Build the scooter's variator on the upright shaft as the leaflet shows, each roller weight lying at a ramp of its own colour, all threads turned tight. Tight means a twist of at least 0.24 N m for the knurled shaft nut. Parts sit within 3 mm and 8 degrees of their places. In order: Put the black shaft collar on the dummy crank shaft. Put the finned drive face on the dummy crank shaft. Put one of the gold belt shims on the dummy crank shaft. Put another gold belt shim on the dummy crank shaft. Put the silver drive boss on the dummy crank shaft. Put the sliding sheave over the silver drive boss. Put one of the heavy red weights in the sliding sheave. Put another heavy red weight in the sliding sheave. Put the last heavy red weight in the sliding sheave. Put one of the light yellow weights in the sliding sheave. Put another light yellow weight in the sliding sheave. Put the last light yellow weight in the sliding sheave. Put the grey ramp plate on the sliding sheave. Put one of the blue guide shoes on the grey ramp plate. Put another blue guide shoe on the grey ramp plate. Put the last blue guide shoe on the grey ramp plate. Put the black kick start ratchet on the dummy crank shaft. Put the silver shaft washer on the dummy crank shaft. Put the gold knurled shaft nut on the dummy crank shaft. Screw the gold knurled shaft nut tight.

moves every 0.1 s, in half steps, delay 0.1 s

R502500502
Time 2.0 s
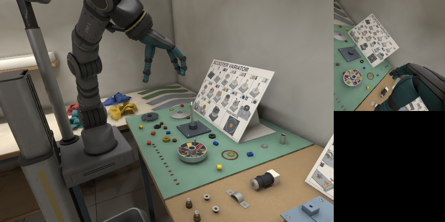C522 R495527377500600500588500548080t513490603i518589604m503590605e432520414

B498495496
B494483488
B489468477
B484456468
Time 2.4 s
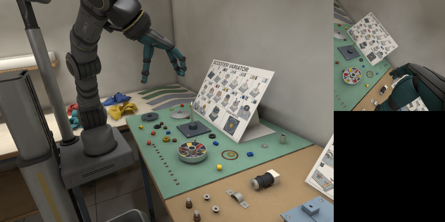C522 R495527371500600500589500546080t513490603i518589604m503590605e432520411

B482451464
B483454466
R500498502 B487464474
B493479485
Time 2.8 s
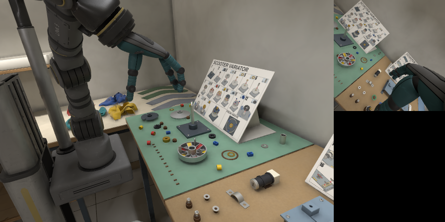C522 R491528341500600500593500537080t513490603i518589604m503590605e433520389

B498487495
B499482500
B499467501
B498455500
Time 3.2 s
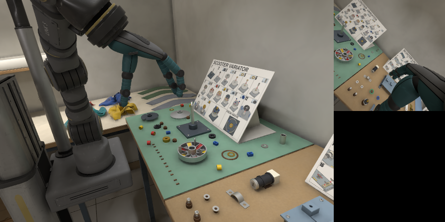C522 R492527332500600500593500536080t513490603i518589604m503590605e434520376

B498451500
B498458500
B499472500
hold
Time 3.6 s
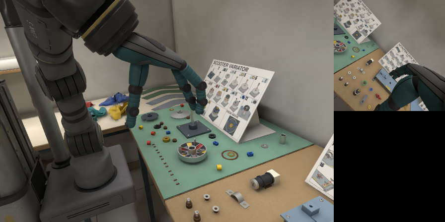C522 R498528314500600501593500536080t513490603i518589604m503590605e440520360

hold
hold
hold
hold
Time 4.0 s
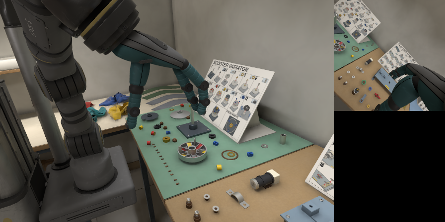C522 R497527315500600500593500536080t513490603i518589604m503590605e440520360

hold
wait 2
Ri499500500m500489500
Ri497500500m500467492
Ri496500500m501452473
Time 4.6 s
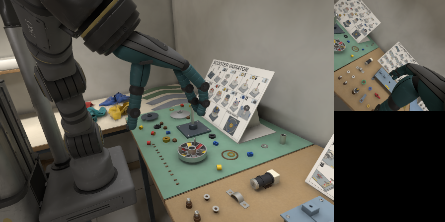C522 R497527314500600500593500536080t513490603i517589604m503584605e440520360

Ri496500500m502459461
Rm502478465
hold
hold
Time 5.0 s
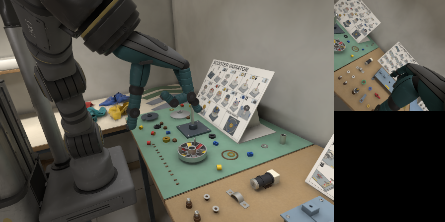C522 R497527314500600500593500536060t513489603i513588604m505537565e440520360

hold
R507508515t500504501i500495501m500500499
R511520533502502502500t500508500i500490497
R520534558504504501500t500511496i500488492
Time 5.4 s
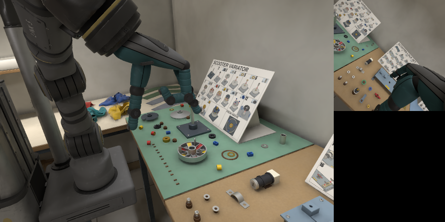C522 R498528315500600500593500536056t513491604i513584605m505537563e440520360

R527548579507506503500t500513490i500491489
R534558594509506503500t500513487i500491488
R536566606509508503500t500511490i499497494
R538568609509508503500t500504494i500496496
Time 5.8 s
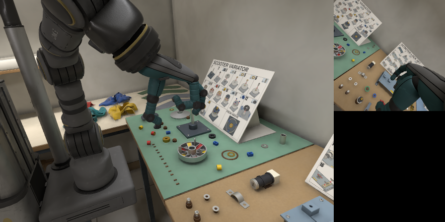C522 R503537330499600505595500533031t513509593i513569593m505537562e435513376

R537570611509508503500t500503498i500497499
R539570611511508502500t500502499i501496498
R537572611511508502500t500508499i501491498m500500498
R537570611511508502500t500501500i500499500m499500500
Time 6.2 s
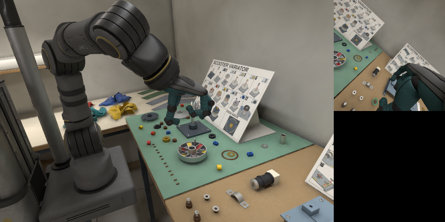C522 R508547346498600509596499528027t513512591i513566591m505537562e432511386

R536570610511506502500m500500501
R538570609511506502500m500500501
R538572609511508502500i500502500
R539570611511508502500
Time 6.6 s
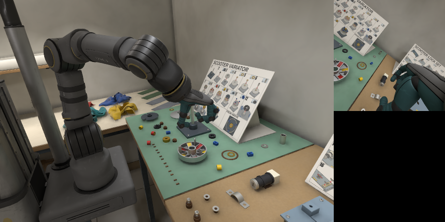C522 R514559364497599515597499525025t513513591i513565592m505537563e429510394

R537570611511508502500
R537570611511508502500
R536572610511508502500
R538572609510508500500
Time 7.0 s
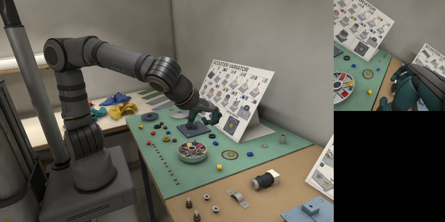C522 R521572385496597522598500519026t513513591i513566591m505537562e428511397

R538570609510508500500
R538570609510508500500
R537570611510508500500
R539570611510508500500
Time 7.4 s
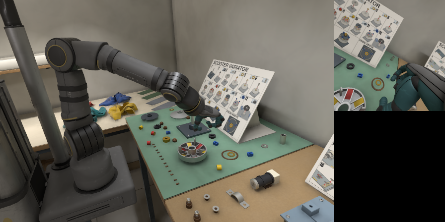C522 R527584403496596528599499515026t513513591i513566591m505537562e432511394

R539570611510508500500
R538570609510508500500
R538568609510508500500
R535564604510506500500
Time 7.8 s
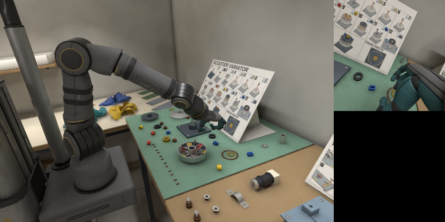C522 R532594419497595532599500511026t513513591i513566591m505537562e439512388

R534558594508506501500
R526546573506504501500
R519534552504504499500
R511520529
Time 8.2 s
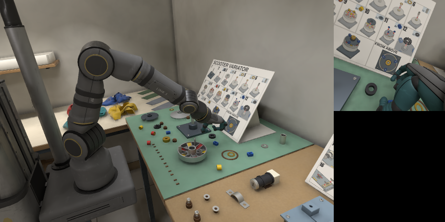C522 R537603434497593536600500508026t513513591i513566591m505537562e452516388

hold
hold
R502500500
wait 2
R500512510
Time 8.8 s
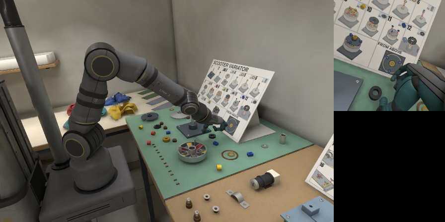C522 R538605436498593537600500507026t513513591i513566591m505537562e455517389

R497524521
R494536527
R494540527502500500500
R495540519
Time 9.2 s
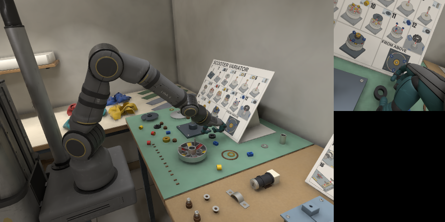C522 R537610440498593537600500507026t513513591i513566591m505537562e458518391

R498534511
R499522504
hold
hold
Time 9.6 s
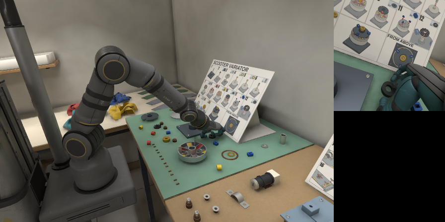C522 R537614441498593538600499507026t513513591i513566591m505537562e460520391

Rt500503500i500497500
Rt500505500i500495500
hold
Ri501495500
Ri501495500
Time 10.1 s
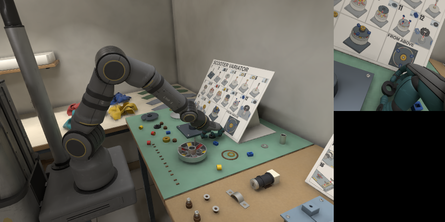C522 R537614441498593538600500507021t513516591i514562591m505537562e461520391

Ri501495500
Rt500502500i500495500
Rt501504500i500495500
Rt500501499i500499499
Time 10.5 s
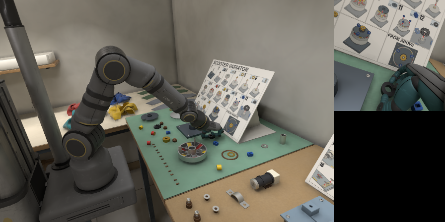C522 R537614441498593538600500507017t513518591i514557592m505537562e461520391

Rt501503499i501497498m500500498
Rt500506498i501494497m500500497
Rt500504499i501496498
Rt499501499i500498499m500500497
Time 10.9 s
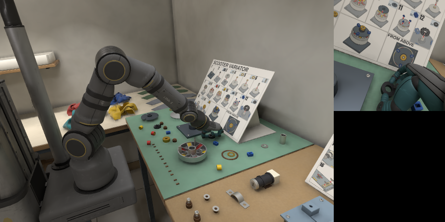C522 R537614441498593538600499507015t514519590i515557591m505537561e461520391

Rm500500497
hold
Rm500500497
hold
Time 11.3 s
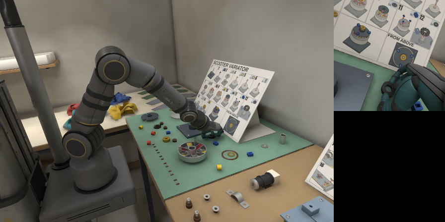C522 R537614441498593538600499507015t513519590i514557591m505537556e461520391

hold
R502482500
R500464500
R491444508
R480430515500498500500
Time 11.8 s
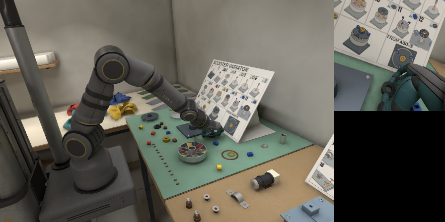C522 R537611441498593538600499507015t513519590i514557591m505537555e457518392

R466414528
R453400536500496500500
R446392543500496502500
R442390544500496502500t500501500i500497499
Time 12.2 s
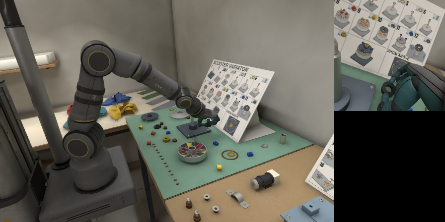C522 R533599445498593538600499508015t513519590i514557591m505537555e448514395

R448396541500496502500i501496499
R453408536500496500500t501502499i501495498m500501499
R464428530t500503499m500501498
R473450523
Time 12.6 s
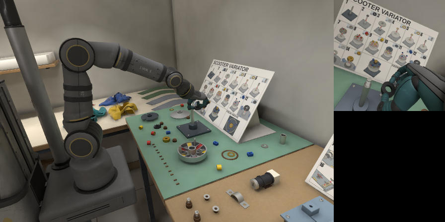C522 R523581453496592538599499511015t514519590i515557591m505537555e433511395

R486470512t499500499i500497499
Rm500500501
hold
hold
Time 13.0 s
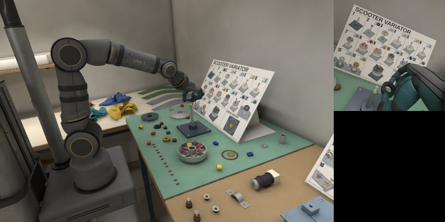C522 R520576455496593538599499511016t513519590i514557591m505538554e431511395

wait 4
R502500498
hold
hold
hold
R501502516
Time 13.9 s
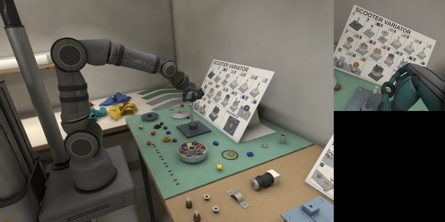C522 R520576455496592538599500511016t513519590i514557591m505538555e431511395

R499508533
R498518539
R499526531502498500500
R499534516
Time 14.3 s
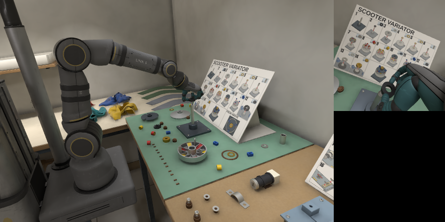C522 R520578460496592538599500511016t513519590i514557591m505538555e434511396

R499542506
R500554502
R502564500
R502578500
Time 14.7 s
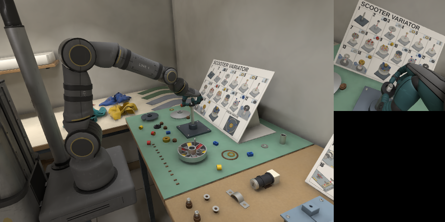C522 R520585461496592538599499512016t513519590i514557591m505538555e436511397

R502588498
R502588498
R500580500
R500562500
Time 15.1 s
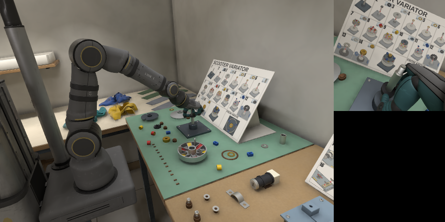C522 R520598461496592538599499512016t513518590i514556591m505538555e442513399

R500544500
hold
R502510498
hold
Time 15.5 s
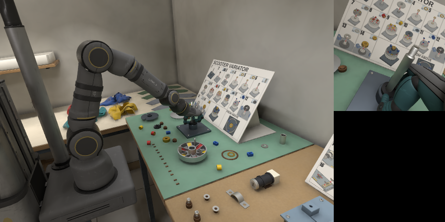C522 R520606461496592539599499512016t513518590i514556591m505538555e446514402

hold
hold
Rt500501500i500499500
Rt501500500i500499500
Rt500499500i500501500
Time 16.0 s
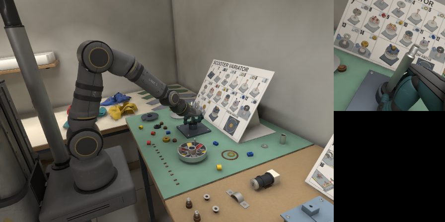C522 R520606461496592538599499512016t513518590i514557591m505538555e446514402

Rt500498500i500502500
Rt499497500i500503500
Rt499497500i499503500
Rt498495500i499507500m500499503
Rt498495500m500499504
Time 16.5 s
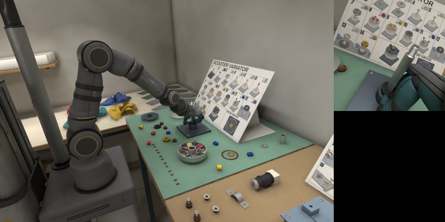C522 R520606461496592538599499512021t513515590i514560591m505538555e446514402

Rt499495500m500499506
Rt501499500
R502492498t502501500m500500503
R501474494t502502500m500500502
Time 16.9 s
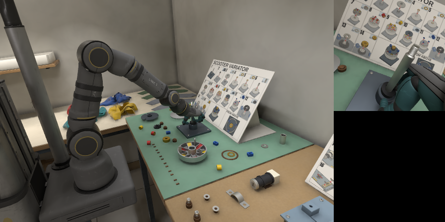C522 R520606461496592538599499512027t512511590i513565591m505536560e446514402

R503446491
R502418489t500501500
R502392489
R501376492
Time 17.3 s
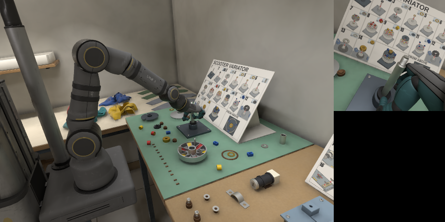C522 R520599460496592539599499512026t513513590i513565591m505536562e443513399

R495376507
R489390532500496500500
R482432562498492500500
R476492585498490500500
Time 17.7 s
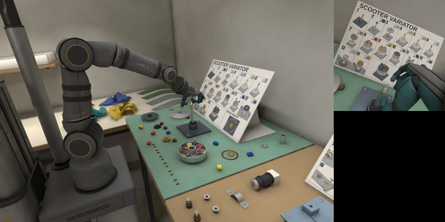C522 R519579460496592538599499512025t513513590i513565591m505536562e434511396

R474542598498490500500
R471570606500490500500
R469578608502490500500
R467582609502490500500
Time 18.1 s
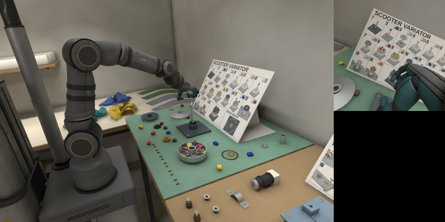C522 R515581475494593537598500518025t513513590i513565591m505536562e440512399

R470578602500490500500
R473572596500490500500
R477560579500492500500
R482546560502494500500
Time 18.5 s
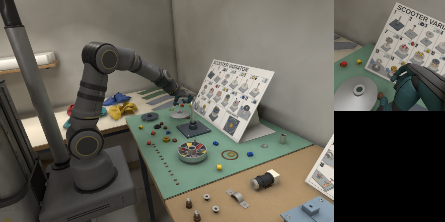C522 R510596494491593536597500524025t513513590i513565591m505536562e450518411

R488528536502496500500
R495514517
hold
hold
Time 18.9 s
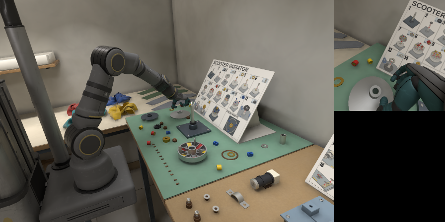C522 R508601500490593536597500526025t513513590i513565591m505536562e451520415

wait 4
R502498498
hold
hold
hold
R498510511
R495524521
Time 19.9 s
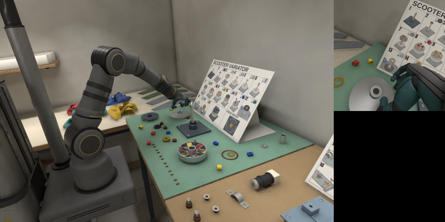C522 R508601500491593537597500526025t513513590i513565591m505536562e451520415

R492536528498502500500
R492542526
R495540517
R497534509
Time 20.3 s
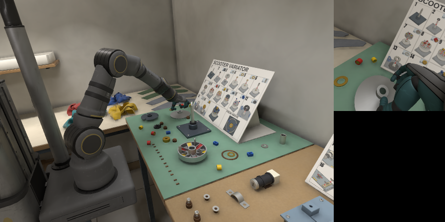C522 R506606505491593536597500525025t513513590i513565591m505536562e452524421

R498522502
R500510500
hold
Rt500502500i500497500
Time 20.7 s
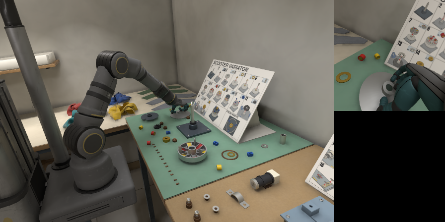C522 R506610505491593536597500525025t513513590i513565591m505536562e452525423

Rt501504500i501495500
Rt501504500
Rt501503500i501495500
Ri500495500
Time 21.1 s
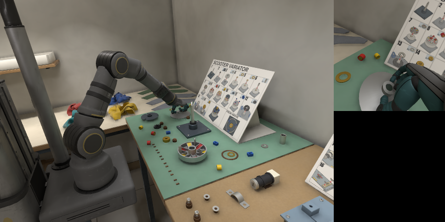C522 R506610505491593536597500525020t514516590i514561591m505536562e452525423

Rt500502500i500495500
Rt500502500i499500500
Rt500504500i500501500
hold
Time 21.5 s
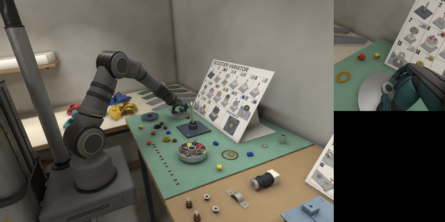C522 R506610505491593536597500525016t514519590i514558592m505536562e452525423

Rt500501500i500499500
Rt500503499i501494498m500500499
Rt501507497i502490496m500500497
Rt501511496i502488495
Ri502490496m500500497
Rt501512496i502489495m500500497
hold
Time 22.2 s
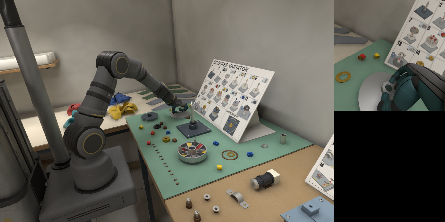C522 R506610505491593536597500525013t514521590i514556591m505536559e452525423

Rm500500497
hold
hold
R502480498m500500498
R503460493
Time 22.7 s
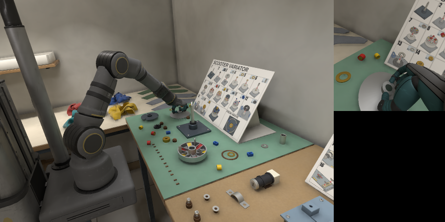C522 R506610505491593536597500525012t514521590i515557591m505537556e452524423

R509436478
R513420457m500501498
R519408434500498500500
R525398417
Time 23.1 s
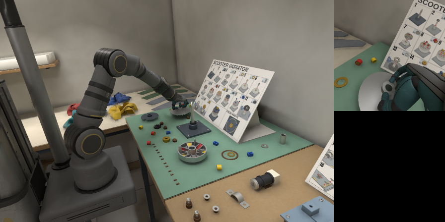C522 R507602503491593536597500525013t514521591i515557591m505537554e451521418

R527392408
R529390404500498500500
R528390402498496500500
R530394400
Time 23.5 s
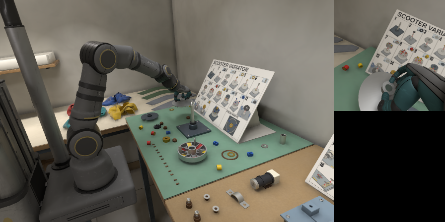C522 R512583487491593536597499526013t514521591i515557591m505538553e444514402

R533410391
R535430383
R537464378500498500500
R534492385500496500500
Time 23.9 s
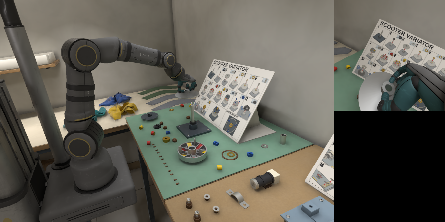C522 R516571472490593535596500527013t514521591i515557591m505538553e437512397

R529510408
R521516434
R512512462
hold
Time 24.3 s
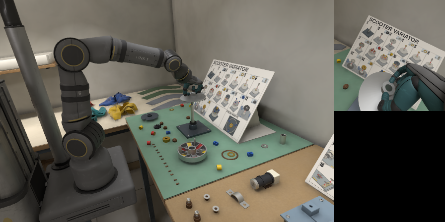C522 R521571455490593535596500529013t514521591i515557591m505538553e432511395

R503502493
hold
hold
hold
hold
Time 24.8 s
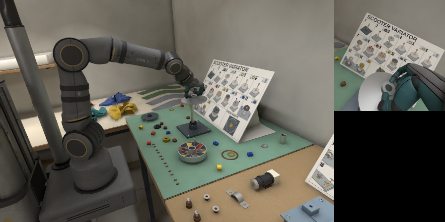C522 R521571454490593535596500529013t514521591i515557591m505538553e433511395

hold
R500498500
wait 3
R497502517500500502500
R493506532
R490514540
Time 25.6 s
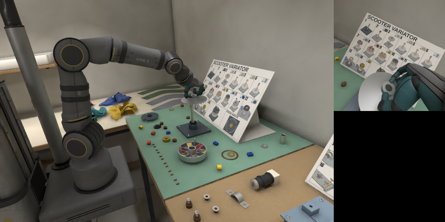C522 R521572455489593535596500529013t514521591i515557591m505538553e433511395

R492522536500500502500
R493530521
R498538511
R498546502
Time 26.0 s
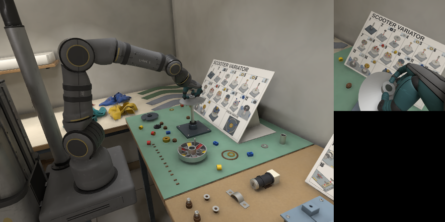C522 R519577460488593535596501529013t514521591i515557591m505538553e436511396

R500554500
R500570500
R502582500t502512495i501489496
R500586500
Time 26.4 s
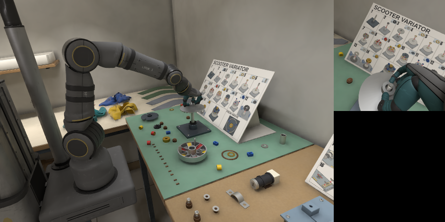C522 R519587461488593535596501529013t514521591i515556591m505538553e440512396

R500578500
R500560500
R502542500
R502522500
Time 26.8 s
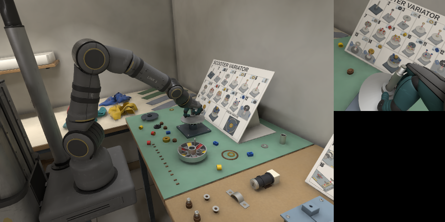C522 R519598461488593535596501529013t514521591i514556592m505538553e446514396

R502510500
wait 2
Rt501509496i501491496
Rt500503499i500497499
Rt500499500i500501500
Rt500498500
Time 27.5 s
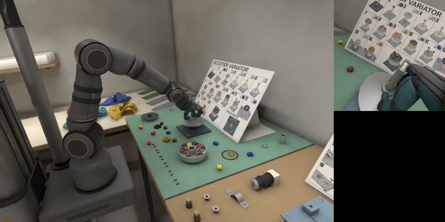C522 R519599461488593535596501529013t514521591i514557592m505538553e447514396

Rt500498500i500502500
Rt500497500i500503500
Rt499494501i499507500m500500502
Rt499493500m500499505
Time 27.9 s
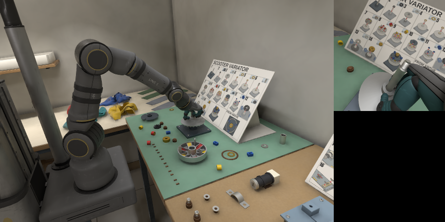C522 R519600461488593535596501529018t514518591i514559592m505538553e447514396

Rt499496499m500498506
Rt500499499m500499506
R500498498m500500505
R501482496
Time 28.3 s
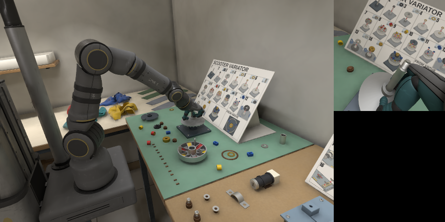C522 R519600461488593535596501529024t513513590i513565592m505536559e447514396

R503460491
R504426489i500500499m500500501
R504400489i500499499
R499382504t500501500m500500501
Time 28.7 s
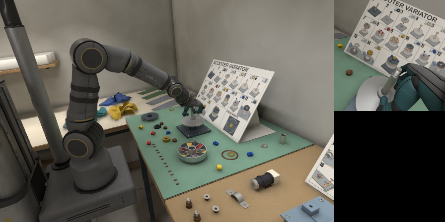C522 R520590459488593535596501529024t514514590i513565591m505536562e441512395

R492382524500498500500
R479422558500496500500
R468470590500496500500
R462520612500494500500
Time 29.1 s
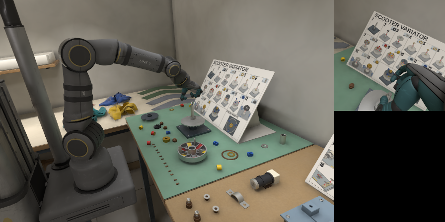C522 R518576465488593535595501530023t514514590i513564591m505536562e436511396

R459548620502494500500
R457562621502494500500
R457566621502494500500
R457566621502494500500
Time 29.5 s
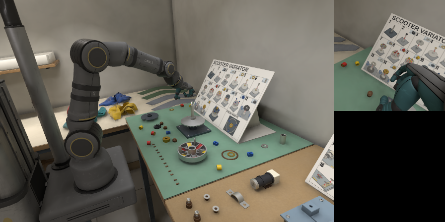C522 R511583484487593534594501533023t514514590i513564591m505536562e443513400

R457568621502494500500
R457568619502494500500
R457568617502494498500
R459562610
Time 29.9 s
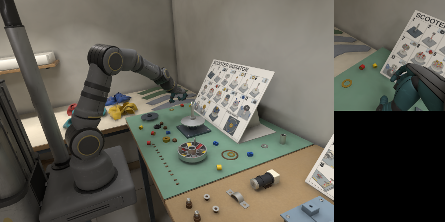C522 R504594504485593534593501536023t514514590i513564591m505536562e450519412

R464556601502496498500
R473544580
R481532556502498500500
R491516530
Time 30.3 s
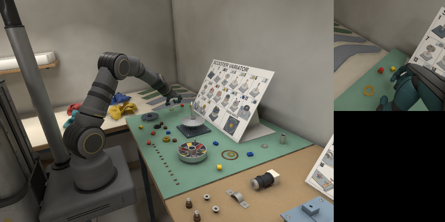C522 R498603520485593534592500538023t514514590i513564591m505536562e452526426

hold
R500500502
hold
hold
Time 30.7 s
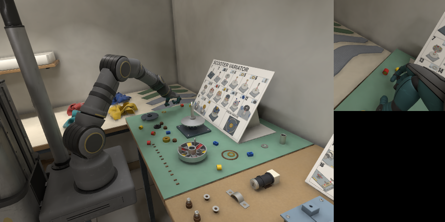C522 R497605523485593534592500539023t514514590i513564591m505536562e452529429

R491502497502506500500
R479504495504512497500
R459506495506524497500
R444506493505532495500
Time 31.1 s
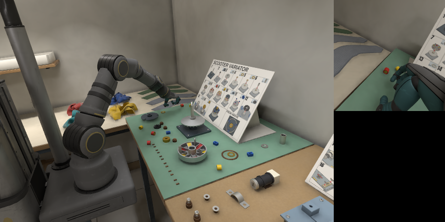C522 R495605522487592536594499535023t514514590i513564591m505536562e450528429

R438508490505538495500e420490519
R440510492507536493500e430496518
R456522493505528495500e448504519
R473534496503518495500e467512522
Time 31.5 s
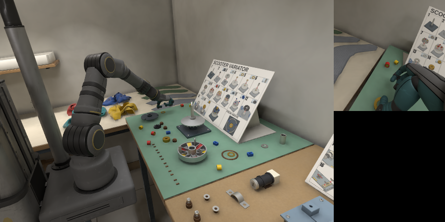C522 R485607521499591541599495515023t514514590i513564591m505536562e435526433

R489540498e481516521
R497536496
R500524498
R502512498
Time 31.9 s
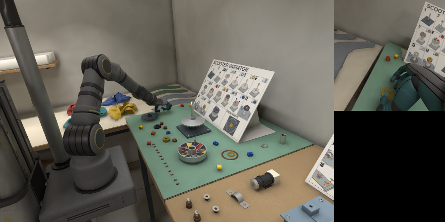C522 R483613521501591541599494511023t514514590i513564591m505536562e433529436

hold
Rt500502500i500498500
Rt500504500i500495500
hold
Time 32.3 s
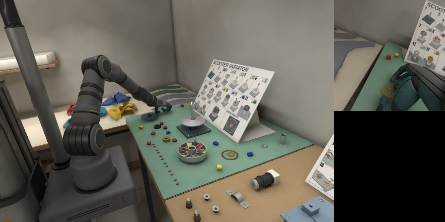C522 R483614521501591541599494511021t514516590i514562591m505536562e433529437

Ri500495500
Rt500502500i500495500
Rt500502500
Rt500503500i500495500
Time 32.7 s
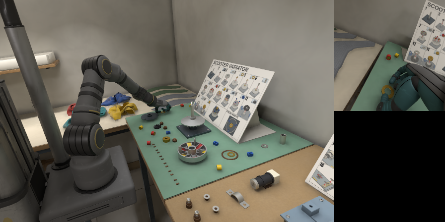C522 R483614521501591541599494511015t514518590i514557591m505536562e433529437

Rt500504500i500495500
Rt500504500
Rt501504500i501495500
Rt501504500i501495500
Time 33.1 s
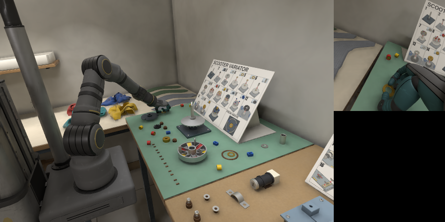C522 R484614521501591541599494511008t514523590i515552591m505536562e433529437

hold
Rt500503500i500495500
Rt500503500i500495500
Rt500503500
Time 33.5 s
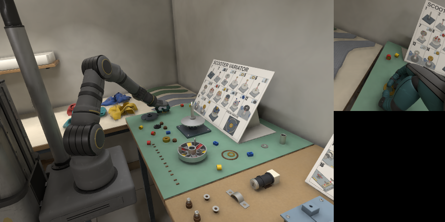C522 R484614521501591541599494511003t515526590i516547592m505536562e433529437

Rt500503500i501496500
Rt500504500
Rt500505500
Rt500500499
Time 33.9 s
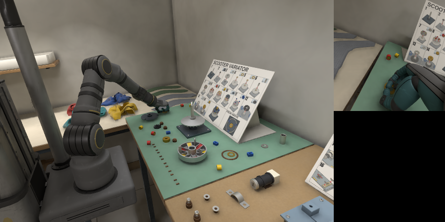C522 R484614521501591541599494511000t515530591i516542592m505536562e433529437

Rt500503498i500496497m500500499
Rt501507496i501493495m500500497
Rt501509495i502492494
Rt501509496m500500497
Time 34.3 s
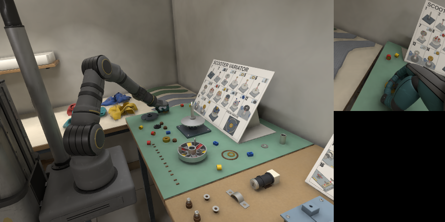C522 R484614521501591541599494511000t515532589i517540590m505536561e433529437

Rm500500497
hold
R502492498t501506497i501496497
R502478498t500497500i499507500m500500502
R503464491t499488501i498519502m500500504
R503454479t499484501i497523502m500500504
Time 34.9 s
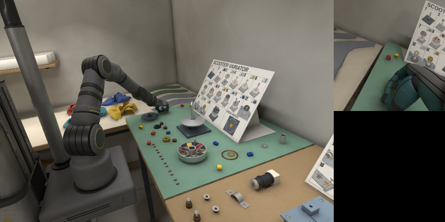C522 R484612521501591541599494511000t515532589i516543590m505536558e433528435

R503456471t499484501m500500502
R505462467m500500502
R504476473t499496500
R503486483i500501499
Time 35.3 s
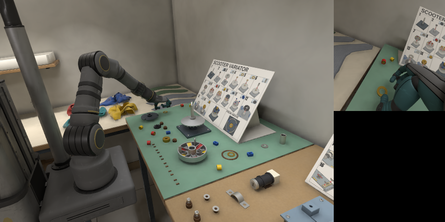C522 R484606517501591541599494511022t514515590i513564592m505536562e433523430

hold
hold
hold
R506512509499502504500
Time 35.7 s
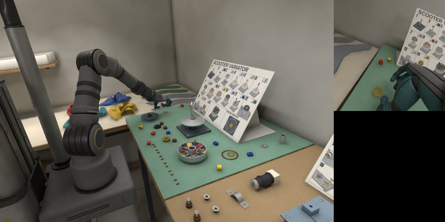C522 R484605516501591541599494511023t513515590i514564591m505536563e433523429

R508524521495502507500
R511538529493504509500
R511542527493502509500
R509540517495502507500
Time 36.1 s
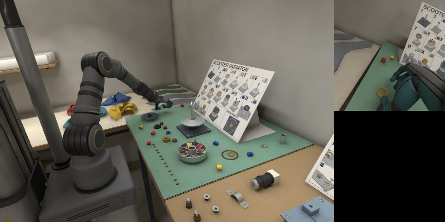C522 R485609519499592539600498509023t513515590i514564591m505536563e435525432

R505534507
hold
R502510500
hold
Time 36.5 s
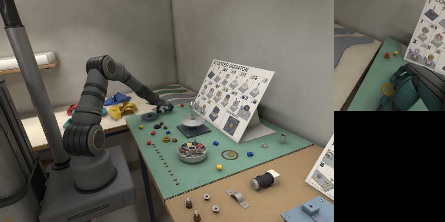C522 R486614520497593537600500509023t513515590i514564591m505536563e437529436

Rt501502500i500497500
Rt501504500i500495500
hold
Ri500495500
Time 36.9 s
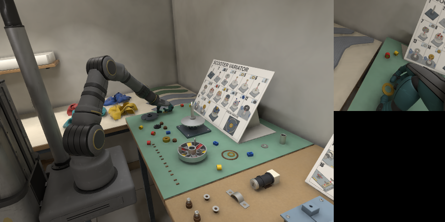C522 R486614521497593537600500509019t514517590i514561591m505536563e437530436

Rt500502500i500495500
Rt500502500
Rt500503500i500495500
Rt500503500i500495500
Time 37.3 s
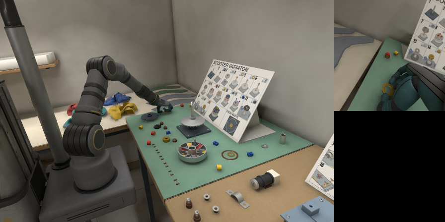C522 R486614521497593537600500509013t514520590i514556591m505536563e437530436

Rt501503500i501495500
Rt500501499i500498499
Rt500505498i501495497m500500498
Rt500509496i501492495m500500497
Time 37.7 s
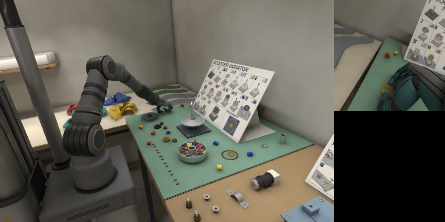C522 R486614521497593537600500509012t514521591i514555592m505536562e437530436

hold
Rt501510496i502489495m500500497
R502500498m500500497
hold
Rm500500497
hold
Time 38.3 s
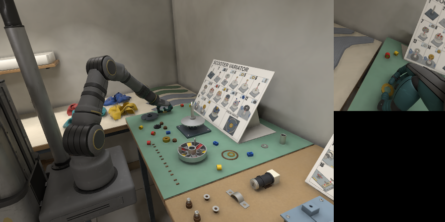C522 R486614521497593537600500509012t514521591i514555592m506536557e437529436

hold
R502484498m500500498
R503466493
R511450480
R522444460m500501498
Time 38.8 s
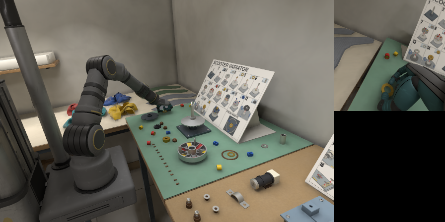C522 R486612520497593537600500509012t514521591i514555592m506536555e437529436

R536440435
R547438415500498500500
R552436400
R554436396
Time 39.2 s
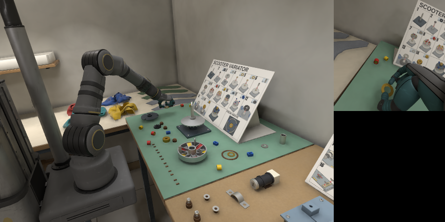C522 R490603512497593538600500509012t514521591i514555592m506537553e438522427

R556436395
R556436395
R556436395
R555436394500498500500
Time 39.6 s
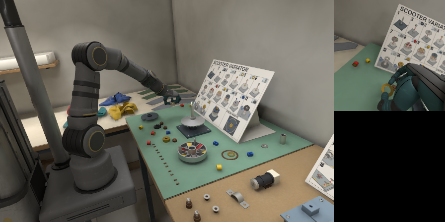C522 R500591493497593538600500510012t514521591i514555592m506537553e437514409

R555436394
R555436394
R556436395
R556442395498498502500
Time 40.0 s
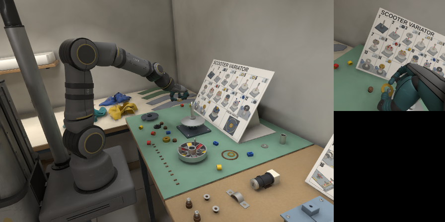C522 R509581476496592538599500510012t515521591i514555592m506537553e433511399

R553458402
R550478409
R539498429
R528508449
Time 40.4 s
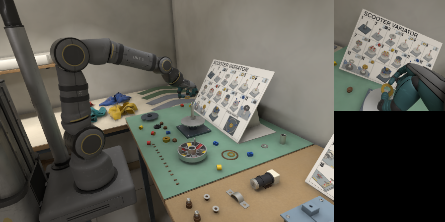C522 R517575460495592538599501511012t515521591i514555592m506537553e431511394

R517510471
hold
hold
hold
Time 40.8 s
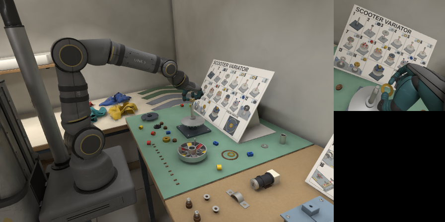C522 R520576455495592538599501511012t515521591i514555592m506537553e432511394

hold
R499502516
R497508531502500502500
R498518535
R500528526
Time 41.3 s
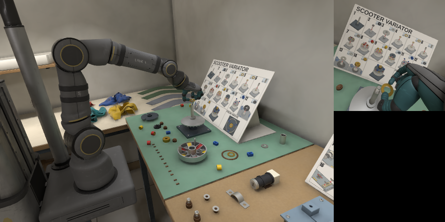C522 R519577458495592538599501511012t515521591i514555592m506537553e433511395

R502536514
R501542506
R500554500t499510495
R500564498
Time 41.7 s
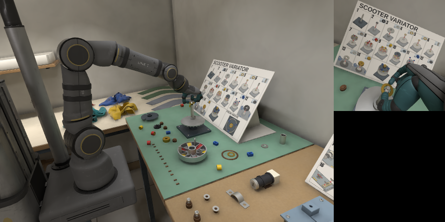C522 R519583460494592538599501511012t515521591i514555592m506537553e435511398

R502570498
R502568500
R502556500
R502540498
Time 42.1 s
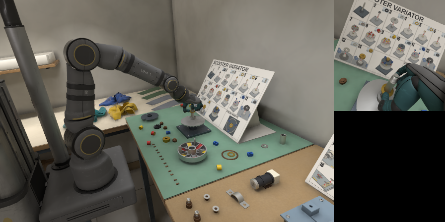C522 R519594460494592538599501511012t513521591i514555592m506537553e439512401

R502524498
hold
hold
hold
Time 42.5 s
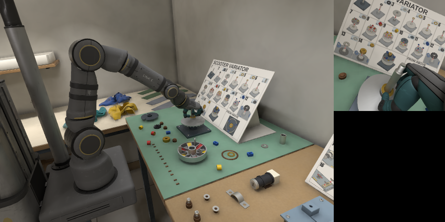C522 R519597460495592539599501511012t513521591i514555592m506537553e440513402

Rt500507497i501492497
Rt500502499i500497499
Rt500499500i500501500
Rt500498500
Rt500497500i500503500
Rt499497500
Rt499494500i499508500m500500501
Ri499508500m500499505
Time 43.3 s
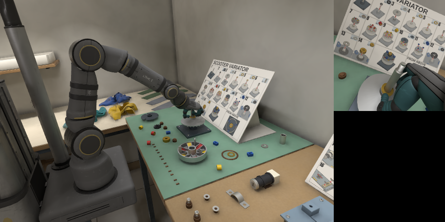C522 R520598460495592538599501511018t513518591i514559592m506537553e440513402

Rm500500506
Rt500499500i499502500m500500506
R502496498m500500505
R503484491
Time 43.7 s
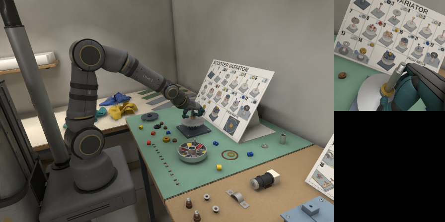C522 R520598460495592538599501511023t513515591i513564592m506537560e440513402

R505470479m500500503
R508460450500502500500
R514462423500506500500
R525480405500520500500
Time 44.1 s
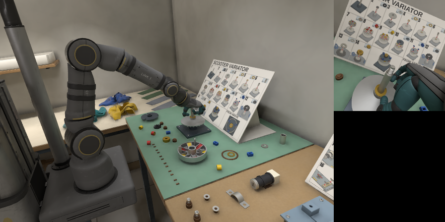C522 R520593456495592538599501511023t513515591i513564592m506537562e438512400

R534502401500532500500
R543520404500542500500
R547526405500546498500
R545528407498548498500
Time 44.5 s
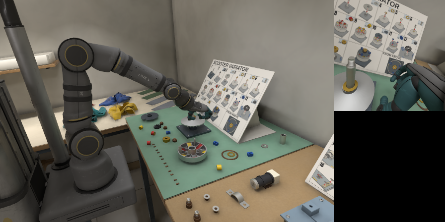C522 R527594438503592539599501490023t513515591i513564592m506537562e436511396

R545528407498548498500
R546528409498548500500
R547528407498548500500
R547528407498550498500
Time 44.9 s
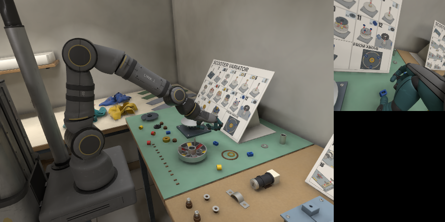C522 R533598425512592536594501467023t513515591i513564592m506537562e438512397

R548526409498548498500
R545524416500546498500
R540522422500540498500
R531518440500532498500
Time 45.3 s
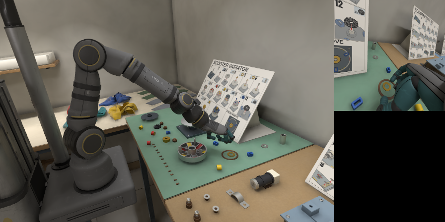C522 R541602410521592531582500443023t513515591i513564592m506537562e444514403

R521512458498522498500
R514506475498514500500
hold
hold
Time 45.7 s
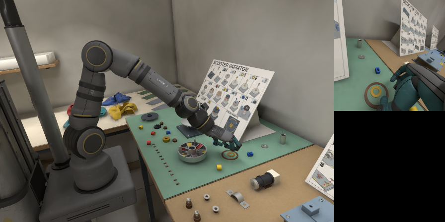C522 R544605403526593528574499433023t513515591i513564592m506537562e447516407

hold
hold
R505506503500506500500
R510514509500512500500
R515522516500520500500
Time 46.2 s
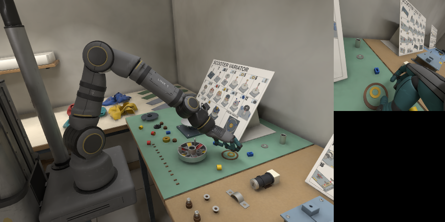C522 R544605403526593527573500432023t513515591i513564592m506537562e448516408

R518530521500524500500
R517532519500524500500
R515534516500518500500
R510532511500512500500
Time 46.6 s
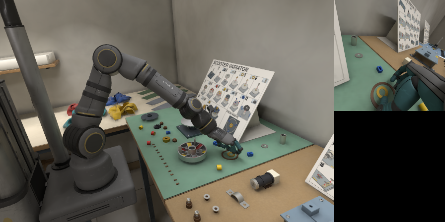C522 R547610406529593524564500423023t513515591i513564592m506537562e451520415

R505528503
R502520500
hold
hold
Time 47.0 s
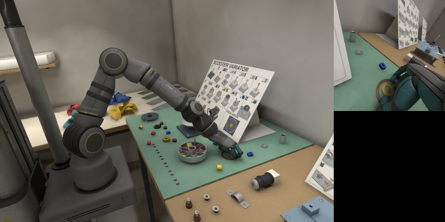C522 R548614407530593523561500421023t513515590i513564592m506537562e454524420

Rt500502500i500497500
Rt501504500i501495500
Ri501495500
Ri501495500
Ri501495500
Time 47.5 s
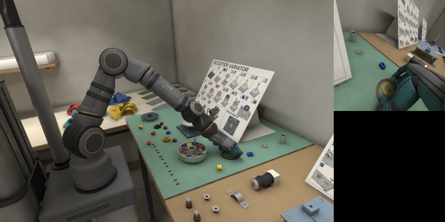C522 R548614407530593523561500421019t514517590i514560592m506537562e454524420

Rt499503501i500495500
Rt499504501i500495500
Rt500504500i500495500
Rt500504500i501495500
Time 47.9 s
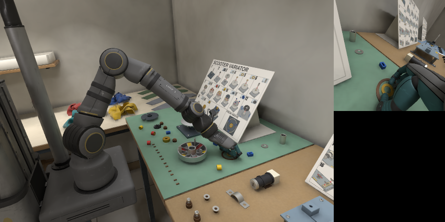C522 R548614407530593523561500421014t514519591i514555592m506537562e454524420

Rt500501499i501497498
Rt500505498i501494497m500500498
Rt500509496i501491494m500500497
hold
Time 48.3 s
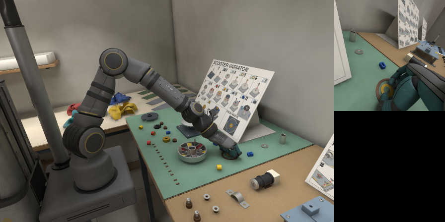C522 R548614407530593523561500421013t514520591i515554592m506537562e454524420

Ri502490495m500500497
Rm500500497
hold
Rm500500497
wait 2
R500484500m500500498
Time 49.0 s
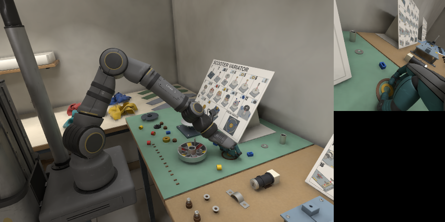C522 R548614407530593523561500421012t515521591i515555592m506537556e454524420

R499466504500498500500
R487448520500494500500t500506497i502491496m500500498
R474440541500488500500t500503498i501493497m500501498
R456436566500480500500t500502498i501494497
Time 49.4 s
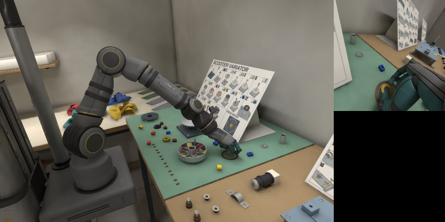C522 R547609409530593523562500422012t514521591i515555592m506537554e450520417

R447432586500474500500
R439432595500470500500t500503498
R435432600500468500500t499505498i501493497
R435432600500468500500t499506497i501492496
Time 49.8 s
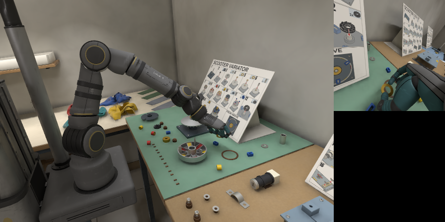C522 R538598423526593527573499431013t515521591i515555592m506538553e439514409

R436432602500468500500t500507497i502491496
R436430602500468502500i502490495
R435432600500470502500t501508496
R438434593500470502500
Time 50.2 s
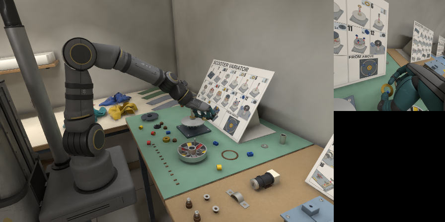C522 R529588437522593530582499443013t514521591i515555592m506538553e434512401

R445442584500474500500
R458454566500478500500
R471468547500484500500t500505497i501492497
R484482527t499502498i500495498
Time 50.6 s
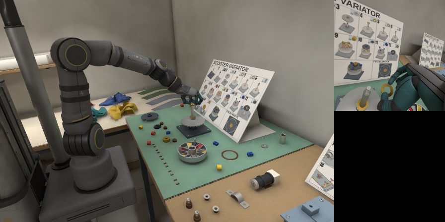C522 R519578452517593533590499457013t515521591i515555592m506538553e432511395

hold
hold
Rm500500501
hold
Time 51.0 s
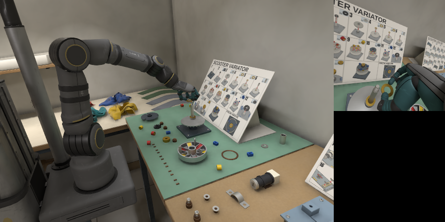C522 R517576455516593534592499460013t514521591i514555592m506538553e432511394

hold
R510502513502500502500
R516506526504500501500
R519516529504500501500
R516526524
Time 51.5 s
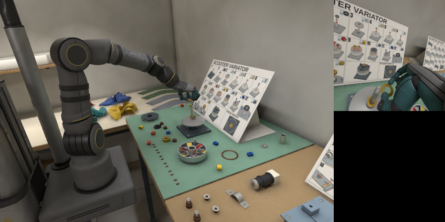C522 R518576458515592535592500460013t514521591i514555592m506538553e432511398

R508534513
R505540505
R502552502
R502562500
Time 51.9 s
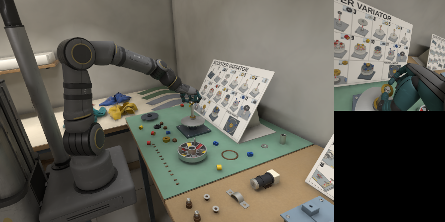C522 R520581460515592536592500460013t514521591i514555592m506538553e433512402

R500568500
R500566498
R500556498
R502540498
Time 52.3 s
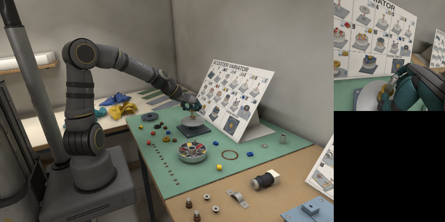C522 R520592460515592536592500460013t514521591i514555592m506538553e434513408

R502522500
R502510498
hold
hold
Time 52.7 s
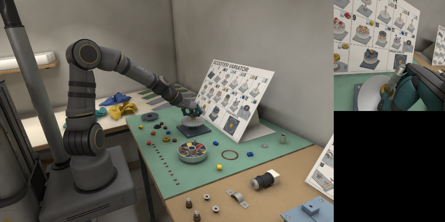C522 R520597460515592536592500460013t514521591i514555592m506538553e434514411

hold
Ri501496498
Rt500501500i500499500
Rt500499500i500501500
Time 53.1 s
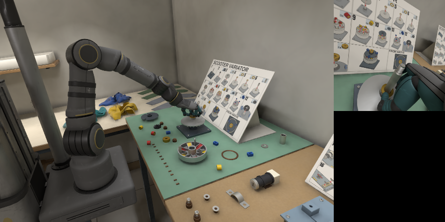C522 R520597460515592536592500460013t514521591i515555592m506538553e434514411

Rt500498500
Rt500497500i500503500
Rt499497500i499503500
Rt499495500i499508500m500499503
Ri499507499m500499505
Rm500499506
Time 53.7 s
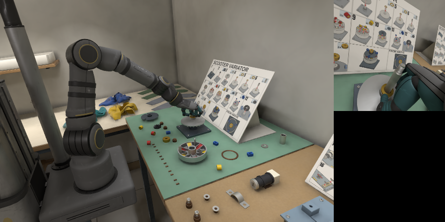C522 R520597460515592536592500460018t514517591i514559592m506538554e434514411

Rm500500505
R502496500m500500504
R499480496t500500499
R499460492
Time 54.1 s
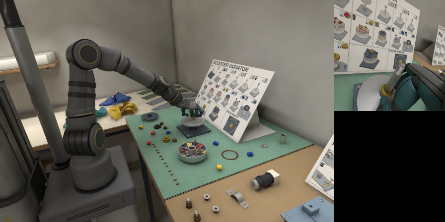C522 R520597460515592536592500460023t513514591i513564591m506537561e434514410

R498426488
R501404482m500500501
R521410456504500499500
R545438428508500499500
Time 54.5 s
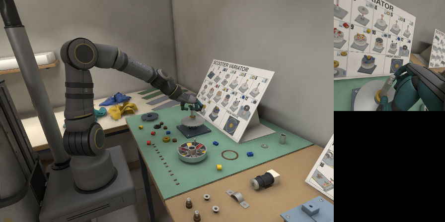C522 R520585458515592536592500460023t513514590i513564591m506537562e433511401

R569476403510498496500
R582504395512498496500
R592522395512498496500
R603528402511498494500
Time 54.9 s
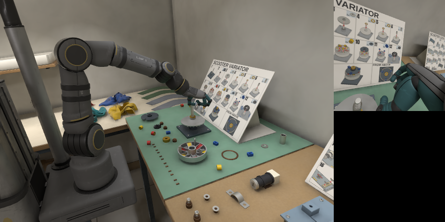C522 R530581444516590541592501462023t513514590i513564591m506537563e434511397

R611528413511500492500
R619526421511500492500
R622530429511500492500
R627532434513498494500
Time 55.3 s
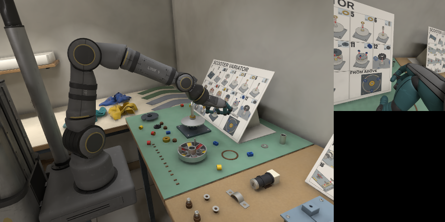C522 R545585432518587546592501462023t513514590i513564591m506537563e442513402

R630532438513498494500
R630530442515498493500e614558465
R630530442515498493500
R629530444515498493500
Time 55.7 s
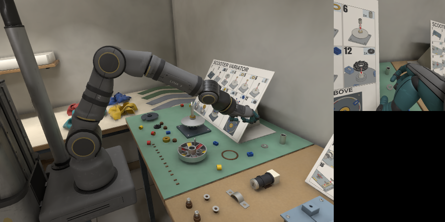C522 R566590421520583551593501463023t513514590i513564591m506537563e460520399

R623530447513498494500
R613526451511498494500
R591522461509498494500
R568516472
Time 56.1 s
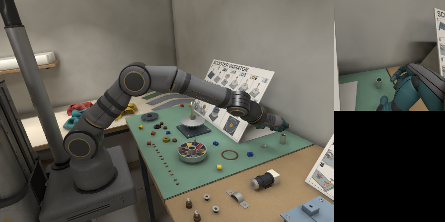C522 R586594412522579558593501464023t513514590i513564591m506537563e477534393

R540510485506500497500
hold
hold
hold
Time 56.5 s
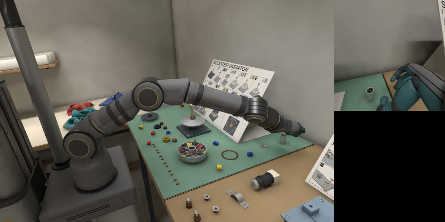C522 R595597408523577560593500464023t513514590i513564591m506537563e483543391

hold
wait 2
Rt500499502i499502503
Rt501494509i499509510
Rt502485514i499518513
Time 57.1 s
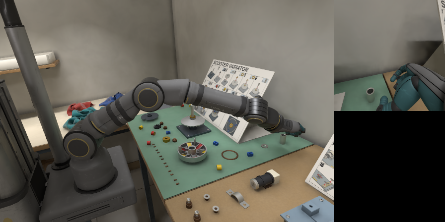C522 R595597408523576560593500464025t513514591i513565593m506537563e483544391

Rt500478511i500519509
Rt501481505i501515503
Rt498490500
Rt499495499
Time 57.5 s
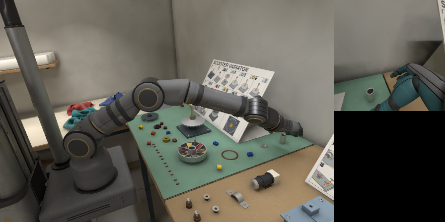C522 R595597408523576560593500464057t514492604i512588604m506537563e483544391

hold
Rt499504501i500499501
R503502504t500512501i500494501
R505504507i500489501
R506506509t500512500i500487501
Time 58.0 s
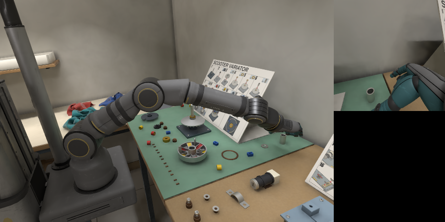C522 R595597408523576560593500464051t513497605i513585605m506537563e483544391

R504504512t500511500i500487500
R504504512t500512500i500487500
R504506513t500507500i500489500
R506506513t500505500i500495500
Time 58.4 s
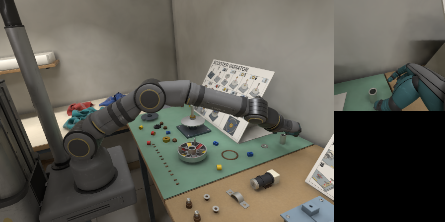C522 R596598410523576560593500464030t513510605i513569605m506537563e484545392

R506506511i500496500
R506506511
R504506512t500499500i500499500
R504506512t500504499i500495499m500500499
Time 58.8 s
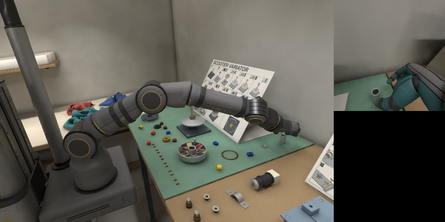C522 R597599412523576560593500464024t513513605i513563605m506537563e485547393

R504506512t500501500i500499500m499500500
R504506512t500503500i500497500
R506506511498500498500t500501500i500502500
R506506511
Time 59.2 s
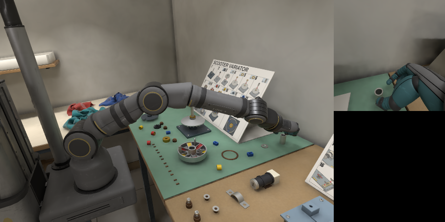C522 R598600414523576560593500464021t513515604i513561605m505537562e485548394

R506506511
R504506512500498500500
R504506512
R504510512
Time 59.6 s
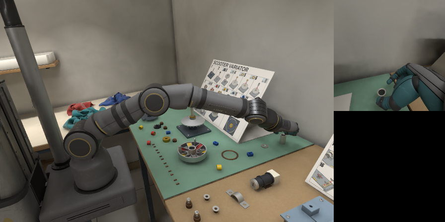C522 R599601416523577560593499464021t513516604i513563605m505537562e486549395

R504514510
R503518508
R501524504
R500520502
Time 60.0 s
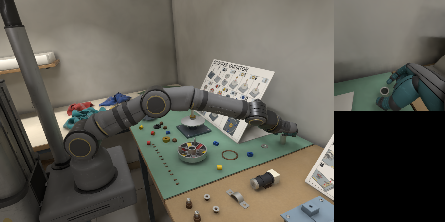C522 R599604418523577560594500465021t513516604i513563605m505537562e487552396

hold
R500504498
Rt500501500m501500500
Rt500505500i500496500
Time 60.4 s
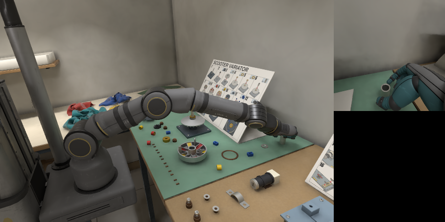C522 R599606418523577560594500465021t513516604i513563605m505537562e487552396

hold
hold
Rt499504500i499497500
Ri499497500
Rt500503500i500497500
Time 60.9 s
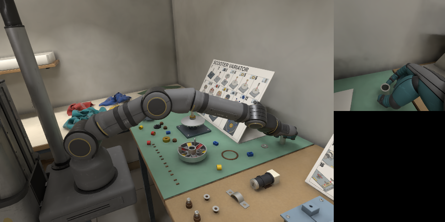C522 R599606418523577560594500465014t513521604i513559605m506537562e487552396

Rt500504500i500496500
Ri500496500
Rt500504500
Rt500499500i500501500
Rt500505499i501495499m500500499
Rt501511497i502489497m500500497
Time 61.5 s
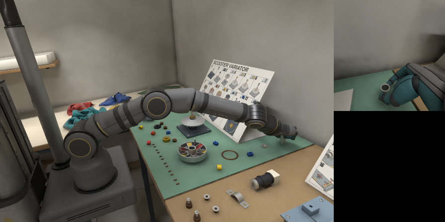C522 R599606418523577560594500465009t513525604i513555605m506537562e487552396

Rt502516495i503484495
Ri502486495m500500497
Rt501516495i502485495m500500497
hold
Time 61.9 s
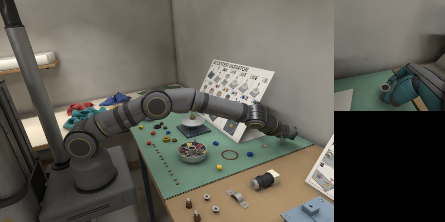C522 R599606418523577560594500465006t513526604i513553605m506537559e487552396

Rm500500497
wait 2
R500482500t502515495m500500498
R494464501
R474450500
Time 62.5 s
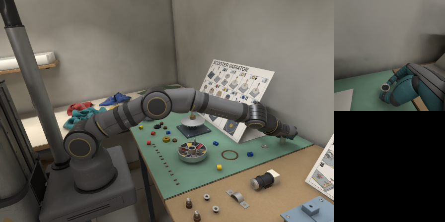C522 R599606418523577560594500465006t513527604i513554605m506537555e487552396

R449446498m500501498
R418444495
R394444495
R376444500
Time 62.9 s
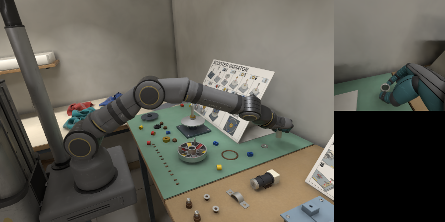C522 R593597417523577560593499464006t513527604i513553605m506538553e482541395

R369448507500496502500
R371452519498494502500
R374456533498492502500
R379460551498490502500
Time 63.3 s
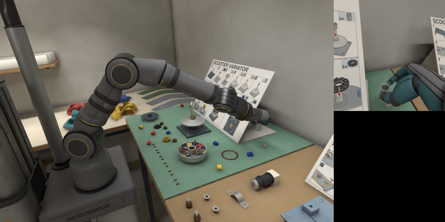C522 R573588418523576560594499465006t513527604i513553605m506538553e465523391

R383466562500488502500
R388468573500486502500
R391468577500486502500
R394464580
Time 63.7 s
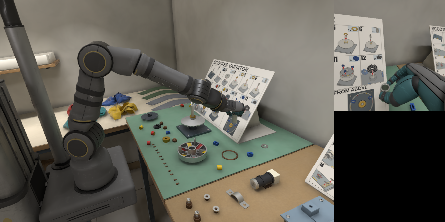C522 R554582427520577561595499470006t513527604i513553605m506538553e449515392

R394462580500492500500
R396458580500494500500
R397454578
R405454575500496502500
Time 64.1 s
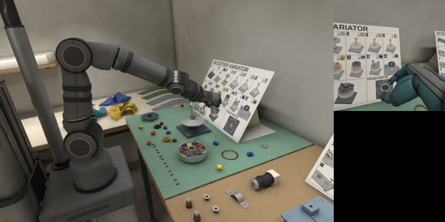C522 R534575442517577562597499475006t513527604i513553605m506538553e430511394

R418458566
R436470551
R455480536
R475488520
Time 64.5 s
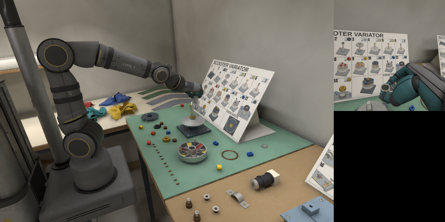C522 R521569452516577562597499477006t513527604i513553605m506538553e421511395

hold
hold
hold
hold
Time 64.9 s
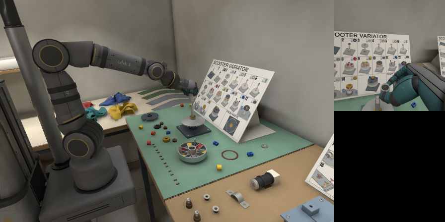C522 R518568455515577562597500477006t513527604i513553605m506538553e418511396

R502502514502498500500
R505506528
R507518529502500498500
R506528521
R504536510
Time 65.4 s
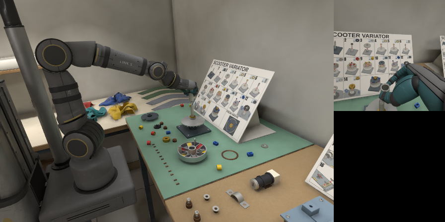C522 R519569458515576563597499477006t513527604i513553605m506538553e421511397

R503540504
R502550500
R502560500
R502566498
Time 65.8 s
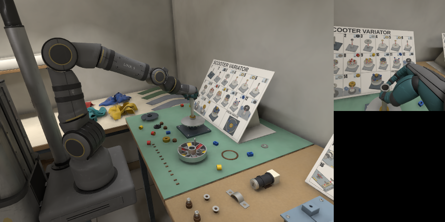C522 R519577459516576563597499477006t513527604i513553605m506538553e424511399

R502562500
R500552500
R500538500
R500524500
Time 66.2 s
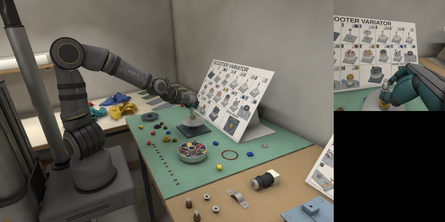C522 R519586459516576563597499477006t513527604i513553605m506538553e427511403

hold
hold
hold
R502500500
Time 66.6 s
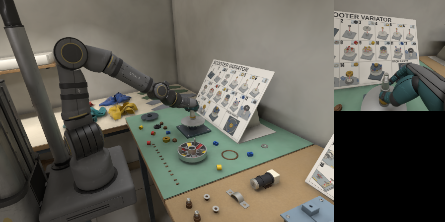C522 R519588459516576563597499477006t513527604i513553605m506538553e427512404

hold
Rt501508498i501493498
Rt500501500i500500501
Rt500499500i500501500
Rt500498500i500501500
Ri500502499
Rt500497500i500503500
Rt500494500i500506500m500499503
Ri500504500m500500505
Rm499500506
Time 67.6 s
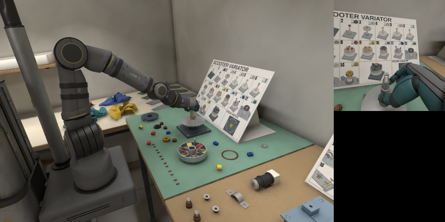C522 R519588459516576563597499477013t513522605i513558605m506538553e428512404

Rm499500505
R501490496m500499504
R501474494m500500502
R498458490t500494500i500505500m500500502
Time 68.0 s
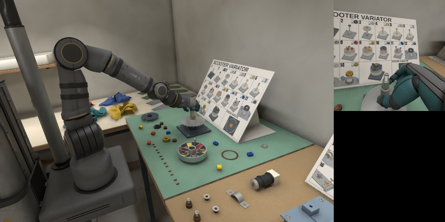C522 R519588459516576563597499477018t513518605i513561605m505537560e427511403

R498448488500498500500t500493500i500506500
R498444486
R500442486498498500500m500500501
R500458476496492501500
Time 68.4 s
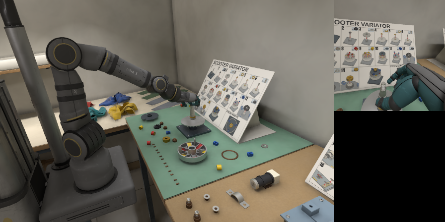C522 R518580457516576563597498478026t513512605i513566605m505537562e424511397

R502482461494484501500
R501504447490476502500e509500454
R501522435488468500500e513500455
R502530425486462498500
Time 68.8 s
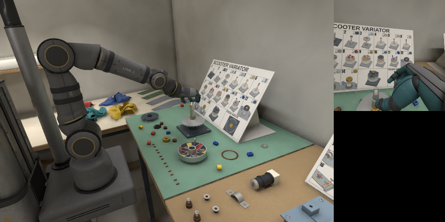C522 R518576452511578561599498484027t513512605i513567605m505537562e424510391

R501534419483458497500
R502536415483456495500
R502536415483456495500
R502538413483456495500
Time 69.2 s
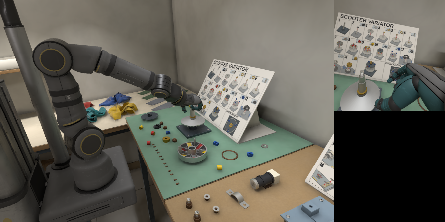C522 R517581440499583555600497506027t513512605i513567605m505537562e426511386

R502538415483456495500
R502538413481456495500
R500536415481456495500
R500538415481456497500
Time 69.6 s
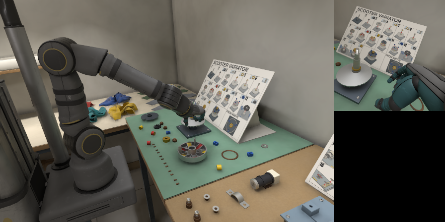C522 R517589424488589544594496534027t513512605i513567605m505537562e432511389

R499534419483458497500
R500534425485462496500
R500526441488468498500
R501520455489478498500
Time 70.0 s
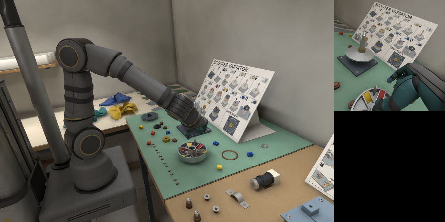C522 R516594410481593532583498555027t513512605i513567605m505537562e441512395

R500512474494486499500
hold
hold
hold
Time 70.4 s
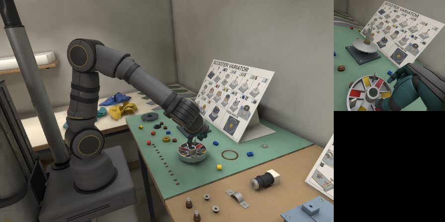C522 R516596406479594527579499562027t513512605i513567605m505537562e444513396

R495508507
R488516514
R483524521498500500500
R483528521
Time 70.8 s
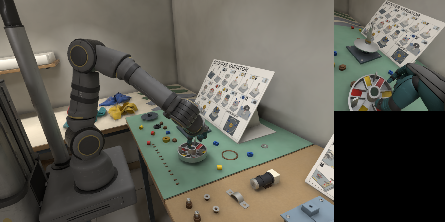C522 R515598407479594527579499562027t513512605i513567605m505537562e443513396

R487530516
R491532510
R498530502
R500528500
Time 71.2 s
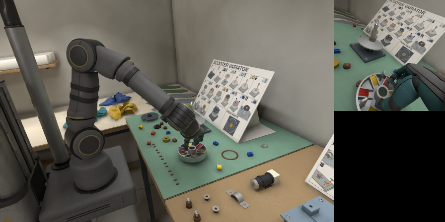C522 R513603410479594526579500562027t513512605i513567605m505537562e444513397

hold
hold
hold
Rt500504500i500498500
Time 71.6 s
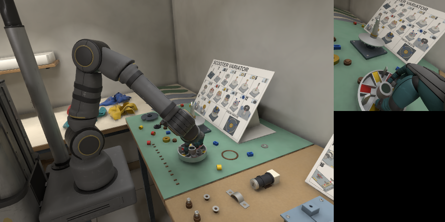C522 R513606410479594526579500562027t513512605i513567605m505537562e446514398

Rt500506500i500495500
hold
Rt500505500i500496500
Rt500504500i500496500
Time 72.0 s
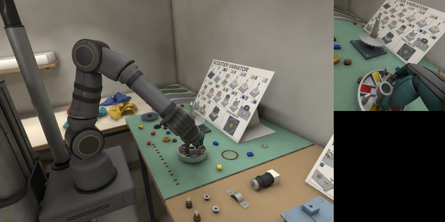C522 R513606410479594526579500562020t513517605i513562605m505537562e446514398

Rt500504500i500496500
Rt500504500i500496500
Rt499504500i500501500
Rt500505499i501495499
Rt501515496i502485496m500500498
Rt502524492i503476492m500500497
Rt502525490i503474491
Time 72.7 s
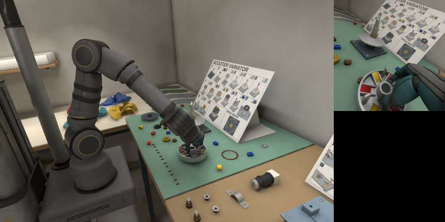C522 R513606409479594526579500562013t513522604i513559605m505537561e446514398

Rt503526490i504474491m500500497
Rt503523492i504477493
Rt501514496i502485496m500500497
Rt502512497i496486496
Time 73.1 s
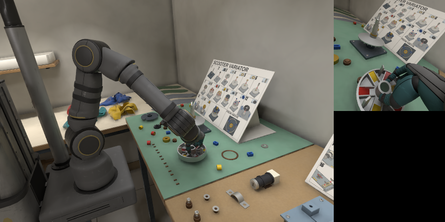C522 R513606409479594526579500562012t512523604i517558606m505537558e446514398

Rt504510497i499487496m500500497
Rt504511497i501488497
Rm500500498
R502492500m500500498
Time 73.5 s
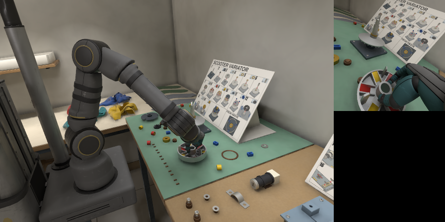C522 R513606410479594526579500562013t513522604i512558605m505537555e446514398

R500476502
R504458510
R508440523500496500500t501515496i502486496m500501499
R513428542500492500500t501518495i502483495
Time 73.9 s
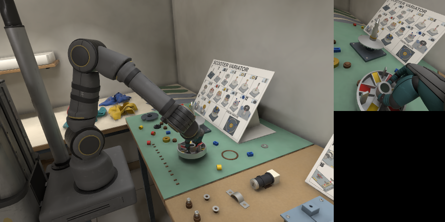C522 R513602410479594526579500562013t514522604i513558605m505537553e444513397

R521418563500488500500t502520494i503481494
R523412579500486500500t502523492i504478492
R527408587500486502500t502525491i504476491
R525406591500486500500t502526490i504475490
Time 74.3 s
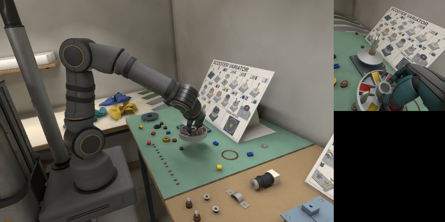C522 R516589420477594525574500567013t514523604i513558605m505538553e439512395

R528406593500484500500
R528412597502484500500
R529422603502484500500
R530440605502484500500
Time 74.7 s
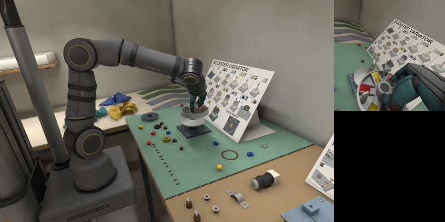C522 R521574436475594522568501573012t513523604i512558605m505538553e440512398

R529460603500486500500e538522559
R525476587500488500500
R519488568500490500500
R511494543502494500500
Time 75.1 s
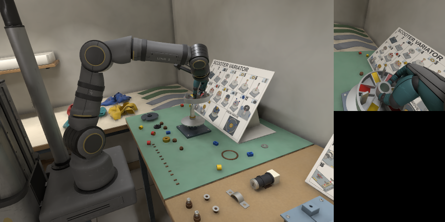C522 R525568452473594520562501578012t513523604i512558605m505538553e446515406

hold
hold
hold
hold
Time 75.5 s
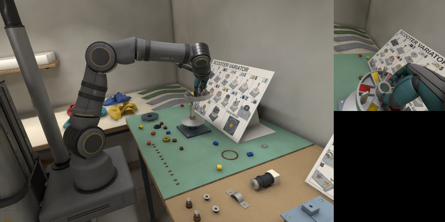C522 R526568456473594520561501580012t513523604i512558605m505538553e449517409

R490498504504500501500
R482502511509498503500
R470510517511496504500
R468518517511496504500
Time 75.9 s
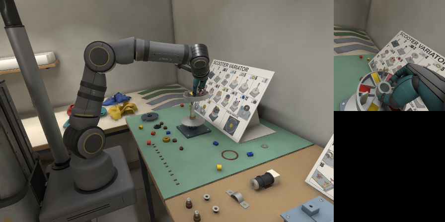C522 R524568457472593523560498580012t513523604i512558605m505538553e447516408

R476530512
R487540506
R496542501
R500536498
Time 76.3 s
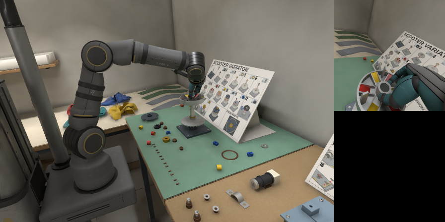C522 R520574459470592526559497581012t513523604i512558605m505538553e447516408

hold
R502508498
hold
hold
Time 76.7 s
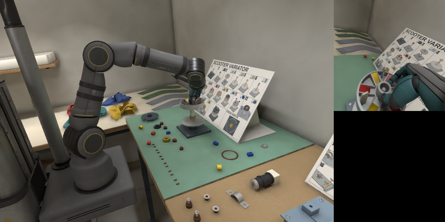C522 R520577459470592525559497580012t513523604i512558605m505538553e447516408

hold
R500504498502500502500
R499510496503500504500
R499518496
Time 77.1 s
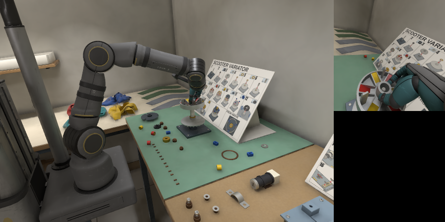C522 R520578459470592526559497580012t513523604i512558605m505538553e447516409

R500524498503500504500
R500536498
R500546498
R502544498
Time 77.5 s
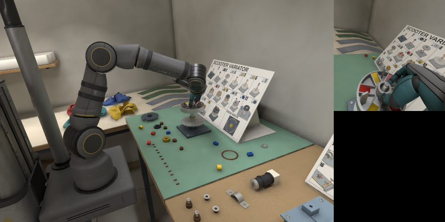C522 R520583459468591527559497580012t513523604i512558605m505538553e449517410

R502534500
R502520500
hold
hold
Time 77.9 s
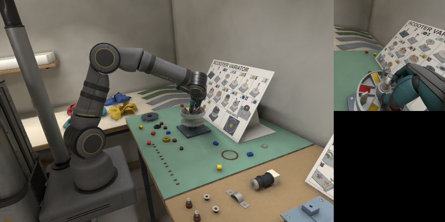C522 R520588459468591527559497580012t513523604i512558605m505538553e450518411

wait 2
R500500498t501513496i502486496
Rt500499500i500499500
Ri500501500
Rt500499500i500501500
Rt500499500i500502500
Rt500498500i500502500
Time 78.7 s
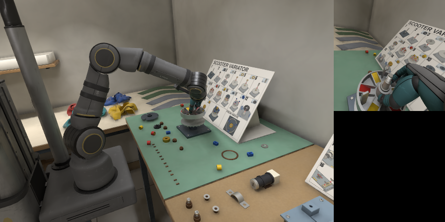C522 R520588459468591527559497580017t513520604i512561605m505538553e450518411

Rt500491500i501507500m500499504
Rt500492500m500498506
Rt500494500i501503500m500498506
Rm500500506
R502490498i500499500
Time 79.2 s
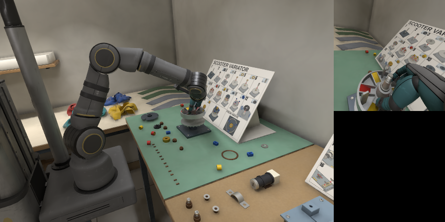C522 R520588459468591527559497580025t513513604i513566605m505536559e450518411

R504474497
R507450495m500500502
R509430492
R508426511500504500500t500505500i500495500
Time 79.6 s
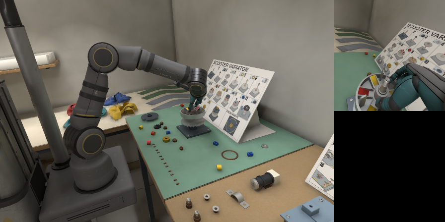C522 R521582458468591527559497580026t513513604i513566605m505537562e449517409

R504436546500510500500
R496464584498516500500i500495500
R490500609498522500500t500504500i500496500e486506535
R485530620500524500500t500505499i500494499m500500499e487512547
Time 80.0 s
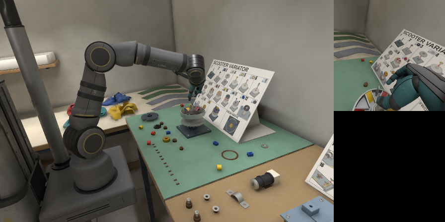C522 R521575469470591528565498576018t513518604i513560605m505536563e447517411

R486546622500526500500t500501500i500498500m500500499
R486552624500526500500t500505499i501495499
R486554624500526500500t501513497i502487497m500500498
R484554624500526500500t500502500i500498500m500500501
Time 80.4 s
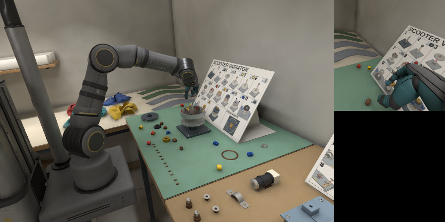C522 R519582489474591532575499566009t513523603i514554604m505536561e446520420

R484554624500526500500t499497501i499505501
R484554624500526500500
R484554624500524500500
R485552618500524500500
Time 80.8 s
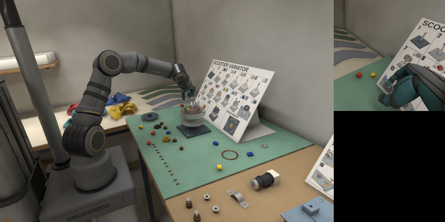C522 R517590507477591534583499556013t513522604i513558605m505536563e446526429

R488548609500522500500t500499500
R489540591500520500500
R491530568502514500500
R495520543502510500500
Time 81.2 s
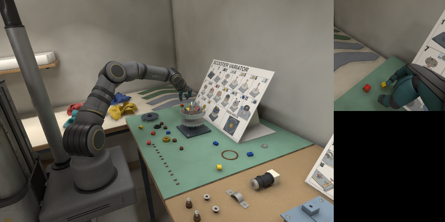C522 R515598525481591536589500546014t513520604i513559605m505536563e444537441

hold
hold
R500500500
hold
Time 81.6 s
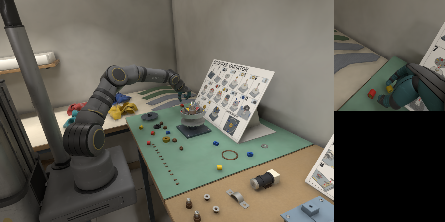C522 R514600529483591537590500543014t513520604i513559605m505536563e444542445

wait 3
R502498498
hold
hold
R497512509
R491524518
R488538526e495534521
R488540524
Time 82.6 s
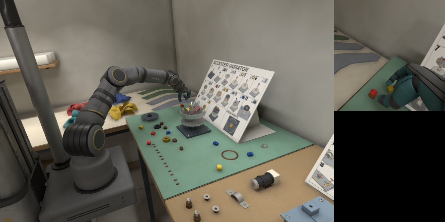C522 R513602531483591537590500543014t513520604i513559605m505536563e444545446

R493540517
R495534509
R498524502
R500510500500500500500
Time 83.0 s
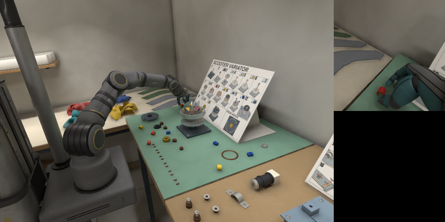C522 R512608534483591537590500543014t513520604i513559605m505536563e443549449

hold
Rt500503500i500498500
Rt500505500i500496500
Ri500496500
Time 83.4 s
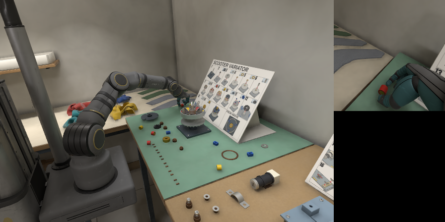C522 R512609534483591537590500543014t513521604i513558605m505536563e444549449

Rt500504500i500495500
Rt500504500i500495500
Rt500504500i500495500
Rt500504500i500495500
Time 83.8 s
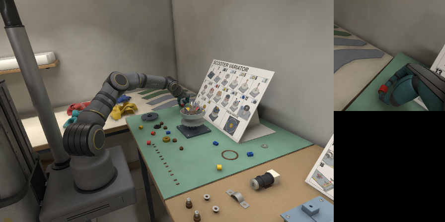C522 R512609534483591537590500543006t513526604i513553605m505536563e444549449

Rt500500499i500499500
Rt500504498i501495498m500500499
Rt501508498i502491497m500500497
Rt501511497i502490496
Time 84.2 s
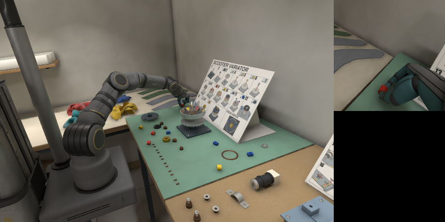C522 R512609534483591537590500543004t513527604i513551606m505536563e444549449

Ri501491497m500500497
Ri501490497m500500497
hold
Rm500500497
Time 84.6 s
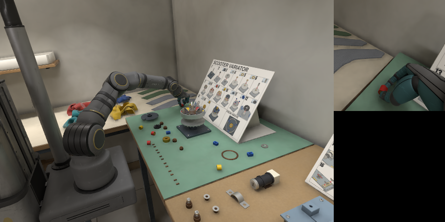C522 R512609534483591537590500543002t513528604i513550605m505537558e444549449

hold
hold
R501482496m500500498
R503464491498498498500
R507448470489498498500
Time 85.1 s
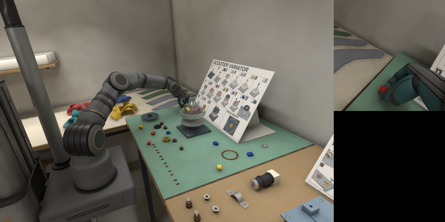C522 R512609534483591537590500543003t513528604i513550605m506537556e444549449

R515444447481498497500m500500498
R523446417469498499500
R529446396463498498500
R533444383459496497500
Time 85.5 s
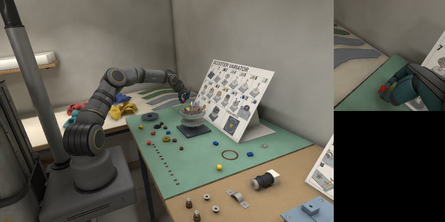C522 R514600525484595526590503544003t513528604i513550605m506537554e442542445

R534446377459496497500
R536446374461498496500e494466477
R536448374465498498500e496468476
R538448374467498497500
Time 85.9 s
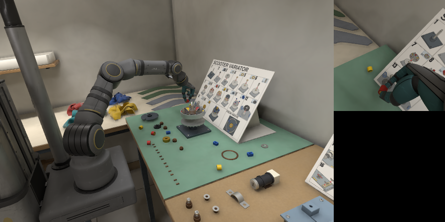C522 R520591504485599505589511544003t513528604i513550605m506537553e441536441

R538448372471498499500
R540450372475500498500
R540452372477500498500
R533454371477500498500
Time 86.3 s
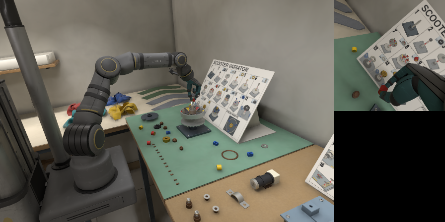C522 R526583483487599490589516543003t513528604i513550605m506537553e442530436

R523460372475500498500
R498474381473502498500e473470472
R473488397473502498500e456472477
R461500425477502498500
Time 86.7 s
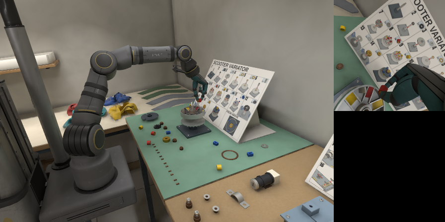C522 R528577463488596477589521540003t513528604i513550605m506537553e438524430

R461506450482500499500
R475506474
hold
hold
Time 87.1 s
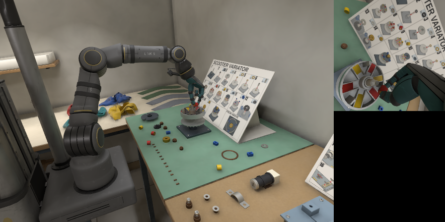C522 R523578454489594468590523537003t513528604i513550605m506537553e433522428

hold
hold
hold
R500514502501502496500
R499528504503504493500
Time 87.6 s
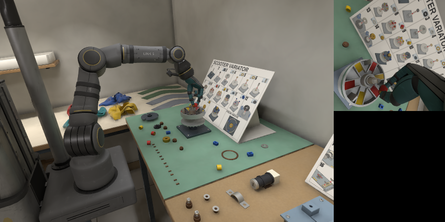C522 R523578454489594467590524537003t513528604i513550605m506537553e433522428

R499538504
R498540502501502496500
R502532500
R504522499
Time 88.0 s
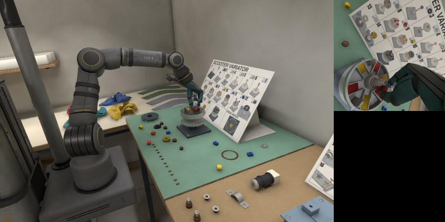C522 R522584455491594468591521536003t513528604i513550605m506537553e432523429

R504514499
R504510499502500498500
R498508498506500487500
R493506497510500476500
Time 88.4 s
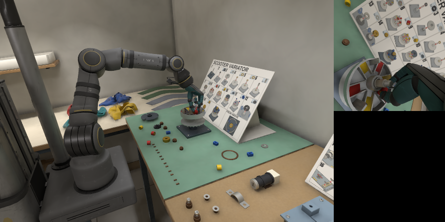C522 R523586455492595469591520536003t513528604i513550605m506537553e432523430

R489506496514500465500
R489506494514500463500
R493506495512500472500
hold
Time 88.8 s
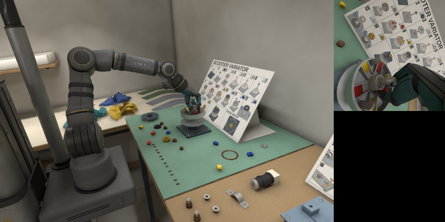C522 R522588455509596475593500537003t513528604i513550605m506537553e424521428

hold
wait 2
Rt501508498i501493498m500501499
Rt500503499i500497499m500501500
Rt500499500i500501500m500499500
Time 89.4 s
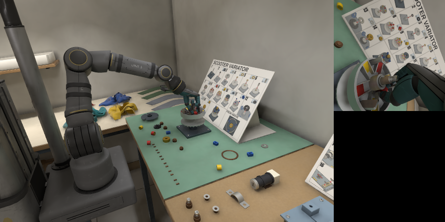C522 R522588455514596477593496537003t513528604i513550605m506537553e421521427

Rt500498500i500501500m500499501
Rt500498500i500502500
Rt500498500i500502500
Rt500497500i500504500
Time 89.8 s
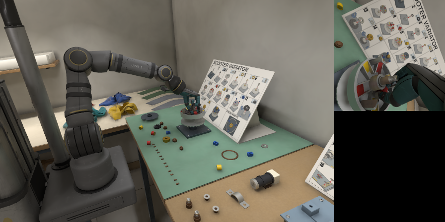C522 R522588455513596477593496537006t513526604i513552606m506537554e421521427

Ri500503500
hold
Rt501498500
R500496498t501498500
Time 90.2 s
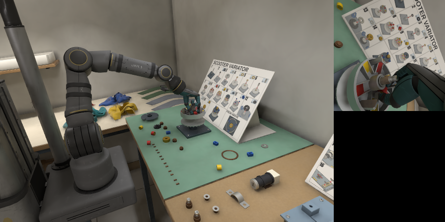C522 R522588455513596477593496537009t512524604i513555606m506537554e421521427

R500482498t501498500
R500468498t501498500
R502470498t500499500i500501500e505486479
Rt500501500m500500504e516478465
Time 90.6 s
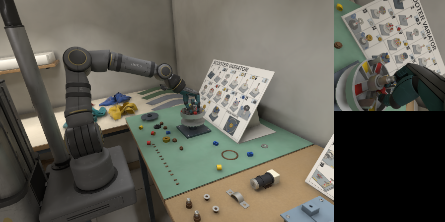C522 R521586455513596477593496537011t513522604i513555606m506537554e421521426

Rm500500505e527474455
Rt500501500m500501506e532474450
R502498500m500500504e535476452
Rm500500504e535480452
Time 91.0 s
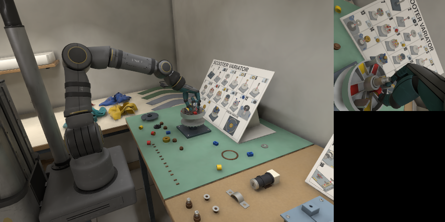C522 R521584455513596477593496537011t513523604i513556606m506537558e424517420

Re533484454
Re532486458
Re530490463
Re527492467
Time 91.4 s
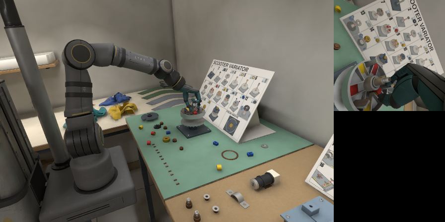C522 R521584455513596477593496537011t513523604i513556606m506536562e430514413

R495490495502502502500t499497501i499502500
R486474488504508501500
R469474475509518503500i500502500
R453492463515528506500t500499500
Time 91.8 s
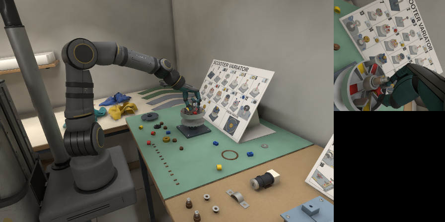C522 R521582454513597478593496535014t513521605i513558606m506536562e433513407

R440514455519536507500
R432526455521540507500e498494417
R425532464521540505500e496498430
R423532476521542503500e493500444
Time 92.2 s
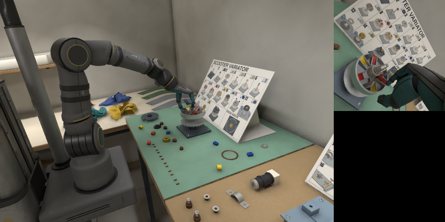C522 R512583448507599486598496518015t513520605i513558606m506537562e433511394

R417534491520542501500
R415534502522542500500
R415536510522542498500
R413536514522540498500
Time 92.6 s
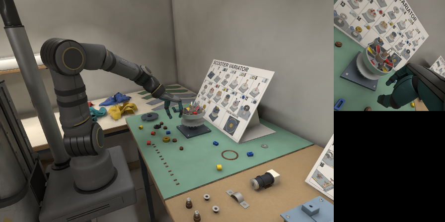C522 R496589446504600498600495491015t513520605i513559606m506537562e431511385

R414536516522540498500
R412536517522542498500
R415536516522540498500
R421534515520536499500
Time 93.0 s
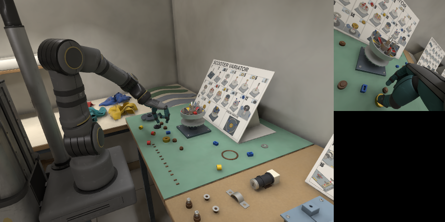C522 R484594449507599508596496471015t513520605i513559606m506537562e430511386

R437528512516530499500
R453520508512524500500
R470512505508516501500
hold
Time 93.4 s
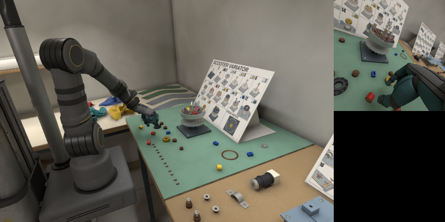C522 R472599452511598517588499452015t513520605i513559606m506537562e429511390

R494502501
hold
hold
hold
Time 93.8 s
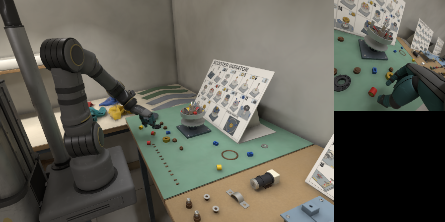C522 R470600452511598518587500450015t513520605i513559606m506537562e429511391

hold
hold
hold
R502500502
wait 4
R507512505
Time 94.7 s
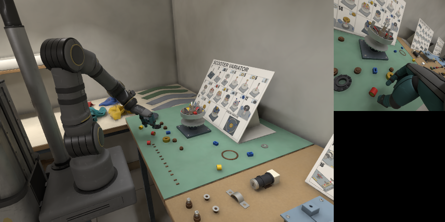C522 R470600452511598518587500450015t513520605i513559606m506537562e429511391

R512526510
R514538514
R512540514
R510538509
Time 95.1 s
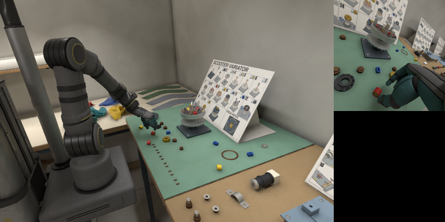C522 R472605455510598518587500450015t513520605i513559606m506537562e428511397

R507532503
R504522499
hold
hold
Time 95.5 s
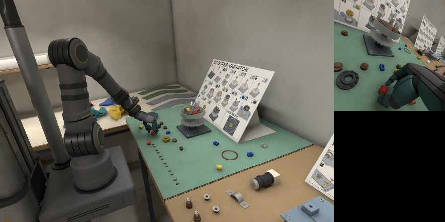C522 R472609455511598518587500450015t513520605i513559606m506537562e428511401

Rt500504500i500496500
Rt500507500i500494500
hold
Rt500506500i500494500
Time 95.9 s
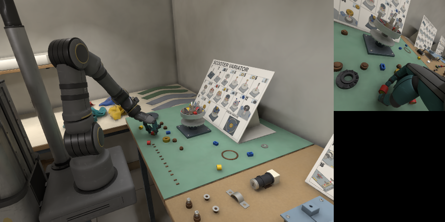C522 R472609455511598518587500450008t513525605i513554606m506537562e428511401

Rt500506500i500494500
Rt500506500i501494500
Rt500503499i500496499
Rt500506497i501493497m500500499
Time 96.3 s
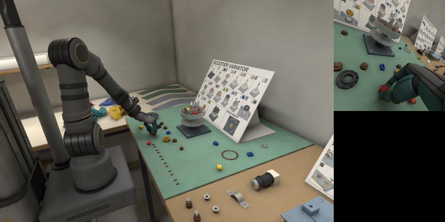C522 R472609455511598518587500450003t513528606i513551606m506537562e428511401

Rt501510496i502489496m500500497
Rt501512496i502489496
Ri502489496m500500497
Rm500500497
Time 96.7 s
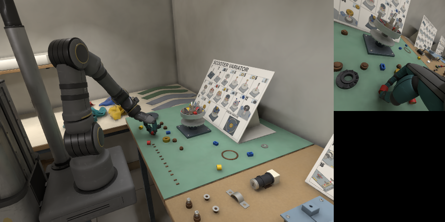C522 R472609455511598518587500450002t513528604i513550605m506537559e428511401

hold
Rm500500497
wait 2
R502482500m500500498
R506464501
R524446508501502504500
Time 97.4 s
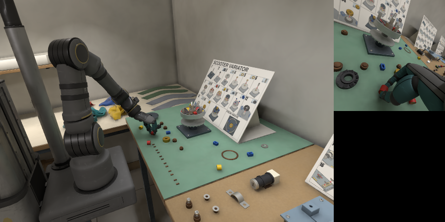C522 R472608455511598518587500450002t513528605i513550605m506537555e428511400

R547438516499502506500t502512496m500501498
R574430528500504510500
R595426537500506514500
R606424541501506516500
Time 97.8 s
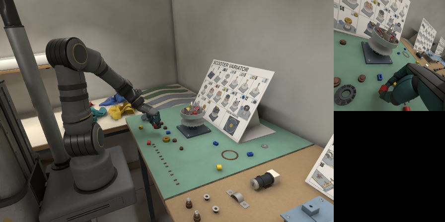C522 R478599457508598517586502449003t513528604i513550605m506538553e429511398

R612424542499506516500
R612422542499506516500
R612422542501506516500e526526585
R616426540501506516500
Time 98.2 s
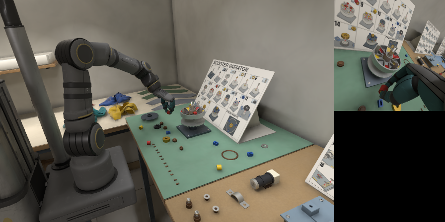C522 R495587464499599517584510446003t513528604i513550605m506538553e432512407

R617434531501506516500
R612460506501506516500
R602488481501506516500
R578508467502504514500
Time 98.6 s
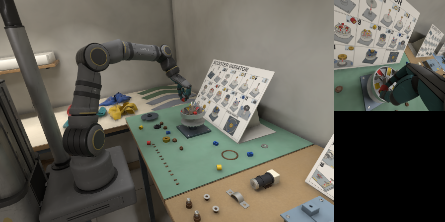C522 R513576470489598516580518442003t513528604i513550605m506538553e439519421

R551514465502504510500
R526510475
hold
hold
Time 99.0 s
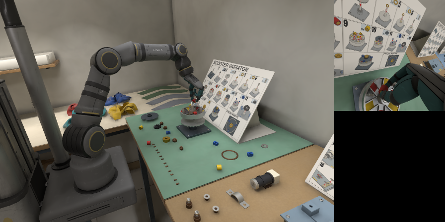C522 R524578465483597517577524441003t513528604i513550605m506538553e446523424

R502500498
hold
hold
R498514498500502498500
R496528499497504496500
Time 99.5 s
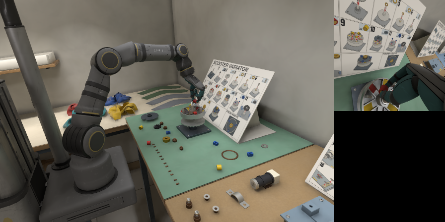C522 R524579464483597517577524440003t513528604i513550605m506538553e446523424

R496540499497506496500
R498540498
R502532498
R504522497
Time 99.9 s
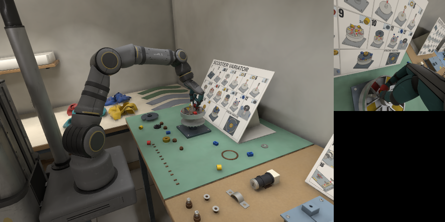C522 R523584464485598517576522438003t513528604i513550605m506538553e446523424

R504514497
R504510497498500498500
R498508498492500489500
R494506503482500479500
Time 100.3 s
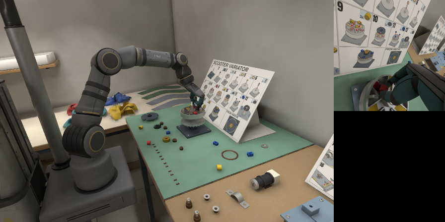C522 R524587464486598516576521438003t513528604i513550605m506538553e446523425

R491506506477500471500
R491504508475500470500
R493502505482500477500
hold
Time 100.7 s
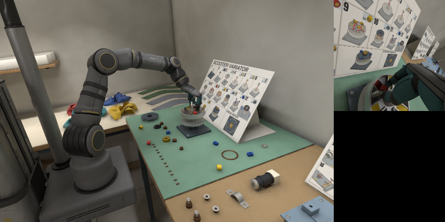C522 R523588465502600503577500437003t513529604i513550605m506538553e441524429

R500500500
hold
hold
Rt501506498i501494498
Rt500501500i500499500
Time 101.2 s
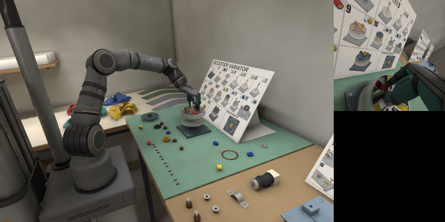C522 R523588465505600501577497437003t513528604i513550605m506538553e440524429

Rt500499500i500501500
Rt500498500i500502500
Rt500498500i500502500
Rt500497500i500502500
Rt500495500i500504500m500499504
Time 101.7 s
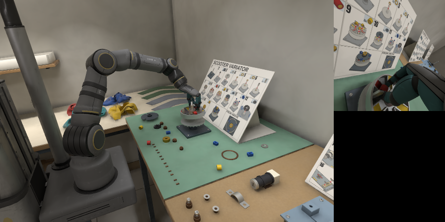C522 R523588465505600501577497437006t513527604i513553606m506538553e440524429

Rt499494500m500500505
Rt499494500i499503500m500500505
Rt499495500m499500505
R500492498t499495500i499502500
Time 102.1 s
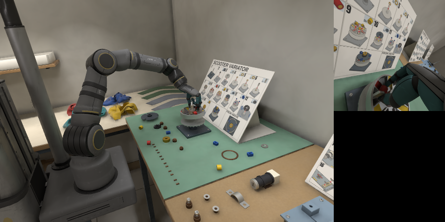C522 R523588465505600501577497437010t513523604i513555605m506537557e440524429

R500476498i499503500m500499503
R497456492498498502500t498494501i499505500m500500503
R491440481496494503500t499498501i500503500m500500502
R475440462493488505500t500501500i500501500
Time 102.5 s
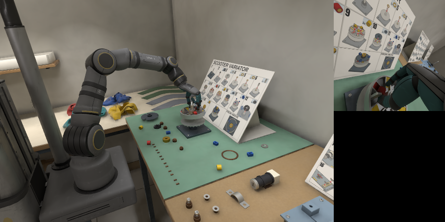C522 R522585465504600501577497437016t513518604i512558605m505537561e440524428

R457454434487478508500
R436476419484472513500
R419496416480466513500
R407518430476464514500t500501500
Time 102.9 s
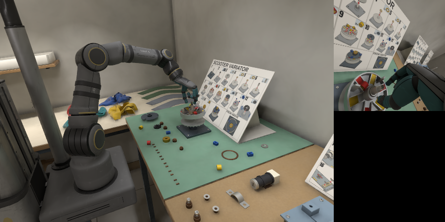C522 R516577456501600496583497445016t512519604i513559605m505537562e436517418

R398538448476464512500
R393554463473464511500
R388564472475466508500
R389566476475466508500
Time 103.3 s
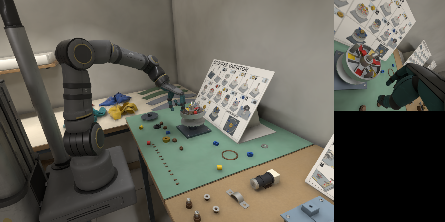C522 R500582446496598483593497463015t512520604i513559605m505537562e431512402

R389568476475468508500
R395564479477468510500
R403560480479470508500
R420548483483476507500
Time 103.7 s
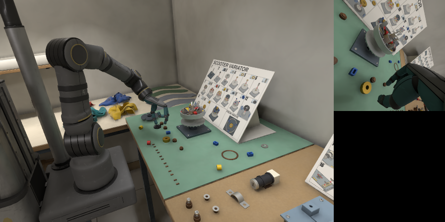C522 R482592442497595468598497482015t513520604i513559605m505537562e430511395

R439536488487482506500
R462522492491490506500
R481512495
R493506497498498502500
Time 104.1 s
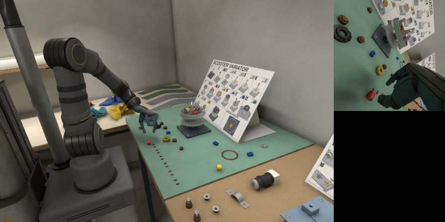C522 R470599439499591460600499495015t513520604i513559605m505537562e429511395

hold
hold
hold
R503512493
R502524488
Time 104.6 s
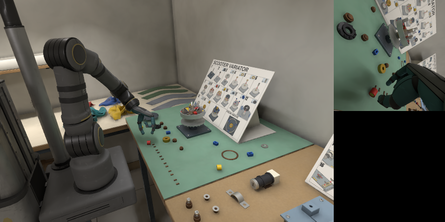C522 R469600439498591459600500495015t513520604i513559605m505537562e429511394

R501536484
R502538486
R502536489
R501530494
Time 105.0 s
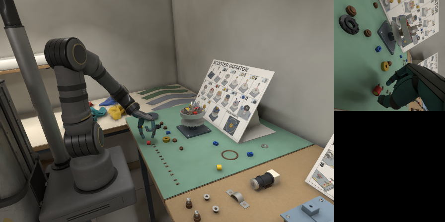C522 R469605437498591459600500495015t513520604i513559605m505537562e429511397

R502520498
R502510500
hold
Rt500502500i500497500
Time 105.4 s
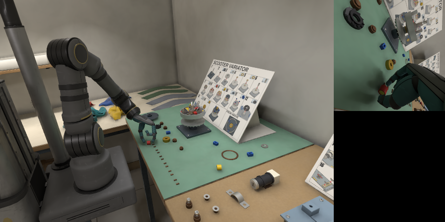C522 R469609437498591459600500495015t513520604i513559605m505537562e428511399

Rt500504500i500494500
Rt500504500
Rt500504500i500494500
Rt500504500i501494500
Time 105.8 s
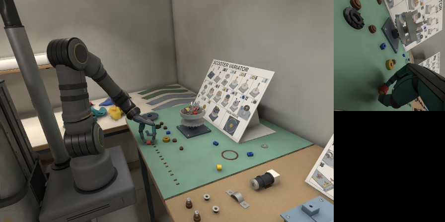C522 R469609437498591459600500495010t513523604i513554606m505537562e429511399

Ri501494500
Rt500504500i501494500
Rt500501500i500497499
Rt501506498i501494497m500500499
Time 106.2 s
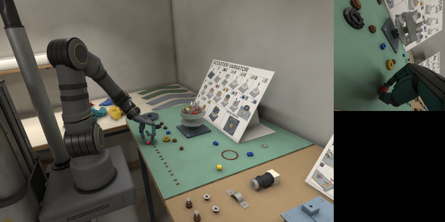C522 R469609437498591459600500495005t513526605i513550606m505537562e429511399

Rt501510497i502490496m500500497
Rt501511496i502490496
Rt501511497m500500497
Ri501490497m500500497
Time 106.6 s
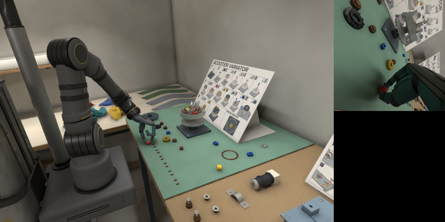C522 R469609437498591459600500495003t513526604i514548605m505537560e429511399

hold
Rm500500497
hold
hold
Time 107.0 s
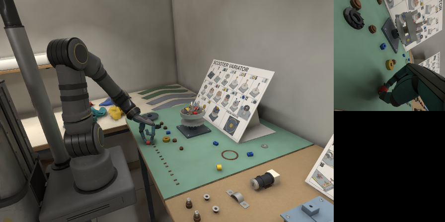C522 R469609437498591459600500495003t513527604i513548606m505537557e429511399

R502482500500498500500i502489496m500500498
R504466501500496502500
R513452506503488504500
R524452512505478507500m500501498
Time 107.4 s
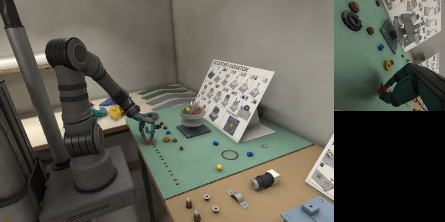C522 R470605437499592460600501498003t513527604i514548606m505537554e429511395

R537454518506468511500
R544460523506462513500e514502451
R549462526507458515500
R551464528507456515500
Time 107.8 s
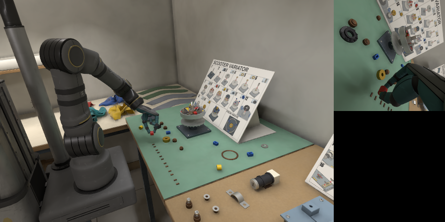C522 R475599440500593462599506514004t513527604i514548606m505538553e430511389

R551464528509456515500
R551462526509454515500
R551462526509454515500
R551462526509454515500
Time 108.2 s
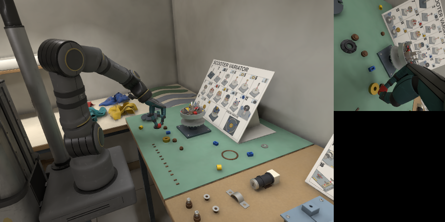C522 R484592445500594467590515542004t513527604i514548606m505538553e432511382

R551462528509456515500
R551464528509456515500
R553464528509456515500
R553464528509454515500e521500517
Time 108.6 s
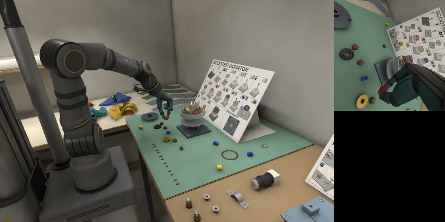C522 R492586450499596471575520563004t513527604i514548606m505538553e434512383

R553464526509454517500e523500529
R551464526509454515500e521498539
R549464526509458515500e521500543
R547462525508460511500e542508521
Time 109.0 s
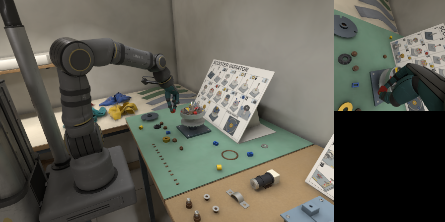C522 R500581455497597475555522581004t513527604i514548606m505538553e438511388

R547466525508460511500e574520496
R549476524506460513500
R549490524505460515500
R546504523500462514500
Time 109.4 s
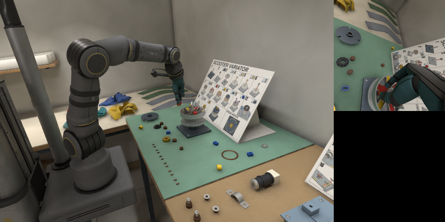C522 R508575459495597478533522592004t513527604i514548606m505538553e452516387

R538512520500466512500
R529516515499474508500
R518512509499484506500
R509506505500492502500
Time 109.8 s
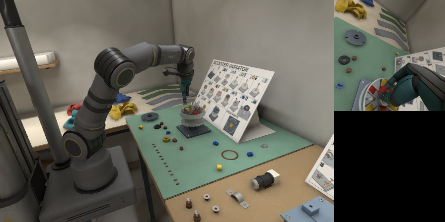C522 R513578462493597477516524596004t513527604i514548606m505538553e465523387

hold
R502500500
hold
Rt502511497i501490496
R500502498
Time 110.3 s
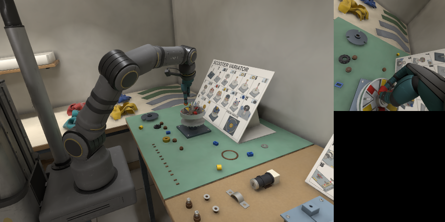C522 R513578462493597477515524596004t513527604i514548606m505538553e465524387

R501514496
R501526494500500502500
R503538493
R501540496
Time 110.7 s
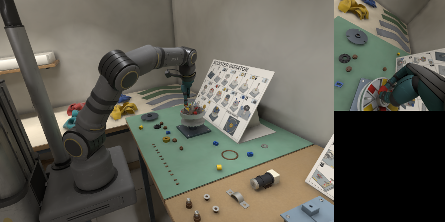C522 R513580462493597477515524596004t513527604i513548605m505538553e466524387

R502532500
R500522502
R501514504
R500510502504498499500
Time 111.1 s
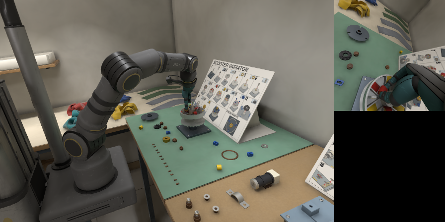C522 R514586462492597477515524596004t513527604i513548605m505538553e467525386

R500506498514500498500
R499506492528500497500
R498506488538500496500
R500506488540500495500
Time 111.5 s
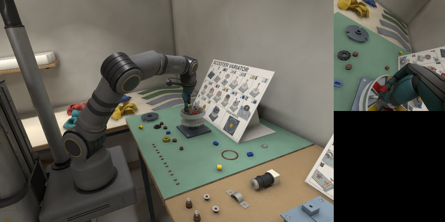C522 R513587462493598483515518597004t513527604i513548605m505538553e467525384

R500502490530500495500
hold
hold
hold
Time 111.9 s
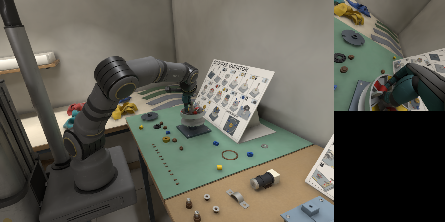C522 R513588461496600501515499599004t513527604i513548605m505538553e466527374

hold
Rt500508498i501492498
Rt500503499i500497499
Rt500499500i500501500
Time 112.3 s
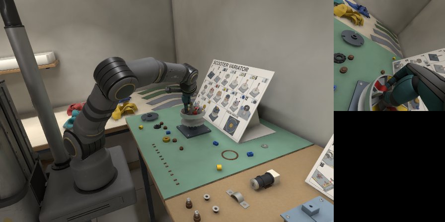C522 R513588461496600502515499599004t513527604i513549606m505538553e466527374

Rt500498500
Rt500498500i500502500
Rt500498500i500502500
Rt500495500i499506500m500500501
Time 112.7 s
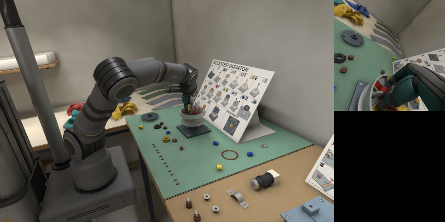C522 R513588461496600502515499599007t513525604i513551606m505538553e466527374

Rt500495500m500501503
Rt500495500m500499504
Rt499495500i500503500m500498506
R502498500m500499504
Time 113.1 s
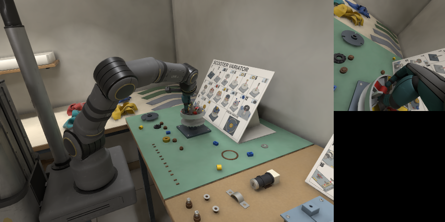C522 R513588461496600502515499599013t514521604i513556605m505537557e466527374

R502484500i500502500m500501503
R498468500t498495501i500504500m500500502
R484456503500502500500t499498501i500502500m500500502e473478507
R464458506500506500500t500502500
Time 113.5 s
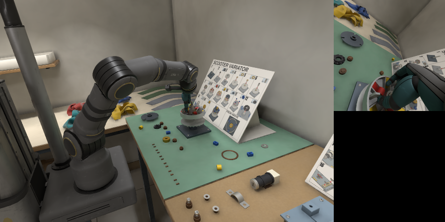C522 R513585461496600502515499599018t512517605i513558605m505537560e465526374

R433482513500514498500m500500502
R406510520500520498500
R386534523498524498500t501502500
R378546524498524498500
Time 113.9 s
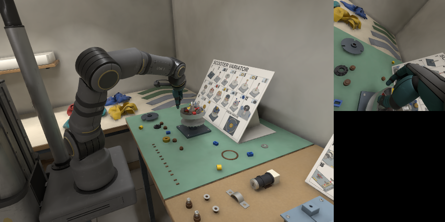C522 R502582463498600502522499597016t513519604i513559605m505537562e456520375

R376550525498524498500
R374552525498524500500
R376550525498526500500
R376550523498524500500
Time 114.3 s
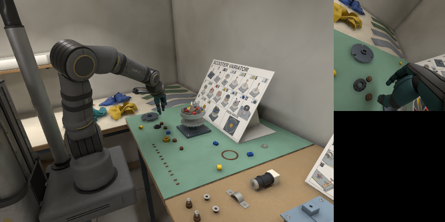C522 R482590468499600501536500593015t513520605i513559605m505537562e441513379

R384546521498522498500
R396540519500520498500
R417530516500516500500
R441520512500512500500
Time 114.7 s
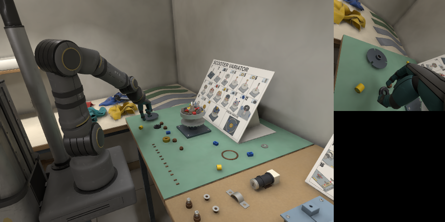C522 R462598472501600500549500587015t513520605i513559605m505537562e428511384

R467512508
hold
hold
hold
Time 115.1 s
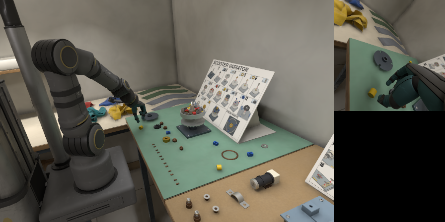C522 R458600473500600500551500586015t513520605i513559605m505537562e427511385

hold
R496512501
R494526501502498502500
R492538501
R494542501
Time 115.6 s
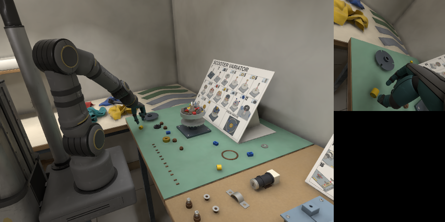C522 R457603473500600500551500586015t513520605i513559605m505537562e427511388

R496538501500498500500
R498532500
R500520500
hold
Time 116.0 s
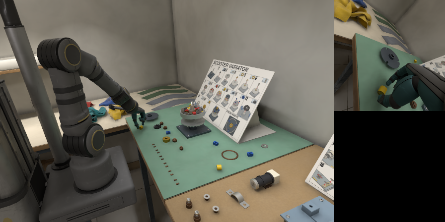C522 R456608473500600500550500587015t513520605i513559605m505537562e427510392

hold
Rt500503500i500497500
Rt500505500i500494500
hold
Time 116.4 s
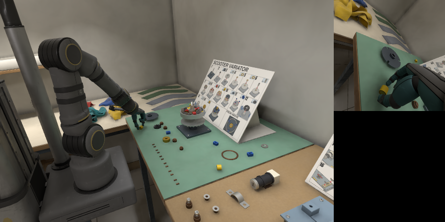C522 R456609473500600500550500587013t513521605i513558606m505537562e427510393

Rt500504500i500494500
Rt500504500i501494500
Rt500504500i501494500
Rt500505500i501494500
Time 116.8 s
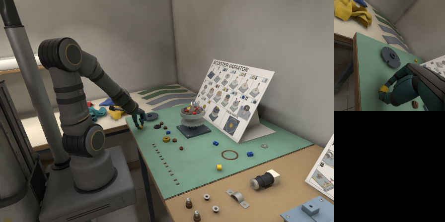C522 R456609473500600500550500587005t513526605i513551606m505537562e427510393

Rt500503499i500496499
Rt500507498i501492497m500500498
Rt501511496i502489495m500500497
hold
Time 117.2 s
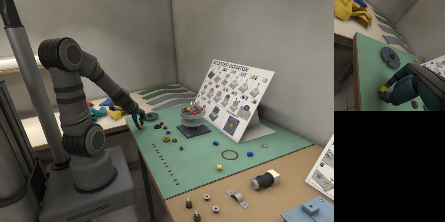C522 R456609473500600500550500587003t513527605i513549606m505537561e427510393

Rt501513496i502488496m500500497
Rm500500497
hold
hold
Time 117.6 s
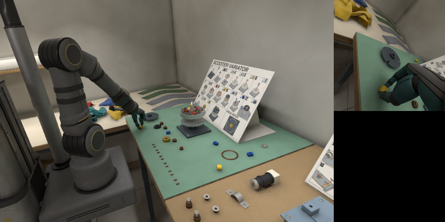C522 R456609473500600500550500587003t513528604i514549606m506537557e427510393

Rt501512497m500500497
hold
R504490499
R504474499m500500498
R516460499500498500500
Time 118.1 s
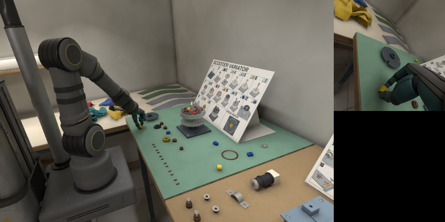C522 R456609473500600500550500587003t513528605i514549606m506537555e427510393

R536454500498496500500
R567454499494492499500
R595456500491488497500
R614458501489484496500
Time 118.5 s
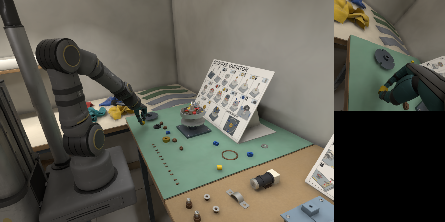C522 R463601473500600498548501588003t513528605i514549606m506537553e429511389

R624456500489482494500
R626454499489482494500
R627450497489482494500t502512496m500501499
R625446495487480492500
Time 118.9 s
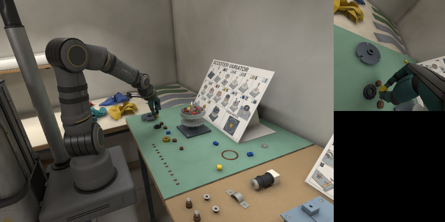C522 R482594473503600492540506592003t513528605i514549606m506537553e432511396

R623442494486478490500e504514586
R618438493486478490500e512520587
R616436493486478490500
R618438491486478490500
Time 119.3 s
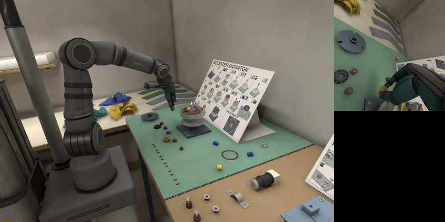C522 R502584472509598485529512595003t513528605i514549606m506538552e433514410

R617442485484476490500
R605458470484476488500
R579484450484476488500
R549506441488480488500
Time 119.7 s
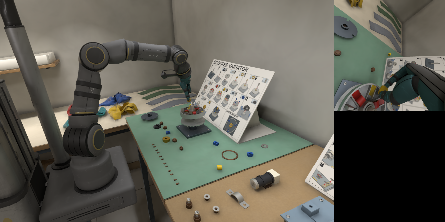C522 R519576470515596479519518596003t513528605i514549606m506538552e440518419

R523518445490486491500
R508518462495490495500
hold
hold
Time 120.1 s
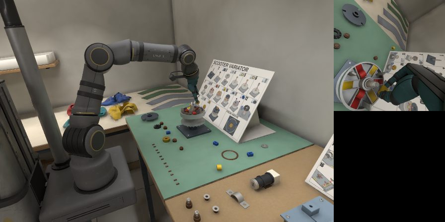C522 R525578461523594475510523597003t513528605i514549606m506538552e443518418

hold
hold
R500502498500506498500
R500504498500512498500
R499508496502520498500
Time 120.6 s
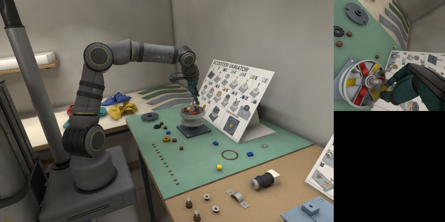C522 R525579460523594474512524596003t513528605i514549606m506538552e442518417

R499512494502526498500
R499516494502526498500
R499518496502524498500
R500524498502516498500
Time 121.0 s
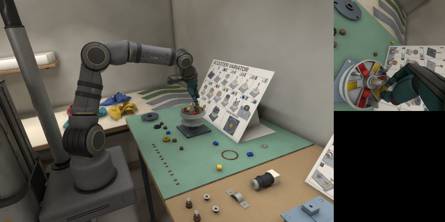C522 R525581459521594472525523594003t513528605i514549606m506538552e440517417

R500528498
R500526500500504500500
R502520502
R502514502t503512496i501488496
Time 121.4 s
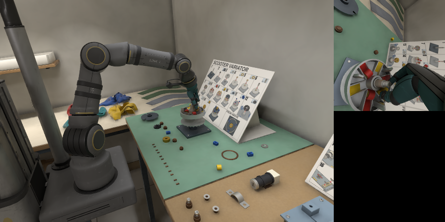C522 R524585459520594471529522593003t513528605i514549606m506538552e440518418

R502510502502500500500
R499508496513500496500
R499506492525500492500
R498506490537500488500
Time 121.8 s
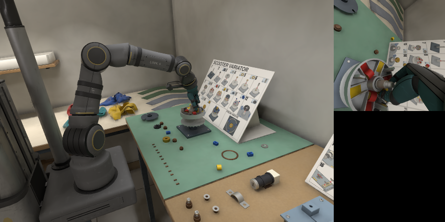C522 R525587460521594474530519594003t515528605i513549606m506538552e440518418

R498506488538500488500
R498506490529500491500
hold
hold
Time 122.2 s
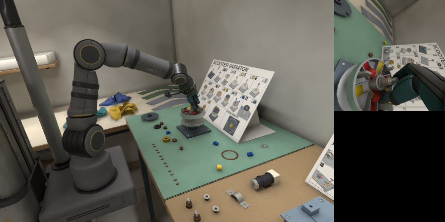C522 R524588459527596493530498595003t514528604i513549606m506538552e439514408

hold
hold
hold
Rt501509498i502491497
Rt500503499i500497499
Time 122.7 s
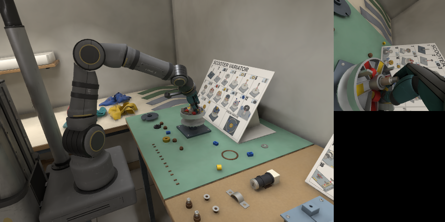C522 R524588459527596494530498595003t514528605i513549606m506538552e439514408

Rt500499500i500501500
Ri500501500
Rt501498500i500502500
Rt501497500i500502500
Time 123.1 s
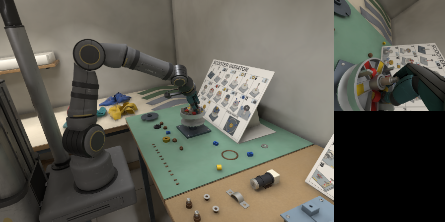C522 R524588459527596494530498595005t513527605i513551606m506538552e439514408

Rt501494500i499507499m500500501
Rt500492500i499507499m500497503
Ri499507499m500497505
R500500500t501493500i500506500m500499504
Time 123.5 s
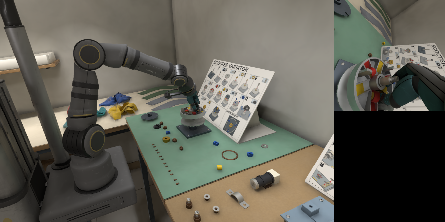C522 R525588459527596494530498595010t512523604i512555605m506537554e439514408

R500498500t501494500m500500504
R500484500
R498466502t502493500i500504500
R498444511500500498500t501500500i501500500m500501504
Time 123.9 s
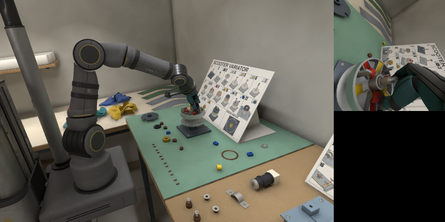C522 R524587459527596494530498595017t512518604i513559605m506536559e439514408

R498434525499500496500t501508499i501494499m500501502
R495448556497498492500t500513498i501489498m500501499e487502518
R492470586496498488500t500501501i500500501m499500501
R488502611494498487500t500499501i500501501
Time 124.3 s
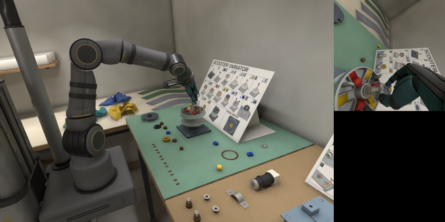C522 R524578464529595493530498595008t513525603i513554604m506537560e437513407

R488524622495500485500t499495501i499505501m500500502
R486540624495498485500m500500501
R486546624495498483500t500498500m500500501
R486548624495498483500
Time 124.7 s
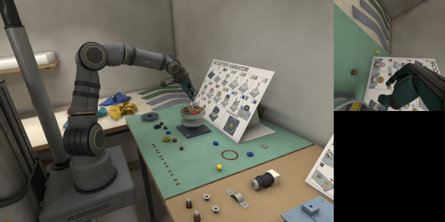C522 R522582486538592489529499596014t512520604i513558605m505536562e437519422

R486548624495498483500
R488548624495498483500
R488548624495498485500e487584593
R488548624495498485500
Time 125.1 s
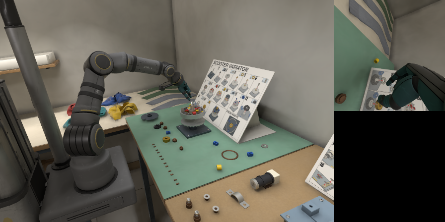C522 R520589504545588487528500596015t513520604i513558605m505536562e436526433

R486548622497498484500
R486544612497498484500
R488540599497498484500
R492530576498498488500
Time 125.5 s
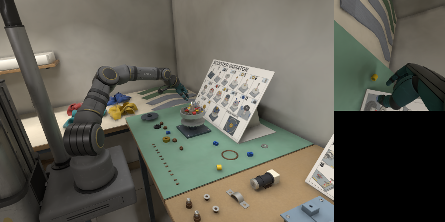C522 R518596523553584485528500596015t513520604i513558605m505536563e435542447

R495522554499498492500
R499512531
R500506512
hold
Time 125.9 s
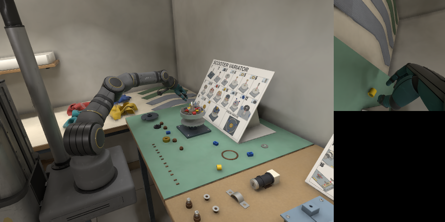C522 R518600532557581484527500596015t513520604i513558605m505536563e438554452

hold
hold
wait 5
R511510492500496500500
R522522488500494500500
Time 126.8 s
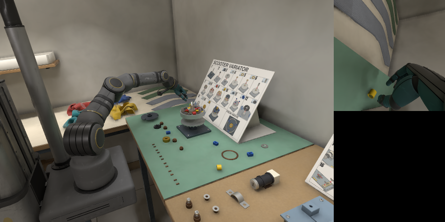C522 R518600532557581485526500596015t513520604i513558605m505536563e438554452

R530534487500492500500
R528538487500492500500
R519538491
R511532494
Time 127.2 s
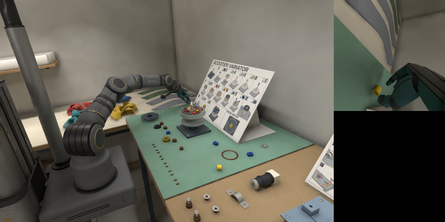C522 R522606531557581487522500597015t513520604i513558605m505536563e441555452

R504522497
hold
hold
Rt500502500i500498500
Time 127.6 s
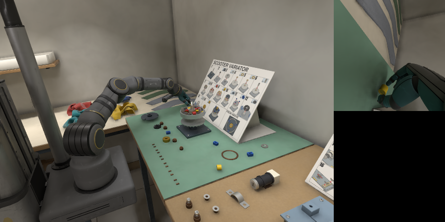C522 R522609531558581487522500598015t513520604i513558605m505536563e442556452

Rt500505500i500496500
hold
Rt500504500i500496500
Rt500503500i500496500
Rt500503500i500496500
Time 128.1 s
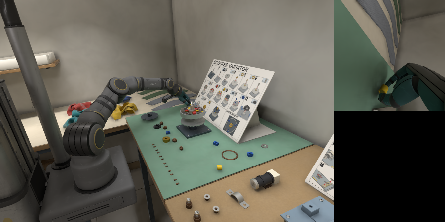C522 R522609531558581487522500598008t513525604i513554605m505536562e442556452

Rt500503500i501496500
Rt500503500i501496500
Rt499500500i499500500
Rt500503499i500496499m500500499
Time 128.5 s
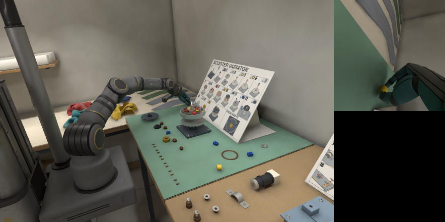C522 R522609531558581487522500598004t513527604i513551605m505536562e442556452

Rt501507497i501493497m500500498
Rt501510497i502490497m500500497
hold
Ri501491497m500500497
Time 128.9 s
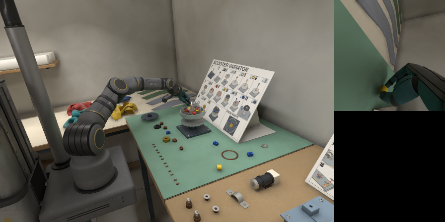C522 R522609531558581487522500598003t513528604i513550605m505537561e442556452

hold
Rm500500497
hold
hold
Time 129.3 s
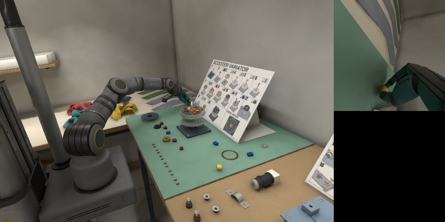C522 R522609531558581487522500598003t513528604i513550605m505537557e442556452

R502480498t501510497m500500497
R501464494500502502500
R501450480503510506500
R500448462504520512500m500501498
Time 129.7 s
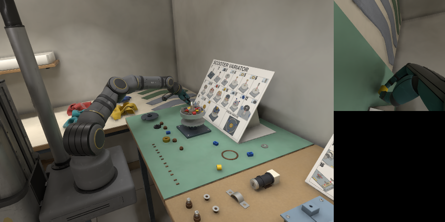C522 R522606530557581487522500597003t513528604i513550605m505537555e442555452

R499452443507530517500
R498454429508536521500
R499456423508540523500e471458485
R499456419508540525500e473460482
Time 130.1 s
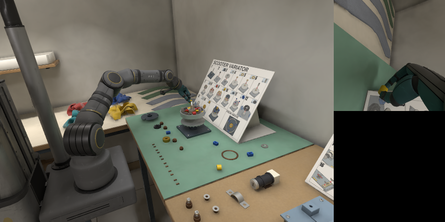C522 R522598520545587481540499591003t513528604i513550605m505538553e437546449

R499458419510542525500
R499458419510542525500
R501458419510542525500
R501458419508542525500
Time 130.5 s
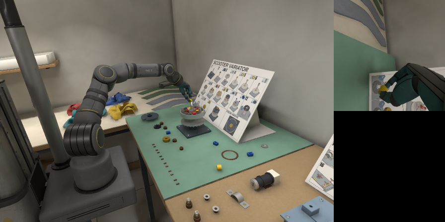C522 R521591507528594478560501580003t513528604i513550605m505538553e433539445

R500458417508542525500
R499458419508542525500
R499458419508540525500
R500458417508540525500
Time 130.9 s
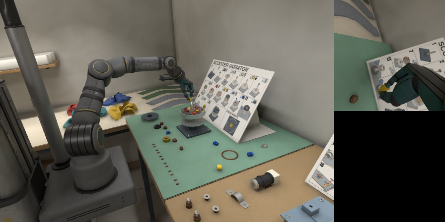C522 R520585494509597479577507564003t513528604i513550605m505538553e432534441

R500458417508540525500
R500460415510542525500
R500464417510542525500e500478478
R500470417510540523500
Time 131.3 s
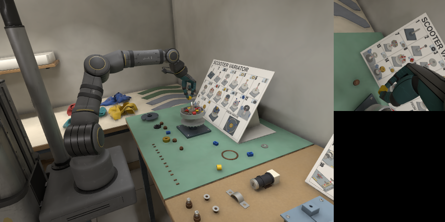C522 R519578480491598485588515545003t513528604i513550605m505538553e432529436

R499484421511538520500
R498498427511534518500
R498508441511528514500
R499512458508520511500
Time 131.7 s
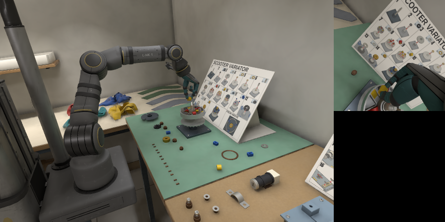C522 R518576470479598493593522529003t513528604i513550605m505538553e432526433

R500508476
hold
R501500496
hold
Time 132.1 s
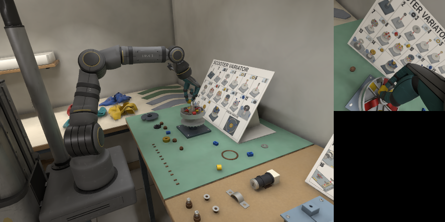C522 R518578466476597497594524524003t513528604i513550605m505538553e432524432

hold
R504514499500506498500
R508528499500510498500
R508540499500512498500
R506542499
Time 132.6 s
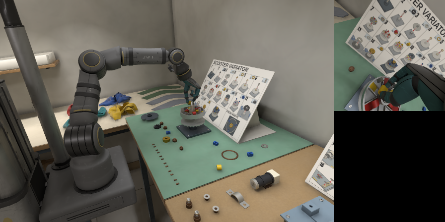C522 R519581466476597498595524520003t513528604i513550605m505538553e432526433

R504534499
R504522497
R506514499
R504510499502500498500
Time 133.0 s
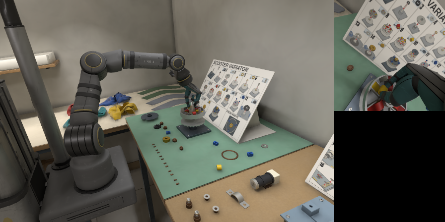C522 R519586466477597498596523518003t513528604i513550605m505538553e432526434

R500508498504500487500e476498500
R493506497506500473500
R489506496508500462500
R487506496508500460500
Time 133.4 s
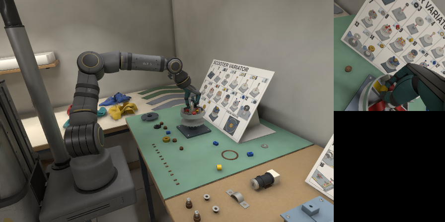C522 R519587466485599500597515519003t513528604i513550605m505538553e429526434

R491504495506500473500
hold
hold
R500500498500500498500
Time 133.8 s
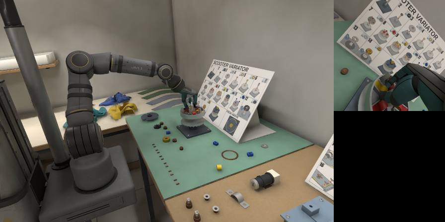C522 R518588466500600503598499519003t513528604i513550605m505538553e420525432

hold
hold
hold
Rt501505499i501496499
Rt500499500i500499500
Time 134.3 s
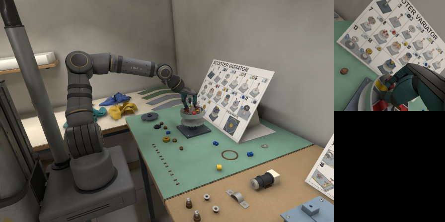C522 R518588466501600503598499519003t513528604i513550605m505538553e420525432

Ri500501500
Rt500498500i500501500
Rt500498500i500502500
Rt500497500i500503500
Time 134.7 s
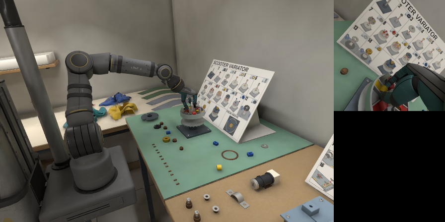C522 R518588466501600503598499519005t513527604i513552605m505538553e420525432

Rt500496500
hold
Rt500496500
hold
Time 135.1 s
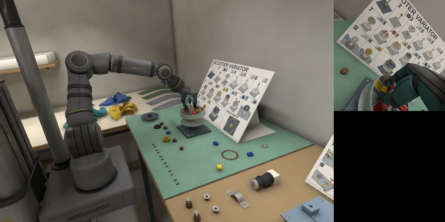C522 R518588466501600503598499519008t513525604i513554605m505538553e420525432

R502490498
R502474498
R502458489t499495501i499504500m500500502
R506450473500502500500t499497501m500500504
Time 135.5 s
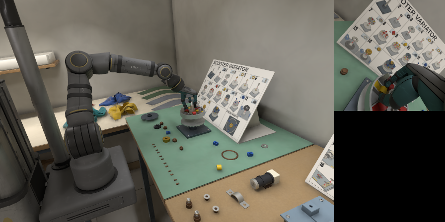C522 R518587466501600503598499519011t513522604i513554605m505538553e420525432

R511460443500506500500t500499501i500503500m500500504
R518482412500510500500m500498505
R521504385498512502500m500498504
R525518372498512502500m500499503
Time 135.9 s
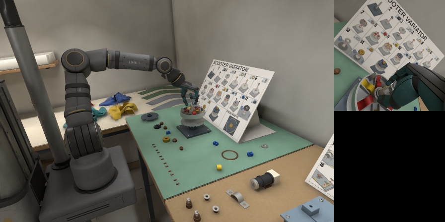C522 R519580459501600503599498516015t513520605i513558605m505537557e419522428

R524526366498512500500m500501503
R524532366498514500500m500500502e521480466
R524536366498514500500m500500502
R525538368498514500500m500500501
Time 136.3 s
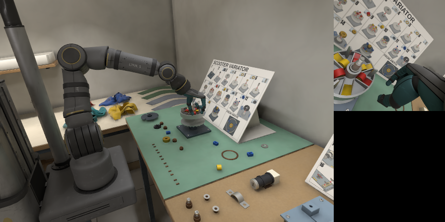C522 R523584435501600503600499509014t513520605i513558605m505536561e423517420

R523540370498514500500
R523540368496514501500
R523540370496514501500
R525538370498514500500
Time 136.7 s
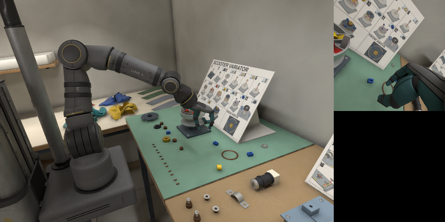C522 R526590416500600502600500502014t513520605i513558605m505536562e428514414

R524538374498514500500
R521534383498512498500
R518528404498510498500
R514520427498508498500
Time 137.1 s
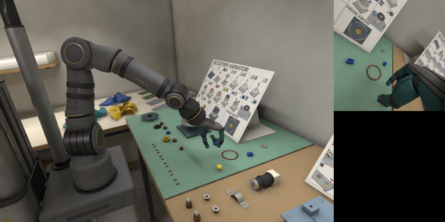C522 R530597395500600501600500494014t513520605i513558605m505536562e436512404

R510512452500506500500
hold
hold
hold
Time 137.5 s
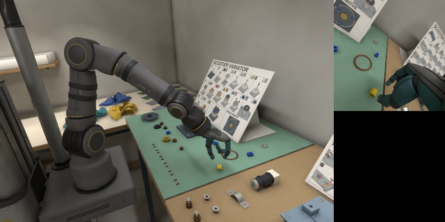C522 R532599386500600500600500491014t513520605i513558605m505536562e440512401

hold
hold
hold
R500502500
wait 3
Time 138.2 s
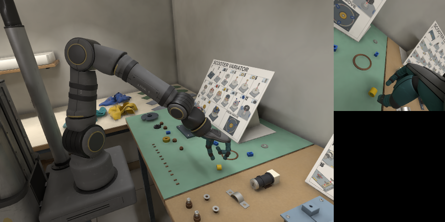C522 R532600386500600500600500490014t513520605i513558605m505536562e440512401

R503514504500498500500
R503528508
R504540510498496500500
R502542510
R501538506
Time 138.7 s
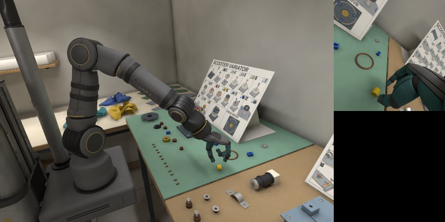C522 R532604387500600500600500492014t513520605i513558605m505536562e443513401

R500530502
R500520500
hold
hold
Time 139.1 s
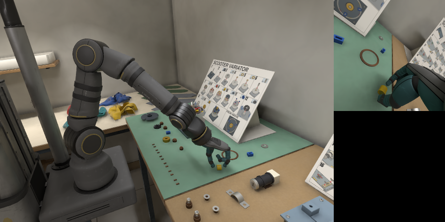C522 R532609387500600499600500492014t513520605i513558605m505536562e445514401

Rt500504500i500497500
Rt500506500i500495500
hold
Rt500506500i500495500
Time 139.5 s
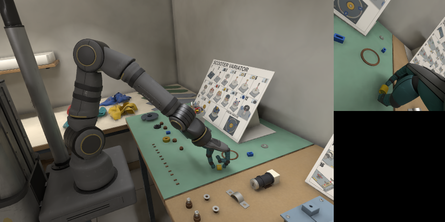C522 R532609387500600499600500492009t513524605i513555605m505536562e445514401

Rt499505500i500495500
Rt499505500i500495500
Rt500502499i500498499
Rt501506498i501495498m500500499
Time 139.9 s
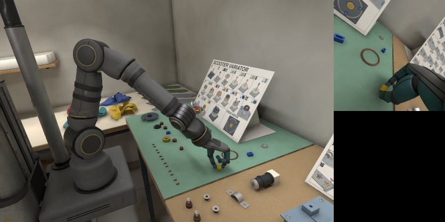C522 R532609387500600499600500492003t513528605i513552606m505536562e445514401

Rt501510496i501491496m500500497
Rt501511496i502489496
Rm500500497
Rm500500497
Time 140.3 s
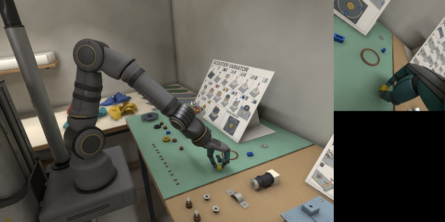C522 R532609387500600499600500492002t513529604i513551605m505536560e445514401

hold
Rm500500497
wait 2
R502482500i501490497m500500498
R501466506500502502500
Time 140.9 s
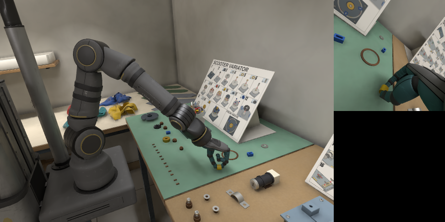C522 R532609387500600499600500492002t513529604i513551605m505536556e445514401

R496454527499506504500
R488454553497514507500t501510497m500501498
R481454582494524511500
R477452603492532513500
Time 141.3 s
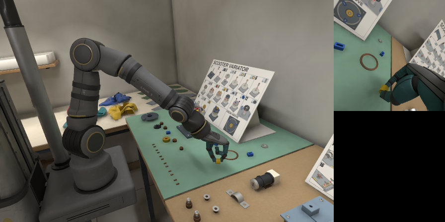C522 R531602392498600499599502488002t513529604i513551605m506537554e440514409

R473450620490536514500
R472450626490538514500
R471452629490538516500
R470456627491538518500
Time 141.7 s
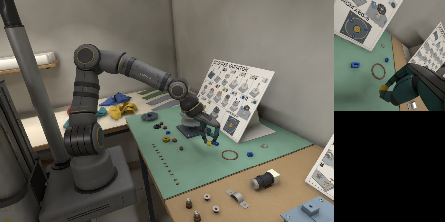C522 R527595408491599495595508471002t513529604i513551605m506538553e433521427

R470458627493538519500
R470460625495538519500
R470460625495538521500
R472460622497538521500
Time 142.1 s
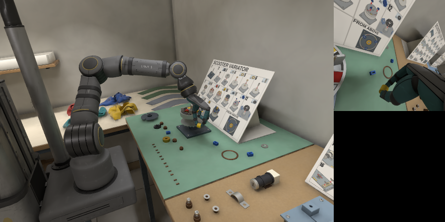C522 R522588429481598494586514451002t513529604i513551605m506538553e429532440

R474462614497536521500
R476466601499534518500
R481474578498526514500
R487484555500518510500
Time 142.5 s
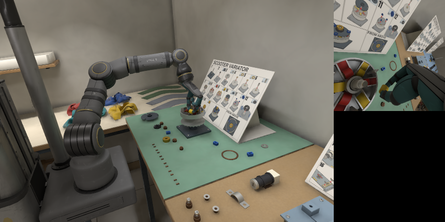C522 R517581448470595497572520434002t513529604i513551605m506538553e435538444

R493492532501510508500
hold
R501498504
hold
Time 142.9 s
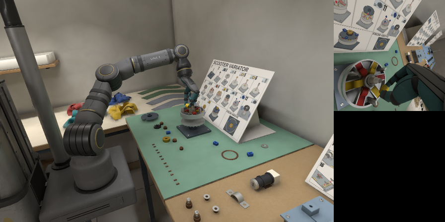C522 R515579455466594499565523428002t513529604i513551605m506538553e440540445

hold
hold
R502512500498500498500
R504526501495498495500
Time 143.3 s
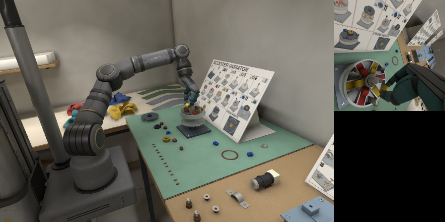C522 R515579456465594499565524428002t513529604i513551605m506538553e440540445

R504536501
R504538499
R502530498
R503520495
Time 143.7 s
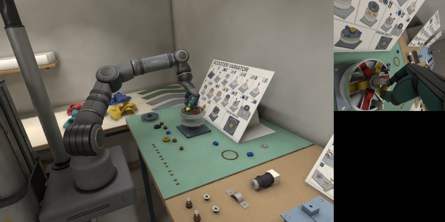C522 R515585456467594497566521428002t513529604i513551605m506538553e439542446

R503514495
R503510495500500498500
R500508500490500491500
R496506503481500481500
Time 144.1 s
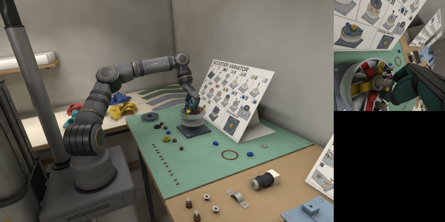C522 R516587455468595497566520428002t513529604i513551605m506538553e438543447

R495506505471500474500
R493504507471500472500e462542527
R497502505478500479500
R498500502
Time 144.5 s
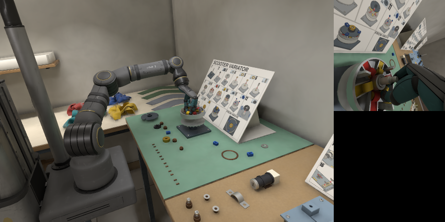C522 R515588456482597482568499427002t513529604i513551605m506538553e432549451

hold
hold
hold
Rt501505499i501495499
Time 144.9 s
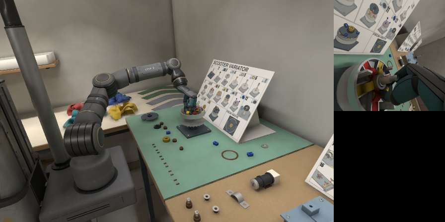C522 R515588456484597480568496426002t513529604i513551605m506538553e432549451

Rt500499500i500499500
Ri500501500
Rt500498500i500501500
Rt500498500i500502500
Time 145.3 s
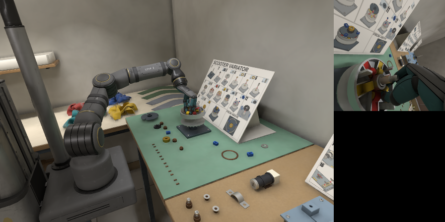C522 R515588456484597480568496427005t513528604i513553606m506538553e432549451

Rt500497500i500503500
Rt501496500i500504500
Rt501495500i500503500
hold
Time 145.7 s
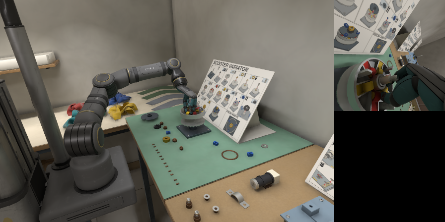C522 R515588456484597480568496427009t512525604i513556605m506538553e432549451

Rt501496500
Re503490495
Ri500501499e508468485
R502500498e512450474
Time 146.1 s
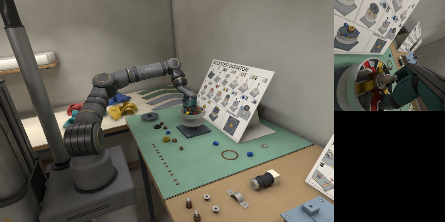C522 R515588456483597480568496426011t512523604i513556605m506538553e432548450

Re518440465
Re522442462
R502500500t501499501e528444459
R502500500500500500500i499501501e530450459
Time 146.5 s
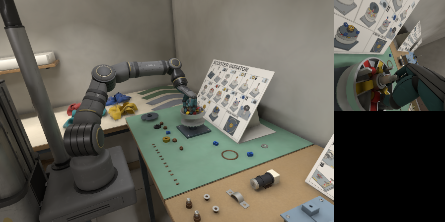C522 R515588456483596480568496426012t513522604i513556604m506538553e435538444

R502490500t501500501e526460463
R502472500e518472473
R493460505502498500500
R480454515506496497500i500499500m500500501
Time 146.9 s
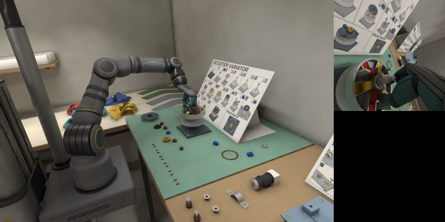C522 R515585456484597480568496427012t513522605i512557605m506538553e438533439

R457472534513494492500m500499505
R434500554518490487500t499500500m500500505
R414526567524486484500m500499504
R405540575525484482500m500500502
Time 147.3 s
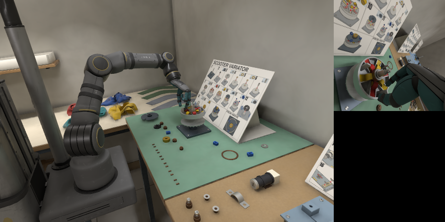C522 R506583464491599487571498430012t513522605i512557605m506537557e430528436

R401546577527482481500m500500502
R402548579527482481500
R402548579527482481500m500500502
R402548579527484481500
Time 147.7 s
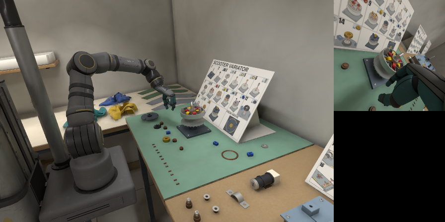C522 R490591478502600502578500437011t513522605i512557605m506537559e419525432

R402548579527484481500m500500502
R402548579527484481500
R405546577527484481500m500500502
R412542569526484484500
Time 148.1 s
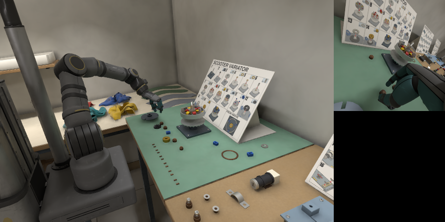C522 R474599492513598518583499445011t513522605i512557605m506536561e409527431

R428536557522486486500
R446526543517490491500
R466516528512494496500e486508500
R484508515506496499500e498502500
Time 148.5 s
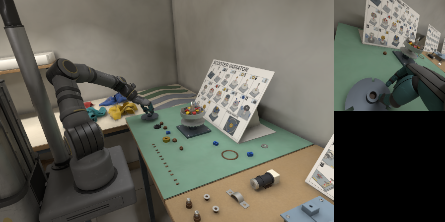C522 R464604500517594529587499450011t513522605i512557605m506536562e402530432

Re504498499
hold
hold
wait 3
R502498498
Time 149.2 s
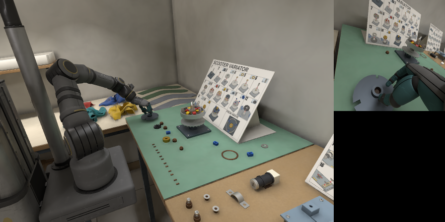C522 R463604501517594530587500451011t513522605i512557605m506536562e403530432

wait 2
Rt500499500i500502500
Rt500492501i500509502
Rt500481501i500521501
Rt500472499i500527499
Rt501474498i501524497
hold
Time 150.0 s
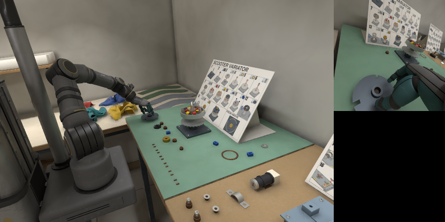C522 R463604501517594530587500451043t512502606i512580606m506536562e403530432

Rt500492498
Rt500497499
hold
hold
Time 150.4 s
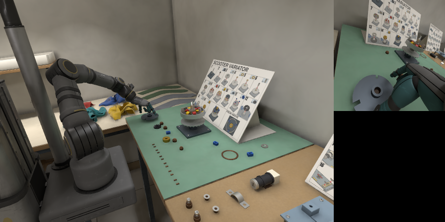C522 R463604501517594530587500451060t513490603i513588604m506536562e403530432

R504500499t500507501i500496501
R504502501t500511498i500492499
R505504503t500514493i500488493
R503504504t500513488i500490490
R503504504t500511488i500490487
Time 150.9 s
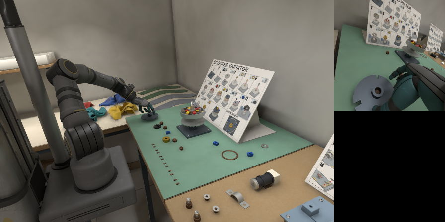C522 R464605502517594530587500451038t513505598i513574600m506536562e403530432

R505502503t500509492i500490491
R505502503t500502499i500498500
R505502505t499499499i499501498
R503504506t500502499i500499499
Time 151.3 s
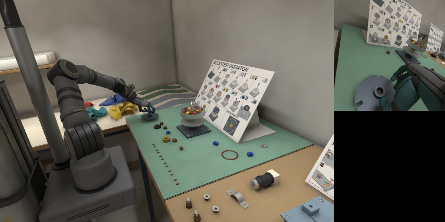C522 R464605502517594530587500451028t513511592i513568594m506536562e403531433

Rt500506498i501493496
R503504504t500500499i500500499
R505502503t500501500i500499500
R505504503t500503500i500497500m500500499
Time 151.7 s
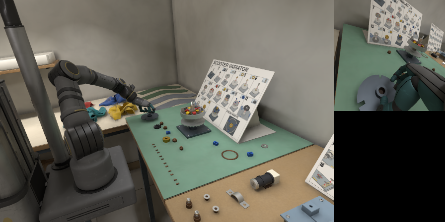C522 R464606503517594530587500451026t513513590i513566591m506536562e403532434

R505504503t500501500i500499500m499500501
R503504504t500502500i500497500m499500500
R503502504t500499500i500501500m500500501
R503502504
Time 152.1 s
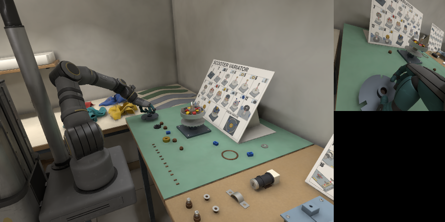C522 R465607504517594530587500451022t513515590i514563591m505536562e403532435

R505504503
R505508503
R503512504
R502518502
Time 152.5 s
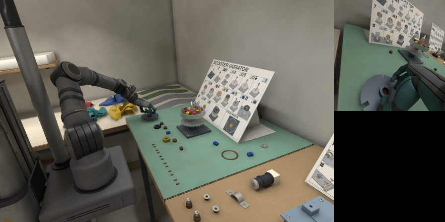C522 R465608505517594530587500451023t513514590i513564591m506536562e404533436

R502522500
R502518500
hold
hold
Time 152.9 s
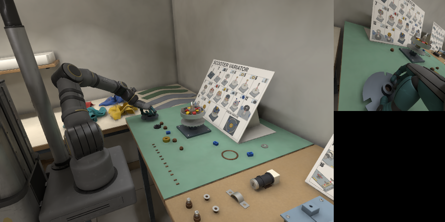C522 R465611505517594530587500451023t513514590i513564591m506536562e403534437

Rt501502500i500498500
R504500497t501505500i500495501
hold
Ri500495500
Ri501495500
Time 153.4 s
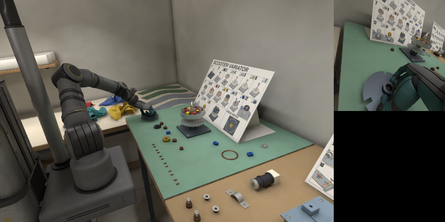C522 R465611505517594530587500451018t514518590i514561592m506536562e403535437

Rt500502500i501495500
Rt500502500i500495500
Rt501503500i500500499
Rt500501500i500498499
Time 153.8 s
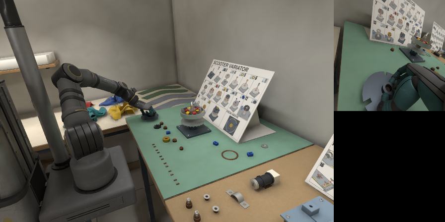C522 R465611505517594530587500451013t514520591i514556592m506536562e403535437

Rt500504498i501494497m500500498
Rt500507497i502490496m500500497
Rt501508497
Rt501509497i502490496m500500497
Rm500500497
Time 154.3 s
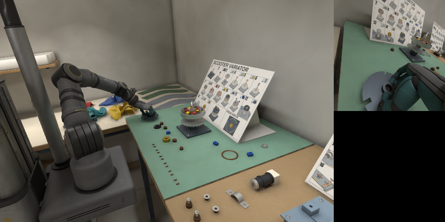C522 R465611505517594530587500451012t514521590i515555591m506536560e403535437

hold
Rm500500497
hold
hold
R502482498m500500498
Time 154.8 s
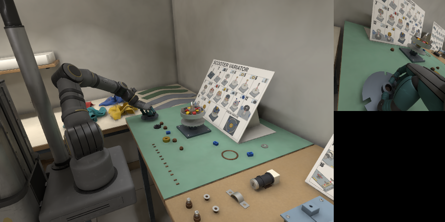C522 R465611505517594530587500451012t514522591i515555592m506537556e403535437

R505462495500498500500
R520444485500488500500
R538436469500478500500m500501499
R557436452500466500500
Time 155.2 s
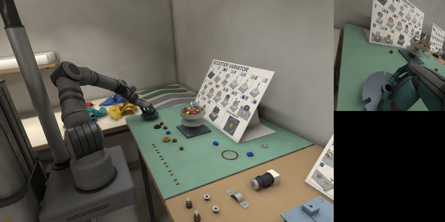C522 R467605504516594530589500454012t514522591i515555592m506537554e405530433

R571434440500458500500
R578436432500454500500
R582436432500452500500
R582438432500450500500
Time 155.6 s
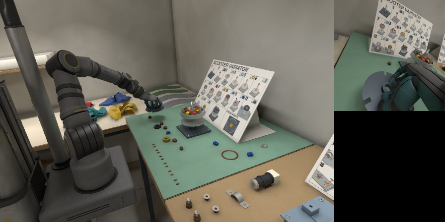C522 R477595495509594533597500475012t514522591i515555592m506537553e413518419

R582438432500450500500
R582438430498450500500
R582440430500452500500
R584444429500452500500
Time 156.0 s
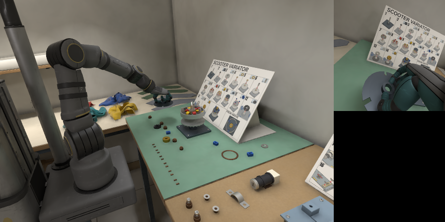C522 R490584484499594534600500504012t515522591i515555592m506537553e431511398

R586448429500452500500
R588456429500450500500
R588464429500450500500
R589474426500450500500
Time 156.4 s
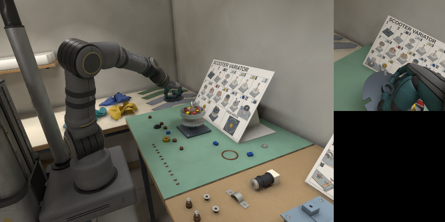C522 R502577474491594533596500528012t515522591i515555592m506537553e445514382

R589484426500452500500e604594404
R586494429500454500500
R579500436500458500500
R563504449500466500500
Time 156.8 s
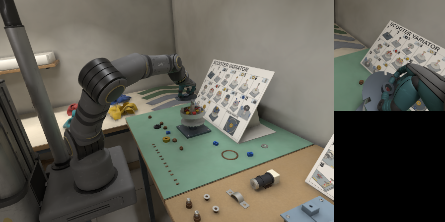C522 R517574460481594529583500555012t515522591i515555592m506537553e465532363

R544504462500476500500
R525504478500486500500
hold
hold
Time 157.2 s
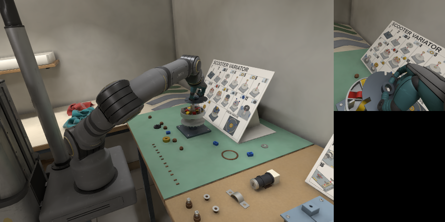C522 R524574454477594526575500566012t515522591i515555592m506537553e470538360

hold
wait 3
R498498502
hold
hold
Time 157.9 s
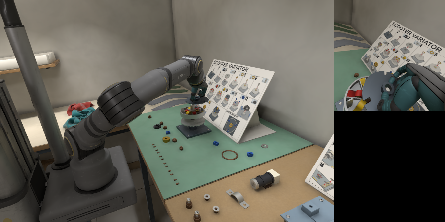C522 R524574454477594526575500567012t515522591i515555592m506537553e470538360

hold
hold
R490502512500498500500
R480506524500496500500
R471514533500494500500
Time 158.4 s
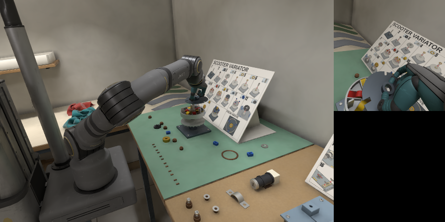C522 R523575456477594526574500567012t515522591i515555592m506537553e470538361

R473520533502494500500
R482528523
R492536512
R496540503500500500500
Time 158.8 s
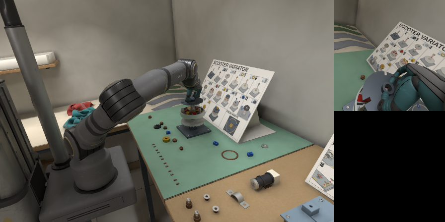C522 R519578460477594526572499569012t515522591i515555592m506537553e470537362

R500540500
R500536500
R500530500e508512497
R500518500
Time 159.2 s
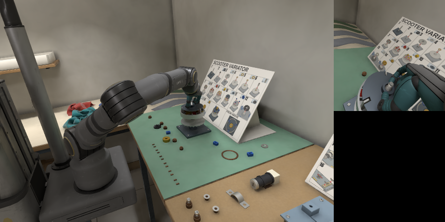C522 R519585460477594525572499569012t514522591i515555592m506537553e471538362

hold
R500502500
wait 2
Rt500504498i501495498
Rt500499500i500499500
Ri500501500
Rt500498500i500502500
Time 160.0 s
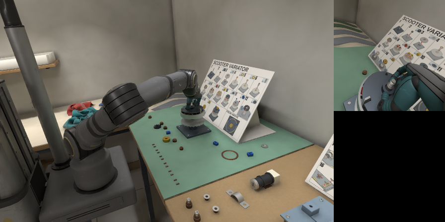C522 R519587460477594525572499569014t514521591i515557592m506537553e472540362

Rt500498500i500502500
Rt500497500i500503500
Rt499493500i499507499m500499503
Rt499496500m500499506
Ri499504500m500499506
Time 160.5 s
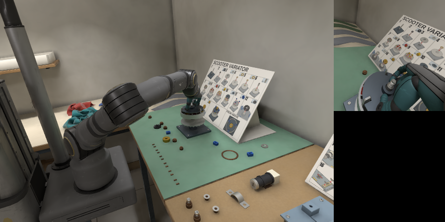C522 R519587461477594525572499569021t514516591i515561592m506537555e472540362

Ri499501500m500500505
R502492498m500500504
R505476495
R512464486498500498500t501506500i501495500
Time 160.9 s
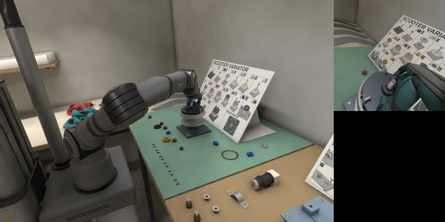C522 R519586460477594525572499569022t514515591i513564591m506536561e472540362

R519458470495502497500
R530478450490504491500
R539514429486506488500t500501499i500498499
R545546416483508485500t500498500i500499500
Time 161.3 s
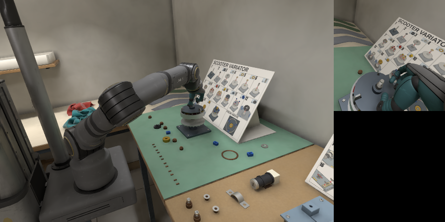C522 R523581455480595523573499568015t514520591i514559591m506536562e470538361

R548566409479510483500t499497500i500499500
R547572407479510481500t500502499i501495499m500500499e480500475
R547574407477510482500t500501500i500499500m499500500
R544572410479508483500t500505499i500496499m500500499
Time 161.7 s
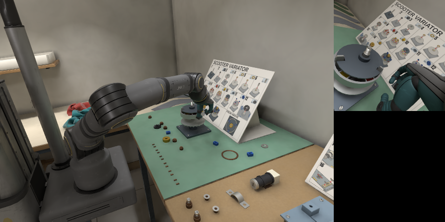C522 R531593438491599511577499564013t514520590i515556591m505536562e466538355

R541564418479508485500t500500501i499502501m500500501
R533552432484506488500
R526538449488504490500
R517526467491504493500
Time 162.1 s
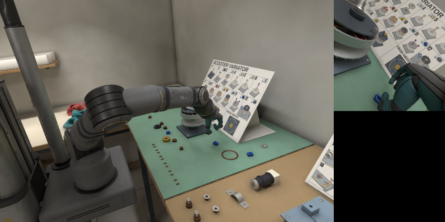C522 R538603426499600502579500561014t514521591i514557592m505536562e464538354

R509514482495502497500i500501500
hold
hold
hold
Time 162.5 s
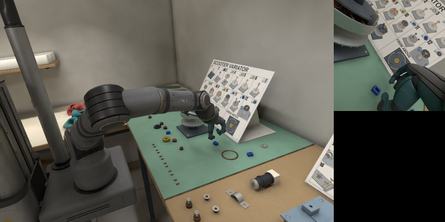C522 R539604424500600500580500560014t514520591i514558592m505536563e464537354

hold
R499514504
R495528509
R494540511
R495540509500502500500
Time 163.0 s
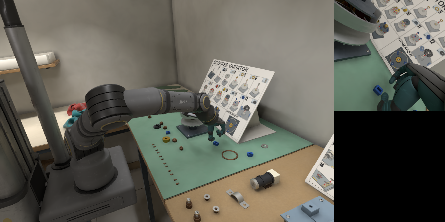C522 R538608425500600500580500560014t514520591i514558592m505536563e465537355

R497538505
R498532502
hold
R500510500
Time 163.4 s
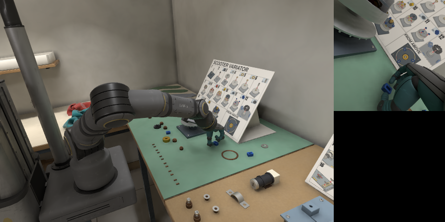C522 R538614425500600500580500560014t514520591i514558592m505536563e466537356

hold
Rt500503500i500497500
Rt501505500i501495500
hold
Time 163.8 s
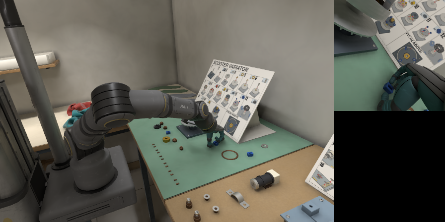C522 R538614425500600500580500560011t514522591i514556592m505536563e466537357

Ri500495500
Ri500495500
Rt500502499i501495500
Ri501495500
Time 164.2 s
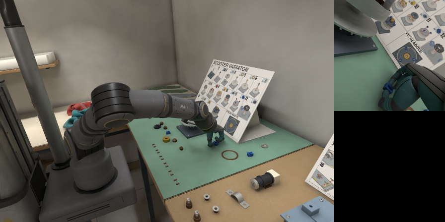C522 R538614425500600500580500560006t515525591i515551592m505536563e466537357

Rt500503500i501495500
Rt500500499i500499499
Rt500502498i500497497m500500498
Rt500505497i500495496m500500497
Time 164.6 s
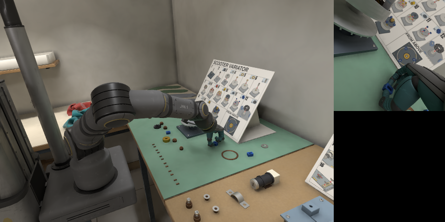C522 R538614425500600500580500560004t515526590i515549592m505536562e466537357

Ri501495497
Rt501506498i501494498m500500497
Rm500500497
hold
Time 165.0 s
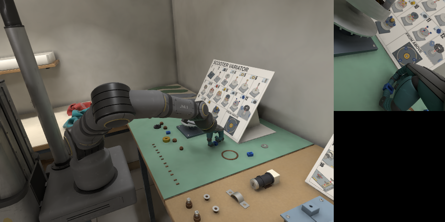C522 R538614425500600500580500560003t515526590i515548591m505536558e466537357

Rm500500497
hold
hold
R500482500m500500498
R501464504
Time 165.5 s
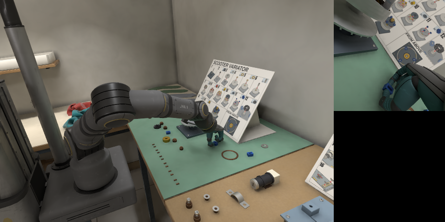C522 R538614425500600500580500560003t515526590i515548592m506536555e466537357

R496444515500498500500
R490430528500496500500m500501498
R482418548500494500500
R474408565500492500500e495480519
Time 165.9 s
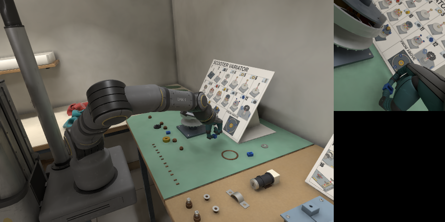C522 R537605428500600500580500560003t515526590i515548592m506537553e465536357

R469402580500492500500e499478529
R468404586500492500500
R467414584500492500500
R470424578500492500500
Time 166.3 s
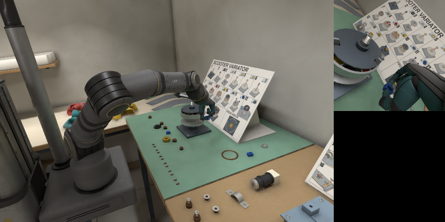C522 R532589440501600500577500564004t515526590i515548592m506537553e464532361

R476442561
R483460543
R490478526500498500500
hold
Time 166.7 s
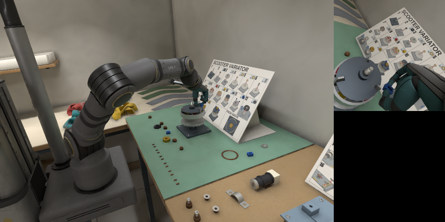C522 R528580450501600500575500566004t515526590i515548592m506537553e465529367

hold
hold
hold
R498508502504500499500
R496514503508500497500
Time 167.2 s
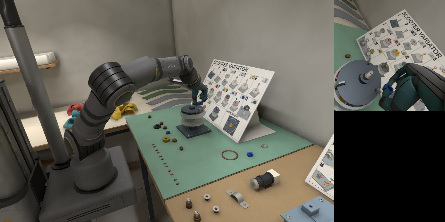C522 R528580451501600500575500566004t515526590i515548592m506537553e465528368

R494520503508500497500
R496520503506500497500
R498520502
R500520502
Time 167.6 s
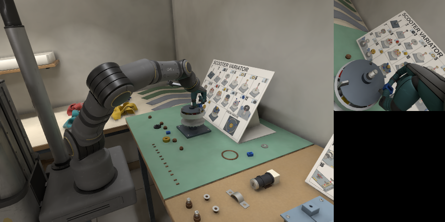C522 R527583452502600503575496566004t515526590i515548592m506537553e464528367

R500518500
R500518500
R502514500500494500500
R505508503500488500500
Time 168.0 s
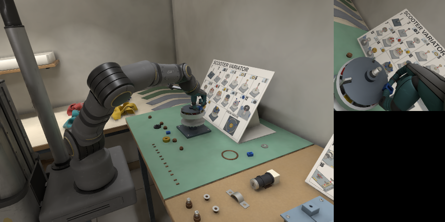C522 R527586452503600503575496566004t515526590i515548592m506537553e464528367

R505502503502484500500
R505500503500486500500
R505500503500486500500
R505500505500488500500
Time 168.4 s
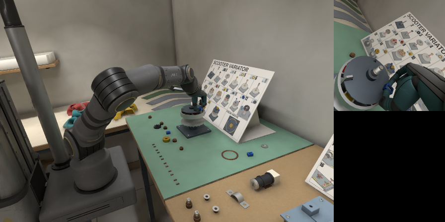C522 R528586453502600504568496573004t515526590i515548592m506537553e467532365

R505500505500488500500
R503500504500488500500
R503500504500486500500
R503500504500488500500
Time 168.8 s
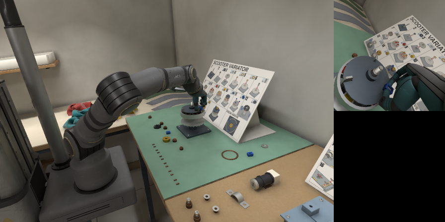C522 R528587454502600504563496577004t515526590i515548592m506537553e469534365

R503500504500490500500
hold
hold
hold
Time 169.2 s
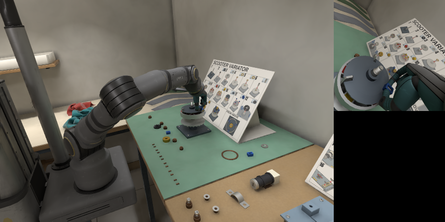C522 R528587454502600504560496580004t515526590i515548592m506537553e470536364

hold
Rt500503499i501497498
Rt499500500i500499500
Rt500499500i500501500
Rt500498500i499502500
Rt500497500i499503500
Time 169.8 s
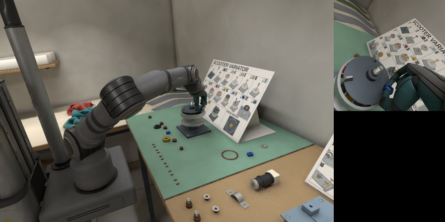C522 R528587454502600504560496580005t515526590i515548592m506537553e471536364

Rt500497500i500503500
Rt499494500i499508499m500499504
Rt499497500i499506500m500499506
Rt499500500m500498506
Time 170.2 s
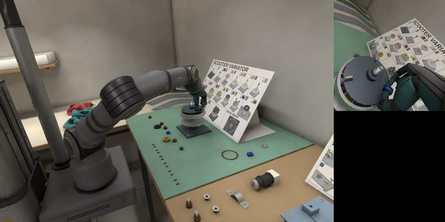C522 R528587454502600504560496580010t515522590i515552592m506537553e471536364

Ri500502500m500500505
R502490498m500500504
R502472498m500501503e499502496
R511470482499494496500t500499500i500501500
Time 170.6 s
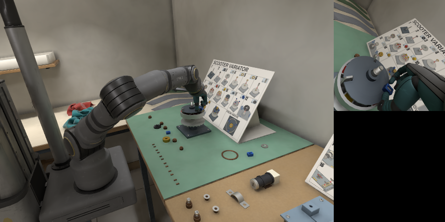C522 R528586454502600504560496580012t514521590i514557591m506536561e470536364

R529486457495482493500
R549512429492470487500
R560530411491462483500
R566542400493460481500
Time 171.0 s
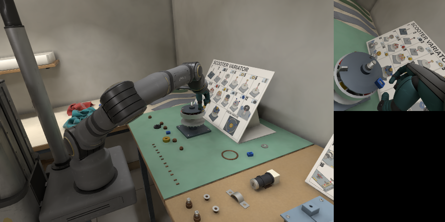C522 R533584447506600502551495586014t514521590i514558592m506537562e472542359

R568548397493458481500
R568550395493458481500e508566462
R568550395492456479500e504546475
R568550395492458479500e502528486
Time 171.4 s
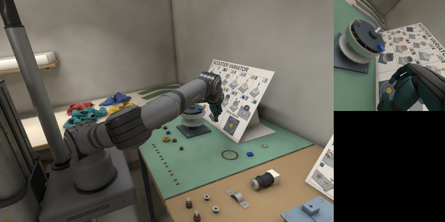C522 R545592430517599501529494596014t514521590i514558592m506537562e473554352

R568550395490458479500e506520497
R566548400490460479500e513518506
R562544407493462481500e516516512
R552536422493466483500e517512515
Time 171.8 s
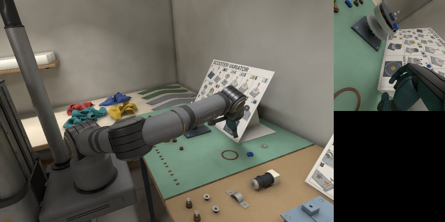C522 R556600413527596502505497600014t514521590i514558592m506537562e475557352

R539526443496474487500e513506516
R524516464e510502513
R513508482497492496500
hold
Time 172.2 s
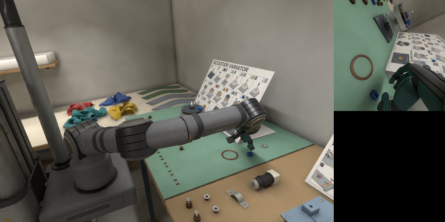C522 R562604404533594504491499600014t514521590i514558592m506537562e477558354

hold
hold
hold
R504512499
R508526499500502498500e505504503
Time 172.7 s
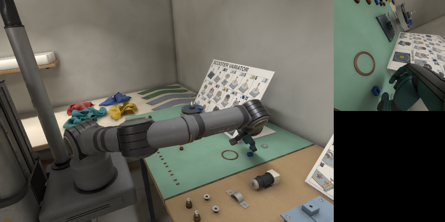C522 R563604403534594504490500599014t514521590i514558592m506537562e477558354

R510538498e509506507
R510540498e507506507
R506538499e507506505
R504532501e505506503
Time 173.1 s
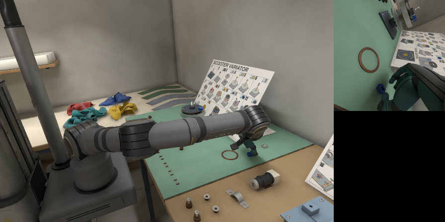C522 R564610403534594503490500600014t514521590i514558592m506537562e478559355

R502520502
hold
R500502500
Rt500503500i500497500
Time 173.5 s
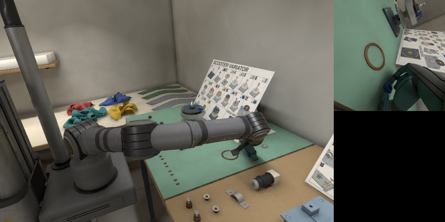C522 R565614403534594503491500600014t514521590i514558592m506537562e479560356

Rt501505500i501495500
hold
Ri500495500
Rt500502500i500495500
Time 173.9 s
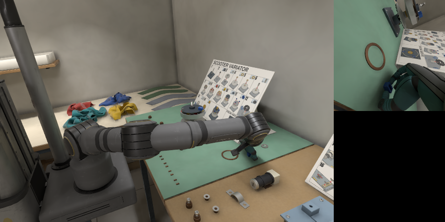C522 R565614403535594503491500600008t515524590i515554592m506537562e479560356

Ri500495500
Rt500502500i501495500
Rt500499500i500499500
Rt500501499i500498499
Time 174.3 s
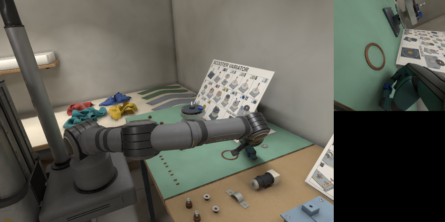C522 R565614403534594503491500600004t515526591i515549592m506537562e479560356

Rt500503498i500497498m500500498
Rt501506497i501495497m500500497
hold
Rt501506498i501494497m500500497
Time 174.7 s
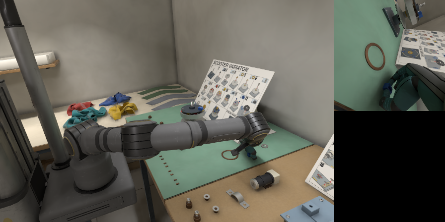C522 R565614403534594503491500600003t515527590i515548591m506537560e479560356

Rm500500497
hold
Rm500500497
hold
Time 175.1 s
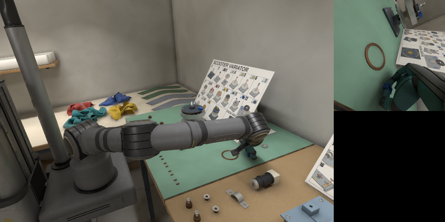C522 R565614403534594503491500600003t515527590i515548591m506537556e479560356

R500492500
R498476500m500500498
R489460510
R475450522500496500500
R456446542500494500500
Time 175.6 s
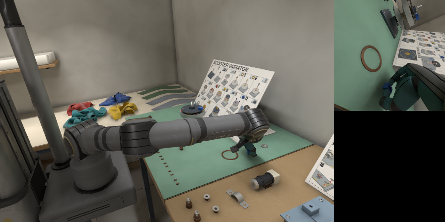C522 R564610404535594503490500600003t515527590i515548591m506537554e478558355

R437446559500490500500m500501499
R421446574500488500500
R412446581500486500500
R411448584500486502500
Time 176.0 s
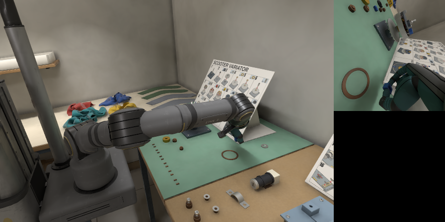C522 R552600415535594505484500599004t515527590i515548591m506538553e472549353

R411448584500486502500
R411450584500486502500
R411452584500486500500
R409456584500486500500e472454517
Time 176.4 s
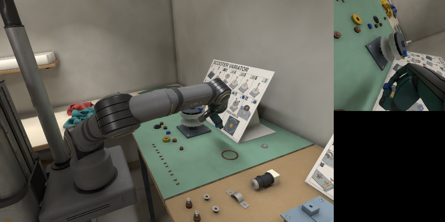C522 R537591429534594508477500597004t515527590i515548591m506538553e467541354

R409458584500486502500e475456520
R407460586500486502500
R407462586500486502500
R410464582502486500500
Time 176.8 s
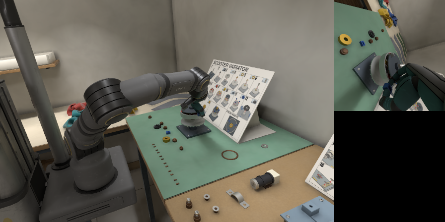C522 R524586441533594510470501596004t515527590i515548591m506538553e464535357

R419468574502486500500
R433474562
R451480547500492502500
R468486530
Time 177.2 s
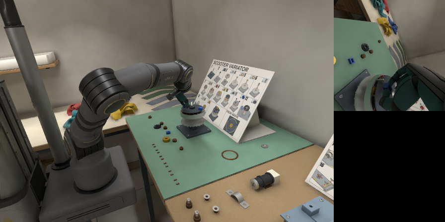C522 R511580453533594513464500593004t515527590i515548591m506538553e462530361

hold
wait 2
R500500500
hold
R502502500
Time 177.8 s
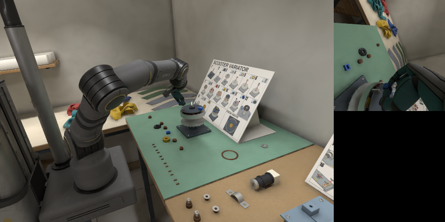C522 R508579456532594513463500593004t515527590i515548591m506538553e461529362

R506510501504500499500
R511518504508500499500
R511522504
R509520503
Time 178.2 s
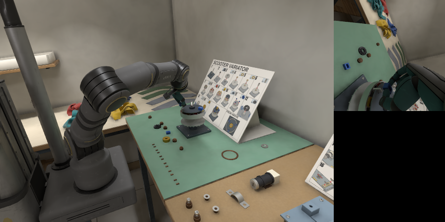C522 R509581457532593515463498593004t515527590i515548591m506538553e462530362

R506518501
R502518500
R502518500
R500518500
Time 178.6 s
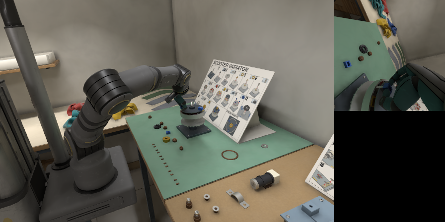C522 R509585457533593516463497593004t515527590i515548591m506538553e464531361

hold
R500508500
hold
hold
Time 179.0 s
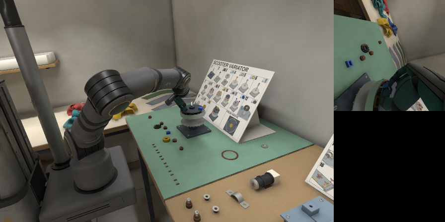C522 R509586457533593516463497593004t515527590i515548591m506538553e464531361

hold
Rt500504499i501495498
Rt500501499i500498499
Rt500499500i500501500
Rt500498500i500502500
Rt500498500i500502500
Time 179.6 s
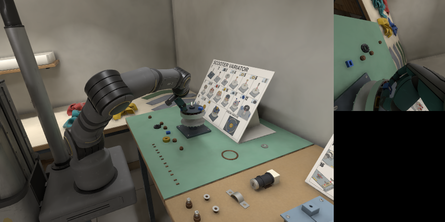C522 R509586457533593516463497593005t515526590i515549592m506538553e464532361

Rt500497500i500503500
Rt499495501i499507500m500500501
Rt500497500m500499505
Rm500498506
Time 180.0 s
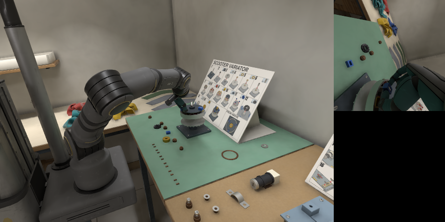C522 R509586457533593516463497593010t515523590i515553592m506538553e464532361

Rm500499506
R502496500m500500505
R502480500
R498468498500502502500t499499501i500501500m500500503
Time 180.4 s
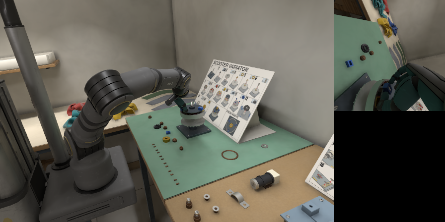C522 R509586457533593516463497593013t515521590i514557592m506536560e464532361

R482488499496506511500
R464524500491512522500
R445562501487516533500
R438584502486518537500
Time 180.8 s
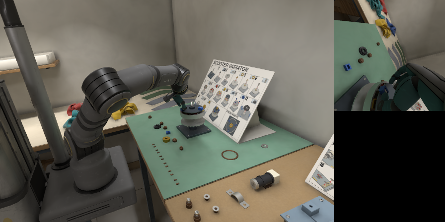C522 R506586457527596513466497594014t514520591i514558592m506536562e462529363

R437588500486518537500
R443584499486518535500
R455566499488514528500
R467548499491510522500
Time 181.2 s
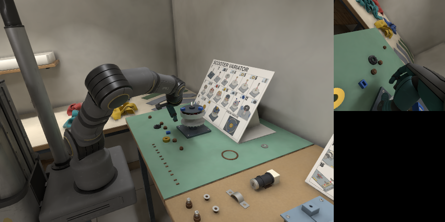C522 R495600457508600503477499597014t514520591i514558592m506536563e464529366

R482526501
hold
hold
hold
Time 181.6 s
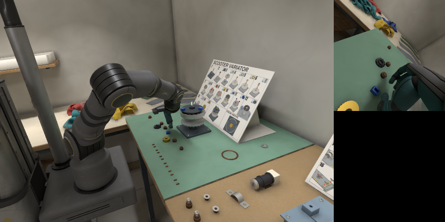C522 R492605457500600500480500598014t514520591i514558592m506536563e465529367

hold
R497514496
R493528493
R491538493
R493540495
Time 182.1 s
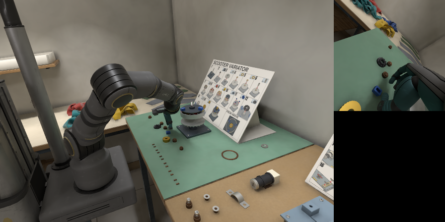C522 R491607456500600500480500598014t514520591i514558592m506536563e466530367

R495536497
R498532498
R500520498
hold
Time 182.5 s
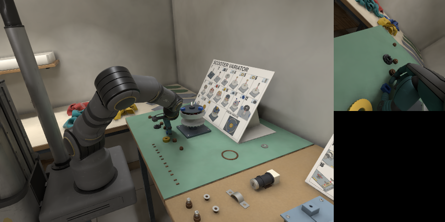C522 R490613456500600500480500598014t514520591i514558592m506536563e468531368

hold
Rt500503500i500497500
Rt501506500i501495500
Ri501495500
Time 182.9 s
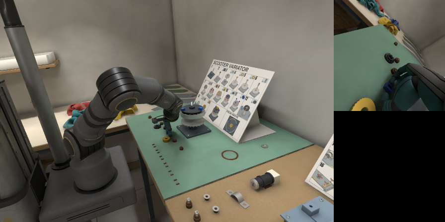C522 R490614456500600500480500598012t514521591i514557592m506536563e468532367

Ri501495500
Ri500495500
Ri500495500
Rt500502500i501495500
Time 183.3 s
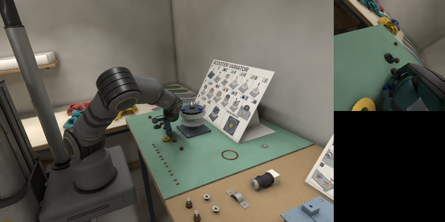C522 R490614456500600500480500598005t515526591i515551592m506536563e468532367

Rt499498499i500499499
Rt500501498i501498498m500500499
Rt500504497i500496497m500500497
Rt501506497i501495497
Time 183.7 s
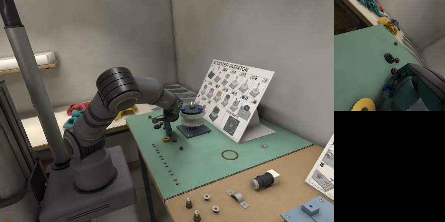C522 R490614456500600500480500598004t514526590i516548591m506536562e468532367

Rt501505498m500500497
Rt501506498i501494498m500500497
hold
Rm500500497
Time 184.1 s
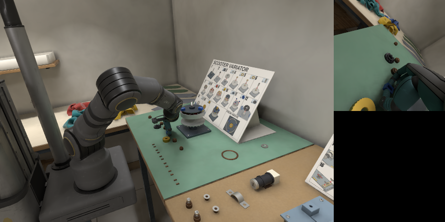C522 R490614456500600500480500598003t515527590i515548591m506536558e468532367

hold
hold
R500482500500502502500m500500497
R502466502500504502500
R503454508500514500500
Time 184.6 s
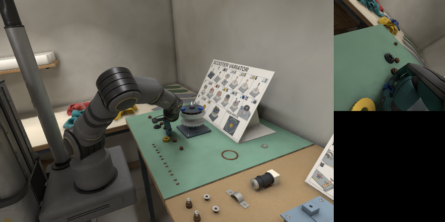C522 R490614456500600500480500598003t515526590i515548592m506536555e468531367

R506452513500524500500
R508456521500536500500m500501499
R508460525500542500500
R509464527500546500500
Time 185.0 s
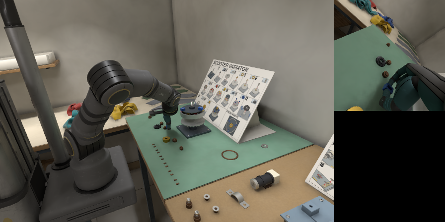C522 R491605458500600500494500600003t515527590i515548592m506537553e461525370

R509466527500548500500
R511466527500548500500
R511466527500548500500
R512466524502548500500
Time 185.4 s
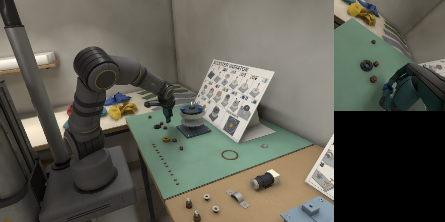C522 R493600462500600500521500598003t515527590i515548592m506537553e451517378

R514466524502548500500
R518468521500548500500
R521470519500548500500
R523472518500548500500
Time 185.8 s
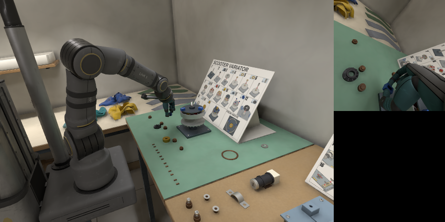C522 R494595466500600500544500590003t515527590i515548592m506537553e443513385

R525474516500548500500
R529476513500548498500
R531478513500548498500e456502562
R534478511500548500500
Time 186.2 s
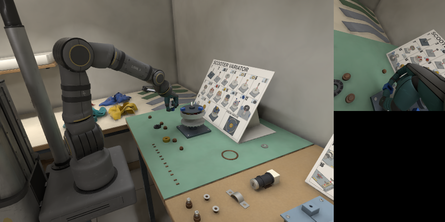C522 R499590469500600500569500572003t515527590i515548592m506537553e431511399

R536478508500548500500
R539480506500548500500
R539482506500548500500
R541482503500548500500
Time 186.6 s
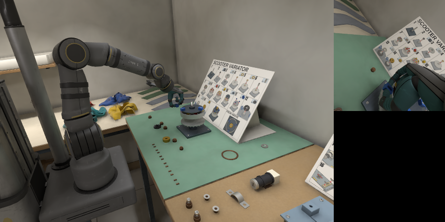C522 R504587470500600500584500554003t515526590i515548592m506537553e426512407

R543482503500548500500
R543482503500548498500
R543482503500548498500
R541484505500548500500
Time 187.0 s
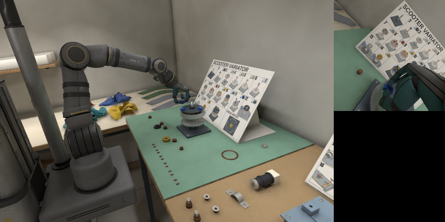C522 R511584471499600500596501529003t515526590i515548592m506537553e423517420

R541484503500548500500
R539484504500546500500
R537486502500540498500
R529488501500532498500
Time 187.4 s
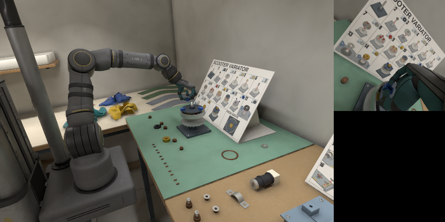C522 R517581472499600500600501502003t515526590i515548592m506537553e423524431

R520492501500522498500
R512494500
R506498499500506500500
R504500497t501505498i501494496
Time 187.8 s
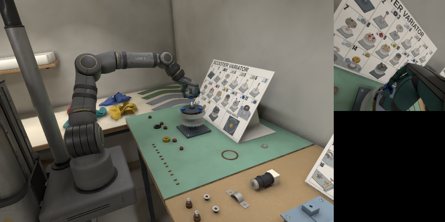C522 R521580472500600500599500486003t515526590i515548592m506537553e425528437

R502500498
hold
hold
hold
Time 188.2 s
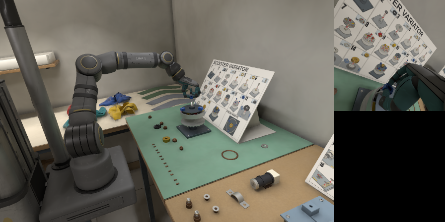C522 R521580472500600500599500485004t515526590i515548591m506537553e425528437

hold
R502498498
R503498495
hold
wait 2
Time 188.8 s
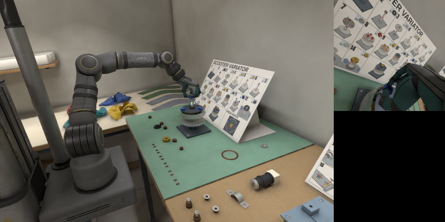C522 R521579472500600500599500486004t515526590i515548591m506537553e426528437

hold
R501508496498496498500
R501518492497494496500
R501522492
R501520494
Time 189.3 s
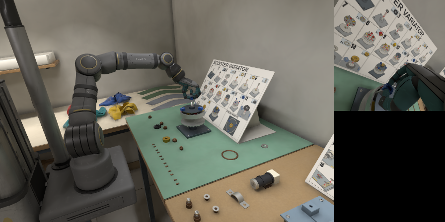C522 R521582471501600498599498488004t515526590i515548591m506537553e425528436

R501518496
R502518498
R502520498
R502518498
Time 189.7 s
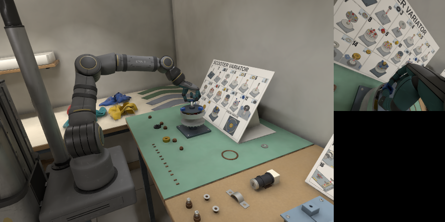C522 R521584471502600498599498488004t515526590i515548591m506537553e424529437

R502514500
hold
hold
hold
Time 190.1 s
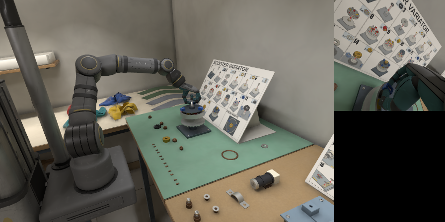C522 R521587471502600498599498488004t515526590i515548591m506537553e425529437

Rt500504499i501495497
Rt500501500i500498499
Rt500499500i500501500
Rt500499500i500502500
Rt500498500i500502500
Rt500497500i500503500
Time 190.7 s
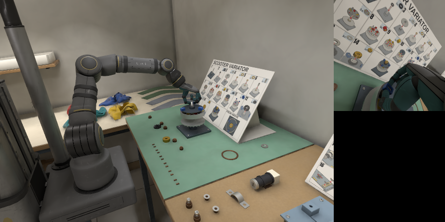C522 R521587471502600498599498488006t515525590i515549592m506537553e425529437

Rt500494501i499507500m500500501
Rt499496500i499507500m500499505
Rt499499500m500499507
Rm500499507
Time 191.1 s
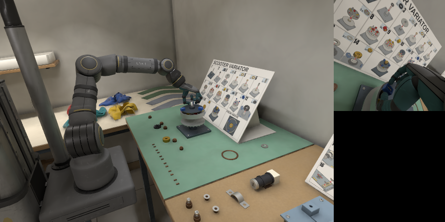C522 R521587471502600498599498488014t515520591i515556592m506537555e425529437

R500496498m499500505
R500482498
R493470497500498500500t499498500i499503500
R467468497504490501500t499492501i499509500m500500501
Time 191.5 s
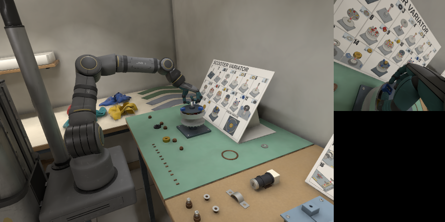C522 R521585471502600498599498488013t514521591i514557592m505536561e424529437

R437480496508482501500t498490501i499512500e447464452
R406500497514476502500t498491500e430456431
R388520496516472501500e425456417
R384540495519468503500e434460410
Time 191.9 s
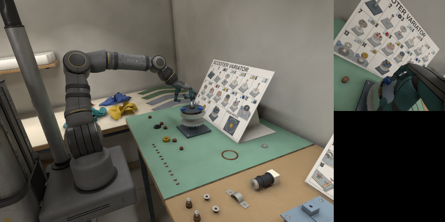C522 R508583471502600505600498500029t512510591i513569592m505536562e415522427

R386556495519466505500t501499500
R394570495519466507500
R402580498517468507500
R413578498515472506500
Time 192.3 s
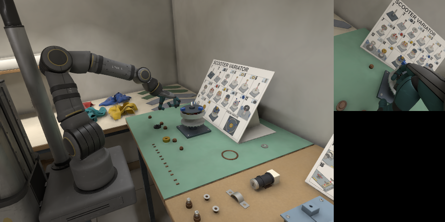C522 R490593471498599516598499519030t513510591i513569592m505536562e408517413

R424572496513474506500
R441554498511480504500
R459540497509486505500
R477522498
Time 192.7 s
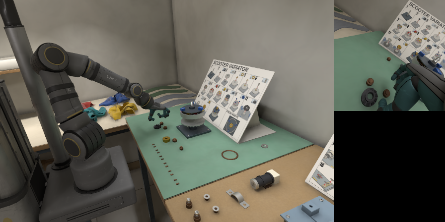C522 R480603471494597522595500530030t513510591i513569592m505536562e409515408

R492510499502496502500
hold
R502500500
hold
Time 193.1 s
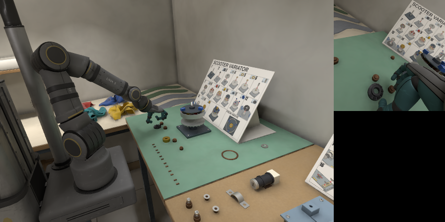C522 R478605471492597523595500532030t513510591i513569592m505536562e411514406

hold
R497512507
R494526515
R493538521
R495542519
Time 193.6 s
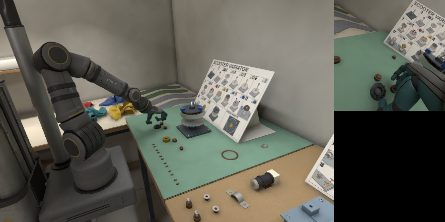C522 R477607472492597523595500532030t513510591i513569592m505536562e411514408

R498540512
R499532506
R500522502
R502510500
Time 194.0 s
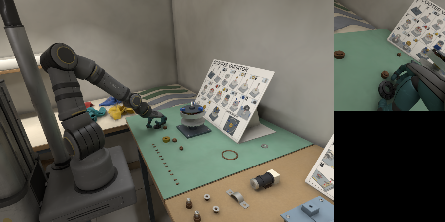C522 R476613475492597523595500532030t513510591i513569592m505536562e413516413

hold
Rt500502500i500498500
Rt500504500i500495500
hold
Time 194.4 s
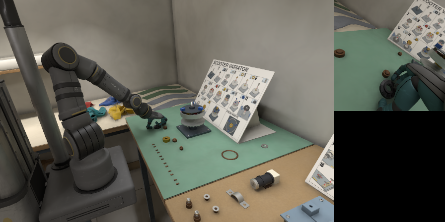C522 R476614475492597523595500532029t513510591i513568592m505536562e414516414

Rt500504500i500495500
Rt500505500i501495500
Ri501495500
Ri501495500
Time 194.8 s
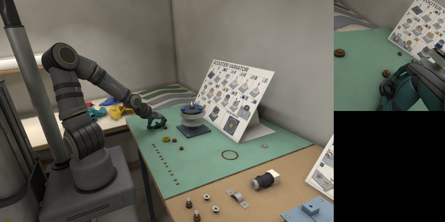C522 R476614475492597523595500532022t514514591i514562592m505536562e414516414

Rt500499500i500499500
Rt500501499i500497499
Rt500504499i501495498m500500498
Rt500506498i501493497m500500497
Ri501494498
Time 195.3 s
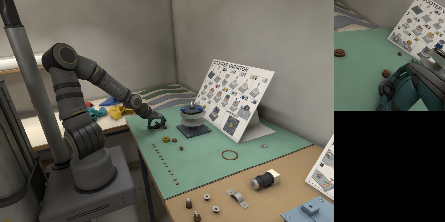C522 R476614475492597523595500532020t514515591i514560591m505536561e414516414

Rt500507498i501492498m500500497
Rm500500497
Rt500506498i501493498
Rt500505498i501494498m500500497
Rt500506498i501493498
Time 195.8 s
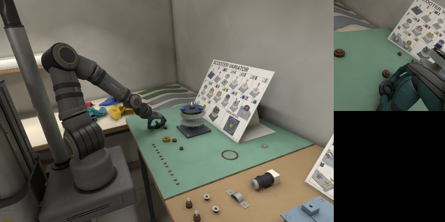C522 R476614475492597523595500532020t514516591i514560591m505536557e414516414

R502492500t500507498i501492498m500500497
R502476500
R509456494500502500500m500501498
R522440488500506500500t500504499i501494498
R541426477500512500500t500502499i500495498
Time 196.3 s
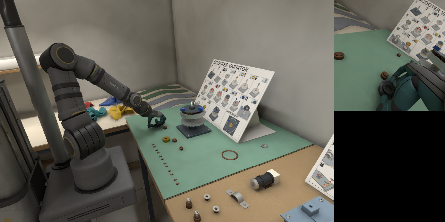C522 R477610474492597523595500532020t514516591i514560592m505537553e412515411

R560414470500516500500m500500501
R573406462500520500500
R580402458500522500500t500503499i501495498
R582402456500524500500t500504499i501494498
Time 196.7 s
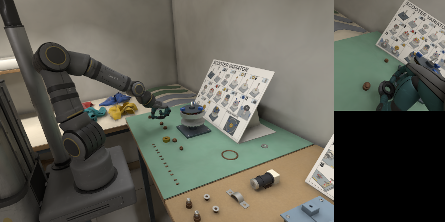C522 R484598471494597523597500525020t514516591i514560592m505537554e410515407

R584402456500524500500i501493497m500501499
R588408455500526500500t500505498
R595420452500526500500
R599442449500526500500t500503498i501495498e548492506
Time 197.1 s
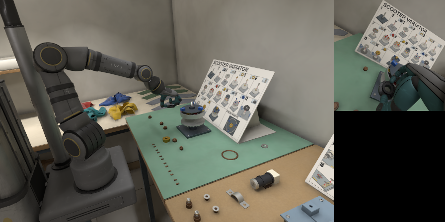C522 R500581463497597524600500510020t514516591i514560592m505538553e411514408

R599466449500524500500t500502499m500500501
R586488455500520500500m500499501
R567500467500514498500
R543504479t499503499i501494498
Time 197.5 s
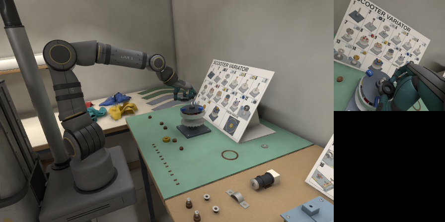C522 R514575456500597524600501498020t514516591i514561592m505538554e419513408

R522502488502504498500
hold
hold
hold
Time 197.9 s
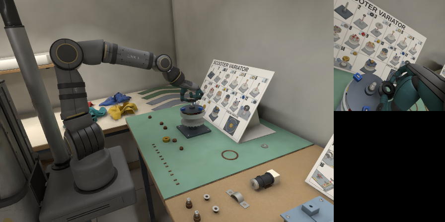C522 R519575453502597525600500494020t514516591i514560592m505537554e423513408

hold
hold
R502502500
hold
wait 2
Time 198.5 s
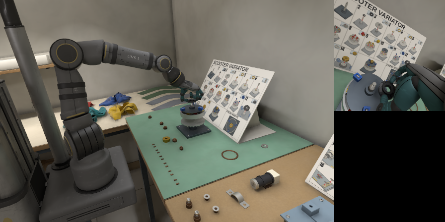C522 R519576453502597525600500494020t514516591i514560592m505537554e423513408

R500500500
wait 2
R501500506504500499500
R502500514510500498500
R502502526518500499500
R503504532524500498500
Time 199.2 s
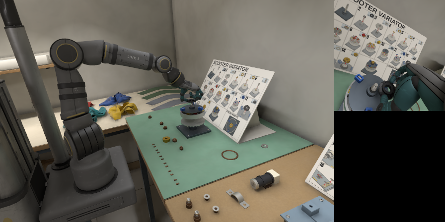C522 R519576455502596528600499494020t514516591i514560592m505537554e423513408

R505510530522500498500
R504518522518500497500
R502528514
R501534506
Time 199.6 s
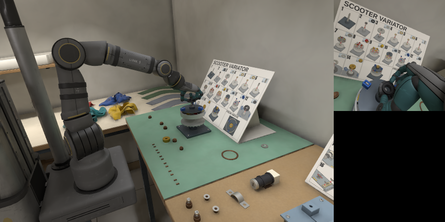C522 R519578460503592538600499494020t514516591i514560592m505537554e425512406

R502534502t500504498m500501499
R502530498
R502520498
Ri501493498
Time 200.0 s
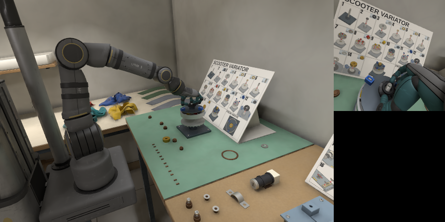C522 R519584460504592539600499494020t514516591i514561592m505538553e427512407

hold
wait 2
Rt500502499i500496499
Rt499500500i500499500
Rt500499500i500501500
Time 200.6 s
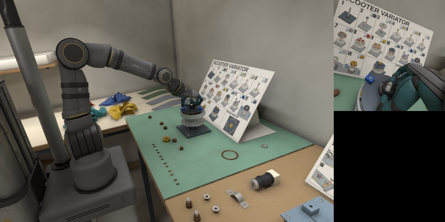C522 R519584460504592539600498494020t514516591i514561592m505538553e427512407

Rt500498500i500502500
Rt500497500i500503500
Rt500496500i500504500
Rt499494501i499508500m500499503
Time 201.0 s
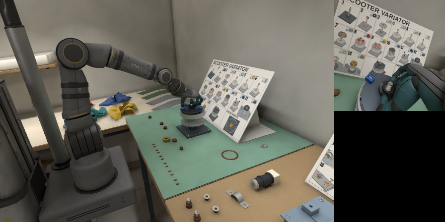C522 R519584460504592539600499494024t514514591i514563592m505538553e427512407

Rt498496500m500500505
Rm500500505
Rt499499499i499501499m500500505
R502492498t501499500m500499504
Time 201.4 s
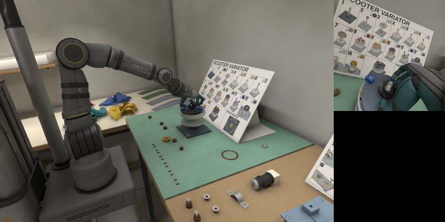C522 R519584460504592539600499494031t512510591i513570592m505538557e427512407

R501476492m500499504
R509468478t501505500i501495500
R523470456
R542490434t500504499e536492447
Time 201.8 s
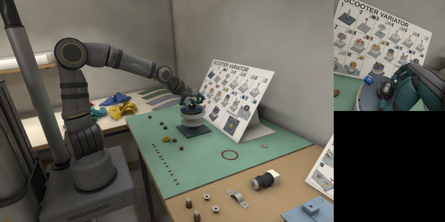C522 R519581459504592539600498494031t513509591i513569591m505537562e426512406

R558510419498498500500t500503499i500497500
R569526414m500500499
R576534408498498500500m501500500
R580540408498498500500i500498500m500500499
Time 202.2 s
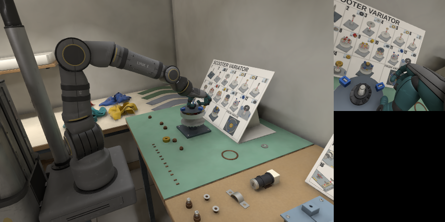C522 R529582446503592539600499495023t513515590i513564591m505537562e439512389

R586546409496498501500t500498500i500499500m500500501
R591548412t500499500i500499500
R598548417496500501500t501501500i500501500
R603546422496500501500
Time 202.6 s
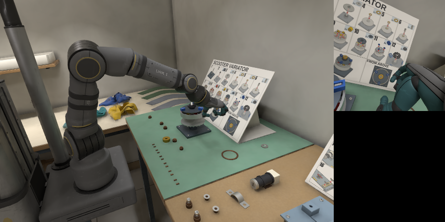C522 R541588433502593538600499496023t513514590i514563591m505537563e449516380

R606546430496498501500
R611544437
R614544443496498501500
R613542449
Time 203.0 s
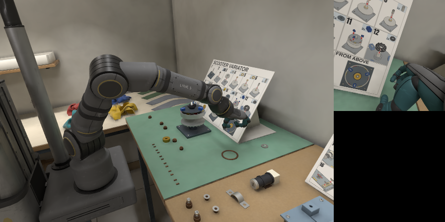C522 R560597420501593536600500497021t514516590i514563591m505537563e468530370

R606540454496500499500
R593534460498500498500
R570526470
R549516480
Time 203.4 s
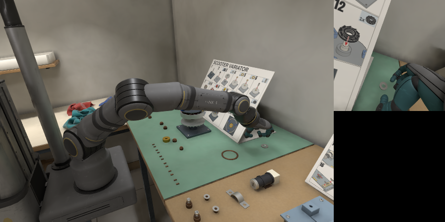C522 R577603412500594534600501498021t514516590i514564591m505537563e479544369

R527506489
hold
hold
hold
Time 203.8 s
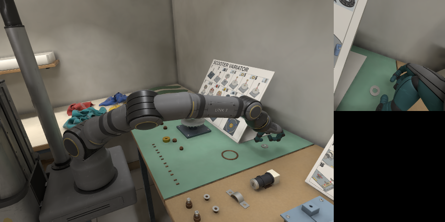C522 R581605410500594534600500498021t514516590i514564591m505537563e481547370

hold
hold
hold
R500496502
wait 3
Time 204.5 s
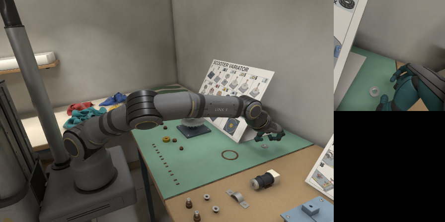C522 R581605410501594534600500498021t514516590i514564591m505537563e481547370

R500512512
R500526522
R499538533
R501542530
R499540520e511520504
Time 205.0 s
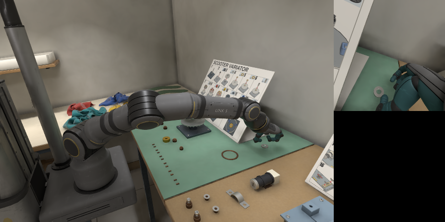C522 R581609414501594534600500498021t514516590i514564591m505537563e482548372

R500534512e508520497
R499524504
R500512500
hold
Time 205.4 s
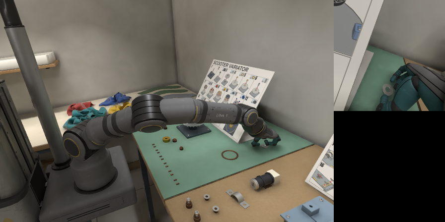C522 R581614416501594534600500498021t514516590i514564591m505537563e483551372

Rt500502500i500497500
Rt500505500i500495500
hold
Ri500495500
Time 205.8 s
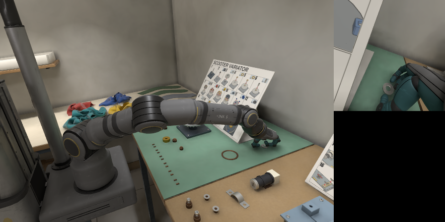C522 R581614416501594534600500498017t514519590i514560591m505537563e484551372

Ri500495500
Rt500501500
Rt500502500i500495500
Rt501503500i501495500
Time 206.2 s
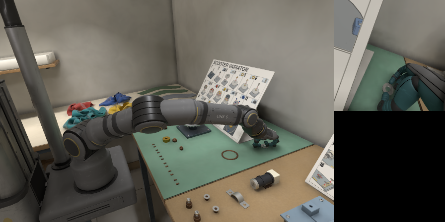C522 R581614416501594534600500498012t514521590i514556591m505537563e484551372

Rt500501500i500499500
Rt500502499i500497498m500500499
Rt500506498i501495497m500500497
Rt501508497i502492496
Rm500500497
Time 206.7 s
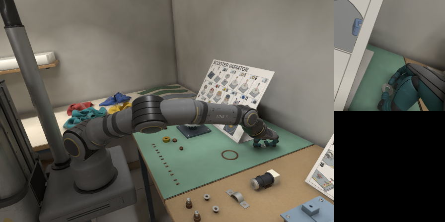C522 R581614416501594534600500498011t514522591i515554592m505537562e484551372

Ri501492497m500500497
Rt500505498i500494498
Rt500504498i500495498m500500497
hold
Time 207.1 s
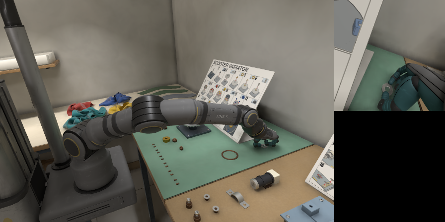C522 R581614416501594534600500498011t514522591i515555592m505537558e484551372

Rm500500497
hold
R500490500
R498472500
R482454503500498500500
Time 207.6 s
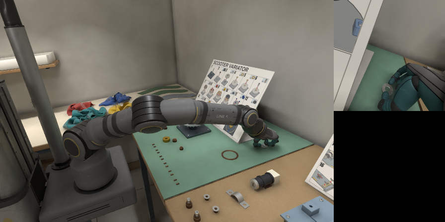C522 R581614416501594534600500498011t514522591i514555592m505537555e484551372

R455446508500496500500
R423442513
R395444517500494500500
R379444528500494500500i501494498m500501499
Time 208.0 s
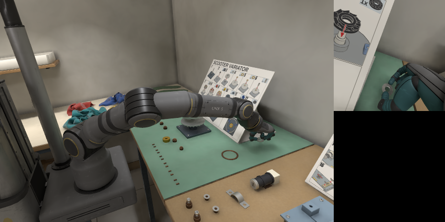C522 R574605417501594534600500499011t514522591i514555592m505537555e476540369

R375444541500492500500t500505498i501493498
R380444556500492502500t500506497i501492497
R386444572498492502500t500507497m500500499
R394442584498492502500t500508496i502491495
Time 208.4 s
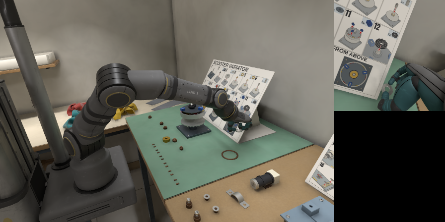C522 R556597423500594534600499503011t514522591i514555592m505538554e465528369

R398442592498492502500i502490495
R400442594500492502500
R402442593500492502500
R406444591
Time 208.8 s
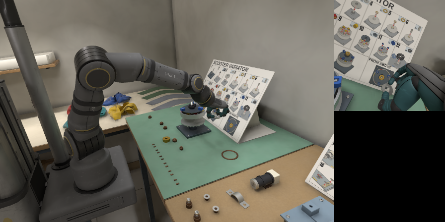C522 R539587437499594534600499507011t514522591i515555592m505537553e452518376

R411448586500494502500
R425458571500494502500
R442468554
R463480535500496502500
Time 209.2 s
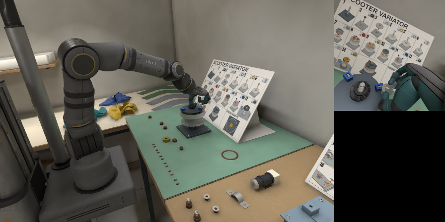C522 R524579451497594533600499510011t514522591i515555592m505537553e441513383

Rt500507497i501491496
Rt500504498i501494497
Rt500503498i501495497
R500498500
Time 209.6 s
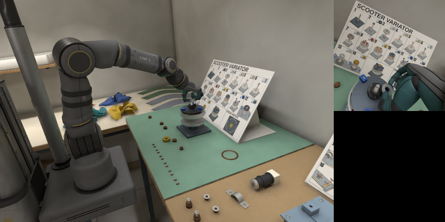C522 R520576455496594533599500511011t514522591i514554592m505537553e439512384

Ri501495498m500500501
hold
R502500502
R502500514502500500500
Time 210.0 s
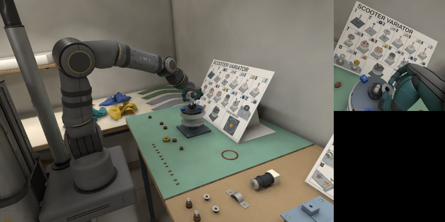C522 R520576455496594534599500512011t514523591i515555592m505537554e439512384

R501504528504500499500
R499514531
R500526522504500499500
R500532512
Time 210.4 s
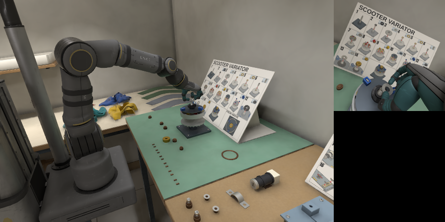C522 R520577459496594535599500512011t514523591i515555592m505537554e439512387

R501530504
hold
R500510500
hold
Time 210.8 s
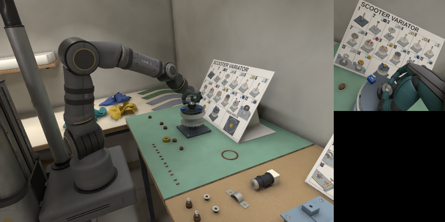C522 R519582460496593536599500512011t514523591i515555592m505537554e440512389

R502502500
hold
hold
Ri501494497
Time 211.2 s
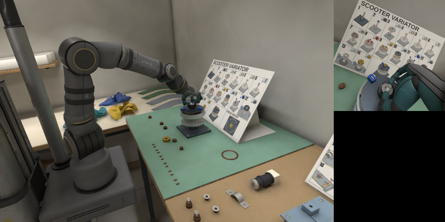C522 R519582460496593536599499512011t514523590i515555592m505537554e440512390

Rt500504498i501493497
Rt500502499i500496499
Rt500501500i500500501
Rt500499500i500501500
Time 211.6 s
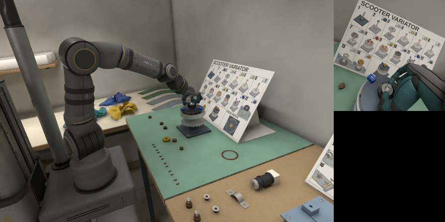C522 R519582460496593536599499512011t514523591i515555592m505537554e440512389

Rt500498500i500502500
Rt500497500i500503500
Rt499496500i499505500m500500501
Rt499494500i499507499m500499504
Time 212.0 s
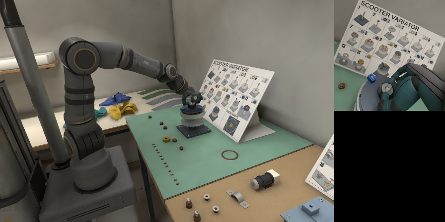C522 R519582460496593536599500512014t514520591i515557592m505537554e440512390

Rm500500505
Rt500497500m500500505
Rm500500505
R501490496
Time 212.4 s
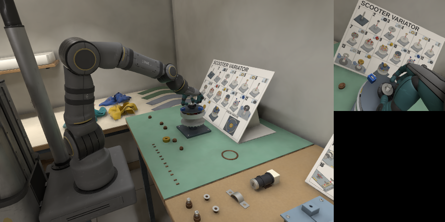C522 R519582460496593536599500512022t513515591i514563591m505537559e440512390

R503474491
R497466482498494500500
R486470474496484499500
R473482470491472497500
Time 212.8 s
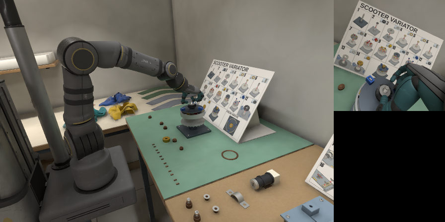C522 R519579459496593535599500513022t514515591i514563591m505537562e439512387

R460492468489464496500
R454500469489458496500
R450504470489456494500
R451508472489454494500
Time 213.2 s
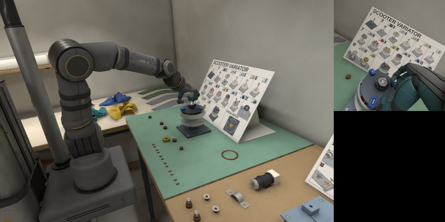C522 R513578454492595529595498532022t514515591i514563591m505537562e440514373

R453510473489454494500
R455516475489454494500
R457520475489456494500e522540436
R460524476489456494500
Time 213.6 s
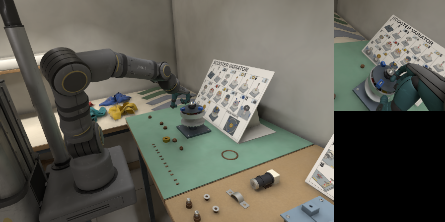C522 R505580449490597520583497556022t514515591i514563591m505537562e442520361

R462528480488456492500
R465532482488456492500
R467538483490454491500
R469542485492454491500
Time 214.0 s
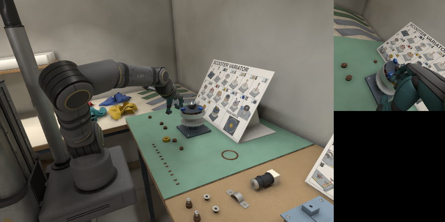C522 R498584445491599511566498575022t514515591i514563591m505537562e445526353

R473546484492454491500
R475548486492456489500
R476552488492456489500
R478550487494458489500e529542477
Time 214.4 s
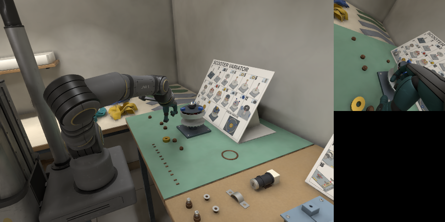C522 R494591443493600506548498588022t514515591i514563591m505537562e448531349

R480546489494460491500e529542477
R484538490495466493500e523536482
R487530494495474495500e516524489
R491520497497484496500e511514494
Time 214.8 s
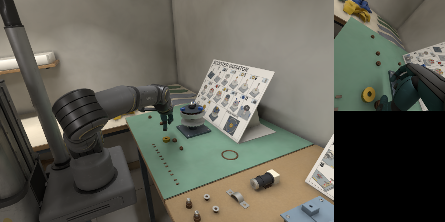C522 R491599441498600501526499596022t514515591i514563591m505537562e453537346

hold
hold
hold
hold
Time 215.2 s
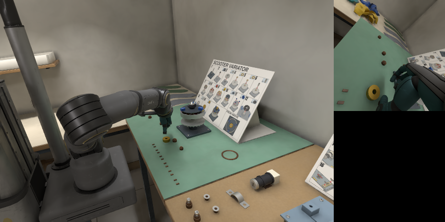C522 R490601441500600500519500598022t514515591i514563591m505537562e454539345

hold
hold
R502500500
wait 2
Rt500500501i500501502m500500501
Rt500496506i500506508m499501510
Rt501487512i502516513m499508527
Rt500479512i503522511m499531540
Rt501478507i505518505m501550533
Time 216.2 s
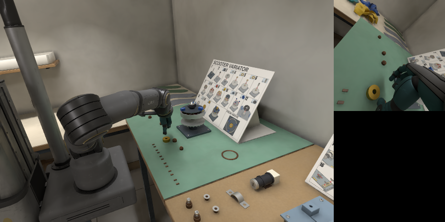C522 R490601441500600500519500598044t514504602i515580604m504543588e454539345

Rt499486501i505509500m501541517
Ri504503499m501526502
Rt499498499m501512499
hold
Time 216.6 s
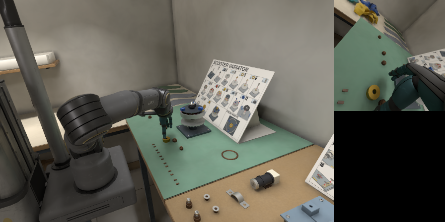C522 R490601441500600500519500598080t513491603i520587605m505586605e454539345

hold
R500502500t499510501i500496500m500493500
R500506500t499516501i500491500m500487500
R498508498t500517501i500490500m500487500
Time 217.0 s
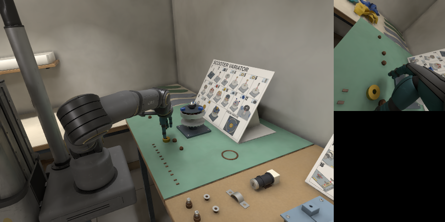C522 R490601441500600500519500598078t513494604i520584606m506586605e454539345

R498510498t500512501m500488501
R498508500i500493499m500495500
R498508500i500497499m500495500
R498508500t500502500i500496500m500495500
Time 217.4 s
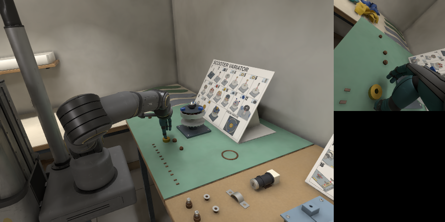C522 R489603440500600500519500598052t513509605i520573605m506573605e454539345

R498510500t500500499i501500500m500499500
R498510500t500505499i500497500m500498499
R498510500t500501500m500499500
R498508500t500504500m500497500
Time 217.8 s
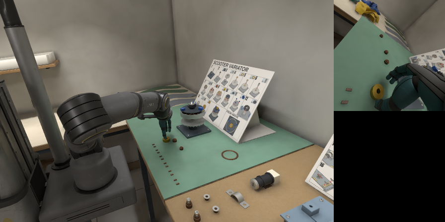C522 R489605441500600500519500598045t513512604i520570605m506570605e454539345

R498508498t500498500m500499500
R498508500t500498500
R498510500
R498512500
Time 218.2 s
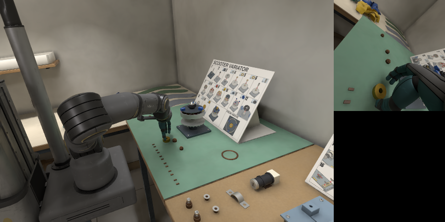C522 R488606440500600500519500598045t513511604i520569605m506569605e454538345

R500516500
R500520498
R500524500
R500518500
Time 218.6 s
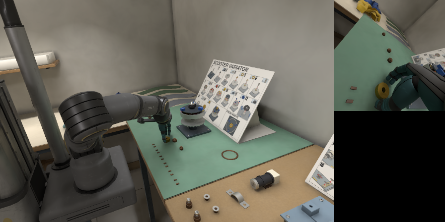C522 R488609440500600500519500598046t513510604i520569605m506569605e455538346

hold
hold
Rt500503500i500497500m500498500
Rt500505500i500495500m500496500
Ri500495500m500496500
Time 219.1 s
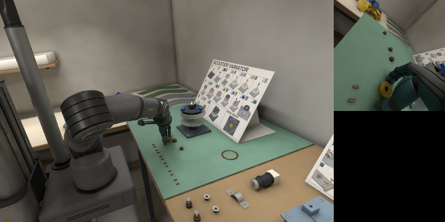C522 R488611440500600500519500598042t513512604i520567605m505567605e455538347

Rt500504500i500495500m500495500
Rt500504500i500495500m500496500
Rt500504500i500496500m500496500
Rt500504500i500496500m500496500
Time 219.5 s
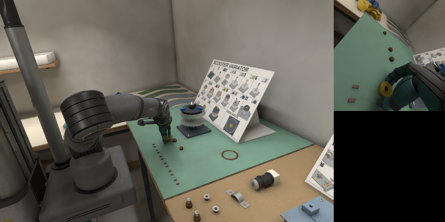C522 R488611440500600500519500598033t513516604i520562605m505563605e455538347

Rt500504500i500496500m500496500
Rt500504500i500496500m500496500
Rt500499500i500501500m500496500
Rt500503500i500499500m500499500
Rt501510498i500496499m500497499
Rt501513497i499494499m500496499
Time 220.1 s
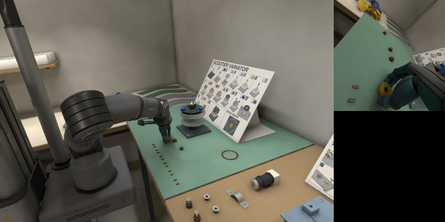C522 R488611440500600500519500598028t513518605i520559605m505558605e455538347

Rt501510498i499495499m500497499
Rt500510498i499494499m500496499
hold
hold
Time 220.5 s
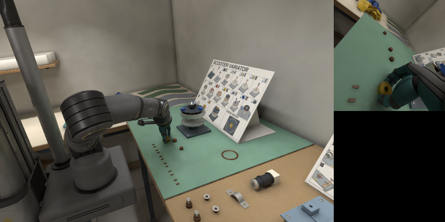C522 R488611440500600500519500598026t513520604i520559605m506558605e455538347

R502484500
R504468501
R511446504t501511497m500495498
R520432509e501506496
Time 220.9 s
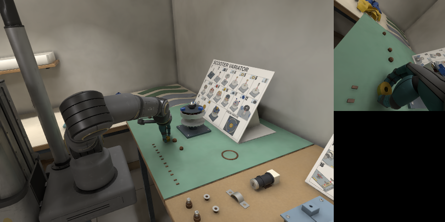C522 R488608440500600500519500598026t512520604i520559605m506559605e454538346

R533414517500502500500t502512497e511504504
R544402523t502514497i499493498m499494498
R555392527t502515496i499492498m499493498
R559390529500502500500t501516496i499491498m499492498
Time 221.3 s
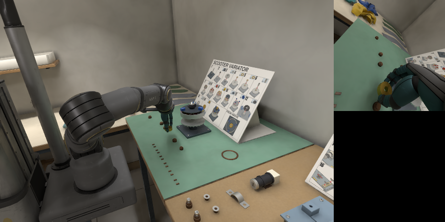C522 R492596443500600500520500598025t513520604i520559605m505558605e456538347

R566394534
R575404538e544486556
R588424544500502500500e556492566
R599444548e561498573
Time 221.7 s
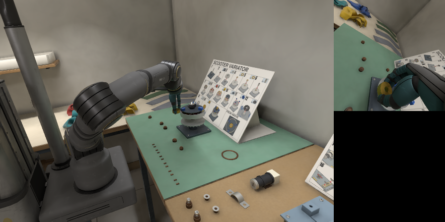C522 R505577449500600500521500598025t513521604i520558605m504558605e464535356

R599468548500504500500e559504575
R591486546e554510570
R571500535
R551504526
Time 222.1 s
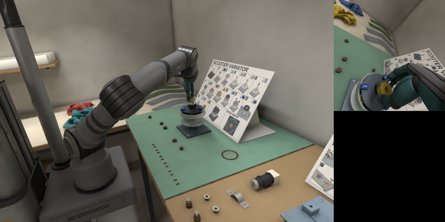C522 R518572455499600500522500598025t513521604i520558605m504558605e472536366

R531506513
hold
hold
hold
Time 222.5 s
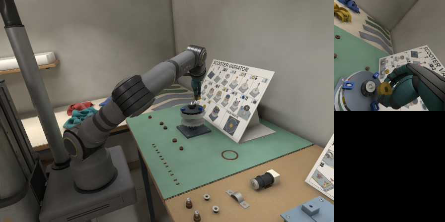C522 R525572459500600500523500597025t513521604i520558605m504558605e476538371

hold
R486498500502500498500
R474498502503500495500
R464500504505500495500
R466504504505500495500
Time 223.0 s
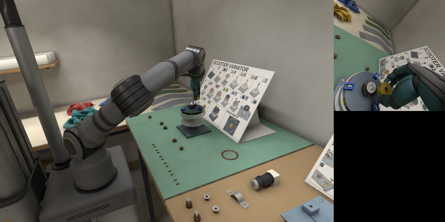C522 R523572459501600501523499597025t513521604i520558605m504558605e474537369

R476508502
R486512500
R494516501
R498516500t500516496i499491498m501492497
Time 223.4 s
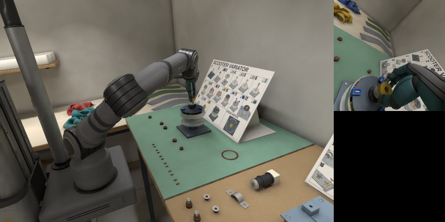C522 R519574460503600503523497597025t513521604i520558605m504558605e472536367

hold
hold
hold
R502504502499544504500
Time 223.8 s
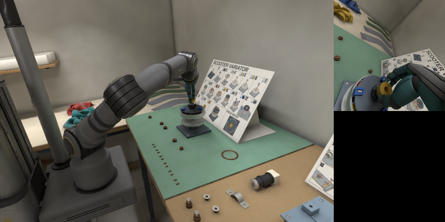C522 R519575460503600503523497597025t512520604i520558605m506558605e472536366

R505506503497590507500t501514496i499492498m500494497
R503506504497626507500t501513497i499493498m500494498
R500504502499638504500e363382616
R500502500500642502500t501512497
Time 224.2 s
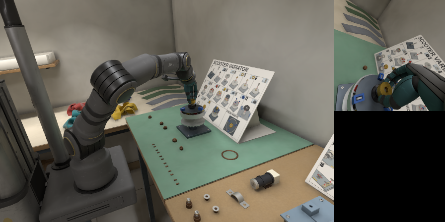C522 R519576460501600500557500582025t512520604i521558605m506558605e463525372

R500498500502642500500t503512497
R500496500502642498500i498494499m499494498
R500496500501642496500t504511498e551522564
R500496500501644496500e606554553
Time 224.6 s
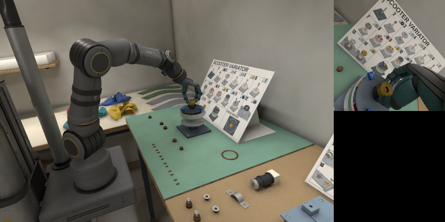C522 R519577460499600500598501518025t511521604i520558605m506558605e448514391

R502498500499636496500t502508499i499495499m500495499e619572557
R500498498499598496500t500503500i500498500m500498500
R500498498498546498500t499500500i501500500m500501500
R500498498498476498500t500499500i501502500m500502500
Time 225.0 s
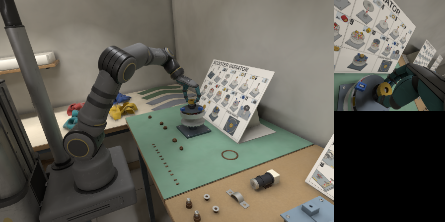C522 R519576460501600501582500443027t511519605i520559606m505559605e464524401

R500498500498420500500t500499499i500502499m500502499
R500500498500386500500t500498500i500503500m500503500
R500500498500370500500t500497500i500503500e470482395
R500500498500366500500
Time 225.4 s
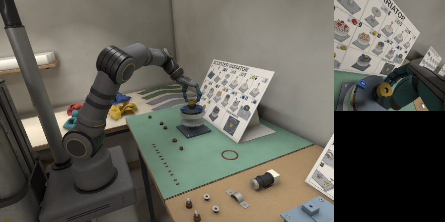C522 R519576460500600500596500472030t511518604i520561605m505561605e461521394

R500498500500364498500e531540379
R500496500500366498500t501499500
R502494498502366498500
R504496497502366500500t502500500e590624422
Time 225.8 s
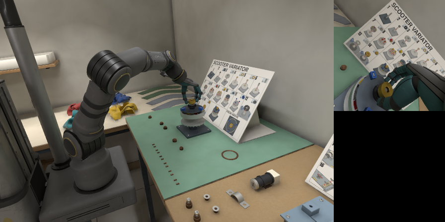C522 R519577460500600499585500553034t511516605i520563605m505563605e466528371

R504496497502366500500t501500500
R504500499500364500500
R502502500500364500500
R502504500500364500500e559564563
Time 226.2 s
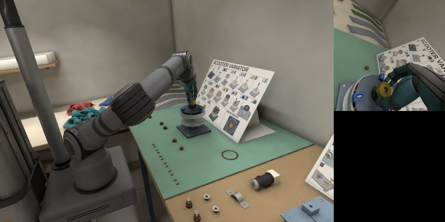C522 R519576460501600499525500597034t512516605i520563605m505563605e480548368

R500504500500366502500t500503500i500497500m500497500e543530590
R500502500500366500500t500506500i500495500m500495500
R498498502500372500500i500495500m500495500e522504630
R498498502500404500500t500505500i500494500m500495500
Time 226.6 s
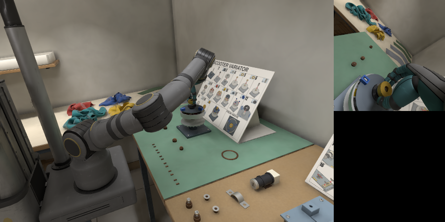C522 R519577460501600500460500592030t512518605i520561605m505560605e486552378

R498498500500444500500t500502500i499498500m500499500e499488569
R500498498500474500500t500507498i499498499m500498499
R500498498500496498500t500512497i499497499m500497498
R500498500500536498500i499495499m500496498e489478455
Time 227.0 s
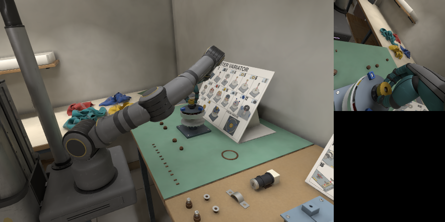C522 R519577460500600501426500567027t513519605i520558606m505558606e487552392

R500496500500582500500t500512497i499494499m500495498
R500496498500616500500
R500496498502632502500m500495499
R500496498502636502500
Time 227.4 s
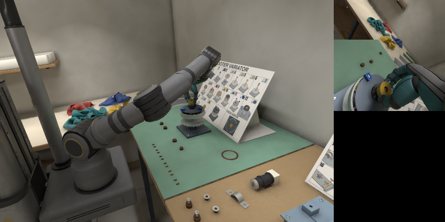C522 R519577460501600500460501592025t512520604i520558606m505558605e481544377

R500498500504638501500
R500498500504636499500
R498498500502636500500
R500498500502636500500
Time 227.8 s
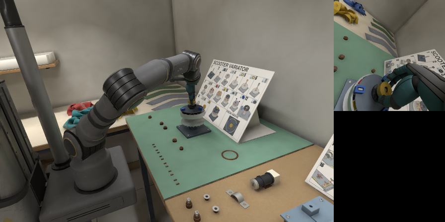C522 R519577460501600500527500596025t512520604i520558606m505558605e468530371

R500500500502636502500e362408622
R500500500502638500500
R500498500502638500500
R500496500502638498500t504511498e524508557
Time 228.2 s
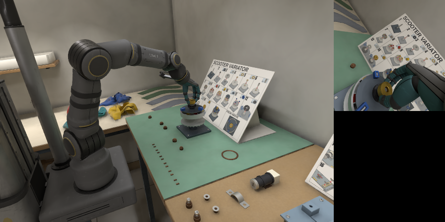C522 R519577460499600500591501542025t511521604i520558606m505558605e445513391

R500496500502638498500e587536536
R502496500499638496500e624560538
R502496500500632498500t502507499i499495499m500495499e624574552
R502498500498594498500t500503500i500498500m500498500
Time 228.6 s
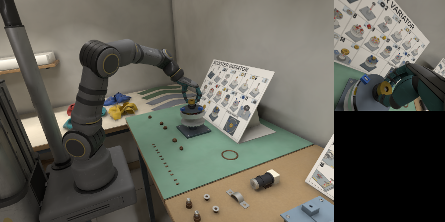C522 R519577460500600501595501467025t512521605i520559606m505559605e460520397

R500498500498542498500t499500500i500501500m500501500
R500498500498474498500t500500499i500502500m500502500
R500498500498420500500t500499500i500503500m500503500
R500500498498386500500t500498500i500503500m500503500e465472409
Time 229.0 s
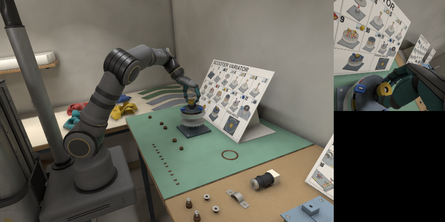C522 R519577460501600501583500445028t511519605i520560606m505560606e464523400

R500500498498370500500t500497500i500504500m500504500
R500500498498366500500m500502500e499510385
R500498498500364500500
R502496498502366498500t501499500e558574383
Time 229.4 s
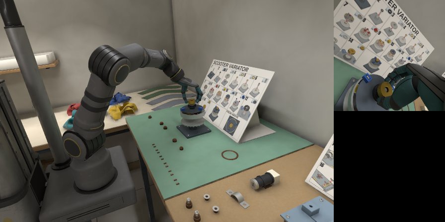C522 R519577460500600500600500509034t511517605i520564606m505564606e460520385

R504494497502366498500i500499500
R504494499502366498500m500499499
R504496499502366500500e593634460
R504500499500364502500
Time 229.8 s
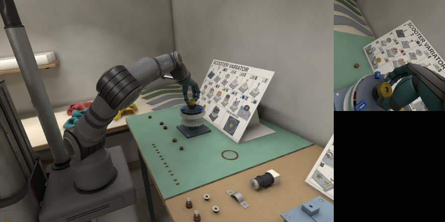C522 R519576460501600499559500581035t512516605i520563606m505563606e474539366

R502504500500364502500e572596533
R502504500500364500500e553556564
R500502500500366500500t501503500i500495499m500498500e541526590
R500500500500366500500t501505500i500493499m500495500e533514614
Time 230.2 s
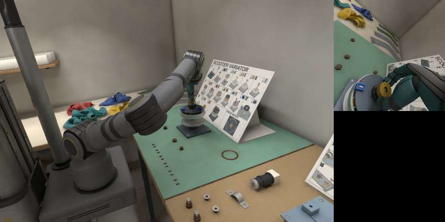C522 R519577460501600500497500600035t512516605i520563606m505563605e483550370

R500500500500372500500i500494500e522504630
R498500500500402500500t500505500i499500500m500495500
R498498500500440500500t500501500i499500500m500499500e500492573
R500496500500472498500t499506499i499498499m500499499
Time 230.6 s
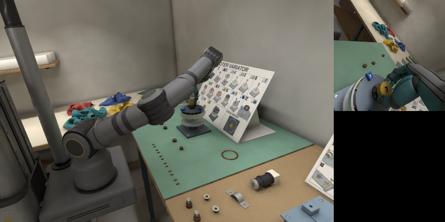C522 R519577460500600500432500574027t513519605i520559606m505559605e487552389

R500498500t499511498i500495499m500497499
Rt499512497i500495499
Rt499512497i500494499m500495499
R500498500
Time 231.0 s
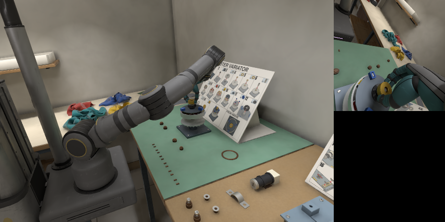C522 R519577460501600501424500565026t514520605i520558605m505558605e487551393

hold
R500498500500524500500
R500498500500564500500t498512497
R500498500502604500500
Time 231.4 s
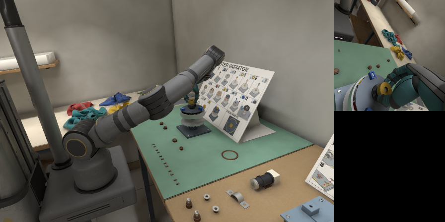C522 R519577460501600500425500566025t514520605i520558605m505558605e487551392

R500498500502626500500
R500498500502634502500
R500498500504636501500
R500498500504638501500
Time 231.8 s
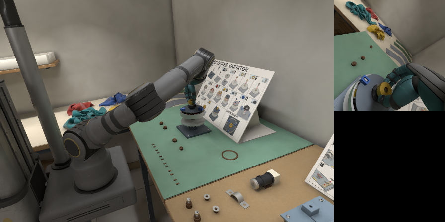C522 R519577460501600499488501599025t512520605i520557605m505558605e476538372

R500498500504636499500t502512497m500495498
R502500500502636500500
R502502500502636502500
R502502500502638502500
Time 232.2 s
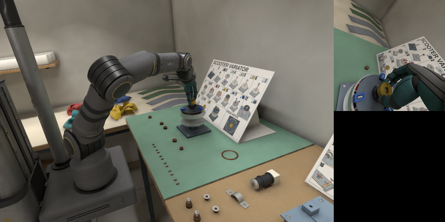C522 R519577460501600499553500585025t511520604i520557605m506559605e460523374

R502498500502638500500
R500496498502638498500e486494575
R500496500502638498500e556522543
R502496500502638498500e607548535
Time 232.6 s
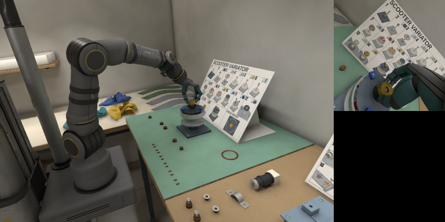C522 R519577460499600500597501524025t512521604i520558605m506560605e445513393

R502496500500638498500t503510498i498493499m499493498e628568548
R502498498498614498500t501505499i499497499m500496499e608568551
R502498498498572498500t500501500i500501500m501500500
R500500498498508498500t499500500m500502500
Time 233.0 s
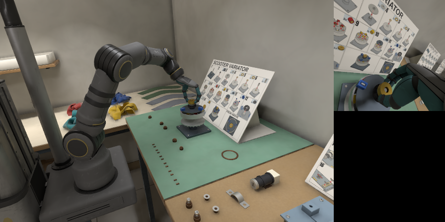C522 R519577460500600502585500447026t512520604i520558605m506559605e464523400

R500498498498446500500t500499500i501502500m500502500
R500500498498400500500t500498500i500503500m500503500
R499500496498376500500t500498500i500503500m500503500
R500500498498368498500t500498500i500503500m500501500e484496389
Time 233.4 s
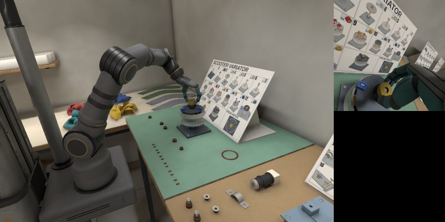C522 R519577460500600501593500463030t512518605i521560605m506562605e463521395

R500500498500364498500
R500498500500364498500t500498500i500501500
R502496498502364500500e569590389
R502494498502366500500
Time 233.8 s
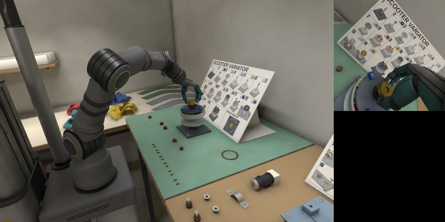C522 R519577460500600499589500545034t512516605i521563605m506563605e465526373

R504496497502366500500e593634440
R504498499502366500500t501500500
R504502499500364500500e580612515
R502504500500364500500e561572549
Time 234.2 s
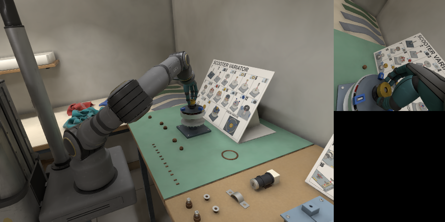C522 R519576460501600500534500594034t512516605i520563605m506563605e479547366

R502502500500364500500e545538578
R500500500500364500500t500505500i500495500m500495500
R500500502500366500500e529510627
R498500502500386500500t500505500i500494500m500495500e516500623
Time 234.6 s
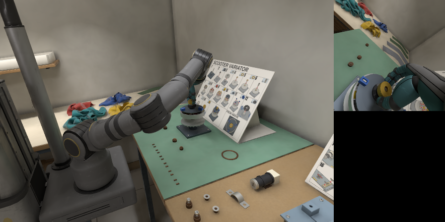C522 R519577460501600500469500595033t513516605i520562605m506562605e485552376

R498498500500424500500t500499500i499494500m499500500
R498496498500462498500t500503499i499498499m500499499
R500498498500484498500t500508498i499497499m500497499
R502498498500516498500t500510498e495486483
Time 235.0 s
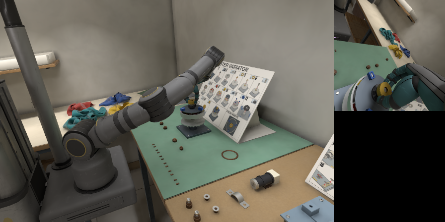C522 R519577460501600501426500567027t513518605i520558606m505559605e487552392

R502498500500560500500
R500498498500602500500
R500498498500626502500
R500498500502634502500i499496499m499496498
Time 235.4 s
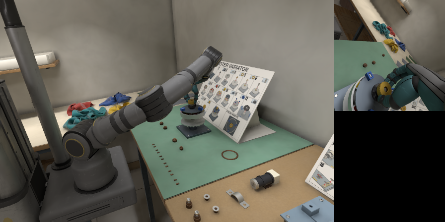C522 R519577460501600500452501588026t513520604i520559605m506559605e483546379

R500498500504638501500t501509498i499495499m499495498
R500498500504638499500t501511498
R500498500504638499500
R500500500502636500500
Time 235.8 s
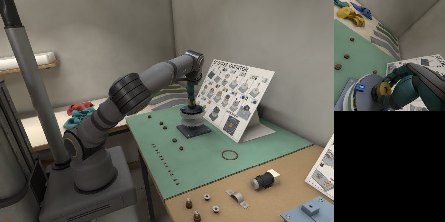C522 R519577460501600500527500596025t512520604i520558605m505558605e466528371

R500500500502636502500e358392609
R500502500502636502500
R500498500502636500500
R500496500502638498500e486492575
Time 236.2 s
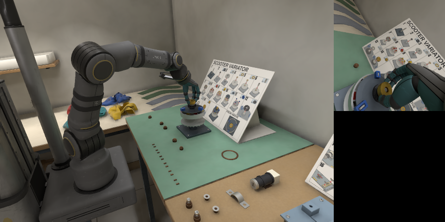C522 R519577460499600500581501559025t512520604i520558605m505558605e449515385

R500496500502638498500e556522545
R502498500502638498500e607548535
R502498500500638498500e630572547
R502498500498614498500t501505499i500497499m500497499
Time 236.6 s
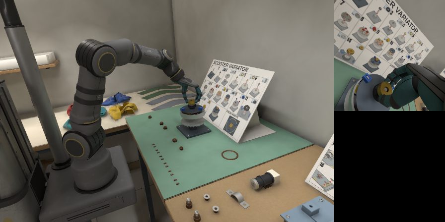C522 R519577460499600502597501477025t512521604i520559605m505559605e458519396

R502500498498572498500t500501500i500501500m500501500
R500500498498510498500t500499500e521514503
R500500498498446498500i500502500m500502500
R500500498498400500500t501498500i500503500m500502500
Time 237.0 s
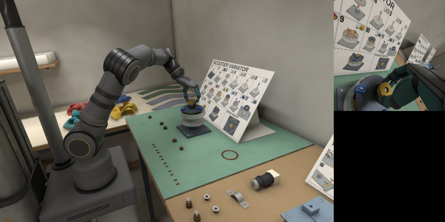C522 R519577460501600501583500445028t511519605i520560605m505560605e464523398

R500500498498376500500t500498500i500503500m500503500
R500500498498368500500t500497500i500503500
R500500498498364500500m500501500e513524382
R500498498500364498500
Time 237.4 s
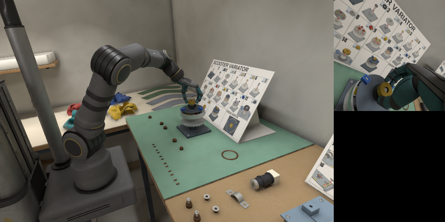C522 R519577460500600500600500499033t512517605i520563605m505563605e460520387

R502496498502364498500t501499500e571592389
R504494497502366498500
R504496497502366500500m501500500
R504498499500366500500e592636479
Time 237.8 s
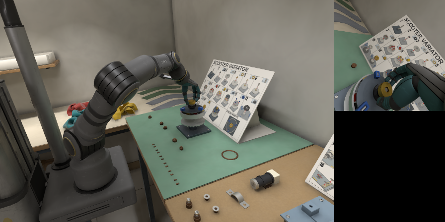C522 R519577460501600499573500568035t512516605i520564605m505563605e469531369

R502502500500364502500i500499500e580612515
R502504500500364502500e563576550
R502504500500364500500e545536578
R500500500500364500500t500506500i500495500m500495500
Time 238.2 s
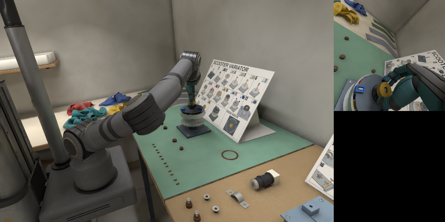C522 R519577460500600500506500600035t512516605i520563605m506563605e482550368

R500500502500366500500i500495500e527508627
R498500500500386500500i500494500m500495500
R500498500500422500500t500501500m499500500e501490591
R498496500500458498500t500505499i499498500m500499500
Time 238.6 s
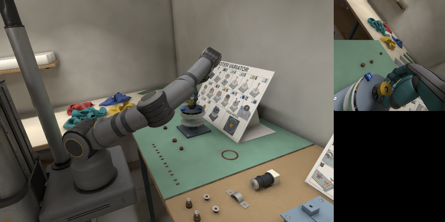C522 R519577460500600501432500574027t513519605i521559606m506559605e487552390

R500496500500482498500t500510498i499497499m500497499
R500498500t500511498m500496499
Rt499512497i499496499
Rm500496499
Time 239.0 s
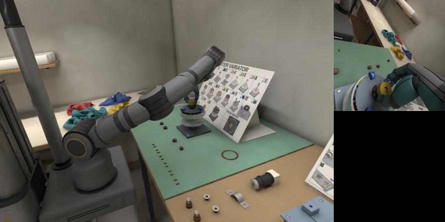C522 R519577460501600501424500565026t514520605i520558605m505559605e487552393

hold
R500498500500508500500
R500498500500544500500
R500498500500586500500
R500498500500618500500t498509498i500496499
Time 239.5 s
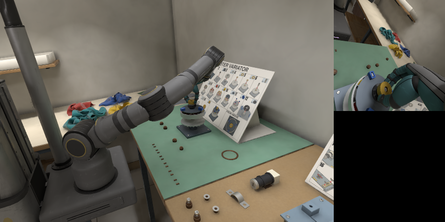C522 R519577460501600500432500573026t513520605i520558606m506559605e487551391

R500498500502632502500t499510498
R500498500504636501500t499511497
R500498500504636499500
R500498500504636499500m499495498
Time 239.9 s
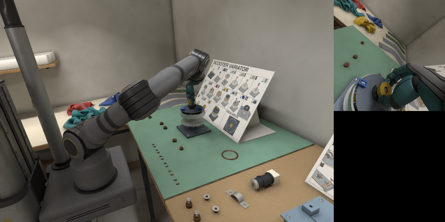C522 R519577460501600500498500600026t512520605i520558605m506559605e478541373

R500498500502636500500
R500500500502636502500
R500502502502636502500t503511497
R502500500502638500500
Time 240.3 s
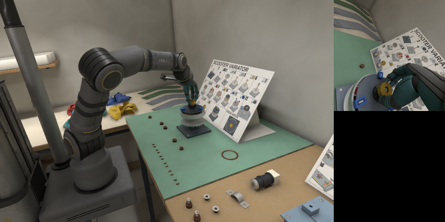C522 R519578460500600499575501567025t510521604i520558605m505559605e452516382

R502496500502638500500
R502494500502638498500e522508557
R502496500502638498500e585536537
R502496500499638496500e624560538
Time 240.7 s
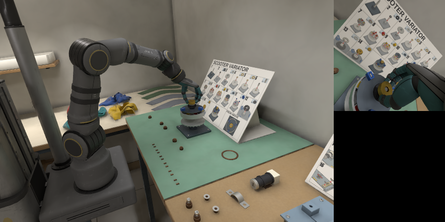C522 R519577460499600501600501496025t512521604i521559605m505559605e450515394

R502496500499632496500t502507499m500496499e622572553
R502498500498594498500t500502500i500499500m500499500
R502498498498544498500t499500500i500501500m500501500
R502500498498476500500t500499500i500502500m500502500
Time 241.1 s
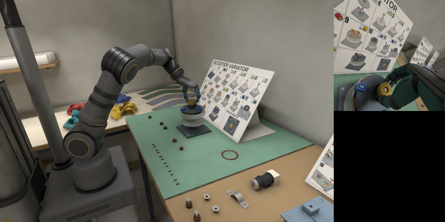C522 R519577460501600501582500443026t511520604i521559605m505560605e463523400

R500500498498420500500t501499500i500503500m500502500
R500500498498384500500t501498500i500503500m500503500e464472407
R500500498498370500500m500502500
R500500498498366500500m500501500e499510385
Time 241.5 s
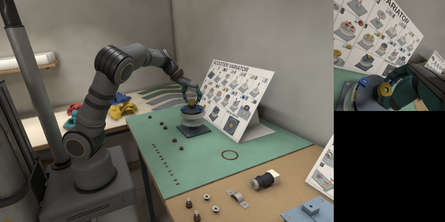C522 R519577460500600500598500480031t512518604i521562605m505562605e461521393

R500498498500366500500t500499500i500501500
R500496498502364498500t500498500e558574383
R502496498502364498500t501498500
R504496497502364498500i499500500m501500500
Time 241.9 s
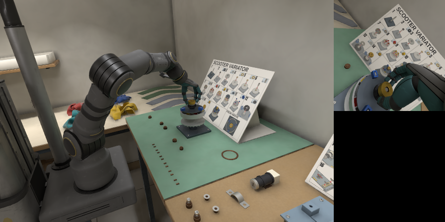C522 R519577460500600499585500553033t512517604i521563605m505563605e464525375

R504496499502366500500e592634458
R504500499500366502500
R502502500500366502500e572596533
R502504500500364500500e553556564
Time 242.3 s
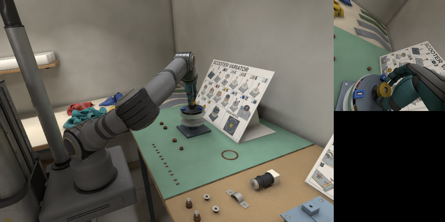C522 R519577460501600500525500597034t512516604i520563605m506563605e478544366

R500502500500364500500t500503500i500497500m500497500e541528590
R500500500500364500500t500505500i500495500m500495500e533514616
R500500500500372500500i500495500m500495500e524506630
R498498500500404500500t500504500m500495500e509496606
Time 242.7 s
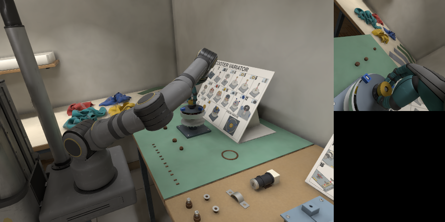C522 R519577460501600500444500583028t513519604i520560606m506560605e487552384

R498498500500444500500t501500500i500499500m500499500
R498496500500474500500t500505499i500497499m500498499
R500498500500496498500t500510498i500495499m500497498
R500498500500538498500t499508498i500496499m500497499
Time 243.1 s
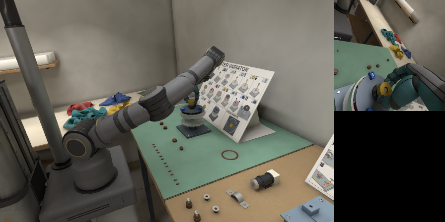C522 R519577460500600501425500566027t513519604i520558605m506558605e487552392

R502498498500582500500t499509498
R500498498502616500500e456444380
R500496498502632502500t501509498i499496499m500497499
R500498500502636502500t502509498i499495499m499496499
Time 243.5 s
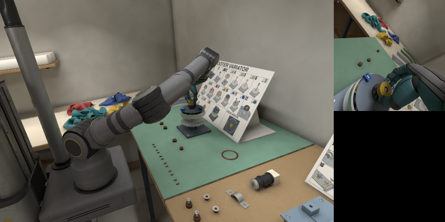C522 R519577460501600499469501595026t512519604i520558605m506558605e482545376

R500498500504638501500t502511498m499495498
R500498500504638499500
R498498500502638500500i499495499
R498500500502636500500m500496499
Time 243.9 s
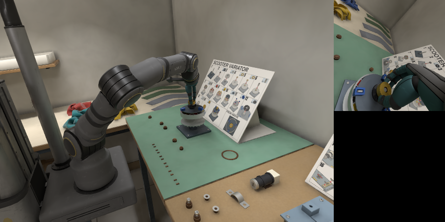C522 R519577460501600500536500593026t512519604i520558605m505558605e469531371

R500502500502636502500e364406620
R500500500502636500500
R500498500502638500500
R500496500502638498500e522508559
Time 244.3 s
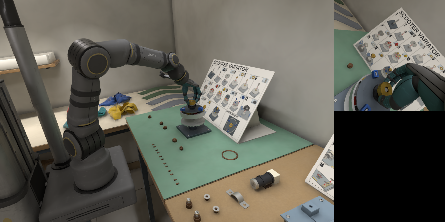C522 R519578460499600500594501534025t511520604i520558605m505559605e445513391

R500496500500638498500e583536537
R502496500499638496500e622562539
R502498500499632496500t503507499i499495499m500495499e622574553
R502498500497594496500t501503500i500498500m500498500
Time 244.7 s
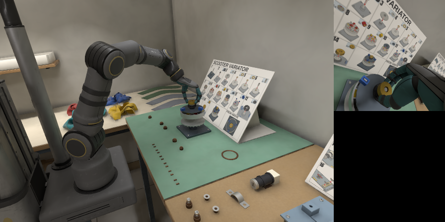C522 R519577460500600502591501459026t512520604i520558606m505559605e460520397

R500500498498544498500t499500500i500501500m500501500
R500500498498474500500t500499500i500502500m500502500
R500500498498420500500t500499500i500503500m500502500
R500498498498384500500t500498500i500503500m500503500
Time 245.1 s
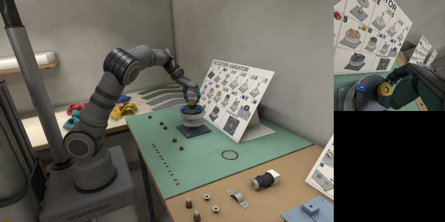C522 R519577460501600501590500456029t512518605i520560606m505561606e463522397

R500500498498370500500t500497500i500503500e474486395
R500500498498366500500
R500498498500366498500e531544379
R502496498502366498500t501499500
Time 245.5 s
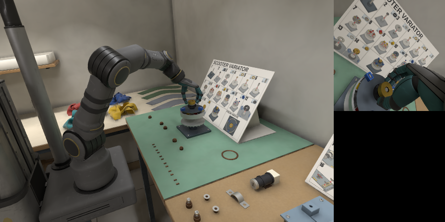C522 R519578460500600499596500527035t511516605i520563606m505563606e461522380

R502494498502366498500
R504496497502364500500e589624424
R504496499500364500500
R504500499500364500500
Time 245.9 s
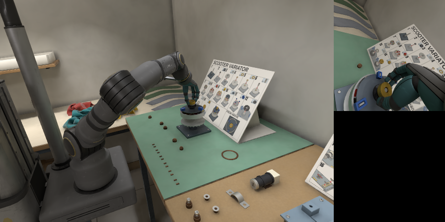C522 R519577460501600500559500581035t512516605i520563606m505563606e470534368

R502502500500366500500e570594533
R502504500500366500500e555558564
R500502500500364500500t500503500i500496500m500496500e541530590
R500500500500364500500t500506500i500494500m500494500e533514616
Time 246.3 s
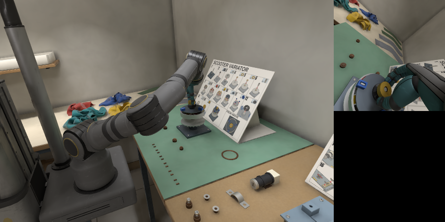C522 R519577460501600499488501599035t512516605i520563606m505563606e483551370

R500500500500370500500i500494500e522504630
R498498500500402500500t500505500i500494500m500494500
R498498500500440500500t500503499i499497499m500498499e502492573
Rt501507498i499495498m500497498
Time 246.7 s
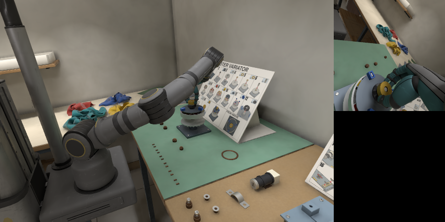C522 R519577460501600501429500570027t513519605i521559606m505558606e487552388

Rt501512497i499495498m500496498
Rm500496498
Ri499494499m500496499
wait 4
R500496498
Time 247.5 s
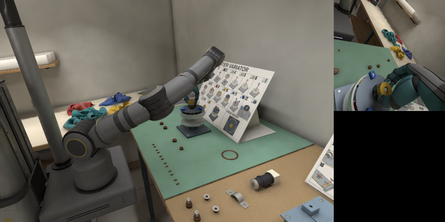C522 R519577460501600500424500565025t513520604i520558605m505558605e487552392

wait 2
R500496498500542500500
R500496498500584500500
R500496498502620500500
R498496498502634500500
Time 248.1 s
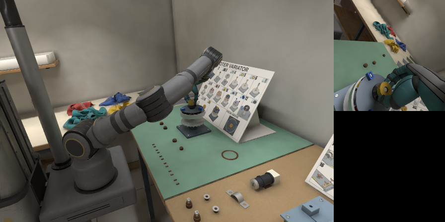C522 R519577460501600499444501583025t512520604i520558606m505558606e486550386

R498496498504638501500
R498496498504638501500
R498496498504638501500
R500498500504636499500
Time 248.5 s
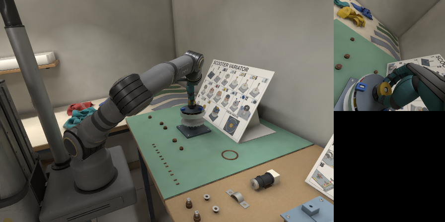C522 R519577460500600499526500597025t511520604i520558606m505558606e469531370

R500498500502638500500
R500500500502638500500
R500498498502638500500
R500496498502638498500
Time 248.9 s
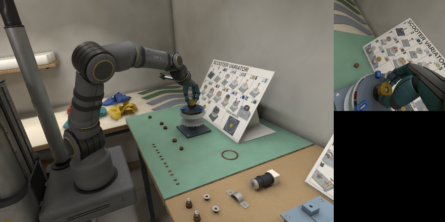C522 R519578460499600499581501559025t511520604i520558606m505558606e452516382

R500494498502638498500e520508558
R500496500502638498500m500493498e583534537
R502496500501640496500e622560539
R502496500499632496500t501506499i499494499m500494499e622572553
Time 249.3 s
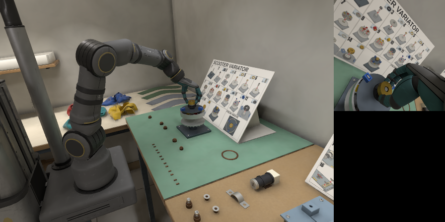C522 R519577460499600501597501477025t512521604i520559606m505559606e455517395

R500498498497594496500t500502500i500498500m500498500
R500498498498544498500t500501500i500501500m500501500
R500498498498476498500t500500499i500502500m500502500
R500498498500422500500t500499500i500503500m500503500
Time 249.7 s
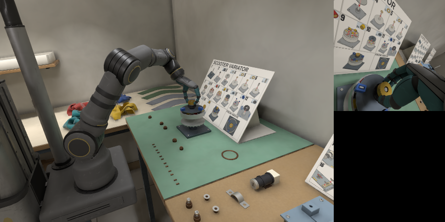C522 R519577460501600500582500442027t511520605i520560606m505560606e465524401

R500498498500386500500t500498500i500503500m500503500e462470407
R500498498500370498500t500497500i500504500m500504500
R500498498500366498500t500497500e499510383
R500498498500364498500t501498500i500501500m500501500
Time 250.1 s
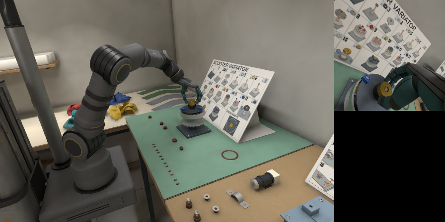C522 R519578460500600500600500509034t511517604i520564606m505564606e460520384

R502496498500366498500m500499499
R504496497502366498500t501499500i500499499e576604398
R504496497502366500500
R504498497502364500500
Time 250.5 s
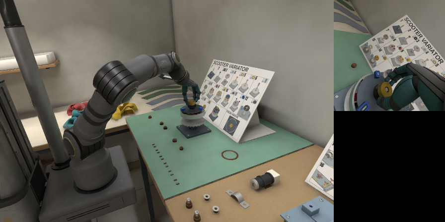C522 R519577460501600499573500568035t512516604i520564605m505563605e466528371

R504500499500364500500
R502502500500366500500e570594533
R502504500500366500500e555558564
R500502500500364500500t501502500i500498500m500497500e543530590
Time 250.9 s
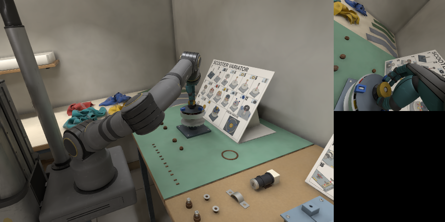C522 R519577460501600499497501600035t512516604i520564605m505563605e482550370

R500500502500364500500t501505500i500496500m500495500e535514616
R498500502500370500500m500495500e524504630
R498498502500406500500t500504500i500496500m500495500
R498498500500444500500t500499500i500496500m501500500e501492567
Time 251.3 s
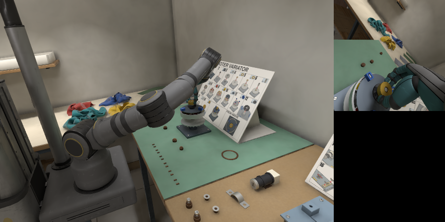C522 R519578460500600500437500578028t513519604i520560605m505559606e487552383

R500496498500474498500m500501500
R500498498500496498500i500496501
R502498500500538498500t499502499i499500500m500498499
R502498500500582500500t500507499i499499500m500496499
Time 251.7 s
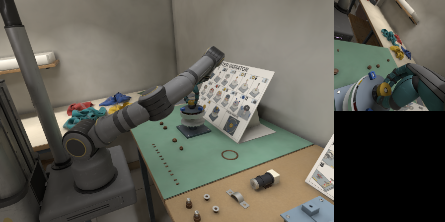C522 R519577460501600501428500569029t513517604i520557606m505559605e487551390

R502498498500616500500
R500498498502632502500i500497499
R498498498502638502500t501506499i500496499m500496499
R498498498504638501500t502507499i499495499
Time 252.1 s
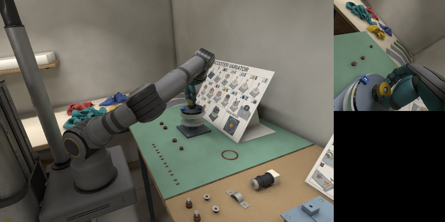C522 R519577460501600499488501599026t512519604i520558605m505558605e479541373

R498498498504638501500t502508499m500495499
R498500498504638499500t503510498m500495498
R500502498502638500500i499495498m500494498
R498504500500638500500
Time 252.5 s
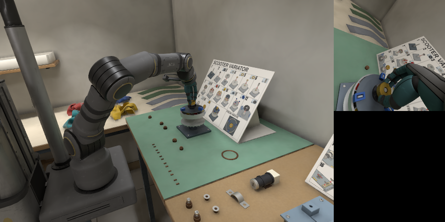C522 R519577460500600500553500585025t512520604i520558606m505558605e464526372

R500502500502638500500i499494498
R498498500502638500500
R500496498502638498500e521510555
R500496498502638498500e585536535
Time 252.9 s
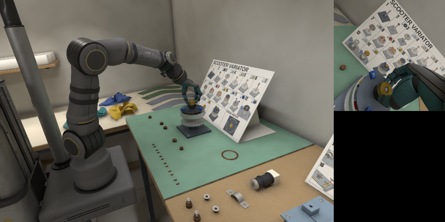C522 R519578460499600500597501525025t512521604i520558605m505559605e445513391

R500498500501640496500e622562537
R500498500499632496500t502506499i499495499m500495498e622572553
R500498500499594496500t500502500i500498500m500498500
R500498500497544496500t499500500i500501500m500501500
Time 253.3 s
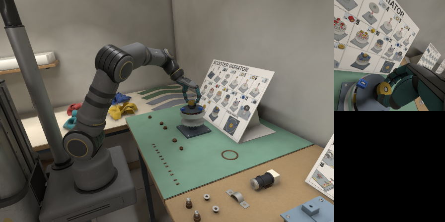C522 R519577460500600501588501452026t514520604i520559605m506559605e460520397

R500498498498476498500t500499500i500502500m500502500
R500500498498422498500t500499500i500502500m500502500
R500498498500384500500t500498500i500502500m500502500e462472407
R500500498500370500500t500498500m500502500
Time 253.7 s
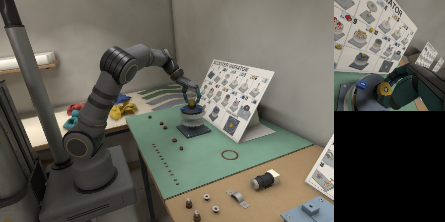C522 R519577460500600500593500463029t513519604i520561605m505561606e464522397

R500500498500366500500e499512383
R500498498500366498500t500498500
R502496498502366498500i500501500e558574383
R504494497502366498500
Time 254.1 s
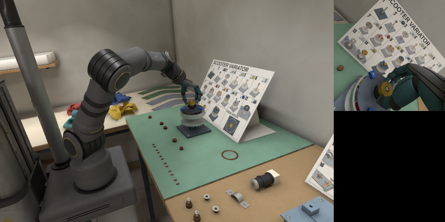C522 R519578460500600499589500545033t513517604i520562605m505563606e464525375

R504496497502366500500t500499500
R504498499502366500500e590634459
R502500500500366500500
R502502500500364500500e570596533
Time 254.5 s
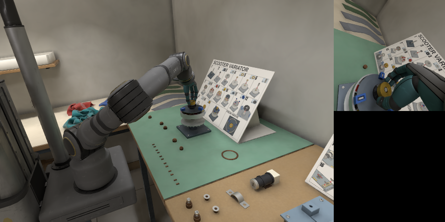C522 R519577460501600500543500590034t513516604i520563605m505563606e474539366

R502504500500364500500e553556564
R500502500500364500500t500503500i500497500m500497500e541528590
R500500502500364500500t500505500i500495500m500494500e531512614
R500498502500372500500e522502630
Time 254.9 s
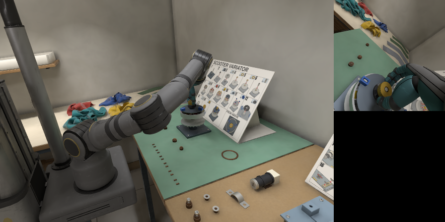C522 R519578460501600500460500592030t513518604i520561605m505561606e486552378

R500498500500402500500t500504500i500495500m500497500
R498498500500440500500t500499500i500495500m500500499e502494571
R498498498t499504499i499499500m500498499
R500498498500490498500t499509498i499498499m500496498
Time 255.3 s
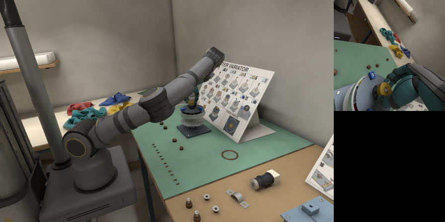C522 R519577460500600501425500566028t514518605i520558606m505559605e487552392

Rm500495499
Ri500497499
R500498500
hold
R500498500500524500500t499509498
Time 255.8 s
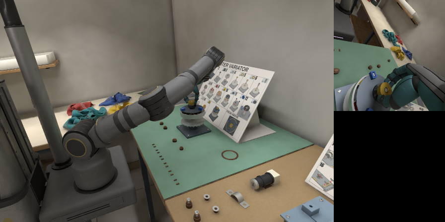C522 R519578460501600501424500565026t514519604i520558605m505558605e487552392

R500498500500564500500
R500498500500604500500
R500498500502626500500m500495498
R500498500502634502500t500510498i499496499m499494498
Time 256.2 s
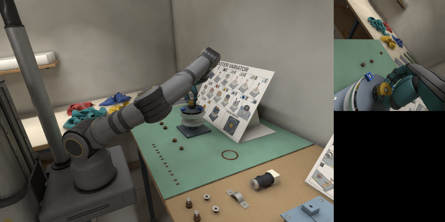C522 R519577460501600499460501592026t513519604i520558605m506558605e483546378

R500498498504636501500t500511498
R500498498504638501500
R500498498504636499500
R500498500502636500500
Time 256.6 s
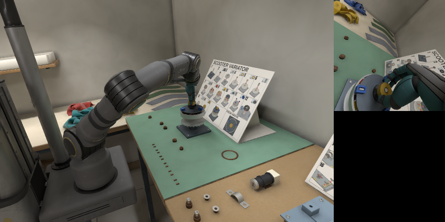C522 R519577460501600500526500596025t512520604i520558605m505558605e472534370

R500500500502636502500
R502502498500638502500
R502498498502638500500
R502496498500638498500t503510498m500492498e481492578
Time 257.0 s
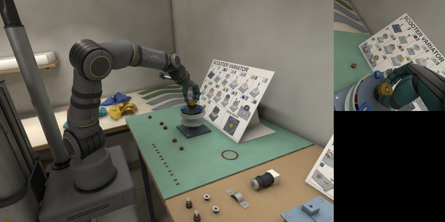C522 R519578460499600500591501543025t511521604i520558605m505559605e446513390

R502496498501638496500e552522544
R502496498499638496500e605548535
R502496498499640496500e625570546
R500498498498616498500t500505499i500497500m500496499e606568551
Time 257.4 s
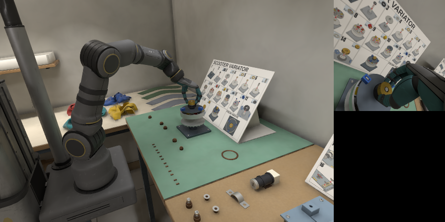C522 R519578460500600501597501477025t513521604i520559605m505559606e452516395

R500498498498572498500t499500500i500501500m500501500
R499498496498508498500t499500500m500502500
R499498496498444500500t500499500i500502500m500502500
R499498496498400500500t500498500i500502500m500502500
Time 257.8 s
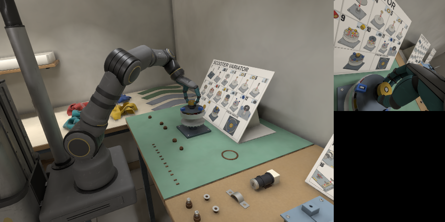C522 R519578460501600501586500450029t513519605i520560605m505561606e464523398

R500498498498376500500t500498500i500503500m500503500e465476400
R500500498498368498500t500497500i500503500
R500500500500364498500i500501500e513526382
R500498498500364498500
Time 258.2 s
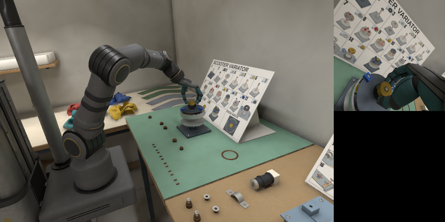C522 R519578460500600500598500518034t513517605i520563605m505564606e460521382

R502494498502364500500e568590387
R504494497502366500500m500499499
R504494499502366500500e593632440
R504498499502366498500i500501500
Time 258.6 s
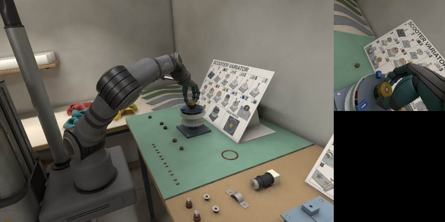C522 R519578460500600500567500574034t513516605i520563605m505563605e468531369

R502502500500364500500e579614513
R502504500500364500500e561576549
R500502500500364500500e547540577
R500500500500364500500t500506500i500495500m500496500
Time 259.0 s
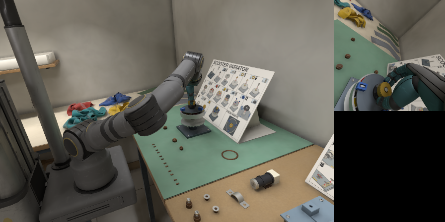C522 R519578460501600500497500600035t513516605i520563605m505563605e482550368

R500500500500366500500e529508625
R500500500500386500500t500506500i500495500m500496500e516498621
R500498500500424500500t500501500i500495500m500496500
R498496500500460498500t500504499i499498500m500499500
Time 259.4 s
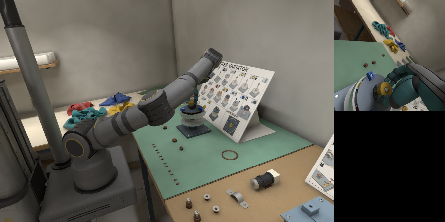C522 R519578460500600501429499571027t513519605i520559606m505559605e487552389

R500496500500484498500t500508498i499498499m500498499
R500498498500516498500t500513497i499497499m500497499
R500498500500560500500i500496499e482472430
R500496500500602500500t500513497i500495499m500495499
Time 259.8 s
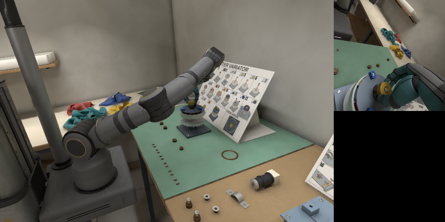C522 R519578460501600501428500569026t513520605i520558605m505559605e487552391

R500496500500626502500t500512497
R498496500502634502500i499495499
R498496500504636501500
R500498500504636499500
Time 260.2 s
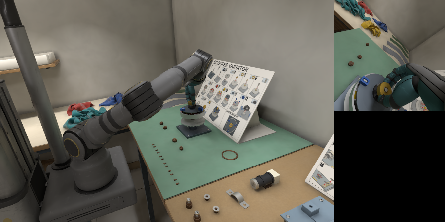C522 R519578460501600499498501600025t512520605i521558605m505559605e476538371

R500498500504636499500
R500498500502636500500
R500500500502638502500e356392609
R500500500502638502500
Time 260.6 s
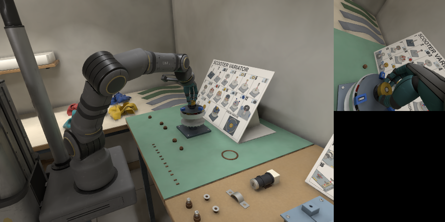C522 R519578460500600499568500573025t510521604i521558605m505559606e454518379

R502498500502638500500t505511498m500494498
R502494498502638498500e486492575
R502494498502638498500e556522543
R504496497500638498500e607548535
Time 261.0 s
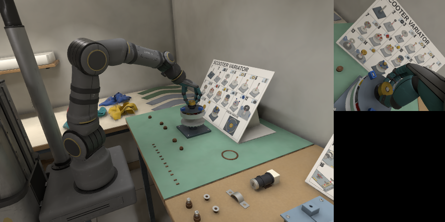C522 R519578460499600501600501506025t510522604i521559605m506561606e448514393

R504496497500640498500e630570547
R502498498498616498500t502505499i499497499m500496499e608568553
Rt500501500i500499500m500501500
R500500500498514498500t502500500i500501500m500503500
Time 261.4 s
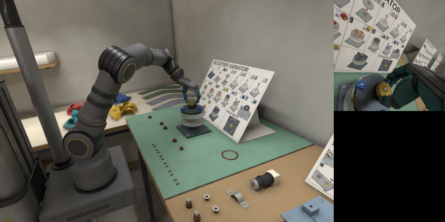C522 R519577460501600501582500443026t508521604i521559605m506559605e465523400

R500500500498462498500t503500500i500502500m500504500
R502500498498428500500t502499500i500502500m500503500
R502500498498408500500t501498500i500503500m500503500
R502500498498400500500t500496499i500504500m500503500
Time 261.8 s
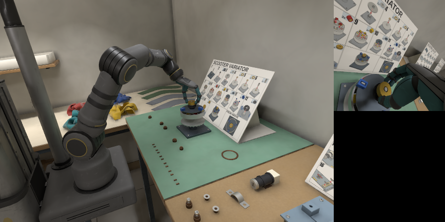C522 R519578460501600500593499463030t511519605i521561605m506563605e463522396

R500500500500396500500m500501500e485498411
R500498500500394500500t501497500
R500498500500394500500i499500500
R502496498502412498500t502499501
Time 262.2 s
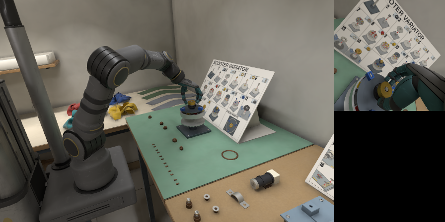C522 R519578460500600500598500520036t511515604i521564605m506564605e460521383

R502496498502444498500
Rt501500500
hold
hold
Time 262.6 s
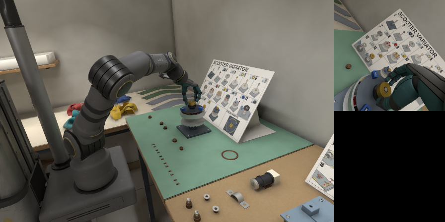C522 R519577460502600500586498550037t512515605i520564605m506564605e464525373

Rm500499500
hold
hold
R502502500
R502502500500500502500
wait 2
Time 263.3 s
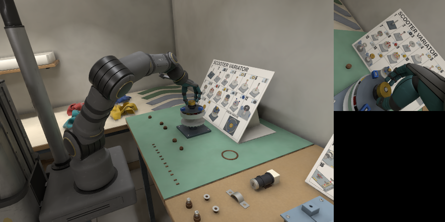C522 R519578460501600500586499550036t512515605i520564605m506563605e464526373

hold
R500502500
R502504498498500500500t500503500i500497500m500497500
Rt500505500i500494500m500495500
Rm500495500
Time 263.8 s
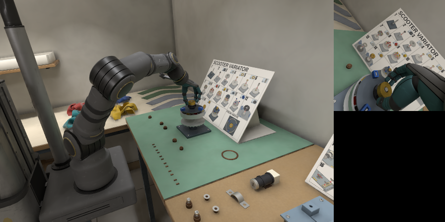C522 R519578460501600500586500550034t512516605i520563605m506562605e464526373

R500500500t500505500i500494500m500495500
Rt500504500i500499500m500499500
Rt501512497i499493498m499494498
Rt503525492i498487496m499488495
Rt504534485i497481494m499482492
hold
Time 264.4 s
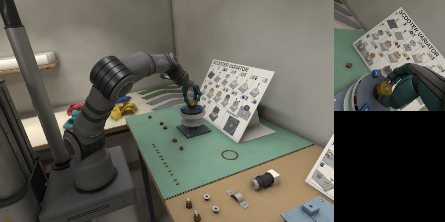C522 R519578460500600500586500550024t513522604i520558605m505558605e464526373

R502498500500508500500t504534485i497481494m500482493e502500502
R502498500500516500500t504533485e497494509
R502498500500522500500i498480493
R502498500500524500500
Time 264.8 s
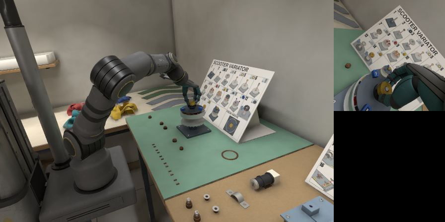C522 R519578460500600500590500545023t511522604i520557605m506558605e464525375

R500498500500524500500
R500500500500524500500
R500500498500524500500
R502500498500524500500t508534485i496483494m498482492
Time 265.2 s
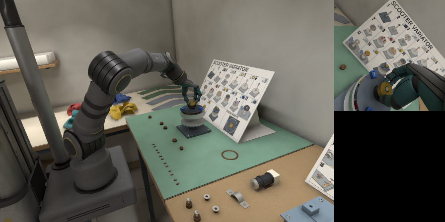C522 R519578460501600500595500532022t509522604i522556605m507558605e462523378

R502498498500526500500
R502498498500526500500t510533485
R502498498500526500500
R501498496500526500500t513534485i496483494
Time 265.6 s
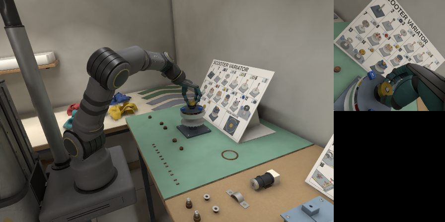C522 R519578460501600500598500520022t507522604i522556605m506558605e461521381

R501498496500526500500
R501498496500526500500
R502498498500526500500
R502498498500526500500t513534484i495482493m499481491
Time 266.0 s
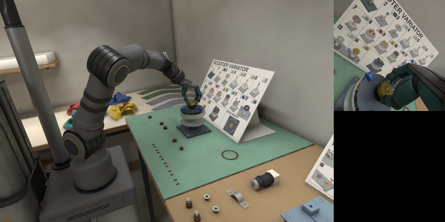C522 R519578460501600500600499505022t508522604i522556605m506558605e460520386

R500498498500526500500
R499498496500526500500t514534483
R499498496500526500500
R500498498500526500500
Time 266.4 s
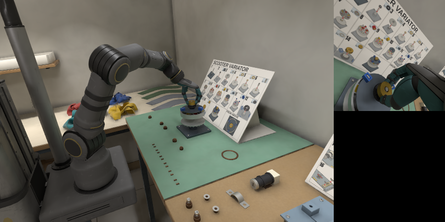C522 R519578460501600500600499491023t508522604i519557605m507557605e460520389

R500498500500526500500t515534484
R500498500500526500500
R500498500500526500500
R500498500500526500500t516535483
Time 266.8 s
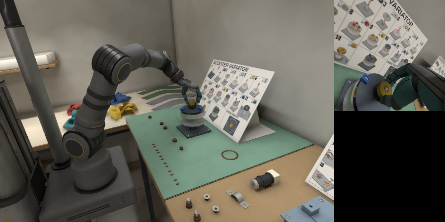C522 R519578460501600500597499478023t508522604i519557605m507557605e461520392

R498498500500526500500
R498498500500526500500
R498498500500526502500
R498500500500526502500
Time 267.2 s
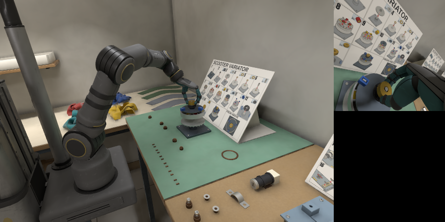C522 R519578460501600499594499466023t508522604i519557605m508557605e462521394

R500500500500520500500t517535483
R498498500500512500500
hold
Rt518535482m497481491
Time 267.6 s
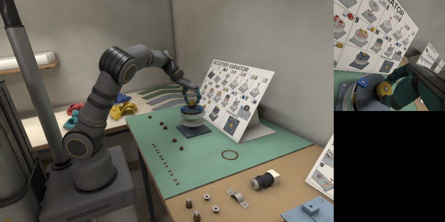C522 R519578460501600499591499458023t508522604i519557605m508557605e463522397

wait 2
Rt511519494i499490497m498491496
Rt499500500i500499500m500499500
Rt500499500i500501500m500501500
Rt500498500i499501500m501502500
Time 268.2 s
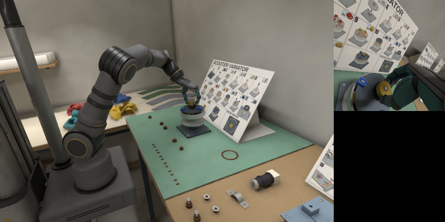C522 R519578459500600499590499457024t508521604i520559606m506557605e463522397

R500500502t501498500i499502500m501502500
Rt501497500i499502500m501502500
Rt503492500i500506500m500506500
Rt503494500m499507499
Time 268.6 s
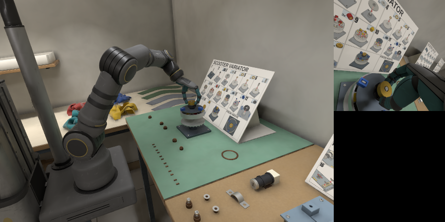C522 R519578460500600500590500457030t509518604i519562606m507561605e463522397

Rt503497501i501503500m498506500
Ri500499500m499500500
hold
Rt501501500
hold
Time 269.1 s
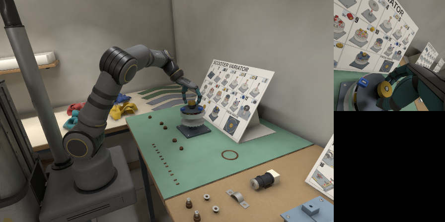C522 R519578460500600500590500457037t512515605i520564606m506564605e463522397

hold
R502498500m500499500
R502496500500494500500
R502496500500470500500
R502498498500442500500
R500498498500420500500
R500500498500416500500
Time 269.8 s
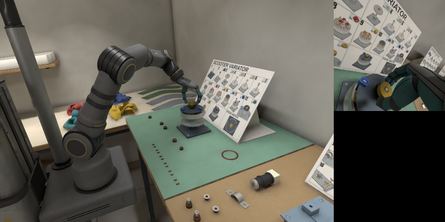C522 R519578460500600499597500474036t512515605i520564606m506564605e461520392

R500498500502438500500
hold
hold
hold
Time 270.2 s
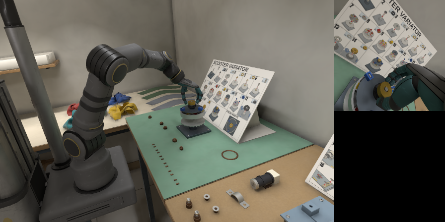C522 R519578460501600500600499507036t512515605i520564606m506564605e459519385

hold
R502500498
R502502498t500503500i500496500m500497500
Rt500505500i500494500m500495500
Ri500494500
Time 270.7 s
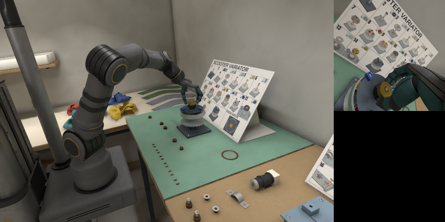C522 R519578460500600500600500507032t512517605i520561606m506561605e459519385

Rt500505500i500494500m500495500
Rt500505500i500499500m499500500
Rt501512497i500493498m499494498
Rt503525491i499486495m499488495
Rt504534485i498480493m499483493
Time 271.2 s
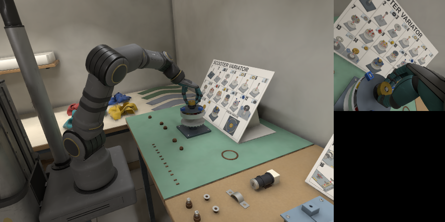C522 R519578460500600500600500507025t513521604i520558605m505558605e459519385

hold
R500498498498506500500t504533485i497481493m500484493
R500498498500514500500
R502498498500520500500
R500498498500522500500
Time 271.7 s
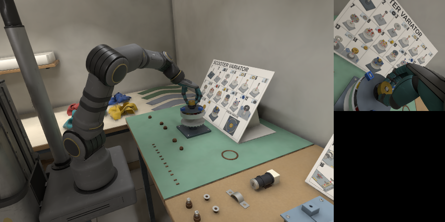C522 R519578460500600500600500503023t513522604i521557605m505558605e459519387

R500498498500524500500
R500498498500524500500
R502498498500524500500
R502498498500524500500
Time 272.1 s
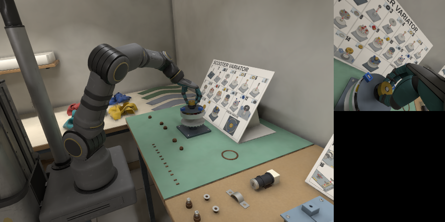C522 R519578460500600500600500490023t510522604i522557605m505558605e459519390

R501498496500524500500
R501498496500524500500
R501498496500524500500t510533485i496481493m499482493
R501498496500524500500
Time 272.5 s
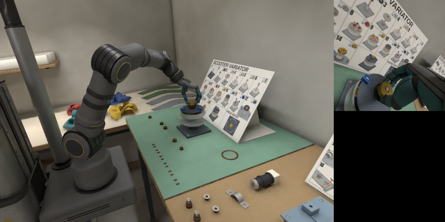C522 R519578460500600500598500479022t508523604i522556605m505558605e460520392

R499498496500524500500t512533485
R499498496500524502500
R499498496500526502500t514533485i494482493
R499498496500524500500
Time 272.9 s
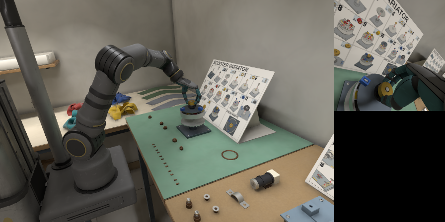C522 R519578460500600500594500466021t506523603i523555605m505559605e462521396

R499498494498518500500t516533485i494481493
hold
Rt518534484
R500500500
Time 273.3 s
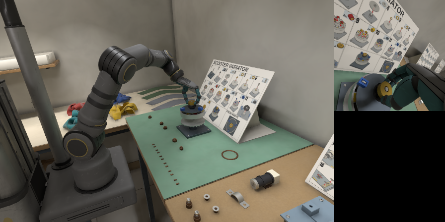C522 R519578460500600500591499458022t507522604i520557605m505557605e463522397

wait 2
Rt509518494i498489497m500493497
Rt499500500i500499500m500500501
Rt500499500i500501500m500501500
Rt501499500i500502500m500502500
Rt502498500i500502500m500502499
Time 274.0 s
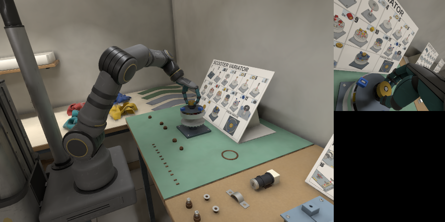C522 R519578460500600499590500457025t507520604i521559606m504557605e463522397

Rt501498500i500502500m500502500
Rt503492500i499507499m500507500
Rt503494500i499506499m501508500
Rt504496500i500503499
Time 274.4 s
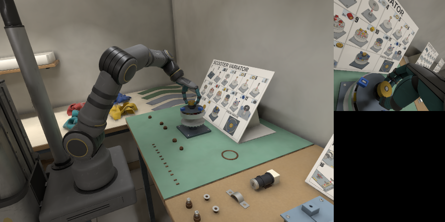C522 R519578460500600499590500457031t508518604i520562606m504560605e463522397

Ri500499500m501501500
Rm500498500
hold
Rm500499500
hold
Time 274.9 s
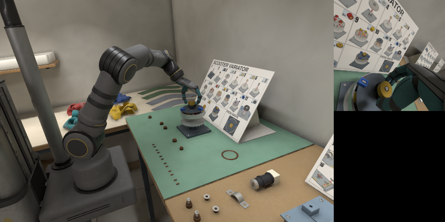C522 R519578460500600499590500457037t512514604i520564605m505564605e463522397

hold
R500498500t501502500
R502496500502494500500t501508500i500497500m500497500
R502496500502468500500t500502500i500499500m500499500
R502498498500440500500t500508499i500495499m500496499
R500498498500418500500t500497500i500501500m500501500
R500498498500408500500
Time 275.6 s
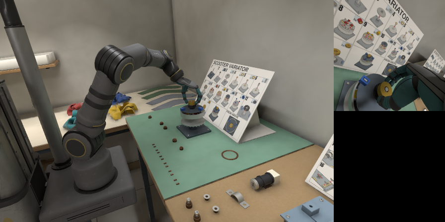C522 R519578460500600500597500475030t513519604i520561605m505562605e461521394

R502500498500406500500t500495501
R502500498500410500500t500497501e513520421
R502498500500434500500t500499500
hold
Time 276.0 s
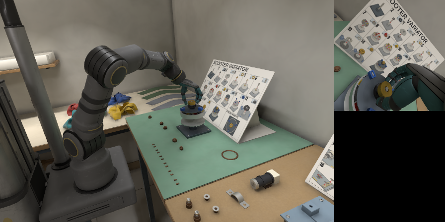C522 R519578460500600499596500527036t513514605i520563605m505564605e459520383

hold
hold
hold
R502502498502500502500
Rt500503500i500498500m500498500
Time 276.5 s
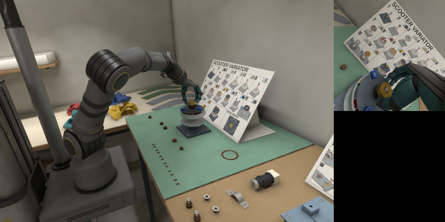C522 R519578460500600499593500536036t513515604i520563605m505564605e461522378

Rt500505500i500496500m500496500
R500500498i500496500
Rt500504500i500496500m500496500
Rt500503500i500501500m500496500
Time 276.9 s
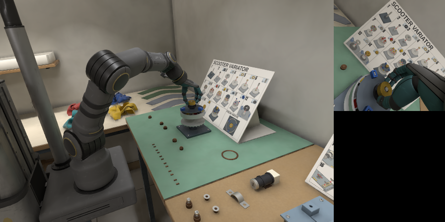C522 R519578460500600500593500536029t513519604i520560605m505560605e461522378

Rt500498500m500498500
Rt501511498i499494499m500495499
Rt502524492i499487497m500489496
R500500500500502500500t502521493i499488497m500490496
R500500500500508500500t502521493m500490496
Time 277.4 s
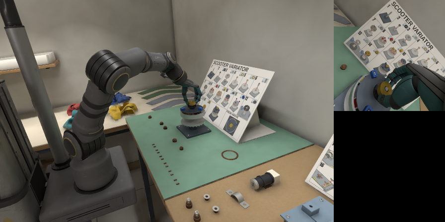C522 R519578460500600500593500536025t513521604i520559605m505559605e461522377

R502500500500514500500t502522493i498488497m499489496
R500500500500520500500
R500500500500522500500
R500500498500524500500t504524492i498488497
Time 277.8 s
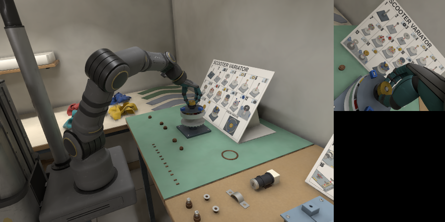C522 R519578460500600500595500531024t512522604i520559605m505558605e460521379

R502500498500524500500t506527490i498486496m500487495
R502500498500524500500t507530487i498485495m500485493
R502498498500524500500t508531486i498484495m500484493
R502498498500524500500
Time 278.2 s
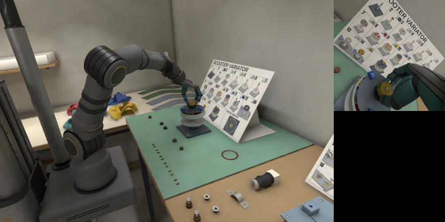C522 R519578460500600500599500517023t509522604i520558605m505559605e458519384

R502498498500524500500t510531486
R502498498500524500500
R502498498500524500500
R501500496500524500500t513531486m498483493
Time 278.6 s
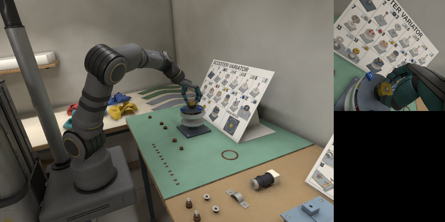C522 R519578460500600500600500506023t507523603i521557605m506559605e458519386

R501500496500524500500
R500498498500524500500
R500500500500524500500t514531486i496484495
R500500500500524500500
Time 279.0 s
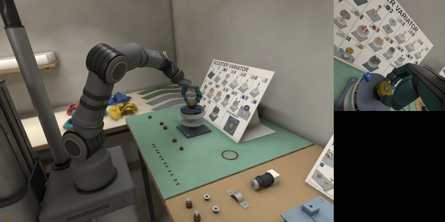C522 R519578460500600501600500493022t507523603i522557605m505557604e458519389

R500500500500524500500t516531486m500485494
R502500500500524500500
R502500498500524500500
R501500496500518500500
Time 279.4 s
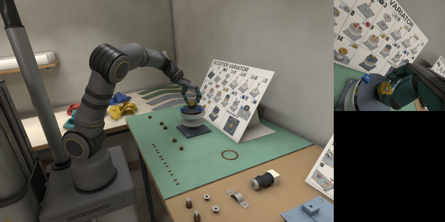C522 R519578460500600501598500479023t511522604i521557605m505558605e459520393

hold
hold
hold
Rt510525491i497487496m500488495
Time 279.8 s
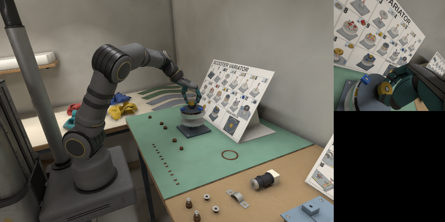C522 R519578460501600501597500474023t511522604i521557605m505558605e460520393

Rt504509498i499496499m500496499
Rt500499500i500501500m500501500
Rt500499500
Rt501498500i499502500m500502500
Rt501498500i500502500m500502500
Rt501494500i500505500m500506500
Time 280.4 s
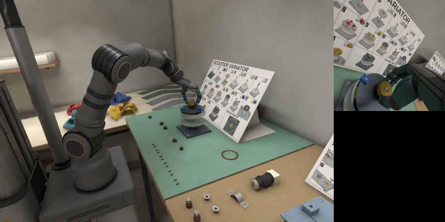C522 R519578460500600500596500473028t511519604i521560605m505560605e460520393

Rt501494500i499505500m500504500
Rt501496500i499503500m500502500
hold
hold
hold
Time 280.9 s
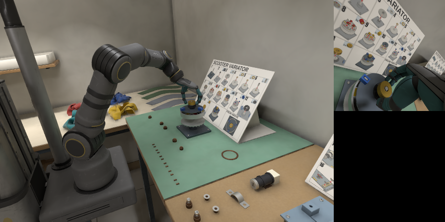C522 R519578460500600500596500473038t512514604i521565605m505564605e460520393

R500482500t501495500i499505500m500506500
R500464498t501494500i499506500
R493442493
R483430485
R467424473500500502500m500501500
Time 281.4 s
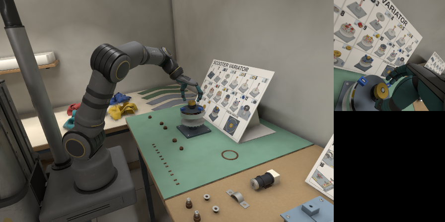C522 R518573459500600501596500473048t513509604i520570605m505570605e457518393

R456428465
R456444467
R465462473
R479480485
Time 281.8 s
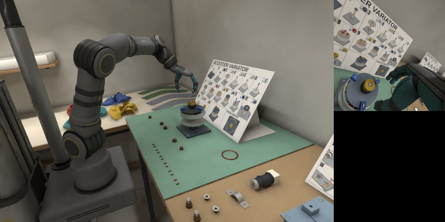C522 R512561454500600501596500473049t513508604i520570605m505570605e446514390

R490490491
hold
hold
hold
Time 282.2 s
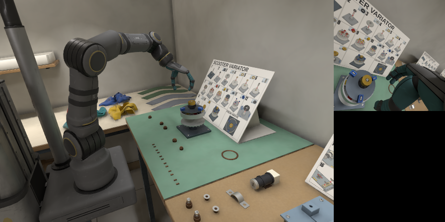C522 R510560453500600501596500473049t513508604i520570605m505570605e444513389

hold
hold
hold
R504498497
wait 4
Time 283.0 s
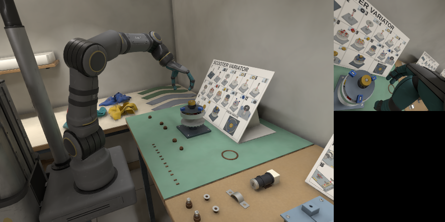C522 R510559453500600501596501473049t513508604i520570605m505570605e444513389

hold
hold
hold
hold
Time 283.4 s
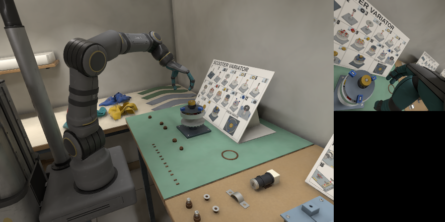C522 R510559453500600501596500473049t513508604i520570605m505570605e444513389

hold
hold
hold
hold
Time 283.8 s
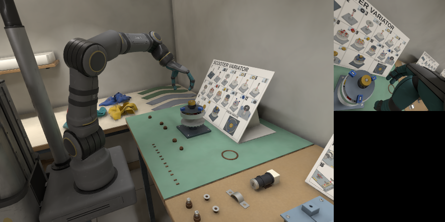C522 R510559453500600501596500473049t513508604i520570605m505570605e444513389

done
